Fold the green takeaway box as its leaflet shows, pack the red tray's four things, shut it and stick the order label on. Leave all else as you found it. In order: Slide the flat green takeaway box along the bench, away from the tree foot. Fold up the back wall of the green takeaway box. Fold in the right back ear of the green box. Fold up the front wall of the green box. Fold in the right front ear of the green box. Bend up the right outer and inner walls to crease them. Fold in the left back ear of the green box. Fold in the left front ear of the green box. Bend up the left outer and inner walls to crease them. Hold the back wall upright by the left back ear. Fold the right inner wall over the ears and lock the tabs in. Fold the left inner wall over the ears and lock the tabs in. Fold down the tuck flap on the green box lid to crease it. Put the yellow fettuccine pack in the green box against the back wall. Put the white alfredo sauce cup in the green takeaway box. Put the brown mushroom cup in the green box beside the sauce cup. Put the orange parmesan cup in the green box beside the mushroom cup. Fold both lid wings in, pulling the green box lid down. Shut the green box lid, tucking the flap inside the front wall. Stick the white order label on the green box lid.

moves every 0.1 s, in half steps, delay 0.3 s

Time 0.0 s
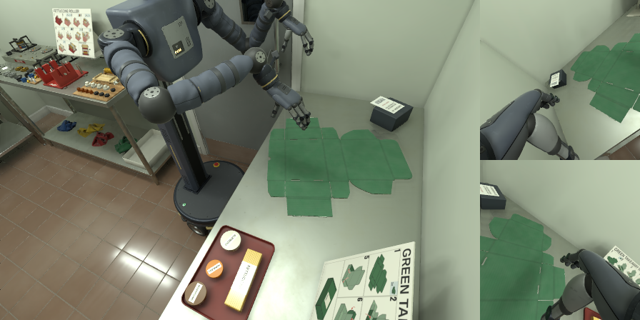C546 R526634418500600500587500450096t515488623i521606624m504606625r487607622l472604602e436587385 L546625525500600500413500550096t515512623i521394624m504394625r487393622l472396602e494637579

hold
B496500496
B486500487
B473501473
R489494502 B461501460
L487492501 B450502451
B443503444
R496498502 B438503439
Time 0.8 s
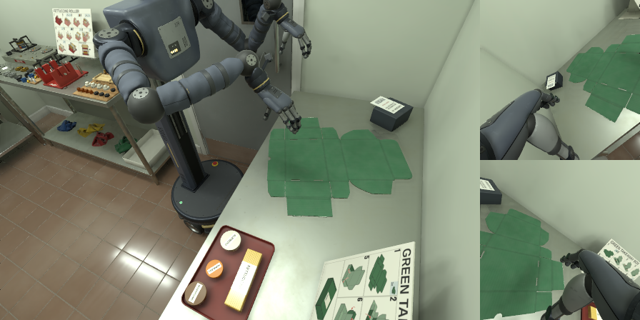C546 R511634415499600500583501444096t515488623i521606624m504606625r487607622l472604602e418587389 L539626520499600500417499556096t515512623i521394624m504394625r487393622l472396602e489637578

B437504440
B439503441
B444503446
B452502455
B463502464
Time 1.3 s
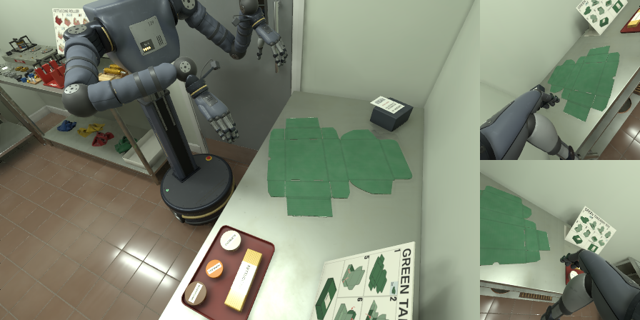C546 R459634413500600500568500427096t515488623i521606624m504606625r487607622l472604602e364587408 L510625510500600500431500573096t515512623i521394624m504394625r487393622l472396602e476637576

B475501476
R508504496 L508506496 B489501490
R510504497 L507506498 B502500496
L507504498 B513500491
B523500482
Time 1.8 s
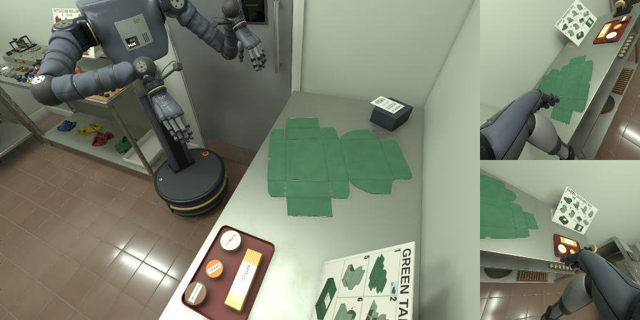C546 R432633418500600500559500420096t515488623i521606624m504606625r487607622l472604602e337587423 L493625508500600500440500580096t515512623i521394624m504394625r487393622l472396602e468637577

B533500473
R498504493 L499500492 B542499465
R499504492 B549498458
B556498454
B561497452
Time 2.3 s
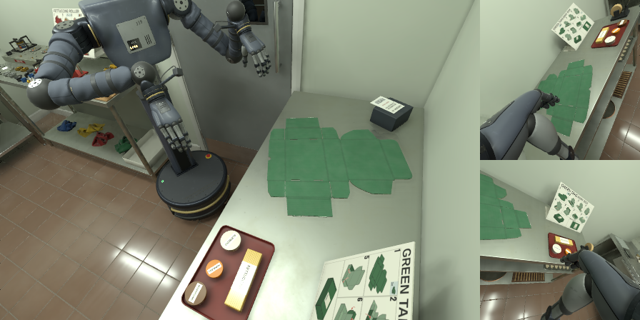C546 R431633402500600500554500416096t515488623i521606624m504606625r487607622l472604602e337587414 L499625487500600500446500584096t515512623i521394624m504394625r487393622l472396602e478637558

B565497449
R498500499 B568497448
B569497448
B567497447
B564497449
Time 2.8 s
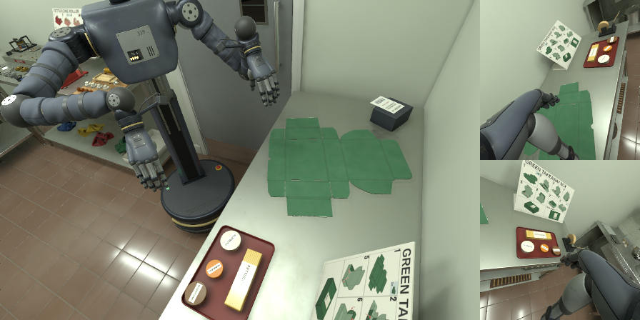C546 R421634362500600500538500407096t515488623i521606624m504606625r487607622l472604602e330587392 L502625434500600500462500593096t515512623i521394624m504394625r487393622l472396602e494637508

B561497453
B555497458
B548498464
B540498471
B531499478
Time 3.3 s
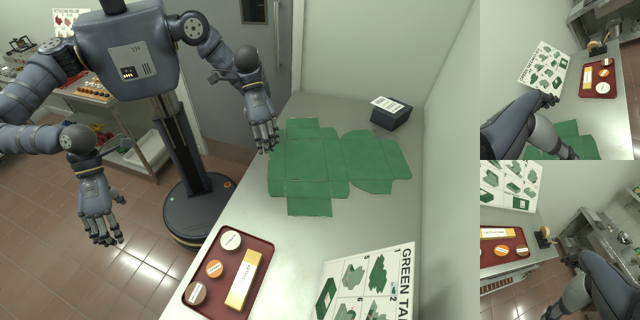C546 R402634325500600500520500402096t515488623i521606624m504606625r487607622l472604602e318587371 L496626380500600500480500598096t515512623i521394624m504394625r487393622l472396602e502637455

B521499485
R502496507 L501498508 B511499493
hold
hold
hold
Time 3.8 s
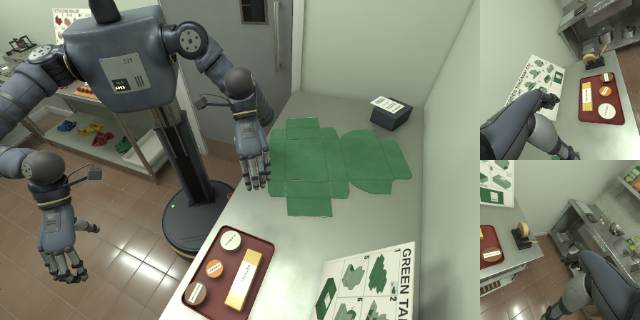C546 R393634310500600500512500401096t515488623i521606624m504606625r487607622l472604602e313587362 L490626358500600501488499599096t515512623i521394624m504394625r487393622l472396602e502637432

hold
hold
B500500501
B500500505
B499500514
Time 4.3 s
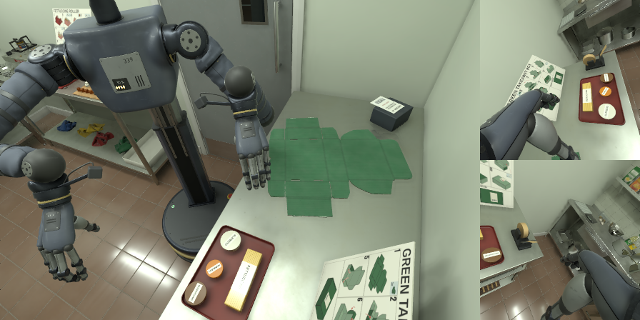C546 R393634310500600500512500401096t515488623i521606624m504606625r487607622l472604602e313587362 L491625359500600500488500599096t515512623i521394624m504394625r487393622l472396602e502637433

B498500524
R504500501 L503500502 B497500534
B497500542
B497500549
B496500556
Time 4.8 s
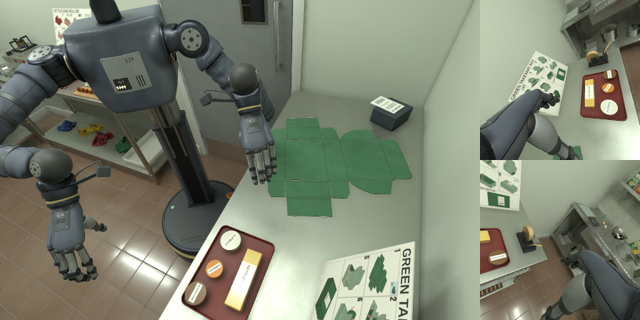C546 R403634311500600500519500402096t515488623i521606624m504606625r487607622l472604602e320587358 L497625366500600500481500598096t515512623i521394624m504394625r487393622l472396602e504637440

L500500503 B495500563
R500498503 B495500569
B495500573
R503498502 B495500577
B494499580
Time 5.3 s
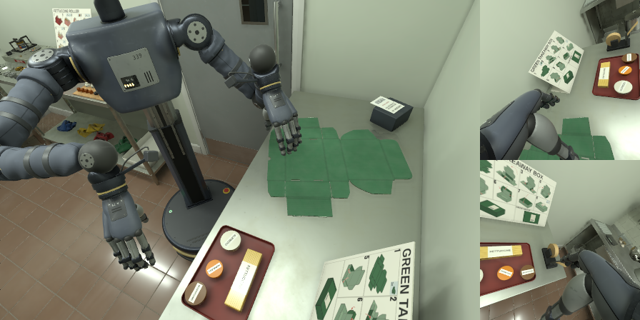C546 R436634319500600500540500408096t515488623i521606624m504606625r487607622l472604602e345587346 L516626393500600500460500592096t515512623i521394624m504394625r487393622l472396602e506637467

B494499582
B494499581
B495499580
B495499579
B495499576
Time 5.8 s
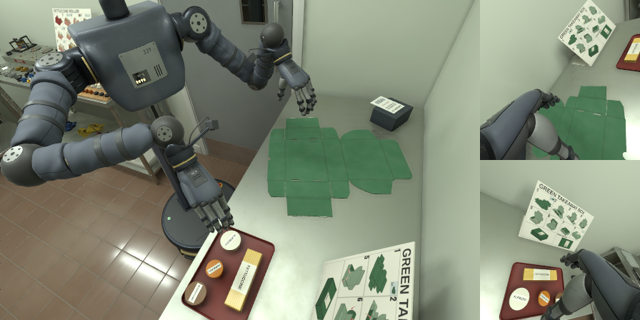C546 R476634341500600500565500424096t515488623i521606624m504606625r487607622l472604602e381587340 L530626435500600500435500576096t515512623i521394624m504394625r487393622l472396602e499637503

B495499572
B495499567
B496499561
R498500499 B496499554
R498500496 B497499547
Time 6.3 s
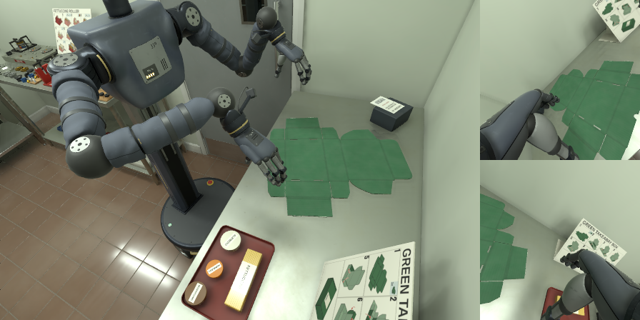C546 R504634368500600500582500443096t515488623i521606624m504606625r487607622l472604602e409587342 L532626473500600500418500557096t515512623i521394624m504394625r487393622l472396602e486637528

B498500539
L500498497 B498500530
B498500521
R498500499 L500500497 B499500511
R498500496 L500500497
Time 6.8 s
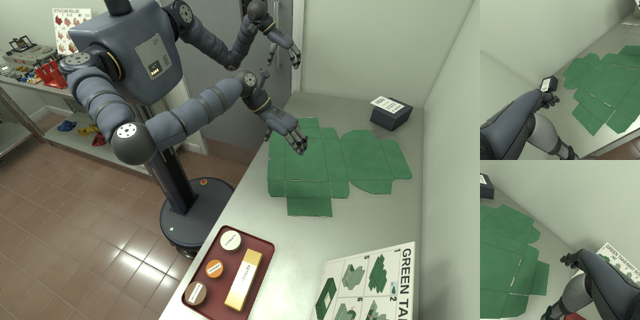C546 R519634393500600500592500460096t515488623i521606624m504606625r487607622l472604602e434587350 L528625501500600500408500540096t515512623i521394624m504394625r487393622l472396602e470637549

hold
hold
hold
hold
R535504479500490503500 L541514475500490503500e529472511
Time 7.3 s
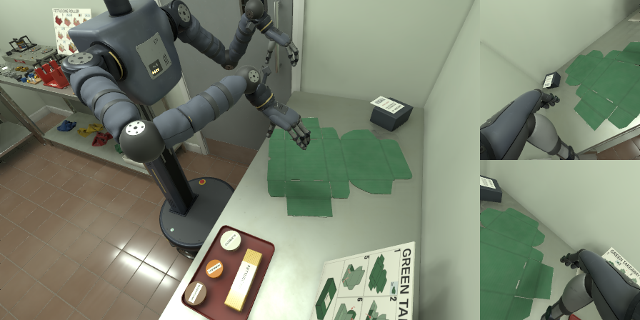C546 R521634395500600500592500462096t515488623i521606624m504606625r487607622l472604602e436587351 L527625503500600500408500538096t515512623i521394624m504394625r487393622l472396602e468637550

R570508455502478507500 L584530447502478507500e557456500
R590512442503474510500 L605538438503474510500e566466461
R591514443503474510500 L606538437501474508500
R582510449502476507500 L597534440500476507500
R573504455501478506500 L586528447501478506500
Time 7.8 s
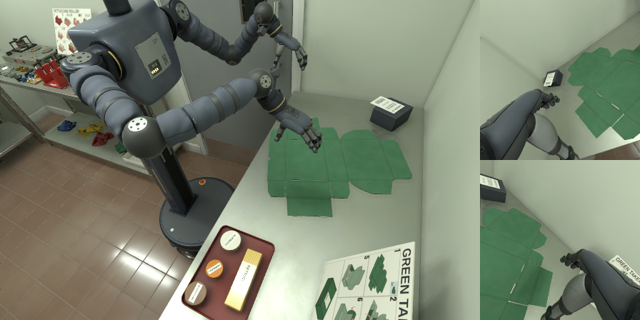C546 R532635387495600501596505473096t515488623i521606624m504606625r487607622l472604602e440586354 L540630495495600501404495526096t515512623i521394624m504394625r487393622l472396602e478631547

R551500468500484503500 L560518462502484504500
R523500485 L527508483
R504500495498498499500
hold
hold
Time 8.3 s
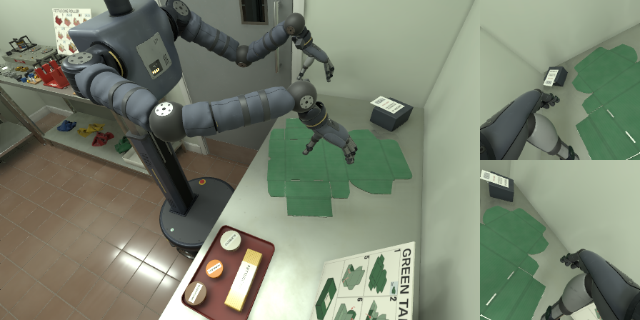C546 R548637377489599502599511489096t515488623i521606624m504606625r487607622l472604602e450586365 L559637484488599501401488510096t515512623i521394624m504394625r487393622l472396602e488627531

hold
R503502500 L501502498
R503508500e500506500 L500508500e499508502
R500520500e500518500 L498520499e499522502
R497532500e498532499 L498532499e500534500
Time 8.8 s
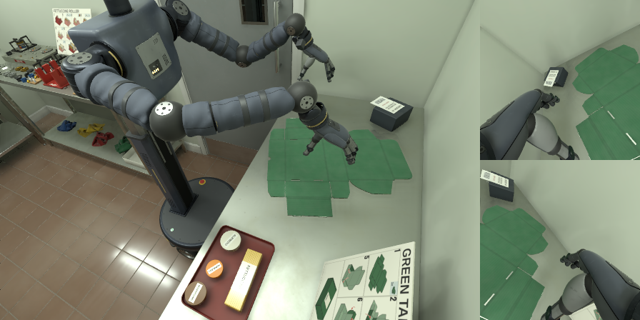C546 R548637377490599501599510490096t515488623i521606624m504606625r487607622l472604602e450586365 L559637484489599501401489511096t515512623i521394624m504394625r487393622l472396602e488627532

R500544500e500542500 L500544500e499542502
R500554500e499548502 L500554500e496548502
R500550500e500546500 L500550500e496546502
R500540500e500542500 L500540500e500542500
R500540500e500542500 L500540500e500542500
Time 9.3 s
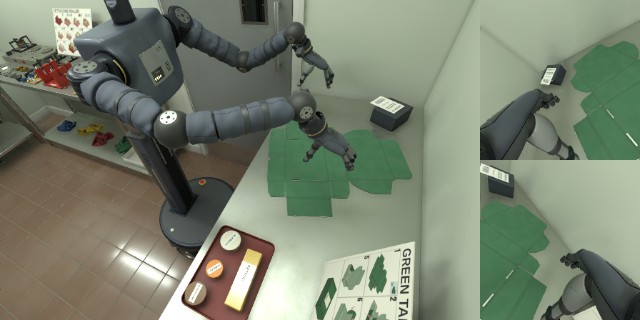C546 R548647377490599501599510490096t515488623i521606624m504606625r487607622l472604602e450595366 L559647484489599501401489511096t515512623i521394624m504394625r487393622l472396602e488636532

R499542502e500542500 L499542502e499544502
R499542502e500542500 L500542500e499544502
R500542500e500542500 L500542500e500544500
R500544500e500544500 L500544500e500544500
R500542500e500544500 L500542500e500544500
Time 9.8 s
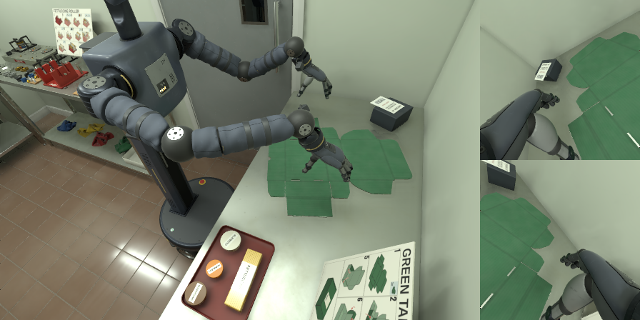C546 R548659377490599501599510490096t515488623i521606624m504606625r487607622l472604602e450607366 L559659484489599501401489511096t515512623i521394624m504394625r487393622l472396602e487648532

R500542500e500544500 L500542500e500544500
R500540500e500542500 L500540500e500544500
R500534500e498540499 L500534500e503540500
R500522500e500530497 L500522500e503530500
hold
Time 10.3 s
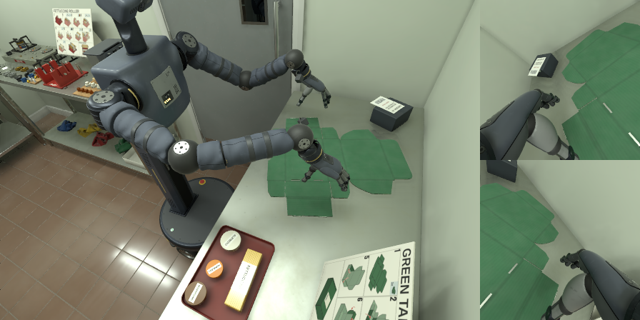C546 R548671377490599501599510490096t515488623i521606624m504606625r487607622l472604602e450618366 L559671484489599501401489511096t515512623i521394624m504394625r487393622l472396602e488660532

hold
R497500500
hold
hold
R501558498 L510558497t500496501i500504501m500504500r500504500l500503502
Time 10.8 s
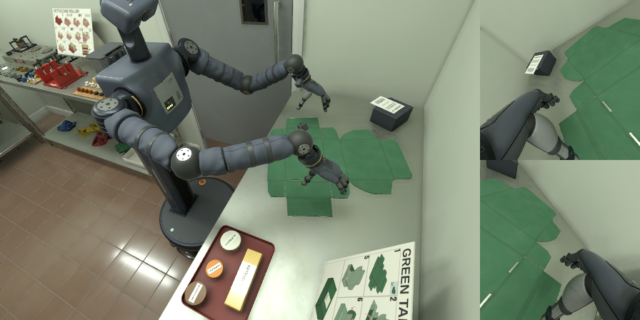C546 R548673377490599501599510490096t515488623i521606624m504606625r487607622l472604602e450622365 L559673484489599501401489511096t515512623i521394624m504394625r487393622l472396602e488663532

R501610496 L517610497t500492501i500508501m500505500r500507500l500505503
R500612497 L513614499500500500500t500492502i500504501m500503500
R498574499 L503578500t500496500i500503500m500503500r500502500l500502501
R485536507 L485538497t500497500i500503500m500505500r500504500l500503501
R472510514 L472512497r500504500
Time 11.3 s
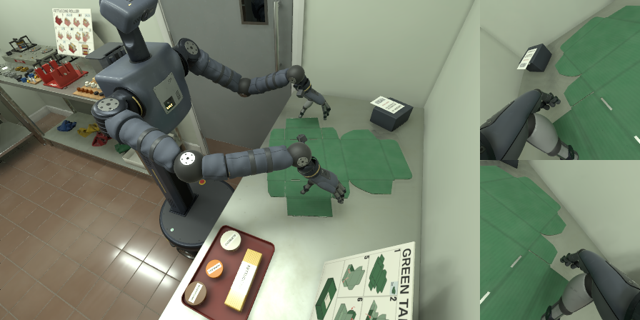C546 R548690377489599501599511490096t515488623i521606624m504606625r487607622l472604602e450630368 L562690483489599501401489511091t515505624i521401625m504398625r488399622l472400605e483668532

R459508529500506503500e472500464 L473508510500504500500t500493501i500503501
R452508542500510503500e474498464 L484508528500508503500t500481501i500509501m500508501
R448508551500510503500m501496501 L489506539500512503500t500485501i500507501m500506501r500505500l499500500
R446506552502510504500m501495501 L488506541500512503500t500496500i500503500m500503501l500501500
R446506552502512504500m501494502 L488508541500512503500t500513499i500495499r500499500l500496499
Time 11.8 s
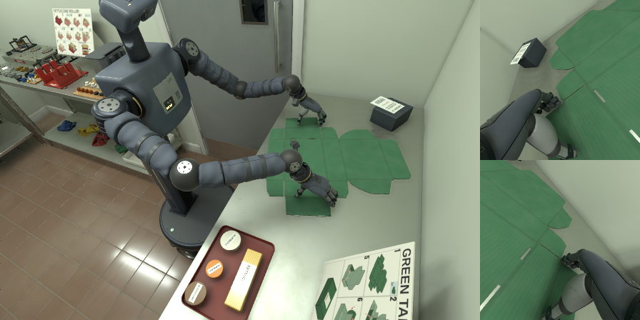C546 R541694382491600501599509486096t515488623i521607624m504610624r487607622l472604602e444633362 L557694485491600501401491514079t515497625i521405626m504401625r488403622l473406607e479671536

R448506551501512506500 L488508541502510504500i500493499m499499500
R446506552501512506500 L488506541502510504500i500495499
R446508552502512504500i501499500m501495501e492504494 L488506541499512504500i500499499
R445508551502510504500 L488506541500512503500i500501500
R445508551501510506500m501494501 L488506541500510503500m499502501
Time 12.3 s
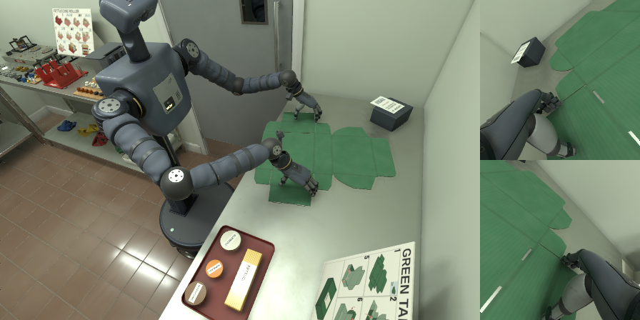C546 R527694396492600502597509475096t515488623i521606624m504608625r487607622l472604602e439635358 L554694495492600502403491524083t515501625i521403625m505403625r488404622l473405607e475671546

R445508551501512506500 L489506539502510504500
R446508552501512506500i500499501 L490506540502510504500i500501500
R446508552501510506500i500498501m500495501 L489508542500512503500
R446508552502510504500i500499501e506512512 L488508541500512503500m499503501
R445508551502512504500m500494501e508510513 L488508541502510504500
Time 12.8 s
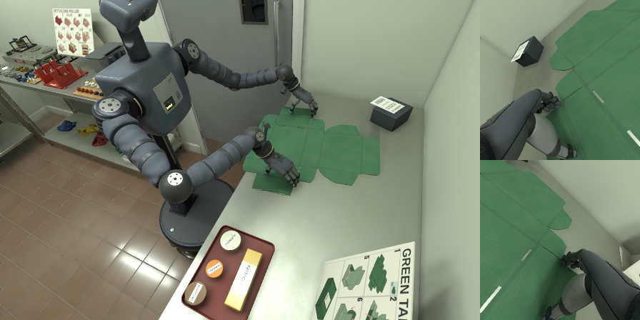C546 R515694408492600503594508466096t515488623i522606624m504607625r487607622l472604602e438636357 L552694504492600503406491533084t515502625i521403625m504403625r488403622l473404607e471669554

R450502548501510506500 L488504536502510504500
R472470524501506506500m500495502 L496482519
R501434498503502502500i500501499 L502462491499502502500
R541410468514500495500i500502499m500502500 L492460440497500498500m500500499
R567408453524498488500i500503499m500504499e483460465 L475474395498500496500m501499499
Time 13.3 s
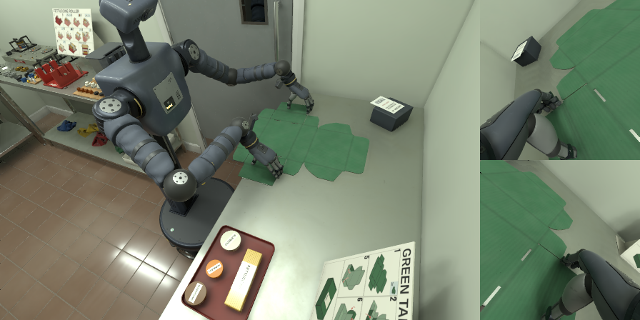C546 R502694421492600504590509458096t515488623i521603625m504604626r487607622l472604602e440639360 L549694514492600504410491543083t515502625i521404625m504404626r488403622l473404607e467667562

R573418452535500486500e478470466 L463484368498500493500m501498499
R564432463543504489500 L456492361498500493500
R549444474553508499500 L448502372498500493500m500499500
R534452478562510506500 L437508389
R527456477568512508500m500501500 L422518403498500496500
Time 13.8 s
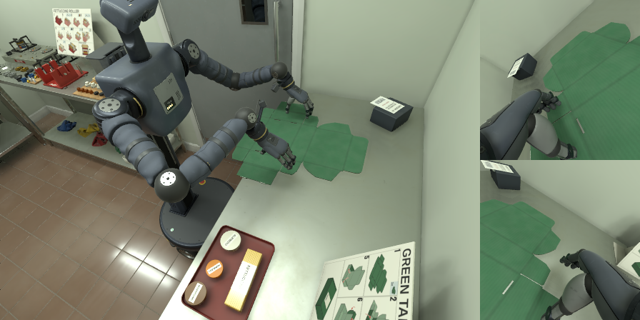C546 R517670412500596528591512459096t515488623i521605624m504605626r487607622l472604602e436631353 L543687487496600502410496543083t515502625i521404625m504404625r488403622l473404607e472671550

R522462477571514508500 L418524415496500495500
R518470476571514508500 L446518448
R516478475570512509500
R513486475570512509500
R510492480566512509500
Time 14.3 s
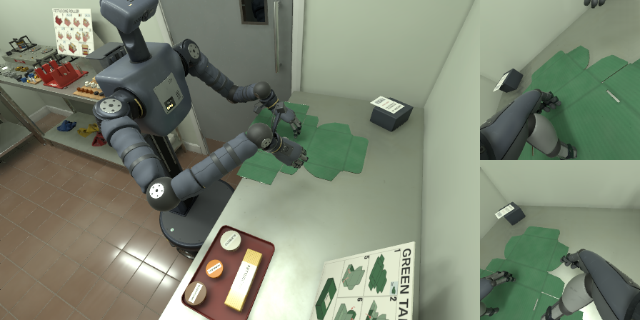C546 R525657408501561579584542467096t515488623i521606624m504606626r487607622l472604602e430638350 L525691463501600500410501543083t515502625i521404625m504404625r488403622l473404607e468679537

R502496487542508506500
R499498494
L499500502
L499500502
hold
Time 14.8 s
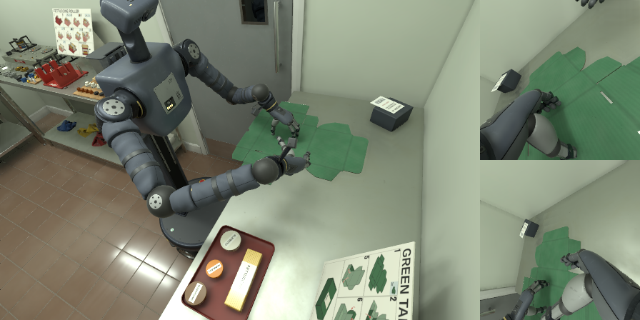C546 R527653403505520598579559484096t515488623i521606624m504606626r487607622l472604602e426647352 L525691463500600500410500543083t515502625i521404625m504404625r488403622l473404607e468679537

hold
B496500500
B484500500
B470500500
B464500500
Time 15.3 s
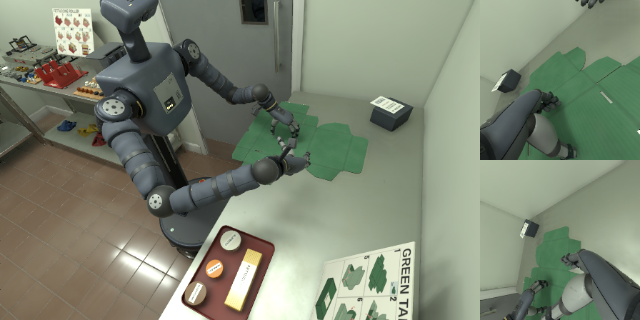C546 R527653404505520598579559484096t515488623i521606624m504606626r487607622l472604602e426647352 L525691463500600500410500543083t515502625i521404625m504404625r488403622l473404607e468679537

B470500500
B485500500
hold
hold
hold
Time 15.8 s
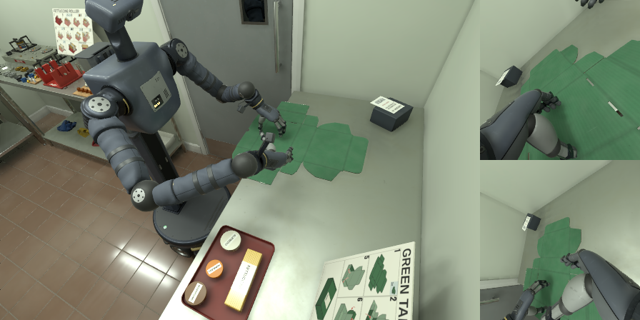C546 R512652410505521598580558483096t515488623i521606624m504606626r487607622l472604602e412647358 L510690470501600499410501543083t515502625i521404625m504404625r488403622l473404607e454679542

hold
hold
hold
hold
hold
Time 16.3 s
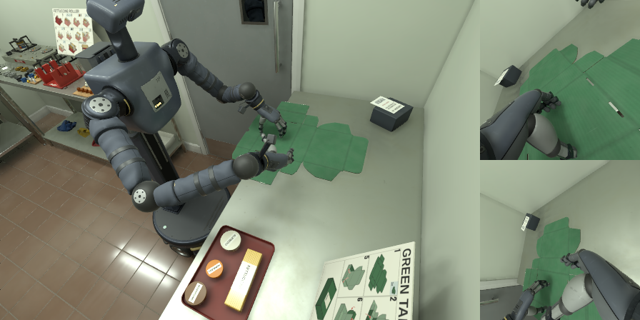C546 R514653410505521598579559484096t515488623i521606624m504606626r487607622l472604602e413647358 L511690469500600500410501543083t515502625i521404625m504404625r488403622l473404607e455679542

hold
hold
Le484514481
Le466530458
Le457534444
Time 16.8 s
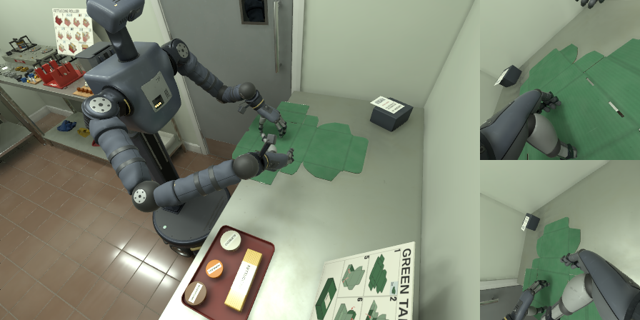C546 R514653409505521598579559484096t515488623i521606624m504606626r487607622l472604602e413647358 L512691469500600500410500543083t515502625i521404625m504404625r488403622l473404607e455679542

Le456530438
Le457526436
L500500500e459522435
Le467514443
hold
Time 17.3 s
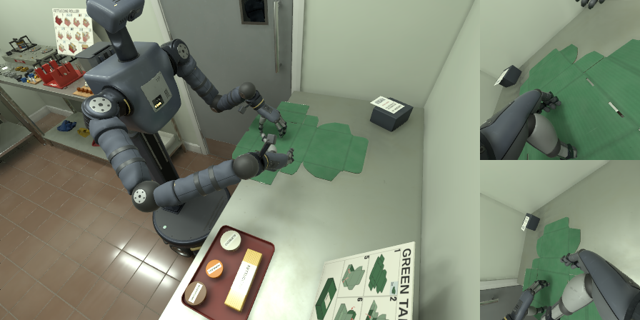C546 R514653409505521598579559484096t515488623i521606624m504606626r487607622l472604602e413647358 L512691469500600499410500543083t515502625i521404625m504404625r488403622l473404607e444687528

hold
hold
hold
hold
R496498495 L499522494e497502515
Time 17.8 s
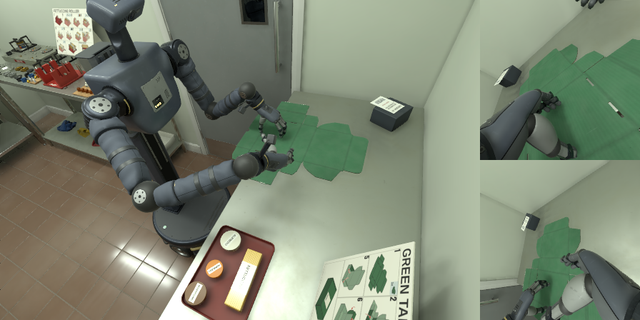C546 R514653409505521598579559484096t515488623i521606624m504606626r487607622l472604602e413647358 L512691469500600500410500543083t515502625i521404625m504404625r488403622l473404607e440689521

R494496491 L499542492500502500500e495502531
L498534493e497500525
R498498499 L498514499498500499500e495500516
L496512502493500485500e481504543
R503502500 L492508504485500469500m501499501e454510566
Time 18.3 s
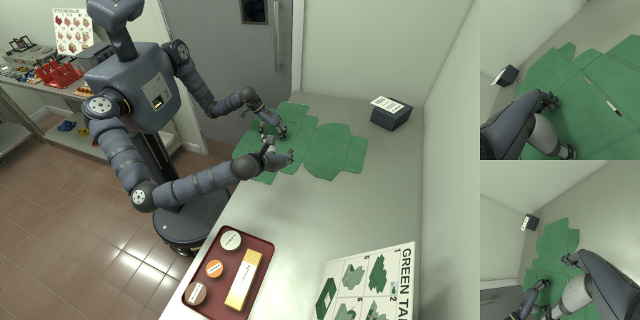C546 R513653408505521598579559483096t515488623i521606624m504606626r487607622l472604602e412646357 L512695468501600500410501543083t515502625i521404625m503405625r488403622l473404607e440689525

L486506505479500455500
L482506507474500444500
R502504504 L482508507472502440500
R506510509 L487508508471502441500t501497500m500499500
R515520523510500500500 L490510507475500447500e390496521
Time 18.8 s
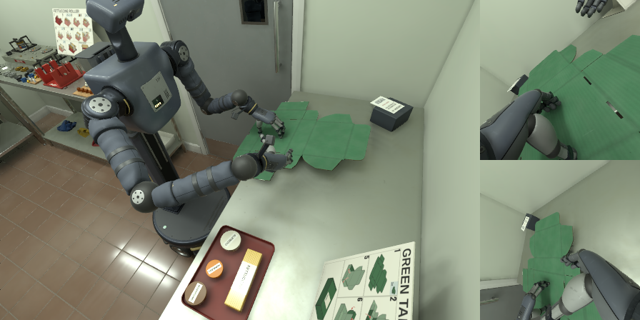C546 R513653408505521598579559484096t515488623i521606624m504606626r487607622l472604602e412647357 L511693468531594486415534540085t514504624i521404625m504404625r488403622l473404607e426691538

R526526536519498501500 L492514504479500457500t502496500e411494499
R536528552525494503500 L497514500489500474500t502496501
R544526565524490505500 Lt502496501
R545524570520486507500 L510512497
R543520564514484505500 L512512497499500502500t503497501
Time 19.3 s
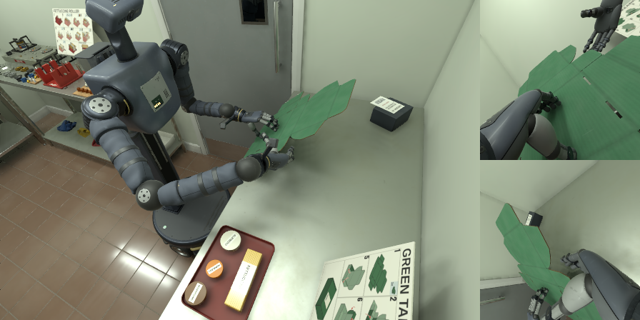C546 R517657416503509600579560492096t515488623i521606624m504606626r487607622l472604602e417651364 L507691469564570470437571531085t514503624i521404625m504403625r488403622l473404607e402690543

R534516542506484502500 L516512495505500516500m501501501
R520516520498484499500 L522514491515500533500t503496501
R511518506495486494500 L526516489521500545500
R504524501491486488500 L524520488525500551500t503496501m500501500
R500526500489486484500 L522524491525500553500
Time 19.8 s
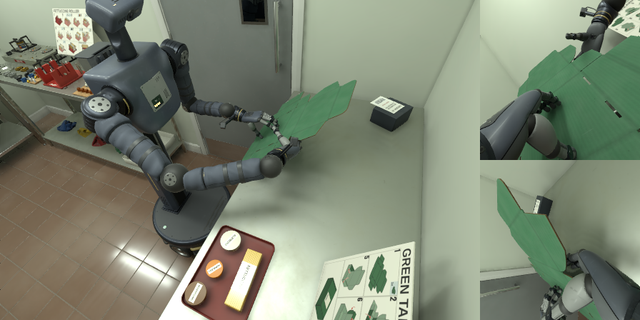C546 R525661430488499599577562510096t515488623i521606624m504606626r487607622l472604602e431650379 L508691469555579473429561534085t514503624i521404625m504403625r488403622l473404607e411690546

R498524503487484483500i500497501 L519526491525500553500t504495501m500501501
R495522504486484482500i500495502 L515526493523500549500t504494501
R491518508485484479500m500498500 L509526494520500544500
R471524516479478467500i501496502 L505522496515500531500
R451530526472470457500i502496502m500497500 L501520498510500520500m499502502
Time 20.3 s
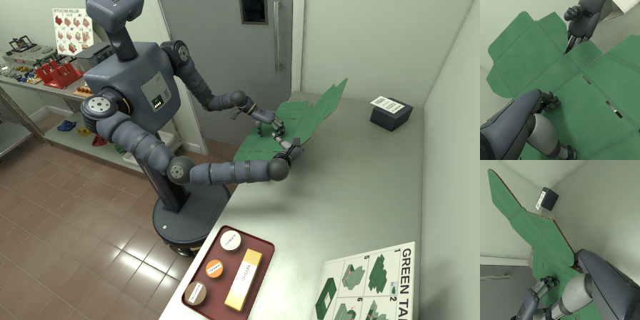C546 R524668430476512596583553515096t515488623i520608623m504608625r487607622l472604602e435648383 L512694468516598493411517543085t515504624i521404625m505404624r488403622l473404607e438688537

R443530527470466453500e465526470 Lt503494501
R446526522473466455500i500495502
R465518514484478471500
R490508503495492494500
R521496488511512523500 Lm500504501
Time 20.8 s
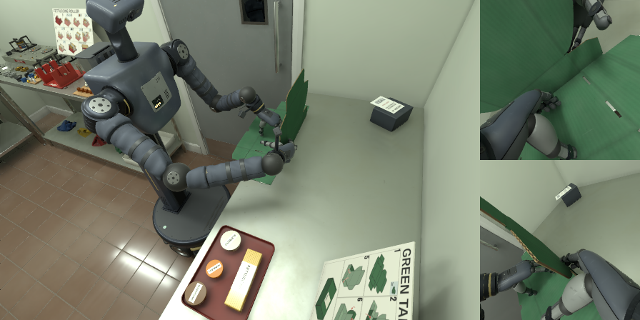C546 R512675435464545582593525528096t515488623i522605625m504606625r487607622l472604602e429653378 L512695467501600500410501544084t515502624i521404625m504403626r488403622l473404607e446686532

R543482475524526542500i499499500
R539468454526538546500 Lt502496501
R521458438520544540500
R499454424513550532500i499500500m500501500 Lm499504501
R484452421508550526500 L497516500
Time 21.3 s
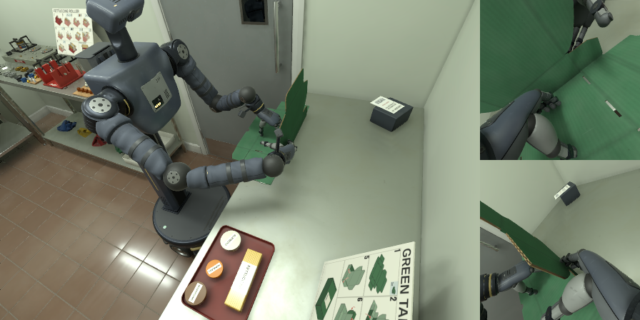C546 R516673432466532588591536522096t515488623i521604625m504606625r487607622l472604602e431652379 L512695467501600500410501544084t516502624i521404625m504403626r488403622l473404607e446686533

R475454422497542520500e430482419
R476458428489530514500 Lm499505500
R486474455491516508500i501500500 Lt502497500
R496492485i501501500
R503502500 Lm500505500
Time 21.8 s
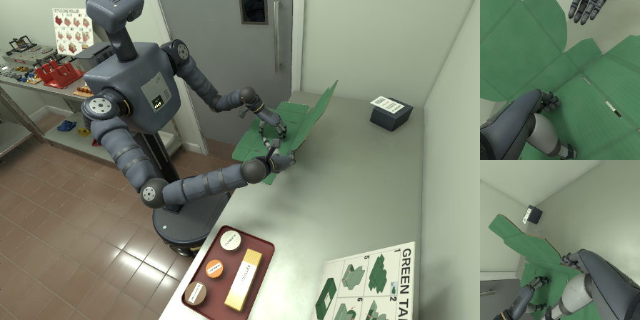C546 R514659410502523597580558485096t515488623i520605624m504606625r487607622l472604602e414648359 L512695467501600500410501544083t515502625i521404625m504403626r488403622l473404607e446686532

hold
hold
Lt501496501m500505501
hold
R504502501
hold
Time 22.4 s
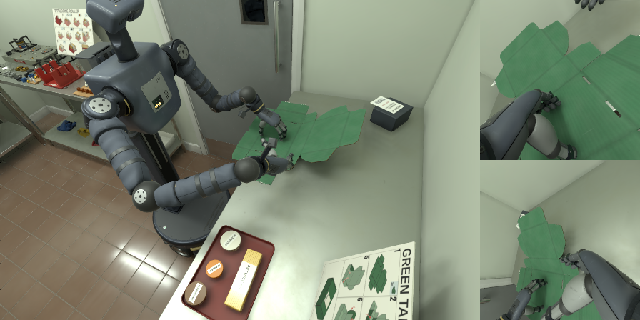C546 R514658408503524597579559483096t515488623i521606624m504606625r487607622l472604602e413647358 L512695467501600500410501544084t515502624i521404625m504404625r488403622l473404607e446686532

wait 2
R495508496474486498500 L499494502500510503500t501506500i500494500m500496501r500493500l499493497
R488514496448472496500 L499478502500524503500t501509499i500493500m500493501
R490516497438468497500 L506476502500550500500t500510498m500490500r500493500l499493496
R489516502438468497500 L511488506500574500500t499506498i500496499m500493499r500495500l500495497
R491516506438468497500 L521498508500588500500
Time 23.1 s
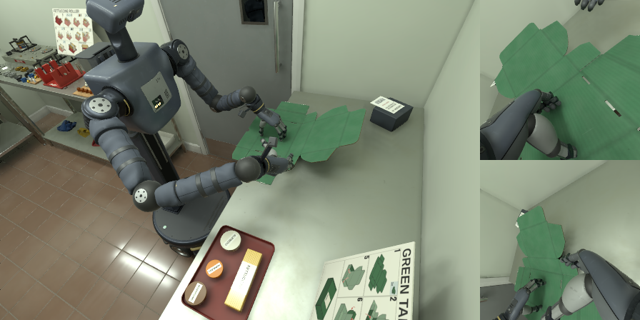C546 R513660407497536593581556481096t515488623i521606624m504606625r487607622l472604602e416643358 L512694467500600500413500548088t516504625i521400625m504403626r488400622l472402606e448685534

R493518510438470497500 L530500510499590502500
R495520514436472495500 L538500513499590502500e562452511
R495520514435474497500 L542500514497590500500e564450490
R495520516435476497500 L549500514498590499500e572444473
R498520516440478498500 L553504516498584499500
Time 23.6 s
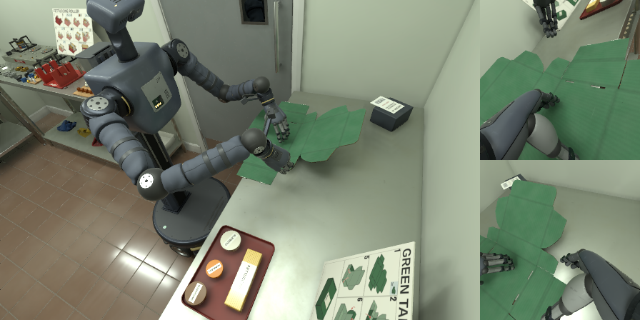C546 R510666407477581554588541477096t515488623i521606624m504606625r487607622l472604602e425632360 L517692469500600501466499594096t515513623i521395624m504394625r487393622l473398603e462675543

R500512510462486497500 L534520510498554499500
L512534504
R497500500 L498526499
R499500502500500500500 Lm500499501l499498499
hold
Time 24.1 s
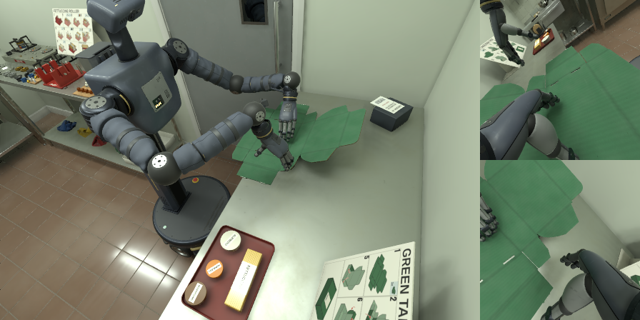C546 R509671409473596506593527477096t515488623i521606624m504606625r487607622l472604602e432626365 L528695473500600499531501595096t515513623i521395624m504394625r487393622l473398603e475664536

hold
R501500498 Lt500499500m500498501
L497514500
L497514500506500502500m500498501
Lm500497501
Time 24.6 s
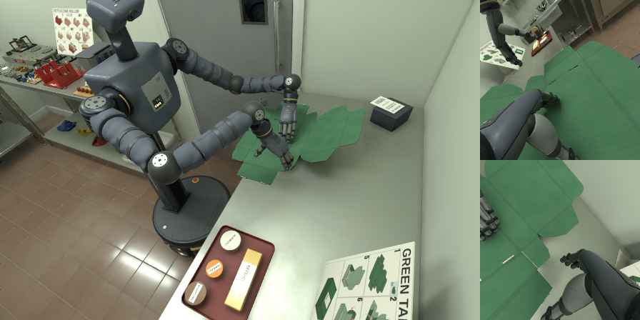C546 R509671409474596506593527477096t515488623i521606624m504606625r487607622l472604602e432626366 L528695472501600497531502595096t515513623i521395624m504395625r487393622l472396602e474664536

hold
hold
Lt500499500
hold
Lt500498500
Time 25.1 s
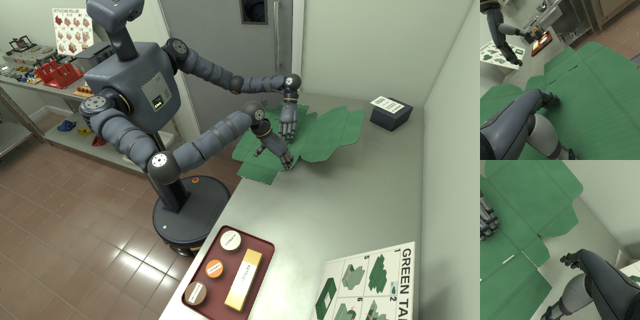C546 R509671409474596506593527477096t515488623i521606624m504606625r487607622l472604602e432626366 L528695473500600497531503595096t515510622i521395624m504394625r487393622l472396602e474664536

Lt500497500m500497500
Lt500496501
hold
Lm500497500
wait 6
Lm500498501
Lt501498501
hold
hold
R526540489502502507500e513504517 Lt501499500
R549576484503504510500
R554586490503504510500
R546574509502500507500
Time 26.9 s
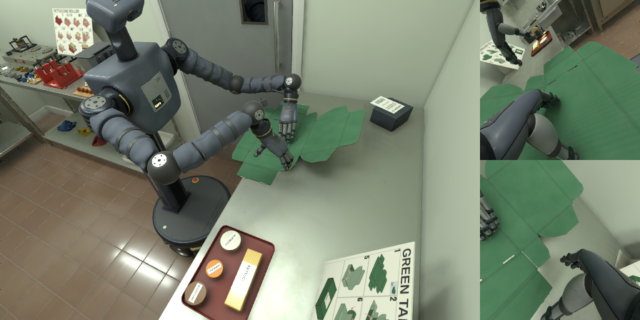C546 R510674408472596507593529477096t515488623i521606624m504606625r487607622l472604602e433626367 L527695473500600498531502595096t515508624i521395624m504393626r487393622l472396602e475664536

R526546532502498504500
R506518552502496501500
R480490550500496500500 Lm500499500
R459474542498496499500
R450468538500490497500
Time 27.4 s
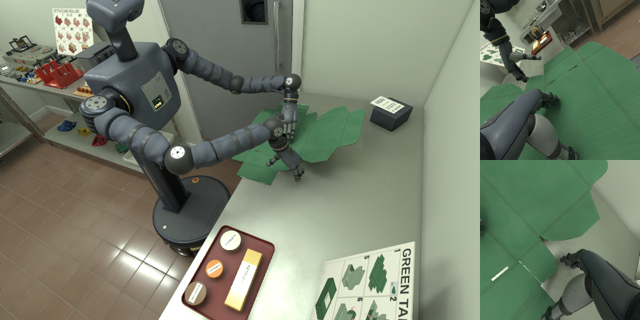C546 R519688413466594509591535478096t515488623i521606624m504607625r487607622l472604602e440632379 L528695473500600498531502595096t516508623i521395624m504393625r487393622l472396602e475664536

R450468545501484496500 Lt499500500
R461472553500480493500i502497501e493490485
R477480558498476489500
R499494562498476486500 Lm499499501
R518504560499476484500 Lm498499501
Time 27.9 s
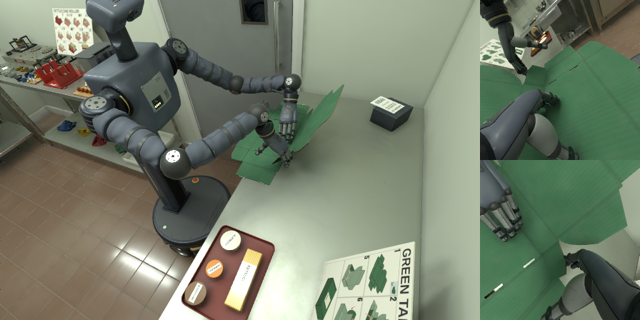C546 R508681423469595506594531485096t515488623i520607624m504607625r487607622l472604602e437631374 L527695472500600498531502595096t516508623i521395624m505393625r487393622l472396602e475664536

R530516554501478488500
R528522540502482491500
R498502506500494493500
R464476471500504493500i501501500
R440466453501508486500e455490427
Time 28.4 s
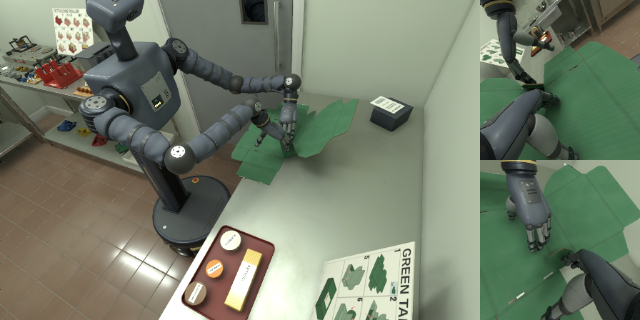C546 R511682439481598499598519506096t515488623i521604625m504607625r487607622l472604602e440632380 L527695473500600498531502595096t515508623i521395624m504393625r487393622l472396602e474664536

R426472458503504480500i500501500
R412486488503490475500 Lm498500501
R399498520505476474500 Lt501500500
R389506540504470471500i499500500e439528455 Lm499500500
R389512550505468474500e447532468
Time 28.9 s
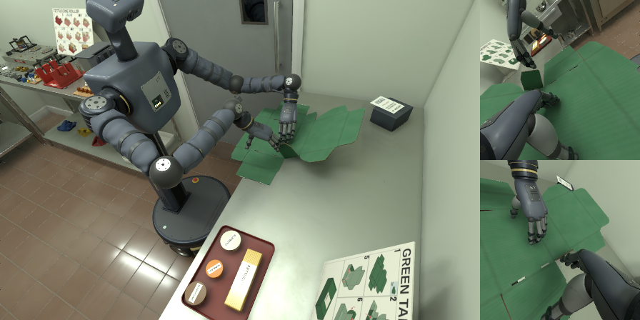C546 R495675432497600500600503506096t515488623i522606624m504607625r487607622l472604602e427632363 L527695472500600498531502595096t515508623i521395624m504393625r487393622l472396602e474664536

R395520559507470478500e458542486 Lm499501500
R406528567507474480500e469552502
R417540576507476483500e479562519
R428550581507476483500 Lm499501501
R442560579507478483500
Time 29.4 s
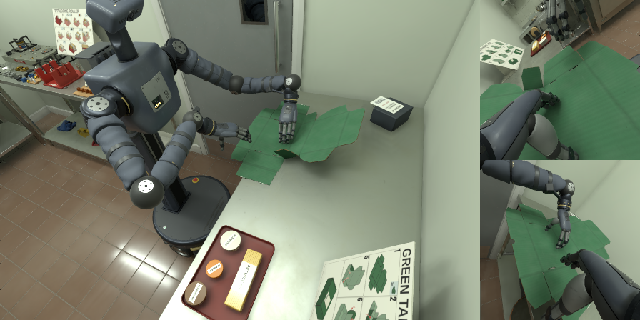C546 R467679447521597508592478532096t515488623i521606624m504607625r487607622l472604602e414643356 L527695472500600498531502595096t515508623i521395624m504393625r487393622l472396602e475664536

R457568572509480482500
R476588567511488478500e455580541
R491606560514496478500e446582547
R504610545511500481500e448568544 Lm499501502
R522602524507500488500e462546534 Lm499502502
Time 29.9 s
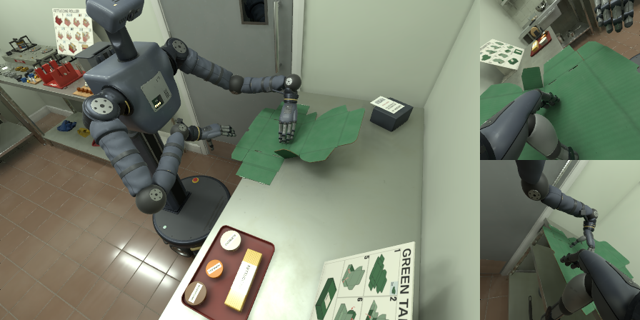C546 R454696468535591520580459545096t515488623i521606624m504607625r487607622l472604602e406664366 L527695472500600498531502595096t515508623i521395624m504393625r487393622l472396602e475664536

R557566500505500494500e500512517
R586520481e533486502
R570464482e544468490
R533426492e542464484
R519414494e537462483
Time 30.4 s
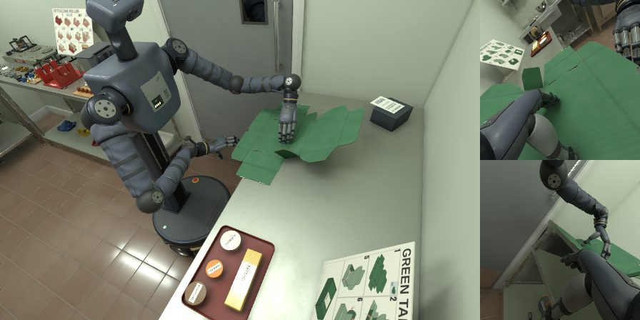C546 R461716473544586526575449542096t515488623i521606624m504607625r487607622l472604602e399674374 L527695472500600498531502595096t515508623i521395624m504393626r487393622l472396602e475664536

R523422492497500500500e539458484 Lm501502500
R535432486495500506500e545450483 Lm502501500
R545444479494500511500r500502499e553438482 Lt502499500
R556460474492500514500l499502499 Lm503501500
R564476470488500516500
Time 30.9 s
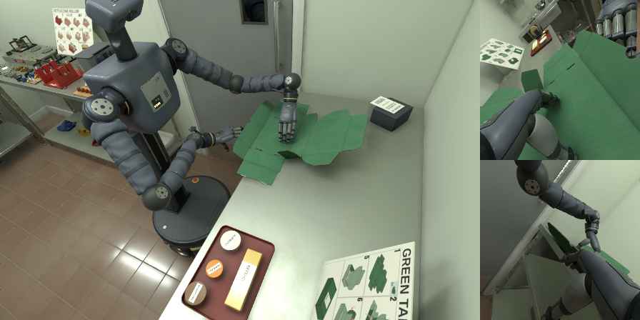C546 R471697470543587525576450542096t515488623i521606624m504607625r488605622l472603603e412662369 L527694472501600499531500595096t515509623i521394624m502394625r487393622l472396602e475664536

R563490472486500522500
R553500475485500524500l495507496 Lm504503501
R533502482491500516500l495507496 Lt502500500
R509504492r497503500l497503498
R476502509503502492500r497504500l500502499e486524499 Lt501499501m503505502
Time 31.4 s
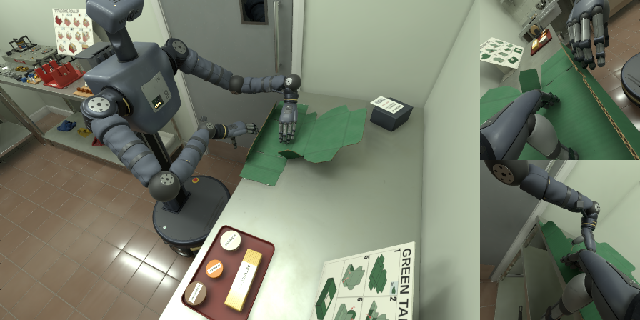C546 R484692464528595516582468547096t515488623i521606624m504607625r490604622l473604602e426644367 L528695472500600498530501595096t516508623i521394624m503392624r487393622l472396602e475664536

R445502524509504484500r496504499l501500500e466554502
R432510532508506489500e464564511 Lm502505502
R436518523504512498500r499500500e474556518 Lt501499500
R443510490497522510500r501499500l499499500 Lm502505502
R445496450494532518500 Lt500500499
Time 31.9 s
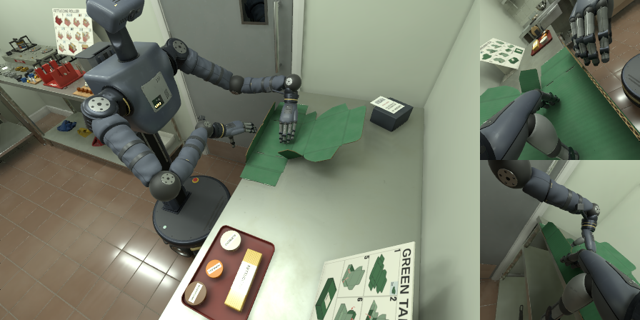C546 R476692467533592519581462545096t515488623i521606624m504607625r487608621l473605602e422651368 L528695472500600498530502595096t516508624i521394624m505392625r487393622l472396602e475664536

R437486404492538521500e459494458
R432484380492536521500l500499501e443478436 Lm501506502
R456488415495524514500 Lt500499501
R484496468
Rl500501500 Lt499501501m501506501
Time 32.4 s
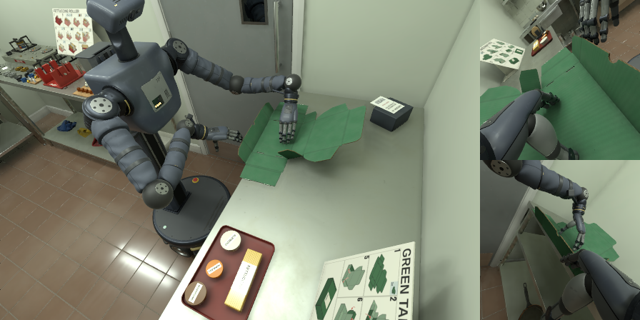C546 R460691454525596508593474524096t515488623i521606624m504607625r488607621l472604602e415655365 L528695472500600498530502595096t516508623i521394624m505392625r487393622l472396602e475664536

Lt499502500
Lt499503499
Lt499505498
hold
Lm501505501
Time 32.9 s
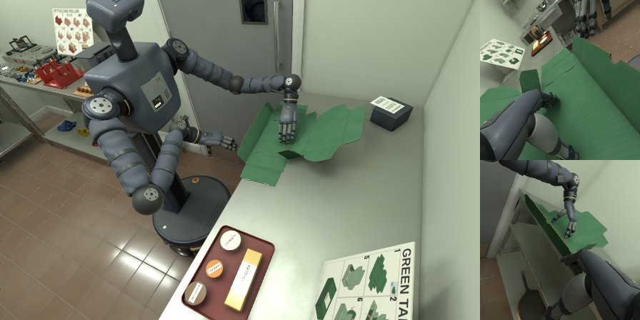C546 R456690446522597505596478517096t515488623i521606624m504607625r488607621l472603603e409653359 L527695472500600498531502595096t516509624i521394624m504394625r487393622l472396602e475664536

Lt499501499
Lt499499500
Lt500498500
Lt500497501m500506501
Lt500496501
Lt500495501
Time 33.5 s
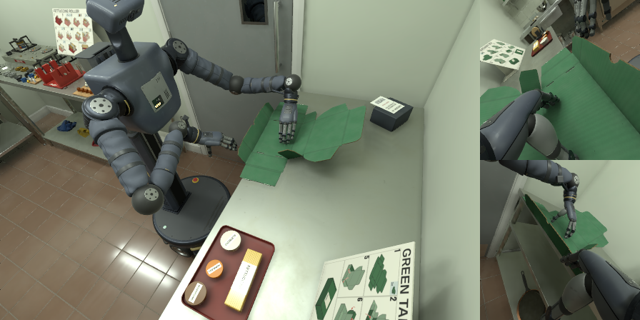C546 R456690446522597505596478518096t515488623i521606624m504607625r488607621l472603603e410653359 L527695472500600498531502595096t515511622i521394624m504393625r487393622l472396602e474664536

hold
Lt501496501m501507502
hold
hold
hold
hold
Lm501508502
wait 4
Lt501497501
R505506496499506502500 Lm500508502
R511516488499520502500
R517524483499532502500
R519526481498536503500 Lm501509502
R525514476498528503500e507512515
R540494462499510502500e501476481
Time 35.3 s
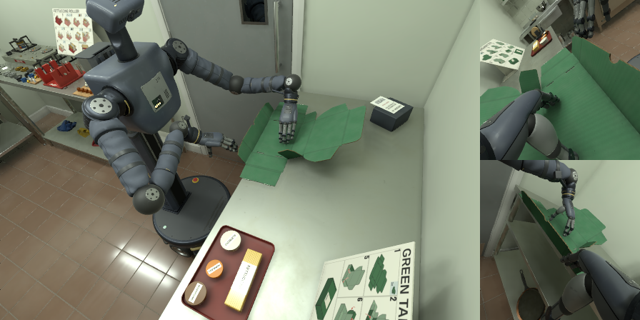C546 R457692445521598502597478508096t515488623i521606624m504607625r488607621l472603603e410657362 L527695472500600498531502595096t515509623i521394624m504393625r487393622l472396602e475664536

R555478456499494502500e498452462
R565470466501482506500e504442461
R570468482500472510500e516442472 Lt501498500
R572470501499464512500e529440484
R568476515498460513500
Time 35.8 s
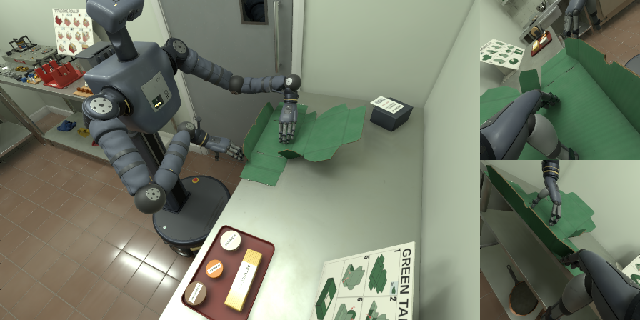C546 R467692436519598498598481497096t515488623i521606624m504606625r488607621l472603603e411650359 L527695472500600498531502595096t516509623i521394624m504394625r487393622l472396602e474664536

R558484525497456515500
R545492533497452515500 Lt501499501
R534498535495452514500i501502499
R523506537495454514500i501503499 Lm500508502
R513512537494454511500
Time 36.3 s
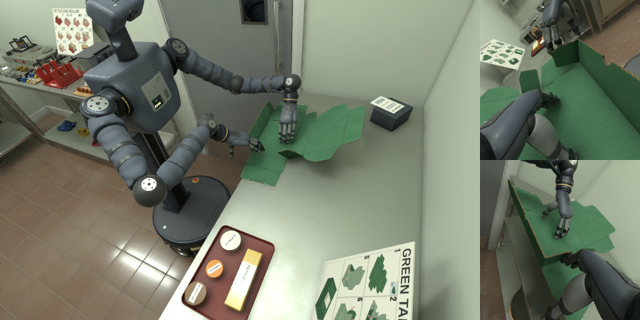C546 R483686438508600501595492529096t515488623i521604625m504606625r488607621l472603603e419638358 L527695472500600498531502595096t516508623i521394624m504394625r487393622l472396602e474664536

R502516534493456510500
R493518530493460510500i501503499
R494508515496480505500e514488511 Lt501500499
R506492489504514495500
R509482467509538487500
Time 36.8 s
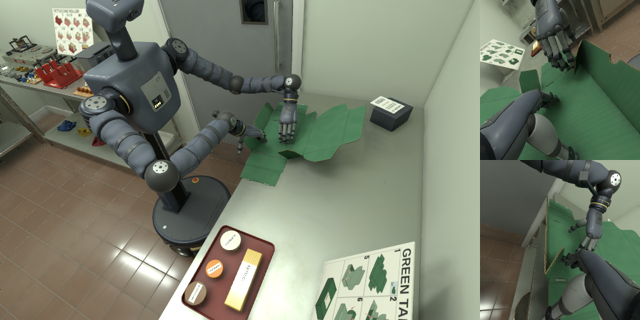C546 R487688448496600495572506569096t515488623i521606624m504607625r488607621l472603603e430631366 L527695472500600498531502595096t516508624i521394624m504394626r487393622l472396602e475664536

R503484455512546484500
R490494450512548484500i500499500
R472504450510548483500i500498501 Lm501508501
R454514451507546480500
R438522457508544476500 Lt500499500
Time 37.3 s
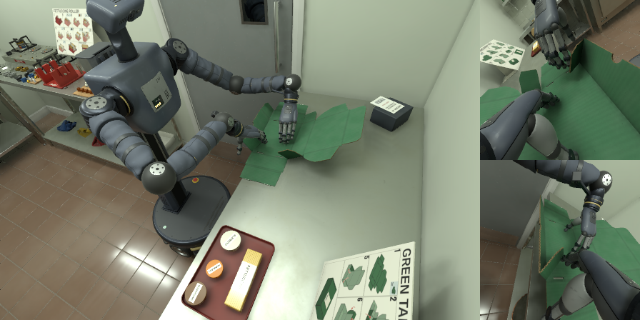C546 R487685442504600501585496552096t515488623i522608623m504607625r488607621l472603603e422634358 L527695472500600497531503595096t516509623i521394624m504394626r487393622l472396602e475664536

R426534473506542472500
R418542497504542468500
R423550513502544464500e438602541
R439568515498544462500e445602558
R457586511496540465500e450592565
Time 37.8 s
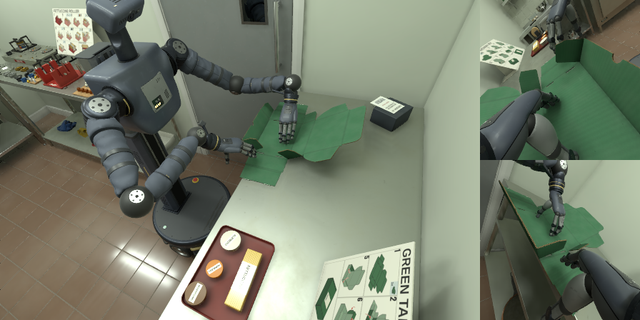C546 R472691431527596503595473512096t515488623i522606624m504607625r488607621l472603603e400653354 L527695472500600498531502595096t516509622i521394624m504394625r487393622l472396602e475664536

R482600504496528475500e464566556
R514590495496516485500e486536537
R546554482498506493500e511508513
R558508475 Lm501507502
R541466481498498499500 Lt500499501
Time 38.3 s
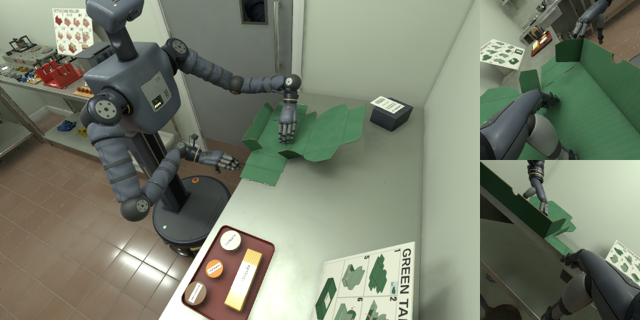C546 R462711433553584488582446482096t515488623i522606624m504607625r488607621l472603603e389673367 L527695472500600498531502595096t516508622i521394624m504394625r487393622l472396602e474664536

R518440489500494497500
R515426486499488494500e507462463
R516424485498484496500m499506499r499509498e509452454
R523422492499480502500m499508499r498512498e515448459
R524426508501476508500m499507499r499504499e523448465 Lt499500500
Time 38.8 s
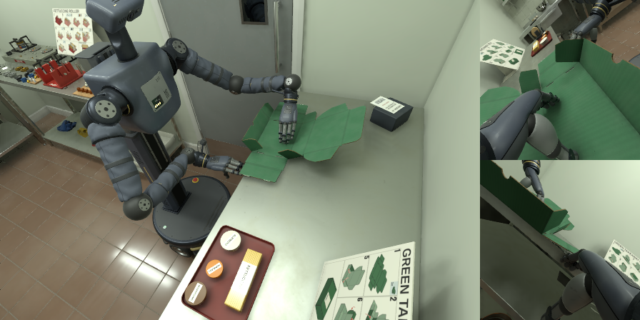C546 R470707429556582489581443484096t515488623i522606624m505601626r489598623l472603603e392668363 L527695472500600498531502595096t515508623i521394624m503394625r487393622l472396602e474664536

R526430519501474513500m499505499r500500501e536446472 Lm502507501
R531434525500472517500r500499500
R537440530499470522500m500499500
R543446532497466525500i500502499m501497500r500499500
R548456533493464530500
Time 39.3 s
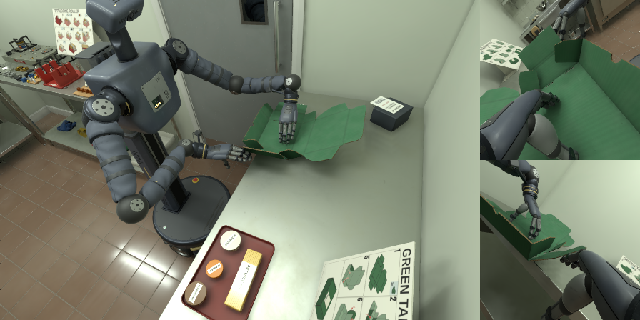C546 R475688430552585500585448501096t515488623i521605625m503609625r487608621l472603603e400654354 L527695472500600498530502595096t516508623i521394624m503394625r487393622l472396602e475664536

R538466526495472526500 Lt498499500m502506502
R502480497501502513500i501504499e517468497
R467484473502532504500e494502495 Lm503506502
R455466470500542517500
R469444477497536535500
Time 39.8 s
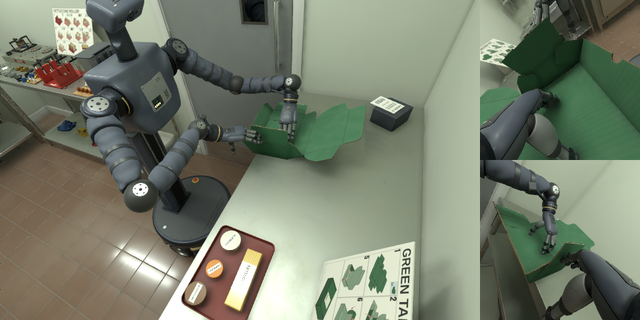C546 R485676437531595508591468525096t515488623i521604624m504607625r487607622l472603603e413637353 L528695472500600498530502595096t516508623i521394624m504394625r487393622l472396602e475664536

R503428485495512534500 Lt499501500
R527430490497494525500 Lt500503500m502506501
R522458494 Lm502505501
Lt500503499
Ri500499500 Lt500501499
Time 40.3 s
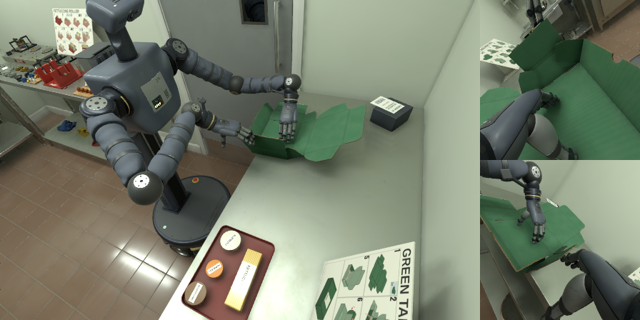C546 R478663431513599500599487504096t515488623i521607624m504607625r487607622l472603603e419628354 L528695472500600498530502595096t515507623i521394624m505394626r487393622l472396602e475664536

Lm501505501
Lt501499500
R517496500500486503500 L500488507506496499500t501498501m501505501
R552488501497456508500 L502434514506486499500
R576484509496436509500 L511396523506470499500t500501501m500499500
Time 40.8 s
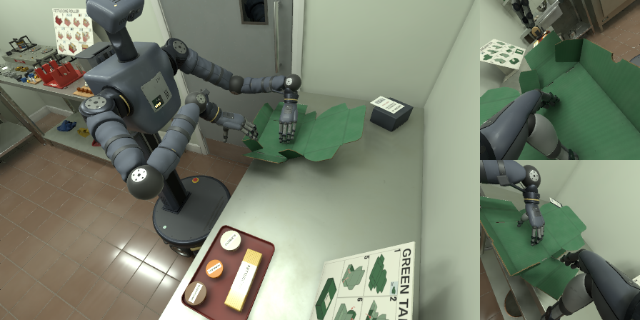C546 R480659430510599500599490505096t515488623i521606624m504607625r487607622l472603603e420627355 L528695472500600497530503595096t515510623i521394624m505394625r487393622l472396602e474664536

R581488525498430509500 L519408539509452502500t500503500m499496499
R585502550500430507500 L533438557510440503500m499495499
R595518580498434503500 L551458575512432501500
R592534598496440502500 L564470585513430502500t500501500
R575550600499446502500e574514612 L564482585514434505500
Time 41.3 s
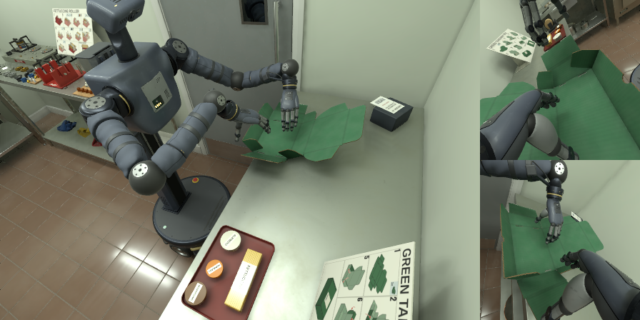C546 R495657434502600501587498550096t515488623i521606624m504607625r487607622l472603603e427623360 L530677479500600503504497600096t515511623i521394624m505396626r487393622l472396602e476660543

R552572588500458500500e552528601 L564488579514438508500
R533600567500476500500 L561492575516442509500
R518620543500490500500 L563496576516442509500
R508620523 L566502576514444511500
R501602508 L554504562511454508500
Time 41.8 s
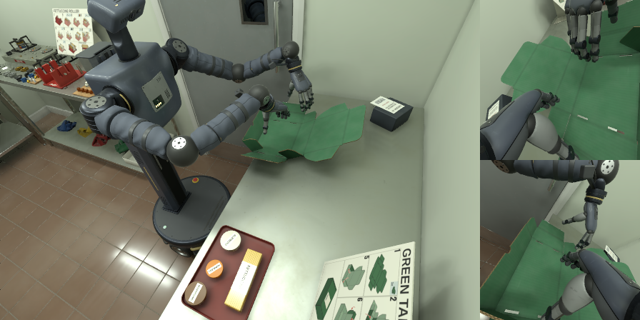C546 R515670457499600499553501584096t515488623i521606624m504607625r487607622l472603603e444629387 L547671501490599513446484583096t515512623i521394624m505394625r487393622l472396602e479653549

R499574502500500497500 L526502532508476503500
R497544500
R496520499 L498500499
R497518498m500500501
L504504501
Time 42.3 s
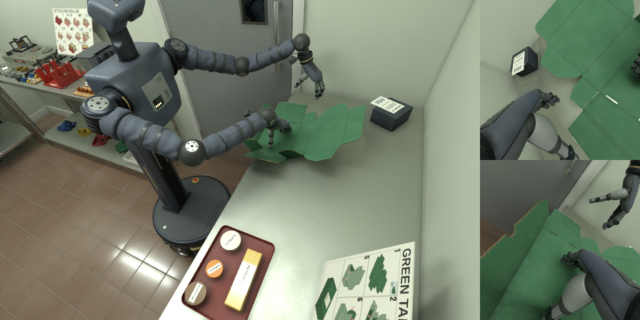C546 R517695462501600500551500586096t515488623i521606624m504606624r487607622l472603603e443641393 L559671516477596516421472555096t515512623i521394624m505394625r487393622l472396602e483646548

Rm500499502
Rm500500502
hold
Rm500500502 L506504499
hold
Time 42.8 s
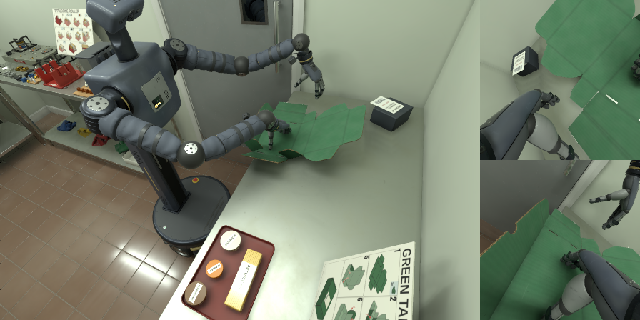C546 R517695462502600501552498586096t515487623i521606624m504606624r487607622l472603603e442642393 L558671516478596516421472555096t515512623i521394624m505394625r487393622l472396602e483647548

hold
Rt500501500
Rm500501501
L506506499
L522536491502496504500
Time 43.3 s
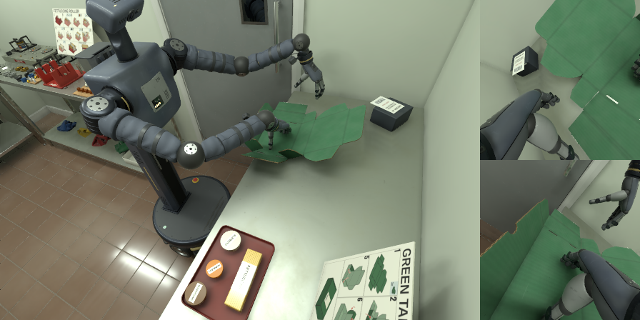C546 R517695462503600501552497586096t515487623i521606624m504606625r487607622l472603603e442642393 L559671516478596516421472555096t515512623i521394624m505394625r487393622l472396602e483646548

R498518499t500502501 L537570480502494507500
L538582468504496508500
L526574462504498508500
L498548459502502504500
L471520461502504501500
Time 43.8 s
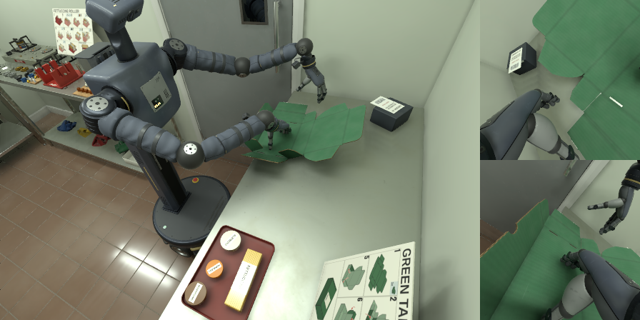C546 R517695462503600502552497586096t515487623i521606624m504606625r487607622l472603603e442642393 L563680513474595517421469553096t515512623i521394624m505394625r487393622l472396602e486646540

L451494482501504498500
L442478505500504500500
L439470515498508499500
L436472510497514500500
Rm500502500 L437476498495520496500i501503501
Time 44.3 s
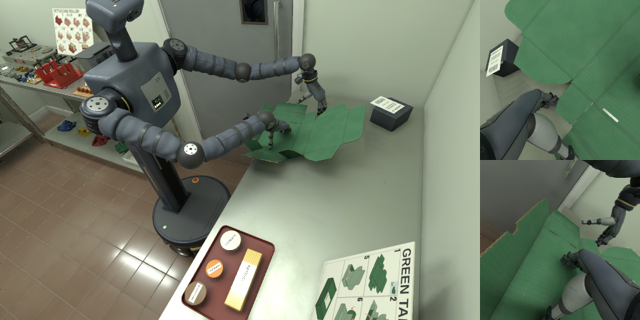C546 R517695462503600502552497586096t515488623i521606624m504606625r487607622l472603603e442642393 L557686505473594519422467553096t515512623i520392623m505394625r487393622l472396602e482652541

L440482483490522493500i501503501
L453492466490524490500i502502501
L468504449490522490500i502502501
L479520437494516488500
Rm500502501 L484532434501506486500
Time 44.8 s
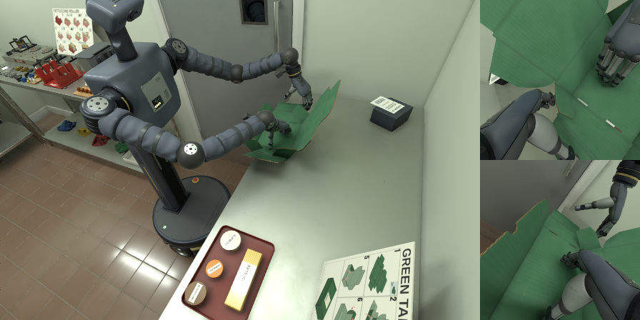C546 R517695462503600501552497586096t515488623i521606624m504606625r487607622l472603603e442642393 L541679504481597518430474566096t515512623i520394624m505394625r487393622l472396602e474659551

L493540438507498483500i501499499
L504542448512492484500i501498499
L504508488502498497500
Rt501501500 L501466536489508512500i500499500
L501452570483510513500i499500500
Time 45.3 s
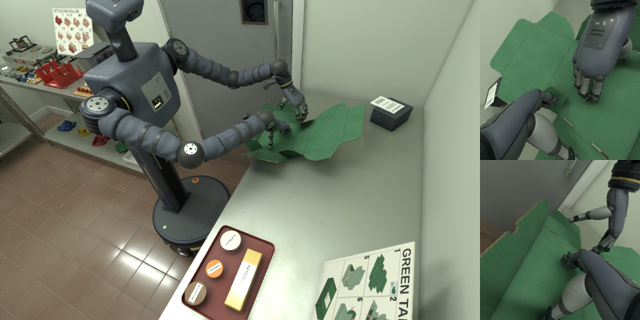C546 R517695462502600501552498586096t515488623i521606624m504607625r487607622l472603603e442642393 L537686488496598520432483571096t515512623i522397625m505394625r487393622l472396602e471665546

Rm499501501 L503460584484508508500i499499500
L495468588484500501500
L482472589484494491500e445504571
L453468584485490487500e425512579
Rt500502500 L425464579487488488500e409512580
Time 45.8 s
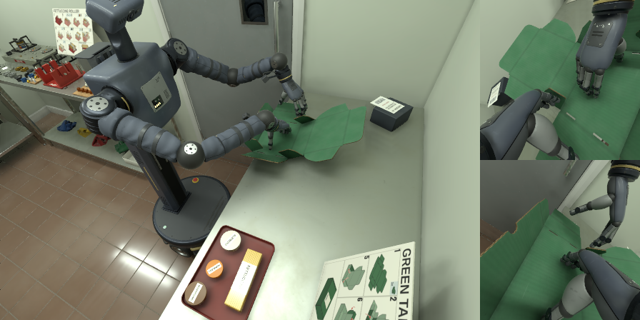C546 R517695462503600501552498586096t515488623i521606624m504606625r487607622l472603603e442642393 L536678500492599511436487576096t515512623i521394624m504394625r487393622l472396602e468662558

L407476573487488491500e392520569
Rt500503500 L400496568487490491500e371534547
Rt501504501 L397516566488490489500e353548521
L398530564488490489500e340552494
L409556550490492490500
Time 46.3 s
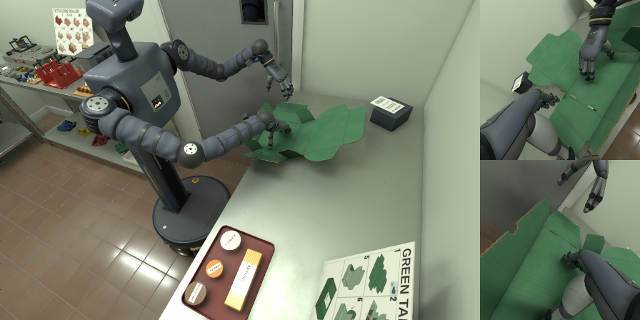C546 R517695462503600501551497586096t515488622i521606624m504606625r487607622l472603603e442642393 L521670519502600498429503571096t515512623i521394624m504394625r487393622l472396602e448665574

L428578534492494491500
L458560516
L486526505
Rm500501501
L504504501
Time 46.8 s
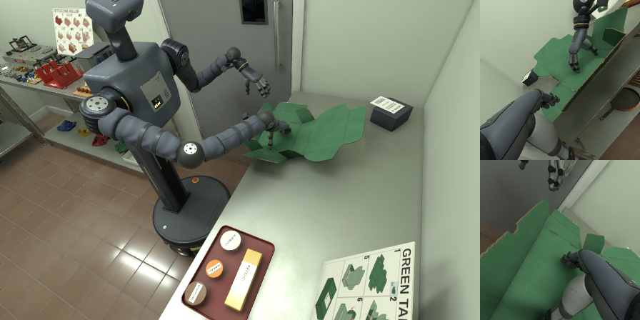C546 R517695462503600501551498586096t515490623i521606624m504607625r487607622l472603603e442642393 L495682534515598487425520563096t515512623i521394624m504394625r487393622l472396602e403678570

Rm500501501
hold
Rt500502500
L504504501
hold
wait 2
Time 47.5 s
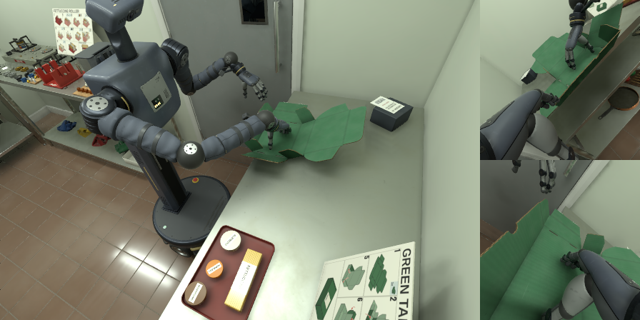C546 R517695462503600501551498586096t516490623i521606624m504607625r487607622l472603603e442642393 L494683534514598488425519564096t515512623i521394624m504394625r487393622l472396602e403678570

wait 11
Rm500501500
hold
hold
hold
hold
hold
Rm500500501
hold
hold
Rm500500502
L504506498
L509546484498500499500
L518584469497500498500
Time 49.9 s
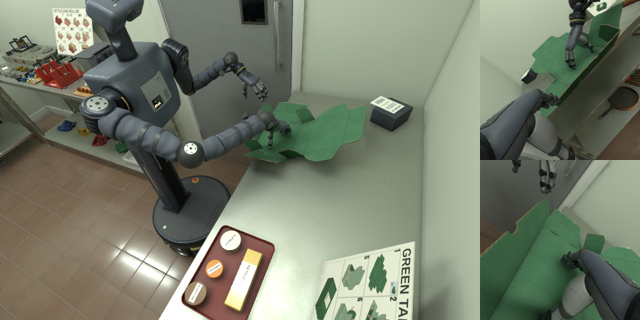C546 R517695462502600501552498586096t515490622i521606624m504607625r487607622l472603603e442641393 L494684534514598488425519564096t515512623i521394624m504394625r487393622l472396602e403678570

L538558476498502499500e516520472
L560502489501508498500
L571472485502516501500m499499500
L567466473504524505500m499499500
L558466458507530508500
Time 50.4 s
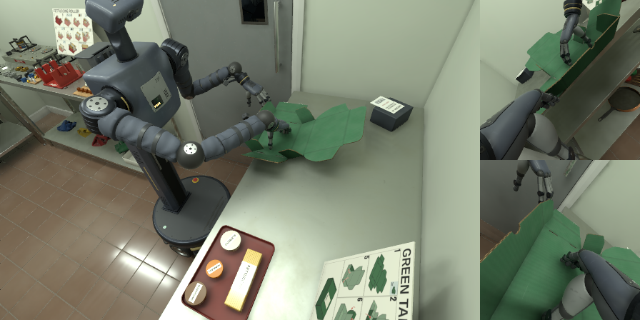C546 R517695462503600501552497586096t515491623i521606624m504606626r487607622l472603603e442641393 L501693529516598486427521565096t515512623i521394624m505394625r487393622l472396602e407681565

Rm500501500 L546470447511536508500
L530480443514542508500
L518488446514546508500e589472494
L506496452512548507500i500498499
L496502455511548506500
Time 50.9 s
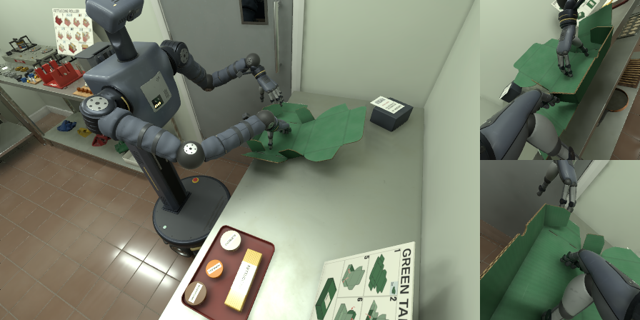C546 R517695462503600501552498586096t515491623i521606624m504606625r487607622l472603603e442641393 L514685517506599492449510586096t515512623i521396625m504394625r487393622l472396602e437673571

L488512462512546504500i500497499
L484518471513544502500
L480520480512540501500i501495498
L481518489509532502500i501497499
Rm500501501 L500502500499504502500
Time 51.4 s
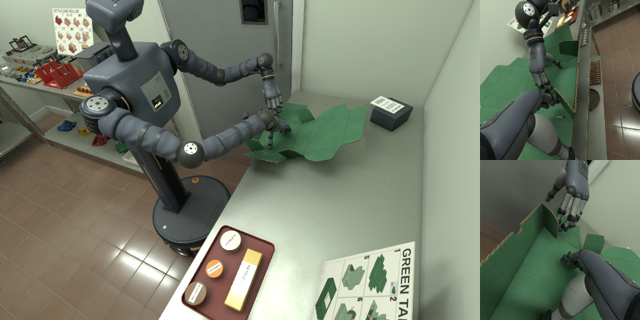C546 R517695462502600501552498586096t515491623i521606624m504606625r487607622l472603603e442641393 L512686507500600503490497599096t515512623i520395624m504393625r487393622l472396602e452668567

L524484511487472501500
L532480524481456499500
L531486535481452496500
L522498551481452496500i500501501e441524513
L511508563480454493500i500502501
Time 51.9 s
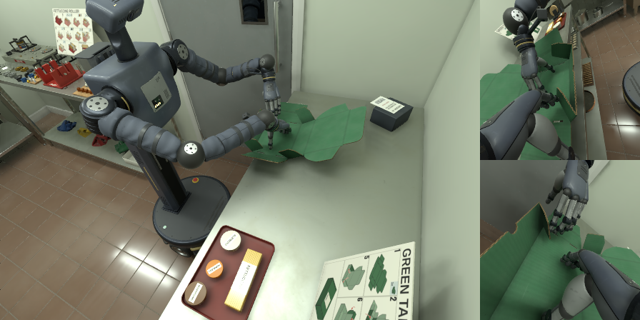C546 R517695462502600501552498586096t516491623i521606624m504606625r487607622l472603603e442641393 L513685508500600499486501599096t515512623i521392623m504393625r487393622l472396602e451668568

L494520572478456489500
Rm500502501 L479530576477458488500
L457542568473456483500
L441552556472454477500e329554432
L444570543473454473500e335544403
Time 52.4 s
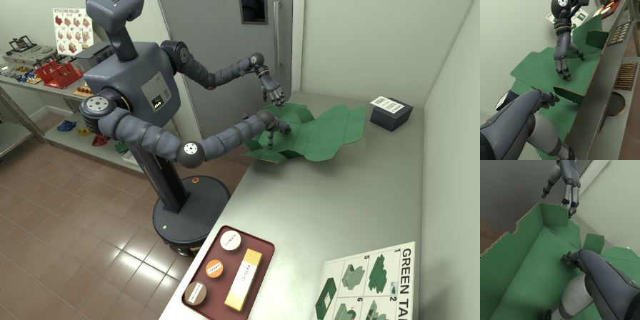C546 R517695462502600501552498586096t516491623i521606624m504606625r487607622l472603603e442641393 L515687522510598483450520584096t515513623i521394624m504393625r487393622l472396602e434674571

L460586530476458472500e360518417
L487598515484468478500e412496460
L512600501491480486500e465492497
L539568487495490494500e518504506
L560524479
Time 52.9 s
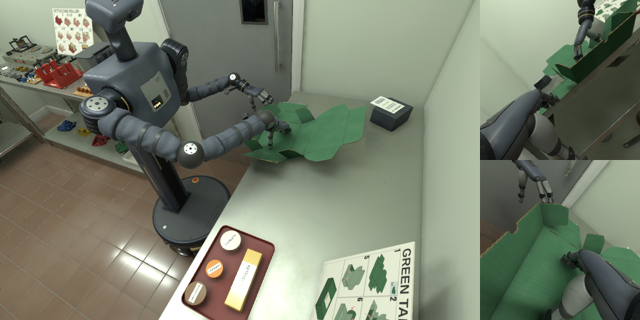C546 R517695462502600501552498586096t515491623i521606624m504607625r487607622l472603603e443641393 L503706534544585470430553548096t515513623i521394624m504393625r487393622l472396602e390684553

L551476481498502499500
L528446493500504497500
L514430501498510496500
Rm501501501 L515428503498516496500
L514428495500520500500m500498499
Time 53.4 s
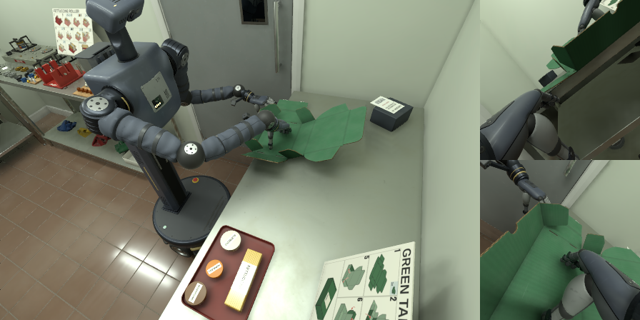C546 R517695462502600501552498586096t516491623i521606624m504607625r487607622l472603603e443641393 L513709531548582469431557545096t515513623i521394624m504395626r487393622l472396602e397685556

L512430484504522505500
L507432473507524510500
L506436465511526513500m500498499
Rm502501500 L508442456515530513500
L510446450517532515500m500501500
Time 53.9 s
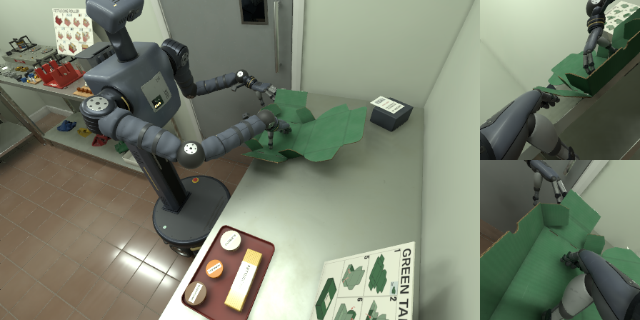C546 R517695462503600501552498585096t516491623i521606624m503607625r487607622l472603603e443641393 L515690528540583462440555558096t515513623i521395624m504394625r487393622l472396602e407679569

L512454444523534517500
Rm502500501 L513464445524534518500i501497499m500501501
Rt499501500 L508480489513506509500
L502490538500474503500
L491474556508460509500
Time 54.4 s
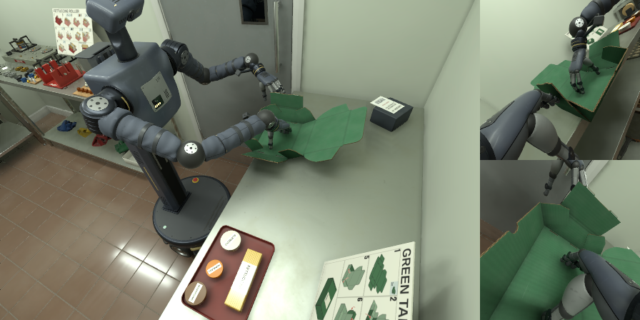C546 R517695462502600501552498585096t516491623i521606624m504607625r487607622l472603603e443641393 L516677516520593469452537580096t515513623i521396625m504394625r487393622l472396602e427669579

L491448546523462519500
L511430516526482522500
L530426490520502517500
Rm502499501 L528450489513508509500
Rm502499501 L512482497
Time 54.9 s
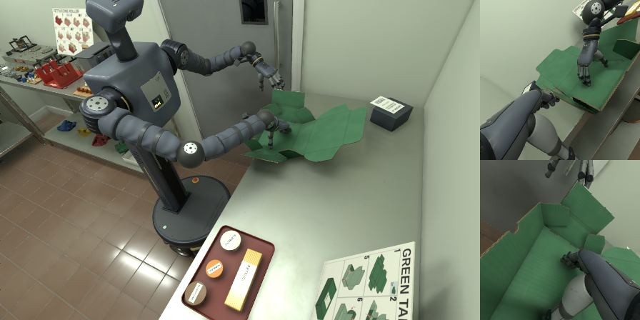C546 R517695462502600501552498585096t515491623i521606624m503607625r487607622l472603603e443641393 L516666524512599487432517571096t515512623i521393624m504394626r487393622l472396602e436656588

Li500501500
L502502501497500500500
hold
hold
L525500483502518501500t500489502i500511502m500506500r500507500l500505503e533482492
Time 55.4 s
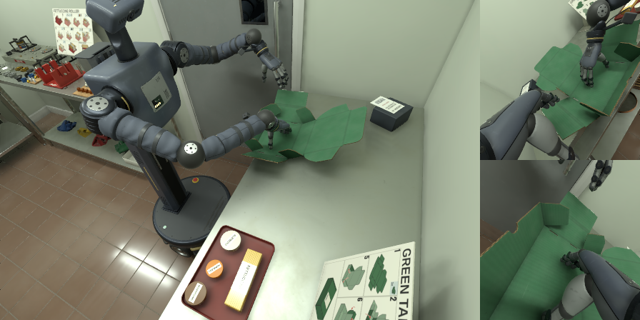C546 R517695462502600501552498585096t516491622i521606624m504607625r487607622l472603603e443641393 L519659523507599492434510574096t515512623i521394624m504394626r487393622l472396602e445646590

Rt498501500m502498501 L548498468505534504500t500483502i500517502m500512500r500512500l501509505e567470480
L560496465508540503500t500485501r500512500e584480460
L563498462506544502500t500490500i500511500m500511500r500511500l501509504e587510432
Rm502498502 L564500453506552502500t500491500i500510500m500511500r500512500l500509503e596518407
L567504443506558502500t500488500i500510500m500512500r500512500l500509502
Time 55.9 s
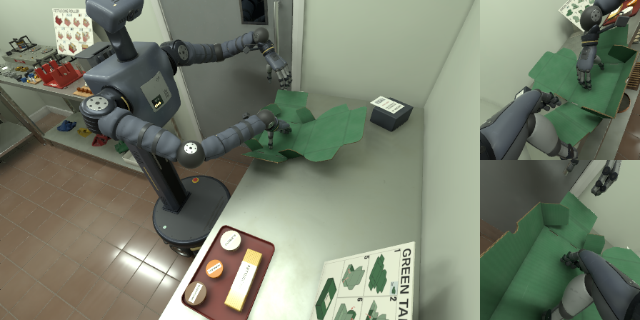C546 R517695462502600501552498585096t516491622i521606624m504607625r487607622l472603603e443641393 L526659518503600494450507586076t515498625i521409626m504404626r488404622l472403606e456643585

L570510432504564501500i500504500m500512500r500512500l500512501
L569518427503570500500t500498500i500505500m500505500r500505500l500505500
L559524429504566498500t500498500m500505500r500504500l500504500
Rm502498501 L549528437502556497500t500498499i500503499m500501499r500502500l500502500
L540530442501550498500t500501500r500501500l499500500
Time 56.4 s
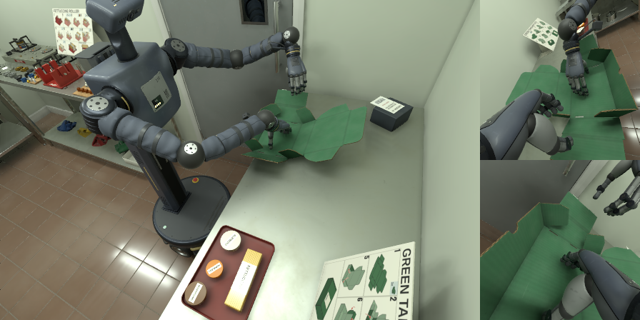C546 R517695462503600501552498585096t515491622i521606624m504607626r487607622l472603603e442641393 L543661502499600498504502600050t515485625i521420626m504420626r488420622l473419609e482642555

L528522461501536498500t500497499i500502499m500502499r500501500l500501500
L515510483501516498500t500490499i499506500m500504500
Lt500496499i500501500m500500501
Lt500502500i500498500m500500501
Li500496500
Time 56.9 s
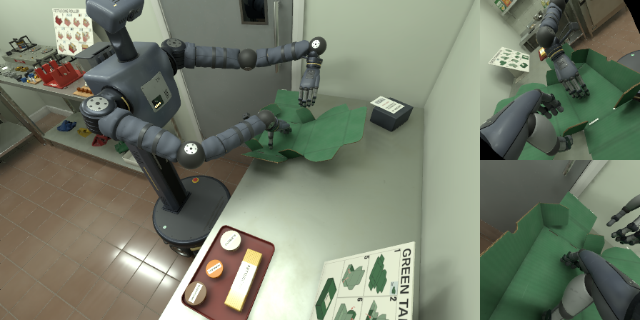C546 R517695462502600501552498585096t515492622i521606624m504607625r487607622l472603603e443641393 L552666489500600500541500591043t515482624i521425625m504423625r488422622l472420609e493631532

Rt499501501
hold
hold
hold
hold
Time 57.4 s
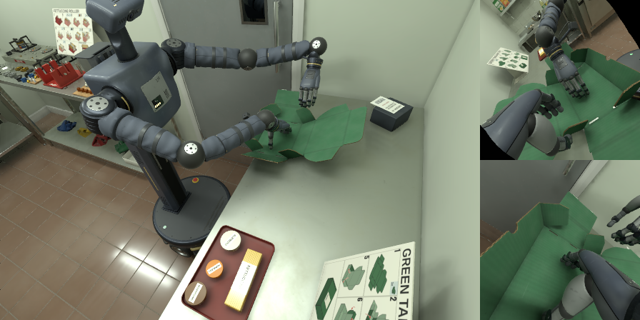C546 R517695462502600501552498585096t515491623i521606624m504607625r487607622l472603603e443641393 L552666489500600500541500591046t515484624i521423625m504423626r488422622l473420609e492631532

hold
hold
hold
Rt500501500
hold
Rm501497501
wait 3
Rt500501500
hold
hold
Rm502497501
hold
hold
Rt500501500
hold
hold
L502542497500502500500t500495500i500504500m500506499r500505500l500504500
Rm502497502 L502578494
L501580496i500504500r500505500l500504500
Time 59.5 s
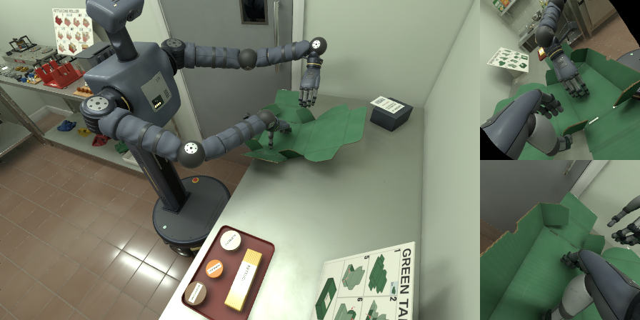C546 R517695462502600501552498585096t515491623i521606624m504607625r487607622l472603603e443641393 L552666489500600500541500591046t515484624i521423625m504423626r488422622l473420609e492631532

L501558498500502500500t500496500i500504500m500504500r500505500l500504500
L503532500t500497500i500504500m500504500r500505500l500504500
Lt500497500r500505500l500504500
Lt500497500i500504500m500504500r500506500l500505500
Lt500497500i500504500m500504500r500506500l500505500
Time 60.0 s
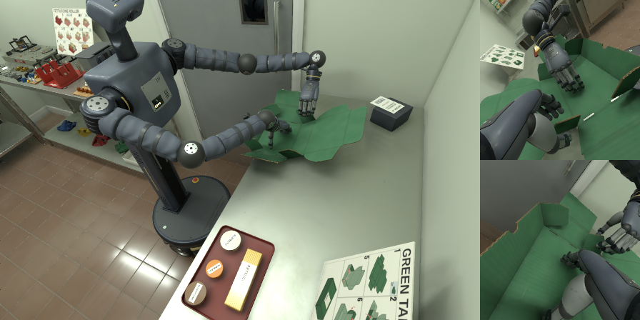C546 R517695462502600501552498585096t516491623i521606624m504607625r487607622l472603603e443641393 L552681489500600500542500591036t515479624i521428625m504429625r488428622l473425609e491636530

L500502497t499496500m500504500r500506500l500505500
L499502494i500504500m500504500r500506500l500505500
L497502490t500496500i500504500m500504500r500506500l500505500
L497500488500502500500t500496500m500504500r500506500l500505500
L497502488505520496500t500496500i500504500m500504500r500506500l500506500
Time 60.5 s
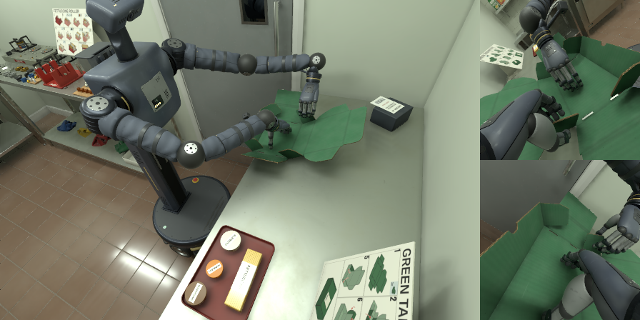C546 R517695462503600501552498585096t516491623i521606624m504607625r487607622l472603603e443641393 L551682488500600500543500590024t515474624i521434625m504435625r488437622l472433609e491637530

L497502488510534493500t500496500i500504500m500504500r500506500l500506500
L498502486512522497500t500496500m500504500r500505500l500506500
Rm501497501 L498504489513504499500t500495500i500504500m500504500l500506500
L498504493510494503500t500495500i500504500m500504500l500505500
L494504498505492506500t500495500i500504500m500504500
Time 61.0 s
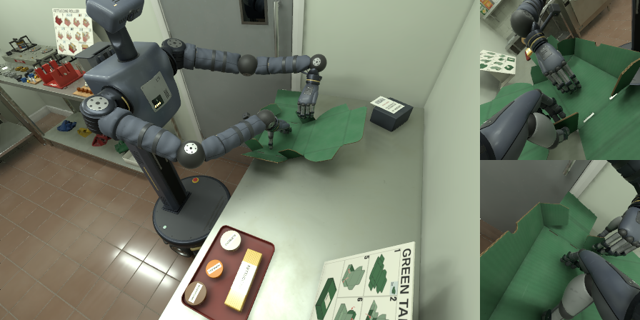C546 R517695462503600501552498585096t516491622i521606624m504607625r487607622l472603603e443641393 L550682485504600504556494583013t515469624i521440625m504441625r488447622l472441609e492634524

L486504505499492504500t500495500i500504500m500504500
Rt501501501 L480504510493492502500t500495500i500504500m500504500
L474508515489490502500t500498499i500501500m500499500r500502500l500502500
R496510499 L474510515486490502500t501493498i500502499m500500499
R492468497496502505500e508472489 L475512514487492501500t501488496i500505498m500501499
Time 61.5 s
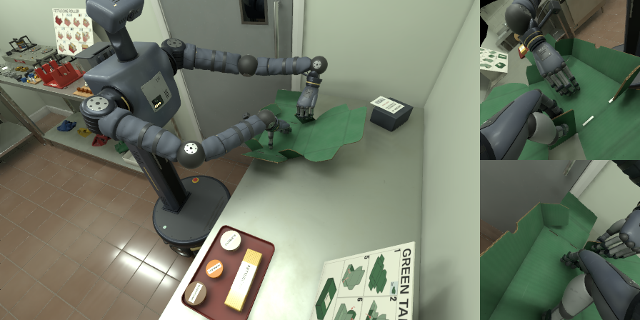C546 R517695462502600501552498585096t515491622i521606624m504607625r487607622l472603603e443641393 L547682485501600510552491585002t515463625i521445625m504447625r488449622l472447609e491638528

R486418495496508505500 L480510510489494502500t502485495i500507497m500503499
R471394486501524498500t499497500m500501500 L488508506t501488495i499508496
R446406475506542495500t499496499m499502499 L494504501t501488496i499510496m500503499r500501500l500501500
R422424457509552492500 Lm500504498
R406438446510554490500m499501499
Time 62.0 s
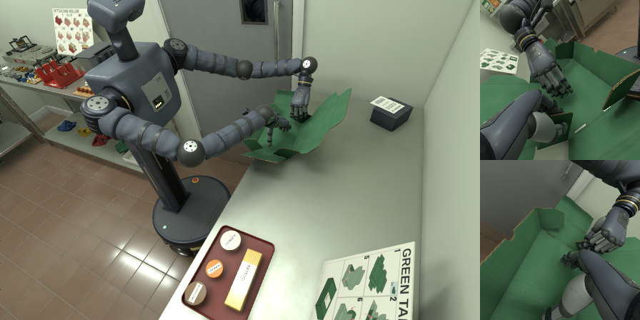C546 R516684461501600500556500583096t516492623i521606624m505604626r487607622l472603603e443634386 L542685488499600499545501589000t515460624i521444626m504448625r488451622l472449609e485647539

R401460449508556489500t500499500
R402482460508558486500m500501500
R411502479507560480500
R418516494505562476500
R426524500505562474500
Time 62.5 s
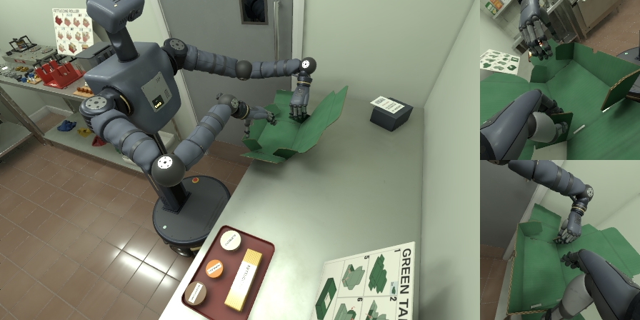C546 R493667450513599504588487546096t515488623i521606624m504606625r487607622l472603603e428632364 L541685488499600499545501589000t515460624i521444625m504448624r488452622l472450609e485647539

R431526499503562472500
R433532480502556474500
R435540457499550477500e479554525
R445556437496534485500e457534484
R459570425496516492500e435516450
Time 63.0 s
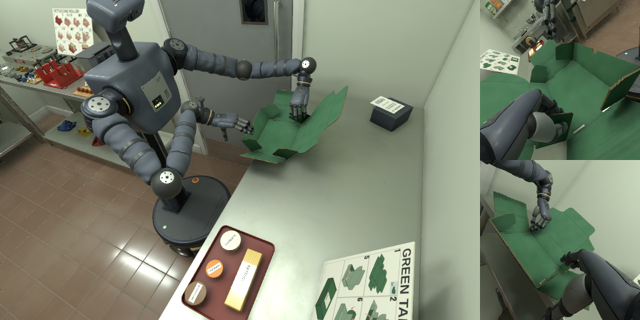C546 R475671447535594497594465497096t515488623i521606624m504607625r487607622l472603603e426648370 L541685488499600499545501589000t515460624i521444625m504448624r488451622l472450609e485647539

R476556445497506498500e447506454
R489524477498502499500e479500482
hold
hold
hold
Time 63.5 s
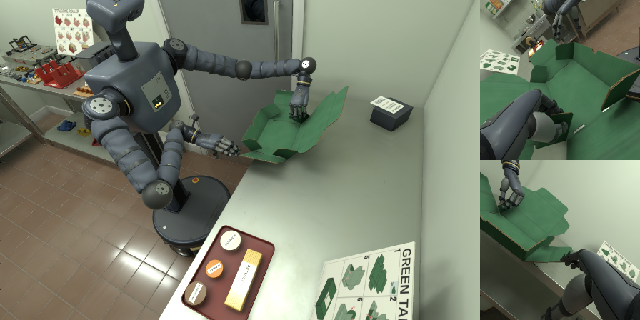C546 R463684432546588486584452474096t515488623i521606624m504607625r487607622l472603603e414656364 L541685487499600499545501589000t515460624i521444625m504448624r488451622l472450609e485647539

hold
hold
hold
hold
hold
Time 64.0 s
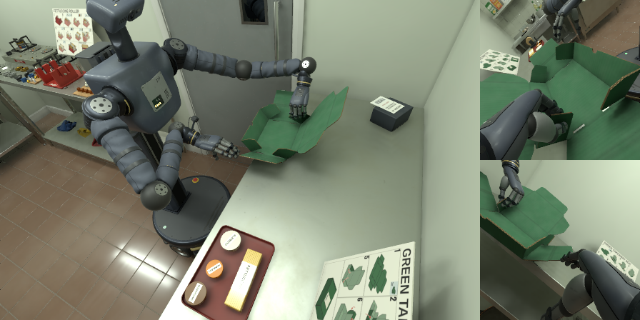C546 R463684432546588486584452474096t515488623i521606624m504607625r487607622l472603603e414655365 L541685488499600499545501589000t515460624i521445625m504448624r488451622l472450609e485647539

hold
hold
hold
hold
hold
hold
hold
hold
Lt500489496i500510496m501504498
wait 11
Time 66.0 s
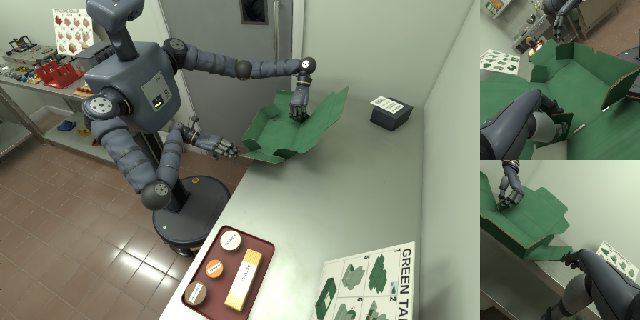C546 R463684432546588486584452474096t515488623i521606624m504607625r487607622l472603603e414656365 L541685488499600499545501589000t515460624i520446625m504449624r488451622l472450609e485647539

hold
hold
hold
hold
hold
hold
Lt501490496i498511496
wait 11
R497546490498492496500
R497584480499482492500e452500464
R524568471498480489500e462480457
R553524469498480489500e484462464 L498502499500502500500
R549482481499482494500e497454468 L494506501500506500500
R527454497500486503500e503456475 L489512502502510501500
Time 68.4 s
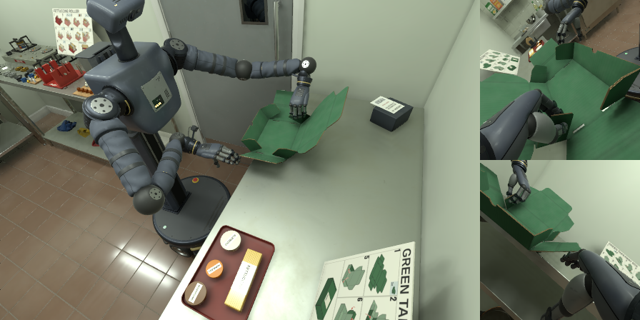C546 R464696429552585489583447483096t515488623i521606624m504607625r487607622l472603603e407654359 L541685488499600499545501589000t515461624i520446625m504449624r488451622l472450609e485647539

R521440513501490508500e520458490 L485516504499504502500
R527440527507498510500e540468507 L484520505493496500500
R539444548530520507500i500499501e555506540 L481524509488494493500e472528544
R545450563552540501500e556544566 L481528509485496487500
R541468562557540487500e535562568 L481532509485498477500
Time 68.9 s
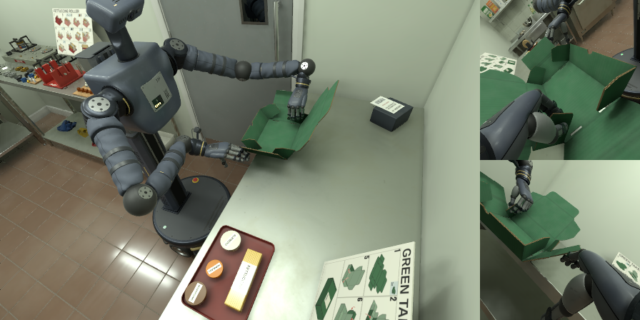C546 R474685429551586496586449491096t515488623i521606624m504607625r487607622l472603603e411643355 L538687488499600497548503588000t516461624i520446625m504450624r488451622l472450609e484650541

R533486549551532475500e512564558 L485534507487498468500
R527498535540528470500i500501500e502560554 L490534503490502463500t498489497
R528502523530526470500e502550551 L494532501493504465500
R536504509518516479500e501526528 L496534502497504470500
R540504497510504490500e499502502 L499532502499502477500i501508497
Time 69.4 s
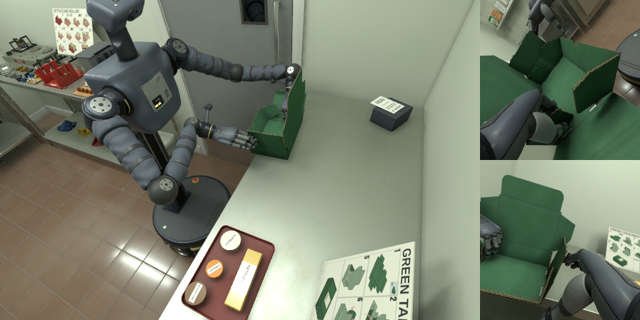C546 R484677444564575517569454444096t515488623i521605625m504607625r487607622l472603603e419658371 L535693489523596485547502588000t516461624i520446625m504450624r488452622l472450609e472658555

R538502488507498498500i501502499e500490490 L500532503501500488500t501485494i501506498m500501500
R535500486503496502500
R530500490500496503500 L505532504
R524500495499496502500t500502501i501504499
R517502497499496502500i501505498
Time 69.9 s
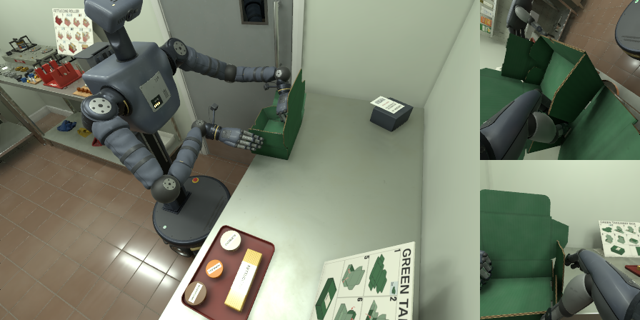C546 R492677443572566521561454435096t515486622i520603625m504607625r487607622l472603603e419659373 L535694489540590482547497588000t517462625i520447625m504451624r488452622l472450609e467661560

Rt500504501i501505498
Ri502504498
Rt499505501
Ri502505498
Rt499505502
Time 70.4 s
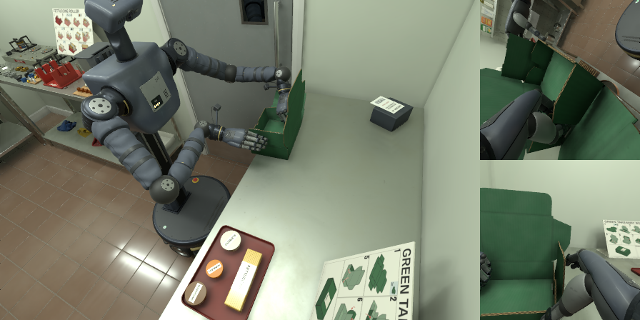C546 R495676443571567522563455437096t516486622i521604625m504607625r487607622l472603603e419658372 L535694489540590482548497588000t517462624i520447625m504451624r488452622l472450609e467661560

hold
Rt500505501
hold
hold
hold
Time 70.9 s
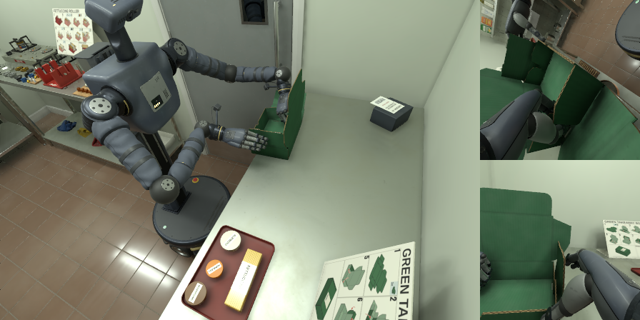C546 R495676443571567522563455437096t515488623i521606624m504607625r487607622l472603603e419658372 L535694489540590482547497588000t517462624i520447625m504451624r488452622l472450609e467661560

Rt499504501
hold
Rt499503500
Ri501504498
hold
Rt500502500
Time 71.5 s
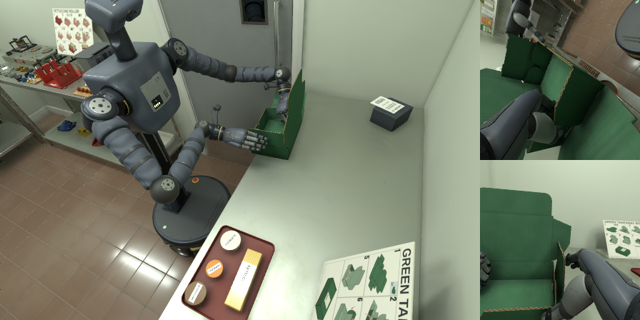C546 R495676443571567522563454437096t515490623i521606624m504607625r487607622l472603603e419658372 L535694489540590482547497588000t517462624i520447625m504451624r488452622l472450609e467661560

Ri500504498
hold
hold
Rt501501501
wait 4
R507504500t501503500i501504498
R511504498500498500500t501502500
R515504496500496500500
R515502496
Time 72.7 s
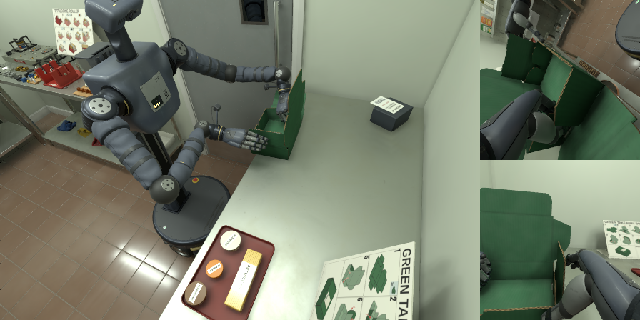C546 R495676443571567522563454437096t515490623i521606624m504607625r487607622l472603603e419658372 L535694489540590482547497588000t517462624i520447625m504451624r488452622l472450609e467661560

Ri501503498
R507504500
hold
hold
Ri501505498
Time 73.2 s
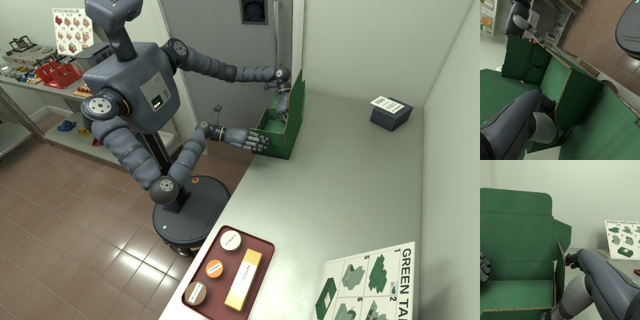C546 R496676442571567523564454438096t516489622i521605624m504607625r487607622l472603603e419657371 L535694489540590482547497588000t517462624i520447625m504451624r488452622l472450609e467661560

Rt500503501
Ri502505497
hold
Ri501504498
hold
Rt499503500
hold
Ri500505497
hold
hold
hold
hold
Ri501504498
hold
hold
hold
hold
hold
Rt500502501
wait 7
Ri501503498
hold
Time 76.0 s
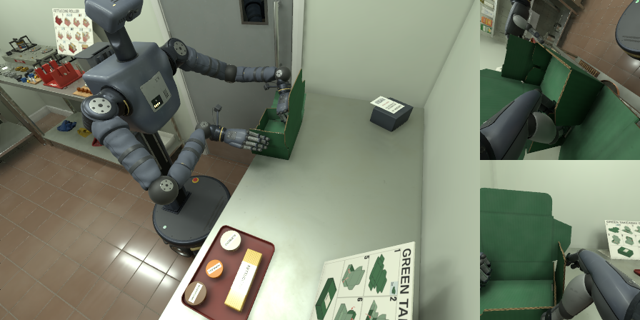C546 R496676442571567524564454438096t515490623i521608623m504607625r487607622l472603603e419657371 L535694489540590482547497588000t517462624i520447625m504451624r488452622l472450609e467661560

hold
Ri500504498
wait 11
R514500508488482506500i501504498
R522498514477466515500e519448471
R526500519472464524500e531436478
R526504519472470531500e540434492
R523508522473474537500
R523512519473478540500i502503498
R521512518476482537500
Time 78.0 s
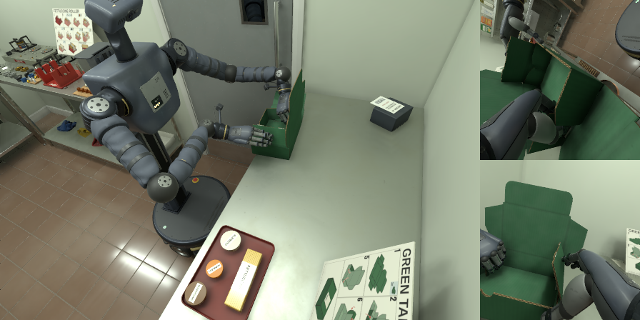C546 R498676444556579525580455460096t515490623i520608623m504607625r487607622l472603603e422649367 L535694489540590482547497588000t517462624i520447625m504451624r488452622l472450609e467661560

R520514517478484536500i503503498
R518518516480486535500i502503498
R517520515480484535500i500501500m501498501e535458530
R514522515481482536500i499499500m502497501
R513524517486480537500
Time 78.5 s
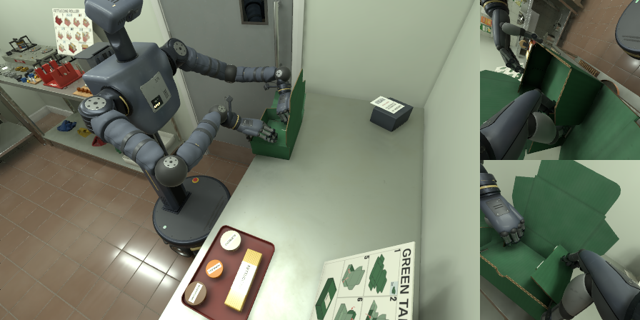C546 R501678448523597511596479484096t515490623i523607624m503609624r487607622l472603603e435633372 L535694489540590482547497588000t517462624i520447625m504451624r488452622l472450609e467661560

R512528514492480538500m501495501
R511526508495480541500
R512512501497482545500m499500500r500494502
R512498494496480546500
R511490486496470539500m500502500r499494502
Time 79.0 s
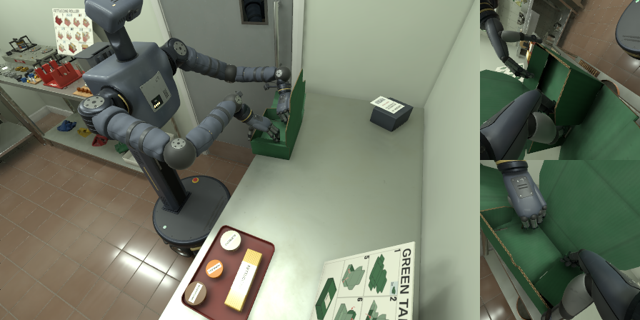C546 R502682451491600500600509502096t515490623i522606624m505605625r488611620l472603603e442626381 L535694489540590482547497588000t517462624i520447625m504451624r488452622l472450609e467661560

R506492482497462530500m500501500r499494502
R502498487500474517500t500498500
R504504495500490507500t500497500r499494502
Rt500497500i499499501
Rt500498500
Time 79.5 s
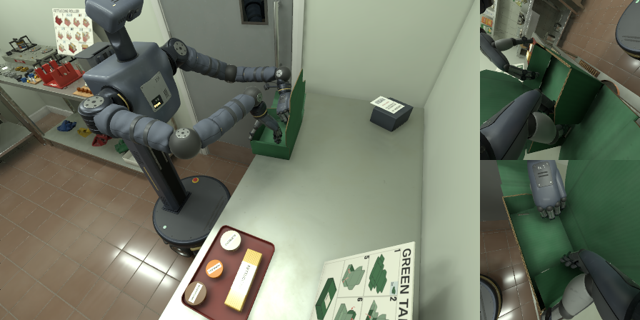C546 R502679448465593490589537526096t515491623i522606624m504606625r488608621l472603603e445622386 L535694489540590482547497588000t517462624i520447625m504451624r488452622l472450609e467661560

hold
hold
R502508487501478498500t500502501i500495501m500498500r499495500l500498501
R503510475502454494500t500510501i500486501m500489500r500489500l500491504
R505514469507444488500t500511501i500486501m500488500r500489500l500490505e478510459
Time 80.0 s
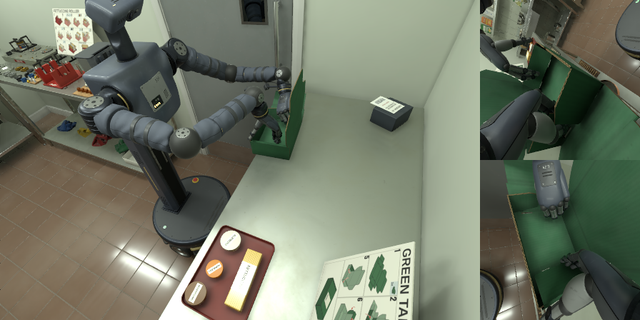C546 R502680448464593490589537526096t515488623i521605624m504606625r488606622l472603603e445622386 L535694489540590482547497588000t517462624i520447625m504451624r488452622l472450609e467661560

R508518469512444484500t500514501i500489500m500488500r500488500l500488504e473518455
R511520468516446482500i500489500m500488500r499487500l500494502e469526455
R514522471519448481500i500496500m500488500r499487500l500495501
R519524471520452483500t499502498i500496500m500501500r499501500l500497500
R520524473522454484500t499507499i500498500
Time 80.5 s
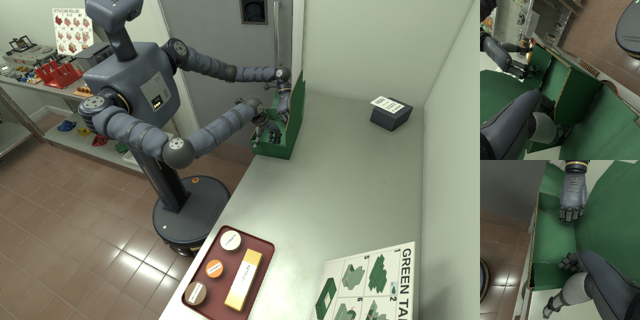C546 R503682441483597484570523568072t516503626i521588626m504593625r488595621l473588609e439626376 L535694489540590482547497588000t517462624i520447625m504451624r488452622l472450609e467661560

R522522477521460488500t500504501i500496500m500499500r500499500l500498500
R521522481519466491500t500502501r500499500
R521520485512472494500t500502500i500493499m500493499l500497500
R519516487508480496500i500493500r500499500
R517512490506486499500t500503500m500497500
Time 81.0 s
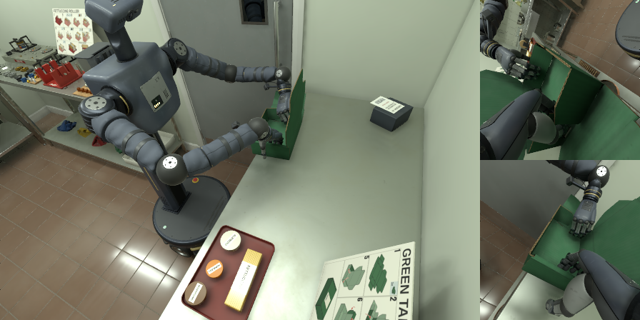C546 R507687436500600500539500592064t515508625i521585626m504589626r487591621l473584609e434636372 L535694489540590482547497588000t517462624i520447625m504451624r488452622l472450609e467661560

R515510493502490501500t500505499i499492500m500496500l499497500
R511508498500494500500t501507499i499491499m500496500r500498500l499496500
R509506502t501508499i499490499m500496500
Rt500497500i500502500m499500500r500493500l500505500
hold
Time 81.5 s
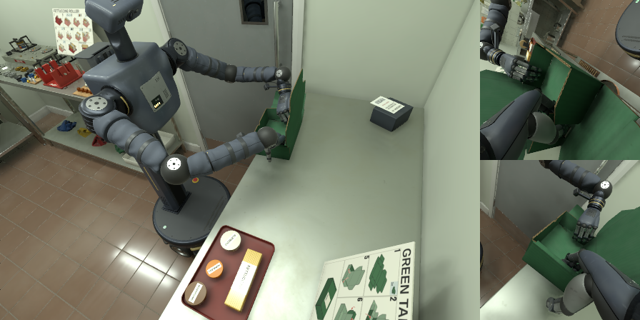C546 R510689435502600505526495596052t515514624i521581625m504583625r487590621l472580609e435639376 L535694489540590482547497588000t517462624i520447625m504451624r488452622l472450609e467661560

Ri500504500m500501500
Ri500501500
hold
Le491518488
Ri499498500 Le486534472
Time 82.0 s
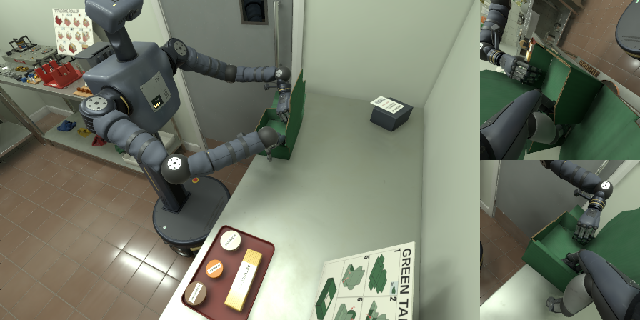C546 R510689435502600505526494596057t515512624i521584625m504583625r487583621l472585609e435639376 L535694489540590482547497588000t517462624i520447625m504451624r488452622l472450609e467661560

R506504499499500502500m500499501 Le483542463
Ri499497500 Le482542457
Ri500497500 Le482540454
Le486530465
Ri500496500m500498500
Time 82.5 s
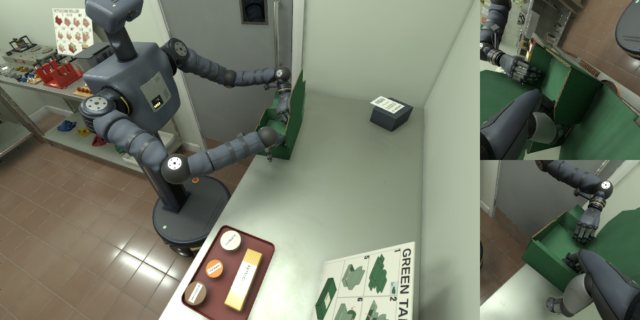C546 R510689435502600505526495596057t515512624i521585625m504583625r487583621l472585609e435639376 L535694489540590482548497588000t517462624i520447625m504451624r488452622l472450609e465666556

hold
Rm500498499
Ri500496500
Rt500501500i500498500r500499500
R507510500500498500500t500505500i500499500m500499500r500495500l500496500
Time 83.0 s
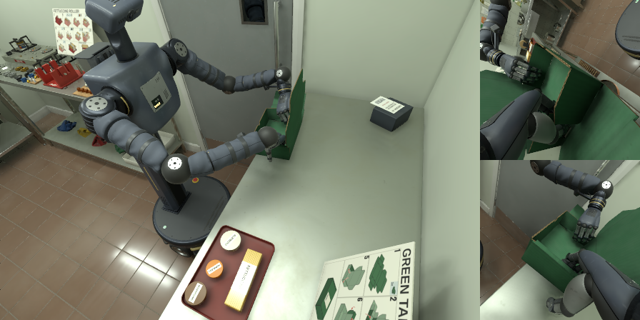C546 R510689435502600505526495596056t515512624i521583625m504582626r487583621l472585609e435639376 L535694489540590482548497588000t517462624i520447625m504451624r488452622l472450609e464671549

R510516503503496500500i501500500
R510518503503496500500t500505500i501500500r500495500l500496500
R509514502t500504500i500499500r500495500l500496500
R507510500t500504500i499500500r500499500l500496500
Rt500504500r500501500l500496500
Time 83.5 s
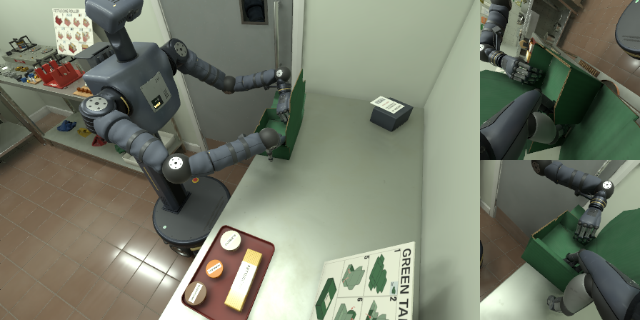C546 R511691435502600506524494597051t515516624i522584625m504582625r488579621l472581609e436640378 L535694489540590482548497588000t517462624i520447625m504451624r488452622l472450609e464671549

R506506499t500503500r500501500l500496500
R506506499t500503500l500496500
R506506499502498501500t500503500l500496500
R506506499t500504500l500496500
R506506499l500500499
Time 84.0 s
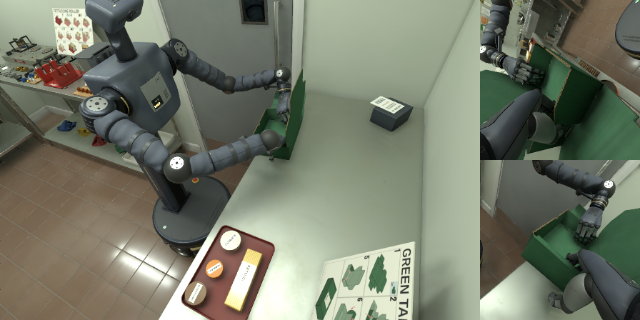C546 R511692435502600506524493597047t515521624i521584625m504582625r487579621l473574609e436641378 L535694489540590482548497588000t517462624i520447625m504451624r488452622l472450609e464671549

R506506499499500502500t500503500l500501500
Rt500503500
R504506498t500503500
Rt500503500
Rt499503500
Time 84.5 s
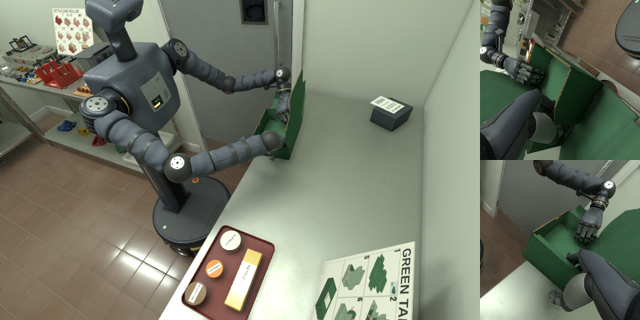C546 R511692435502600507523493597042t515526624i521584625m504582625r487579621l472574609e436641379 L535694489540590482548497588000t517462624i520447625m504451624r488452622l472450609e464671549

R506504499t499503500
Rt500503500
Rt500503500
Rt500503500
hold
Rt500503500
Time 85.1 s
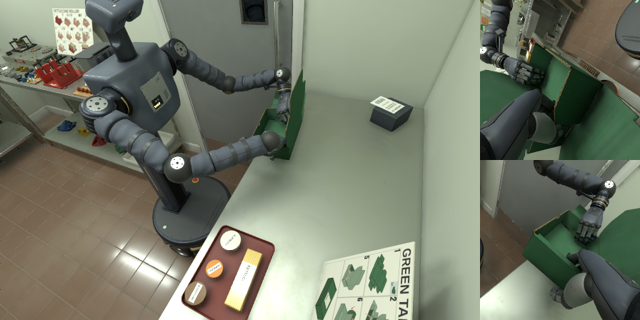C546 R511692435502600507523493597036t515531624i521584625m504582625r487579621l472574609e436641378 L535694489540590482548497588000t517462624i520447625m504451624r488452622l472450609e464671549

Rt500503500
Rt500503500
Rt500503500
Rt500503500
Rt500503500
Rt500503500
Rt500503500
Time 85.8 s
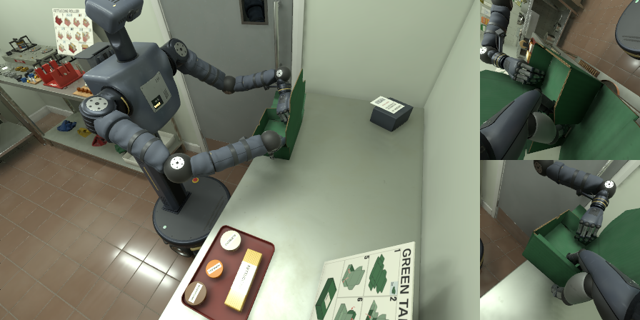C546 R511692435502600507523493597032t515536624i521584625m504582625r487579621l472574609e436641378 L535694489540590482548497588000t517462624i520447625m504451624r488452622l472450609e464671549

Rt500503500
Rt500503500
Rt500500499l500505500
Rt500506497i500495500m500497500r500499500
Rt501516493i500490499m500494499r500498500
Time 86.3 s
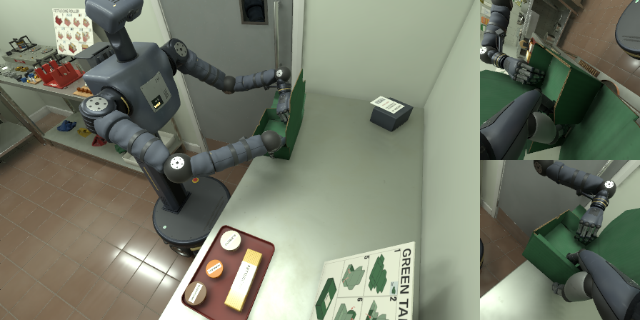C546 R511692435502600507523493597028t515540625i521584625m504582625r487579621l472574609e436641378 L535694489540590482548497588000t517462624i520447625m504451624r488452622l472450609e464671549

Rt503524488i500484498m500492498r500496500l500501500
Rt503521489m500493498l500499500
R506502502500498500500i500488499m500494499r500496500
Rt502516492r500496499
Rr500498500
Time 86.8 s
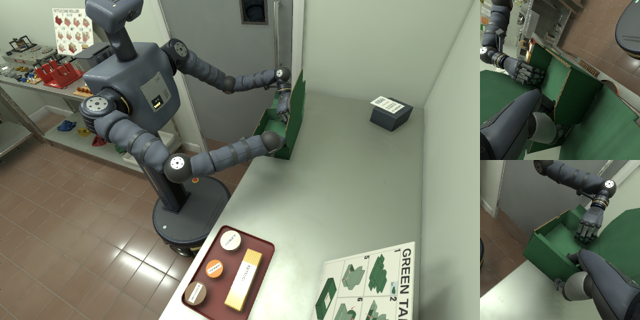C546 R511693435502600506523493597013t516549621i521578625m504577625r487577621l472579609e436641378 L535694489540590482548497588000t517462624i520447625m504451624r488452622l472450609e464671549

Rt502517491i499488498
Rt502518491m500496499r500498500l500499500
Rm500496499
Ri500489498m500496499
Rt502519491i500488498m500495499r500497500l500499500
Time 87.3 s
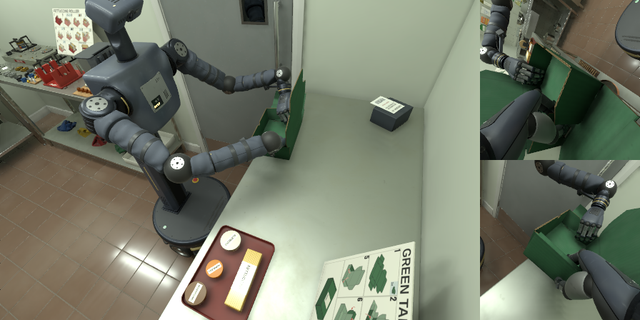C546 R511693434502600506522493597008t516551620i521575625m504574624r487573621l473578609e436641379 L535694489540590482548497588000t517462624i520447625m504451624r488452622l472450609e464671549

hold
Rt502519491i500488498m500495499r500497500
Rr500499500l500499500
Rt502519490r500501500
L502530504t500488496i500505498
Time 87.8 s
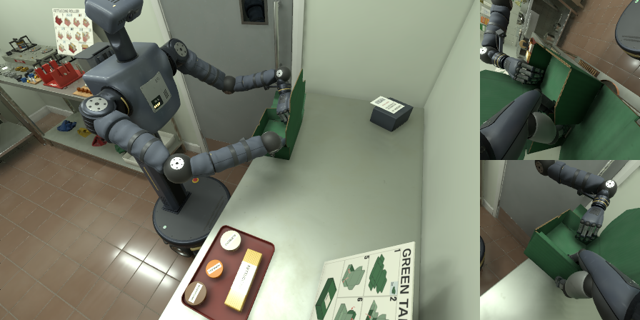C546 R511693434502600506522493597004t516553621i521573625m504571624r487570621l473577609e436641378 L535694489540590482548496588000t517462624i520447625m504451624r488452622l472450609e464671549

Rl500499500 L505510504502496507500t500495499i500502500
Ri499489497r500498500 L506486502503488512500t500501500i500499500m500499500r500499500l500499500
L504454501502486514500t500502500i500498500m500498500r500498500l500498500
Rt502519491i499488497m500495499r500496499l500499500 L500424500499486514500t499503499i500497499m500496500r500496500l500496500
Rt502518491r500498499 L488404506505484524500t500504499i500496499m500495500r500495500l500495500
Rt501512495i500490498m500496499 L479396512509482532500t499511500i500489500m500489500r500486500l500482500
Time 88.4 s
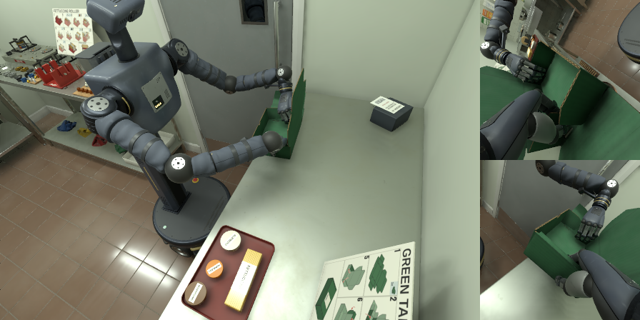C546 R512693435502600507522493597004t516554621i521574625m504572624r487571622l473575609e436641378 L536690489534593486542498591002t517464625i521445625m504450624r488451622l472449609e466669549

Rt501509495i500491498 L459414505502466531500t499518500i500483501m500479501r500476500l500477500e517470520
Rm500496499 L438442487491448526500t499524500i500475501m500477501r500473500l501477501e479506532
Rt501513494i499489498 L420466461483436523500t499518500i500480501m500476502l501482500e453540517
R498502499t501512494i499490498 L413480436480432520500m500485501r500489500e442556495
Rt501510495i499491498 L411498415481436513500r500493499l501493499e438564477
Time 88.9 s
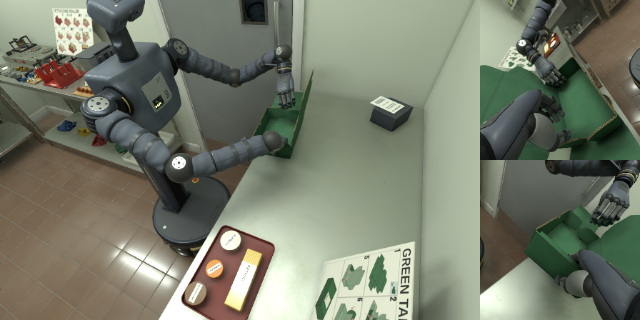C546 R512693435502600507522493597004t516554621i521574625m504572624r487571621l473575609e436641379 L526668490514599493515505599038t516481624i521427625m504430624r488427622l472425610e470663552

L415514403481442506500l500495499e435568460
Rt501511495i500490498 L417530387482444501500e429570435
Rt502514493i500489498m501495499 L420538379483448500500r500499500e423566416
Rt501513494 L447524416487466501500
Rt501510495i500491498m501496499 L481508469
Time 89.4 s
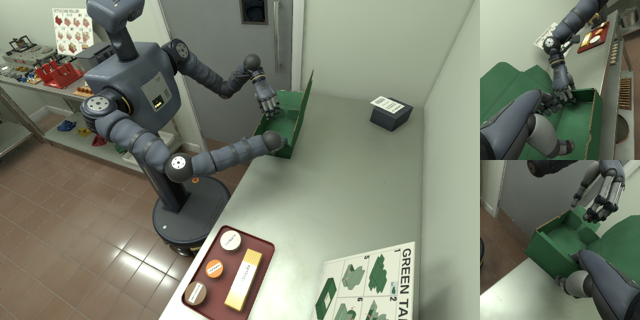C546 R512693435502600506522493597004t515554621i520574625m504572625r487571621l473575609e436641379 L503668466512598482458521588062t515492624i521415626m504415625r488414621l473412609e454680543

Rt501509496m500496499 L500502500500498500500
hold
Rt501513494i500490498 L502502501
Rt501515493i500489498m500496499 L502512497
Rt502517492i500488498m500495499r501497500l500499500 L503530492501502498500
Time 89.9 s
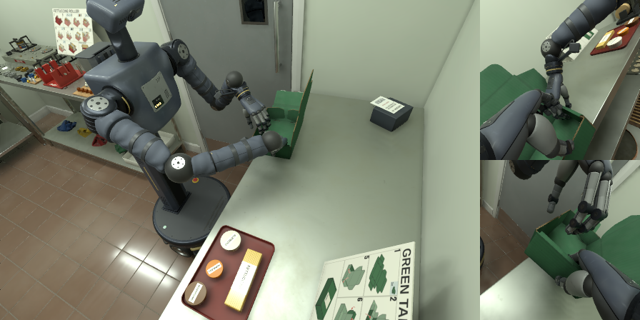C546 R512693435502600506522493597004t516554622i521574625m504572625r487570621l473575609e436641378 L496671456514597478445526579062t515492624i521415626m504415625r488414621l473412609e446685535

Rt501515492 L502542494
Rt501517492i499486497m500492498 L500542497
R500506500 L500532500
R500508500 L502526501
R502512501 L502532501i501501500
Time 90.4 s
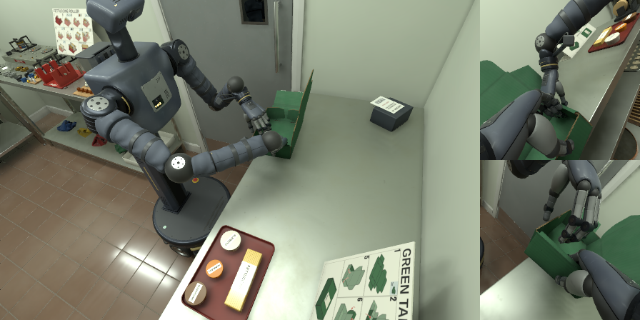C546 R512693435502600506522493597003t516555622i521574625m504572625r488570622l473574609e436641378 L496679454515597479446526580062t515492624i521415626m504415625r488414621l473412609e442687537

R502516501 L503538500
L506538499
Li501505501
Li500507501
Li499509501
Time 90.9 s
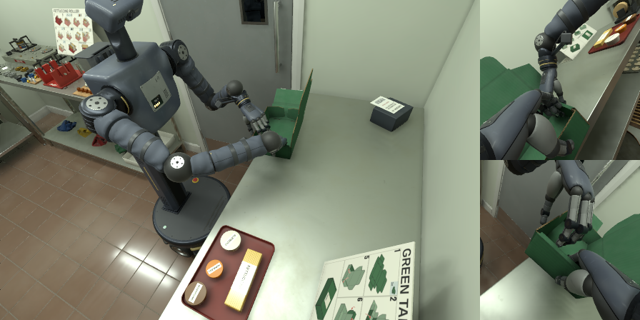C546 R511693435503600507523493597004t515554622i520573625m504572625r488570622l473574609e436641379 L495680454518595475447531579065t515492624i521409625m504415625r488414621l473412609e439687539

Rt503518491i500488498m501494499r500497499l500499500 Li499510501
Rt502512494i500491498m501496499r500498499 L507532500i499511501
Rt501508496i500493499m501497499 Li499512501
Rt500505498i500495499m500498499r500499500 Li499513501
Rt500503499i501497500m500499500r500501500 Li498514501
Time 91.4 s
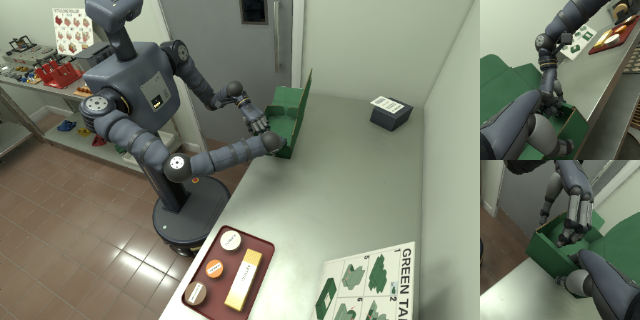C546 R511693435503600507523493597004t515554622i520573625m504572625r488570621l473573609e436641379 L495680454518595474447532579065t515492624i522409625m504415625r488414621l473412609e438688540

R503512500t500502499i501498500 Li498514501
Rt500502499 Li499514501
Rt500501500i500499500m501500500 Li500514501
Li500514501
Li500514501
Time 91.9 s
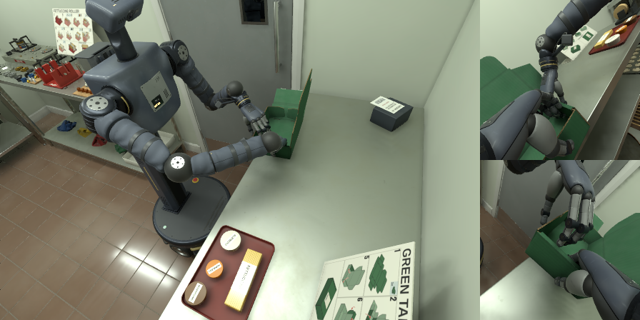C546 R511694435502600507522493597006t515552623i521574625m504572625r488570621l473573609e436641379 L496680454518595474447532579064t515492624i520412625m504415625r488414621l473412609e438688540

Rm500499500 Li500515500
hold
Rt501501499
Lt500501500i500513500m500498500r500499500
Rt501503499i500497500 L504510498t500510500i501503501m500490500r500490500l500492497
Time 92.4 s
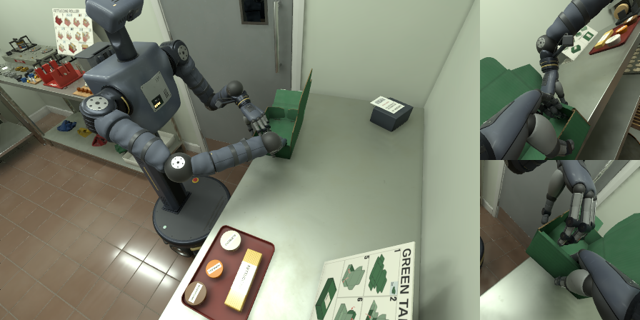C546 R511694435502600506522493597007t515551623i521574625m505572625r488570621l473573609e436642379 L496680454518595473447532578063t515492624i520413626m504415625r488414621l473412609e438688540

R501502498t501504499 L504470498t500517500i501496503m500482500r500486500l500486494
L504448505t500518499i501488501m500482500r500483500l500486494
R500500500498500499500 L500446517503498502500i500483498l499491495
L494462545500494500500i500486496r500493500
R500500500m500498500 L495474581498494499500e481494553
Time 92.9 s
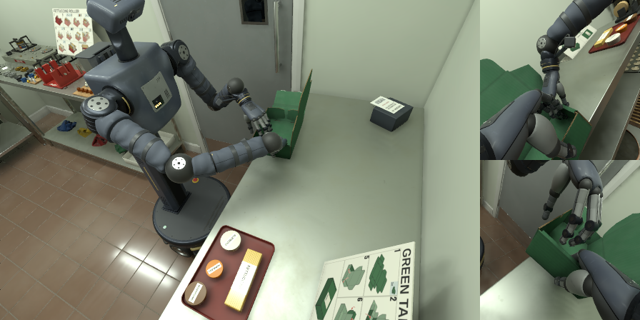C546 R512694435502600507522493597006t516552623i521574626m505572625r488571621l473573609e436642379 L497674455515596478446527580089t515507624i521409628m504399626r487400622l472399604e445686537

R502500484500502500500 L498484610497494498500t500501500m500499500e460492582
R507500460500506500500t500502499 L504490630497492498500e445486598
R510500443500510500500 L511494630495490496500e435484591
R511500438500510500500 L521500617495488494500e428486571
R507502453500508500500t500502499i500499499 L535512605492484491500e421494544
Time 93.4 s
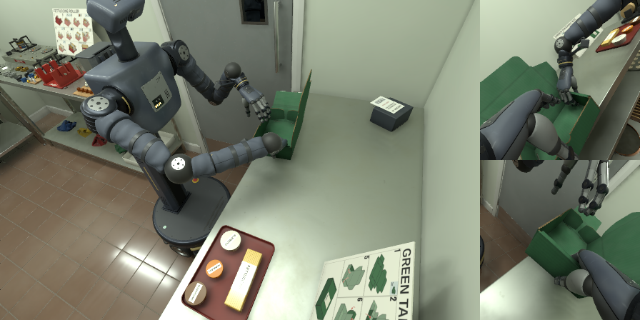C546 R512694431502600506524494597006t516552623i521574626m505572625r488571621l473573609e435641377 L496668478518595476442530576096t515512623i521398626m504394626r487393622l472399604e439683553

R504506478t501503499 L546524599488480489500e420504518
L550534594488476486500e423510500
Ri500499500 L549540588488474486500e432512487
R500504500t501504499 L545554578491472488500e441512476
L539572568495470494500e448514466
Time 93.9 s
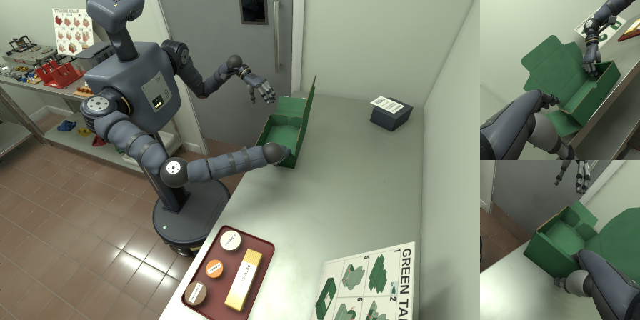C546 R514695422503600506529494595006t516551623i521573625m505572625r488571621l473573609e433641374 L506671507531591471434542562096t515512623i521398626m504394626r487393622l472399604e418683563

Rt501505498 L526562546500478497500
L510530520501490498500
Rt500505498
hold
hold
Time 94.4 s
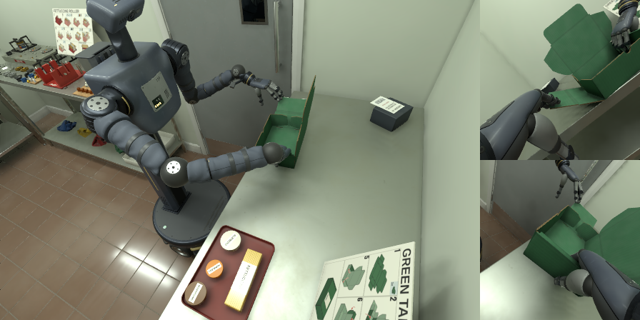C546 R514695422503600506529494595006t516551623i521573625m505572625r488571621l473573609e433641374 L515684522541587475426549546096t515512623i521398626m504394626r487393622l472399604e407685557

hold
hold
L498498499
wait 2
L498504499
Rt501513495i500495500m499496499 L484530498498498499500
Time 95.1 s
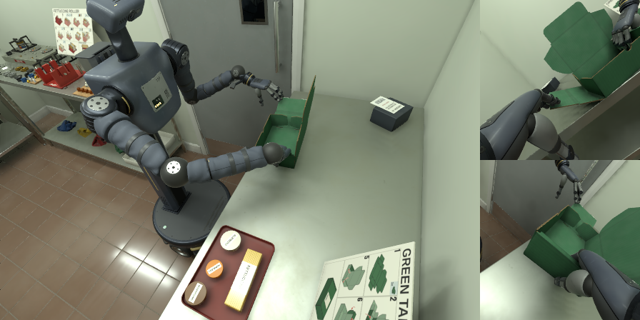C546 R514695422503600506529494595006t516551623i521573625m505572625r488571621l473573609e433641374 L515684521541587475426549546096t515512623i521398626m504394626r487393622l472399604e407685557

Rt503522489i500490498m500494498r500498500 L470560497497496498500
Rt504527485i499487497m500492497r500497500l500499500 L464576498
L472572497498500496500
Rt503525486r500496499 L512546487496506492500e498502496
Ri500486497r500496499l500499500 L551516478494514491500e550508510
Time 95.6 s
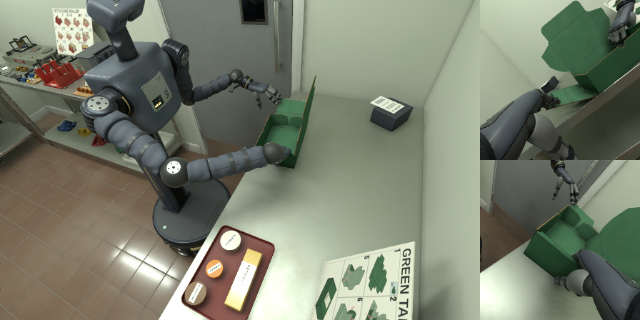C546 R514695422503600506529494595004t516553623i521573625m504572625r488571621l473573609e433641374 L511692521543587474425550544096t515512623i521398626m504394626r487393622l472399604e396685554

L547476483496518495500
L525446493500518500500
L512434494503522502500
L511436488504526505500
Rt501518491i500490498m500494498r501498500 L513440475507530508500
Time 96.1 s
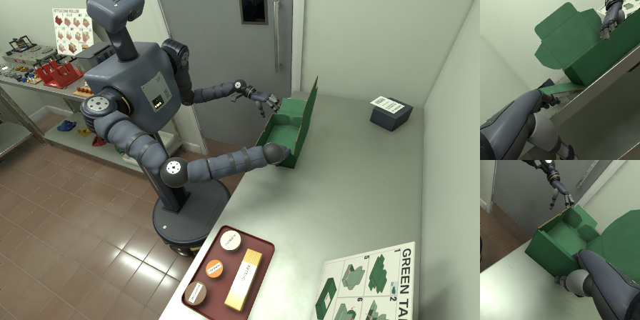C546 R514695422503600506529494595003t516554623i520573625m504571625r487570621l473572609e433641374 L516697517544584467433555550096t515512623i521398626m504394626r487393622l472399604e404685559

L514444463510532510500
Rt501521489i500488498m500493498r500498500l500499500 L515450459512534511500m500499499
Rt502524487i500486497r500497500 L516454455513532509500
Rt502525486i500485497m500492498 L517460450513532509500i500494498
Rr500497499l500499500 L518468446514534508500i500493497e599466494
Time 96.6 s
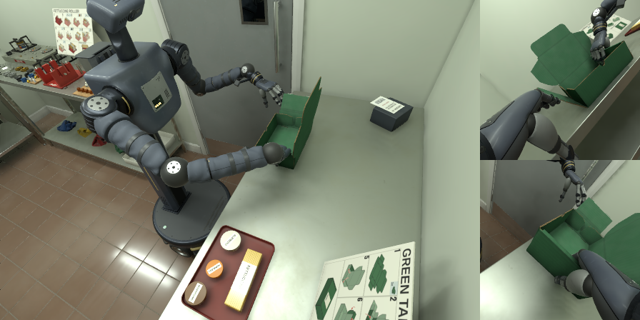C546 R514695422503600506529494595004t517553623i520573625m504571625r488569621l473572609e433641374 L519681511529588463445547569096t515512623i521399626m504394626r487393622l472399604e426677571

Rt501525486 L522476444517536507500e601466478
L524484443517538507500i500494498
L525498446516540505500
L522514449515542503500i499492497m503496501
Rt500526485m501496498r500499500l499499500 L522526454513544502500i498491497m503494501
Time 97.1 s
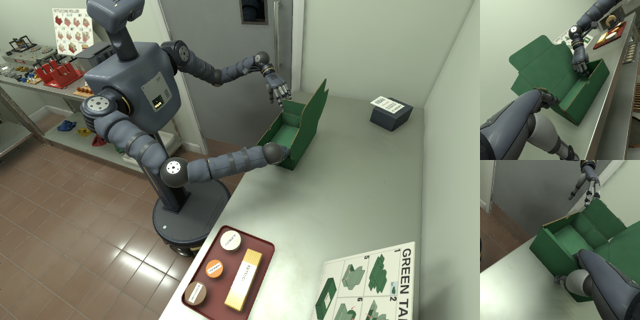C546 R514695422503600506530494595003t517553623i520573625m504569625r488566621l473570609e433641374 L523672498511595470468531589096t515512623i521398625m502396625r487393622l472399604e454666568

L520530463512542501500i498491496m504494500
Rt498526486 L513522479507526500500
Rm500496499r500499500l500498500 L503510492i500502501m502498500
Li500504502
L500502500500500500500
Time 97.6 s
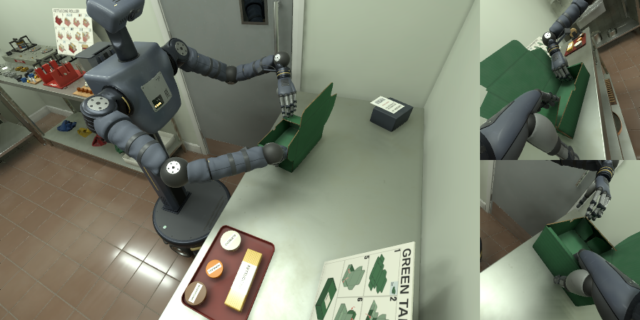C546 R514695421502600505530494595003t518553623i519573625m504568624r488565620l472570609e433641374 L528676488500598480500520598096t515512623i521391623m504393626r487393622l472399604e468661557

Li500503501
Rt498526485i501485497r500501501l500501500 Lm499501500
L502502497503504500500t500495501i500506501m498508500r500506500l500506503
L512504491513518499500t500489501i500514501m498514500r500512500l500511505
Rt497525486r500502500 L518506486521530498500t500487501i500516501r500511500l500511505
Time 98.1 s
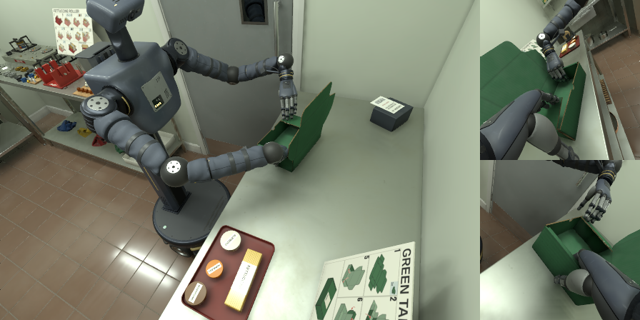C546 R514695422502600505530495595003t518553623i519573625m504569625r488564621l472568609e433640375 L529677487499598481504519598096t515512623i521394624m506391625r487393622l472399604e469661556

L517506483524534495500t500487500i500513500m499512500r500511500l500511502
L512510484522530494500t500488500i500511500m500512500r500512500l500505501
Rt497525486i501485497r500498500 L508512486518520496500t500494500i500505500m500512500r500511500l500504500
L506516489512512497500t500494500i500504500m500506500r500505500
L504520491506506499500t500496500m500505500r500503500l500501500
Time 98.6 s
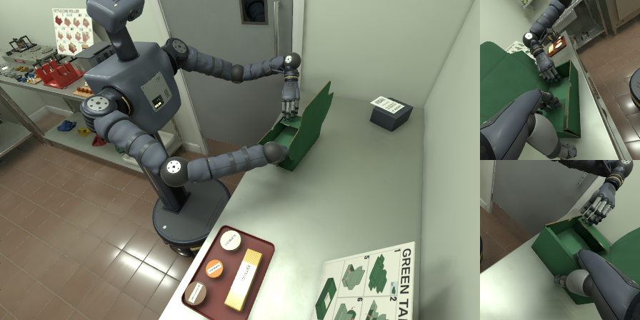C546 R514695422502600505530495595003t517553623i520574625m504569625r488567621l473569609e433640375 L532678485499600495526505596073t515497624i521412625m504406625r487408622l473414610e479654546

Rt496525485r500501500 L506524495500504500500t500499500m499500500
L508526496497506500500t500492500i500505500m499502501
L507526498497508500500t501484499i500509500m500504501
L510526500497506500500t501483498i500509499m500505500
L510524503496504502500t500505500i500497500m500502500
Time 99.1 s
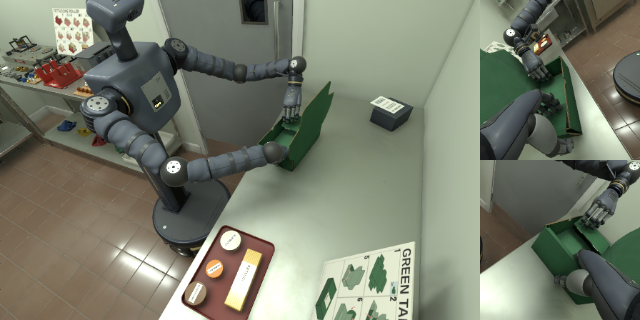C546 R514695422502600505530495595003t517553623i520574625m504569625r488565621l473569609e433640375 L533682483501600501535499594059t515490624i521417625m504415624r487416622l472415609e481654542

L512520504496504502500t499511500i500494500
L510518503496504502500t499514501i500492501
L509514502496504502500t500505500i500496500m499501501
L507508500i500499500
L504504501499502502500i500501500r500501500
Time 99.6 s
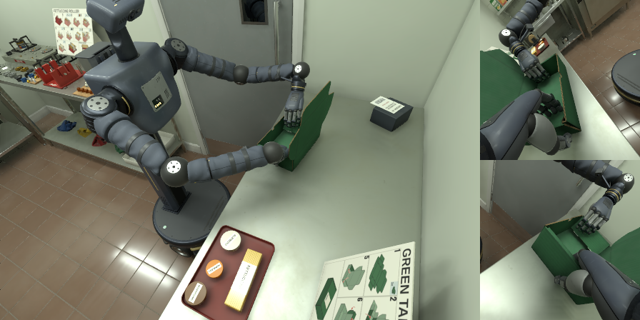C546 R514695422502600505530495595003t517553623i520574625m504569625r488566621l473569609e433640375 L536688483499600497541503591054t515487624i521419625m504417625r488417622l472415609e482654539

Rt495525485r500499500 Lt500499500
Li500501500
Lm500502500
R500504500
R500510500t494525485r500501500 Lr500501500
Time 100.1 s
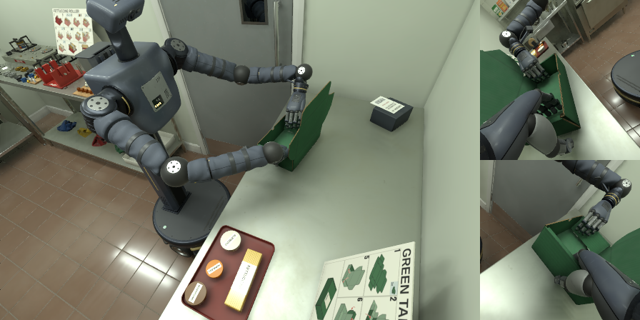C546 R514695422502600505530495595003t517553623i520574625m504569625r488565621l473569609e433640375 L537689483497600495543506590057t515489624i521417625m504417626r488416622l472415609e482653538

R500516500 L508502496501502498500m501501500
R498520499 L525502486501512498500r500501500
R498524499 L542504476500520500500
Rr500499500 L549504471501520498500r500502500
Rt502524487i501485497m500495498 L546502472502516491500m499502499
L542502474501512481500r500501500
L535504476501508478500i500501500m499503499r500499500
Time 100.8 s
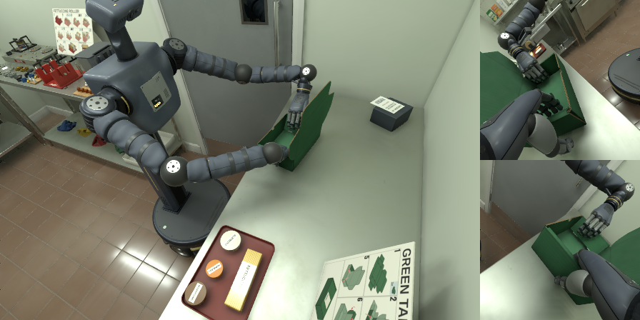C546 R514695422503600506531494595003t516553623i520573625m504569625r488566621l473569609e433641375 L542689479498600495552505585057t515489624i521417625m505417626r488417622l472415609e488644526

Rr500501500 L521504485
L509504494501500496500
Li500502500
hold
Ri500485497r500499500 Lm500501501
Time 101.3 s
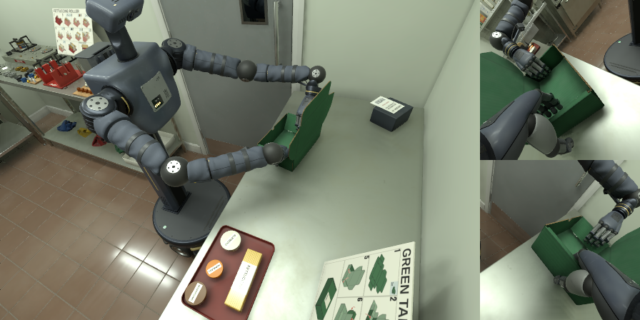C546 R514695422503600506530493595003t518553623i520573625m504568624r488566621l473569609e434641375 L550689474509599495559498581057t515489624i521416625m504418625r488417622l472415609e491639520

R498518499t500514494i500491499m500497500 L506506502500500497500t500495500i500501500m500500501r500505500l500504500
R501504498t500501500i500499500m500499500r500500499 L512514504499504492500i499500500
R501498498500500500500t500499500i500501500m500501500r500502500l500502500 L515518506498504489500t500495500i499500500r500505500l500504500
R501498498t500496500i500502500m500503500r500504500l500503500 L509514504499504492500t500496500i500501500r500501500l500504500
Rt499495500i500504500m500504500r500505501l500505500 L503506502t500496500i501500500l500504500
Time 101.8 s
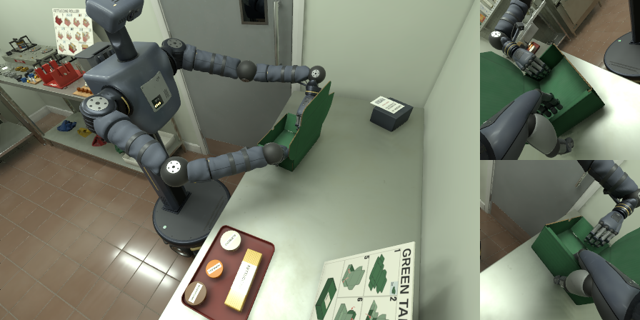C546 R514695422503600506530494595003t518553623i520573625m504569625r488565621l473569609e434641375 L550689474512599495559497580055t515487624i521416625m504417626r488419622l472417609e490640521

R500498500t498488500i500507500m500507500r500508500l500507500 Ll500504500
Rt498475500i501517500m500515500r500515500l500514500 L500504500t500497500l500504500
Rt498468501i501526499m500518501r500516501l500518499 L503506500501500498500t500497500l500504500
R499478502500502500500t499470501i501523499m500517501r500514500e497484488 Lt500497500l500504500
R498432506500510500500t499479500i501516497m500508500r500507500l500505499e494464471 L500502500t500497500l500504500
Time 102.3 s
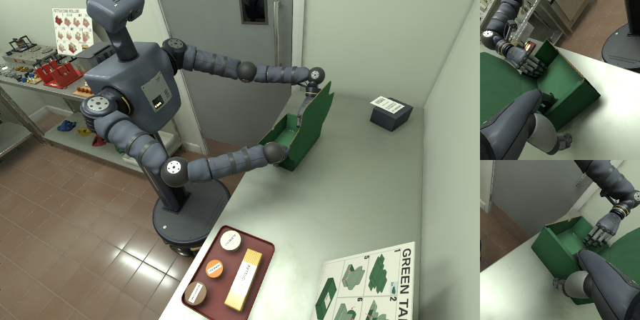C546 R514695422502600506530494595018t517544624i520580625m504575625r488573621l473575609e433641375 L552692475516598494561495579050t515481624i521416625m504417626r488421622l472423609e490641521

R499400512500518500500i501504499m500501500r500501499l500498501e493454465 Lt500497500l500505500
R499402519502520501500i500495501m500496500r500498500l500497501e496456475 L499502502t500497500l500505500
R498422526500528500500i500490502m500494500 Ll500505500
R497442538501546496500i500490502 Lt499497500l500505500
R493460550502558494500i500491501 L500502500500502497500l500506500
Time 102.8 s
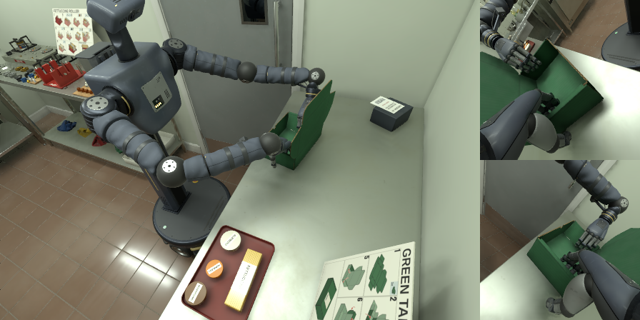C546 R514682423503600506537494593075t515510624i521607623m504592625r488588622l473590609e433635370 L553692475517598494561494579046t515477624i521416625m504417626r488421622l472429609e490641521

R495468561502562494500i500492500e500478493 Lt500497500l501500500
R501474573502562494500i500493500e518484516 Lt500501500l500494500
R509484586502564491500i500493500e535496543 Lt501490497i499506500m500504499r500502500l501485500
R517494595503566490500i500495500e548510570 Lt502479493i499513499m500507498r500503500
R529506606507562488500e555526598 Lt503472490i499517498m500509498r500504499
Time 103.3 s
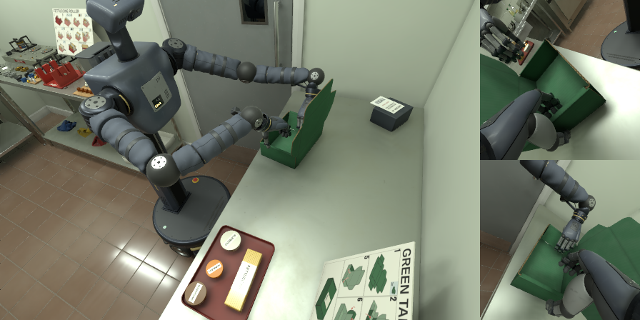C546 R513667436509600503575491565066t515508624i521592626m504586625r488586622l473589609e433625366 L553693475518598494562493578043t515475625i521416625m504418626r488421622l472435610e490642522

R540518614509556487500e557530621 Lt502478492r500504499l500499500
R551532627509554487500e554522649 Lt501484494i500515497m500507499r500504499l500499500
R551536622508548486500e543516658 Li500516497m500508499r500503500
R532522578504530491500 Lt501483494i500516497r500503500
R509510524
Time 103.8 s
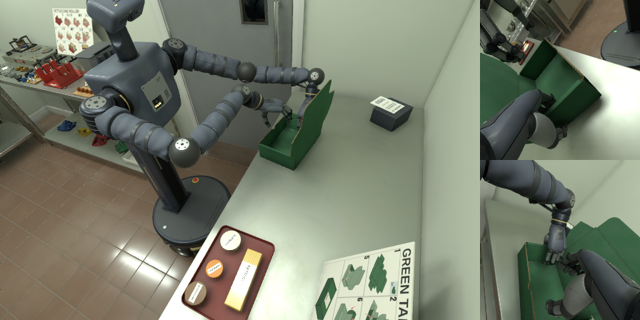C546 R520666460519598501596481520063t515508624i521586626m504586625r488586622l473589609e444629386 L553693475518598494562494578024t516462621i521422625m504423624r488425621l473421610e490642522

Lt501482493i500515497m501507498r500503500
Lt501481493i500515497
hold
Li500514497m500507499r500503500
Li499515497m500507499r500503499
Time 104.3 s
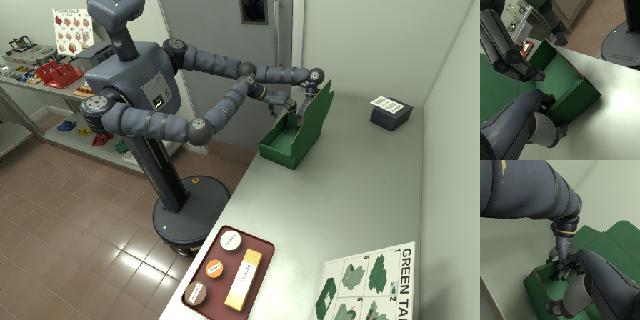C546 R527671477525597499597475497063t515508624i521586626m504586625r488586622l473589609e449631408 L553693475518598494562494578021t516461622i521425625m504426624r488428621l473420610e490642522

Lm500508498r500504499
Li499514497m500507498
Lt501486494
Li500512497m500506499r500502500
Lt501487495i500512497r500502500
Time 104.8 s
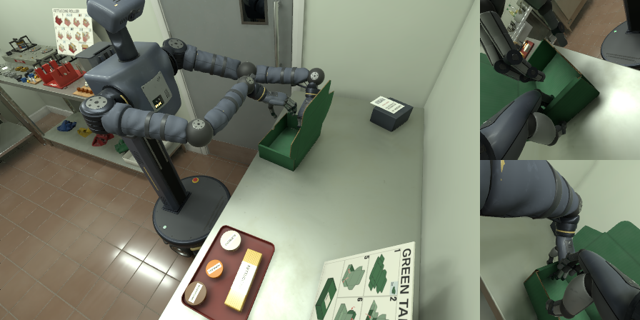C546 R527671477525597499597475497063t515508624i521586626m504586625r488586622l473589609e449631408 L553693475518598494562494578012t515457621i521430625m504430624r488431621l473420610e490642522

Lr500502500
Li500512497m500506498r500503500
hold
L499500502t501489496i500512497
hold
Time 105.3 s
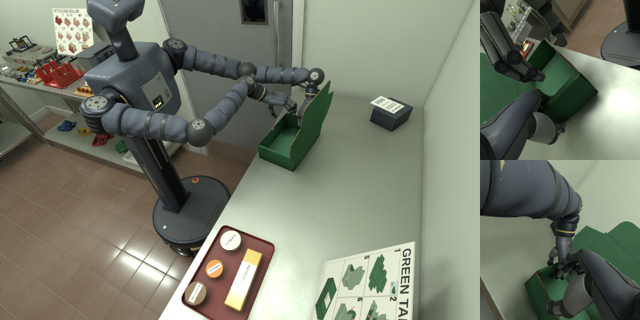C546 R527671477525597499597475497063t515508624i521586626m504586625r488586622l473589609e449631408 L553693475518598494562494578006t515454620i521433624m504433624r488433621l473420610e490642522

Lt501488495r500502500
Lt501487495i499512496m500505499
hold
Lm500506499r500503499
Li500513496
Lm501506498
Lt501486494m501506497
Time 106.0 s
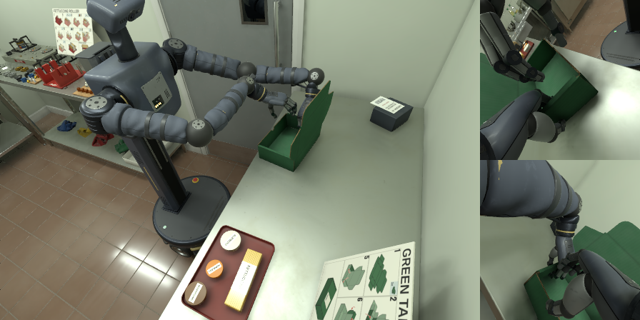C546 R527671477525597499597475497063t515508624i521586626m504586625r488586622l473589609e449631408 L553693475518598494562494578005t515454622i521434625m504435625r487435621l473420610e490642522

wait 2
R506518509500496500500
R514536518501494498500 Lt500488495i499512496m500506498l500499500
R512542514
R504538505
R500530497 L498502499i499511497
R498526496 L497502498t500488495l500499500
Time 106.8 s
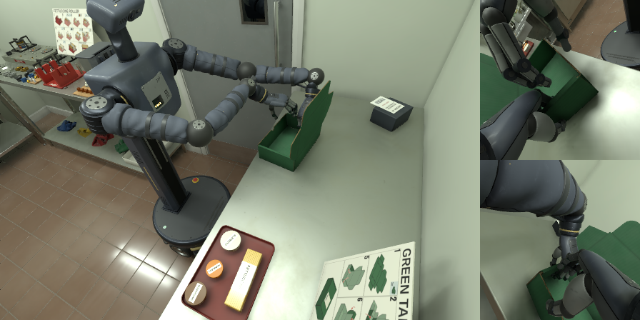C546 R529676479526597500597474500063t515508624i521586626m504586625r488586622l473589609e449634411 L553693475518598494562493578005t515454622i522435624m504435624r487435621l473420610e490642522

R501532498 L500506497
R504534498i500497500r500502500 L501510498t502486494
R504534495i500495501 Ll500499500
Ri500493501
R506530495497500510500i501491501 Li500509497
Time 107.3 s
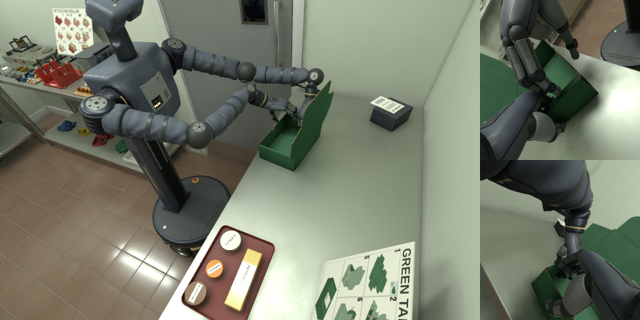C546 R529680480529596501596471500065t515508624i521590625m504586625r487585622l473589609e448637411 L552693475518598494561493579005t514455622i521436624m504436624r487436621l473419610e490642522

Ri501490501
Ri501489501
R505530494i501488501r501503499 Lt502489496i500507498m500504498l500499500
Ri501487501 Lt502493498i500505499m500503499r500501500
Ri501486501 Lt502495498i500503499m500502499l500498500
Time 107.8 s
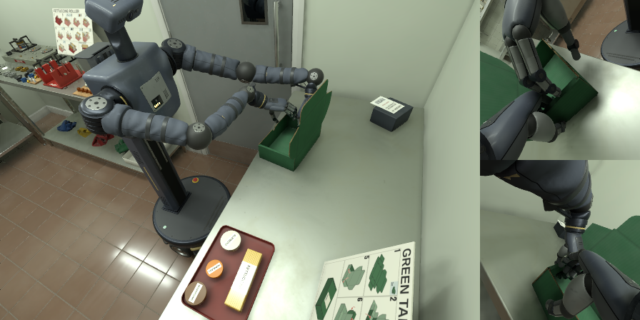C546 R529680480531595500595469500065t515508624i521591625m504586625r487585622l473589609e448638411 L552693475519598494561493579005t514455622i521436624m504436624r487436621l472418610e490642522

Ri500485501r500504500 Lt501497499i500501499m500501499r501500500
Ri500484501 Lt501498500m500501500l500498500
Ri500484501r500505500 Lt501499500m499500500r500499500
Ri500483500 Li500500501m500499501r499499501l500498500
Ri500482500r500505500
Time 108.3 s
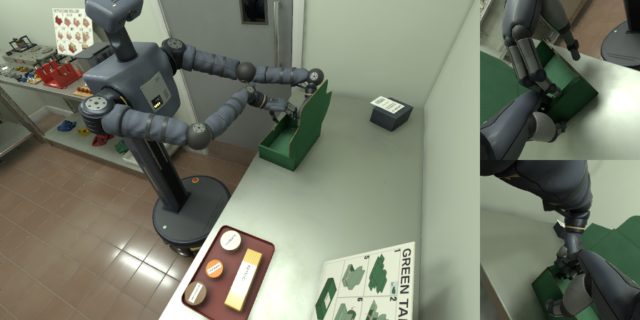C546 R529680480531595501595469500065t515508624i521590625m504586625r488585621l473589609e448638411 L552694475518598494562494579007t514457623i521435624m504436624r488437621l472416610e490642521

Ri500481500 Li500499500l500498500
Rm501500500r500506500 Lt500499500
Ri500480499 Lr500501500
Lt501498499l501498499
Ri500479499
Ri500479499
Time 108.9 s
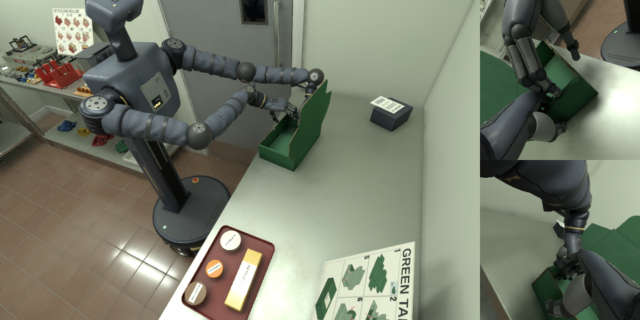C546 R529680480531595501595469500064t515508624i521589625m504586625r488585621l473589609e448638411 L552694475517598494562494579009t515458624i521434624m504435625r487436622l472413610e490642521

R504516495i500478499r499506500e504490505 L501504498t501494498i500502500m500502500r500501500l500501500
R505480496m499500500e511472506 L500500500500500500500t502485494i500507499m500504499r500503499
R499450484498504513500i500478498r499507500e510462490 Lt503476489i499512497m500507498r501504499l500503501
R477444451499506512500i500493499e503470452 L497498500
R451456414502510511500i500513501r500499500e490482416 Li499512496
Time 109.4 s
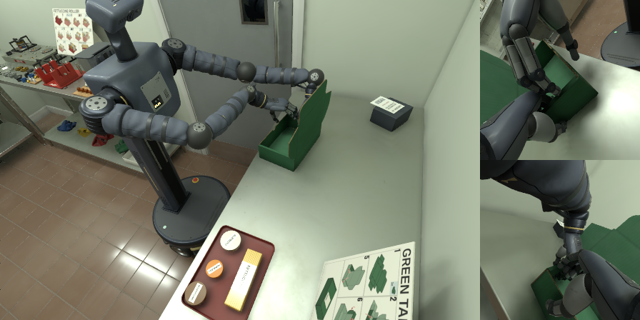C546 R529679480530595500595470499062t515508624i522585626m505585625r488585622l473589609e448637411 L552694475517598494562494579007t515456623i521434624m504435625r487436622l473412609e490642521

R435474385502510511500i500517501r500495500e475492389 Lr500504499
R429484371500510510500i500514501e460496379 Ll500499500
R432496366500510510500i500507500e449500380 Lt503479489
R438506372501510508500e440502389
R446512381500510507500e437504404
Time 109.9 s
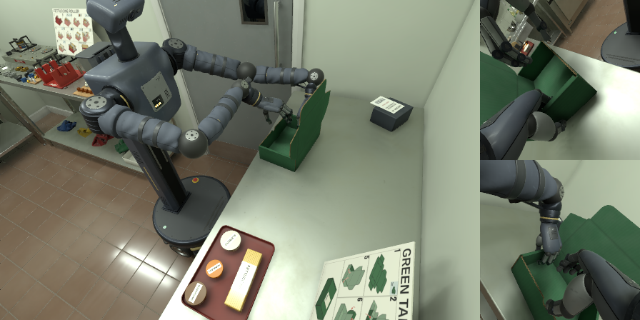C546 R517669456521598498597479491061t515508624i521583625m504585625r487587622l473589609e444631388 L552694475517598494562494578004t515454623i520435624m504436625r487437622l472414610e489642522

R460520403500510507500e447506431
R477532443e466512462
R490540480499504504500e486516489 Ll500499500
R497538498 Lt502480489
R500532500
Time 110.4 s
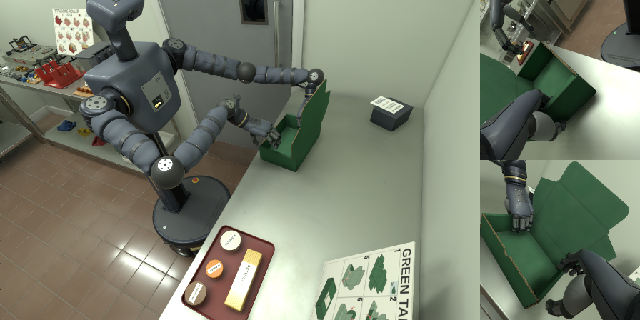C546 R504673429515599498597485483062t515508624i521585625m504585625r487587622l473589609e430633366 L552694475517598494562494579004t516454623i520435624m504436625r487437621l472413610e489643522

R500526500
R498524499
R498530499m501501501
R498534499m501501502
Rm501501503
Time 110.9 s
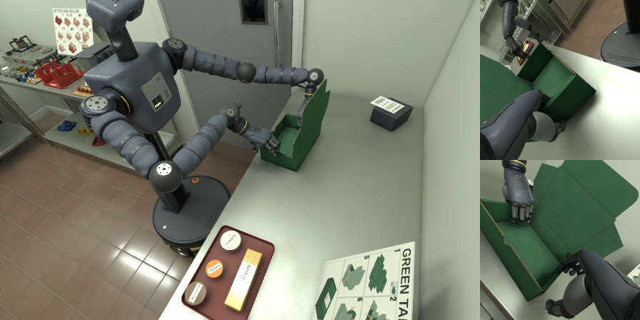C546 R504679429516599497597484482062t515508624i521585625m503585624r487587622l473588609e429636366 L552693476518598494561494579004t515455622i520435624m504436625r487438621l472412610e489642522

R497516500
R498482499m500500504
R502450504502502504500m500500504e511470498
R505426516498508489500e522468511 Lt501480490m501506497l500499500
R502434524496510482500m500500499e523476517
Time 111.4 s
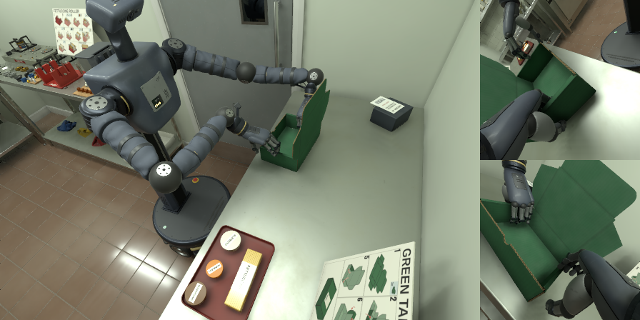C546 R504678429515599496597484482063t515508624i521586625m504586625r487587622l473588609e429636366 L552694476517598494562494579004t515455622i520435624m504436625r487438621l472412610e489643522

R500464517498506489500
R501490506
hold
hold
hold
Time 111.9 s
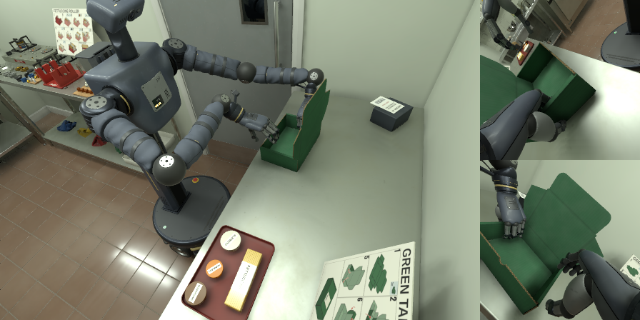C546 R505666433523597494594476477063t515508624i521586625m504586625r487587622l473588609e433631369 L552694476517598494562494579004t515455622i520435624m505436624r487438621l472412610e489643522

Rt500496501i500505501m500502500r501496499
Rt500490501i501512501m501508501r501478493l502486501
Rt500484500i502514500m502515500r502457470l505462491
Rt500484499i502512499m502517500r502459455l506452469
Rt500489498i502509498m501513499r502477454l504466452
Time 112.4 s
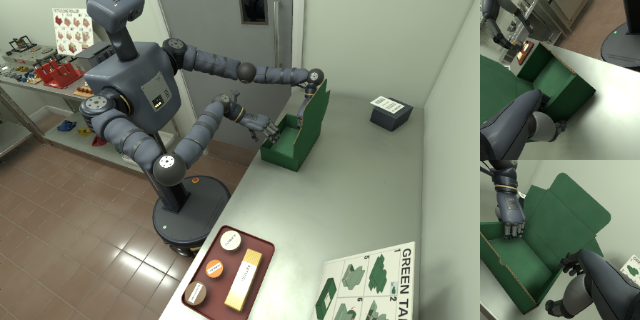C546 R505666432523597494594476477067t515506624i521589626m504587625r487584621l473588609e433631369 L552694476517598494562494579004t515455622i520435624m505436624r487438621l472412610e489642522

Rr501494476l501488460
Rl500500480
Rr500500498l501500496
R502484507498500493500t500507501i500493501m500493500r500501496l501500498 L496500502500496500500
R507444528495500479500t500512501i500488501m500488500 L481500509500490500500
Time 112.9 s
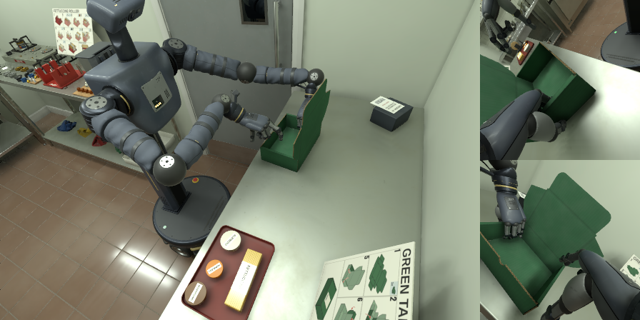C546 R505666432523597494594476477096t515488623i524605624m506606625r490540570l478539562e433631368 L552694476517598494562494579004t515455622i520435624m505436624r487438621l472412610e489643522

R512408544492500467500t500512501i500487501m500488500l500501498 L470500517500486500500
R513394549490502463500t500513500i500489500m500488500r500500499e536460539 L465500521500486500500
R518392543489506464500t500512500i500489500m500488500e538450543 L466500520500484500500
R527390535490512466500t500513500i500490500m500488500e540446554 L467500515500484500500
R540396527490516466500t500513500i500489500m500488500e536452556 L471500513500488500500t500481491i501512496m500506498r500503499
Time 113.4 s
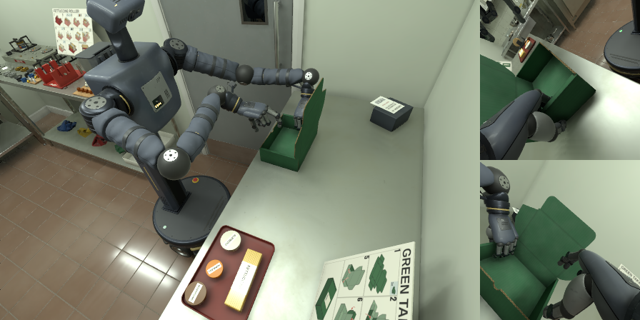C546 R508649440542590489587456479076t515501624i524591626m506593625r490541567l479539560e438626374 L547694479518598495554494584004t515455622i520435624m505436624r487438621l472412610e485650532

R553410516490516470500t500502500i499500500m500499500e528458550 L484504508500494500500
R572430501491516476500t500510499i499496499m500496499r500500498l500500499e521462543 L496508502
R596448481493514480500t500502500i500495500m500496500r500500499l501500500e516470536
R604472470495512484500t500503500i500495500m500495500l501500500e513484529
R587506470496508489500i500499500m501500500r500500501l500500501
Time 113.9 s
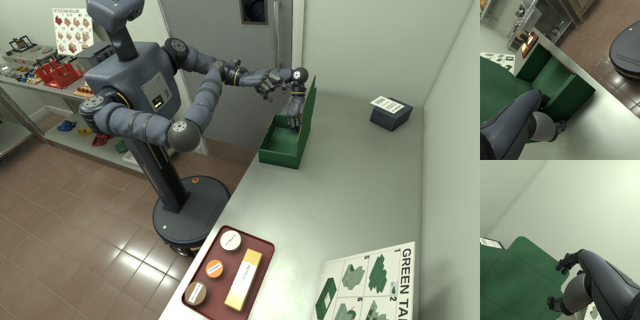C546 R521622445563573474568432474051t515515624i523581626m506581625r490540566l479539560e447613387 L541694481518598497547494588004t516455622i521435624m504437624r487438621l472412610e480656540

R557536477498504493500t501512498i500495499m500495499r500500499l500500499
R526554489t500501500i500498500m500499500r500500501l499500500
R508552496t500508499i500494499m500495499r500500498l500500498
R500530500t499494501i500502501m500501501r500500501l500500501
Ri500502500
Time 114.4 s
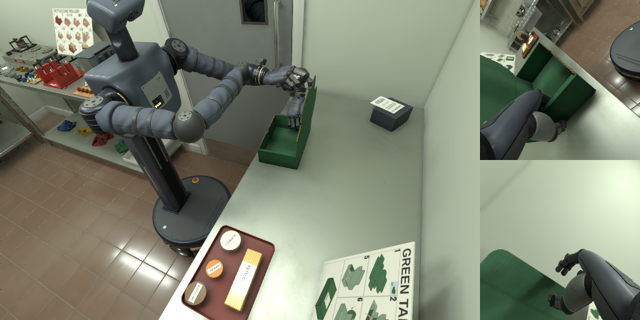C546 R540625439567566467560425472034t516524623i523573625m506574625r490540565l479539559e449615393 L541694481518598497547494588004t515455623i522436624m504437624r487438621l472412610e480656540

hold
hold
Rt500505500i500495500m500495500
Ri500496500
Ri500496500m500494500
Rt500505500i500495500m500494500
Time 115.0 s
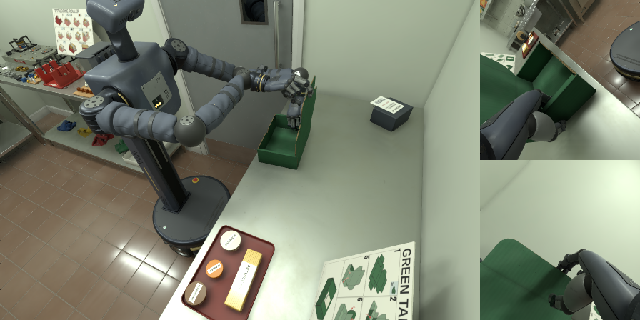C546 R540628439568566468560425472041t515519624i523575625m506575626r490540566l478539560e448617393 L541694481518598497547494588004t515455623i522436624m504437624r487438621l472412610e480656540

Rm500495500
Rt500504500i500495500m500494500
Rt500504500i500495500m500494500
Rt500504500i500495500m500494500
Rt500504500i500495500m500494500
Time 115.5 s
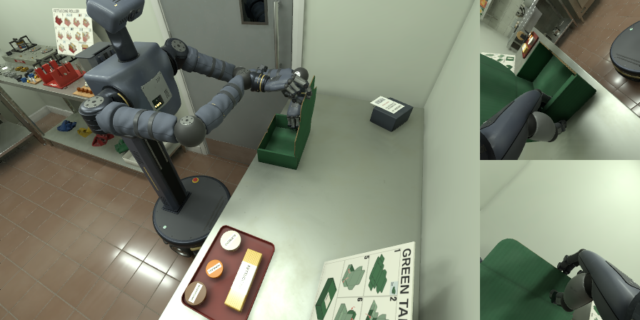C546 R540628439568566468560425472025t515526624i523568625m506566626r490540566l478539560e448617393 L541694481518598497547494588004t515455623i522436624m504437624r487438621l472412610e480656540

Rt500504500i500499500m500494500
Rt500505500i500501500m500494500
Rt500505500m500494500
Rt500503500m500499499
Rt501505498i500496499m500496497r500500499l501500499
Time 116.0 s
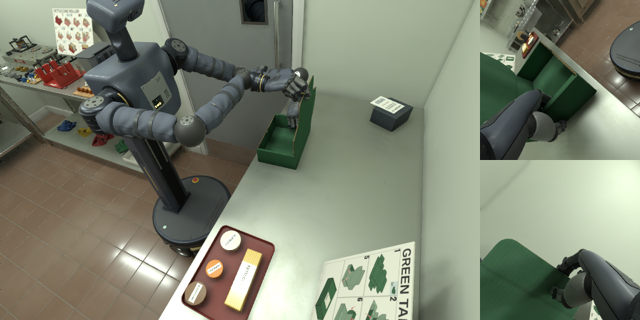C546 R540628439568566468560425472013t515532624i524563626m506557626r490540566l478539560e448617393 L541694481518598497547494588004t515455623i522436624m504437624r487438621l472412610e480656540

Rt501511496i499493498m499494496r500500497l501500497
Rt502516494i499490497m499491495
Ri499493498m499491496r500500497
Rm500491496r500500497l501500497
R496500502500498497500i499497499
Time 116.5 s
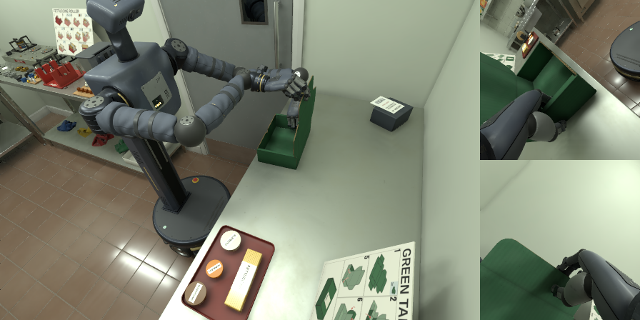C546 R540629439567566468560425472006t515536624i523559624m506555625r490540564l479539558e448617393 L541694481518598497547494588004t515455623i522436624m504437624r487438621l472412610e480656540

R483504510498492493500t501514495r500500497
R469506515496488489500i500496499r500500497l500500498e492500477
R459510519493492485500
R460514518491498481500m499491495r500501497l500500498
R471518513491500476500
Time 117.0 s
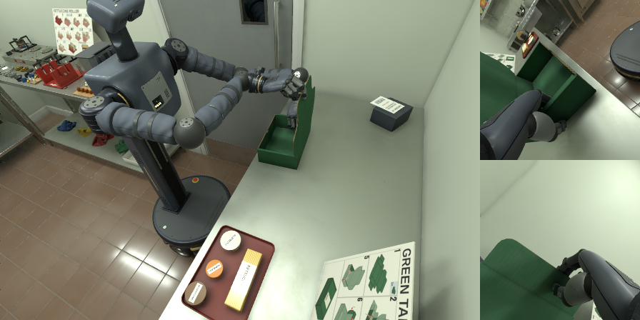C546 R537629441572563470558422476003t515538623i523558624m507554625r490540560l479539554e447617390 L541694481518598497547494588004t515455623i522436624m504437624r487438621l472412610e480656540

R480524510488500469500
R487532508486500465500r499501499l500501499
R490540507484500464500e501530518
R488552506484502464500t502509498i498492498m498489495r500501499e498548523
R492562504484502464500t502506498m498487494r500501499l500501499e491572523
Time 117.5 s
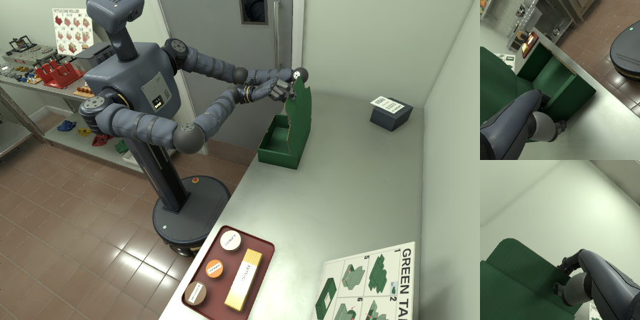C546 R529632444585540466537408485002t515540622i524560625m507555625r490541557l479540552e447623390 L541694481518598497547494588004t515455623i522436624m504437624r487438621l472412610e480656540

R502566501485500467500e487580525
R510548497490500480500t502501500r500501499l500501499e487556515
R516504492501500508500
R523462489512502531500i499495498m500485492
R531444488518502543500t501506498i500497499
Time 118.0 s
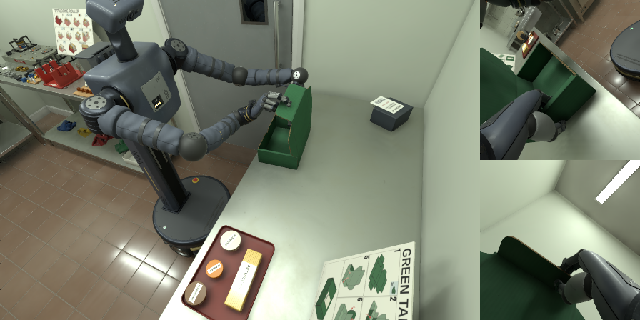C546 R527641445593508463508400497000t515543622i523557624m505557627r490542556l478541551e445637395 L541694481518598497547494588004t515455623i522436624m504437624r487438621l472412610e480656540

R531452488516500539500t501508497i500497499m500487493
R518472493509498522500e504472491
Rt500509497
hold
hold
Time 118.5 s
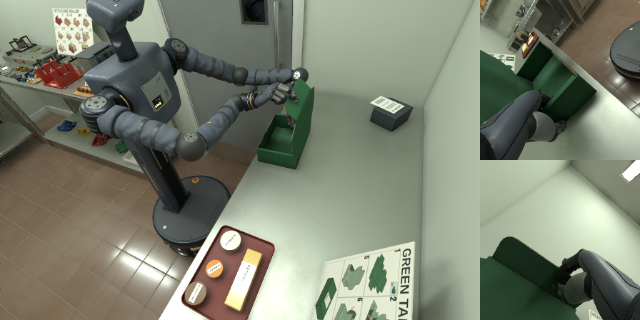C546 R533633442586538466536408486000t516541623i523555624m507553626r490543556l478542551e446630391 L541694481518598497547494588004t515455623i522436624m504437624r487438621l472412610e480656540

hold
Rt500508497i500498499m498490494 Lt500483492i499510497m500504498
Rt500503499i500499500m499496498 Lt500493497i500504499m500502499r500501500
Rt500499500i500501500m500501500 Lt500501500i500499500m500499500r500499500
Rt500498500i500502500m500502500 Lt500502500i500498500m500498500r500498500l500498499
Rt500497500i500503500m500503500 Lt500503500i500497500m500497500r500497500l500497499
Rt500497500i500504500m500504499 Lt500504500i500496500m500496500r500496500
Rt500488501i500512501m500515499r500500503l500499503 Lt500516501i500489501m500492500r500492500l500492497
Rt499480501i500518501m499517499r500499504 Lt500517502i500486502m500495501r500494500
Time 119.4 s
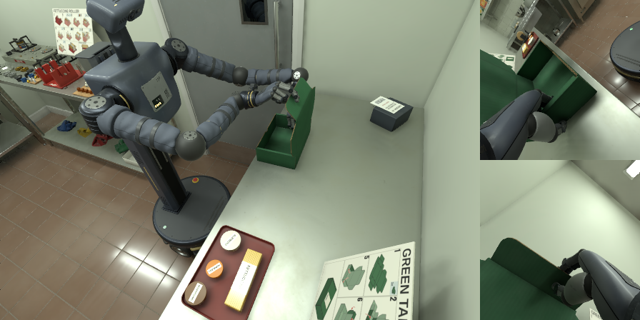C546 R533632442586538466535407486003t516538623i523557624m508555626r490543556l478542551e446629390 L541694481518598497547494588008t515457623i521434624m504435624r487436621l472412610e480656540

Rt499473501i500525501m499521500r500498507l501498506 Lt500514501i500485502m500498501l500496499
Rt499480500m499519500l501499503 Lt500507500i500487501l500500501
Ri500510500r500500504 Lt500504500i500489501m500502500l500503501
Rt500496500r500500502l500500502 Li500490500l500505502
Rr500500502 Lm500504499l500504501
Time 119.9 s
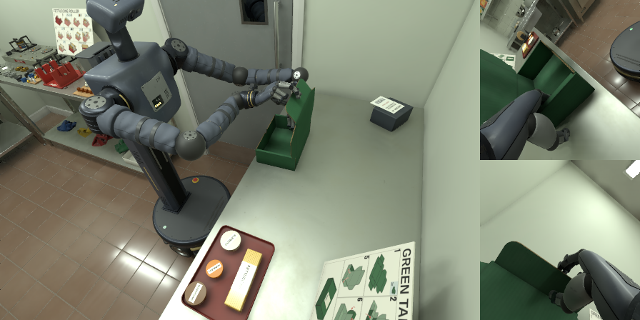C546 R533632442586538466535407486039t515519624i523575625m507573625r490541560l478540554e446629391 L541694481518598497547494588032t515473624i521426625m504427625r487429622l472406608e480656540

Rr500500502 Li500493500l500502500
Rr500500502l500500502 Lm500505499r501501500l500503500
Li501497501l500506500
Lm500505499
Li501498501m500505499l500507500
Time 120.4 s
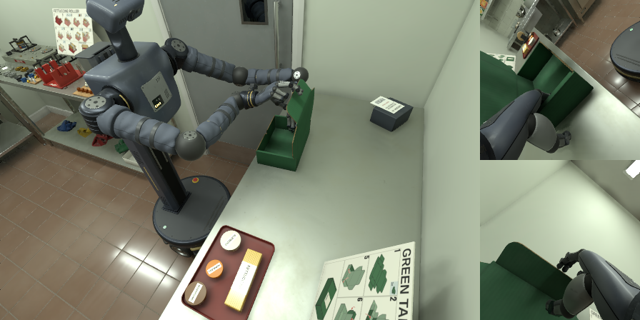C546 R533632442586538466535407486063t515508624i523585625m507586625r490541565l478539558e446629391 L541694481518598497547495588040t515477624i520418625m504427626r487428622l472413609e480656540

Li501498501l500506500
Li501498501m500505499r499500500l500507500
Li501498500l500505500
Li501498500
Li501498500
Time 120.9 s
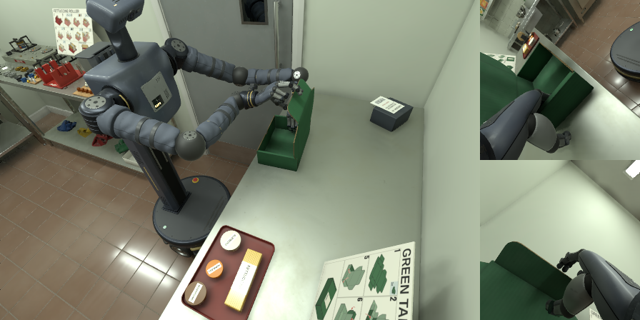C546 R533632442586538466535407486063t515508624i523585625m507586625r490541566l478539559e446629391 L541694481518598496547495588038t515477624i521420626m504429626r488429622l472422609e480656540

Li501498500
hold
Lm500503498
R499500502 L499504502
R469484512502502507500 L494466501500498507500i500498501m500501499
R432464525504504511500 L491416498499496519500
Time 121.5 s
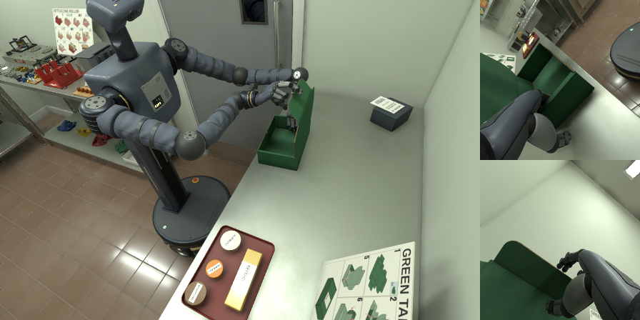C546 R533632442586538466535407486063t515508624i523585625m507586625r490541566l478539559e446629391 L541694481518598496547495588036t515477624i521422625m504431625r487429622l472426609e480656540

R426462520507504515500e502484497 L487398501498496523500i499503500m500499501
R444478501507504520500 L484420505497496525500i500506499m500498501
R459502465510504527500 L487454521499490519500i500508499m500498501
R462522430513502532500e469508435 L493480537500484510500i500507499
R454538397517500535500e445516402 L495508531502488504500i500504500m500499500
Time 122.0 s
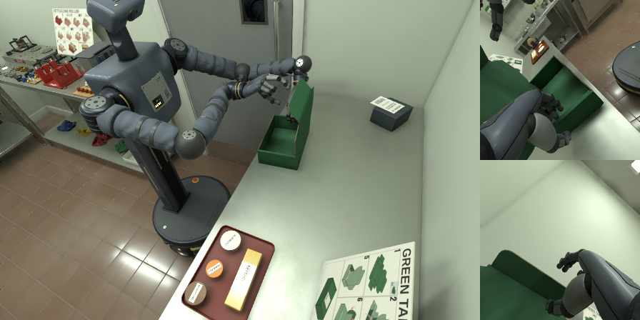C546 R521627446581547465543412482063t515508624i523585625m507586625r490541566l478539559e446628390 L538678481505600495545502589036t515477624i521421626m504431625r487429622l472426609e483651539

R444546374517500535500e423518386 L496528512
R440554356514500535500e400514376 L498532499
R438556348514500535500e379506378 L501526498
R442554356515500533500e369498391 L502532501
R450548366515502533500e374490415 L502538501
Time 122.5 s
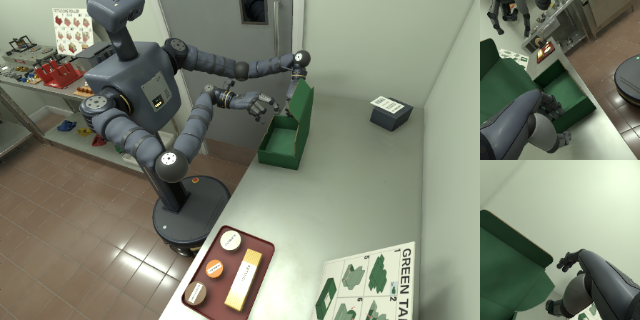C546 R505637418560575474569434470063t515508624i523585625m507586625r490541566l478539559e428631363 L536677487499600495537505593033t515477624i521430625m504429625r487429622l472426609e482651543

R458544375511502528500e380482434 L503540502i499497502m500498501
R465538380509502524500e388480450 L503536502i499496502
R472536380509502522500e395474460 L503510502i499495503m500497502
R478536382509502522500 L504474505506498499500i500494503m500496502
R481532384509502519500 L488452526501478496500e482498551
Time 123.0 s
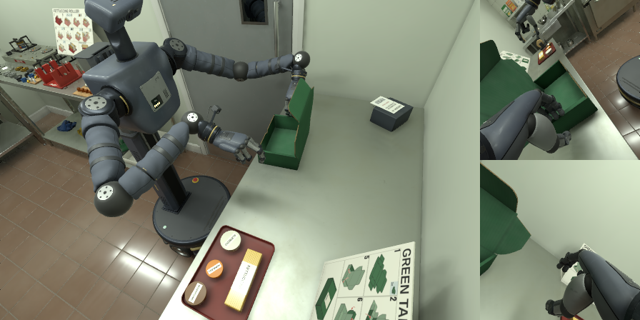C546 R489650382538591484583459463063t515508624i523585625m507586625r490541566l478539559e395628342 L536677487498600493537507593031t515477624i521432624m504431624r487429622l472426609e482651543

R479528387508502516500 L464440556496452489500i500499500m500500499
R479524387507500518500 L444442576492436487500i500502499
R483524385507500518500 L444444580492432487500
R492526380509502519500 L460460558494448491500m500501500
R495528375509502519500 L482482521
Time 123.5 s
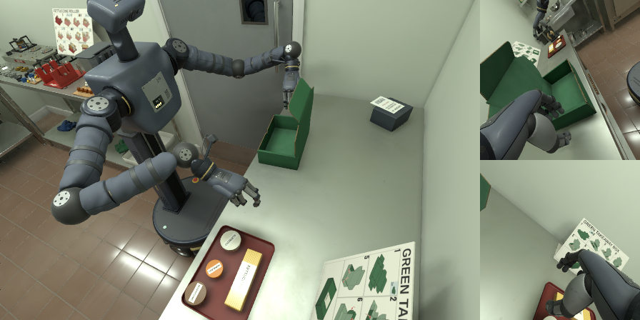C546 R483659351520598491589478460063t515508624i523585625m507586625r490541566l478539559e375622337 L530666497506600492508507599035t515477624i521427626m504428625r487429622l472426609e473653561

R498526374509502519500 L497498500499496502500
R500526376507502520500
R501516411505500514500
R498504462501500506500
hold
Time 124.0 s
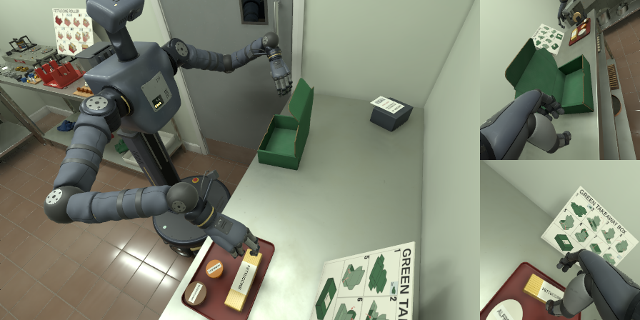C546 R481666318502600500590498457063t515508624i523585625m507586625r490541566l478539559e377621337 L525660504512599491485510598034t515477624i521429626m504429625r487429622l472426609e463653573

hold
R500510500
R501552498e499510502
R501596498500496500500e502522504
R500602497
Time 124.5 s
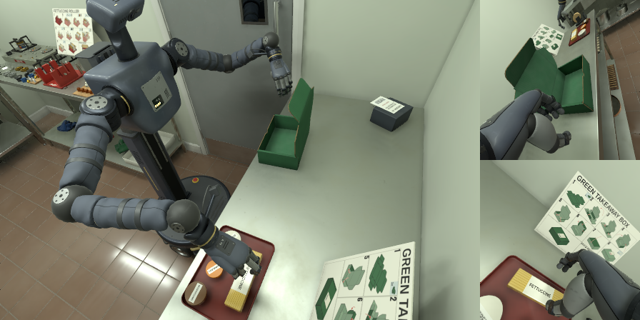C546 R480667313500600500590500457063t515508624i523585625m507586625r490541566l478539559e379622337 L525660504511599491485510598034t515477624i521429626m504429625r487429622l472426609e464653573

R500586500498496499500
R499566502
R499548502
R500526500
hold
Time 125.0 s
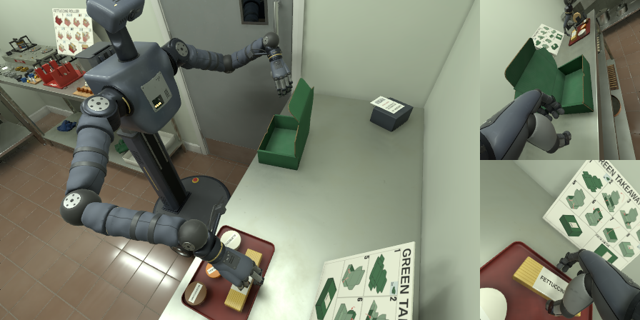C546 R480690313500600500592500460063t515508624i523585625m507586625r490541566l478539559e381628338 L525661504511599491485510598034t515477624i521429626m504429625r487429622l472426609e464653573

hold
Rt500505500i500496500m499496500
Ri500495500m499495500
Rt500505500i500495500
Rt500505500i500495500m500495500
Rt500504500i500495500m500496500
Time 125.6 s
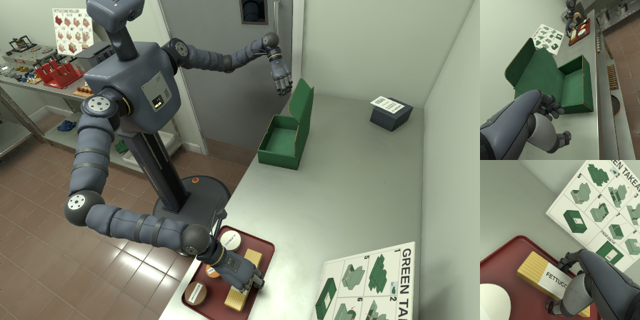C546 R480693313500600499592499460059t515510624i523584625m506584625r490541566l478539559e381630339 L525661504511599491485510598034t515477624i521429626m504429625r487429622l472426609e464653573

Rt500504500i500495500m500496500
Rt500499500i500495500m500496500
Ri501500500m500501500
Rt500506500i500498500m500499500r500500499
Rt501514498i500497499m500496499r500500497l501500498
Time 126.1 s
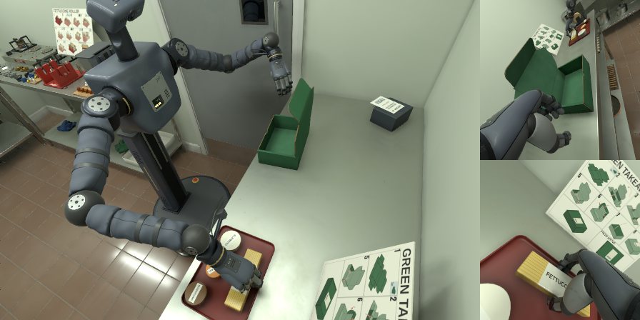C546 R480693313500600499592499460048t515514624i523577625m506577625r490541566l478539559e381630339 L525661504511599491485510598034t515477624i521429626m504429625r487429622l472426609e464653573

Rt501516498i499493499m500494499
Rm500493499r500500497l501501497
Rt501514498i499490499m500492498r500500497
Rl500500498
Ri499491499r500500497l500500498
R499494502l500500498
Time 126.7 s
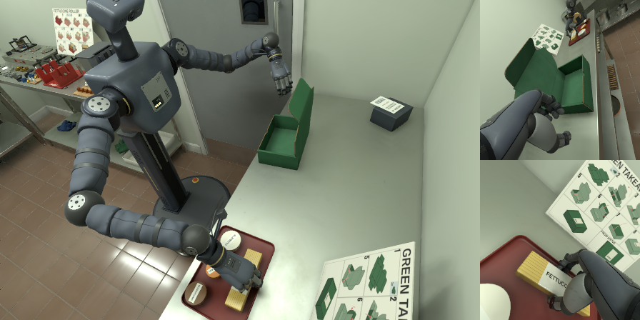C546 R480694313500600499592499460045t515516624i524577625m506577625r490541563l479540557e381630339 L525661504511599491485510598034t515477624i521429626m504429625r487429622l472426609e464653573

R499462504r500500497l500501498
R502426511
R503400540r499501497l500501498
R508396570
R516418596e505474496
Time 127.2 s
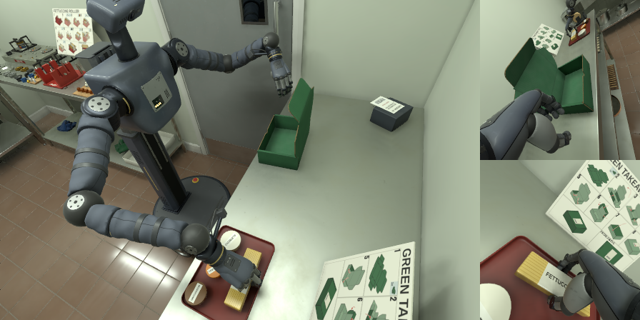C546 R480689313500600500591499460045t515516624i524576625m506576625r491541559l479541554e380627338 L525661504511599492485510598034t515477624i521429626m504429625r487429622l472426609e464653573

R520448611e520484500
R524474622t500515498r500502499l500500499e532498504
R525490628502498501500e544506508
R528496635e558510513
R530494641500496500500e570512519
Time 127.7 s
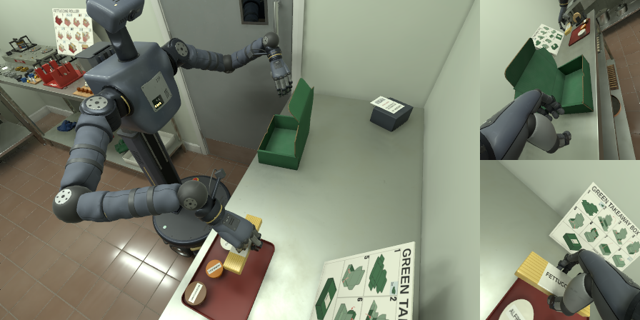C546 R484668336501600499591499460045t515516624i524576625m506576625r490541557l478541552e382622338 L525661504511599491485510598034t515477624i521429626m504429625r487429622l472426609e464653573

R533496648e586512528
R536498650e593516536
R539498650502498501500e603514549
R539498650502496501500e607512561
R541498647500496500500e605512573
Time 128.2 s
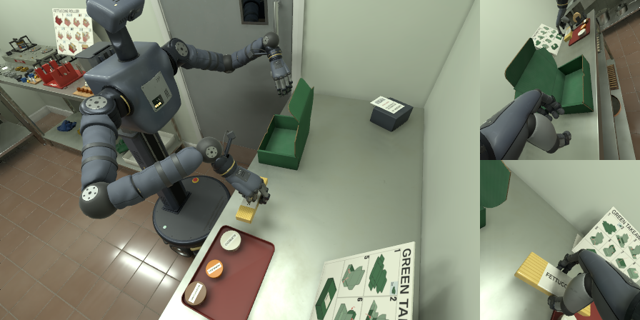C546 R491667370500600499592499461045t514516624i524576625m506576625r490543556l478541551e397625341 L525660504512599492485510598034t515477624i521429626m504429625r487429622l472426609e464653573

R542496642e603506583
R546498636500498500500e595502590
R554500629e588500600
R572502625e585496614
R585502620e574490622
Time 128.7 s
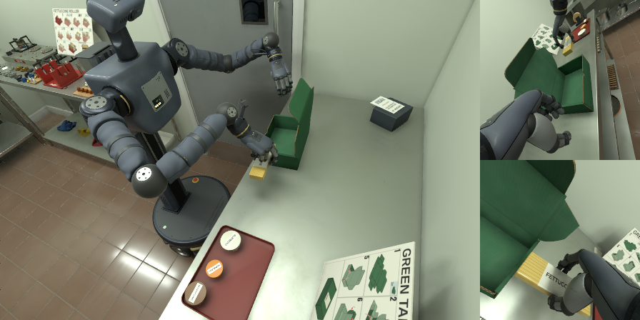C546 R503667413500600499593500464045t514516624i524576625m506576625r490543556l478541551e430628364 L525661504511599492485510598034t515477624i521429626m504429625r487429622l472426609e464653573

R586506606e560490621
R575514587e543476604
R550540557e526492576
R527568530e505522544
R510590510t502515498m500493499e495542521
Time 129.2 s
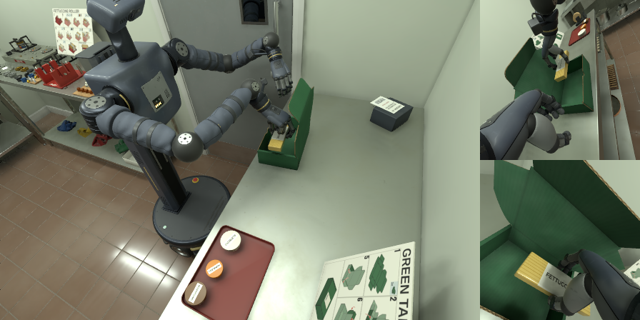C546 R524668445499600499593500464045t514516624i524576625m506576625r490543556l478541551e448625395 L525661504511599491485510598034t515477624i521429626m504429625r487429622l472426609e464653573

R503594500501498498500e492546511
R500578497
R498556499
R497528500
hold
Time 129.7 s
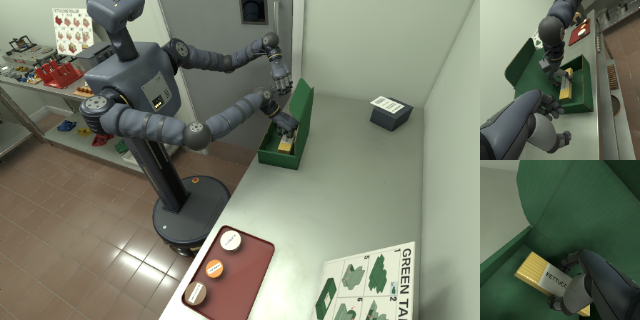C546 R529688451500600499594500465045t515516624i524576625m506576625r490543556l478541551e448633403 L525661504511599491485510598034t515477624i521429626m504429625r487429622l472426609e464653573

R498500499
hold
Rt501511499i500494499m500495499
Rt500504500i500498500m500498500
Rt500499500i500501500m500501500
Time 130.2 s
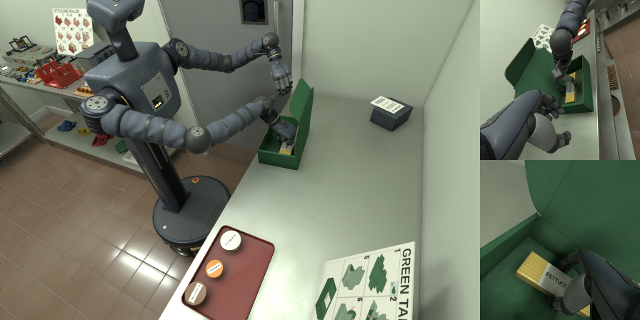C546 R529694451500600500594500465047t515514625i524576626m506576625r490543556l478541551e448635404 L525661504511599491485510598034t515477624i521429626m504429625r487429622l472426609e464653573

Rt500498500i500502500m500502500
R500502500t500497500i500504500m500504500
Rt500496500i500505500m500505500
Rt500490500i500512500m500512500r500498504l500499501
Rt500488500i500514500m500513500r500499503l501498505
Rm500511500r500498507l500499504
Rm500508500r500500504l501499503
R500492500m500505500r500500504l500500502
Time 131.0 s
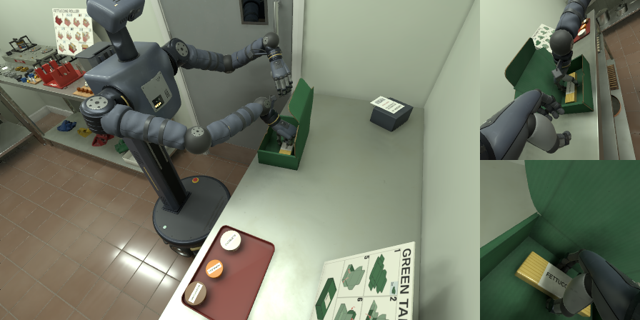C546 R529694451500600500594500465068t515505625i524588626m506587626r490542558l478540553e448636404 L525661504511599491485510598034t515477624i521429626m504429625r487429622l472426609e464653573

R494460501m500504499r500500502
R489422502r500500502l500500502
R480392493m500499500r500500502e504446464
R471386479m500497501r500500502l501500502e500442450
R462414457500494500500r500499501e488458432
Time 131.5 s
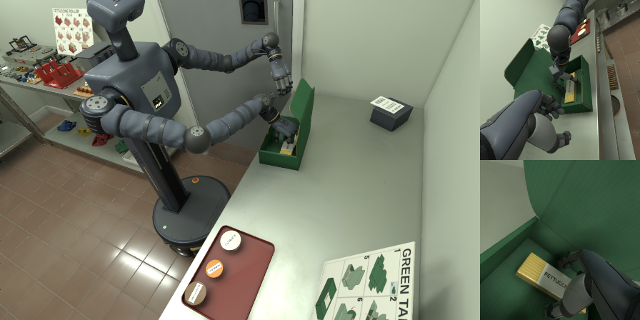C546 R528686451500600500594499465080t515500625i524593626m506596625r490541564l478540557e448632401 L525661504511599491485510598034t515477624i521429626m504429625r487429622l472426609e464653573

R455454437499486502500m500498500r500499501
R445480410500478503500l500500501
R436488388502474501500
R428492372502474501500e406498364
R424494364499474502500e392492373 L495498486501502498500
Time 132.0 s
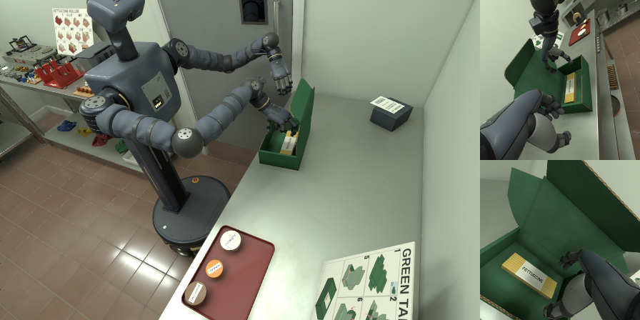C546 R517667438501600499596499474078t515500625i524593626m506593626r490540566l479540559e442624381 L525661504511599491485510598034t515477624i521429626m504429625r487429622l472426609e464653573

R427496367499476502500e383494389 L480502426504514498500
R433498371500476500500e378490405 L466508361507526498500
R440504376502480501500 L461514340508532496500
R443504381502484501500 L467516356508534496500
R443504389499486502500 L475524392508534496500
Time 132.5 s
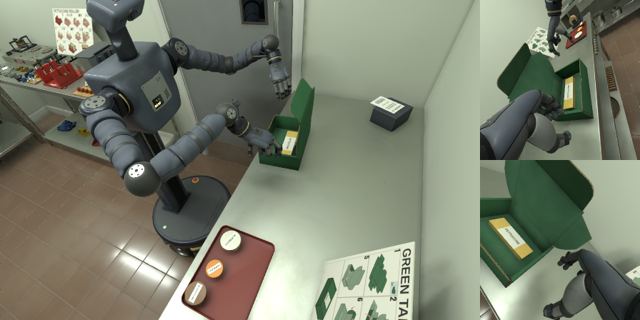C546 R498665403501600499600499497078t515500625i524593626m506593625r490540566l478539559e413622349 L521662489512599493495508600033t515477624i521429626m504429625r487429622l472426609e470655564

R445504392499486502500 L485532427506532495500
R448508392500486500500 L495548459504524498500
R449512390500486500500 L503568482503514502500
R449514390500486500500e421486489 L505586494502506504500
R451514392499486502500 L504594498501502506500
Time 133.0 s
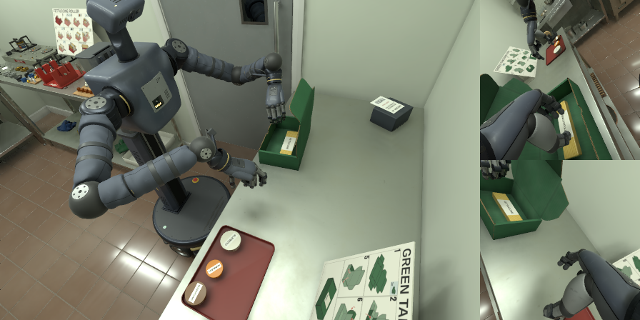C546 R483667373501600500599499511078t515500625i524593626m506593625r490540566l478539559e385621338 L516670463513599496524500597034t515477624i521429626m504429625r487429622l472426609e478658544

R454516394499486502500 L502588501501500506500
R458518402500488500500 L502572501
R473512438500492500500 L502540501
R491502478 L500512500500500500500
R500500500
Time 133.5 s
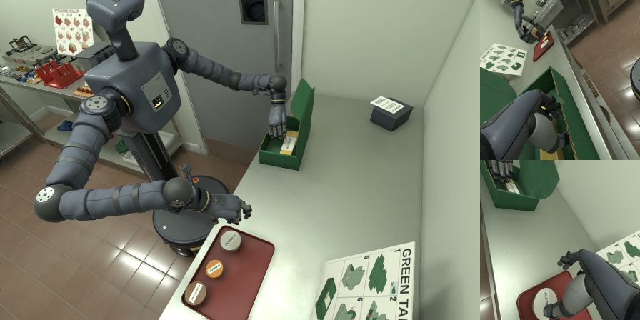C546 R470671344501600500597499523078t515500625i524593626m506593625r490540566l478539559e368619336 L517692462509600498527500596034t515477624i521429626m504429625r487429622l472426609e473664543

hold
hold
L500500500
R499530502 L507500498
R499584504 L520500493498500496500
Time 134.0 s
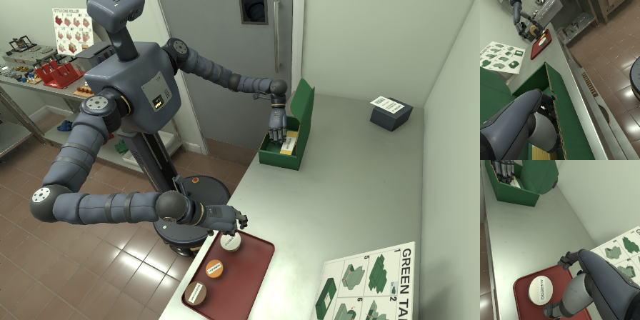C546 R469671341501600500597500525078t515500625i524593626m506593625r490540566l478539559e367619336 L517694462509600498527500596034t515477624i521429626m504429625r487429622l472426609e472665543

R500608503502498501500 L531500488498500493500
R500592500 L535500486499500492500
R498556499e509510502 L535500486499500492500
R499522502 L534500488498500493500r501500500
L526498492498500493500
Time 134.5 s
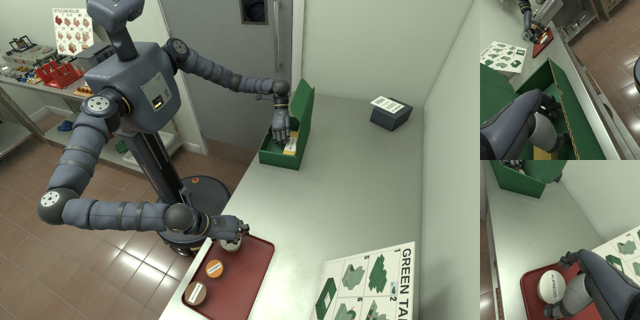C546 R469690341500600501597500525078t515500625i524593626m506593625r490540566l478539559e369624337 L523694460513599497527500596034t515477624i521429626m504429625r487429622l472426609e474663540

hold
L501500498
hold
Lr499499500
Rt500504500i500496500m500495500 L490480503
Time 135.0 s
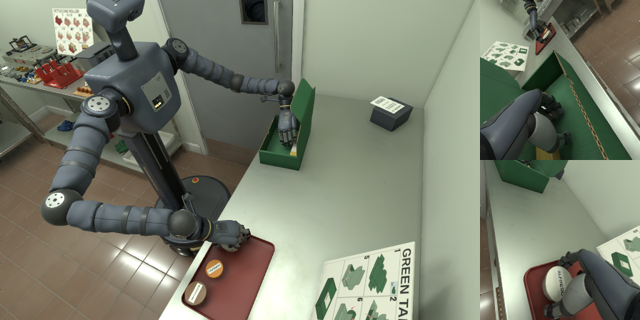C546 R469693342500600501597500525078t515500625i524593626m506593625r490540566l478539559e370624337 L528694458517598495527500596034t515477624i521429626m504429625r488429622l472426609e476662537

L474444511
Ri500496500m500495500 L464410516499498502500
Rt500503500i500496500m500495500 L464390518499496502500
Rt500503500i500496500m500495500 L478394543496488505500
Rt500504500i500496500m500495500 L493416587492478507500r500501500
Ri500496500m500495500 L504442620491468508500
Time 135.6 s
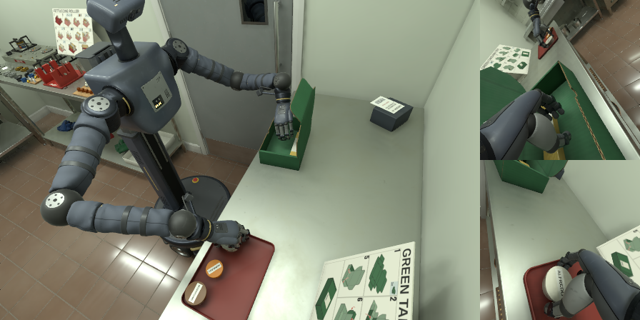C546 R469693342500600501597500525070t515503625i524589626m506588625r490540566l478539559e370624337 L522680460517598495526501597034t515477624i521429626m504429625r487428622l472426609e477659541

Rt500504500i500496500m500495500 L506462631491462508500e453492597
Rt500499500i500496500m500498500 L506476631492460507500
Ri500495500m500500499 L507486629494458505500
Ri500495500 L506492599496466505500
Ri500495500m500501500 L503496547
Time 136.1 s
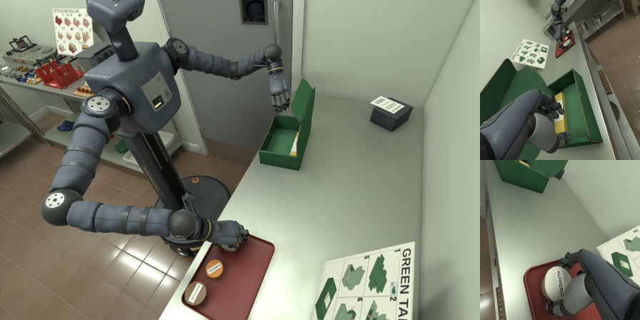C546 R469693342500600501597500525060t515507625i524583626m506582626r490540566l478539559e370624337 L521662486513599492500508600034t515477624i521429626m504429625r487429622l472426609e468655565

Rt500505500i500499500m500498500
Rt500511500i499498500m500495500r500500497l501500498 L501502498
Rt501516499i499496499m500493499
Rt501513500i499494499r500500497l501500497
Rt501513499i499492499m500492499r500500497 L500500500
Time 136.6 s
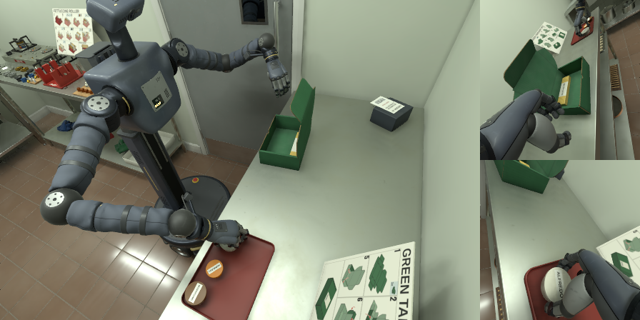C546 R469693342500600501597500525060t515505625i524580626m506581625r490540566l478539559e370624337 L522660503512599492481511598034t515477624i521429626m504429625r487429622l472426609e461653575

R500494500r500500497l500500498
R499462504r500500497l500500498
R499426514r500500497l500500498
R503400547
R508398580499498502500r500501497l500501498
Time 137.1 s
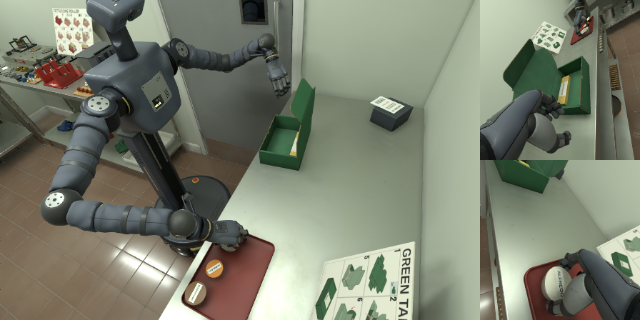C546 R469692342500600501597500525057t515508624i524580625m506580625r490540561l479540556e369623337 L522661503512599492481510598034t515477624i521429626m504429625r487429622l472426609e462653574

R522422601499494502500
R537456612500494500500
R552480618500492500500r500501499l500501498e578506505
R564490622500490500500e596506511
R575494627500488500500e615510523
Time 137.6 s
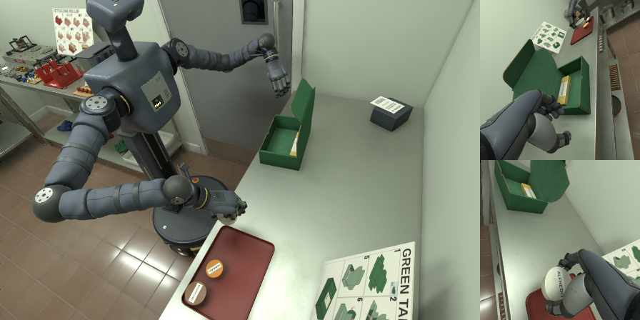C546 R472669360500600500596500528057t515507624i524580625m506580625r490541558l478541553e373619336 L522660503512599492481510598034t515477624i521429626m504429625r487429622l472426609e462653574

R582494632500490500500t500514499r499501499e627510536
R582498632500490500500e626510548
R580498631501490498500e622508560
R574498632501492498500e613508569
R567500631501494498500e606508578
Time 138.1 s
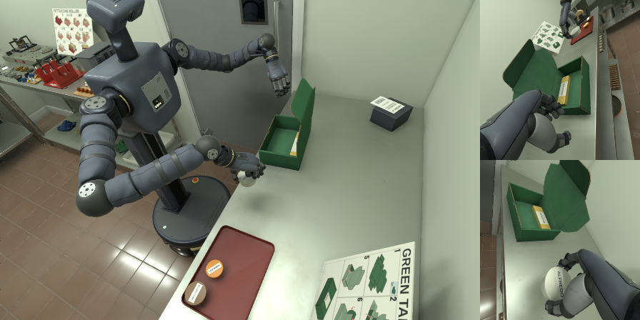C546 R491667394499600500593501536057t515508624i524580625m506580625r490542556l478541551e404622344 L522660503512599492481510598034t515477624i521429626m504429625r487429622l472426609e462653574

R561506629e594504582
R554514619
R539538586
R524566548
R511588516
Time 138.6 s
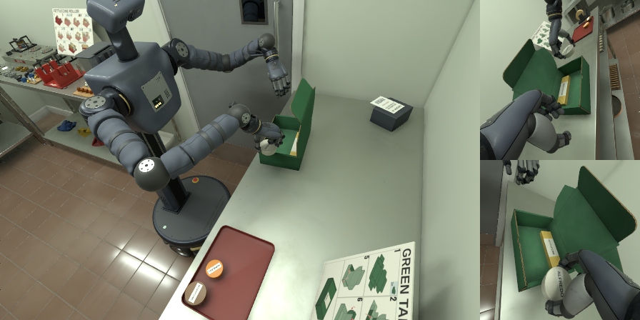C546 R508667426499600500591501541057t515508624i524580625m506580625r490542556l478541551e428623361 L522661503512599492481510598034t515477624i521429626m504429625r487429622l472426609e462653574

R503594502
R498580499
R498556499e495526506
R498530499e499508502
hold
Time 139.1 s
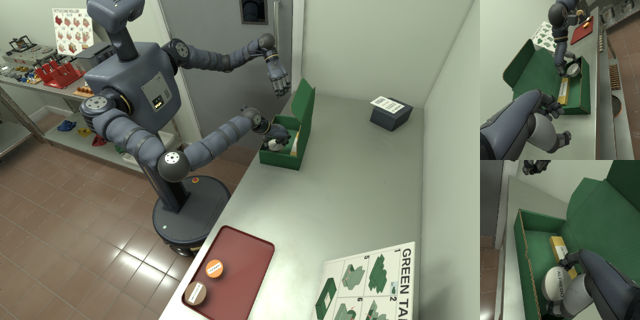C546 R515688438500600500591500541057t515508624i524580625m506580625r490542556l478541551e435635373 L522660503512599492481510598034t515477624i521429626m504429625r487429622l472426609e462653574

hold
hold
Rt499510500i500495500m500495499r500501500
Rt500503500i500498500m500498500
Rt500499500i500501500m500501500r500499500
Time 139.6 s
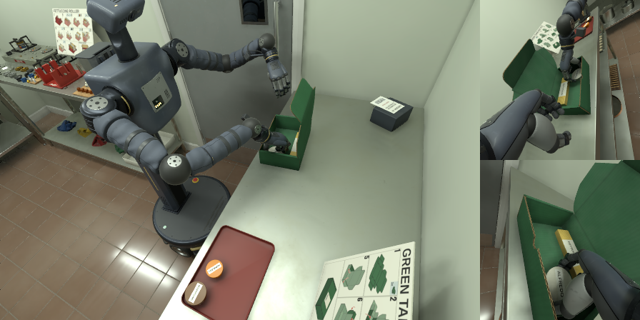C546 R515693438500600500591500541057t515508624i524580625m506580625r490542556l478541551e435636373 L522661503512599492481510598034t515477624i521429626m504429625r487429622l472426609e462653574

Rt500498500i500502500m500502500r500499500
Rt500497500i500504500m500503500
Rt500496500i500504500m500504500
Rt500494500i500509500m500509500r500500503l500500503
Rt500498500r500499504l500499503
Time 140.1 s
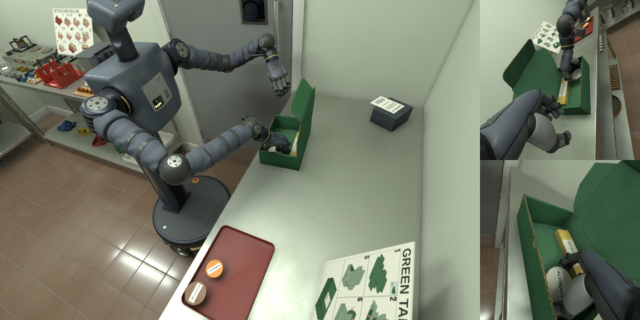C546 R515693438500600500591500541062t515505624i524582626m506582625r490542556l478541551e434636373 L522661503512599492481510598034t515477624i521429626m504429625r487429622l472426609e462653574

Rr500499507l501498506
Rl500499504
R500492500r500499504l500500503
R500460500r500500502l500500502
R500420497r500500502
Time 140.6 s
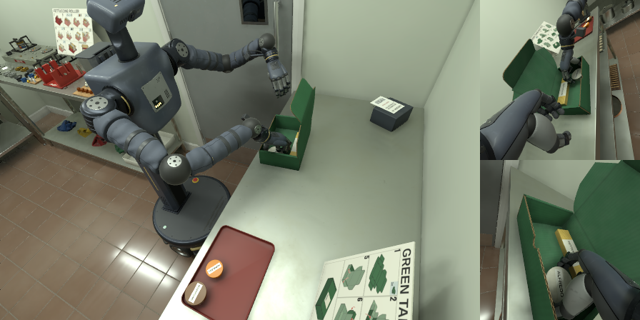C546 R515693438500600500591500541074t515501624i524591626m506591625r490541563l478540556e434636373 L522661503512599492481510598034t515477624i521429626m504429625r487429622l472426609e462653574

R491390486r500500502
R481386469l501500501
R471418441499508502500e471454451
R463456416499516502500e452472440
R454482384502522501500l500499501e425482423
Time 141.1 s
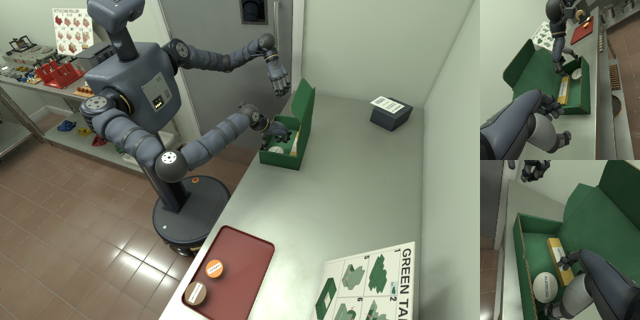C546 R513672435500600500591500541074t515502624i524591626m506591625r490540566l478540558e434626368 L522661503512599492481510598034t515477624i521429626m504429625r487429622l472426609e462653574

R448488365502524501500
R445494362500522500500
R444498370499518502500
R447500376499514502500
R449500380500510500500
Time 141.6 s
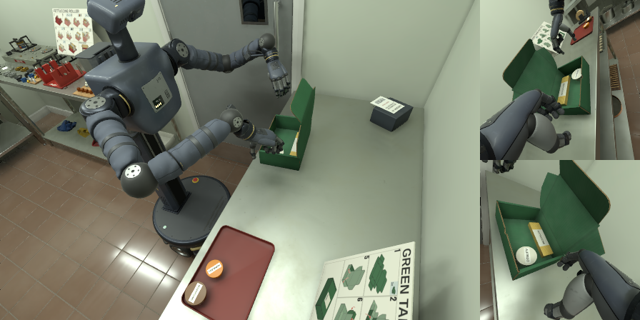C546 R500665405500600500597499523074t515502624i524591626m506591625r490540566l478539560e413621349 L522660503512599492481510598034t515477624i521429626m504429625r487429622l472426609e462653574

R448500385500508500500e408488467
R447500386499510502500e410486474
R444502387499510502500e417486481
R444504387500510500500e416486486
R443502389500510500500
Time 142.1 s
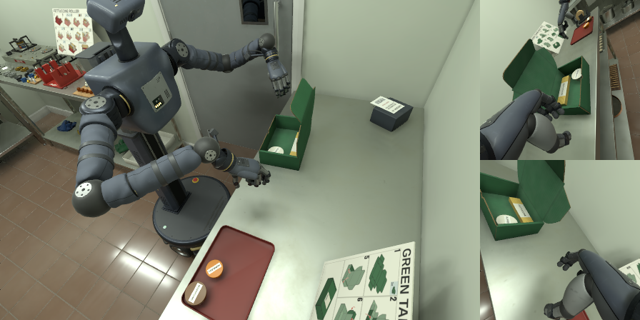C546 R486665372500600500599500513074t515502624i524591626m506591625r490540566l478539560e388619338 L522660503512599492481510598034t515477624i521429626m504429625r487429622l472426609e462653574

R442504390500510500500
R441506392500510500500
R441506395499508502500
R440506396499508502500
R439510398500510500500
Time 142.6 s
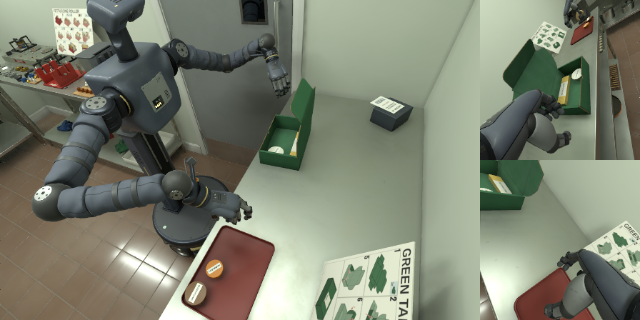C546 R470666342500600500600500504074t515502624i524591626m506591625r490540566l478539560e366617336 L522660503512599492481510598034t515477624i521429626m504429625r487429622l472426609e462653574

R439512398500510500500
R438514399500510500500
R438514402500510500500
R441516412500510500500
R463510446
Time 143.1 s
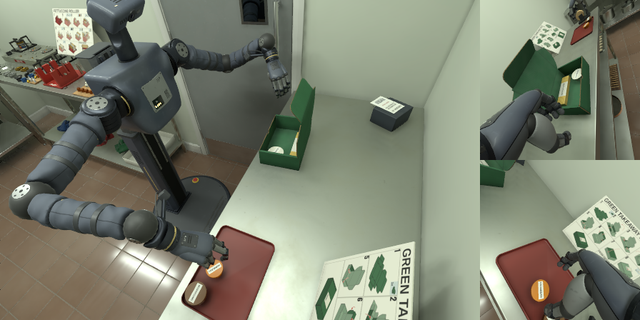C546 R453669314500600500600500495074t515502624i524591626m506591625r490540566l478539560e354615338 L522660503512599492481510598034t515477624i521429626m504429625r487429622l472426609e462653574

R487502481
hold
hold
hold
hold
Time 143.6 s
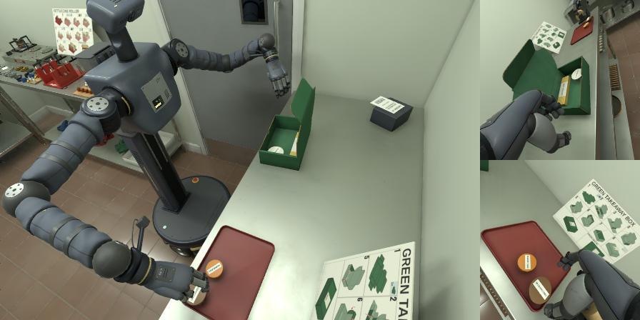C546 R445671302500600500600500491074t515502624i524591626m506591625r490540566l478539560e351615338 L522661503512599492481510598034t515477624i521429626m504429625r487429622l472426609e462653574

R499500502
hold
hold
hold
R499544502
R498584503
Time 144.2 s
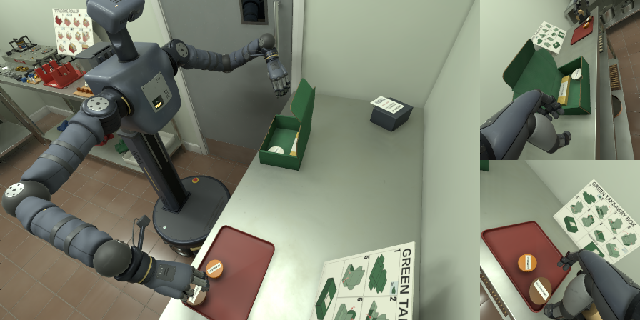C546 R445671302500600500600500491074t515502624i524591626m506591625r490540566l478539560e351615338 L522661503512599492481510598034t515477624i521429626m504429625r487429622l472426609e462653574

R498590503
R497570500e515510496
R499552502e515504496
R499538502e511506498
R500522500499502502500
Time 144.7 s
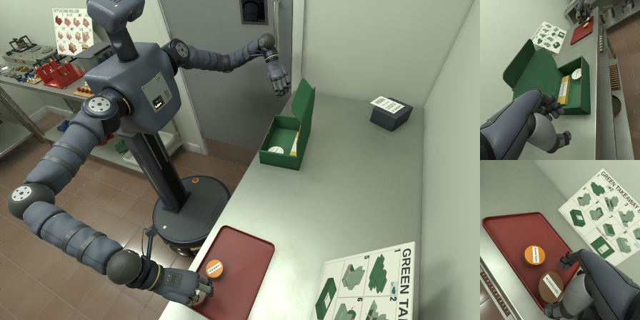C546 R445688303500600500600500491074t515502624i524591626m506591625r490540566l478539560e353617338 L522660503512599492481510598034t515477624i521429626m504429625r487429622l472426609e462653574

hold
R500500500500500500500
Rt500502501
hold
Ri500497500m500496500
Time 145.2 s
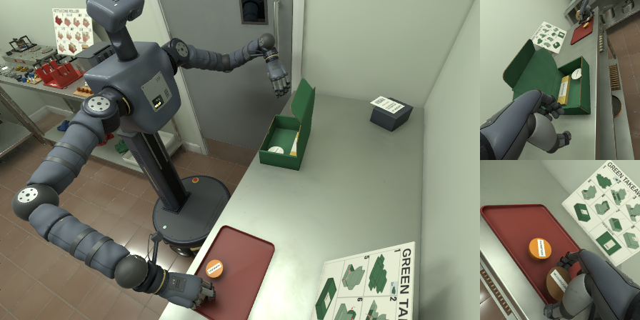C546 R444693303499600500599501490075t515501624i524591626m506591625r490540566l478539560e355618338 L522661503512599492481510598034t515477624i521429626m504429625r487429622l472426609e462653574

Rt499500500i500496500m500495500
Rt500499500i500496500m500495500
Ri500496500m500495500
Ri500496500m500495500
Rt500499500i500496500m500495500
Ri500495500m500495500
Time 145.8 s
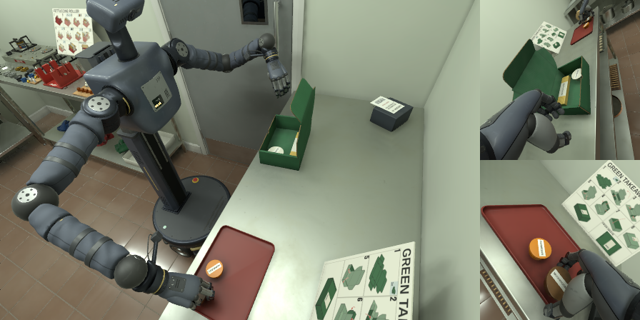C546 R444693303499600500600501490071t515500625i524587626m506586625r490540566l478539560e355618338 L522661503512599492481510598034t515477624i521429626m504429625r487429622l472426609e462653574

Ri500495500m500495500
Ri500495500m500495500
Rt500499500i500495500m500495500
Ri500495500m500495500
Ri500495500m500494500
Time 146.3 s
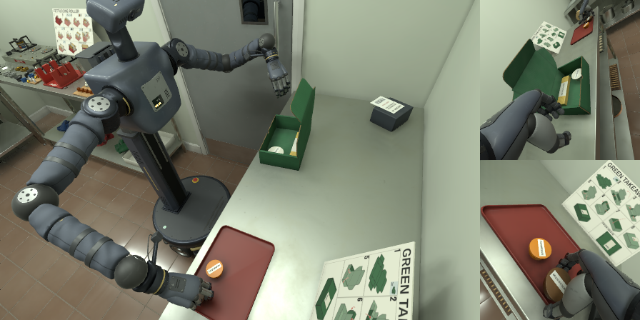C546 R444693303500600500600500490065t515499625i524580626m506579626r490540566l478539560e355618338 L522660503512599492481510598034t515477624i521429626m504429625r487429622l472426609e462653574

Rt500499500i500494500m500494500
Ri500494500m500500499
Ri500494500
Rt500502500i500499499m500498499
Rt500507501i499498499m500495499r500500499l501501499
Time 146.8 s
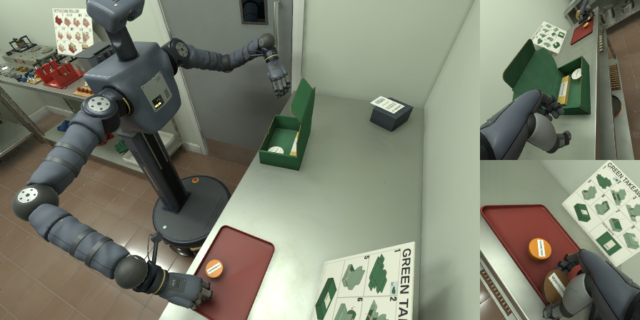C546 R445693303500600500600500490060t515497625i524573626m506572626r490540566l478539560e355618338 L522661503512599492481510598034t515477624i521429626m504429625r487429622l472426609e462653574

Rt500513501i499497499m500492499r500500497l501500497
Rt500515501i499495499
Rt500513501m500494499r500500497l501500497
Rt499513501i500494499m500493498r500500497l501500497
hold
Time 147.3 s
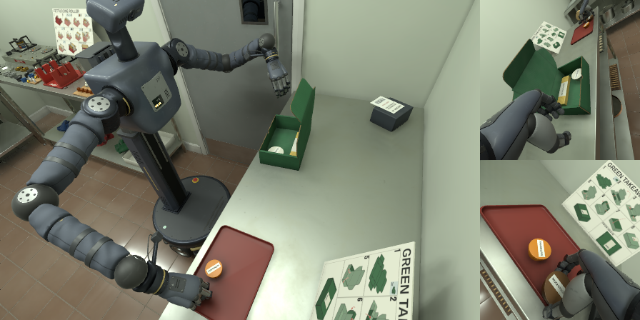C546 R444693303499600500600501490056t516499625i524570625m506570625r490540564l479539558e355618338 L522660503512599492481510598034t515477624i521429626m504429625r487429622l472426609e462653574

Rr500500497l500500498
Rr500500497l500500498
hold
R502496501t500513501r500501497l500501498
R501466506
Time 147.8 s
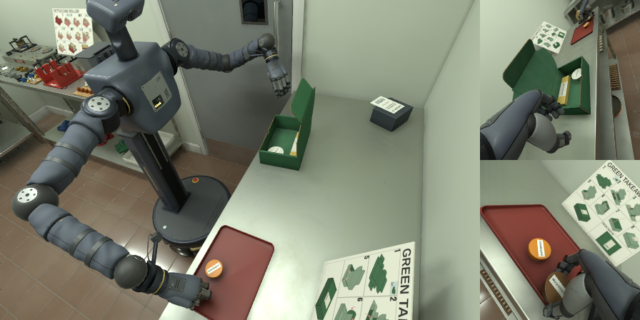C546 R444693303499600500599501490054t515500625i524568625m506569625r490540560l479539554e355618338 L522660503512599492481510598034t515477624i521429626m504429625r487429622l472426609e462653574

R499430512500498500500
R501406536498494499500
R506400566500488500500t500510500i499496499m500493498r500501499l500501499
R515418591500484500500
R527446602500484500500
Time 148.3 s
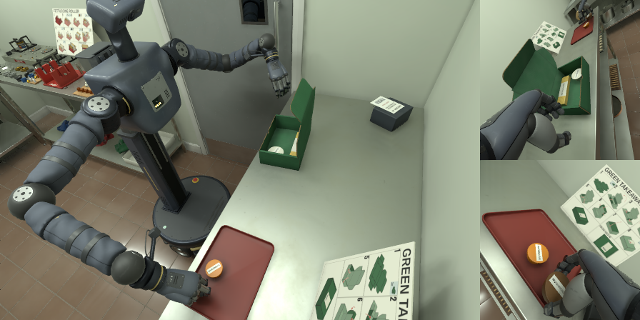C546 R445686304499600500600501491051t515502625i524568625m506569625r490541557l479540552e352616338 L522661503512599492481510598034t515477624i521429626m504429625r487429622l472426609e462653574

R541474607502484501500r499502499l500501500
R548490607502482501500
R557496611503482500500
R565498615501482498500
R571498619500482500500e580516489
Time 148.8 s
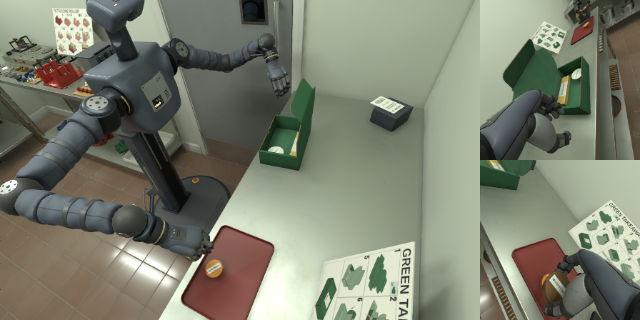C546 R452668330499600499600501505051t515502625i524568625m507569625r490542556l478541551e351614338 L522660503512599492481510598034t515477624i521429626m504429625r487429622l472426609e462653574

R575496620500484500500e592516493
R580496624500484500500e607516499
R581498626500482500500e614516507
R581498626501482498500
R581498626501484498500
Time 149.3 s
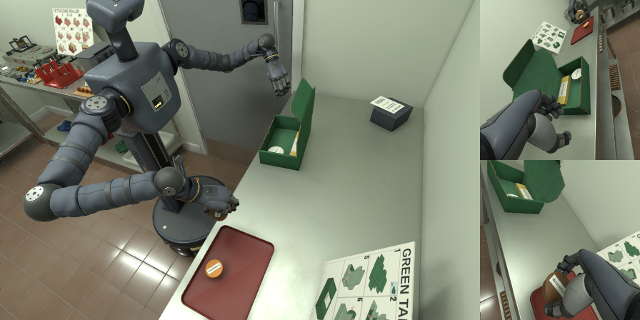C546 R470667362500600500598500521051t515502625i524568625m507569625r490543556l478542551e373618336 L522661503512599492481510598034t515477624i521429626m504429625r487429622l472426609e462653574

R579498625500484500500
R576498626500482500500e622506550
R572500625501482498500
R568498624501484498500
R562498625501488498500
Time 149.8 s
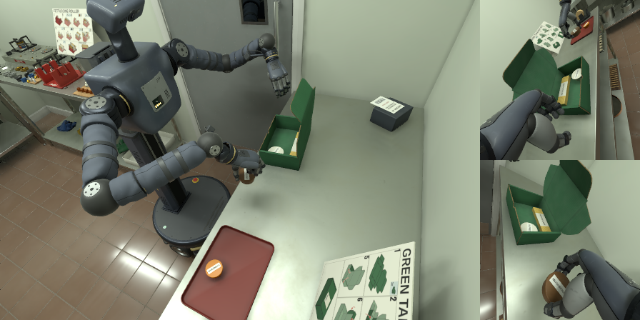C546 R492667396499600500593501537051t515502625i524568625m507569625r490543556l478542551e406622345 L522660503512599492481510598034t515477624i521429626m504429625r487429622l472426609e462653574

R556500626501492498500
R556502630e588494590
R554504629
R549506616498500499500
R541516592
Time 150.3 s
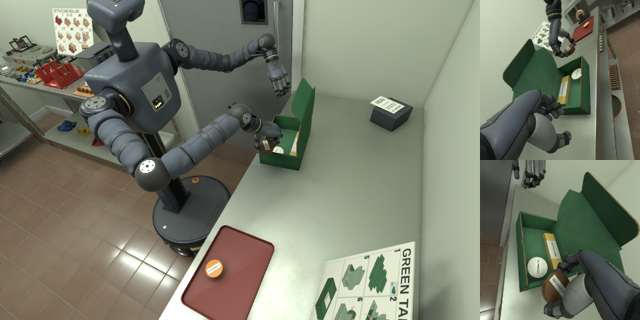C546 R510667430499600500588500548051t515502625i524568625m507569625r490543556l478542551e433623366 L522661503512599492481510598034t515477624i521429626m504429625r487429622l472426609e462653574

R529544559
R516576529
R507592508
R500590500e493540510
R500574497
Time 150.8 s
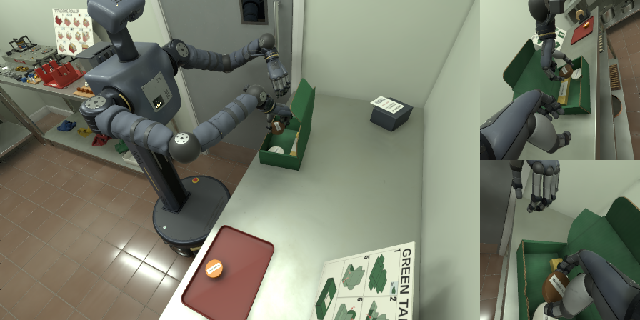C546 R521674455499600499588501548051t515502625i524568625m507569625r490543556l478542551e444628386 L522661503512599492481510598034t515477624i521429626m504429625r487429622l472426609e462653574

R498552499
R497528500
hold
hold
hold
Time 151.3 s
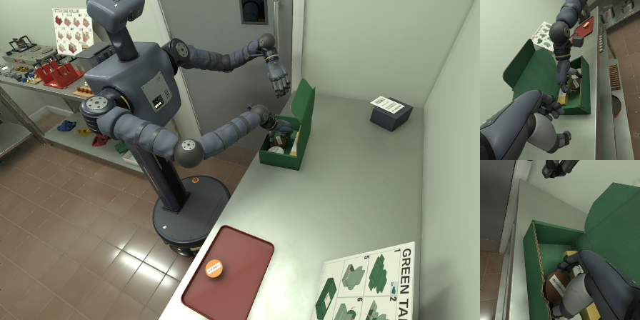C546 R521693456499600500588501548051t515502625i524568625m507569625r490543556l478542551e443636388 L522661503512599492481510598034t515477624i521429626m504429625r487429622l472426609e462653574

hold
R500500497
hold
hold
Ri500497500
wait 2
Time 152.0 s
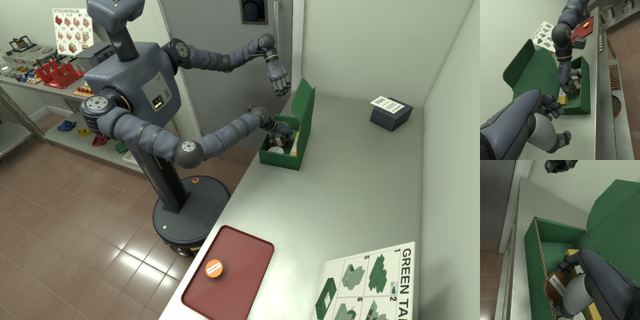C546 R521694455500600500588500548051t515502625i524568625m507569625r490543556l478542551e443636388 L522661503512599492481510598034t515477624i521429626m504429625r487429622l472426609e462653574

Rt500505501i500498500m500496499
Rt500499500i500500499m500499500
Rt500498500i500502500m500501500
Rt500498500i500503500m500503500
Rt500497500i500504500m500504500
Rt500494500i500511500m500512500r500499502l500499501
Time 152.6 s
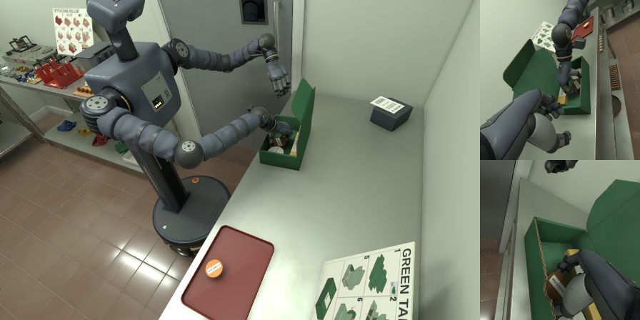C546 R521694455500600500588500548053t515501625i524569625m507569625r490543556l478542551e443636388 L522661503512599492481510598034t515477624i521429626m504429625r487429622l472426609e462653574

Ri500517500m500517500r501497503l500500503
Rt500498500r500498506l500499503
Rt500503500r500499504l501498506
Rt500506500
Rt500507500r500500502l500500503
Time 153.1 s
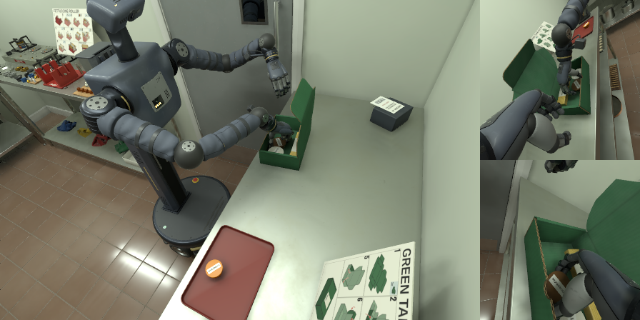C546 R521694455500600500588500548075t515494624i524583626m507584625r490541558l478541553e443636388 L522661503512599492481510598034t515477624i521429626m504429625r487429622l472426609e462653574

Rt500507500r500500502l500500502
Ri499501500r500500502
Rr500500502
R500476500r500500502
R500436500r500500502l501500501
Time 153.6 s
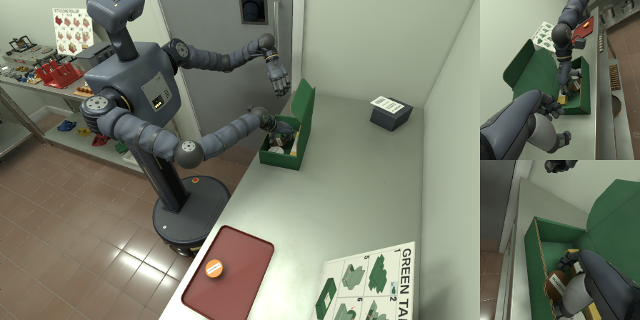C546 R521694455500600500588500548072t516501625i524588625m507589625r490540563l478540558e443636388 L522661503512599492481510598034t515477624i521429626m504429625r487429622l472426609e462653574

R494398491
R485378474e498438462
R474396451e484444444
R467440426e468468432
R460476399e449492418
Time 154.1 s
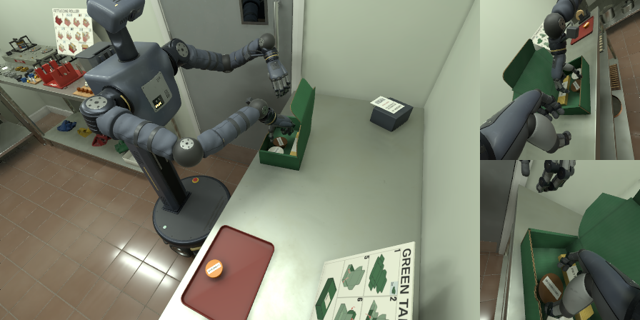C546 R521681455500600500588500548070t515504625i523589625m507589625r490540566l479539560e443630385 L522661503512599492481510598034t515477624i521429626m504429625r487429622l472426609e462653574

R452490373e426496401
R444494354
R441494345500502500500
R440496349
R446498358e400494434
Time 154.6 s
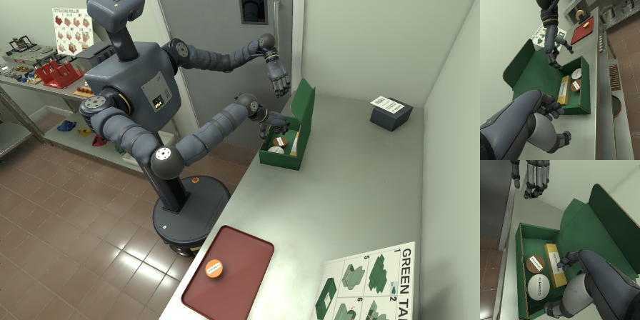C546 R511666432500600500588500548070t515504625i523589625m507589625r490540566l479539560e432623365 L522661503512599492481510598034t515477624i521429626m504429625r487429622l472426609e462653574

R448502368500502503500e405492447
R449502373500504503500e409492458
R444502377499504502500e409496465
R443504379500504500500e411496472
R442506380500504500500e417490478
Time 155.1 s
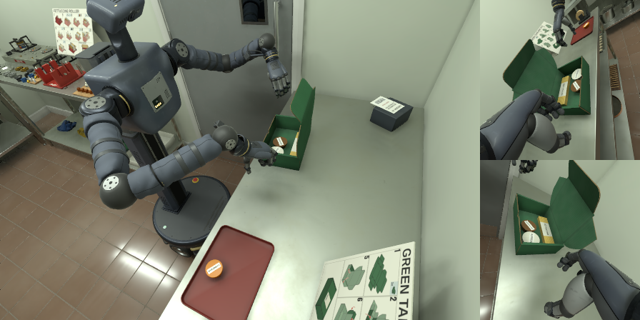C546 R494665390500600500589500546070t515504625i523589625m507589625r490540566l479539560e399622342 L522660503512599492481510598034t515477624i521429626m504429625r487429622l472426609e462653574

R442506383499504502500
R441508385499504502500
R440510386500504500500
R439510388500504500500
R437512389
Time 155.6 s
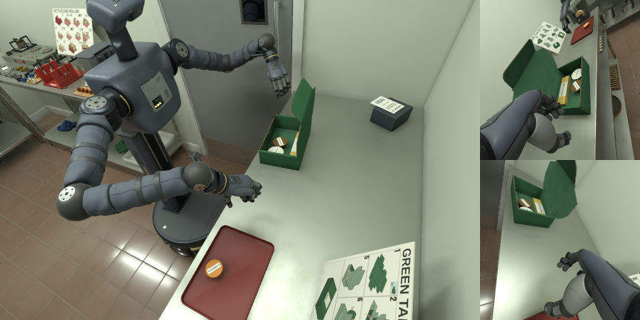C546 R480666360500600500590500543070t515504625i523589625m507589625r490540566l479539560e381620337 L522660503512599492481510598034t515477624i521429626m504429625r487429622l472426609e462653574

R436514391499504502500
R437516394499504502500
R450514419500504500500
R476508462
hold
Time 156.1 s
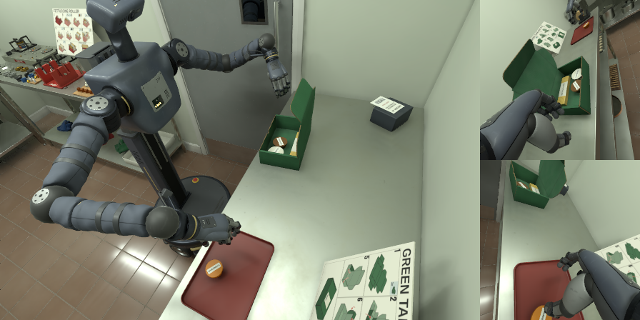C546 R461670327500600500592500539070t515504625i523589625m507589625r490540566l479539560e364619336 L522660503512599492481510598034t515477624i521429626m504429625r487429622l472426609e462653574

hold
hold
hold
R500542500500494500500
R500584503500490500500e517518500
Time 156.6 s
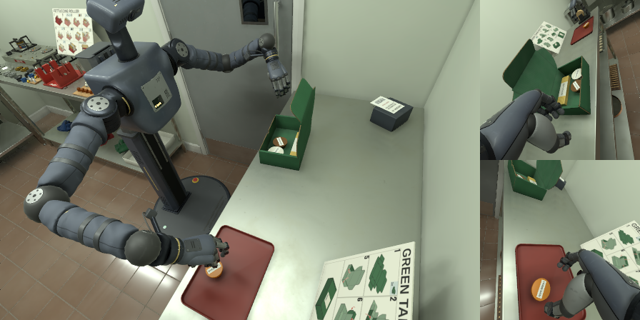C546 R457671319500600500593500538070t515504625i523589625m507589625r490540566l479539560e363619337 L522661503512599492481510598034t515477624i521429626m504429625r487429622l472426609e462653574

R500592503500490500500
R500570500500492500500
R497554500
R499538502
R500522500
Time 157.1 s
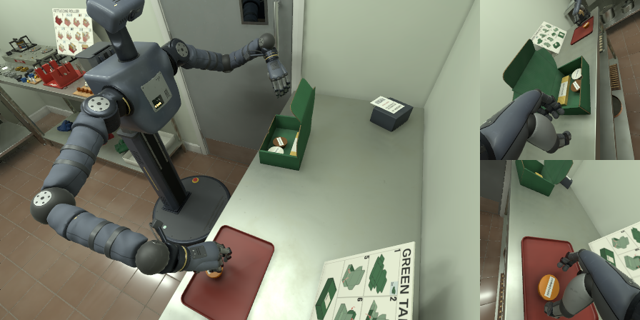C546 R457686320500600500590500544070t515504625i523589625m507589625r490540566l479539560e366624337 L522661503512599492481510598034t515477624i521429626m504429625r487429622l472426609e462653574

hold
hold
hold
Rt500503500i500496500m500496500
Rt500504500m500495500
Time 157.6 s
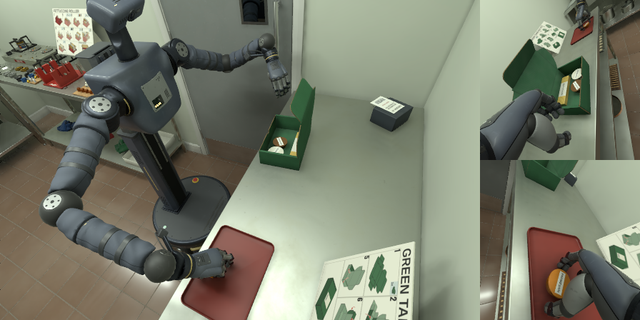C546 R457694320500600500589500545070t515504625i523589625m507589625r490540566l479539560e367626337 L522661503512599492481510598034t515477624i521429626m504429625r487429622l472426609e462653574

Ri500495500
Rt499504500i500495500m500495500
Rt499504500i500495500m500495500
Ri500495500m500495500
Rt500504500i500495500m500495500
Rt500504500i500495500m500495500
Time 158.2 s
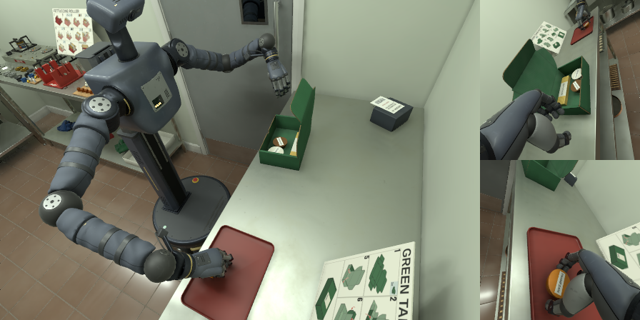C546 R457694320500600500589500545057t515509625i523582625m507582625r490540566l479539560e367626337 L522661503512599492481510598034t515477624i521429626m504429625r487429622l472426609e462653574

Rt500504500i501495500m500495500
Rt500504500i501495500m500495500
Rt500504500i500495500m500495500
Rt500499500i500494500m499500500
Rt500504499i499499499m500499499
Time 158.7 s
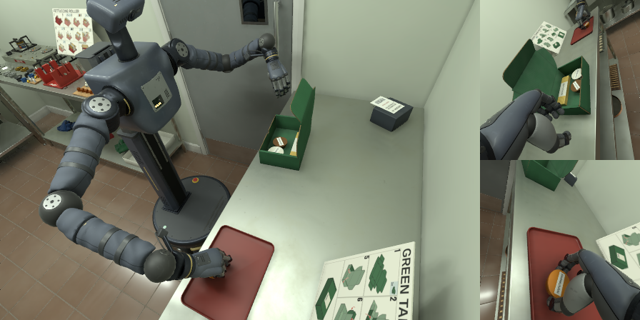C546 R457694320500600500589500545046t515514625i524575626m507575625r490540566l479539560e367626337 L522661503512599492481510598034t515477624i521429626m504429625r487429622l472426609e462653574

Rt501510499i499497499m500497499r500500498l500500498
Rt501516498i499496499m500494498r500500497
Ri500494499l501500497
Ri500492499m500492498r500500497
Rr500500497l501500498
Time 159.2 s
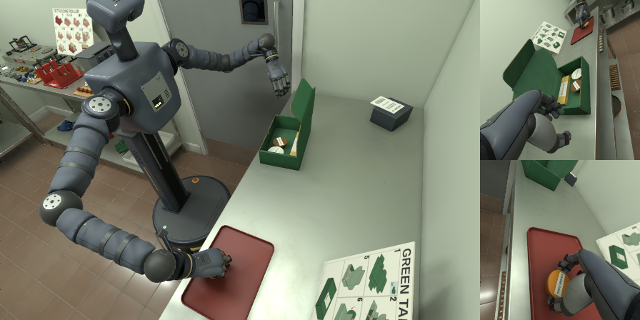C546 R457694320500600500589500545043t515515624i523573625m506574625r490540564l479540558e367626337 L522661503512599492481510598034t515477624i521429626m504429625r487429622l472426609e462653574

Rl500500498
Ri499493499r500500497l500500498
hold
R499494502t501514498r500501497l500501498
R499464504
R500430510
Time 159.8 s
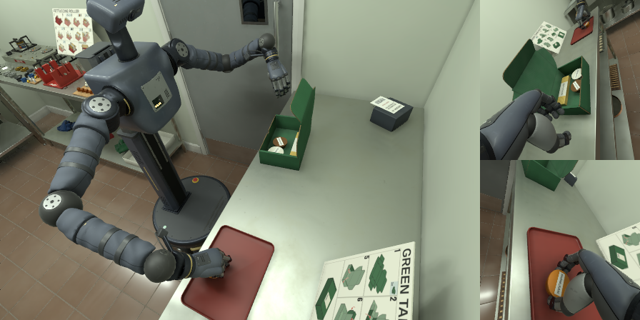C546 R457694320500600500589500545042t515515624i524572625m507573625r490540560l479540555e367626337 L522661503512599492481510598034t515477624i521429626m504429625r487429622l472426609e462653574

R501406533500504500500r500501498l500501498
R505402561500506500500
R513418587500508500500
R526442603500508500500r499501499
R539468608500508500500e517492497
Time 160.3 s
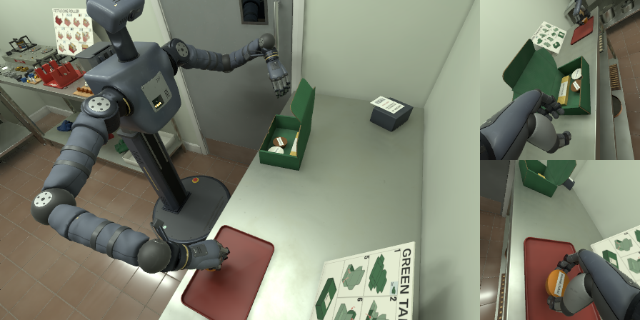C546 R457678325500600500590500543042t515515624i524572626m507573625r490541557l478541552e362620337 L522661503512599492481510598034t515477624i521429626m504429625r487429622l472426609e462653574

R549488608500508500500e540500497
R559496613502506501500e561508498
R565498617503506500500
R573498621501508498500
R576496623500508500500
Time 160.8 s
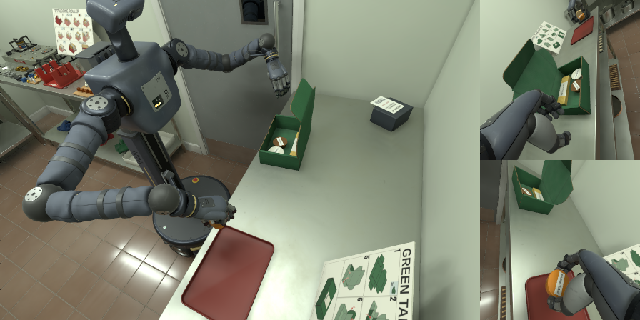C546 R466667353500600499593501537042t515515624i524572626m507573625r490542556l478541551e368619336 L522661503512599492481510598034t515477624i521429626m504429625r487429622l472426609e462653574

R578496627500506500500
R578498627500506500500e621510535
R578498627501506498500e623504546
R574498626501508498500
R568500624501508498500
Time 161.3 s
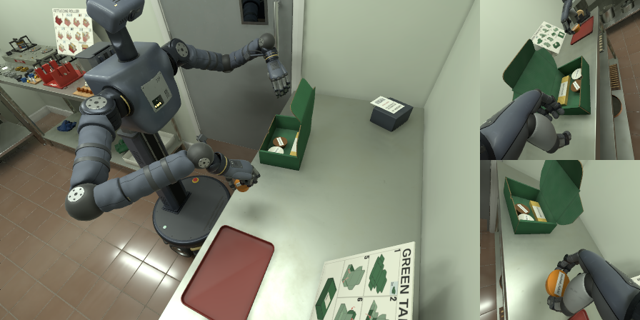C546 R487667386499600500595501531042t515515624i524572626m507573625r490542556l478541551e397623341 L522660503512599492481510598034t515477624i521429626m504429625r487429622l472426609e462653574

R563500623500506500500
R558500627
R556500630e593498593
R555500635e584492599
R554500636
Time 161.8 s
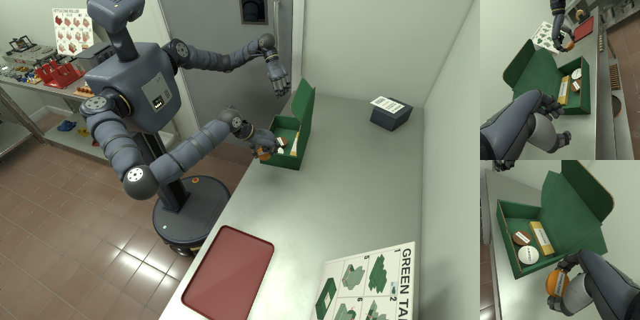C546 R506667420499600500597501526042t515515624i524572626m507573625r490542556l478541551e427625360 L522660503512599492481510598034t515477624i521429626m504429625r487429622l472426609e462653574

R551504630
R547504619t502514498r500501500e553492611
R541506600e539478596
R533514577e526482579
R524546548e513510557
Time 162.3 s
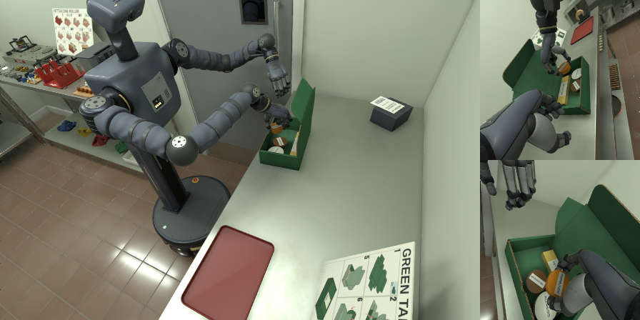C546 R520667455499600500597501525042t515515624i524572626m507573625r490542556l478541551e447624390 L522661503512599492481510598034t515477624i521429626m504429625r487429622l472426609e462653574

R515578523
R508594506
R501590498
R498572499
R497552500
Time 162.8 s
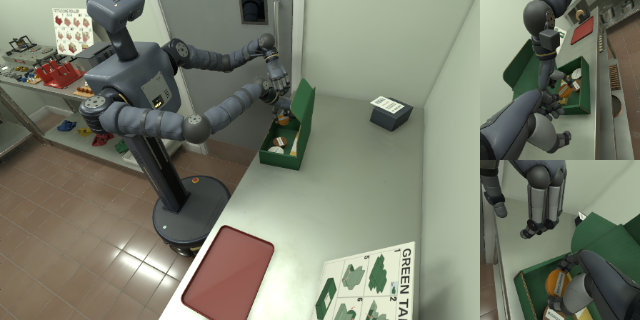C546 R527679471499600500597501526042t516515624i524572626m507573625r490543556l478541551e450628405 L522661503512599492481510598034t515477624i521429626m504429625r487429622l472426609e462653574

R500526500
R501508498
hold
hold
Rt500507499i499497499m500497499
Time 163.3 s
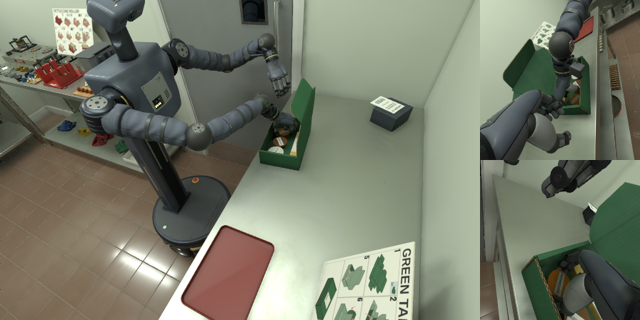C546 R527694470499600500597501526042t516515624i524572626m507573625r490543556l478541551e448634406 L522661503512599492481510598034t515477624i521429626m504429625r487429622l472426609e462653574

Rt499500500i500499500m500499500
Rt500499500i500502500m500502500
Rt500498500i500503500m500503500
Rt501497500i500504500m500504500
Rt500493500i500510500m500509500r500499502l500499502
Rt500495500r500500504l500499504
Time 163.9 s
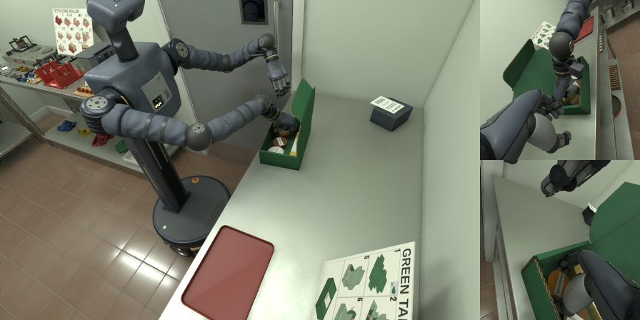C546 R527694470500600500597500526046t515513624i524574626m507574625r490543556l478541551e448634406 L522661503512599492481510598034t515477624i521429626m504429625r487429622l472426609e462653574

Rt500499500r500499504l500499503
Rt500501500r500497504l501498503
Rr500498504l501498503
R500476500r500499505l501499503
R500432500t500501500
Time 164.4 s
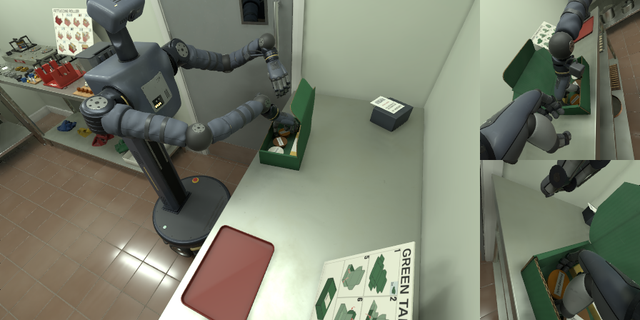C546 R527694470500600500597500526060t515508624i524584626m507584625r490542560l478540555e448634406 L522661503512599492481510598034t515477624i521429626m504429625r487429622l472426609e462653574

R493394490r500500502l500500502
R481376471r500500501
R472394444507508500500r500500501
R460436419519520501500e470484399
R455470400528530503500e453510386
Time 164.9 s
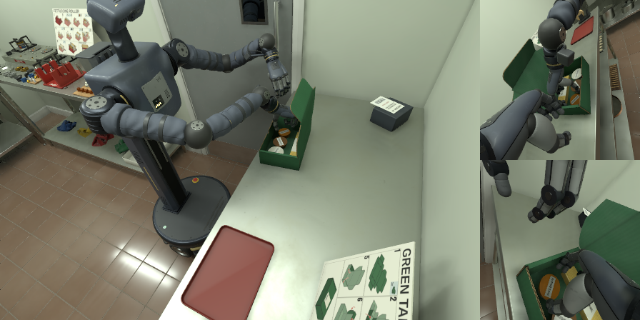C546 R526678469500600500597500525059t515510624i524584626m507584625r490540565l478539559e449626400 L522661503512599492481510598034t515477624i521429626m504429625r487429622l472426609e462653574

R454480394532532504500e440520386
R453480396532532504500e431522395
R451480397532532504500e424518401
R462486420525526503500e438514429
R481496461
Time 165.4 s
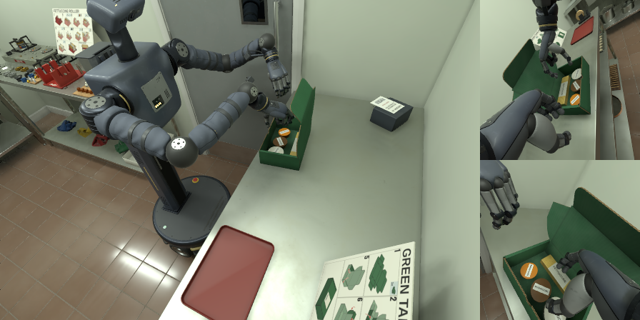C546 R516663446501598521600498504059t515510624i524584626m507584625r490540566l478538559e436627371 L522661503512599492481510598034t515477624i521429626m504429625r487429622l472426609e462653574

R498500493503502502500
hold
hold
hold
B501500501
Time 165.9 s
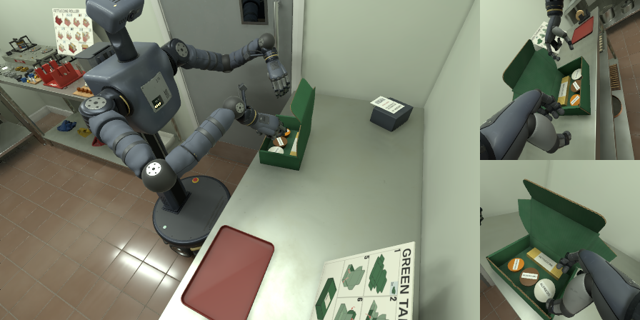C546 R509660434504594534599500489059t515510624i524584626m507584625r490540566l478538559e428629362 L522660503512599492481510598034t515477624i521429626m504429625r487429622l472426609e462653574

B506500510
B514500522
L503502502500498500500 B518501530
B514500523
hold
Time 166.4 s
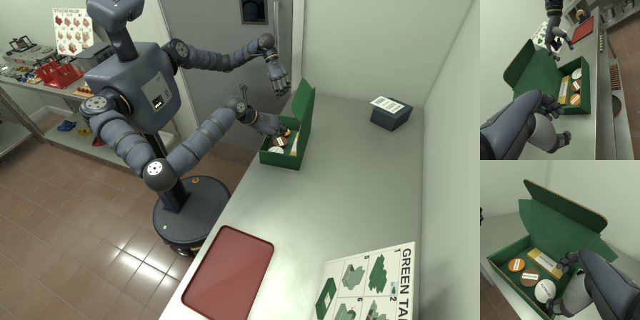C546 R511660436503594534600500491059t515510624i524584626m507584625r490540566l478538559e434629363 L523660505513599492479510597034t515477624i521429626m504429625r487429622l472426609e461653576

hold
hold
L497498498
hold
hold
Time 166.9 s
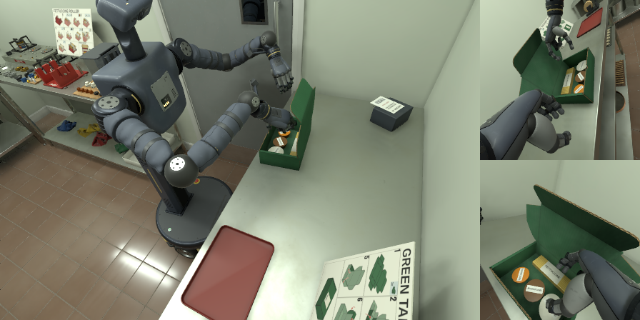C546 R518660441501594534600500496059t515510624i524584626m507584625r490540566l478538559e442629364 L526660511513599493473510596034t515477624i521429626m504429625r487429622l472426609e460653578

hold
hold
hold
hold
R480498433515522493500t500505500i499493500m500495500 L507500498485476514500t500503500i500497500m500497500r500496500l500497500
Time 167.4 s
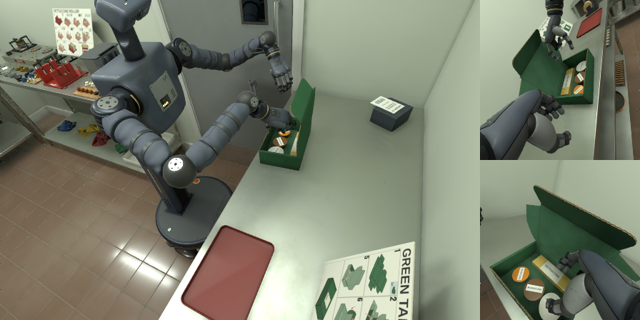C546 R518661441501594534600500496059t515510624i524584626m507584625r490540566l478538559e442629364 L526661511513599493473510596034t515477624i521429626m504429625r487429622l472426609e460653578

R457494369529544487500i499490500 L512498491470454527500
R454490347536554484500i500495500m500495500 L516494485465446531500m500497500r500497500
R465488365538554486500t500504500i500495500m500495500e381520432 L523492482465444531500
R488488395535552486500t500504500m500495500e408516457 L535496486466444532500
R505488422534552488500e438522479 L543498489466444532500
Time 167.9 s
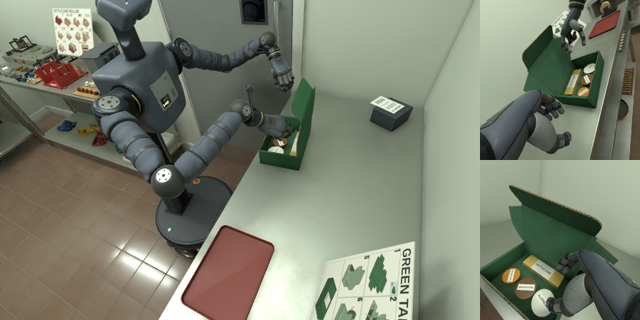C546 R513659424515588545597496475050t515514624i523577626m507580625r490540566l478538559e423634349 L527660509503598480452518586038t515480624i521426626m504427625r487426622l472424610e458656577

R522488447532550484500t500501500m500499500e473530500 L548496486465444531500
R537486463529546481500t500506499i500497499m500497499r500500499l501501499 L549492481465444531500
R559482471525542479500t500501500i500499500m500499500r501500500l501501500 L551490478465444531500
R572482476520538480500t500506499i500497499m500497499r500500499l500501499 L555490479465446531500
R551488485512524487500t499499500i500502500m500501500r500500501l500500501 L558490478464448526500
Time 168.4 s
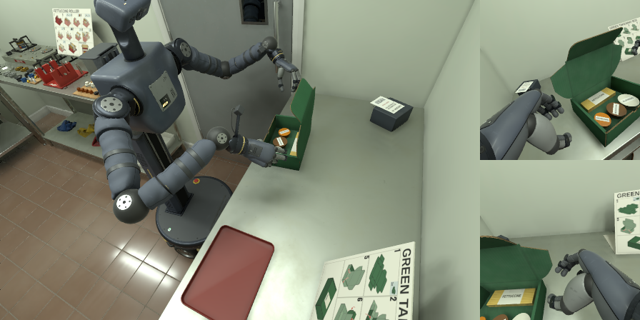C546 R515655401551566554574498432042t516518624i524574626m507575625r490540566l478539559e409641345 L537658504493585448411519542039t515480624i521426626m504426625r487425622l472423609e459663570

L561488478463448520500
R500498497m500502501 L569482471464452508500
L573476469468458499500
L550486480481474499500
L519496491
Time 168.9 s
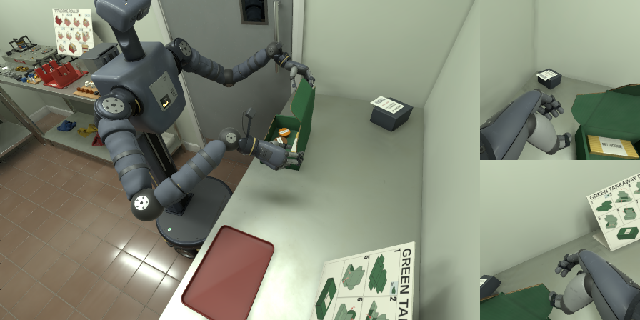C546 R527651397570553548557500418038t515520624i524574625m507574625r490540566l479539559e414647350 L554655497508562422400501491040t515480624i521426626m504426625r487425622l472423609e463669557

hold
hold
hold
L500500500
L502500501500498500500
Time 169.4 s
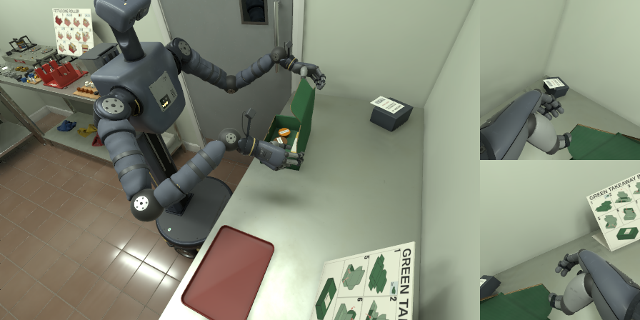C546 R526651397570553548557500418039t515520624i524574625m507575625r490540566l479539560e414647350 L563652493520553418403500476040t515480624i521426626m504426625r487425622l472423609e465671551

L502500501
hold
L500500500
hold
hold
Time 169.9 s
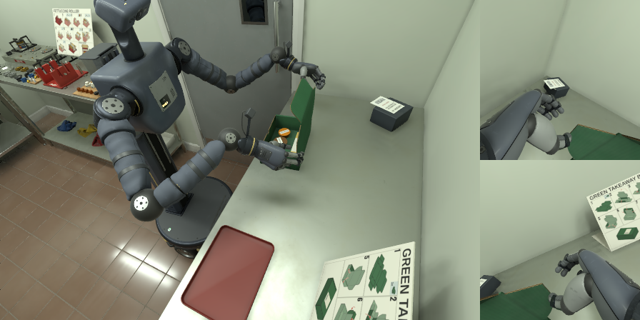C546 R526651397570553548557500418039t515520624i524574625m507575625r490540566l479539560e414647350 L563652493521553418403500475040t515480624i521426626m504426625r487425622l472423609e465671551

R509500524500502500500t500505500i500496500m500495500 L492500477t500495500i500506500m500505500r500505500l500504500
R519498549e540508527 L483498453500502500500
R522500558i500496500m500495500e546506532 L478498442t500495500i500507500m500505500r500505500l500504500
R521500553t500503500i500496500m500495500 L479500447t500496500i500507500m500505500r500505500l500505500
R512500534t500503500i500496500m500495500 L487500468t500496500i500507500m500505500r500505500l500505500
Ri500496500m500495500 Lt500496500i500507500m500505500r500505500l500505500
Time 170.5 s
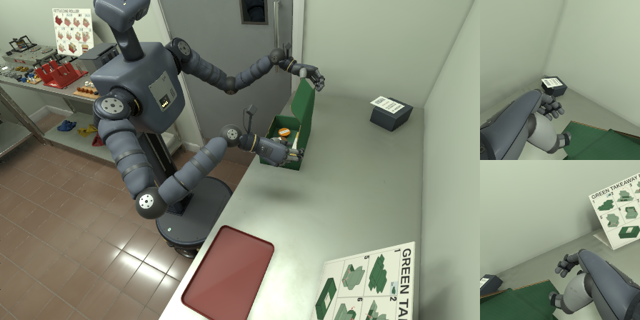C546 R529651403570553548556500417032t515524624i524571625m507570625r490540566l479539560e421648354 L561651487521553418403500475031t515476624i521431626m504430625r487430622l472427609e465672547

Rt500503500i500496500m500495500 Lt500496500i500507499m500505500r501500500l501506500
Rt500503500i500496500m500495500 L500500500t500496500i500507499m500505500r500499500l501506500
Rt500503500i500496500m500495500 Lt500496500i500506500m500505500l500506500
Rt500504500i500496500m500494500 Lt500496500i500505500m500505500l500506500
Rt500504500i500496500m500494500 Lt500496500i500505500m500505500l500506500
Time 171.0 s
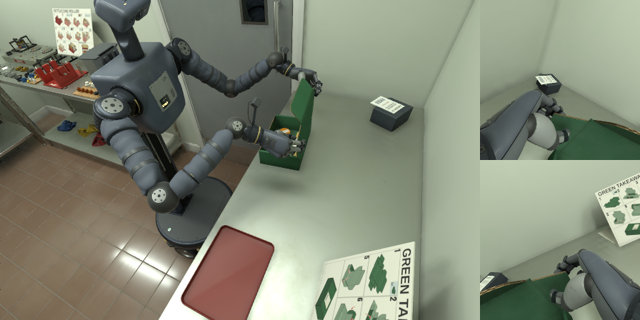C546 R531651409570553548556500417022t515527624i524565625m507563625r490540566l479539560e424649357 L558651481521553418403500476017t515471624i521441625m504437625r488434622l472434610e465673544

Rt500504500i500496500m500494499 Lt500496500i500505500m500505500l500506500
Rt500504500i500496500m500494499 Lt500495500i500503500m500506500l500506500
R497500500t500504500i500496500m500499499 L496500502t500500499i500501500m500506500
R482500507500506500500t500502500i500496500 L484502505500494500500t501488496i499507497m500502498r500502499l500506500
R468502513500514500500t500499500i500495500 L468504509498488499500t502477491i499512494m500504496r500503499
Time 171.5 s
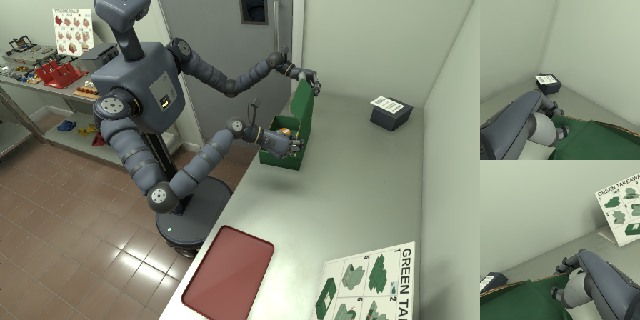C546 R531651409570553548556500417010t515533624i524559625m507556626r490540566l479539560e424649357 L558651481520553418403500476006t515467625i521447626m504444626r487433622l472444610e465673544

R461506519501518498500i500495500 L458506509498482499500t504469487i499515493m501507495r500504499
R463508523501522496500t500501500 L457508508497478498500i499512494m501509495
R467510531504526491500t501510498i499498499m499495498r500500498l500500499e511530533 L457510498491474496500t504474489m501510495r501503499
R476510537507528488500t502519494i498495497m499491496r500500497l500500497 L458512489485472494500i501515494m500511495r501504499
R486508542507530483500t503525490i498491495m498486493l501500497 L462510477483470493500i502516493
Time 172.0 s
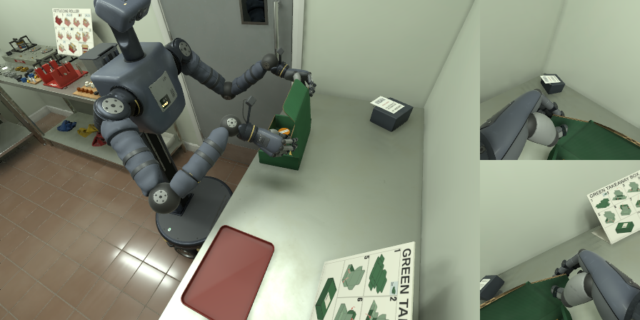C546 R525652411575552540547500412007t515533624i524552625m507557625r490540566l479539560e424654361 L552652483529552420406500466000t514462623i519451625m504444626r487435621l472450610e457679544

R494508548507532480500t504524489i497489494m498482490r500500497 L466510465483468493500t506477489i502517492r500502500e439538425
R502506554505534484500t505518491i497486493m498481489r500500497l501501498 L470508456486466492500e449528428
R506508556502532487500t505516493m499481490l501500498 L473510453489470492500t504479490i500521490m501510495r500501500e458520439
R494516548502518491500i496482492m497484492r500500497l500500498 L469518467492484494500t502481491m501511494l497494502e463512483
R477526535t502519491m496486493r500500497l500500498e489530532 L462528487t499481491i498521491m501508496l500498501e466508530
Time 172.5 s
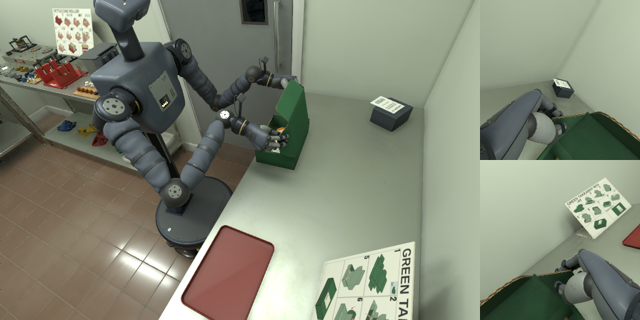C546 R520654419590539518520500402000t514544621i523554625m507557625r490540563l479539557e430663376 L543653480555539426420501440000t516458623i520446626m503445625r488438621l473454608e442689529

R469538529e471540523 L458536494e466504552
R469546525i502481492r500501497l500501498e467538518 L462542494e462504544
R475552521i503485494l500501498e463538517 L469546492e456504530
R479558519t504523489i503486494m499487493e459540519 L472550491e453504523
R482560511e459534512 L479554495e458502524
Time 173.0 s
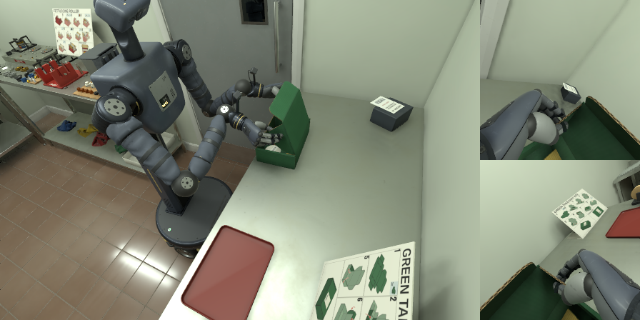C546 R515658426594533506506499400000t515541623i517555625m506555625r490540559l479540553e428671386 L535658480567533433429501429000t517459623i523444627m504446625r488439620l472451610e431691533

R486558505t501523489i500486494r499501499l500501499e458528506 L487554498e463500523
R495540504e470518503 L495538494i496523490r500501500e481498516
L499518492i496524489
Rr500502499
R505510504 Lr500501500l496499500
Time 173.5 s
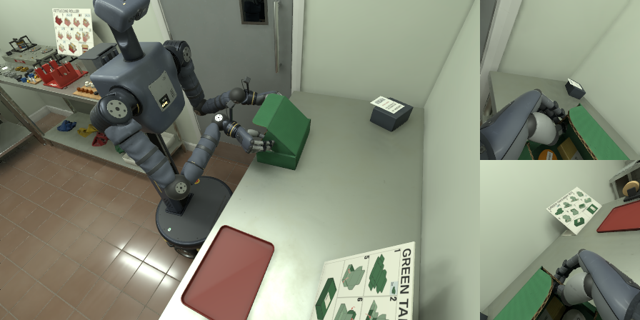C546 R508669428594532506506499400001t517540623i522555625m508555625r490541557l478541551e418679389 L528669482566533433428501430000t515460623i523445627m504446625r488439620l473451610e420692538

Rt500521490m498488494 Lt502484494i498518492m501506497l497499500
Rt500518493i499488495m498490496 Lt501495498i499506498m500502499l499500500
Rt499515494m498492496 Lt500501500i500499500m500499500r500499500l500499500
Rt499513495i499489496m498493497 Lt499502500i499498500m499497500r500497500l499498501
Rt499512496 Lt499503500i499497500m500496500r500495500l500498500
Rt499511496i497490496m500494498 Lt499504500i499496500m500495500r500494500l500498500
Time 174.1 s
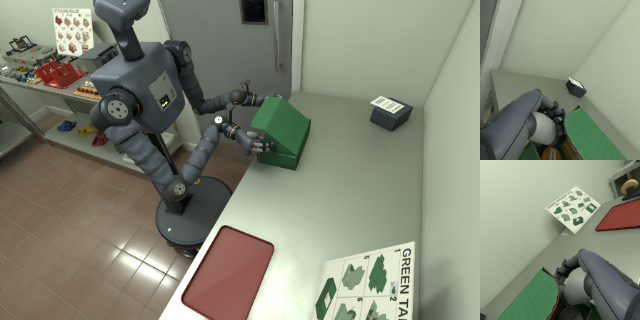C546 R508670428594532505506499400001t517540623i523555625m507555625r490543556l478542551e418679389 L528670482566533432428501431001t516461623i523444627m504446625r488441620l476451609e420692538

Rt499510496m500495498 Lt500513500i500487498m500488500r500487501l496478500
Rm500496498 Lt500521501i499482498m500481501r500480501l494465499
Rt499510497i498491497 Lt500522501i499478496m500477500r500483501l496462497
R503506502500496503500t499510497i498492497m500497499 Lt500514501i498485499m500485500r500488500l499482499
Li499494500r500497500l500497500
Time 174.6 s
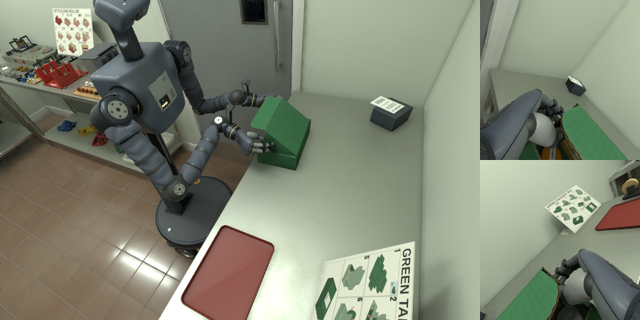C546 R508670428594533506507500400001t518539623i523555625m506554625r490543556l478542551e418679389 L528671481564534431427500432019t515470623i522434626m504437625r488430621l476440610e420692538

Li500501501m500499500r500501500
hold
Rt499509497
L499500502
L486498512503504502500
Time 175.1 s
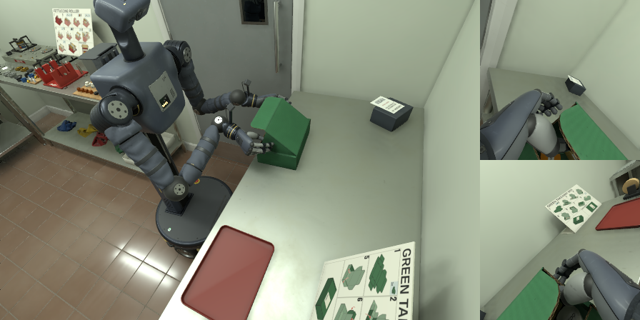C546 R508670428594533507507500400001t517538623i523555625m506555625r490543556l478542551e418679389 L528671481564534431427500432055t515487624i521417625m504418625r488416622l473415609e421692539

L471496523506510505500
L463496530507514508500
L466494537508516509500
R501508506500498503500 L491486563518522513500e537442629
R498510509500502503500 L515474588528530516500e573400668
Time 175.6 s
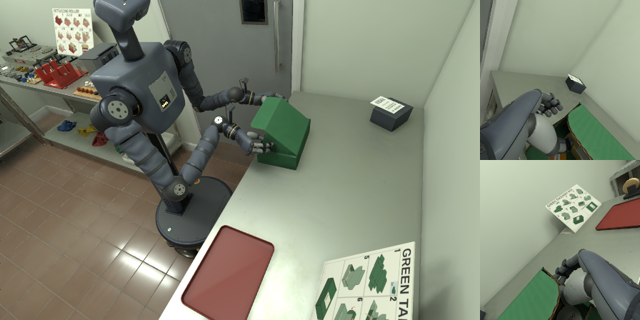C546 R508670428594533507507500400001t517538623i523555625m506555625r490543556l478542551e418679389 L523670485559538429423500436054t515487624i521419625m504418625r488417622l473415609e419690547

R496512512499504502500 L525460578537538517500e591370659
R493512512499502502500 L522452544541542515500e600360621
R491512508502502501500 L519440511546546509500e604358581
R492512507502504501500 L516432495548552506500e600370546
R495508506 L514434488549552504500e593408509
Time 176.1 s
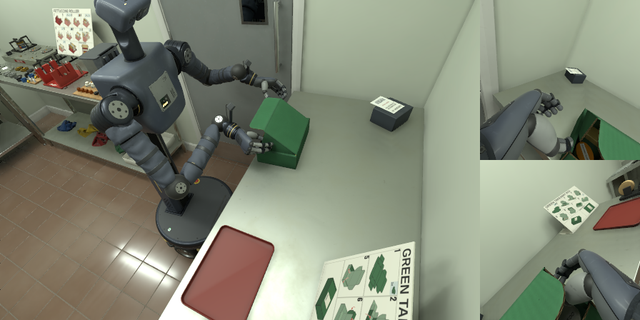C546 R507671430594534503504499400001t517539623i523555625m506554625r490543556l478542551e418680391 L524663502531564430408503462054t515487624i521419625m504418625r488418622l473416609e437663583

L510440483546550502500e588446478
L501446458540548502500
L492452430536544502500
L486456408536542499500
Rt500510497 L474470384537540497500
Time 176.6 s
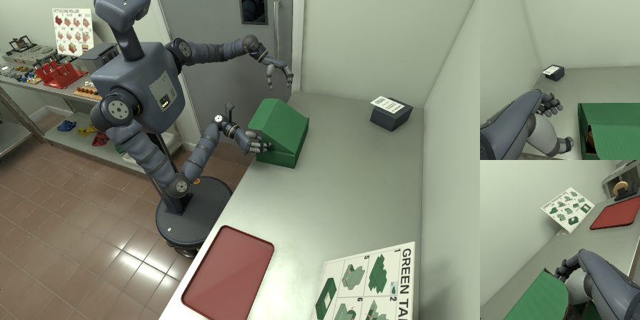C546 R506672431594533501501500400001t517539623i523555625m506554625r490543556l478542551e418681393 L525648498501590456401506510054t515487624i521419625m504418625r488418622l473416609e462642584

L461484364535536496500
L453496354533528492500
L451506357529522491500
L464524401520516493500
L482542454512510494500
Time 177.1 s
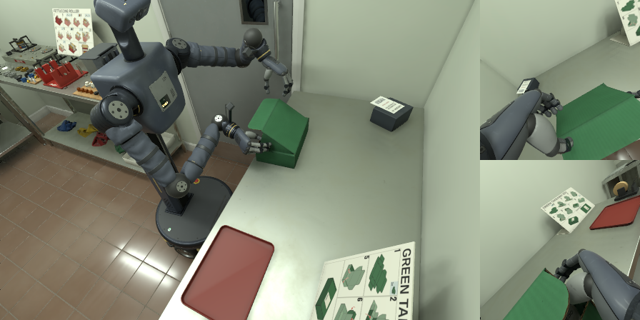C546 R506672431594533501501500400001t517539623i523555625m506554625r490543556l478542551e418681393 L517642467494599490410499544054t515487624i521419625m504418625r488418622l473416609e488639550

L493552490505504496500
L494552501
L496534502
L499514502
hold
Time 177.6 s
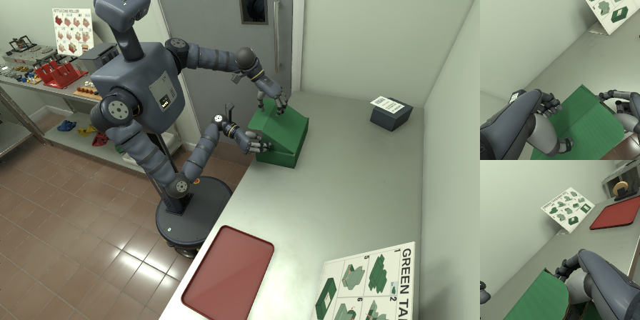C546 R506672431594533501501500400000t517539623i523555625m506554625r490543556l478542551e418681393 L511653454498600502414497551054t515487624i521419625m504418625r488418622l473416609e491642537

hold
Rt500508497i499494498
Rt500503499i500498499m500499499 L500500500
Rt500499500i500501500m500501500
Rt500498500i500502500m500502500
Rt500497500i500503500m500503500
Rt500496500i500504500m500504500
Rt499488501i500511500m500513500r500500503l500499501
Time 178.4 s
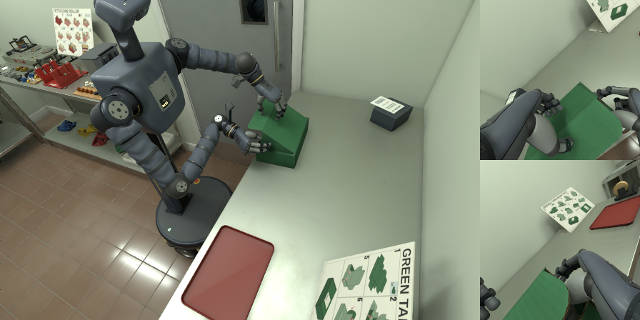C546 R506673431594534502502500400003t518538623i523557625m506556625r490543556l478542551e418681393 L511654454498600501414497551054t515487624i521419625m504418625r488418622l473416609e490643538

R500500500t498480501i500517500m500517500r500498506l501498505
Rt498473501i500523501m500521501r500498504l500499504 Lt500501500
Rt499471500i500527500m500522501r500498506l500499503
Rt499471499i500529500m500529500r500500503l501498503
Rt500478498m500526499r500500503l501498503
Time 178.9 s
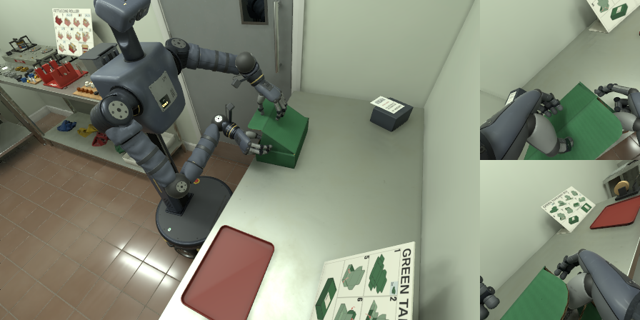C546 R506673431594534502502500400040t516519625i523575626m506573625r490542561l478540555e418681393 L511654454498600501414497551054t515487624i521419625m504418625r488418622l473416609e490643538

Rm500518499r500500502
Ri500504499
Rl500501501
Rr500499501
Rl500501501
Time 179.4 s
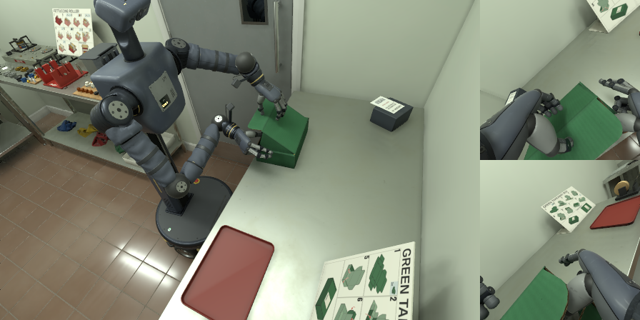C546 R506673431594534502502500400096t515489623i523602626m507605625r490541564l479538558e418681393 L511654454498600501414497551054t515488624i521419625m504418625r488418622l473416609e490643538

Rl500500501
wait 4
R496500499
R466494502500490507500
R434486501498478516500e447516474
R424474471495470526500e426518463 Lt499500500
R433466439492468534500e436498435
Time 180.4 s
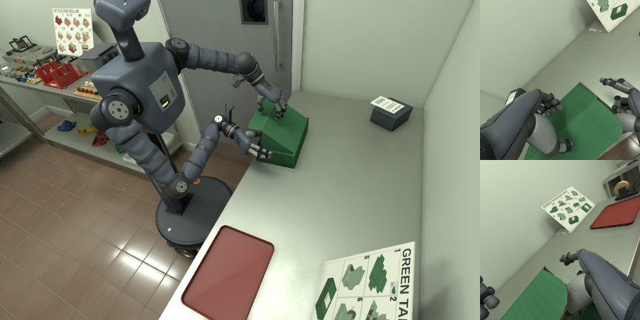C546 R505673431594535503503500400096t515488623i523606624m507606625r490540566l478539559e416681392 L511654454498600501414497551055t515488624i521419625m504418625r488418622l473416609e490643538

R461466422491464533500e458468405
R493476415491462528500e470446389
R537484406492460521500e472428383
R577488398493456512500e478416392
R608494411497456508500e501424421
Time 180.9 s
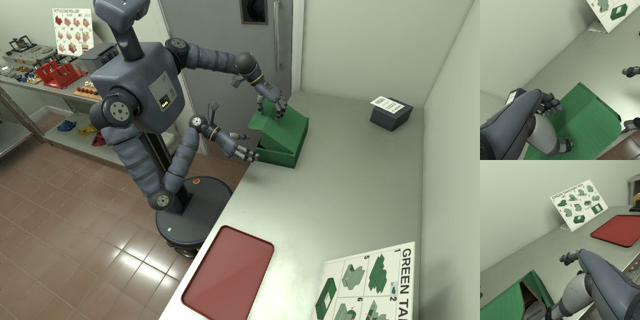C546 R489667419577558526532499405096t515488623i523606624m507606625r490540566l478539559e402677372 L511654454498600501414497551055t515488624i521419625m504418625r488418622l473416609e490643538

R627500432499460504500e534440458 Lt501499500
R642508453502462501500e561456488
R649518466504462498500e581464508
R641528480504464498500e589466521 Lt500499500
R625534495502466497500e592466533
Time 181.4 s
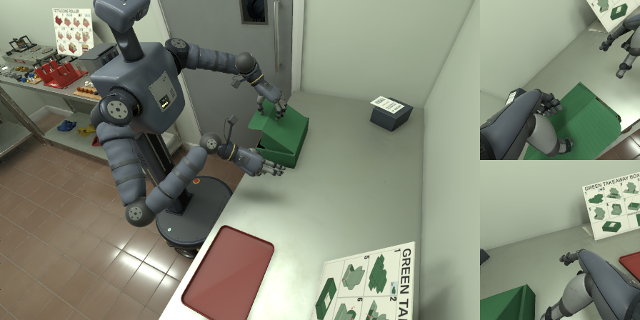C546 R514665398556567549566500425096t515488623i523606624m507606625r490540566l478539559e406659354 L511654454498600501414497551055t515488624i521419625m504418625r488418622l473416609e490643538

R609540528502470497500e590476549
R594548564502474497500
R585552597504476498500
R576552616504480498500
R557548611501488498500e567494591
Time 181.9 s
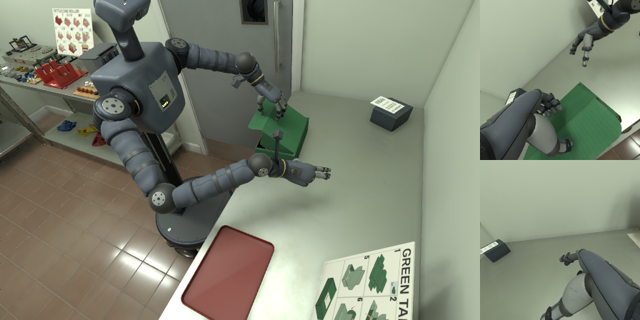C546 R546673398539564567586500450096t515488623i523606624m507606625r490540566l478539559e430652365 L511654454498600501414497551054t515488624i521419625m504418625r488418622l473416609e490643538

R535540598e545492568
R516532583
R503524574
R500516547
R500504520
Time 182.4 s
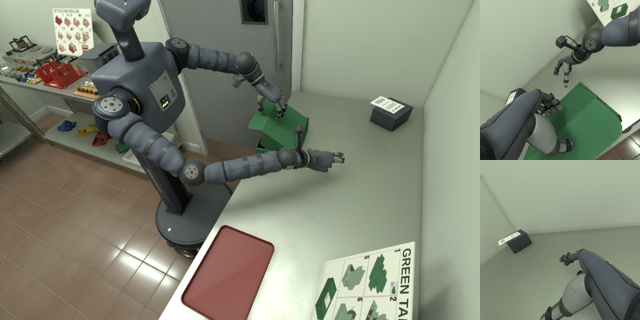C546 R561683422531561573592500461096t515488623i523606624m506606625r490540566l478539559e444651382 L511654454498600501414497551054t515488624i521419625m504418625r488418622l473416609e490643538

hold
R498500499500498500500
hold
R500500500
hold
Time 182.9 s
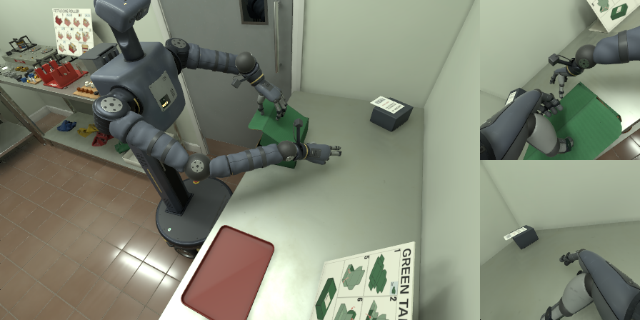C546 R562686433531562572592500461096t515488623i523606624m506606625r490540566l478539559e446652388 L511654454498600501414497551054t515487624i521419625m504418625r488418622l473416609e490643538

hold
hold
Lt500501500
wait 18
R490500510 L493496510
R480500520 L489496519
R476500522 L491510516498500499500
R477500521500498500500 L498528506498500496500
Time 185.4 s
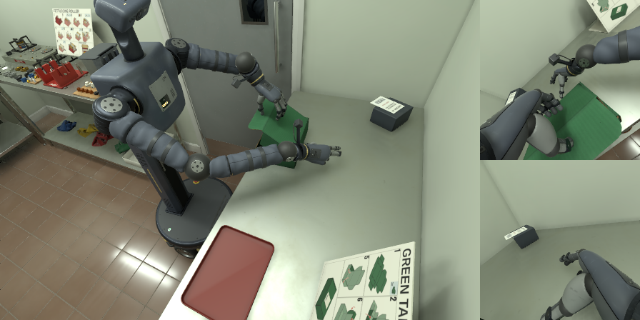C546 R561686433531561573592500461096t515488623i523606624m506606625r490540566l478539559e446652388 L511654455498600501414497551055t515488624i521419625m504418625r488418622l473416609e490643539

R486500512 L503534500494500488500
L507530498489500482500t499499500
L514526495489500484500
L522524491494500491500t500495500
Rt500496499 L529524487500500500500t500493500
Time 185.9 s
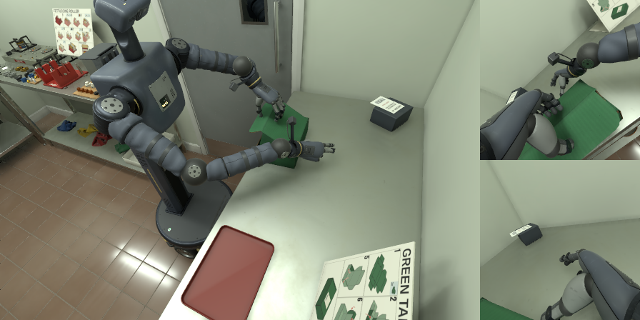C546 R557686437530561573592500462096t516490624i523606624m506606625r490540566l478539559e443655386 L510660456505600497414506551058t515492624i521419625m504418625r488418622l473416609e487647544

R502502501 L532522487504500508500t499491500
Rt500494498 L524514491t499489500
Rt499493497 Lt499494500i500501500r499503500l500503500
Rt499492497 L506502499t500491500i500503500m500502500r499506500l500506500
Rt499491497 Lt500490500i500504500
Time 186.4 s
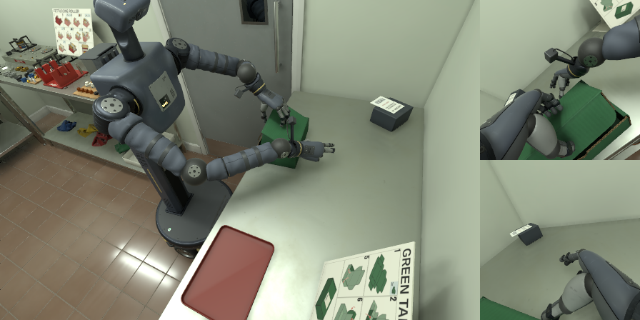C546 R557686437530561573592500462096t516492624i523606624m506606625r490540566l478539559e443655386 L516665454505600497414506551061t515494624i521419625m504418625r488418622l473416609e486649543

L503504500500500497500r500504500
Rt499489496 L497516500492498487500
Rt499489496 L488530503486498475500e474524535
Rt499489496 L480532507484498471500i500501500
Rt499488496 L476526509486500475500
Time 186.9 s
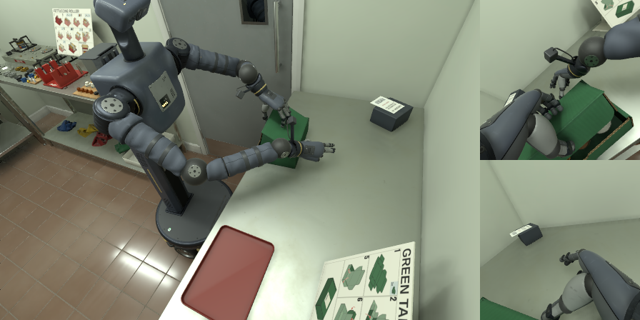C546 R557686437530561573592500462096t516491624i523606624m506606625r490540566l478539559e443655386 L516666454509599495414510550058t515493624i521421625m504420625r487424622l473421609e485650544

L474522508t501492500
Rt499489495 L477520508499500502500t501494500i500503500m500502500
L486522502510500517500
Rt500493497 L497526500517500530500
L504528498517500530500t500492500i500505500r500501500l500502500
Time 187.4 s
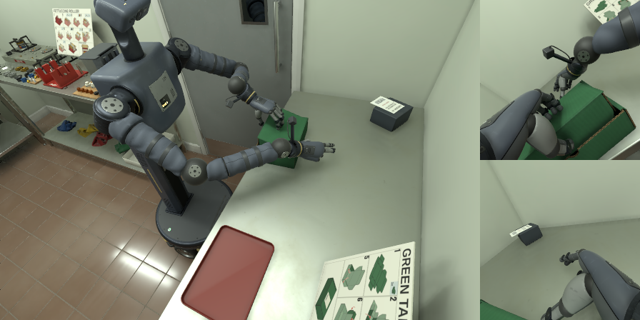C546 R557686437530561573592500462096t515486622i523606624m506606625r490540566l478539559e443655386 L511671456525596486417528548058t515491624i521419625m504417625r487424622l473421609e479655552

Rt501495498 L504528498514500525500t500490500i500505500m500504500r500502500
Rt501496499 L503520500509500514500
Rt501497499 Lt499492500m500504500r500502500l500502501
Rt501498499 L499508502i500499500m500501500r500493500l500493501
Rt501498499 Lt500497500i500502500m500504500r500503500l500503500
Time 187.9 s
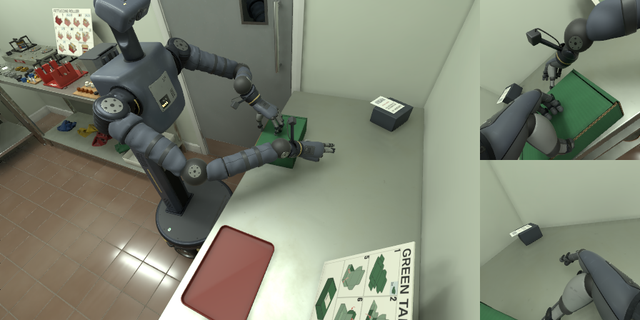C546 R557686437530561573592500462096t514484622i523606624m506606625r490540566l478539559e443655386 L510677456504600497414505550052t516488625i521423625m504420625r487425622l473423609e482654547

Rt501499499 Lt500498500i500498500m500499500r500493500l500494500
R501496496t501499500 Lt500499500i500498500
R500476470499500502500 Li500497500m500498500
R499452440496500502500t501500500 Lt499500500
R500442423496500502500t500502501
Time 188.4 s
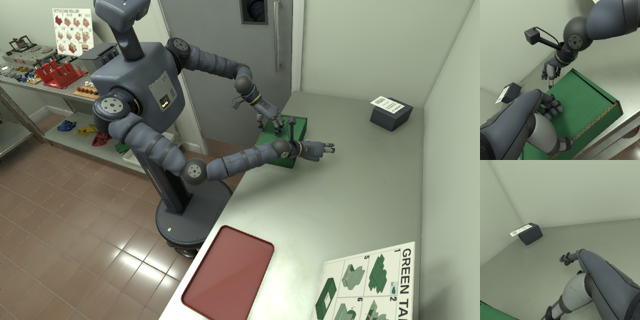C546 R556686437530561573593500462096t515485622i523606624m506606625r490540566l478539559e443655386 L510677456504600498414504550050t516486625i521422625m504421625r487421622l473418610e482654547

R499446427496498502500t500503501
R500466456 Lt500501500
hold
hold
R502502501
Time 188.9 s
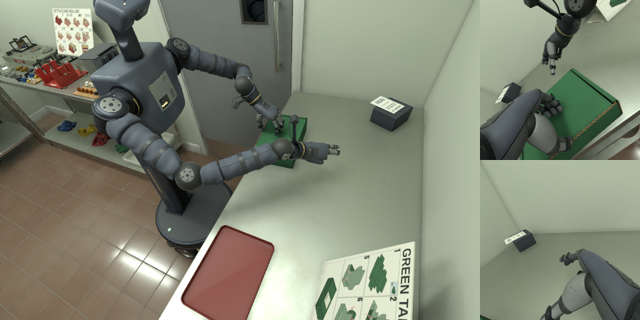C546 R556673421529564571593500463096t516487623i523606624m506606625r490540566l478539559e442649376 L509677456504600498413504550050t515486625i521421625m504420625r487418622l473417610e482654547

hold
hold
R501502498
hold
R503502500
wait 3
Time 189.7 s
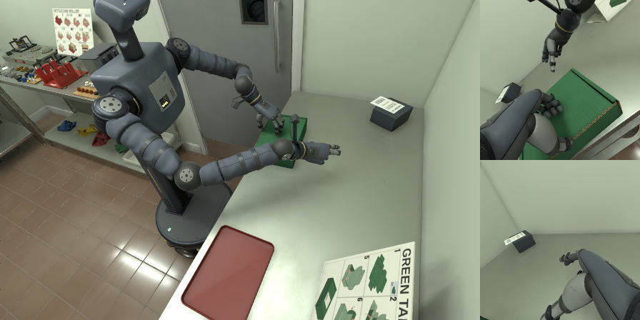C546 R556673421529564571593500463096t516487623i523606624m506606625r490540566l478539559e442649376 L509677456504600498414504550051t515486625i521421625m504420625r487418622l473417610e482654547

R464476458482504497500 L501480516502510501500t500496500i500505500m500505500r500509500l500508500
R424450417466510492500 L501450533500520500500t500492499i500507500m500506500
R402442408457512491500e417480397 L517438547492514494500t500487498i500510499m500507499
R397446427456512490500e423478416 L541448560483500490500t500488498i500508499m500505499
R410462461456500492500e437476437 L574460575478490486500t500500501i500499500m500502500
R424482499458480496500 L603470583476486485500t500501501i500500501
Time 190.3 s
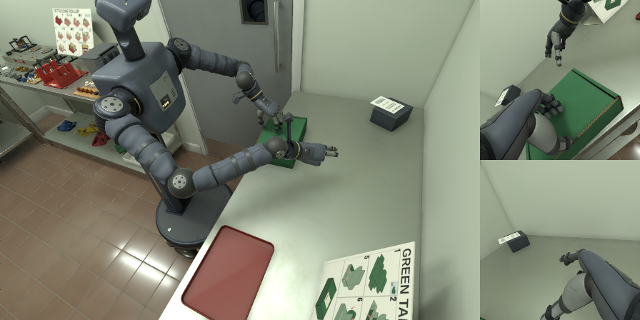C546 R547667410534574558591490459096t516487623i523606624m506606625r490540566l478539559e430647361 L510670461504600497418505557041t515481624i521426625m504425625r487426622l473424610e481649555

R430494521460460503500 L616480585476486485500t500505501i500496501e461470573
R427500531464444508500 L614486584477486483500
R424500539466434510500 L607492581489492472500
R428502544470438510500 L591500569503498462500
R459502529482462507500 L550502540506500475500
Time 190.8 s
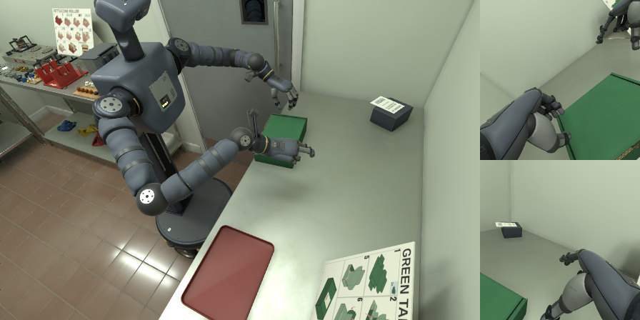C546 R526661404534588534593473476096t516487623i523606624m506606625r490540566l478539559e420641350 L531662478516597480415524548034t515477624i521429625m504427625r487427622l473424610e474644572

R487502511
L500502497501498498500
hold
hold
hold
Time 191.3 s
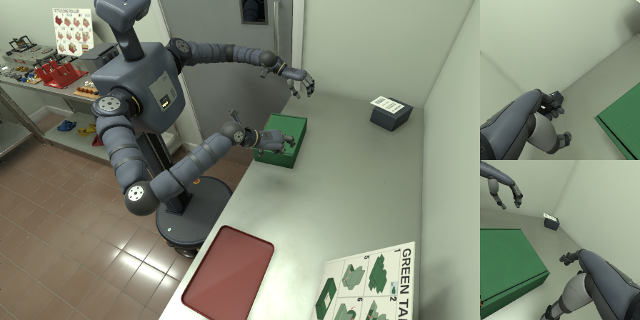C546 R512661411516596524596479520096t516487623i523606624m506606625r490540566l478539559e418634346 L551661493535591478421542544036t515479624i521427626m504427625r487427622l473424610e468641579

L500500500 B504500499
L500500500 B515500497
B531500495
B544500496
B549500497
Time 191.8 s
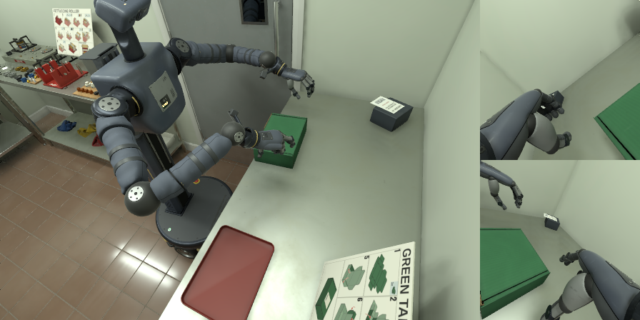C546 R512661410516596524596479519096t516487623i523606624m506606625r490540566l478539559e419634345 L551661491536591478421542544036t515479624i521427626m504427625r487427622l473424610e472642577

B546500496
B535501497
B518501499
hold
hold
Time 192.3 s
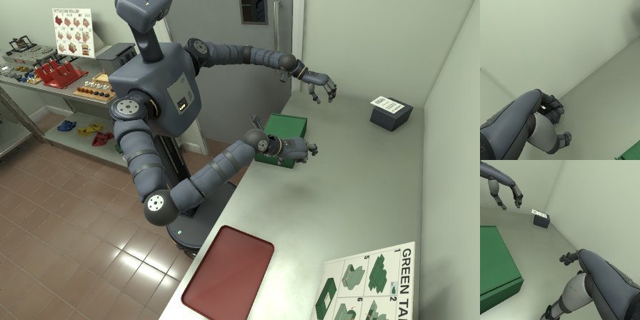C546 R533662398516596524597479516096t516487623i523606624m506606625r490540566l478539559e437634336 L575662478535591477422541547037t515479624i521427626m504427625r487427622l473424610e496642567

hold
hold
hold
hold
hold
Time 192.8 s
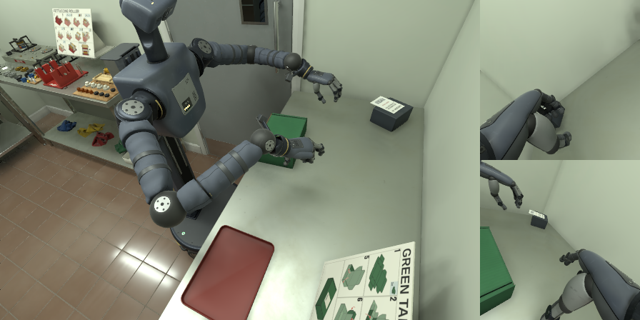C546 R534661398517596524596479516096t516487623i523606624m506606625r490540566l478539559e438634336 L575661478535591477422542547037t515479624i521427626m504427625r487427622l473424610e496642567

hold
hold
R478506526489480504500 L538504543507500478500 B500500500
R452510554480458507500 L574510585510500456500
R442508569474450508500 L588514597512502447500
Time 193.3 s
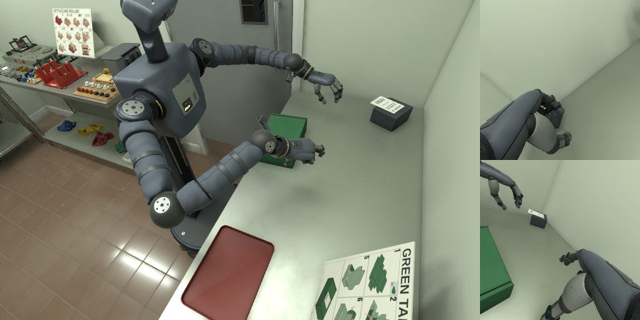C546 R534661398517596524596479516096t516487623i523606624m506606625r490540566l478539559e438634336 L576661477535591477422542547037t515479624i521427626m504427625r487427622l473424610e497642566

R442510569474450508500 L585518580515502446500
R441512566476452509500 L585522557515500446500
R446514557478454509500 L580528539512500449500
R467508535485470507500 L578534525510500466500
R488502513 L578536513505500484500
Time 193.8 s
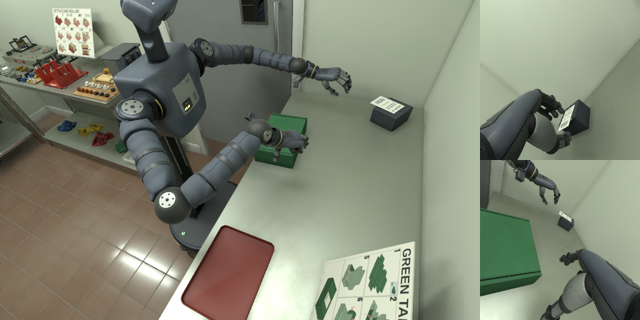C546 R521664412504600508584492554096t516487623i523606624m506606625r490540566l478539559e444631338 L597663497569571485445564553037t515479624i521427626m504427625r487427622l473424610e490648569

L581536498500500493500
L577538487
L547524487
L515506496
R499498502
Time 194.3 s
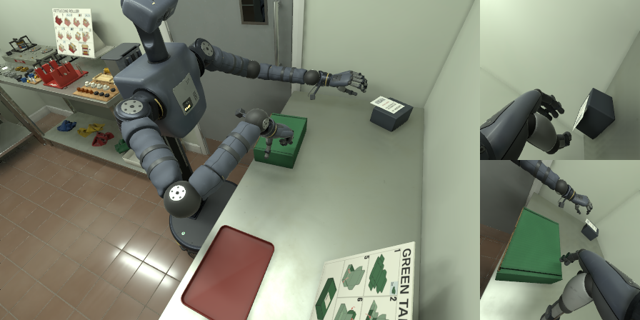C546 R515666418500600500573500568096t516487623i523606624m506606625r490540566l478539559e448630340 L619672501582555488460572557037t515479624i521427626m504427625r487427622l473424610e499657551

hold
hold
hold
L522516491
L542528484502500501500
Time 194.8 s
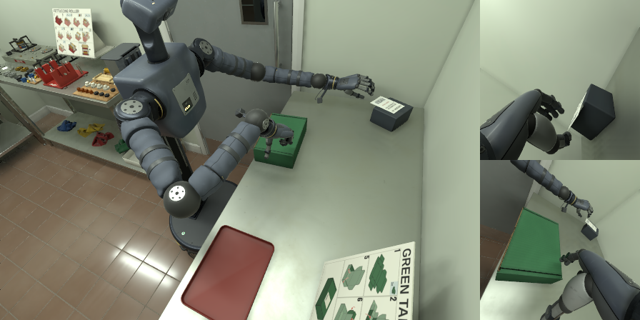C546 R515666418500600500573500568096t516487623i523606624m506606625r490540566l478539559e448630340 L623674500583555488460572557037t515479624i521427626m504427625r487427622l473424610e501657549

L548522478
L541510481
L522502487
hold
L499498502
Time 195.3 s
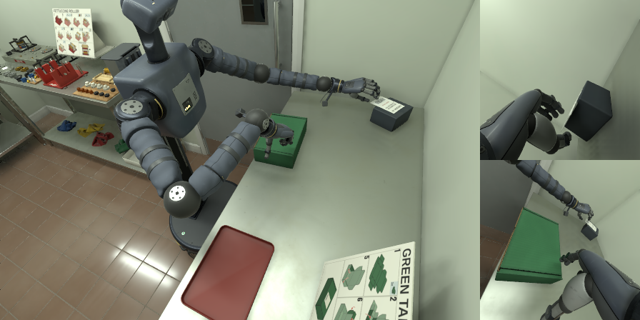C546 R515666418500600500573500568096t516487623i523606624m506606625r490540566l478539559e448630340 L630678497582556489460571558037t515479624i521427626m504427625r487427622l473424610e507655540

hold
R500500500
L500500500
Lt500495501i500506500m500504501r500505500l500503500
hold
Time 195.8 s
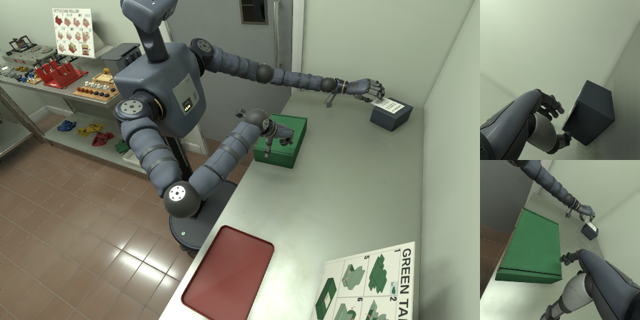C546 R515666418500600500573500568096t516487623i523606624m506606625r490540566l478539559e448630340 L633679495582556489460571558037t515479624i521427626m504427625r487427622l473424610e509654536

Lt500495500i500506500m500505500r500505500l500504500
Lt500494500i500506500m500506500r500506500l500504500
Lt499494500i500506500m500506500r500505500l500504500
Li500506500m500505500r500506500l500505500
Lt500494500i500506500m500506500r500506500l500505500
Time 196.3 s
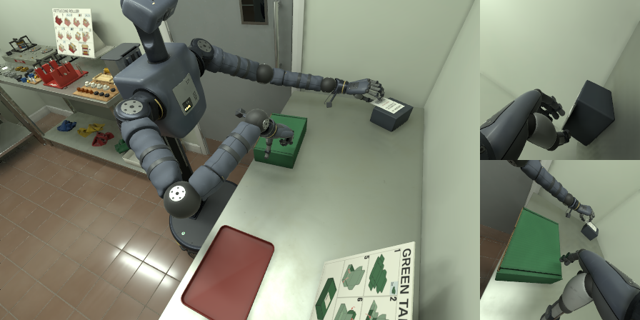C546 R515666418500600500573500568096t516487623i523606624m506606625r490540566l478539559e448630340 L633679496582556489460571558026t516474625i521433626m504432625r487432622l473428610e509654536

Lt500494500i500506500m500506500r500506500l500506500
Lt500494500i500506500m500506500r500506500l500506500
Lt500494500i500507500m500506500r500506500l500506500
Lt500493499i500501499m500506499r500506500l500506500
Lt500497499m500506500r500505500l500506500
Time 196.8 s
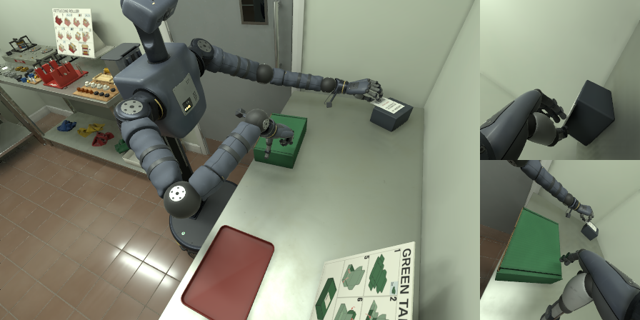C546 R515666418500600500573500568096t516487623i523606624m506606625r490540566l478539559e448630340 L633679496582556489460571558009t515466625i521442626m504441626r487442622l473436610e509654536

Lt501489496i499509497m500501499r500506500l500510499
Lt502483494i499514496m500501498
Li499515496m500501498
Lt502483494i499515495
Lt503483493i498517493m501502499
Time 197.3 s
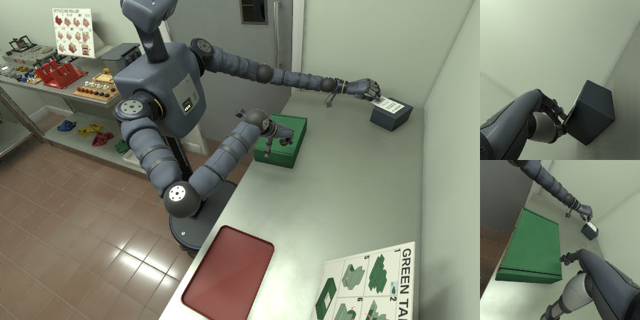C546 R515666418500600500573500568096t516487623i523606624m506606625r490540566l478539559e448630340 L633678496582556489460571557002t515462625i521442626m504448625r487450622l472447609e509654536

Lt503482492i498518492m501503498
L501496498
L501472498500500500500m500504498
L501450498t503484493i499517493
L501432498i499515494m500505498
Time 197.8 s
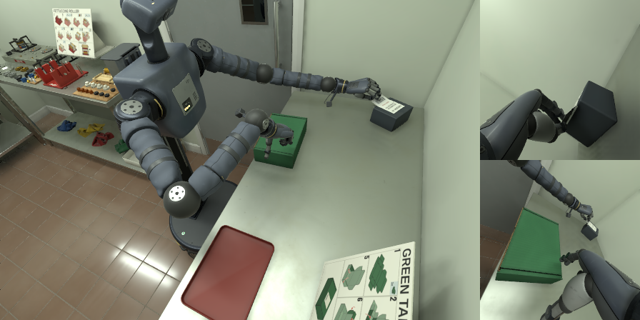C546 R515666418500600500573500568096t516487623i523606624m506606625r490540566l478539559e448630340 L633678496583555488460572557000t514459624i521444626m504448624r487452622l473450609e509654536

L500420497
L500414493t503491497i500508497m500505498
L490420493
L466436495500496500500m500505497
L439458488500490500500
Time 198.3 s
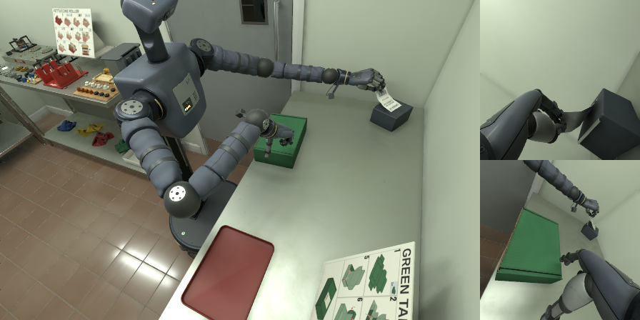C546 R515666418500600500573500568096t516487623i523606624m506606625r490540566l478539559e448630340 L633662495583555488460572557000t514458623i521448625m504447624r487452622l473450609e511644544

L421474476500486500500
L403488463500484500500t502489496e459540529
L388492453500484500500t502487495i499510496m501505497
L378492447500482500500t502485494m501506497
L369494441500482500500t502484494i498511496
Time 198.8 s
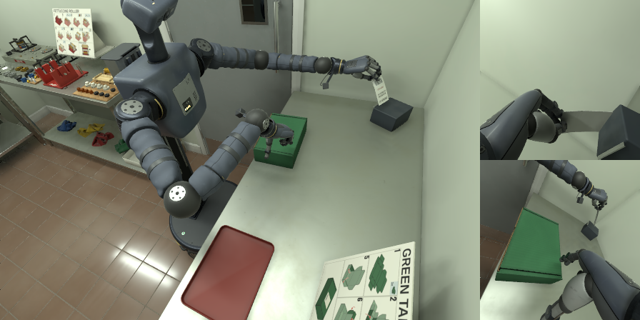C546 R515666418500600500573500568096t516487623i523606624m506606625r490540566l478539559e448630340 L619649491583556495455571554000t515458623i522448625m504448624r487452622l473450609e504647555

L366496436500482500500
L366498436500482500500e488548466
L370500437500482500500e492550450
L377500441500484500500e493554435
L386500446500484500500i500512495m500507496e493554425
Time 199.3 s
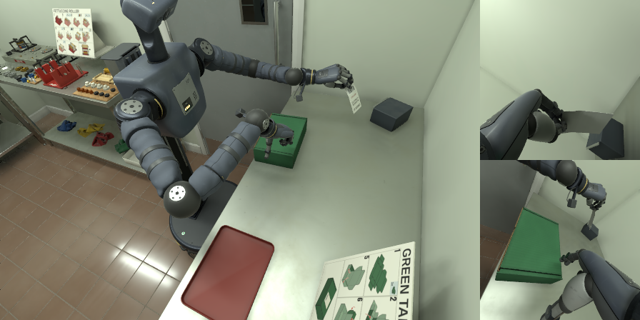C546 R515666418500600500573500568096t516487623i523606624m506606625r490540566l478539559e448630340 L585647476583555509447572546000t515458623i521448626m504447624r487452622l473450609e496659553

L392500451502484501500e492550417
L396500453502484501500e489546410
L398502453502484501500e484542407
L401502452500486500500e478542402
L403502453501486498500e449552393
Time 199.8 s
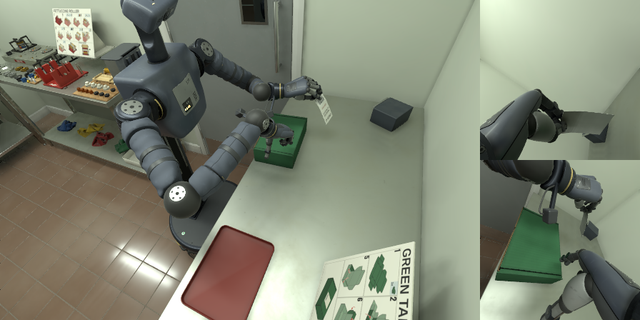C546 R515666418500600500573500568096t516487623i523606624m506606625r490540566l478539559e448630340 L553647463581556521441572537000t515458624i523448626m504448624r487452622l473450609e494672534

L403502456503484500500e420558389
L405502457502484501500e420544396
L426502465500488500500e439526425
L466500482e469510465
Lt501488495i497509496
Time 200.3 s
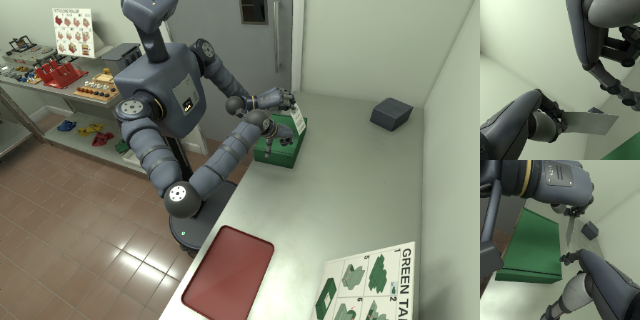C546 R515666418500600500573500568096t516487623i523606624m506606625r490540566l478539559e448630340 L527648452577556532436572528000t516458624i523449625m504449623r487452622l473450609e479685507

L503500502t501491497i497507497m501504498
Li498507497
L502508497510498497500
L510524490524492491500
L510538490528492489500
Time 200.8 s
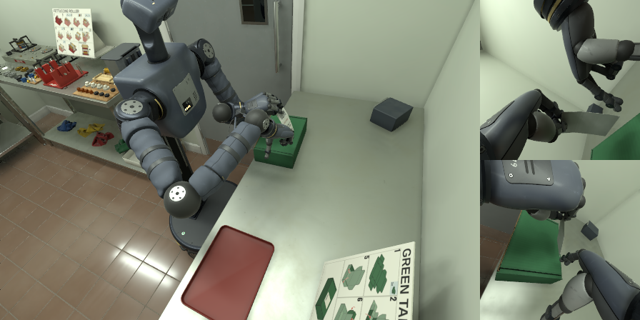C546 R515666418500600500573500568096t516487623i523606624m506606625r490540566l478539559e448630340 L520648449575556535435572526000t516459624i521448625m504449622r487452622l473450609e475686503

L502546497515496493500
L490550503
L478550509
R498502526496490502500 L471548513t500486495i499508497m500499502
R498508573490474507500 L465546514e448518526
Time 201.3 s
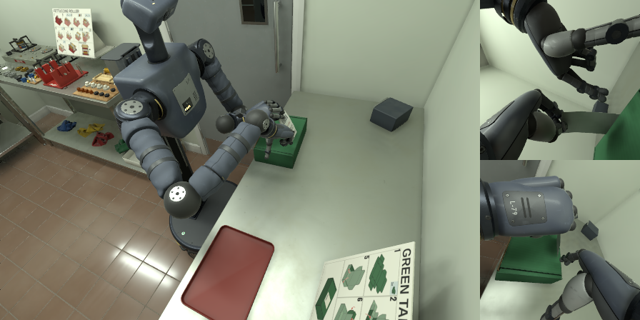C546 R515666418500600500573500568096t516487623i523606624m506606625r490540566l478539559e448630340 L521656448577545546438571534000t516460624i521448625m505449622r487452622l473450609e474687507

R503520597488470509500 L464544516m500500501e447518525
R509532586494482505500 L465544517i499511496m500504498r500501500l500501500
R507542555499494502500e533514539 L474534511
R503544522500498500500 L486514502t502488495i499510496m500503498
R500532503 L496504499m500503499
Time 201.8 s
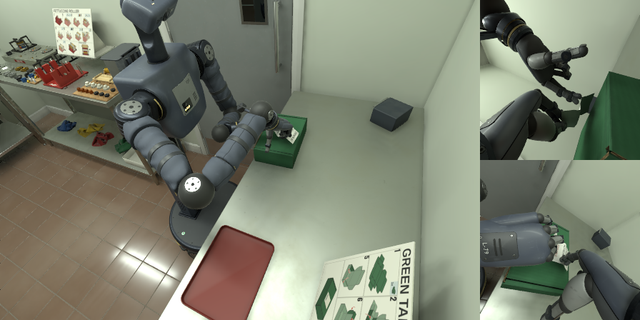C546 R515669432495600493561508579096t516487623i523606624m506606625r490540566l478539559e461631351 L512669452577545546438571534000t515457624i521447626m505447625r487452622l473450609e463691514

R501516498 Lm500502499
L502500501
hold
hold
Rm499501501 Lt500494498i499505499m500501500
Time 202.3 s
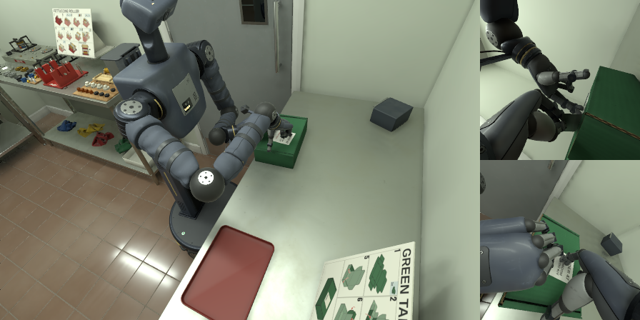C546 R516676437496600494560507580096t516487623i523606624m507606625r490540566l478539559e462633354 L510672453577545546438571534000t515457623i521447626m504447625r487453622l473451609e462691516

Lt499500500i500499500m500501500
Lt500501500i500498500m500498500r500498500l500498500
Lt499503500i500496500m500496500r500497500l500497500
Lt500503500i500495500m500495500r500495500l499495500
Rm499502501 Lt499508499i500488499m500492500r500487501l498489501
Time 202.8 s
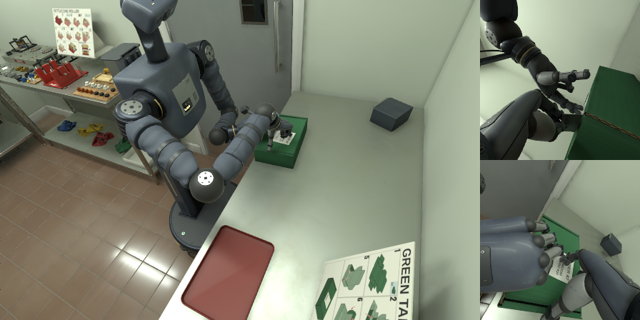C546 R516676437497600494560507580096t516487623i523606624m507606625r490540566l478539559e462633353 L510672453577545546438571534000t516458624i521447626m504448625r487453622l473451609e462691516

Lt499519500i500482500m500485500r499478501l499483501
Lt499526499i500482499m500487500r500476501l500481501
Lt500524499i500486499m500488501r501485499
Lt499517498l501491499
Lt498510499l501495499
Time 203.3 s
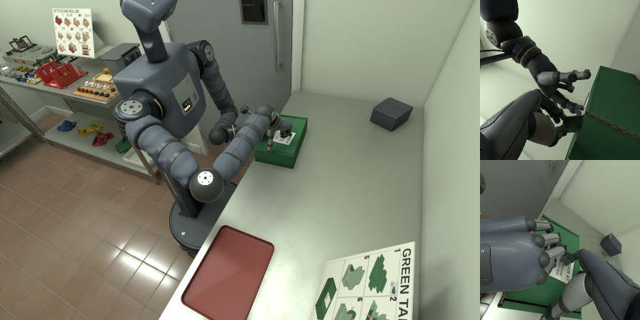C546 R516676437497600494560507580096t516487623i523606624m506606626r490540566l478539559e462633353 L510672453577545546438571534021t515471624i521436626m504435625r487435623l471436610e462691516

Rm498503500 Lt497505500
Lt497502500
Rm498503500 Lt497500500i500501500
Rm499503500 Lt499496501
Lt500492501
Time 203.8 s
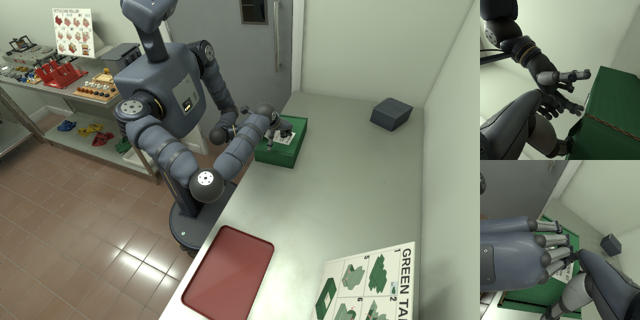C546 R516676437497600494560506580096t516487623i523606624m506606626r490540566l478539559e462633353 L510672453577545546439571534049t515490623i521425625m504426626r488425622l473424609e462691516

Lt501492501
hold
hold
hold
L495500504
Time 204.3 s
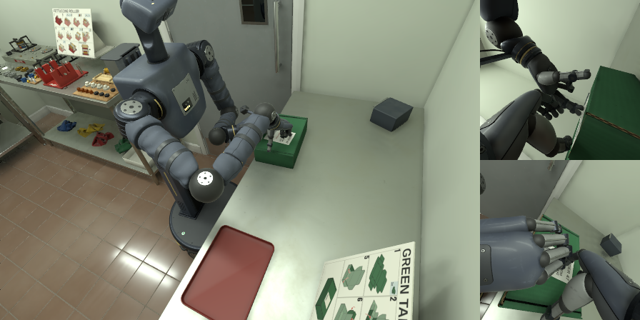C546 R516676437497600494560507580096t516487623i523606624m506606625r490540566l478539559e462633353 L510672453577545546438571534041t515482624i521426625m504426626r488425622l473424609e462691516

L480496510
L469494515e460508508
Rm499504499 L465492514e451508509
L473494513e468504506
R501508498 L488498506
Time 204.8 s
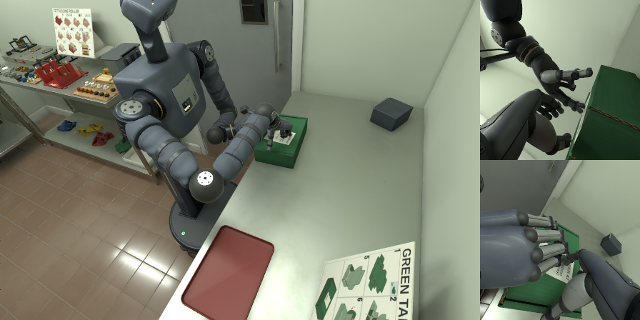C546 R516676437497600494560506580096t516487623i523606624m506606625r490540566l478539559e462633353 L506671454577545546438571534040t515481624i521426625m504426626r488425622l473424609e458692517

hold
L503500500
Rm500502501
R501498498m500501501 L511488516t500509500i500491500m500491500r500491500l500491500
R504482498498502503500 L524466542t500517500i500482500m500484500r500483500l500484499
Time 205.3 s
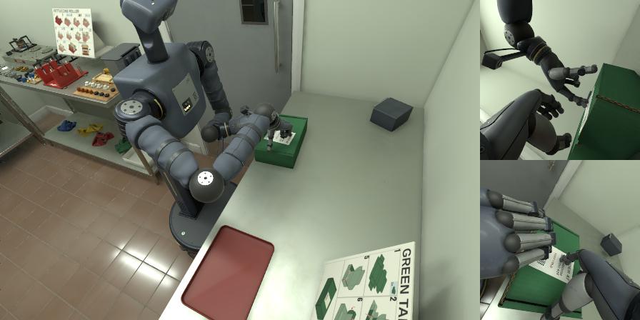C546 R516676437496600494560507580096t516487623i523606624m506608624r490540566l478539559e462633353 L502670456577545546438571534039t515481624i521426625m504426626r488425622l473424609e453693518

R491478506 L537454562t500524500i500476500m500476500r500480500l499479496e495496544
R463486520m500498500 L543454569t500523499i500478499m500478500r500480500l499481493e494494548
R455504521m500497500 L546458569497500500500t500516498i500487499m500482499r500487500l499487494e515488551
R473522510 L555460563493502502500t500509498r500492500l500493497e535482553
R493524502 L571464559492500501500t500504499i500496499r500494499l500498499e543478549
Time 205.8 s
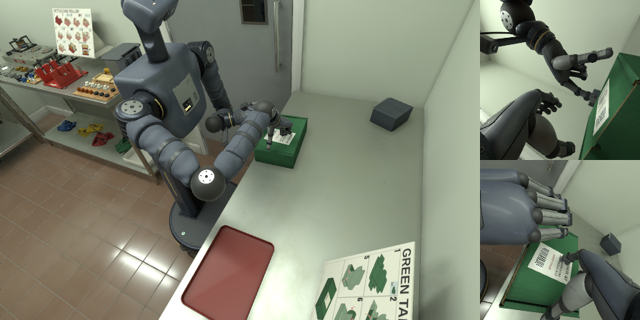C546 R513673439495600493561508579096t516487623i523606624m506609625r490540566l478539559e462632353 L509662467576545546438571534086t515504624i521402625m504403626r488404622l472402606e454692526

R500514500 L583468556493496500500m500499500e551476542
R500498500 L591470552493498500500
R500482500 L602472550490504503500r500499500
R487476511 L613474549490508507500
R459488525 L621478545490508507500e555452553
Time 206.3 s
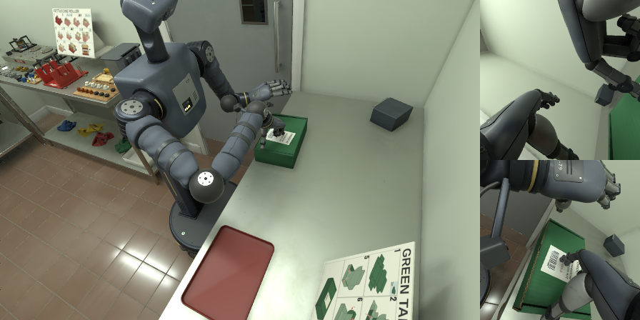C546 R510676440496600494561508579096t516487623i523606624m506606625r490540566l478539559e461634353 L526653482576549543437572529096t515513623i521394624m504394625r488394621l472396602e463687536

R451506526 L597486534492506504500e540462540
R469524515 L547494517
R489524504
R497514500
R498494499
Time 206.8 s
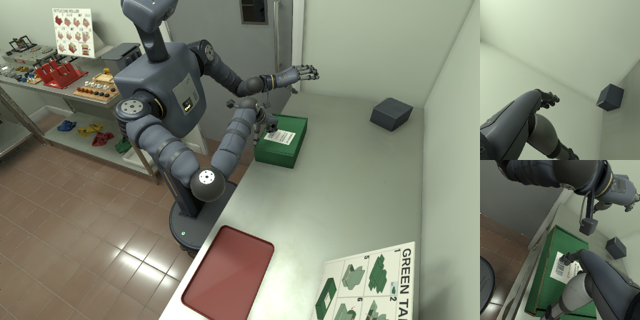C546 R502675445495600493561508579096t516487623i523606624m506606625r490540566l478539559e462634354 L553648493575556535435571527096t515513623i521394624m504394625r488393621l472396602e477677549

R500474500 L502502501
R504452481502512497500m501500500
R507440443507536490500
R511434414512552487500
R510432406513558485500
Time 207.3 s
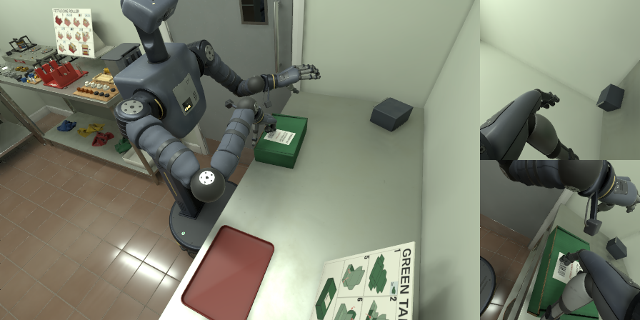C546 R502672445495600494561508579096t516487623i523606624m506606625r490540566l478539559e462634354 L553648493575556535435571527096t515513623i521394624m504394625r488393621l472396602e477677549

R508448429511546488500
R505476469505522494500
R504496495
hold
hold
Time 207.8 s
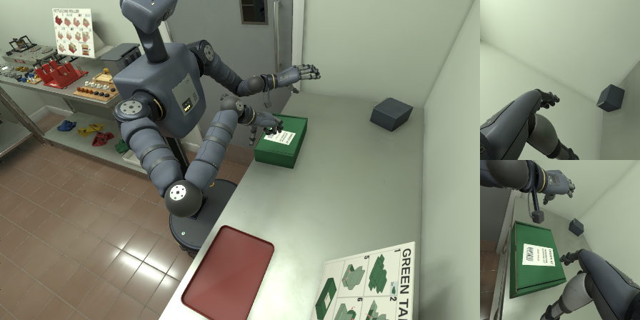C546 R505657425507600504589492546096t516487623i523606624m507606625r490540566l478539559e448629340 L553648492575555535435571527096t515513623i521394624m504394625r488393621l472396602e477677549

hold
hold
R499498502 L498500499
hold
hold
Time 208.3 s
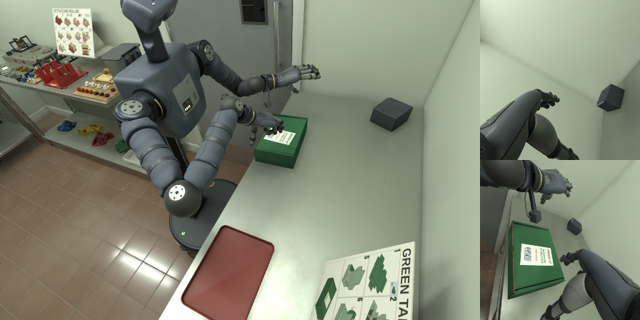C546 R505657425507600503588493546096t516487623i523606624m507606625r490540566l478539559e448629340 L553648493575555535435571527096t515513623i521394624m504394625r488393621l472396602e477677549

hold
hold
hold
hold
hold
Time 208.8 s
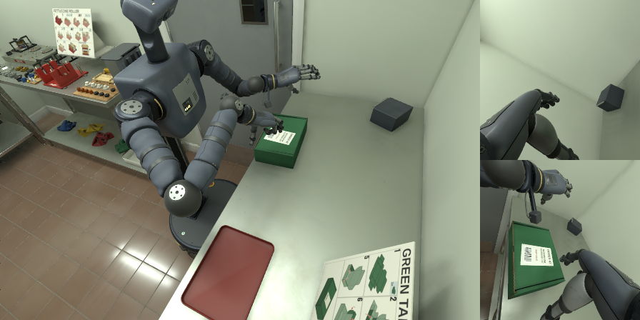C546 R505657426506600503588493546096t516487623i523606624m507606625r490540566l478539559e448628340 L553648492575555535435571527096t515513623i521394624m504394625r488393621l472396602e477677549

hold
hold
hold
hold
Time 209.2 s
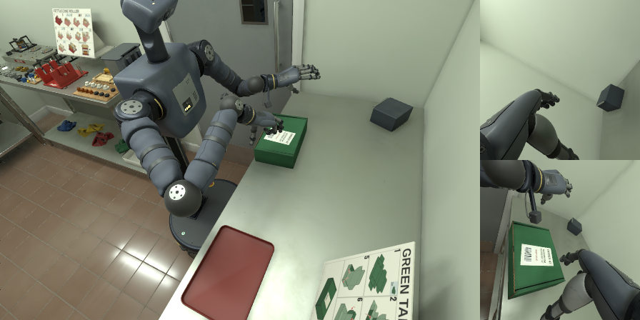C546 R505657426506600503588493546096t516487623i523606624m507606625r490540566l478539559e448628340 L553648492575555535435571527096t515513623i521394624m504394625r488393621l472396602e477677549

hold
hold
hold
hold
hold
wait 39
done
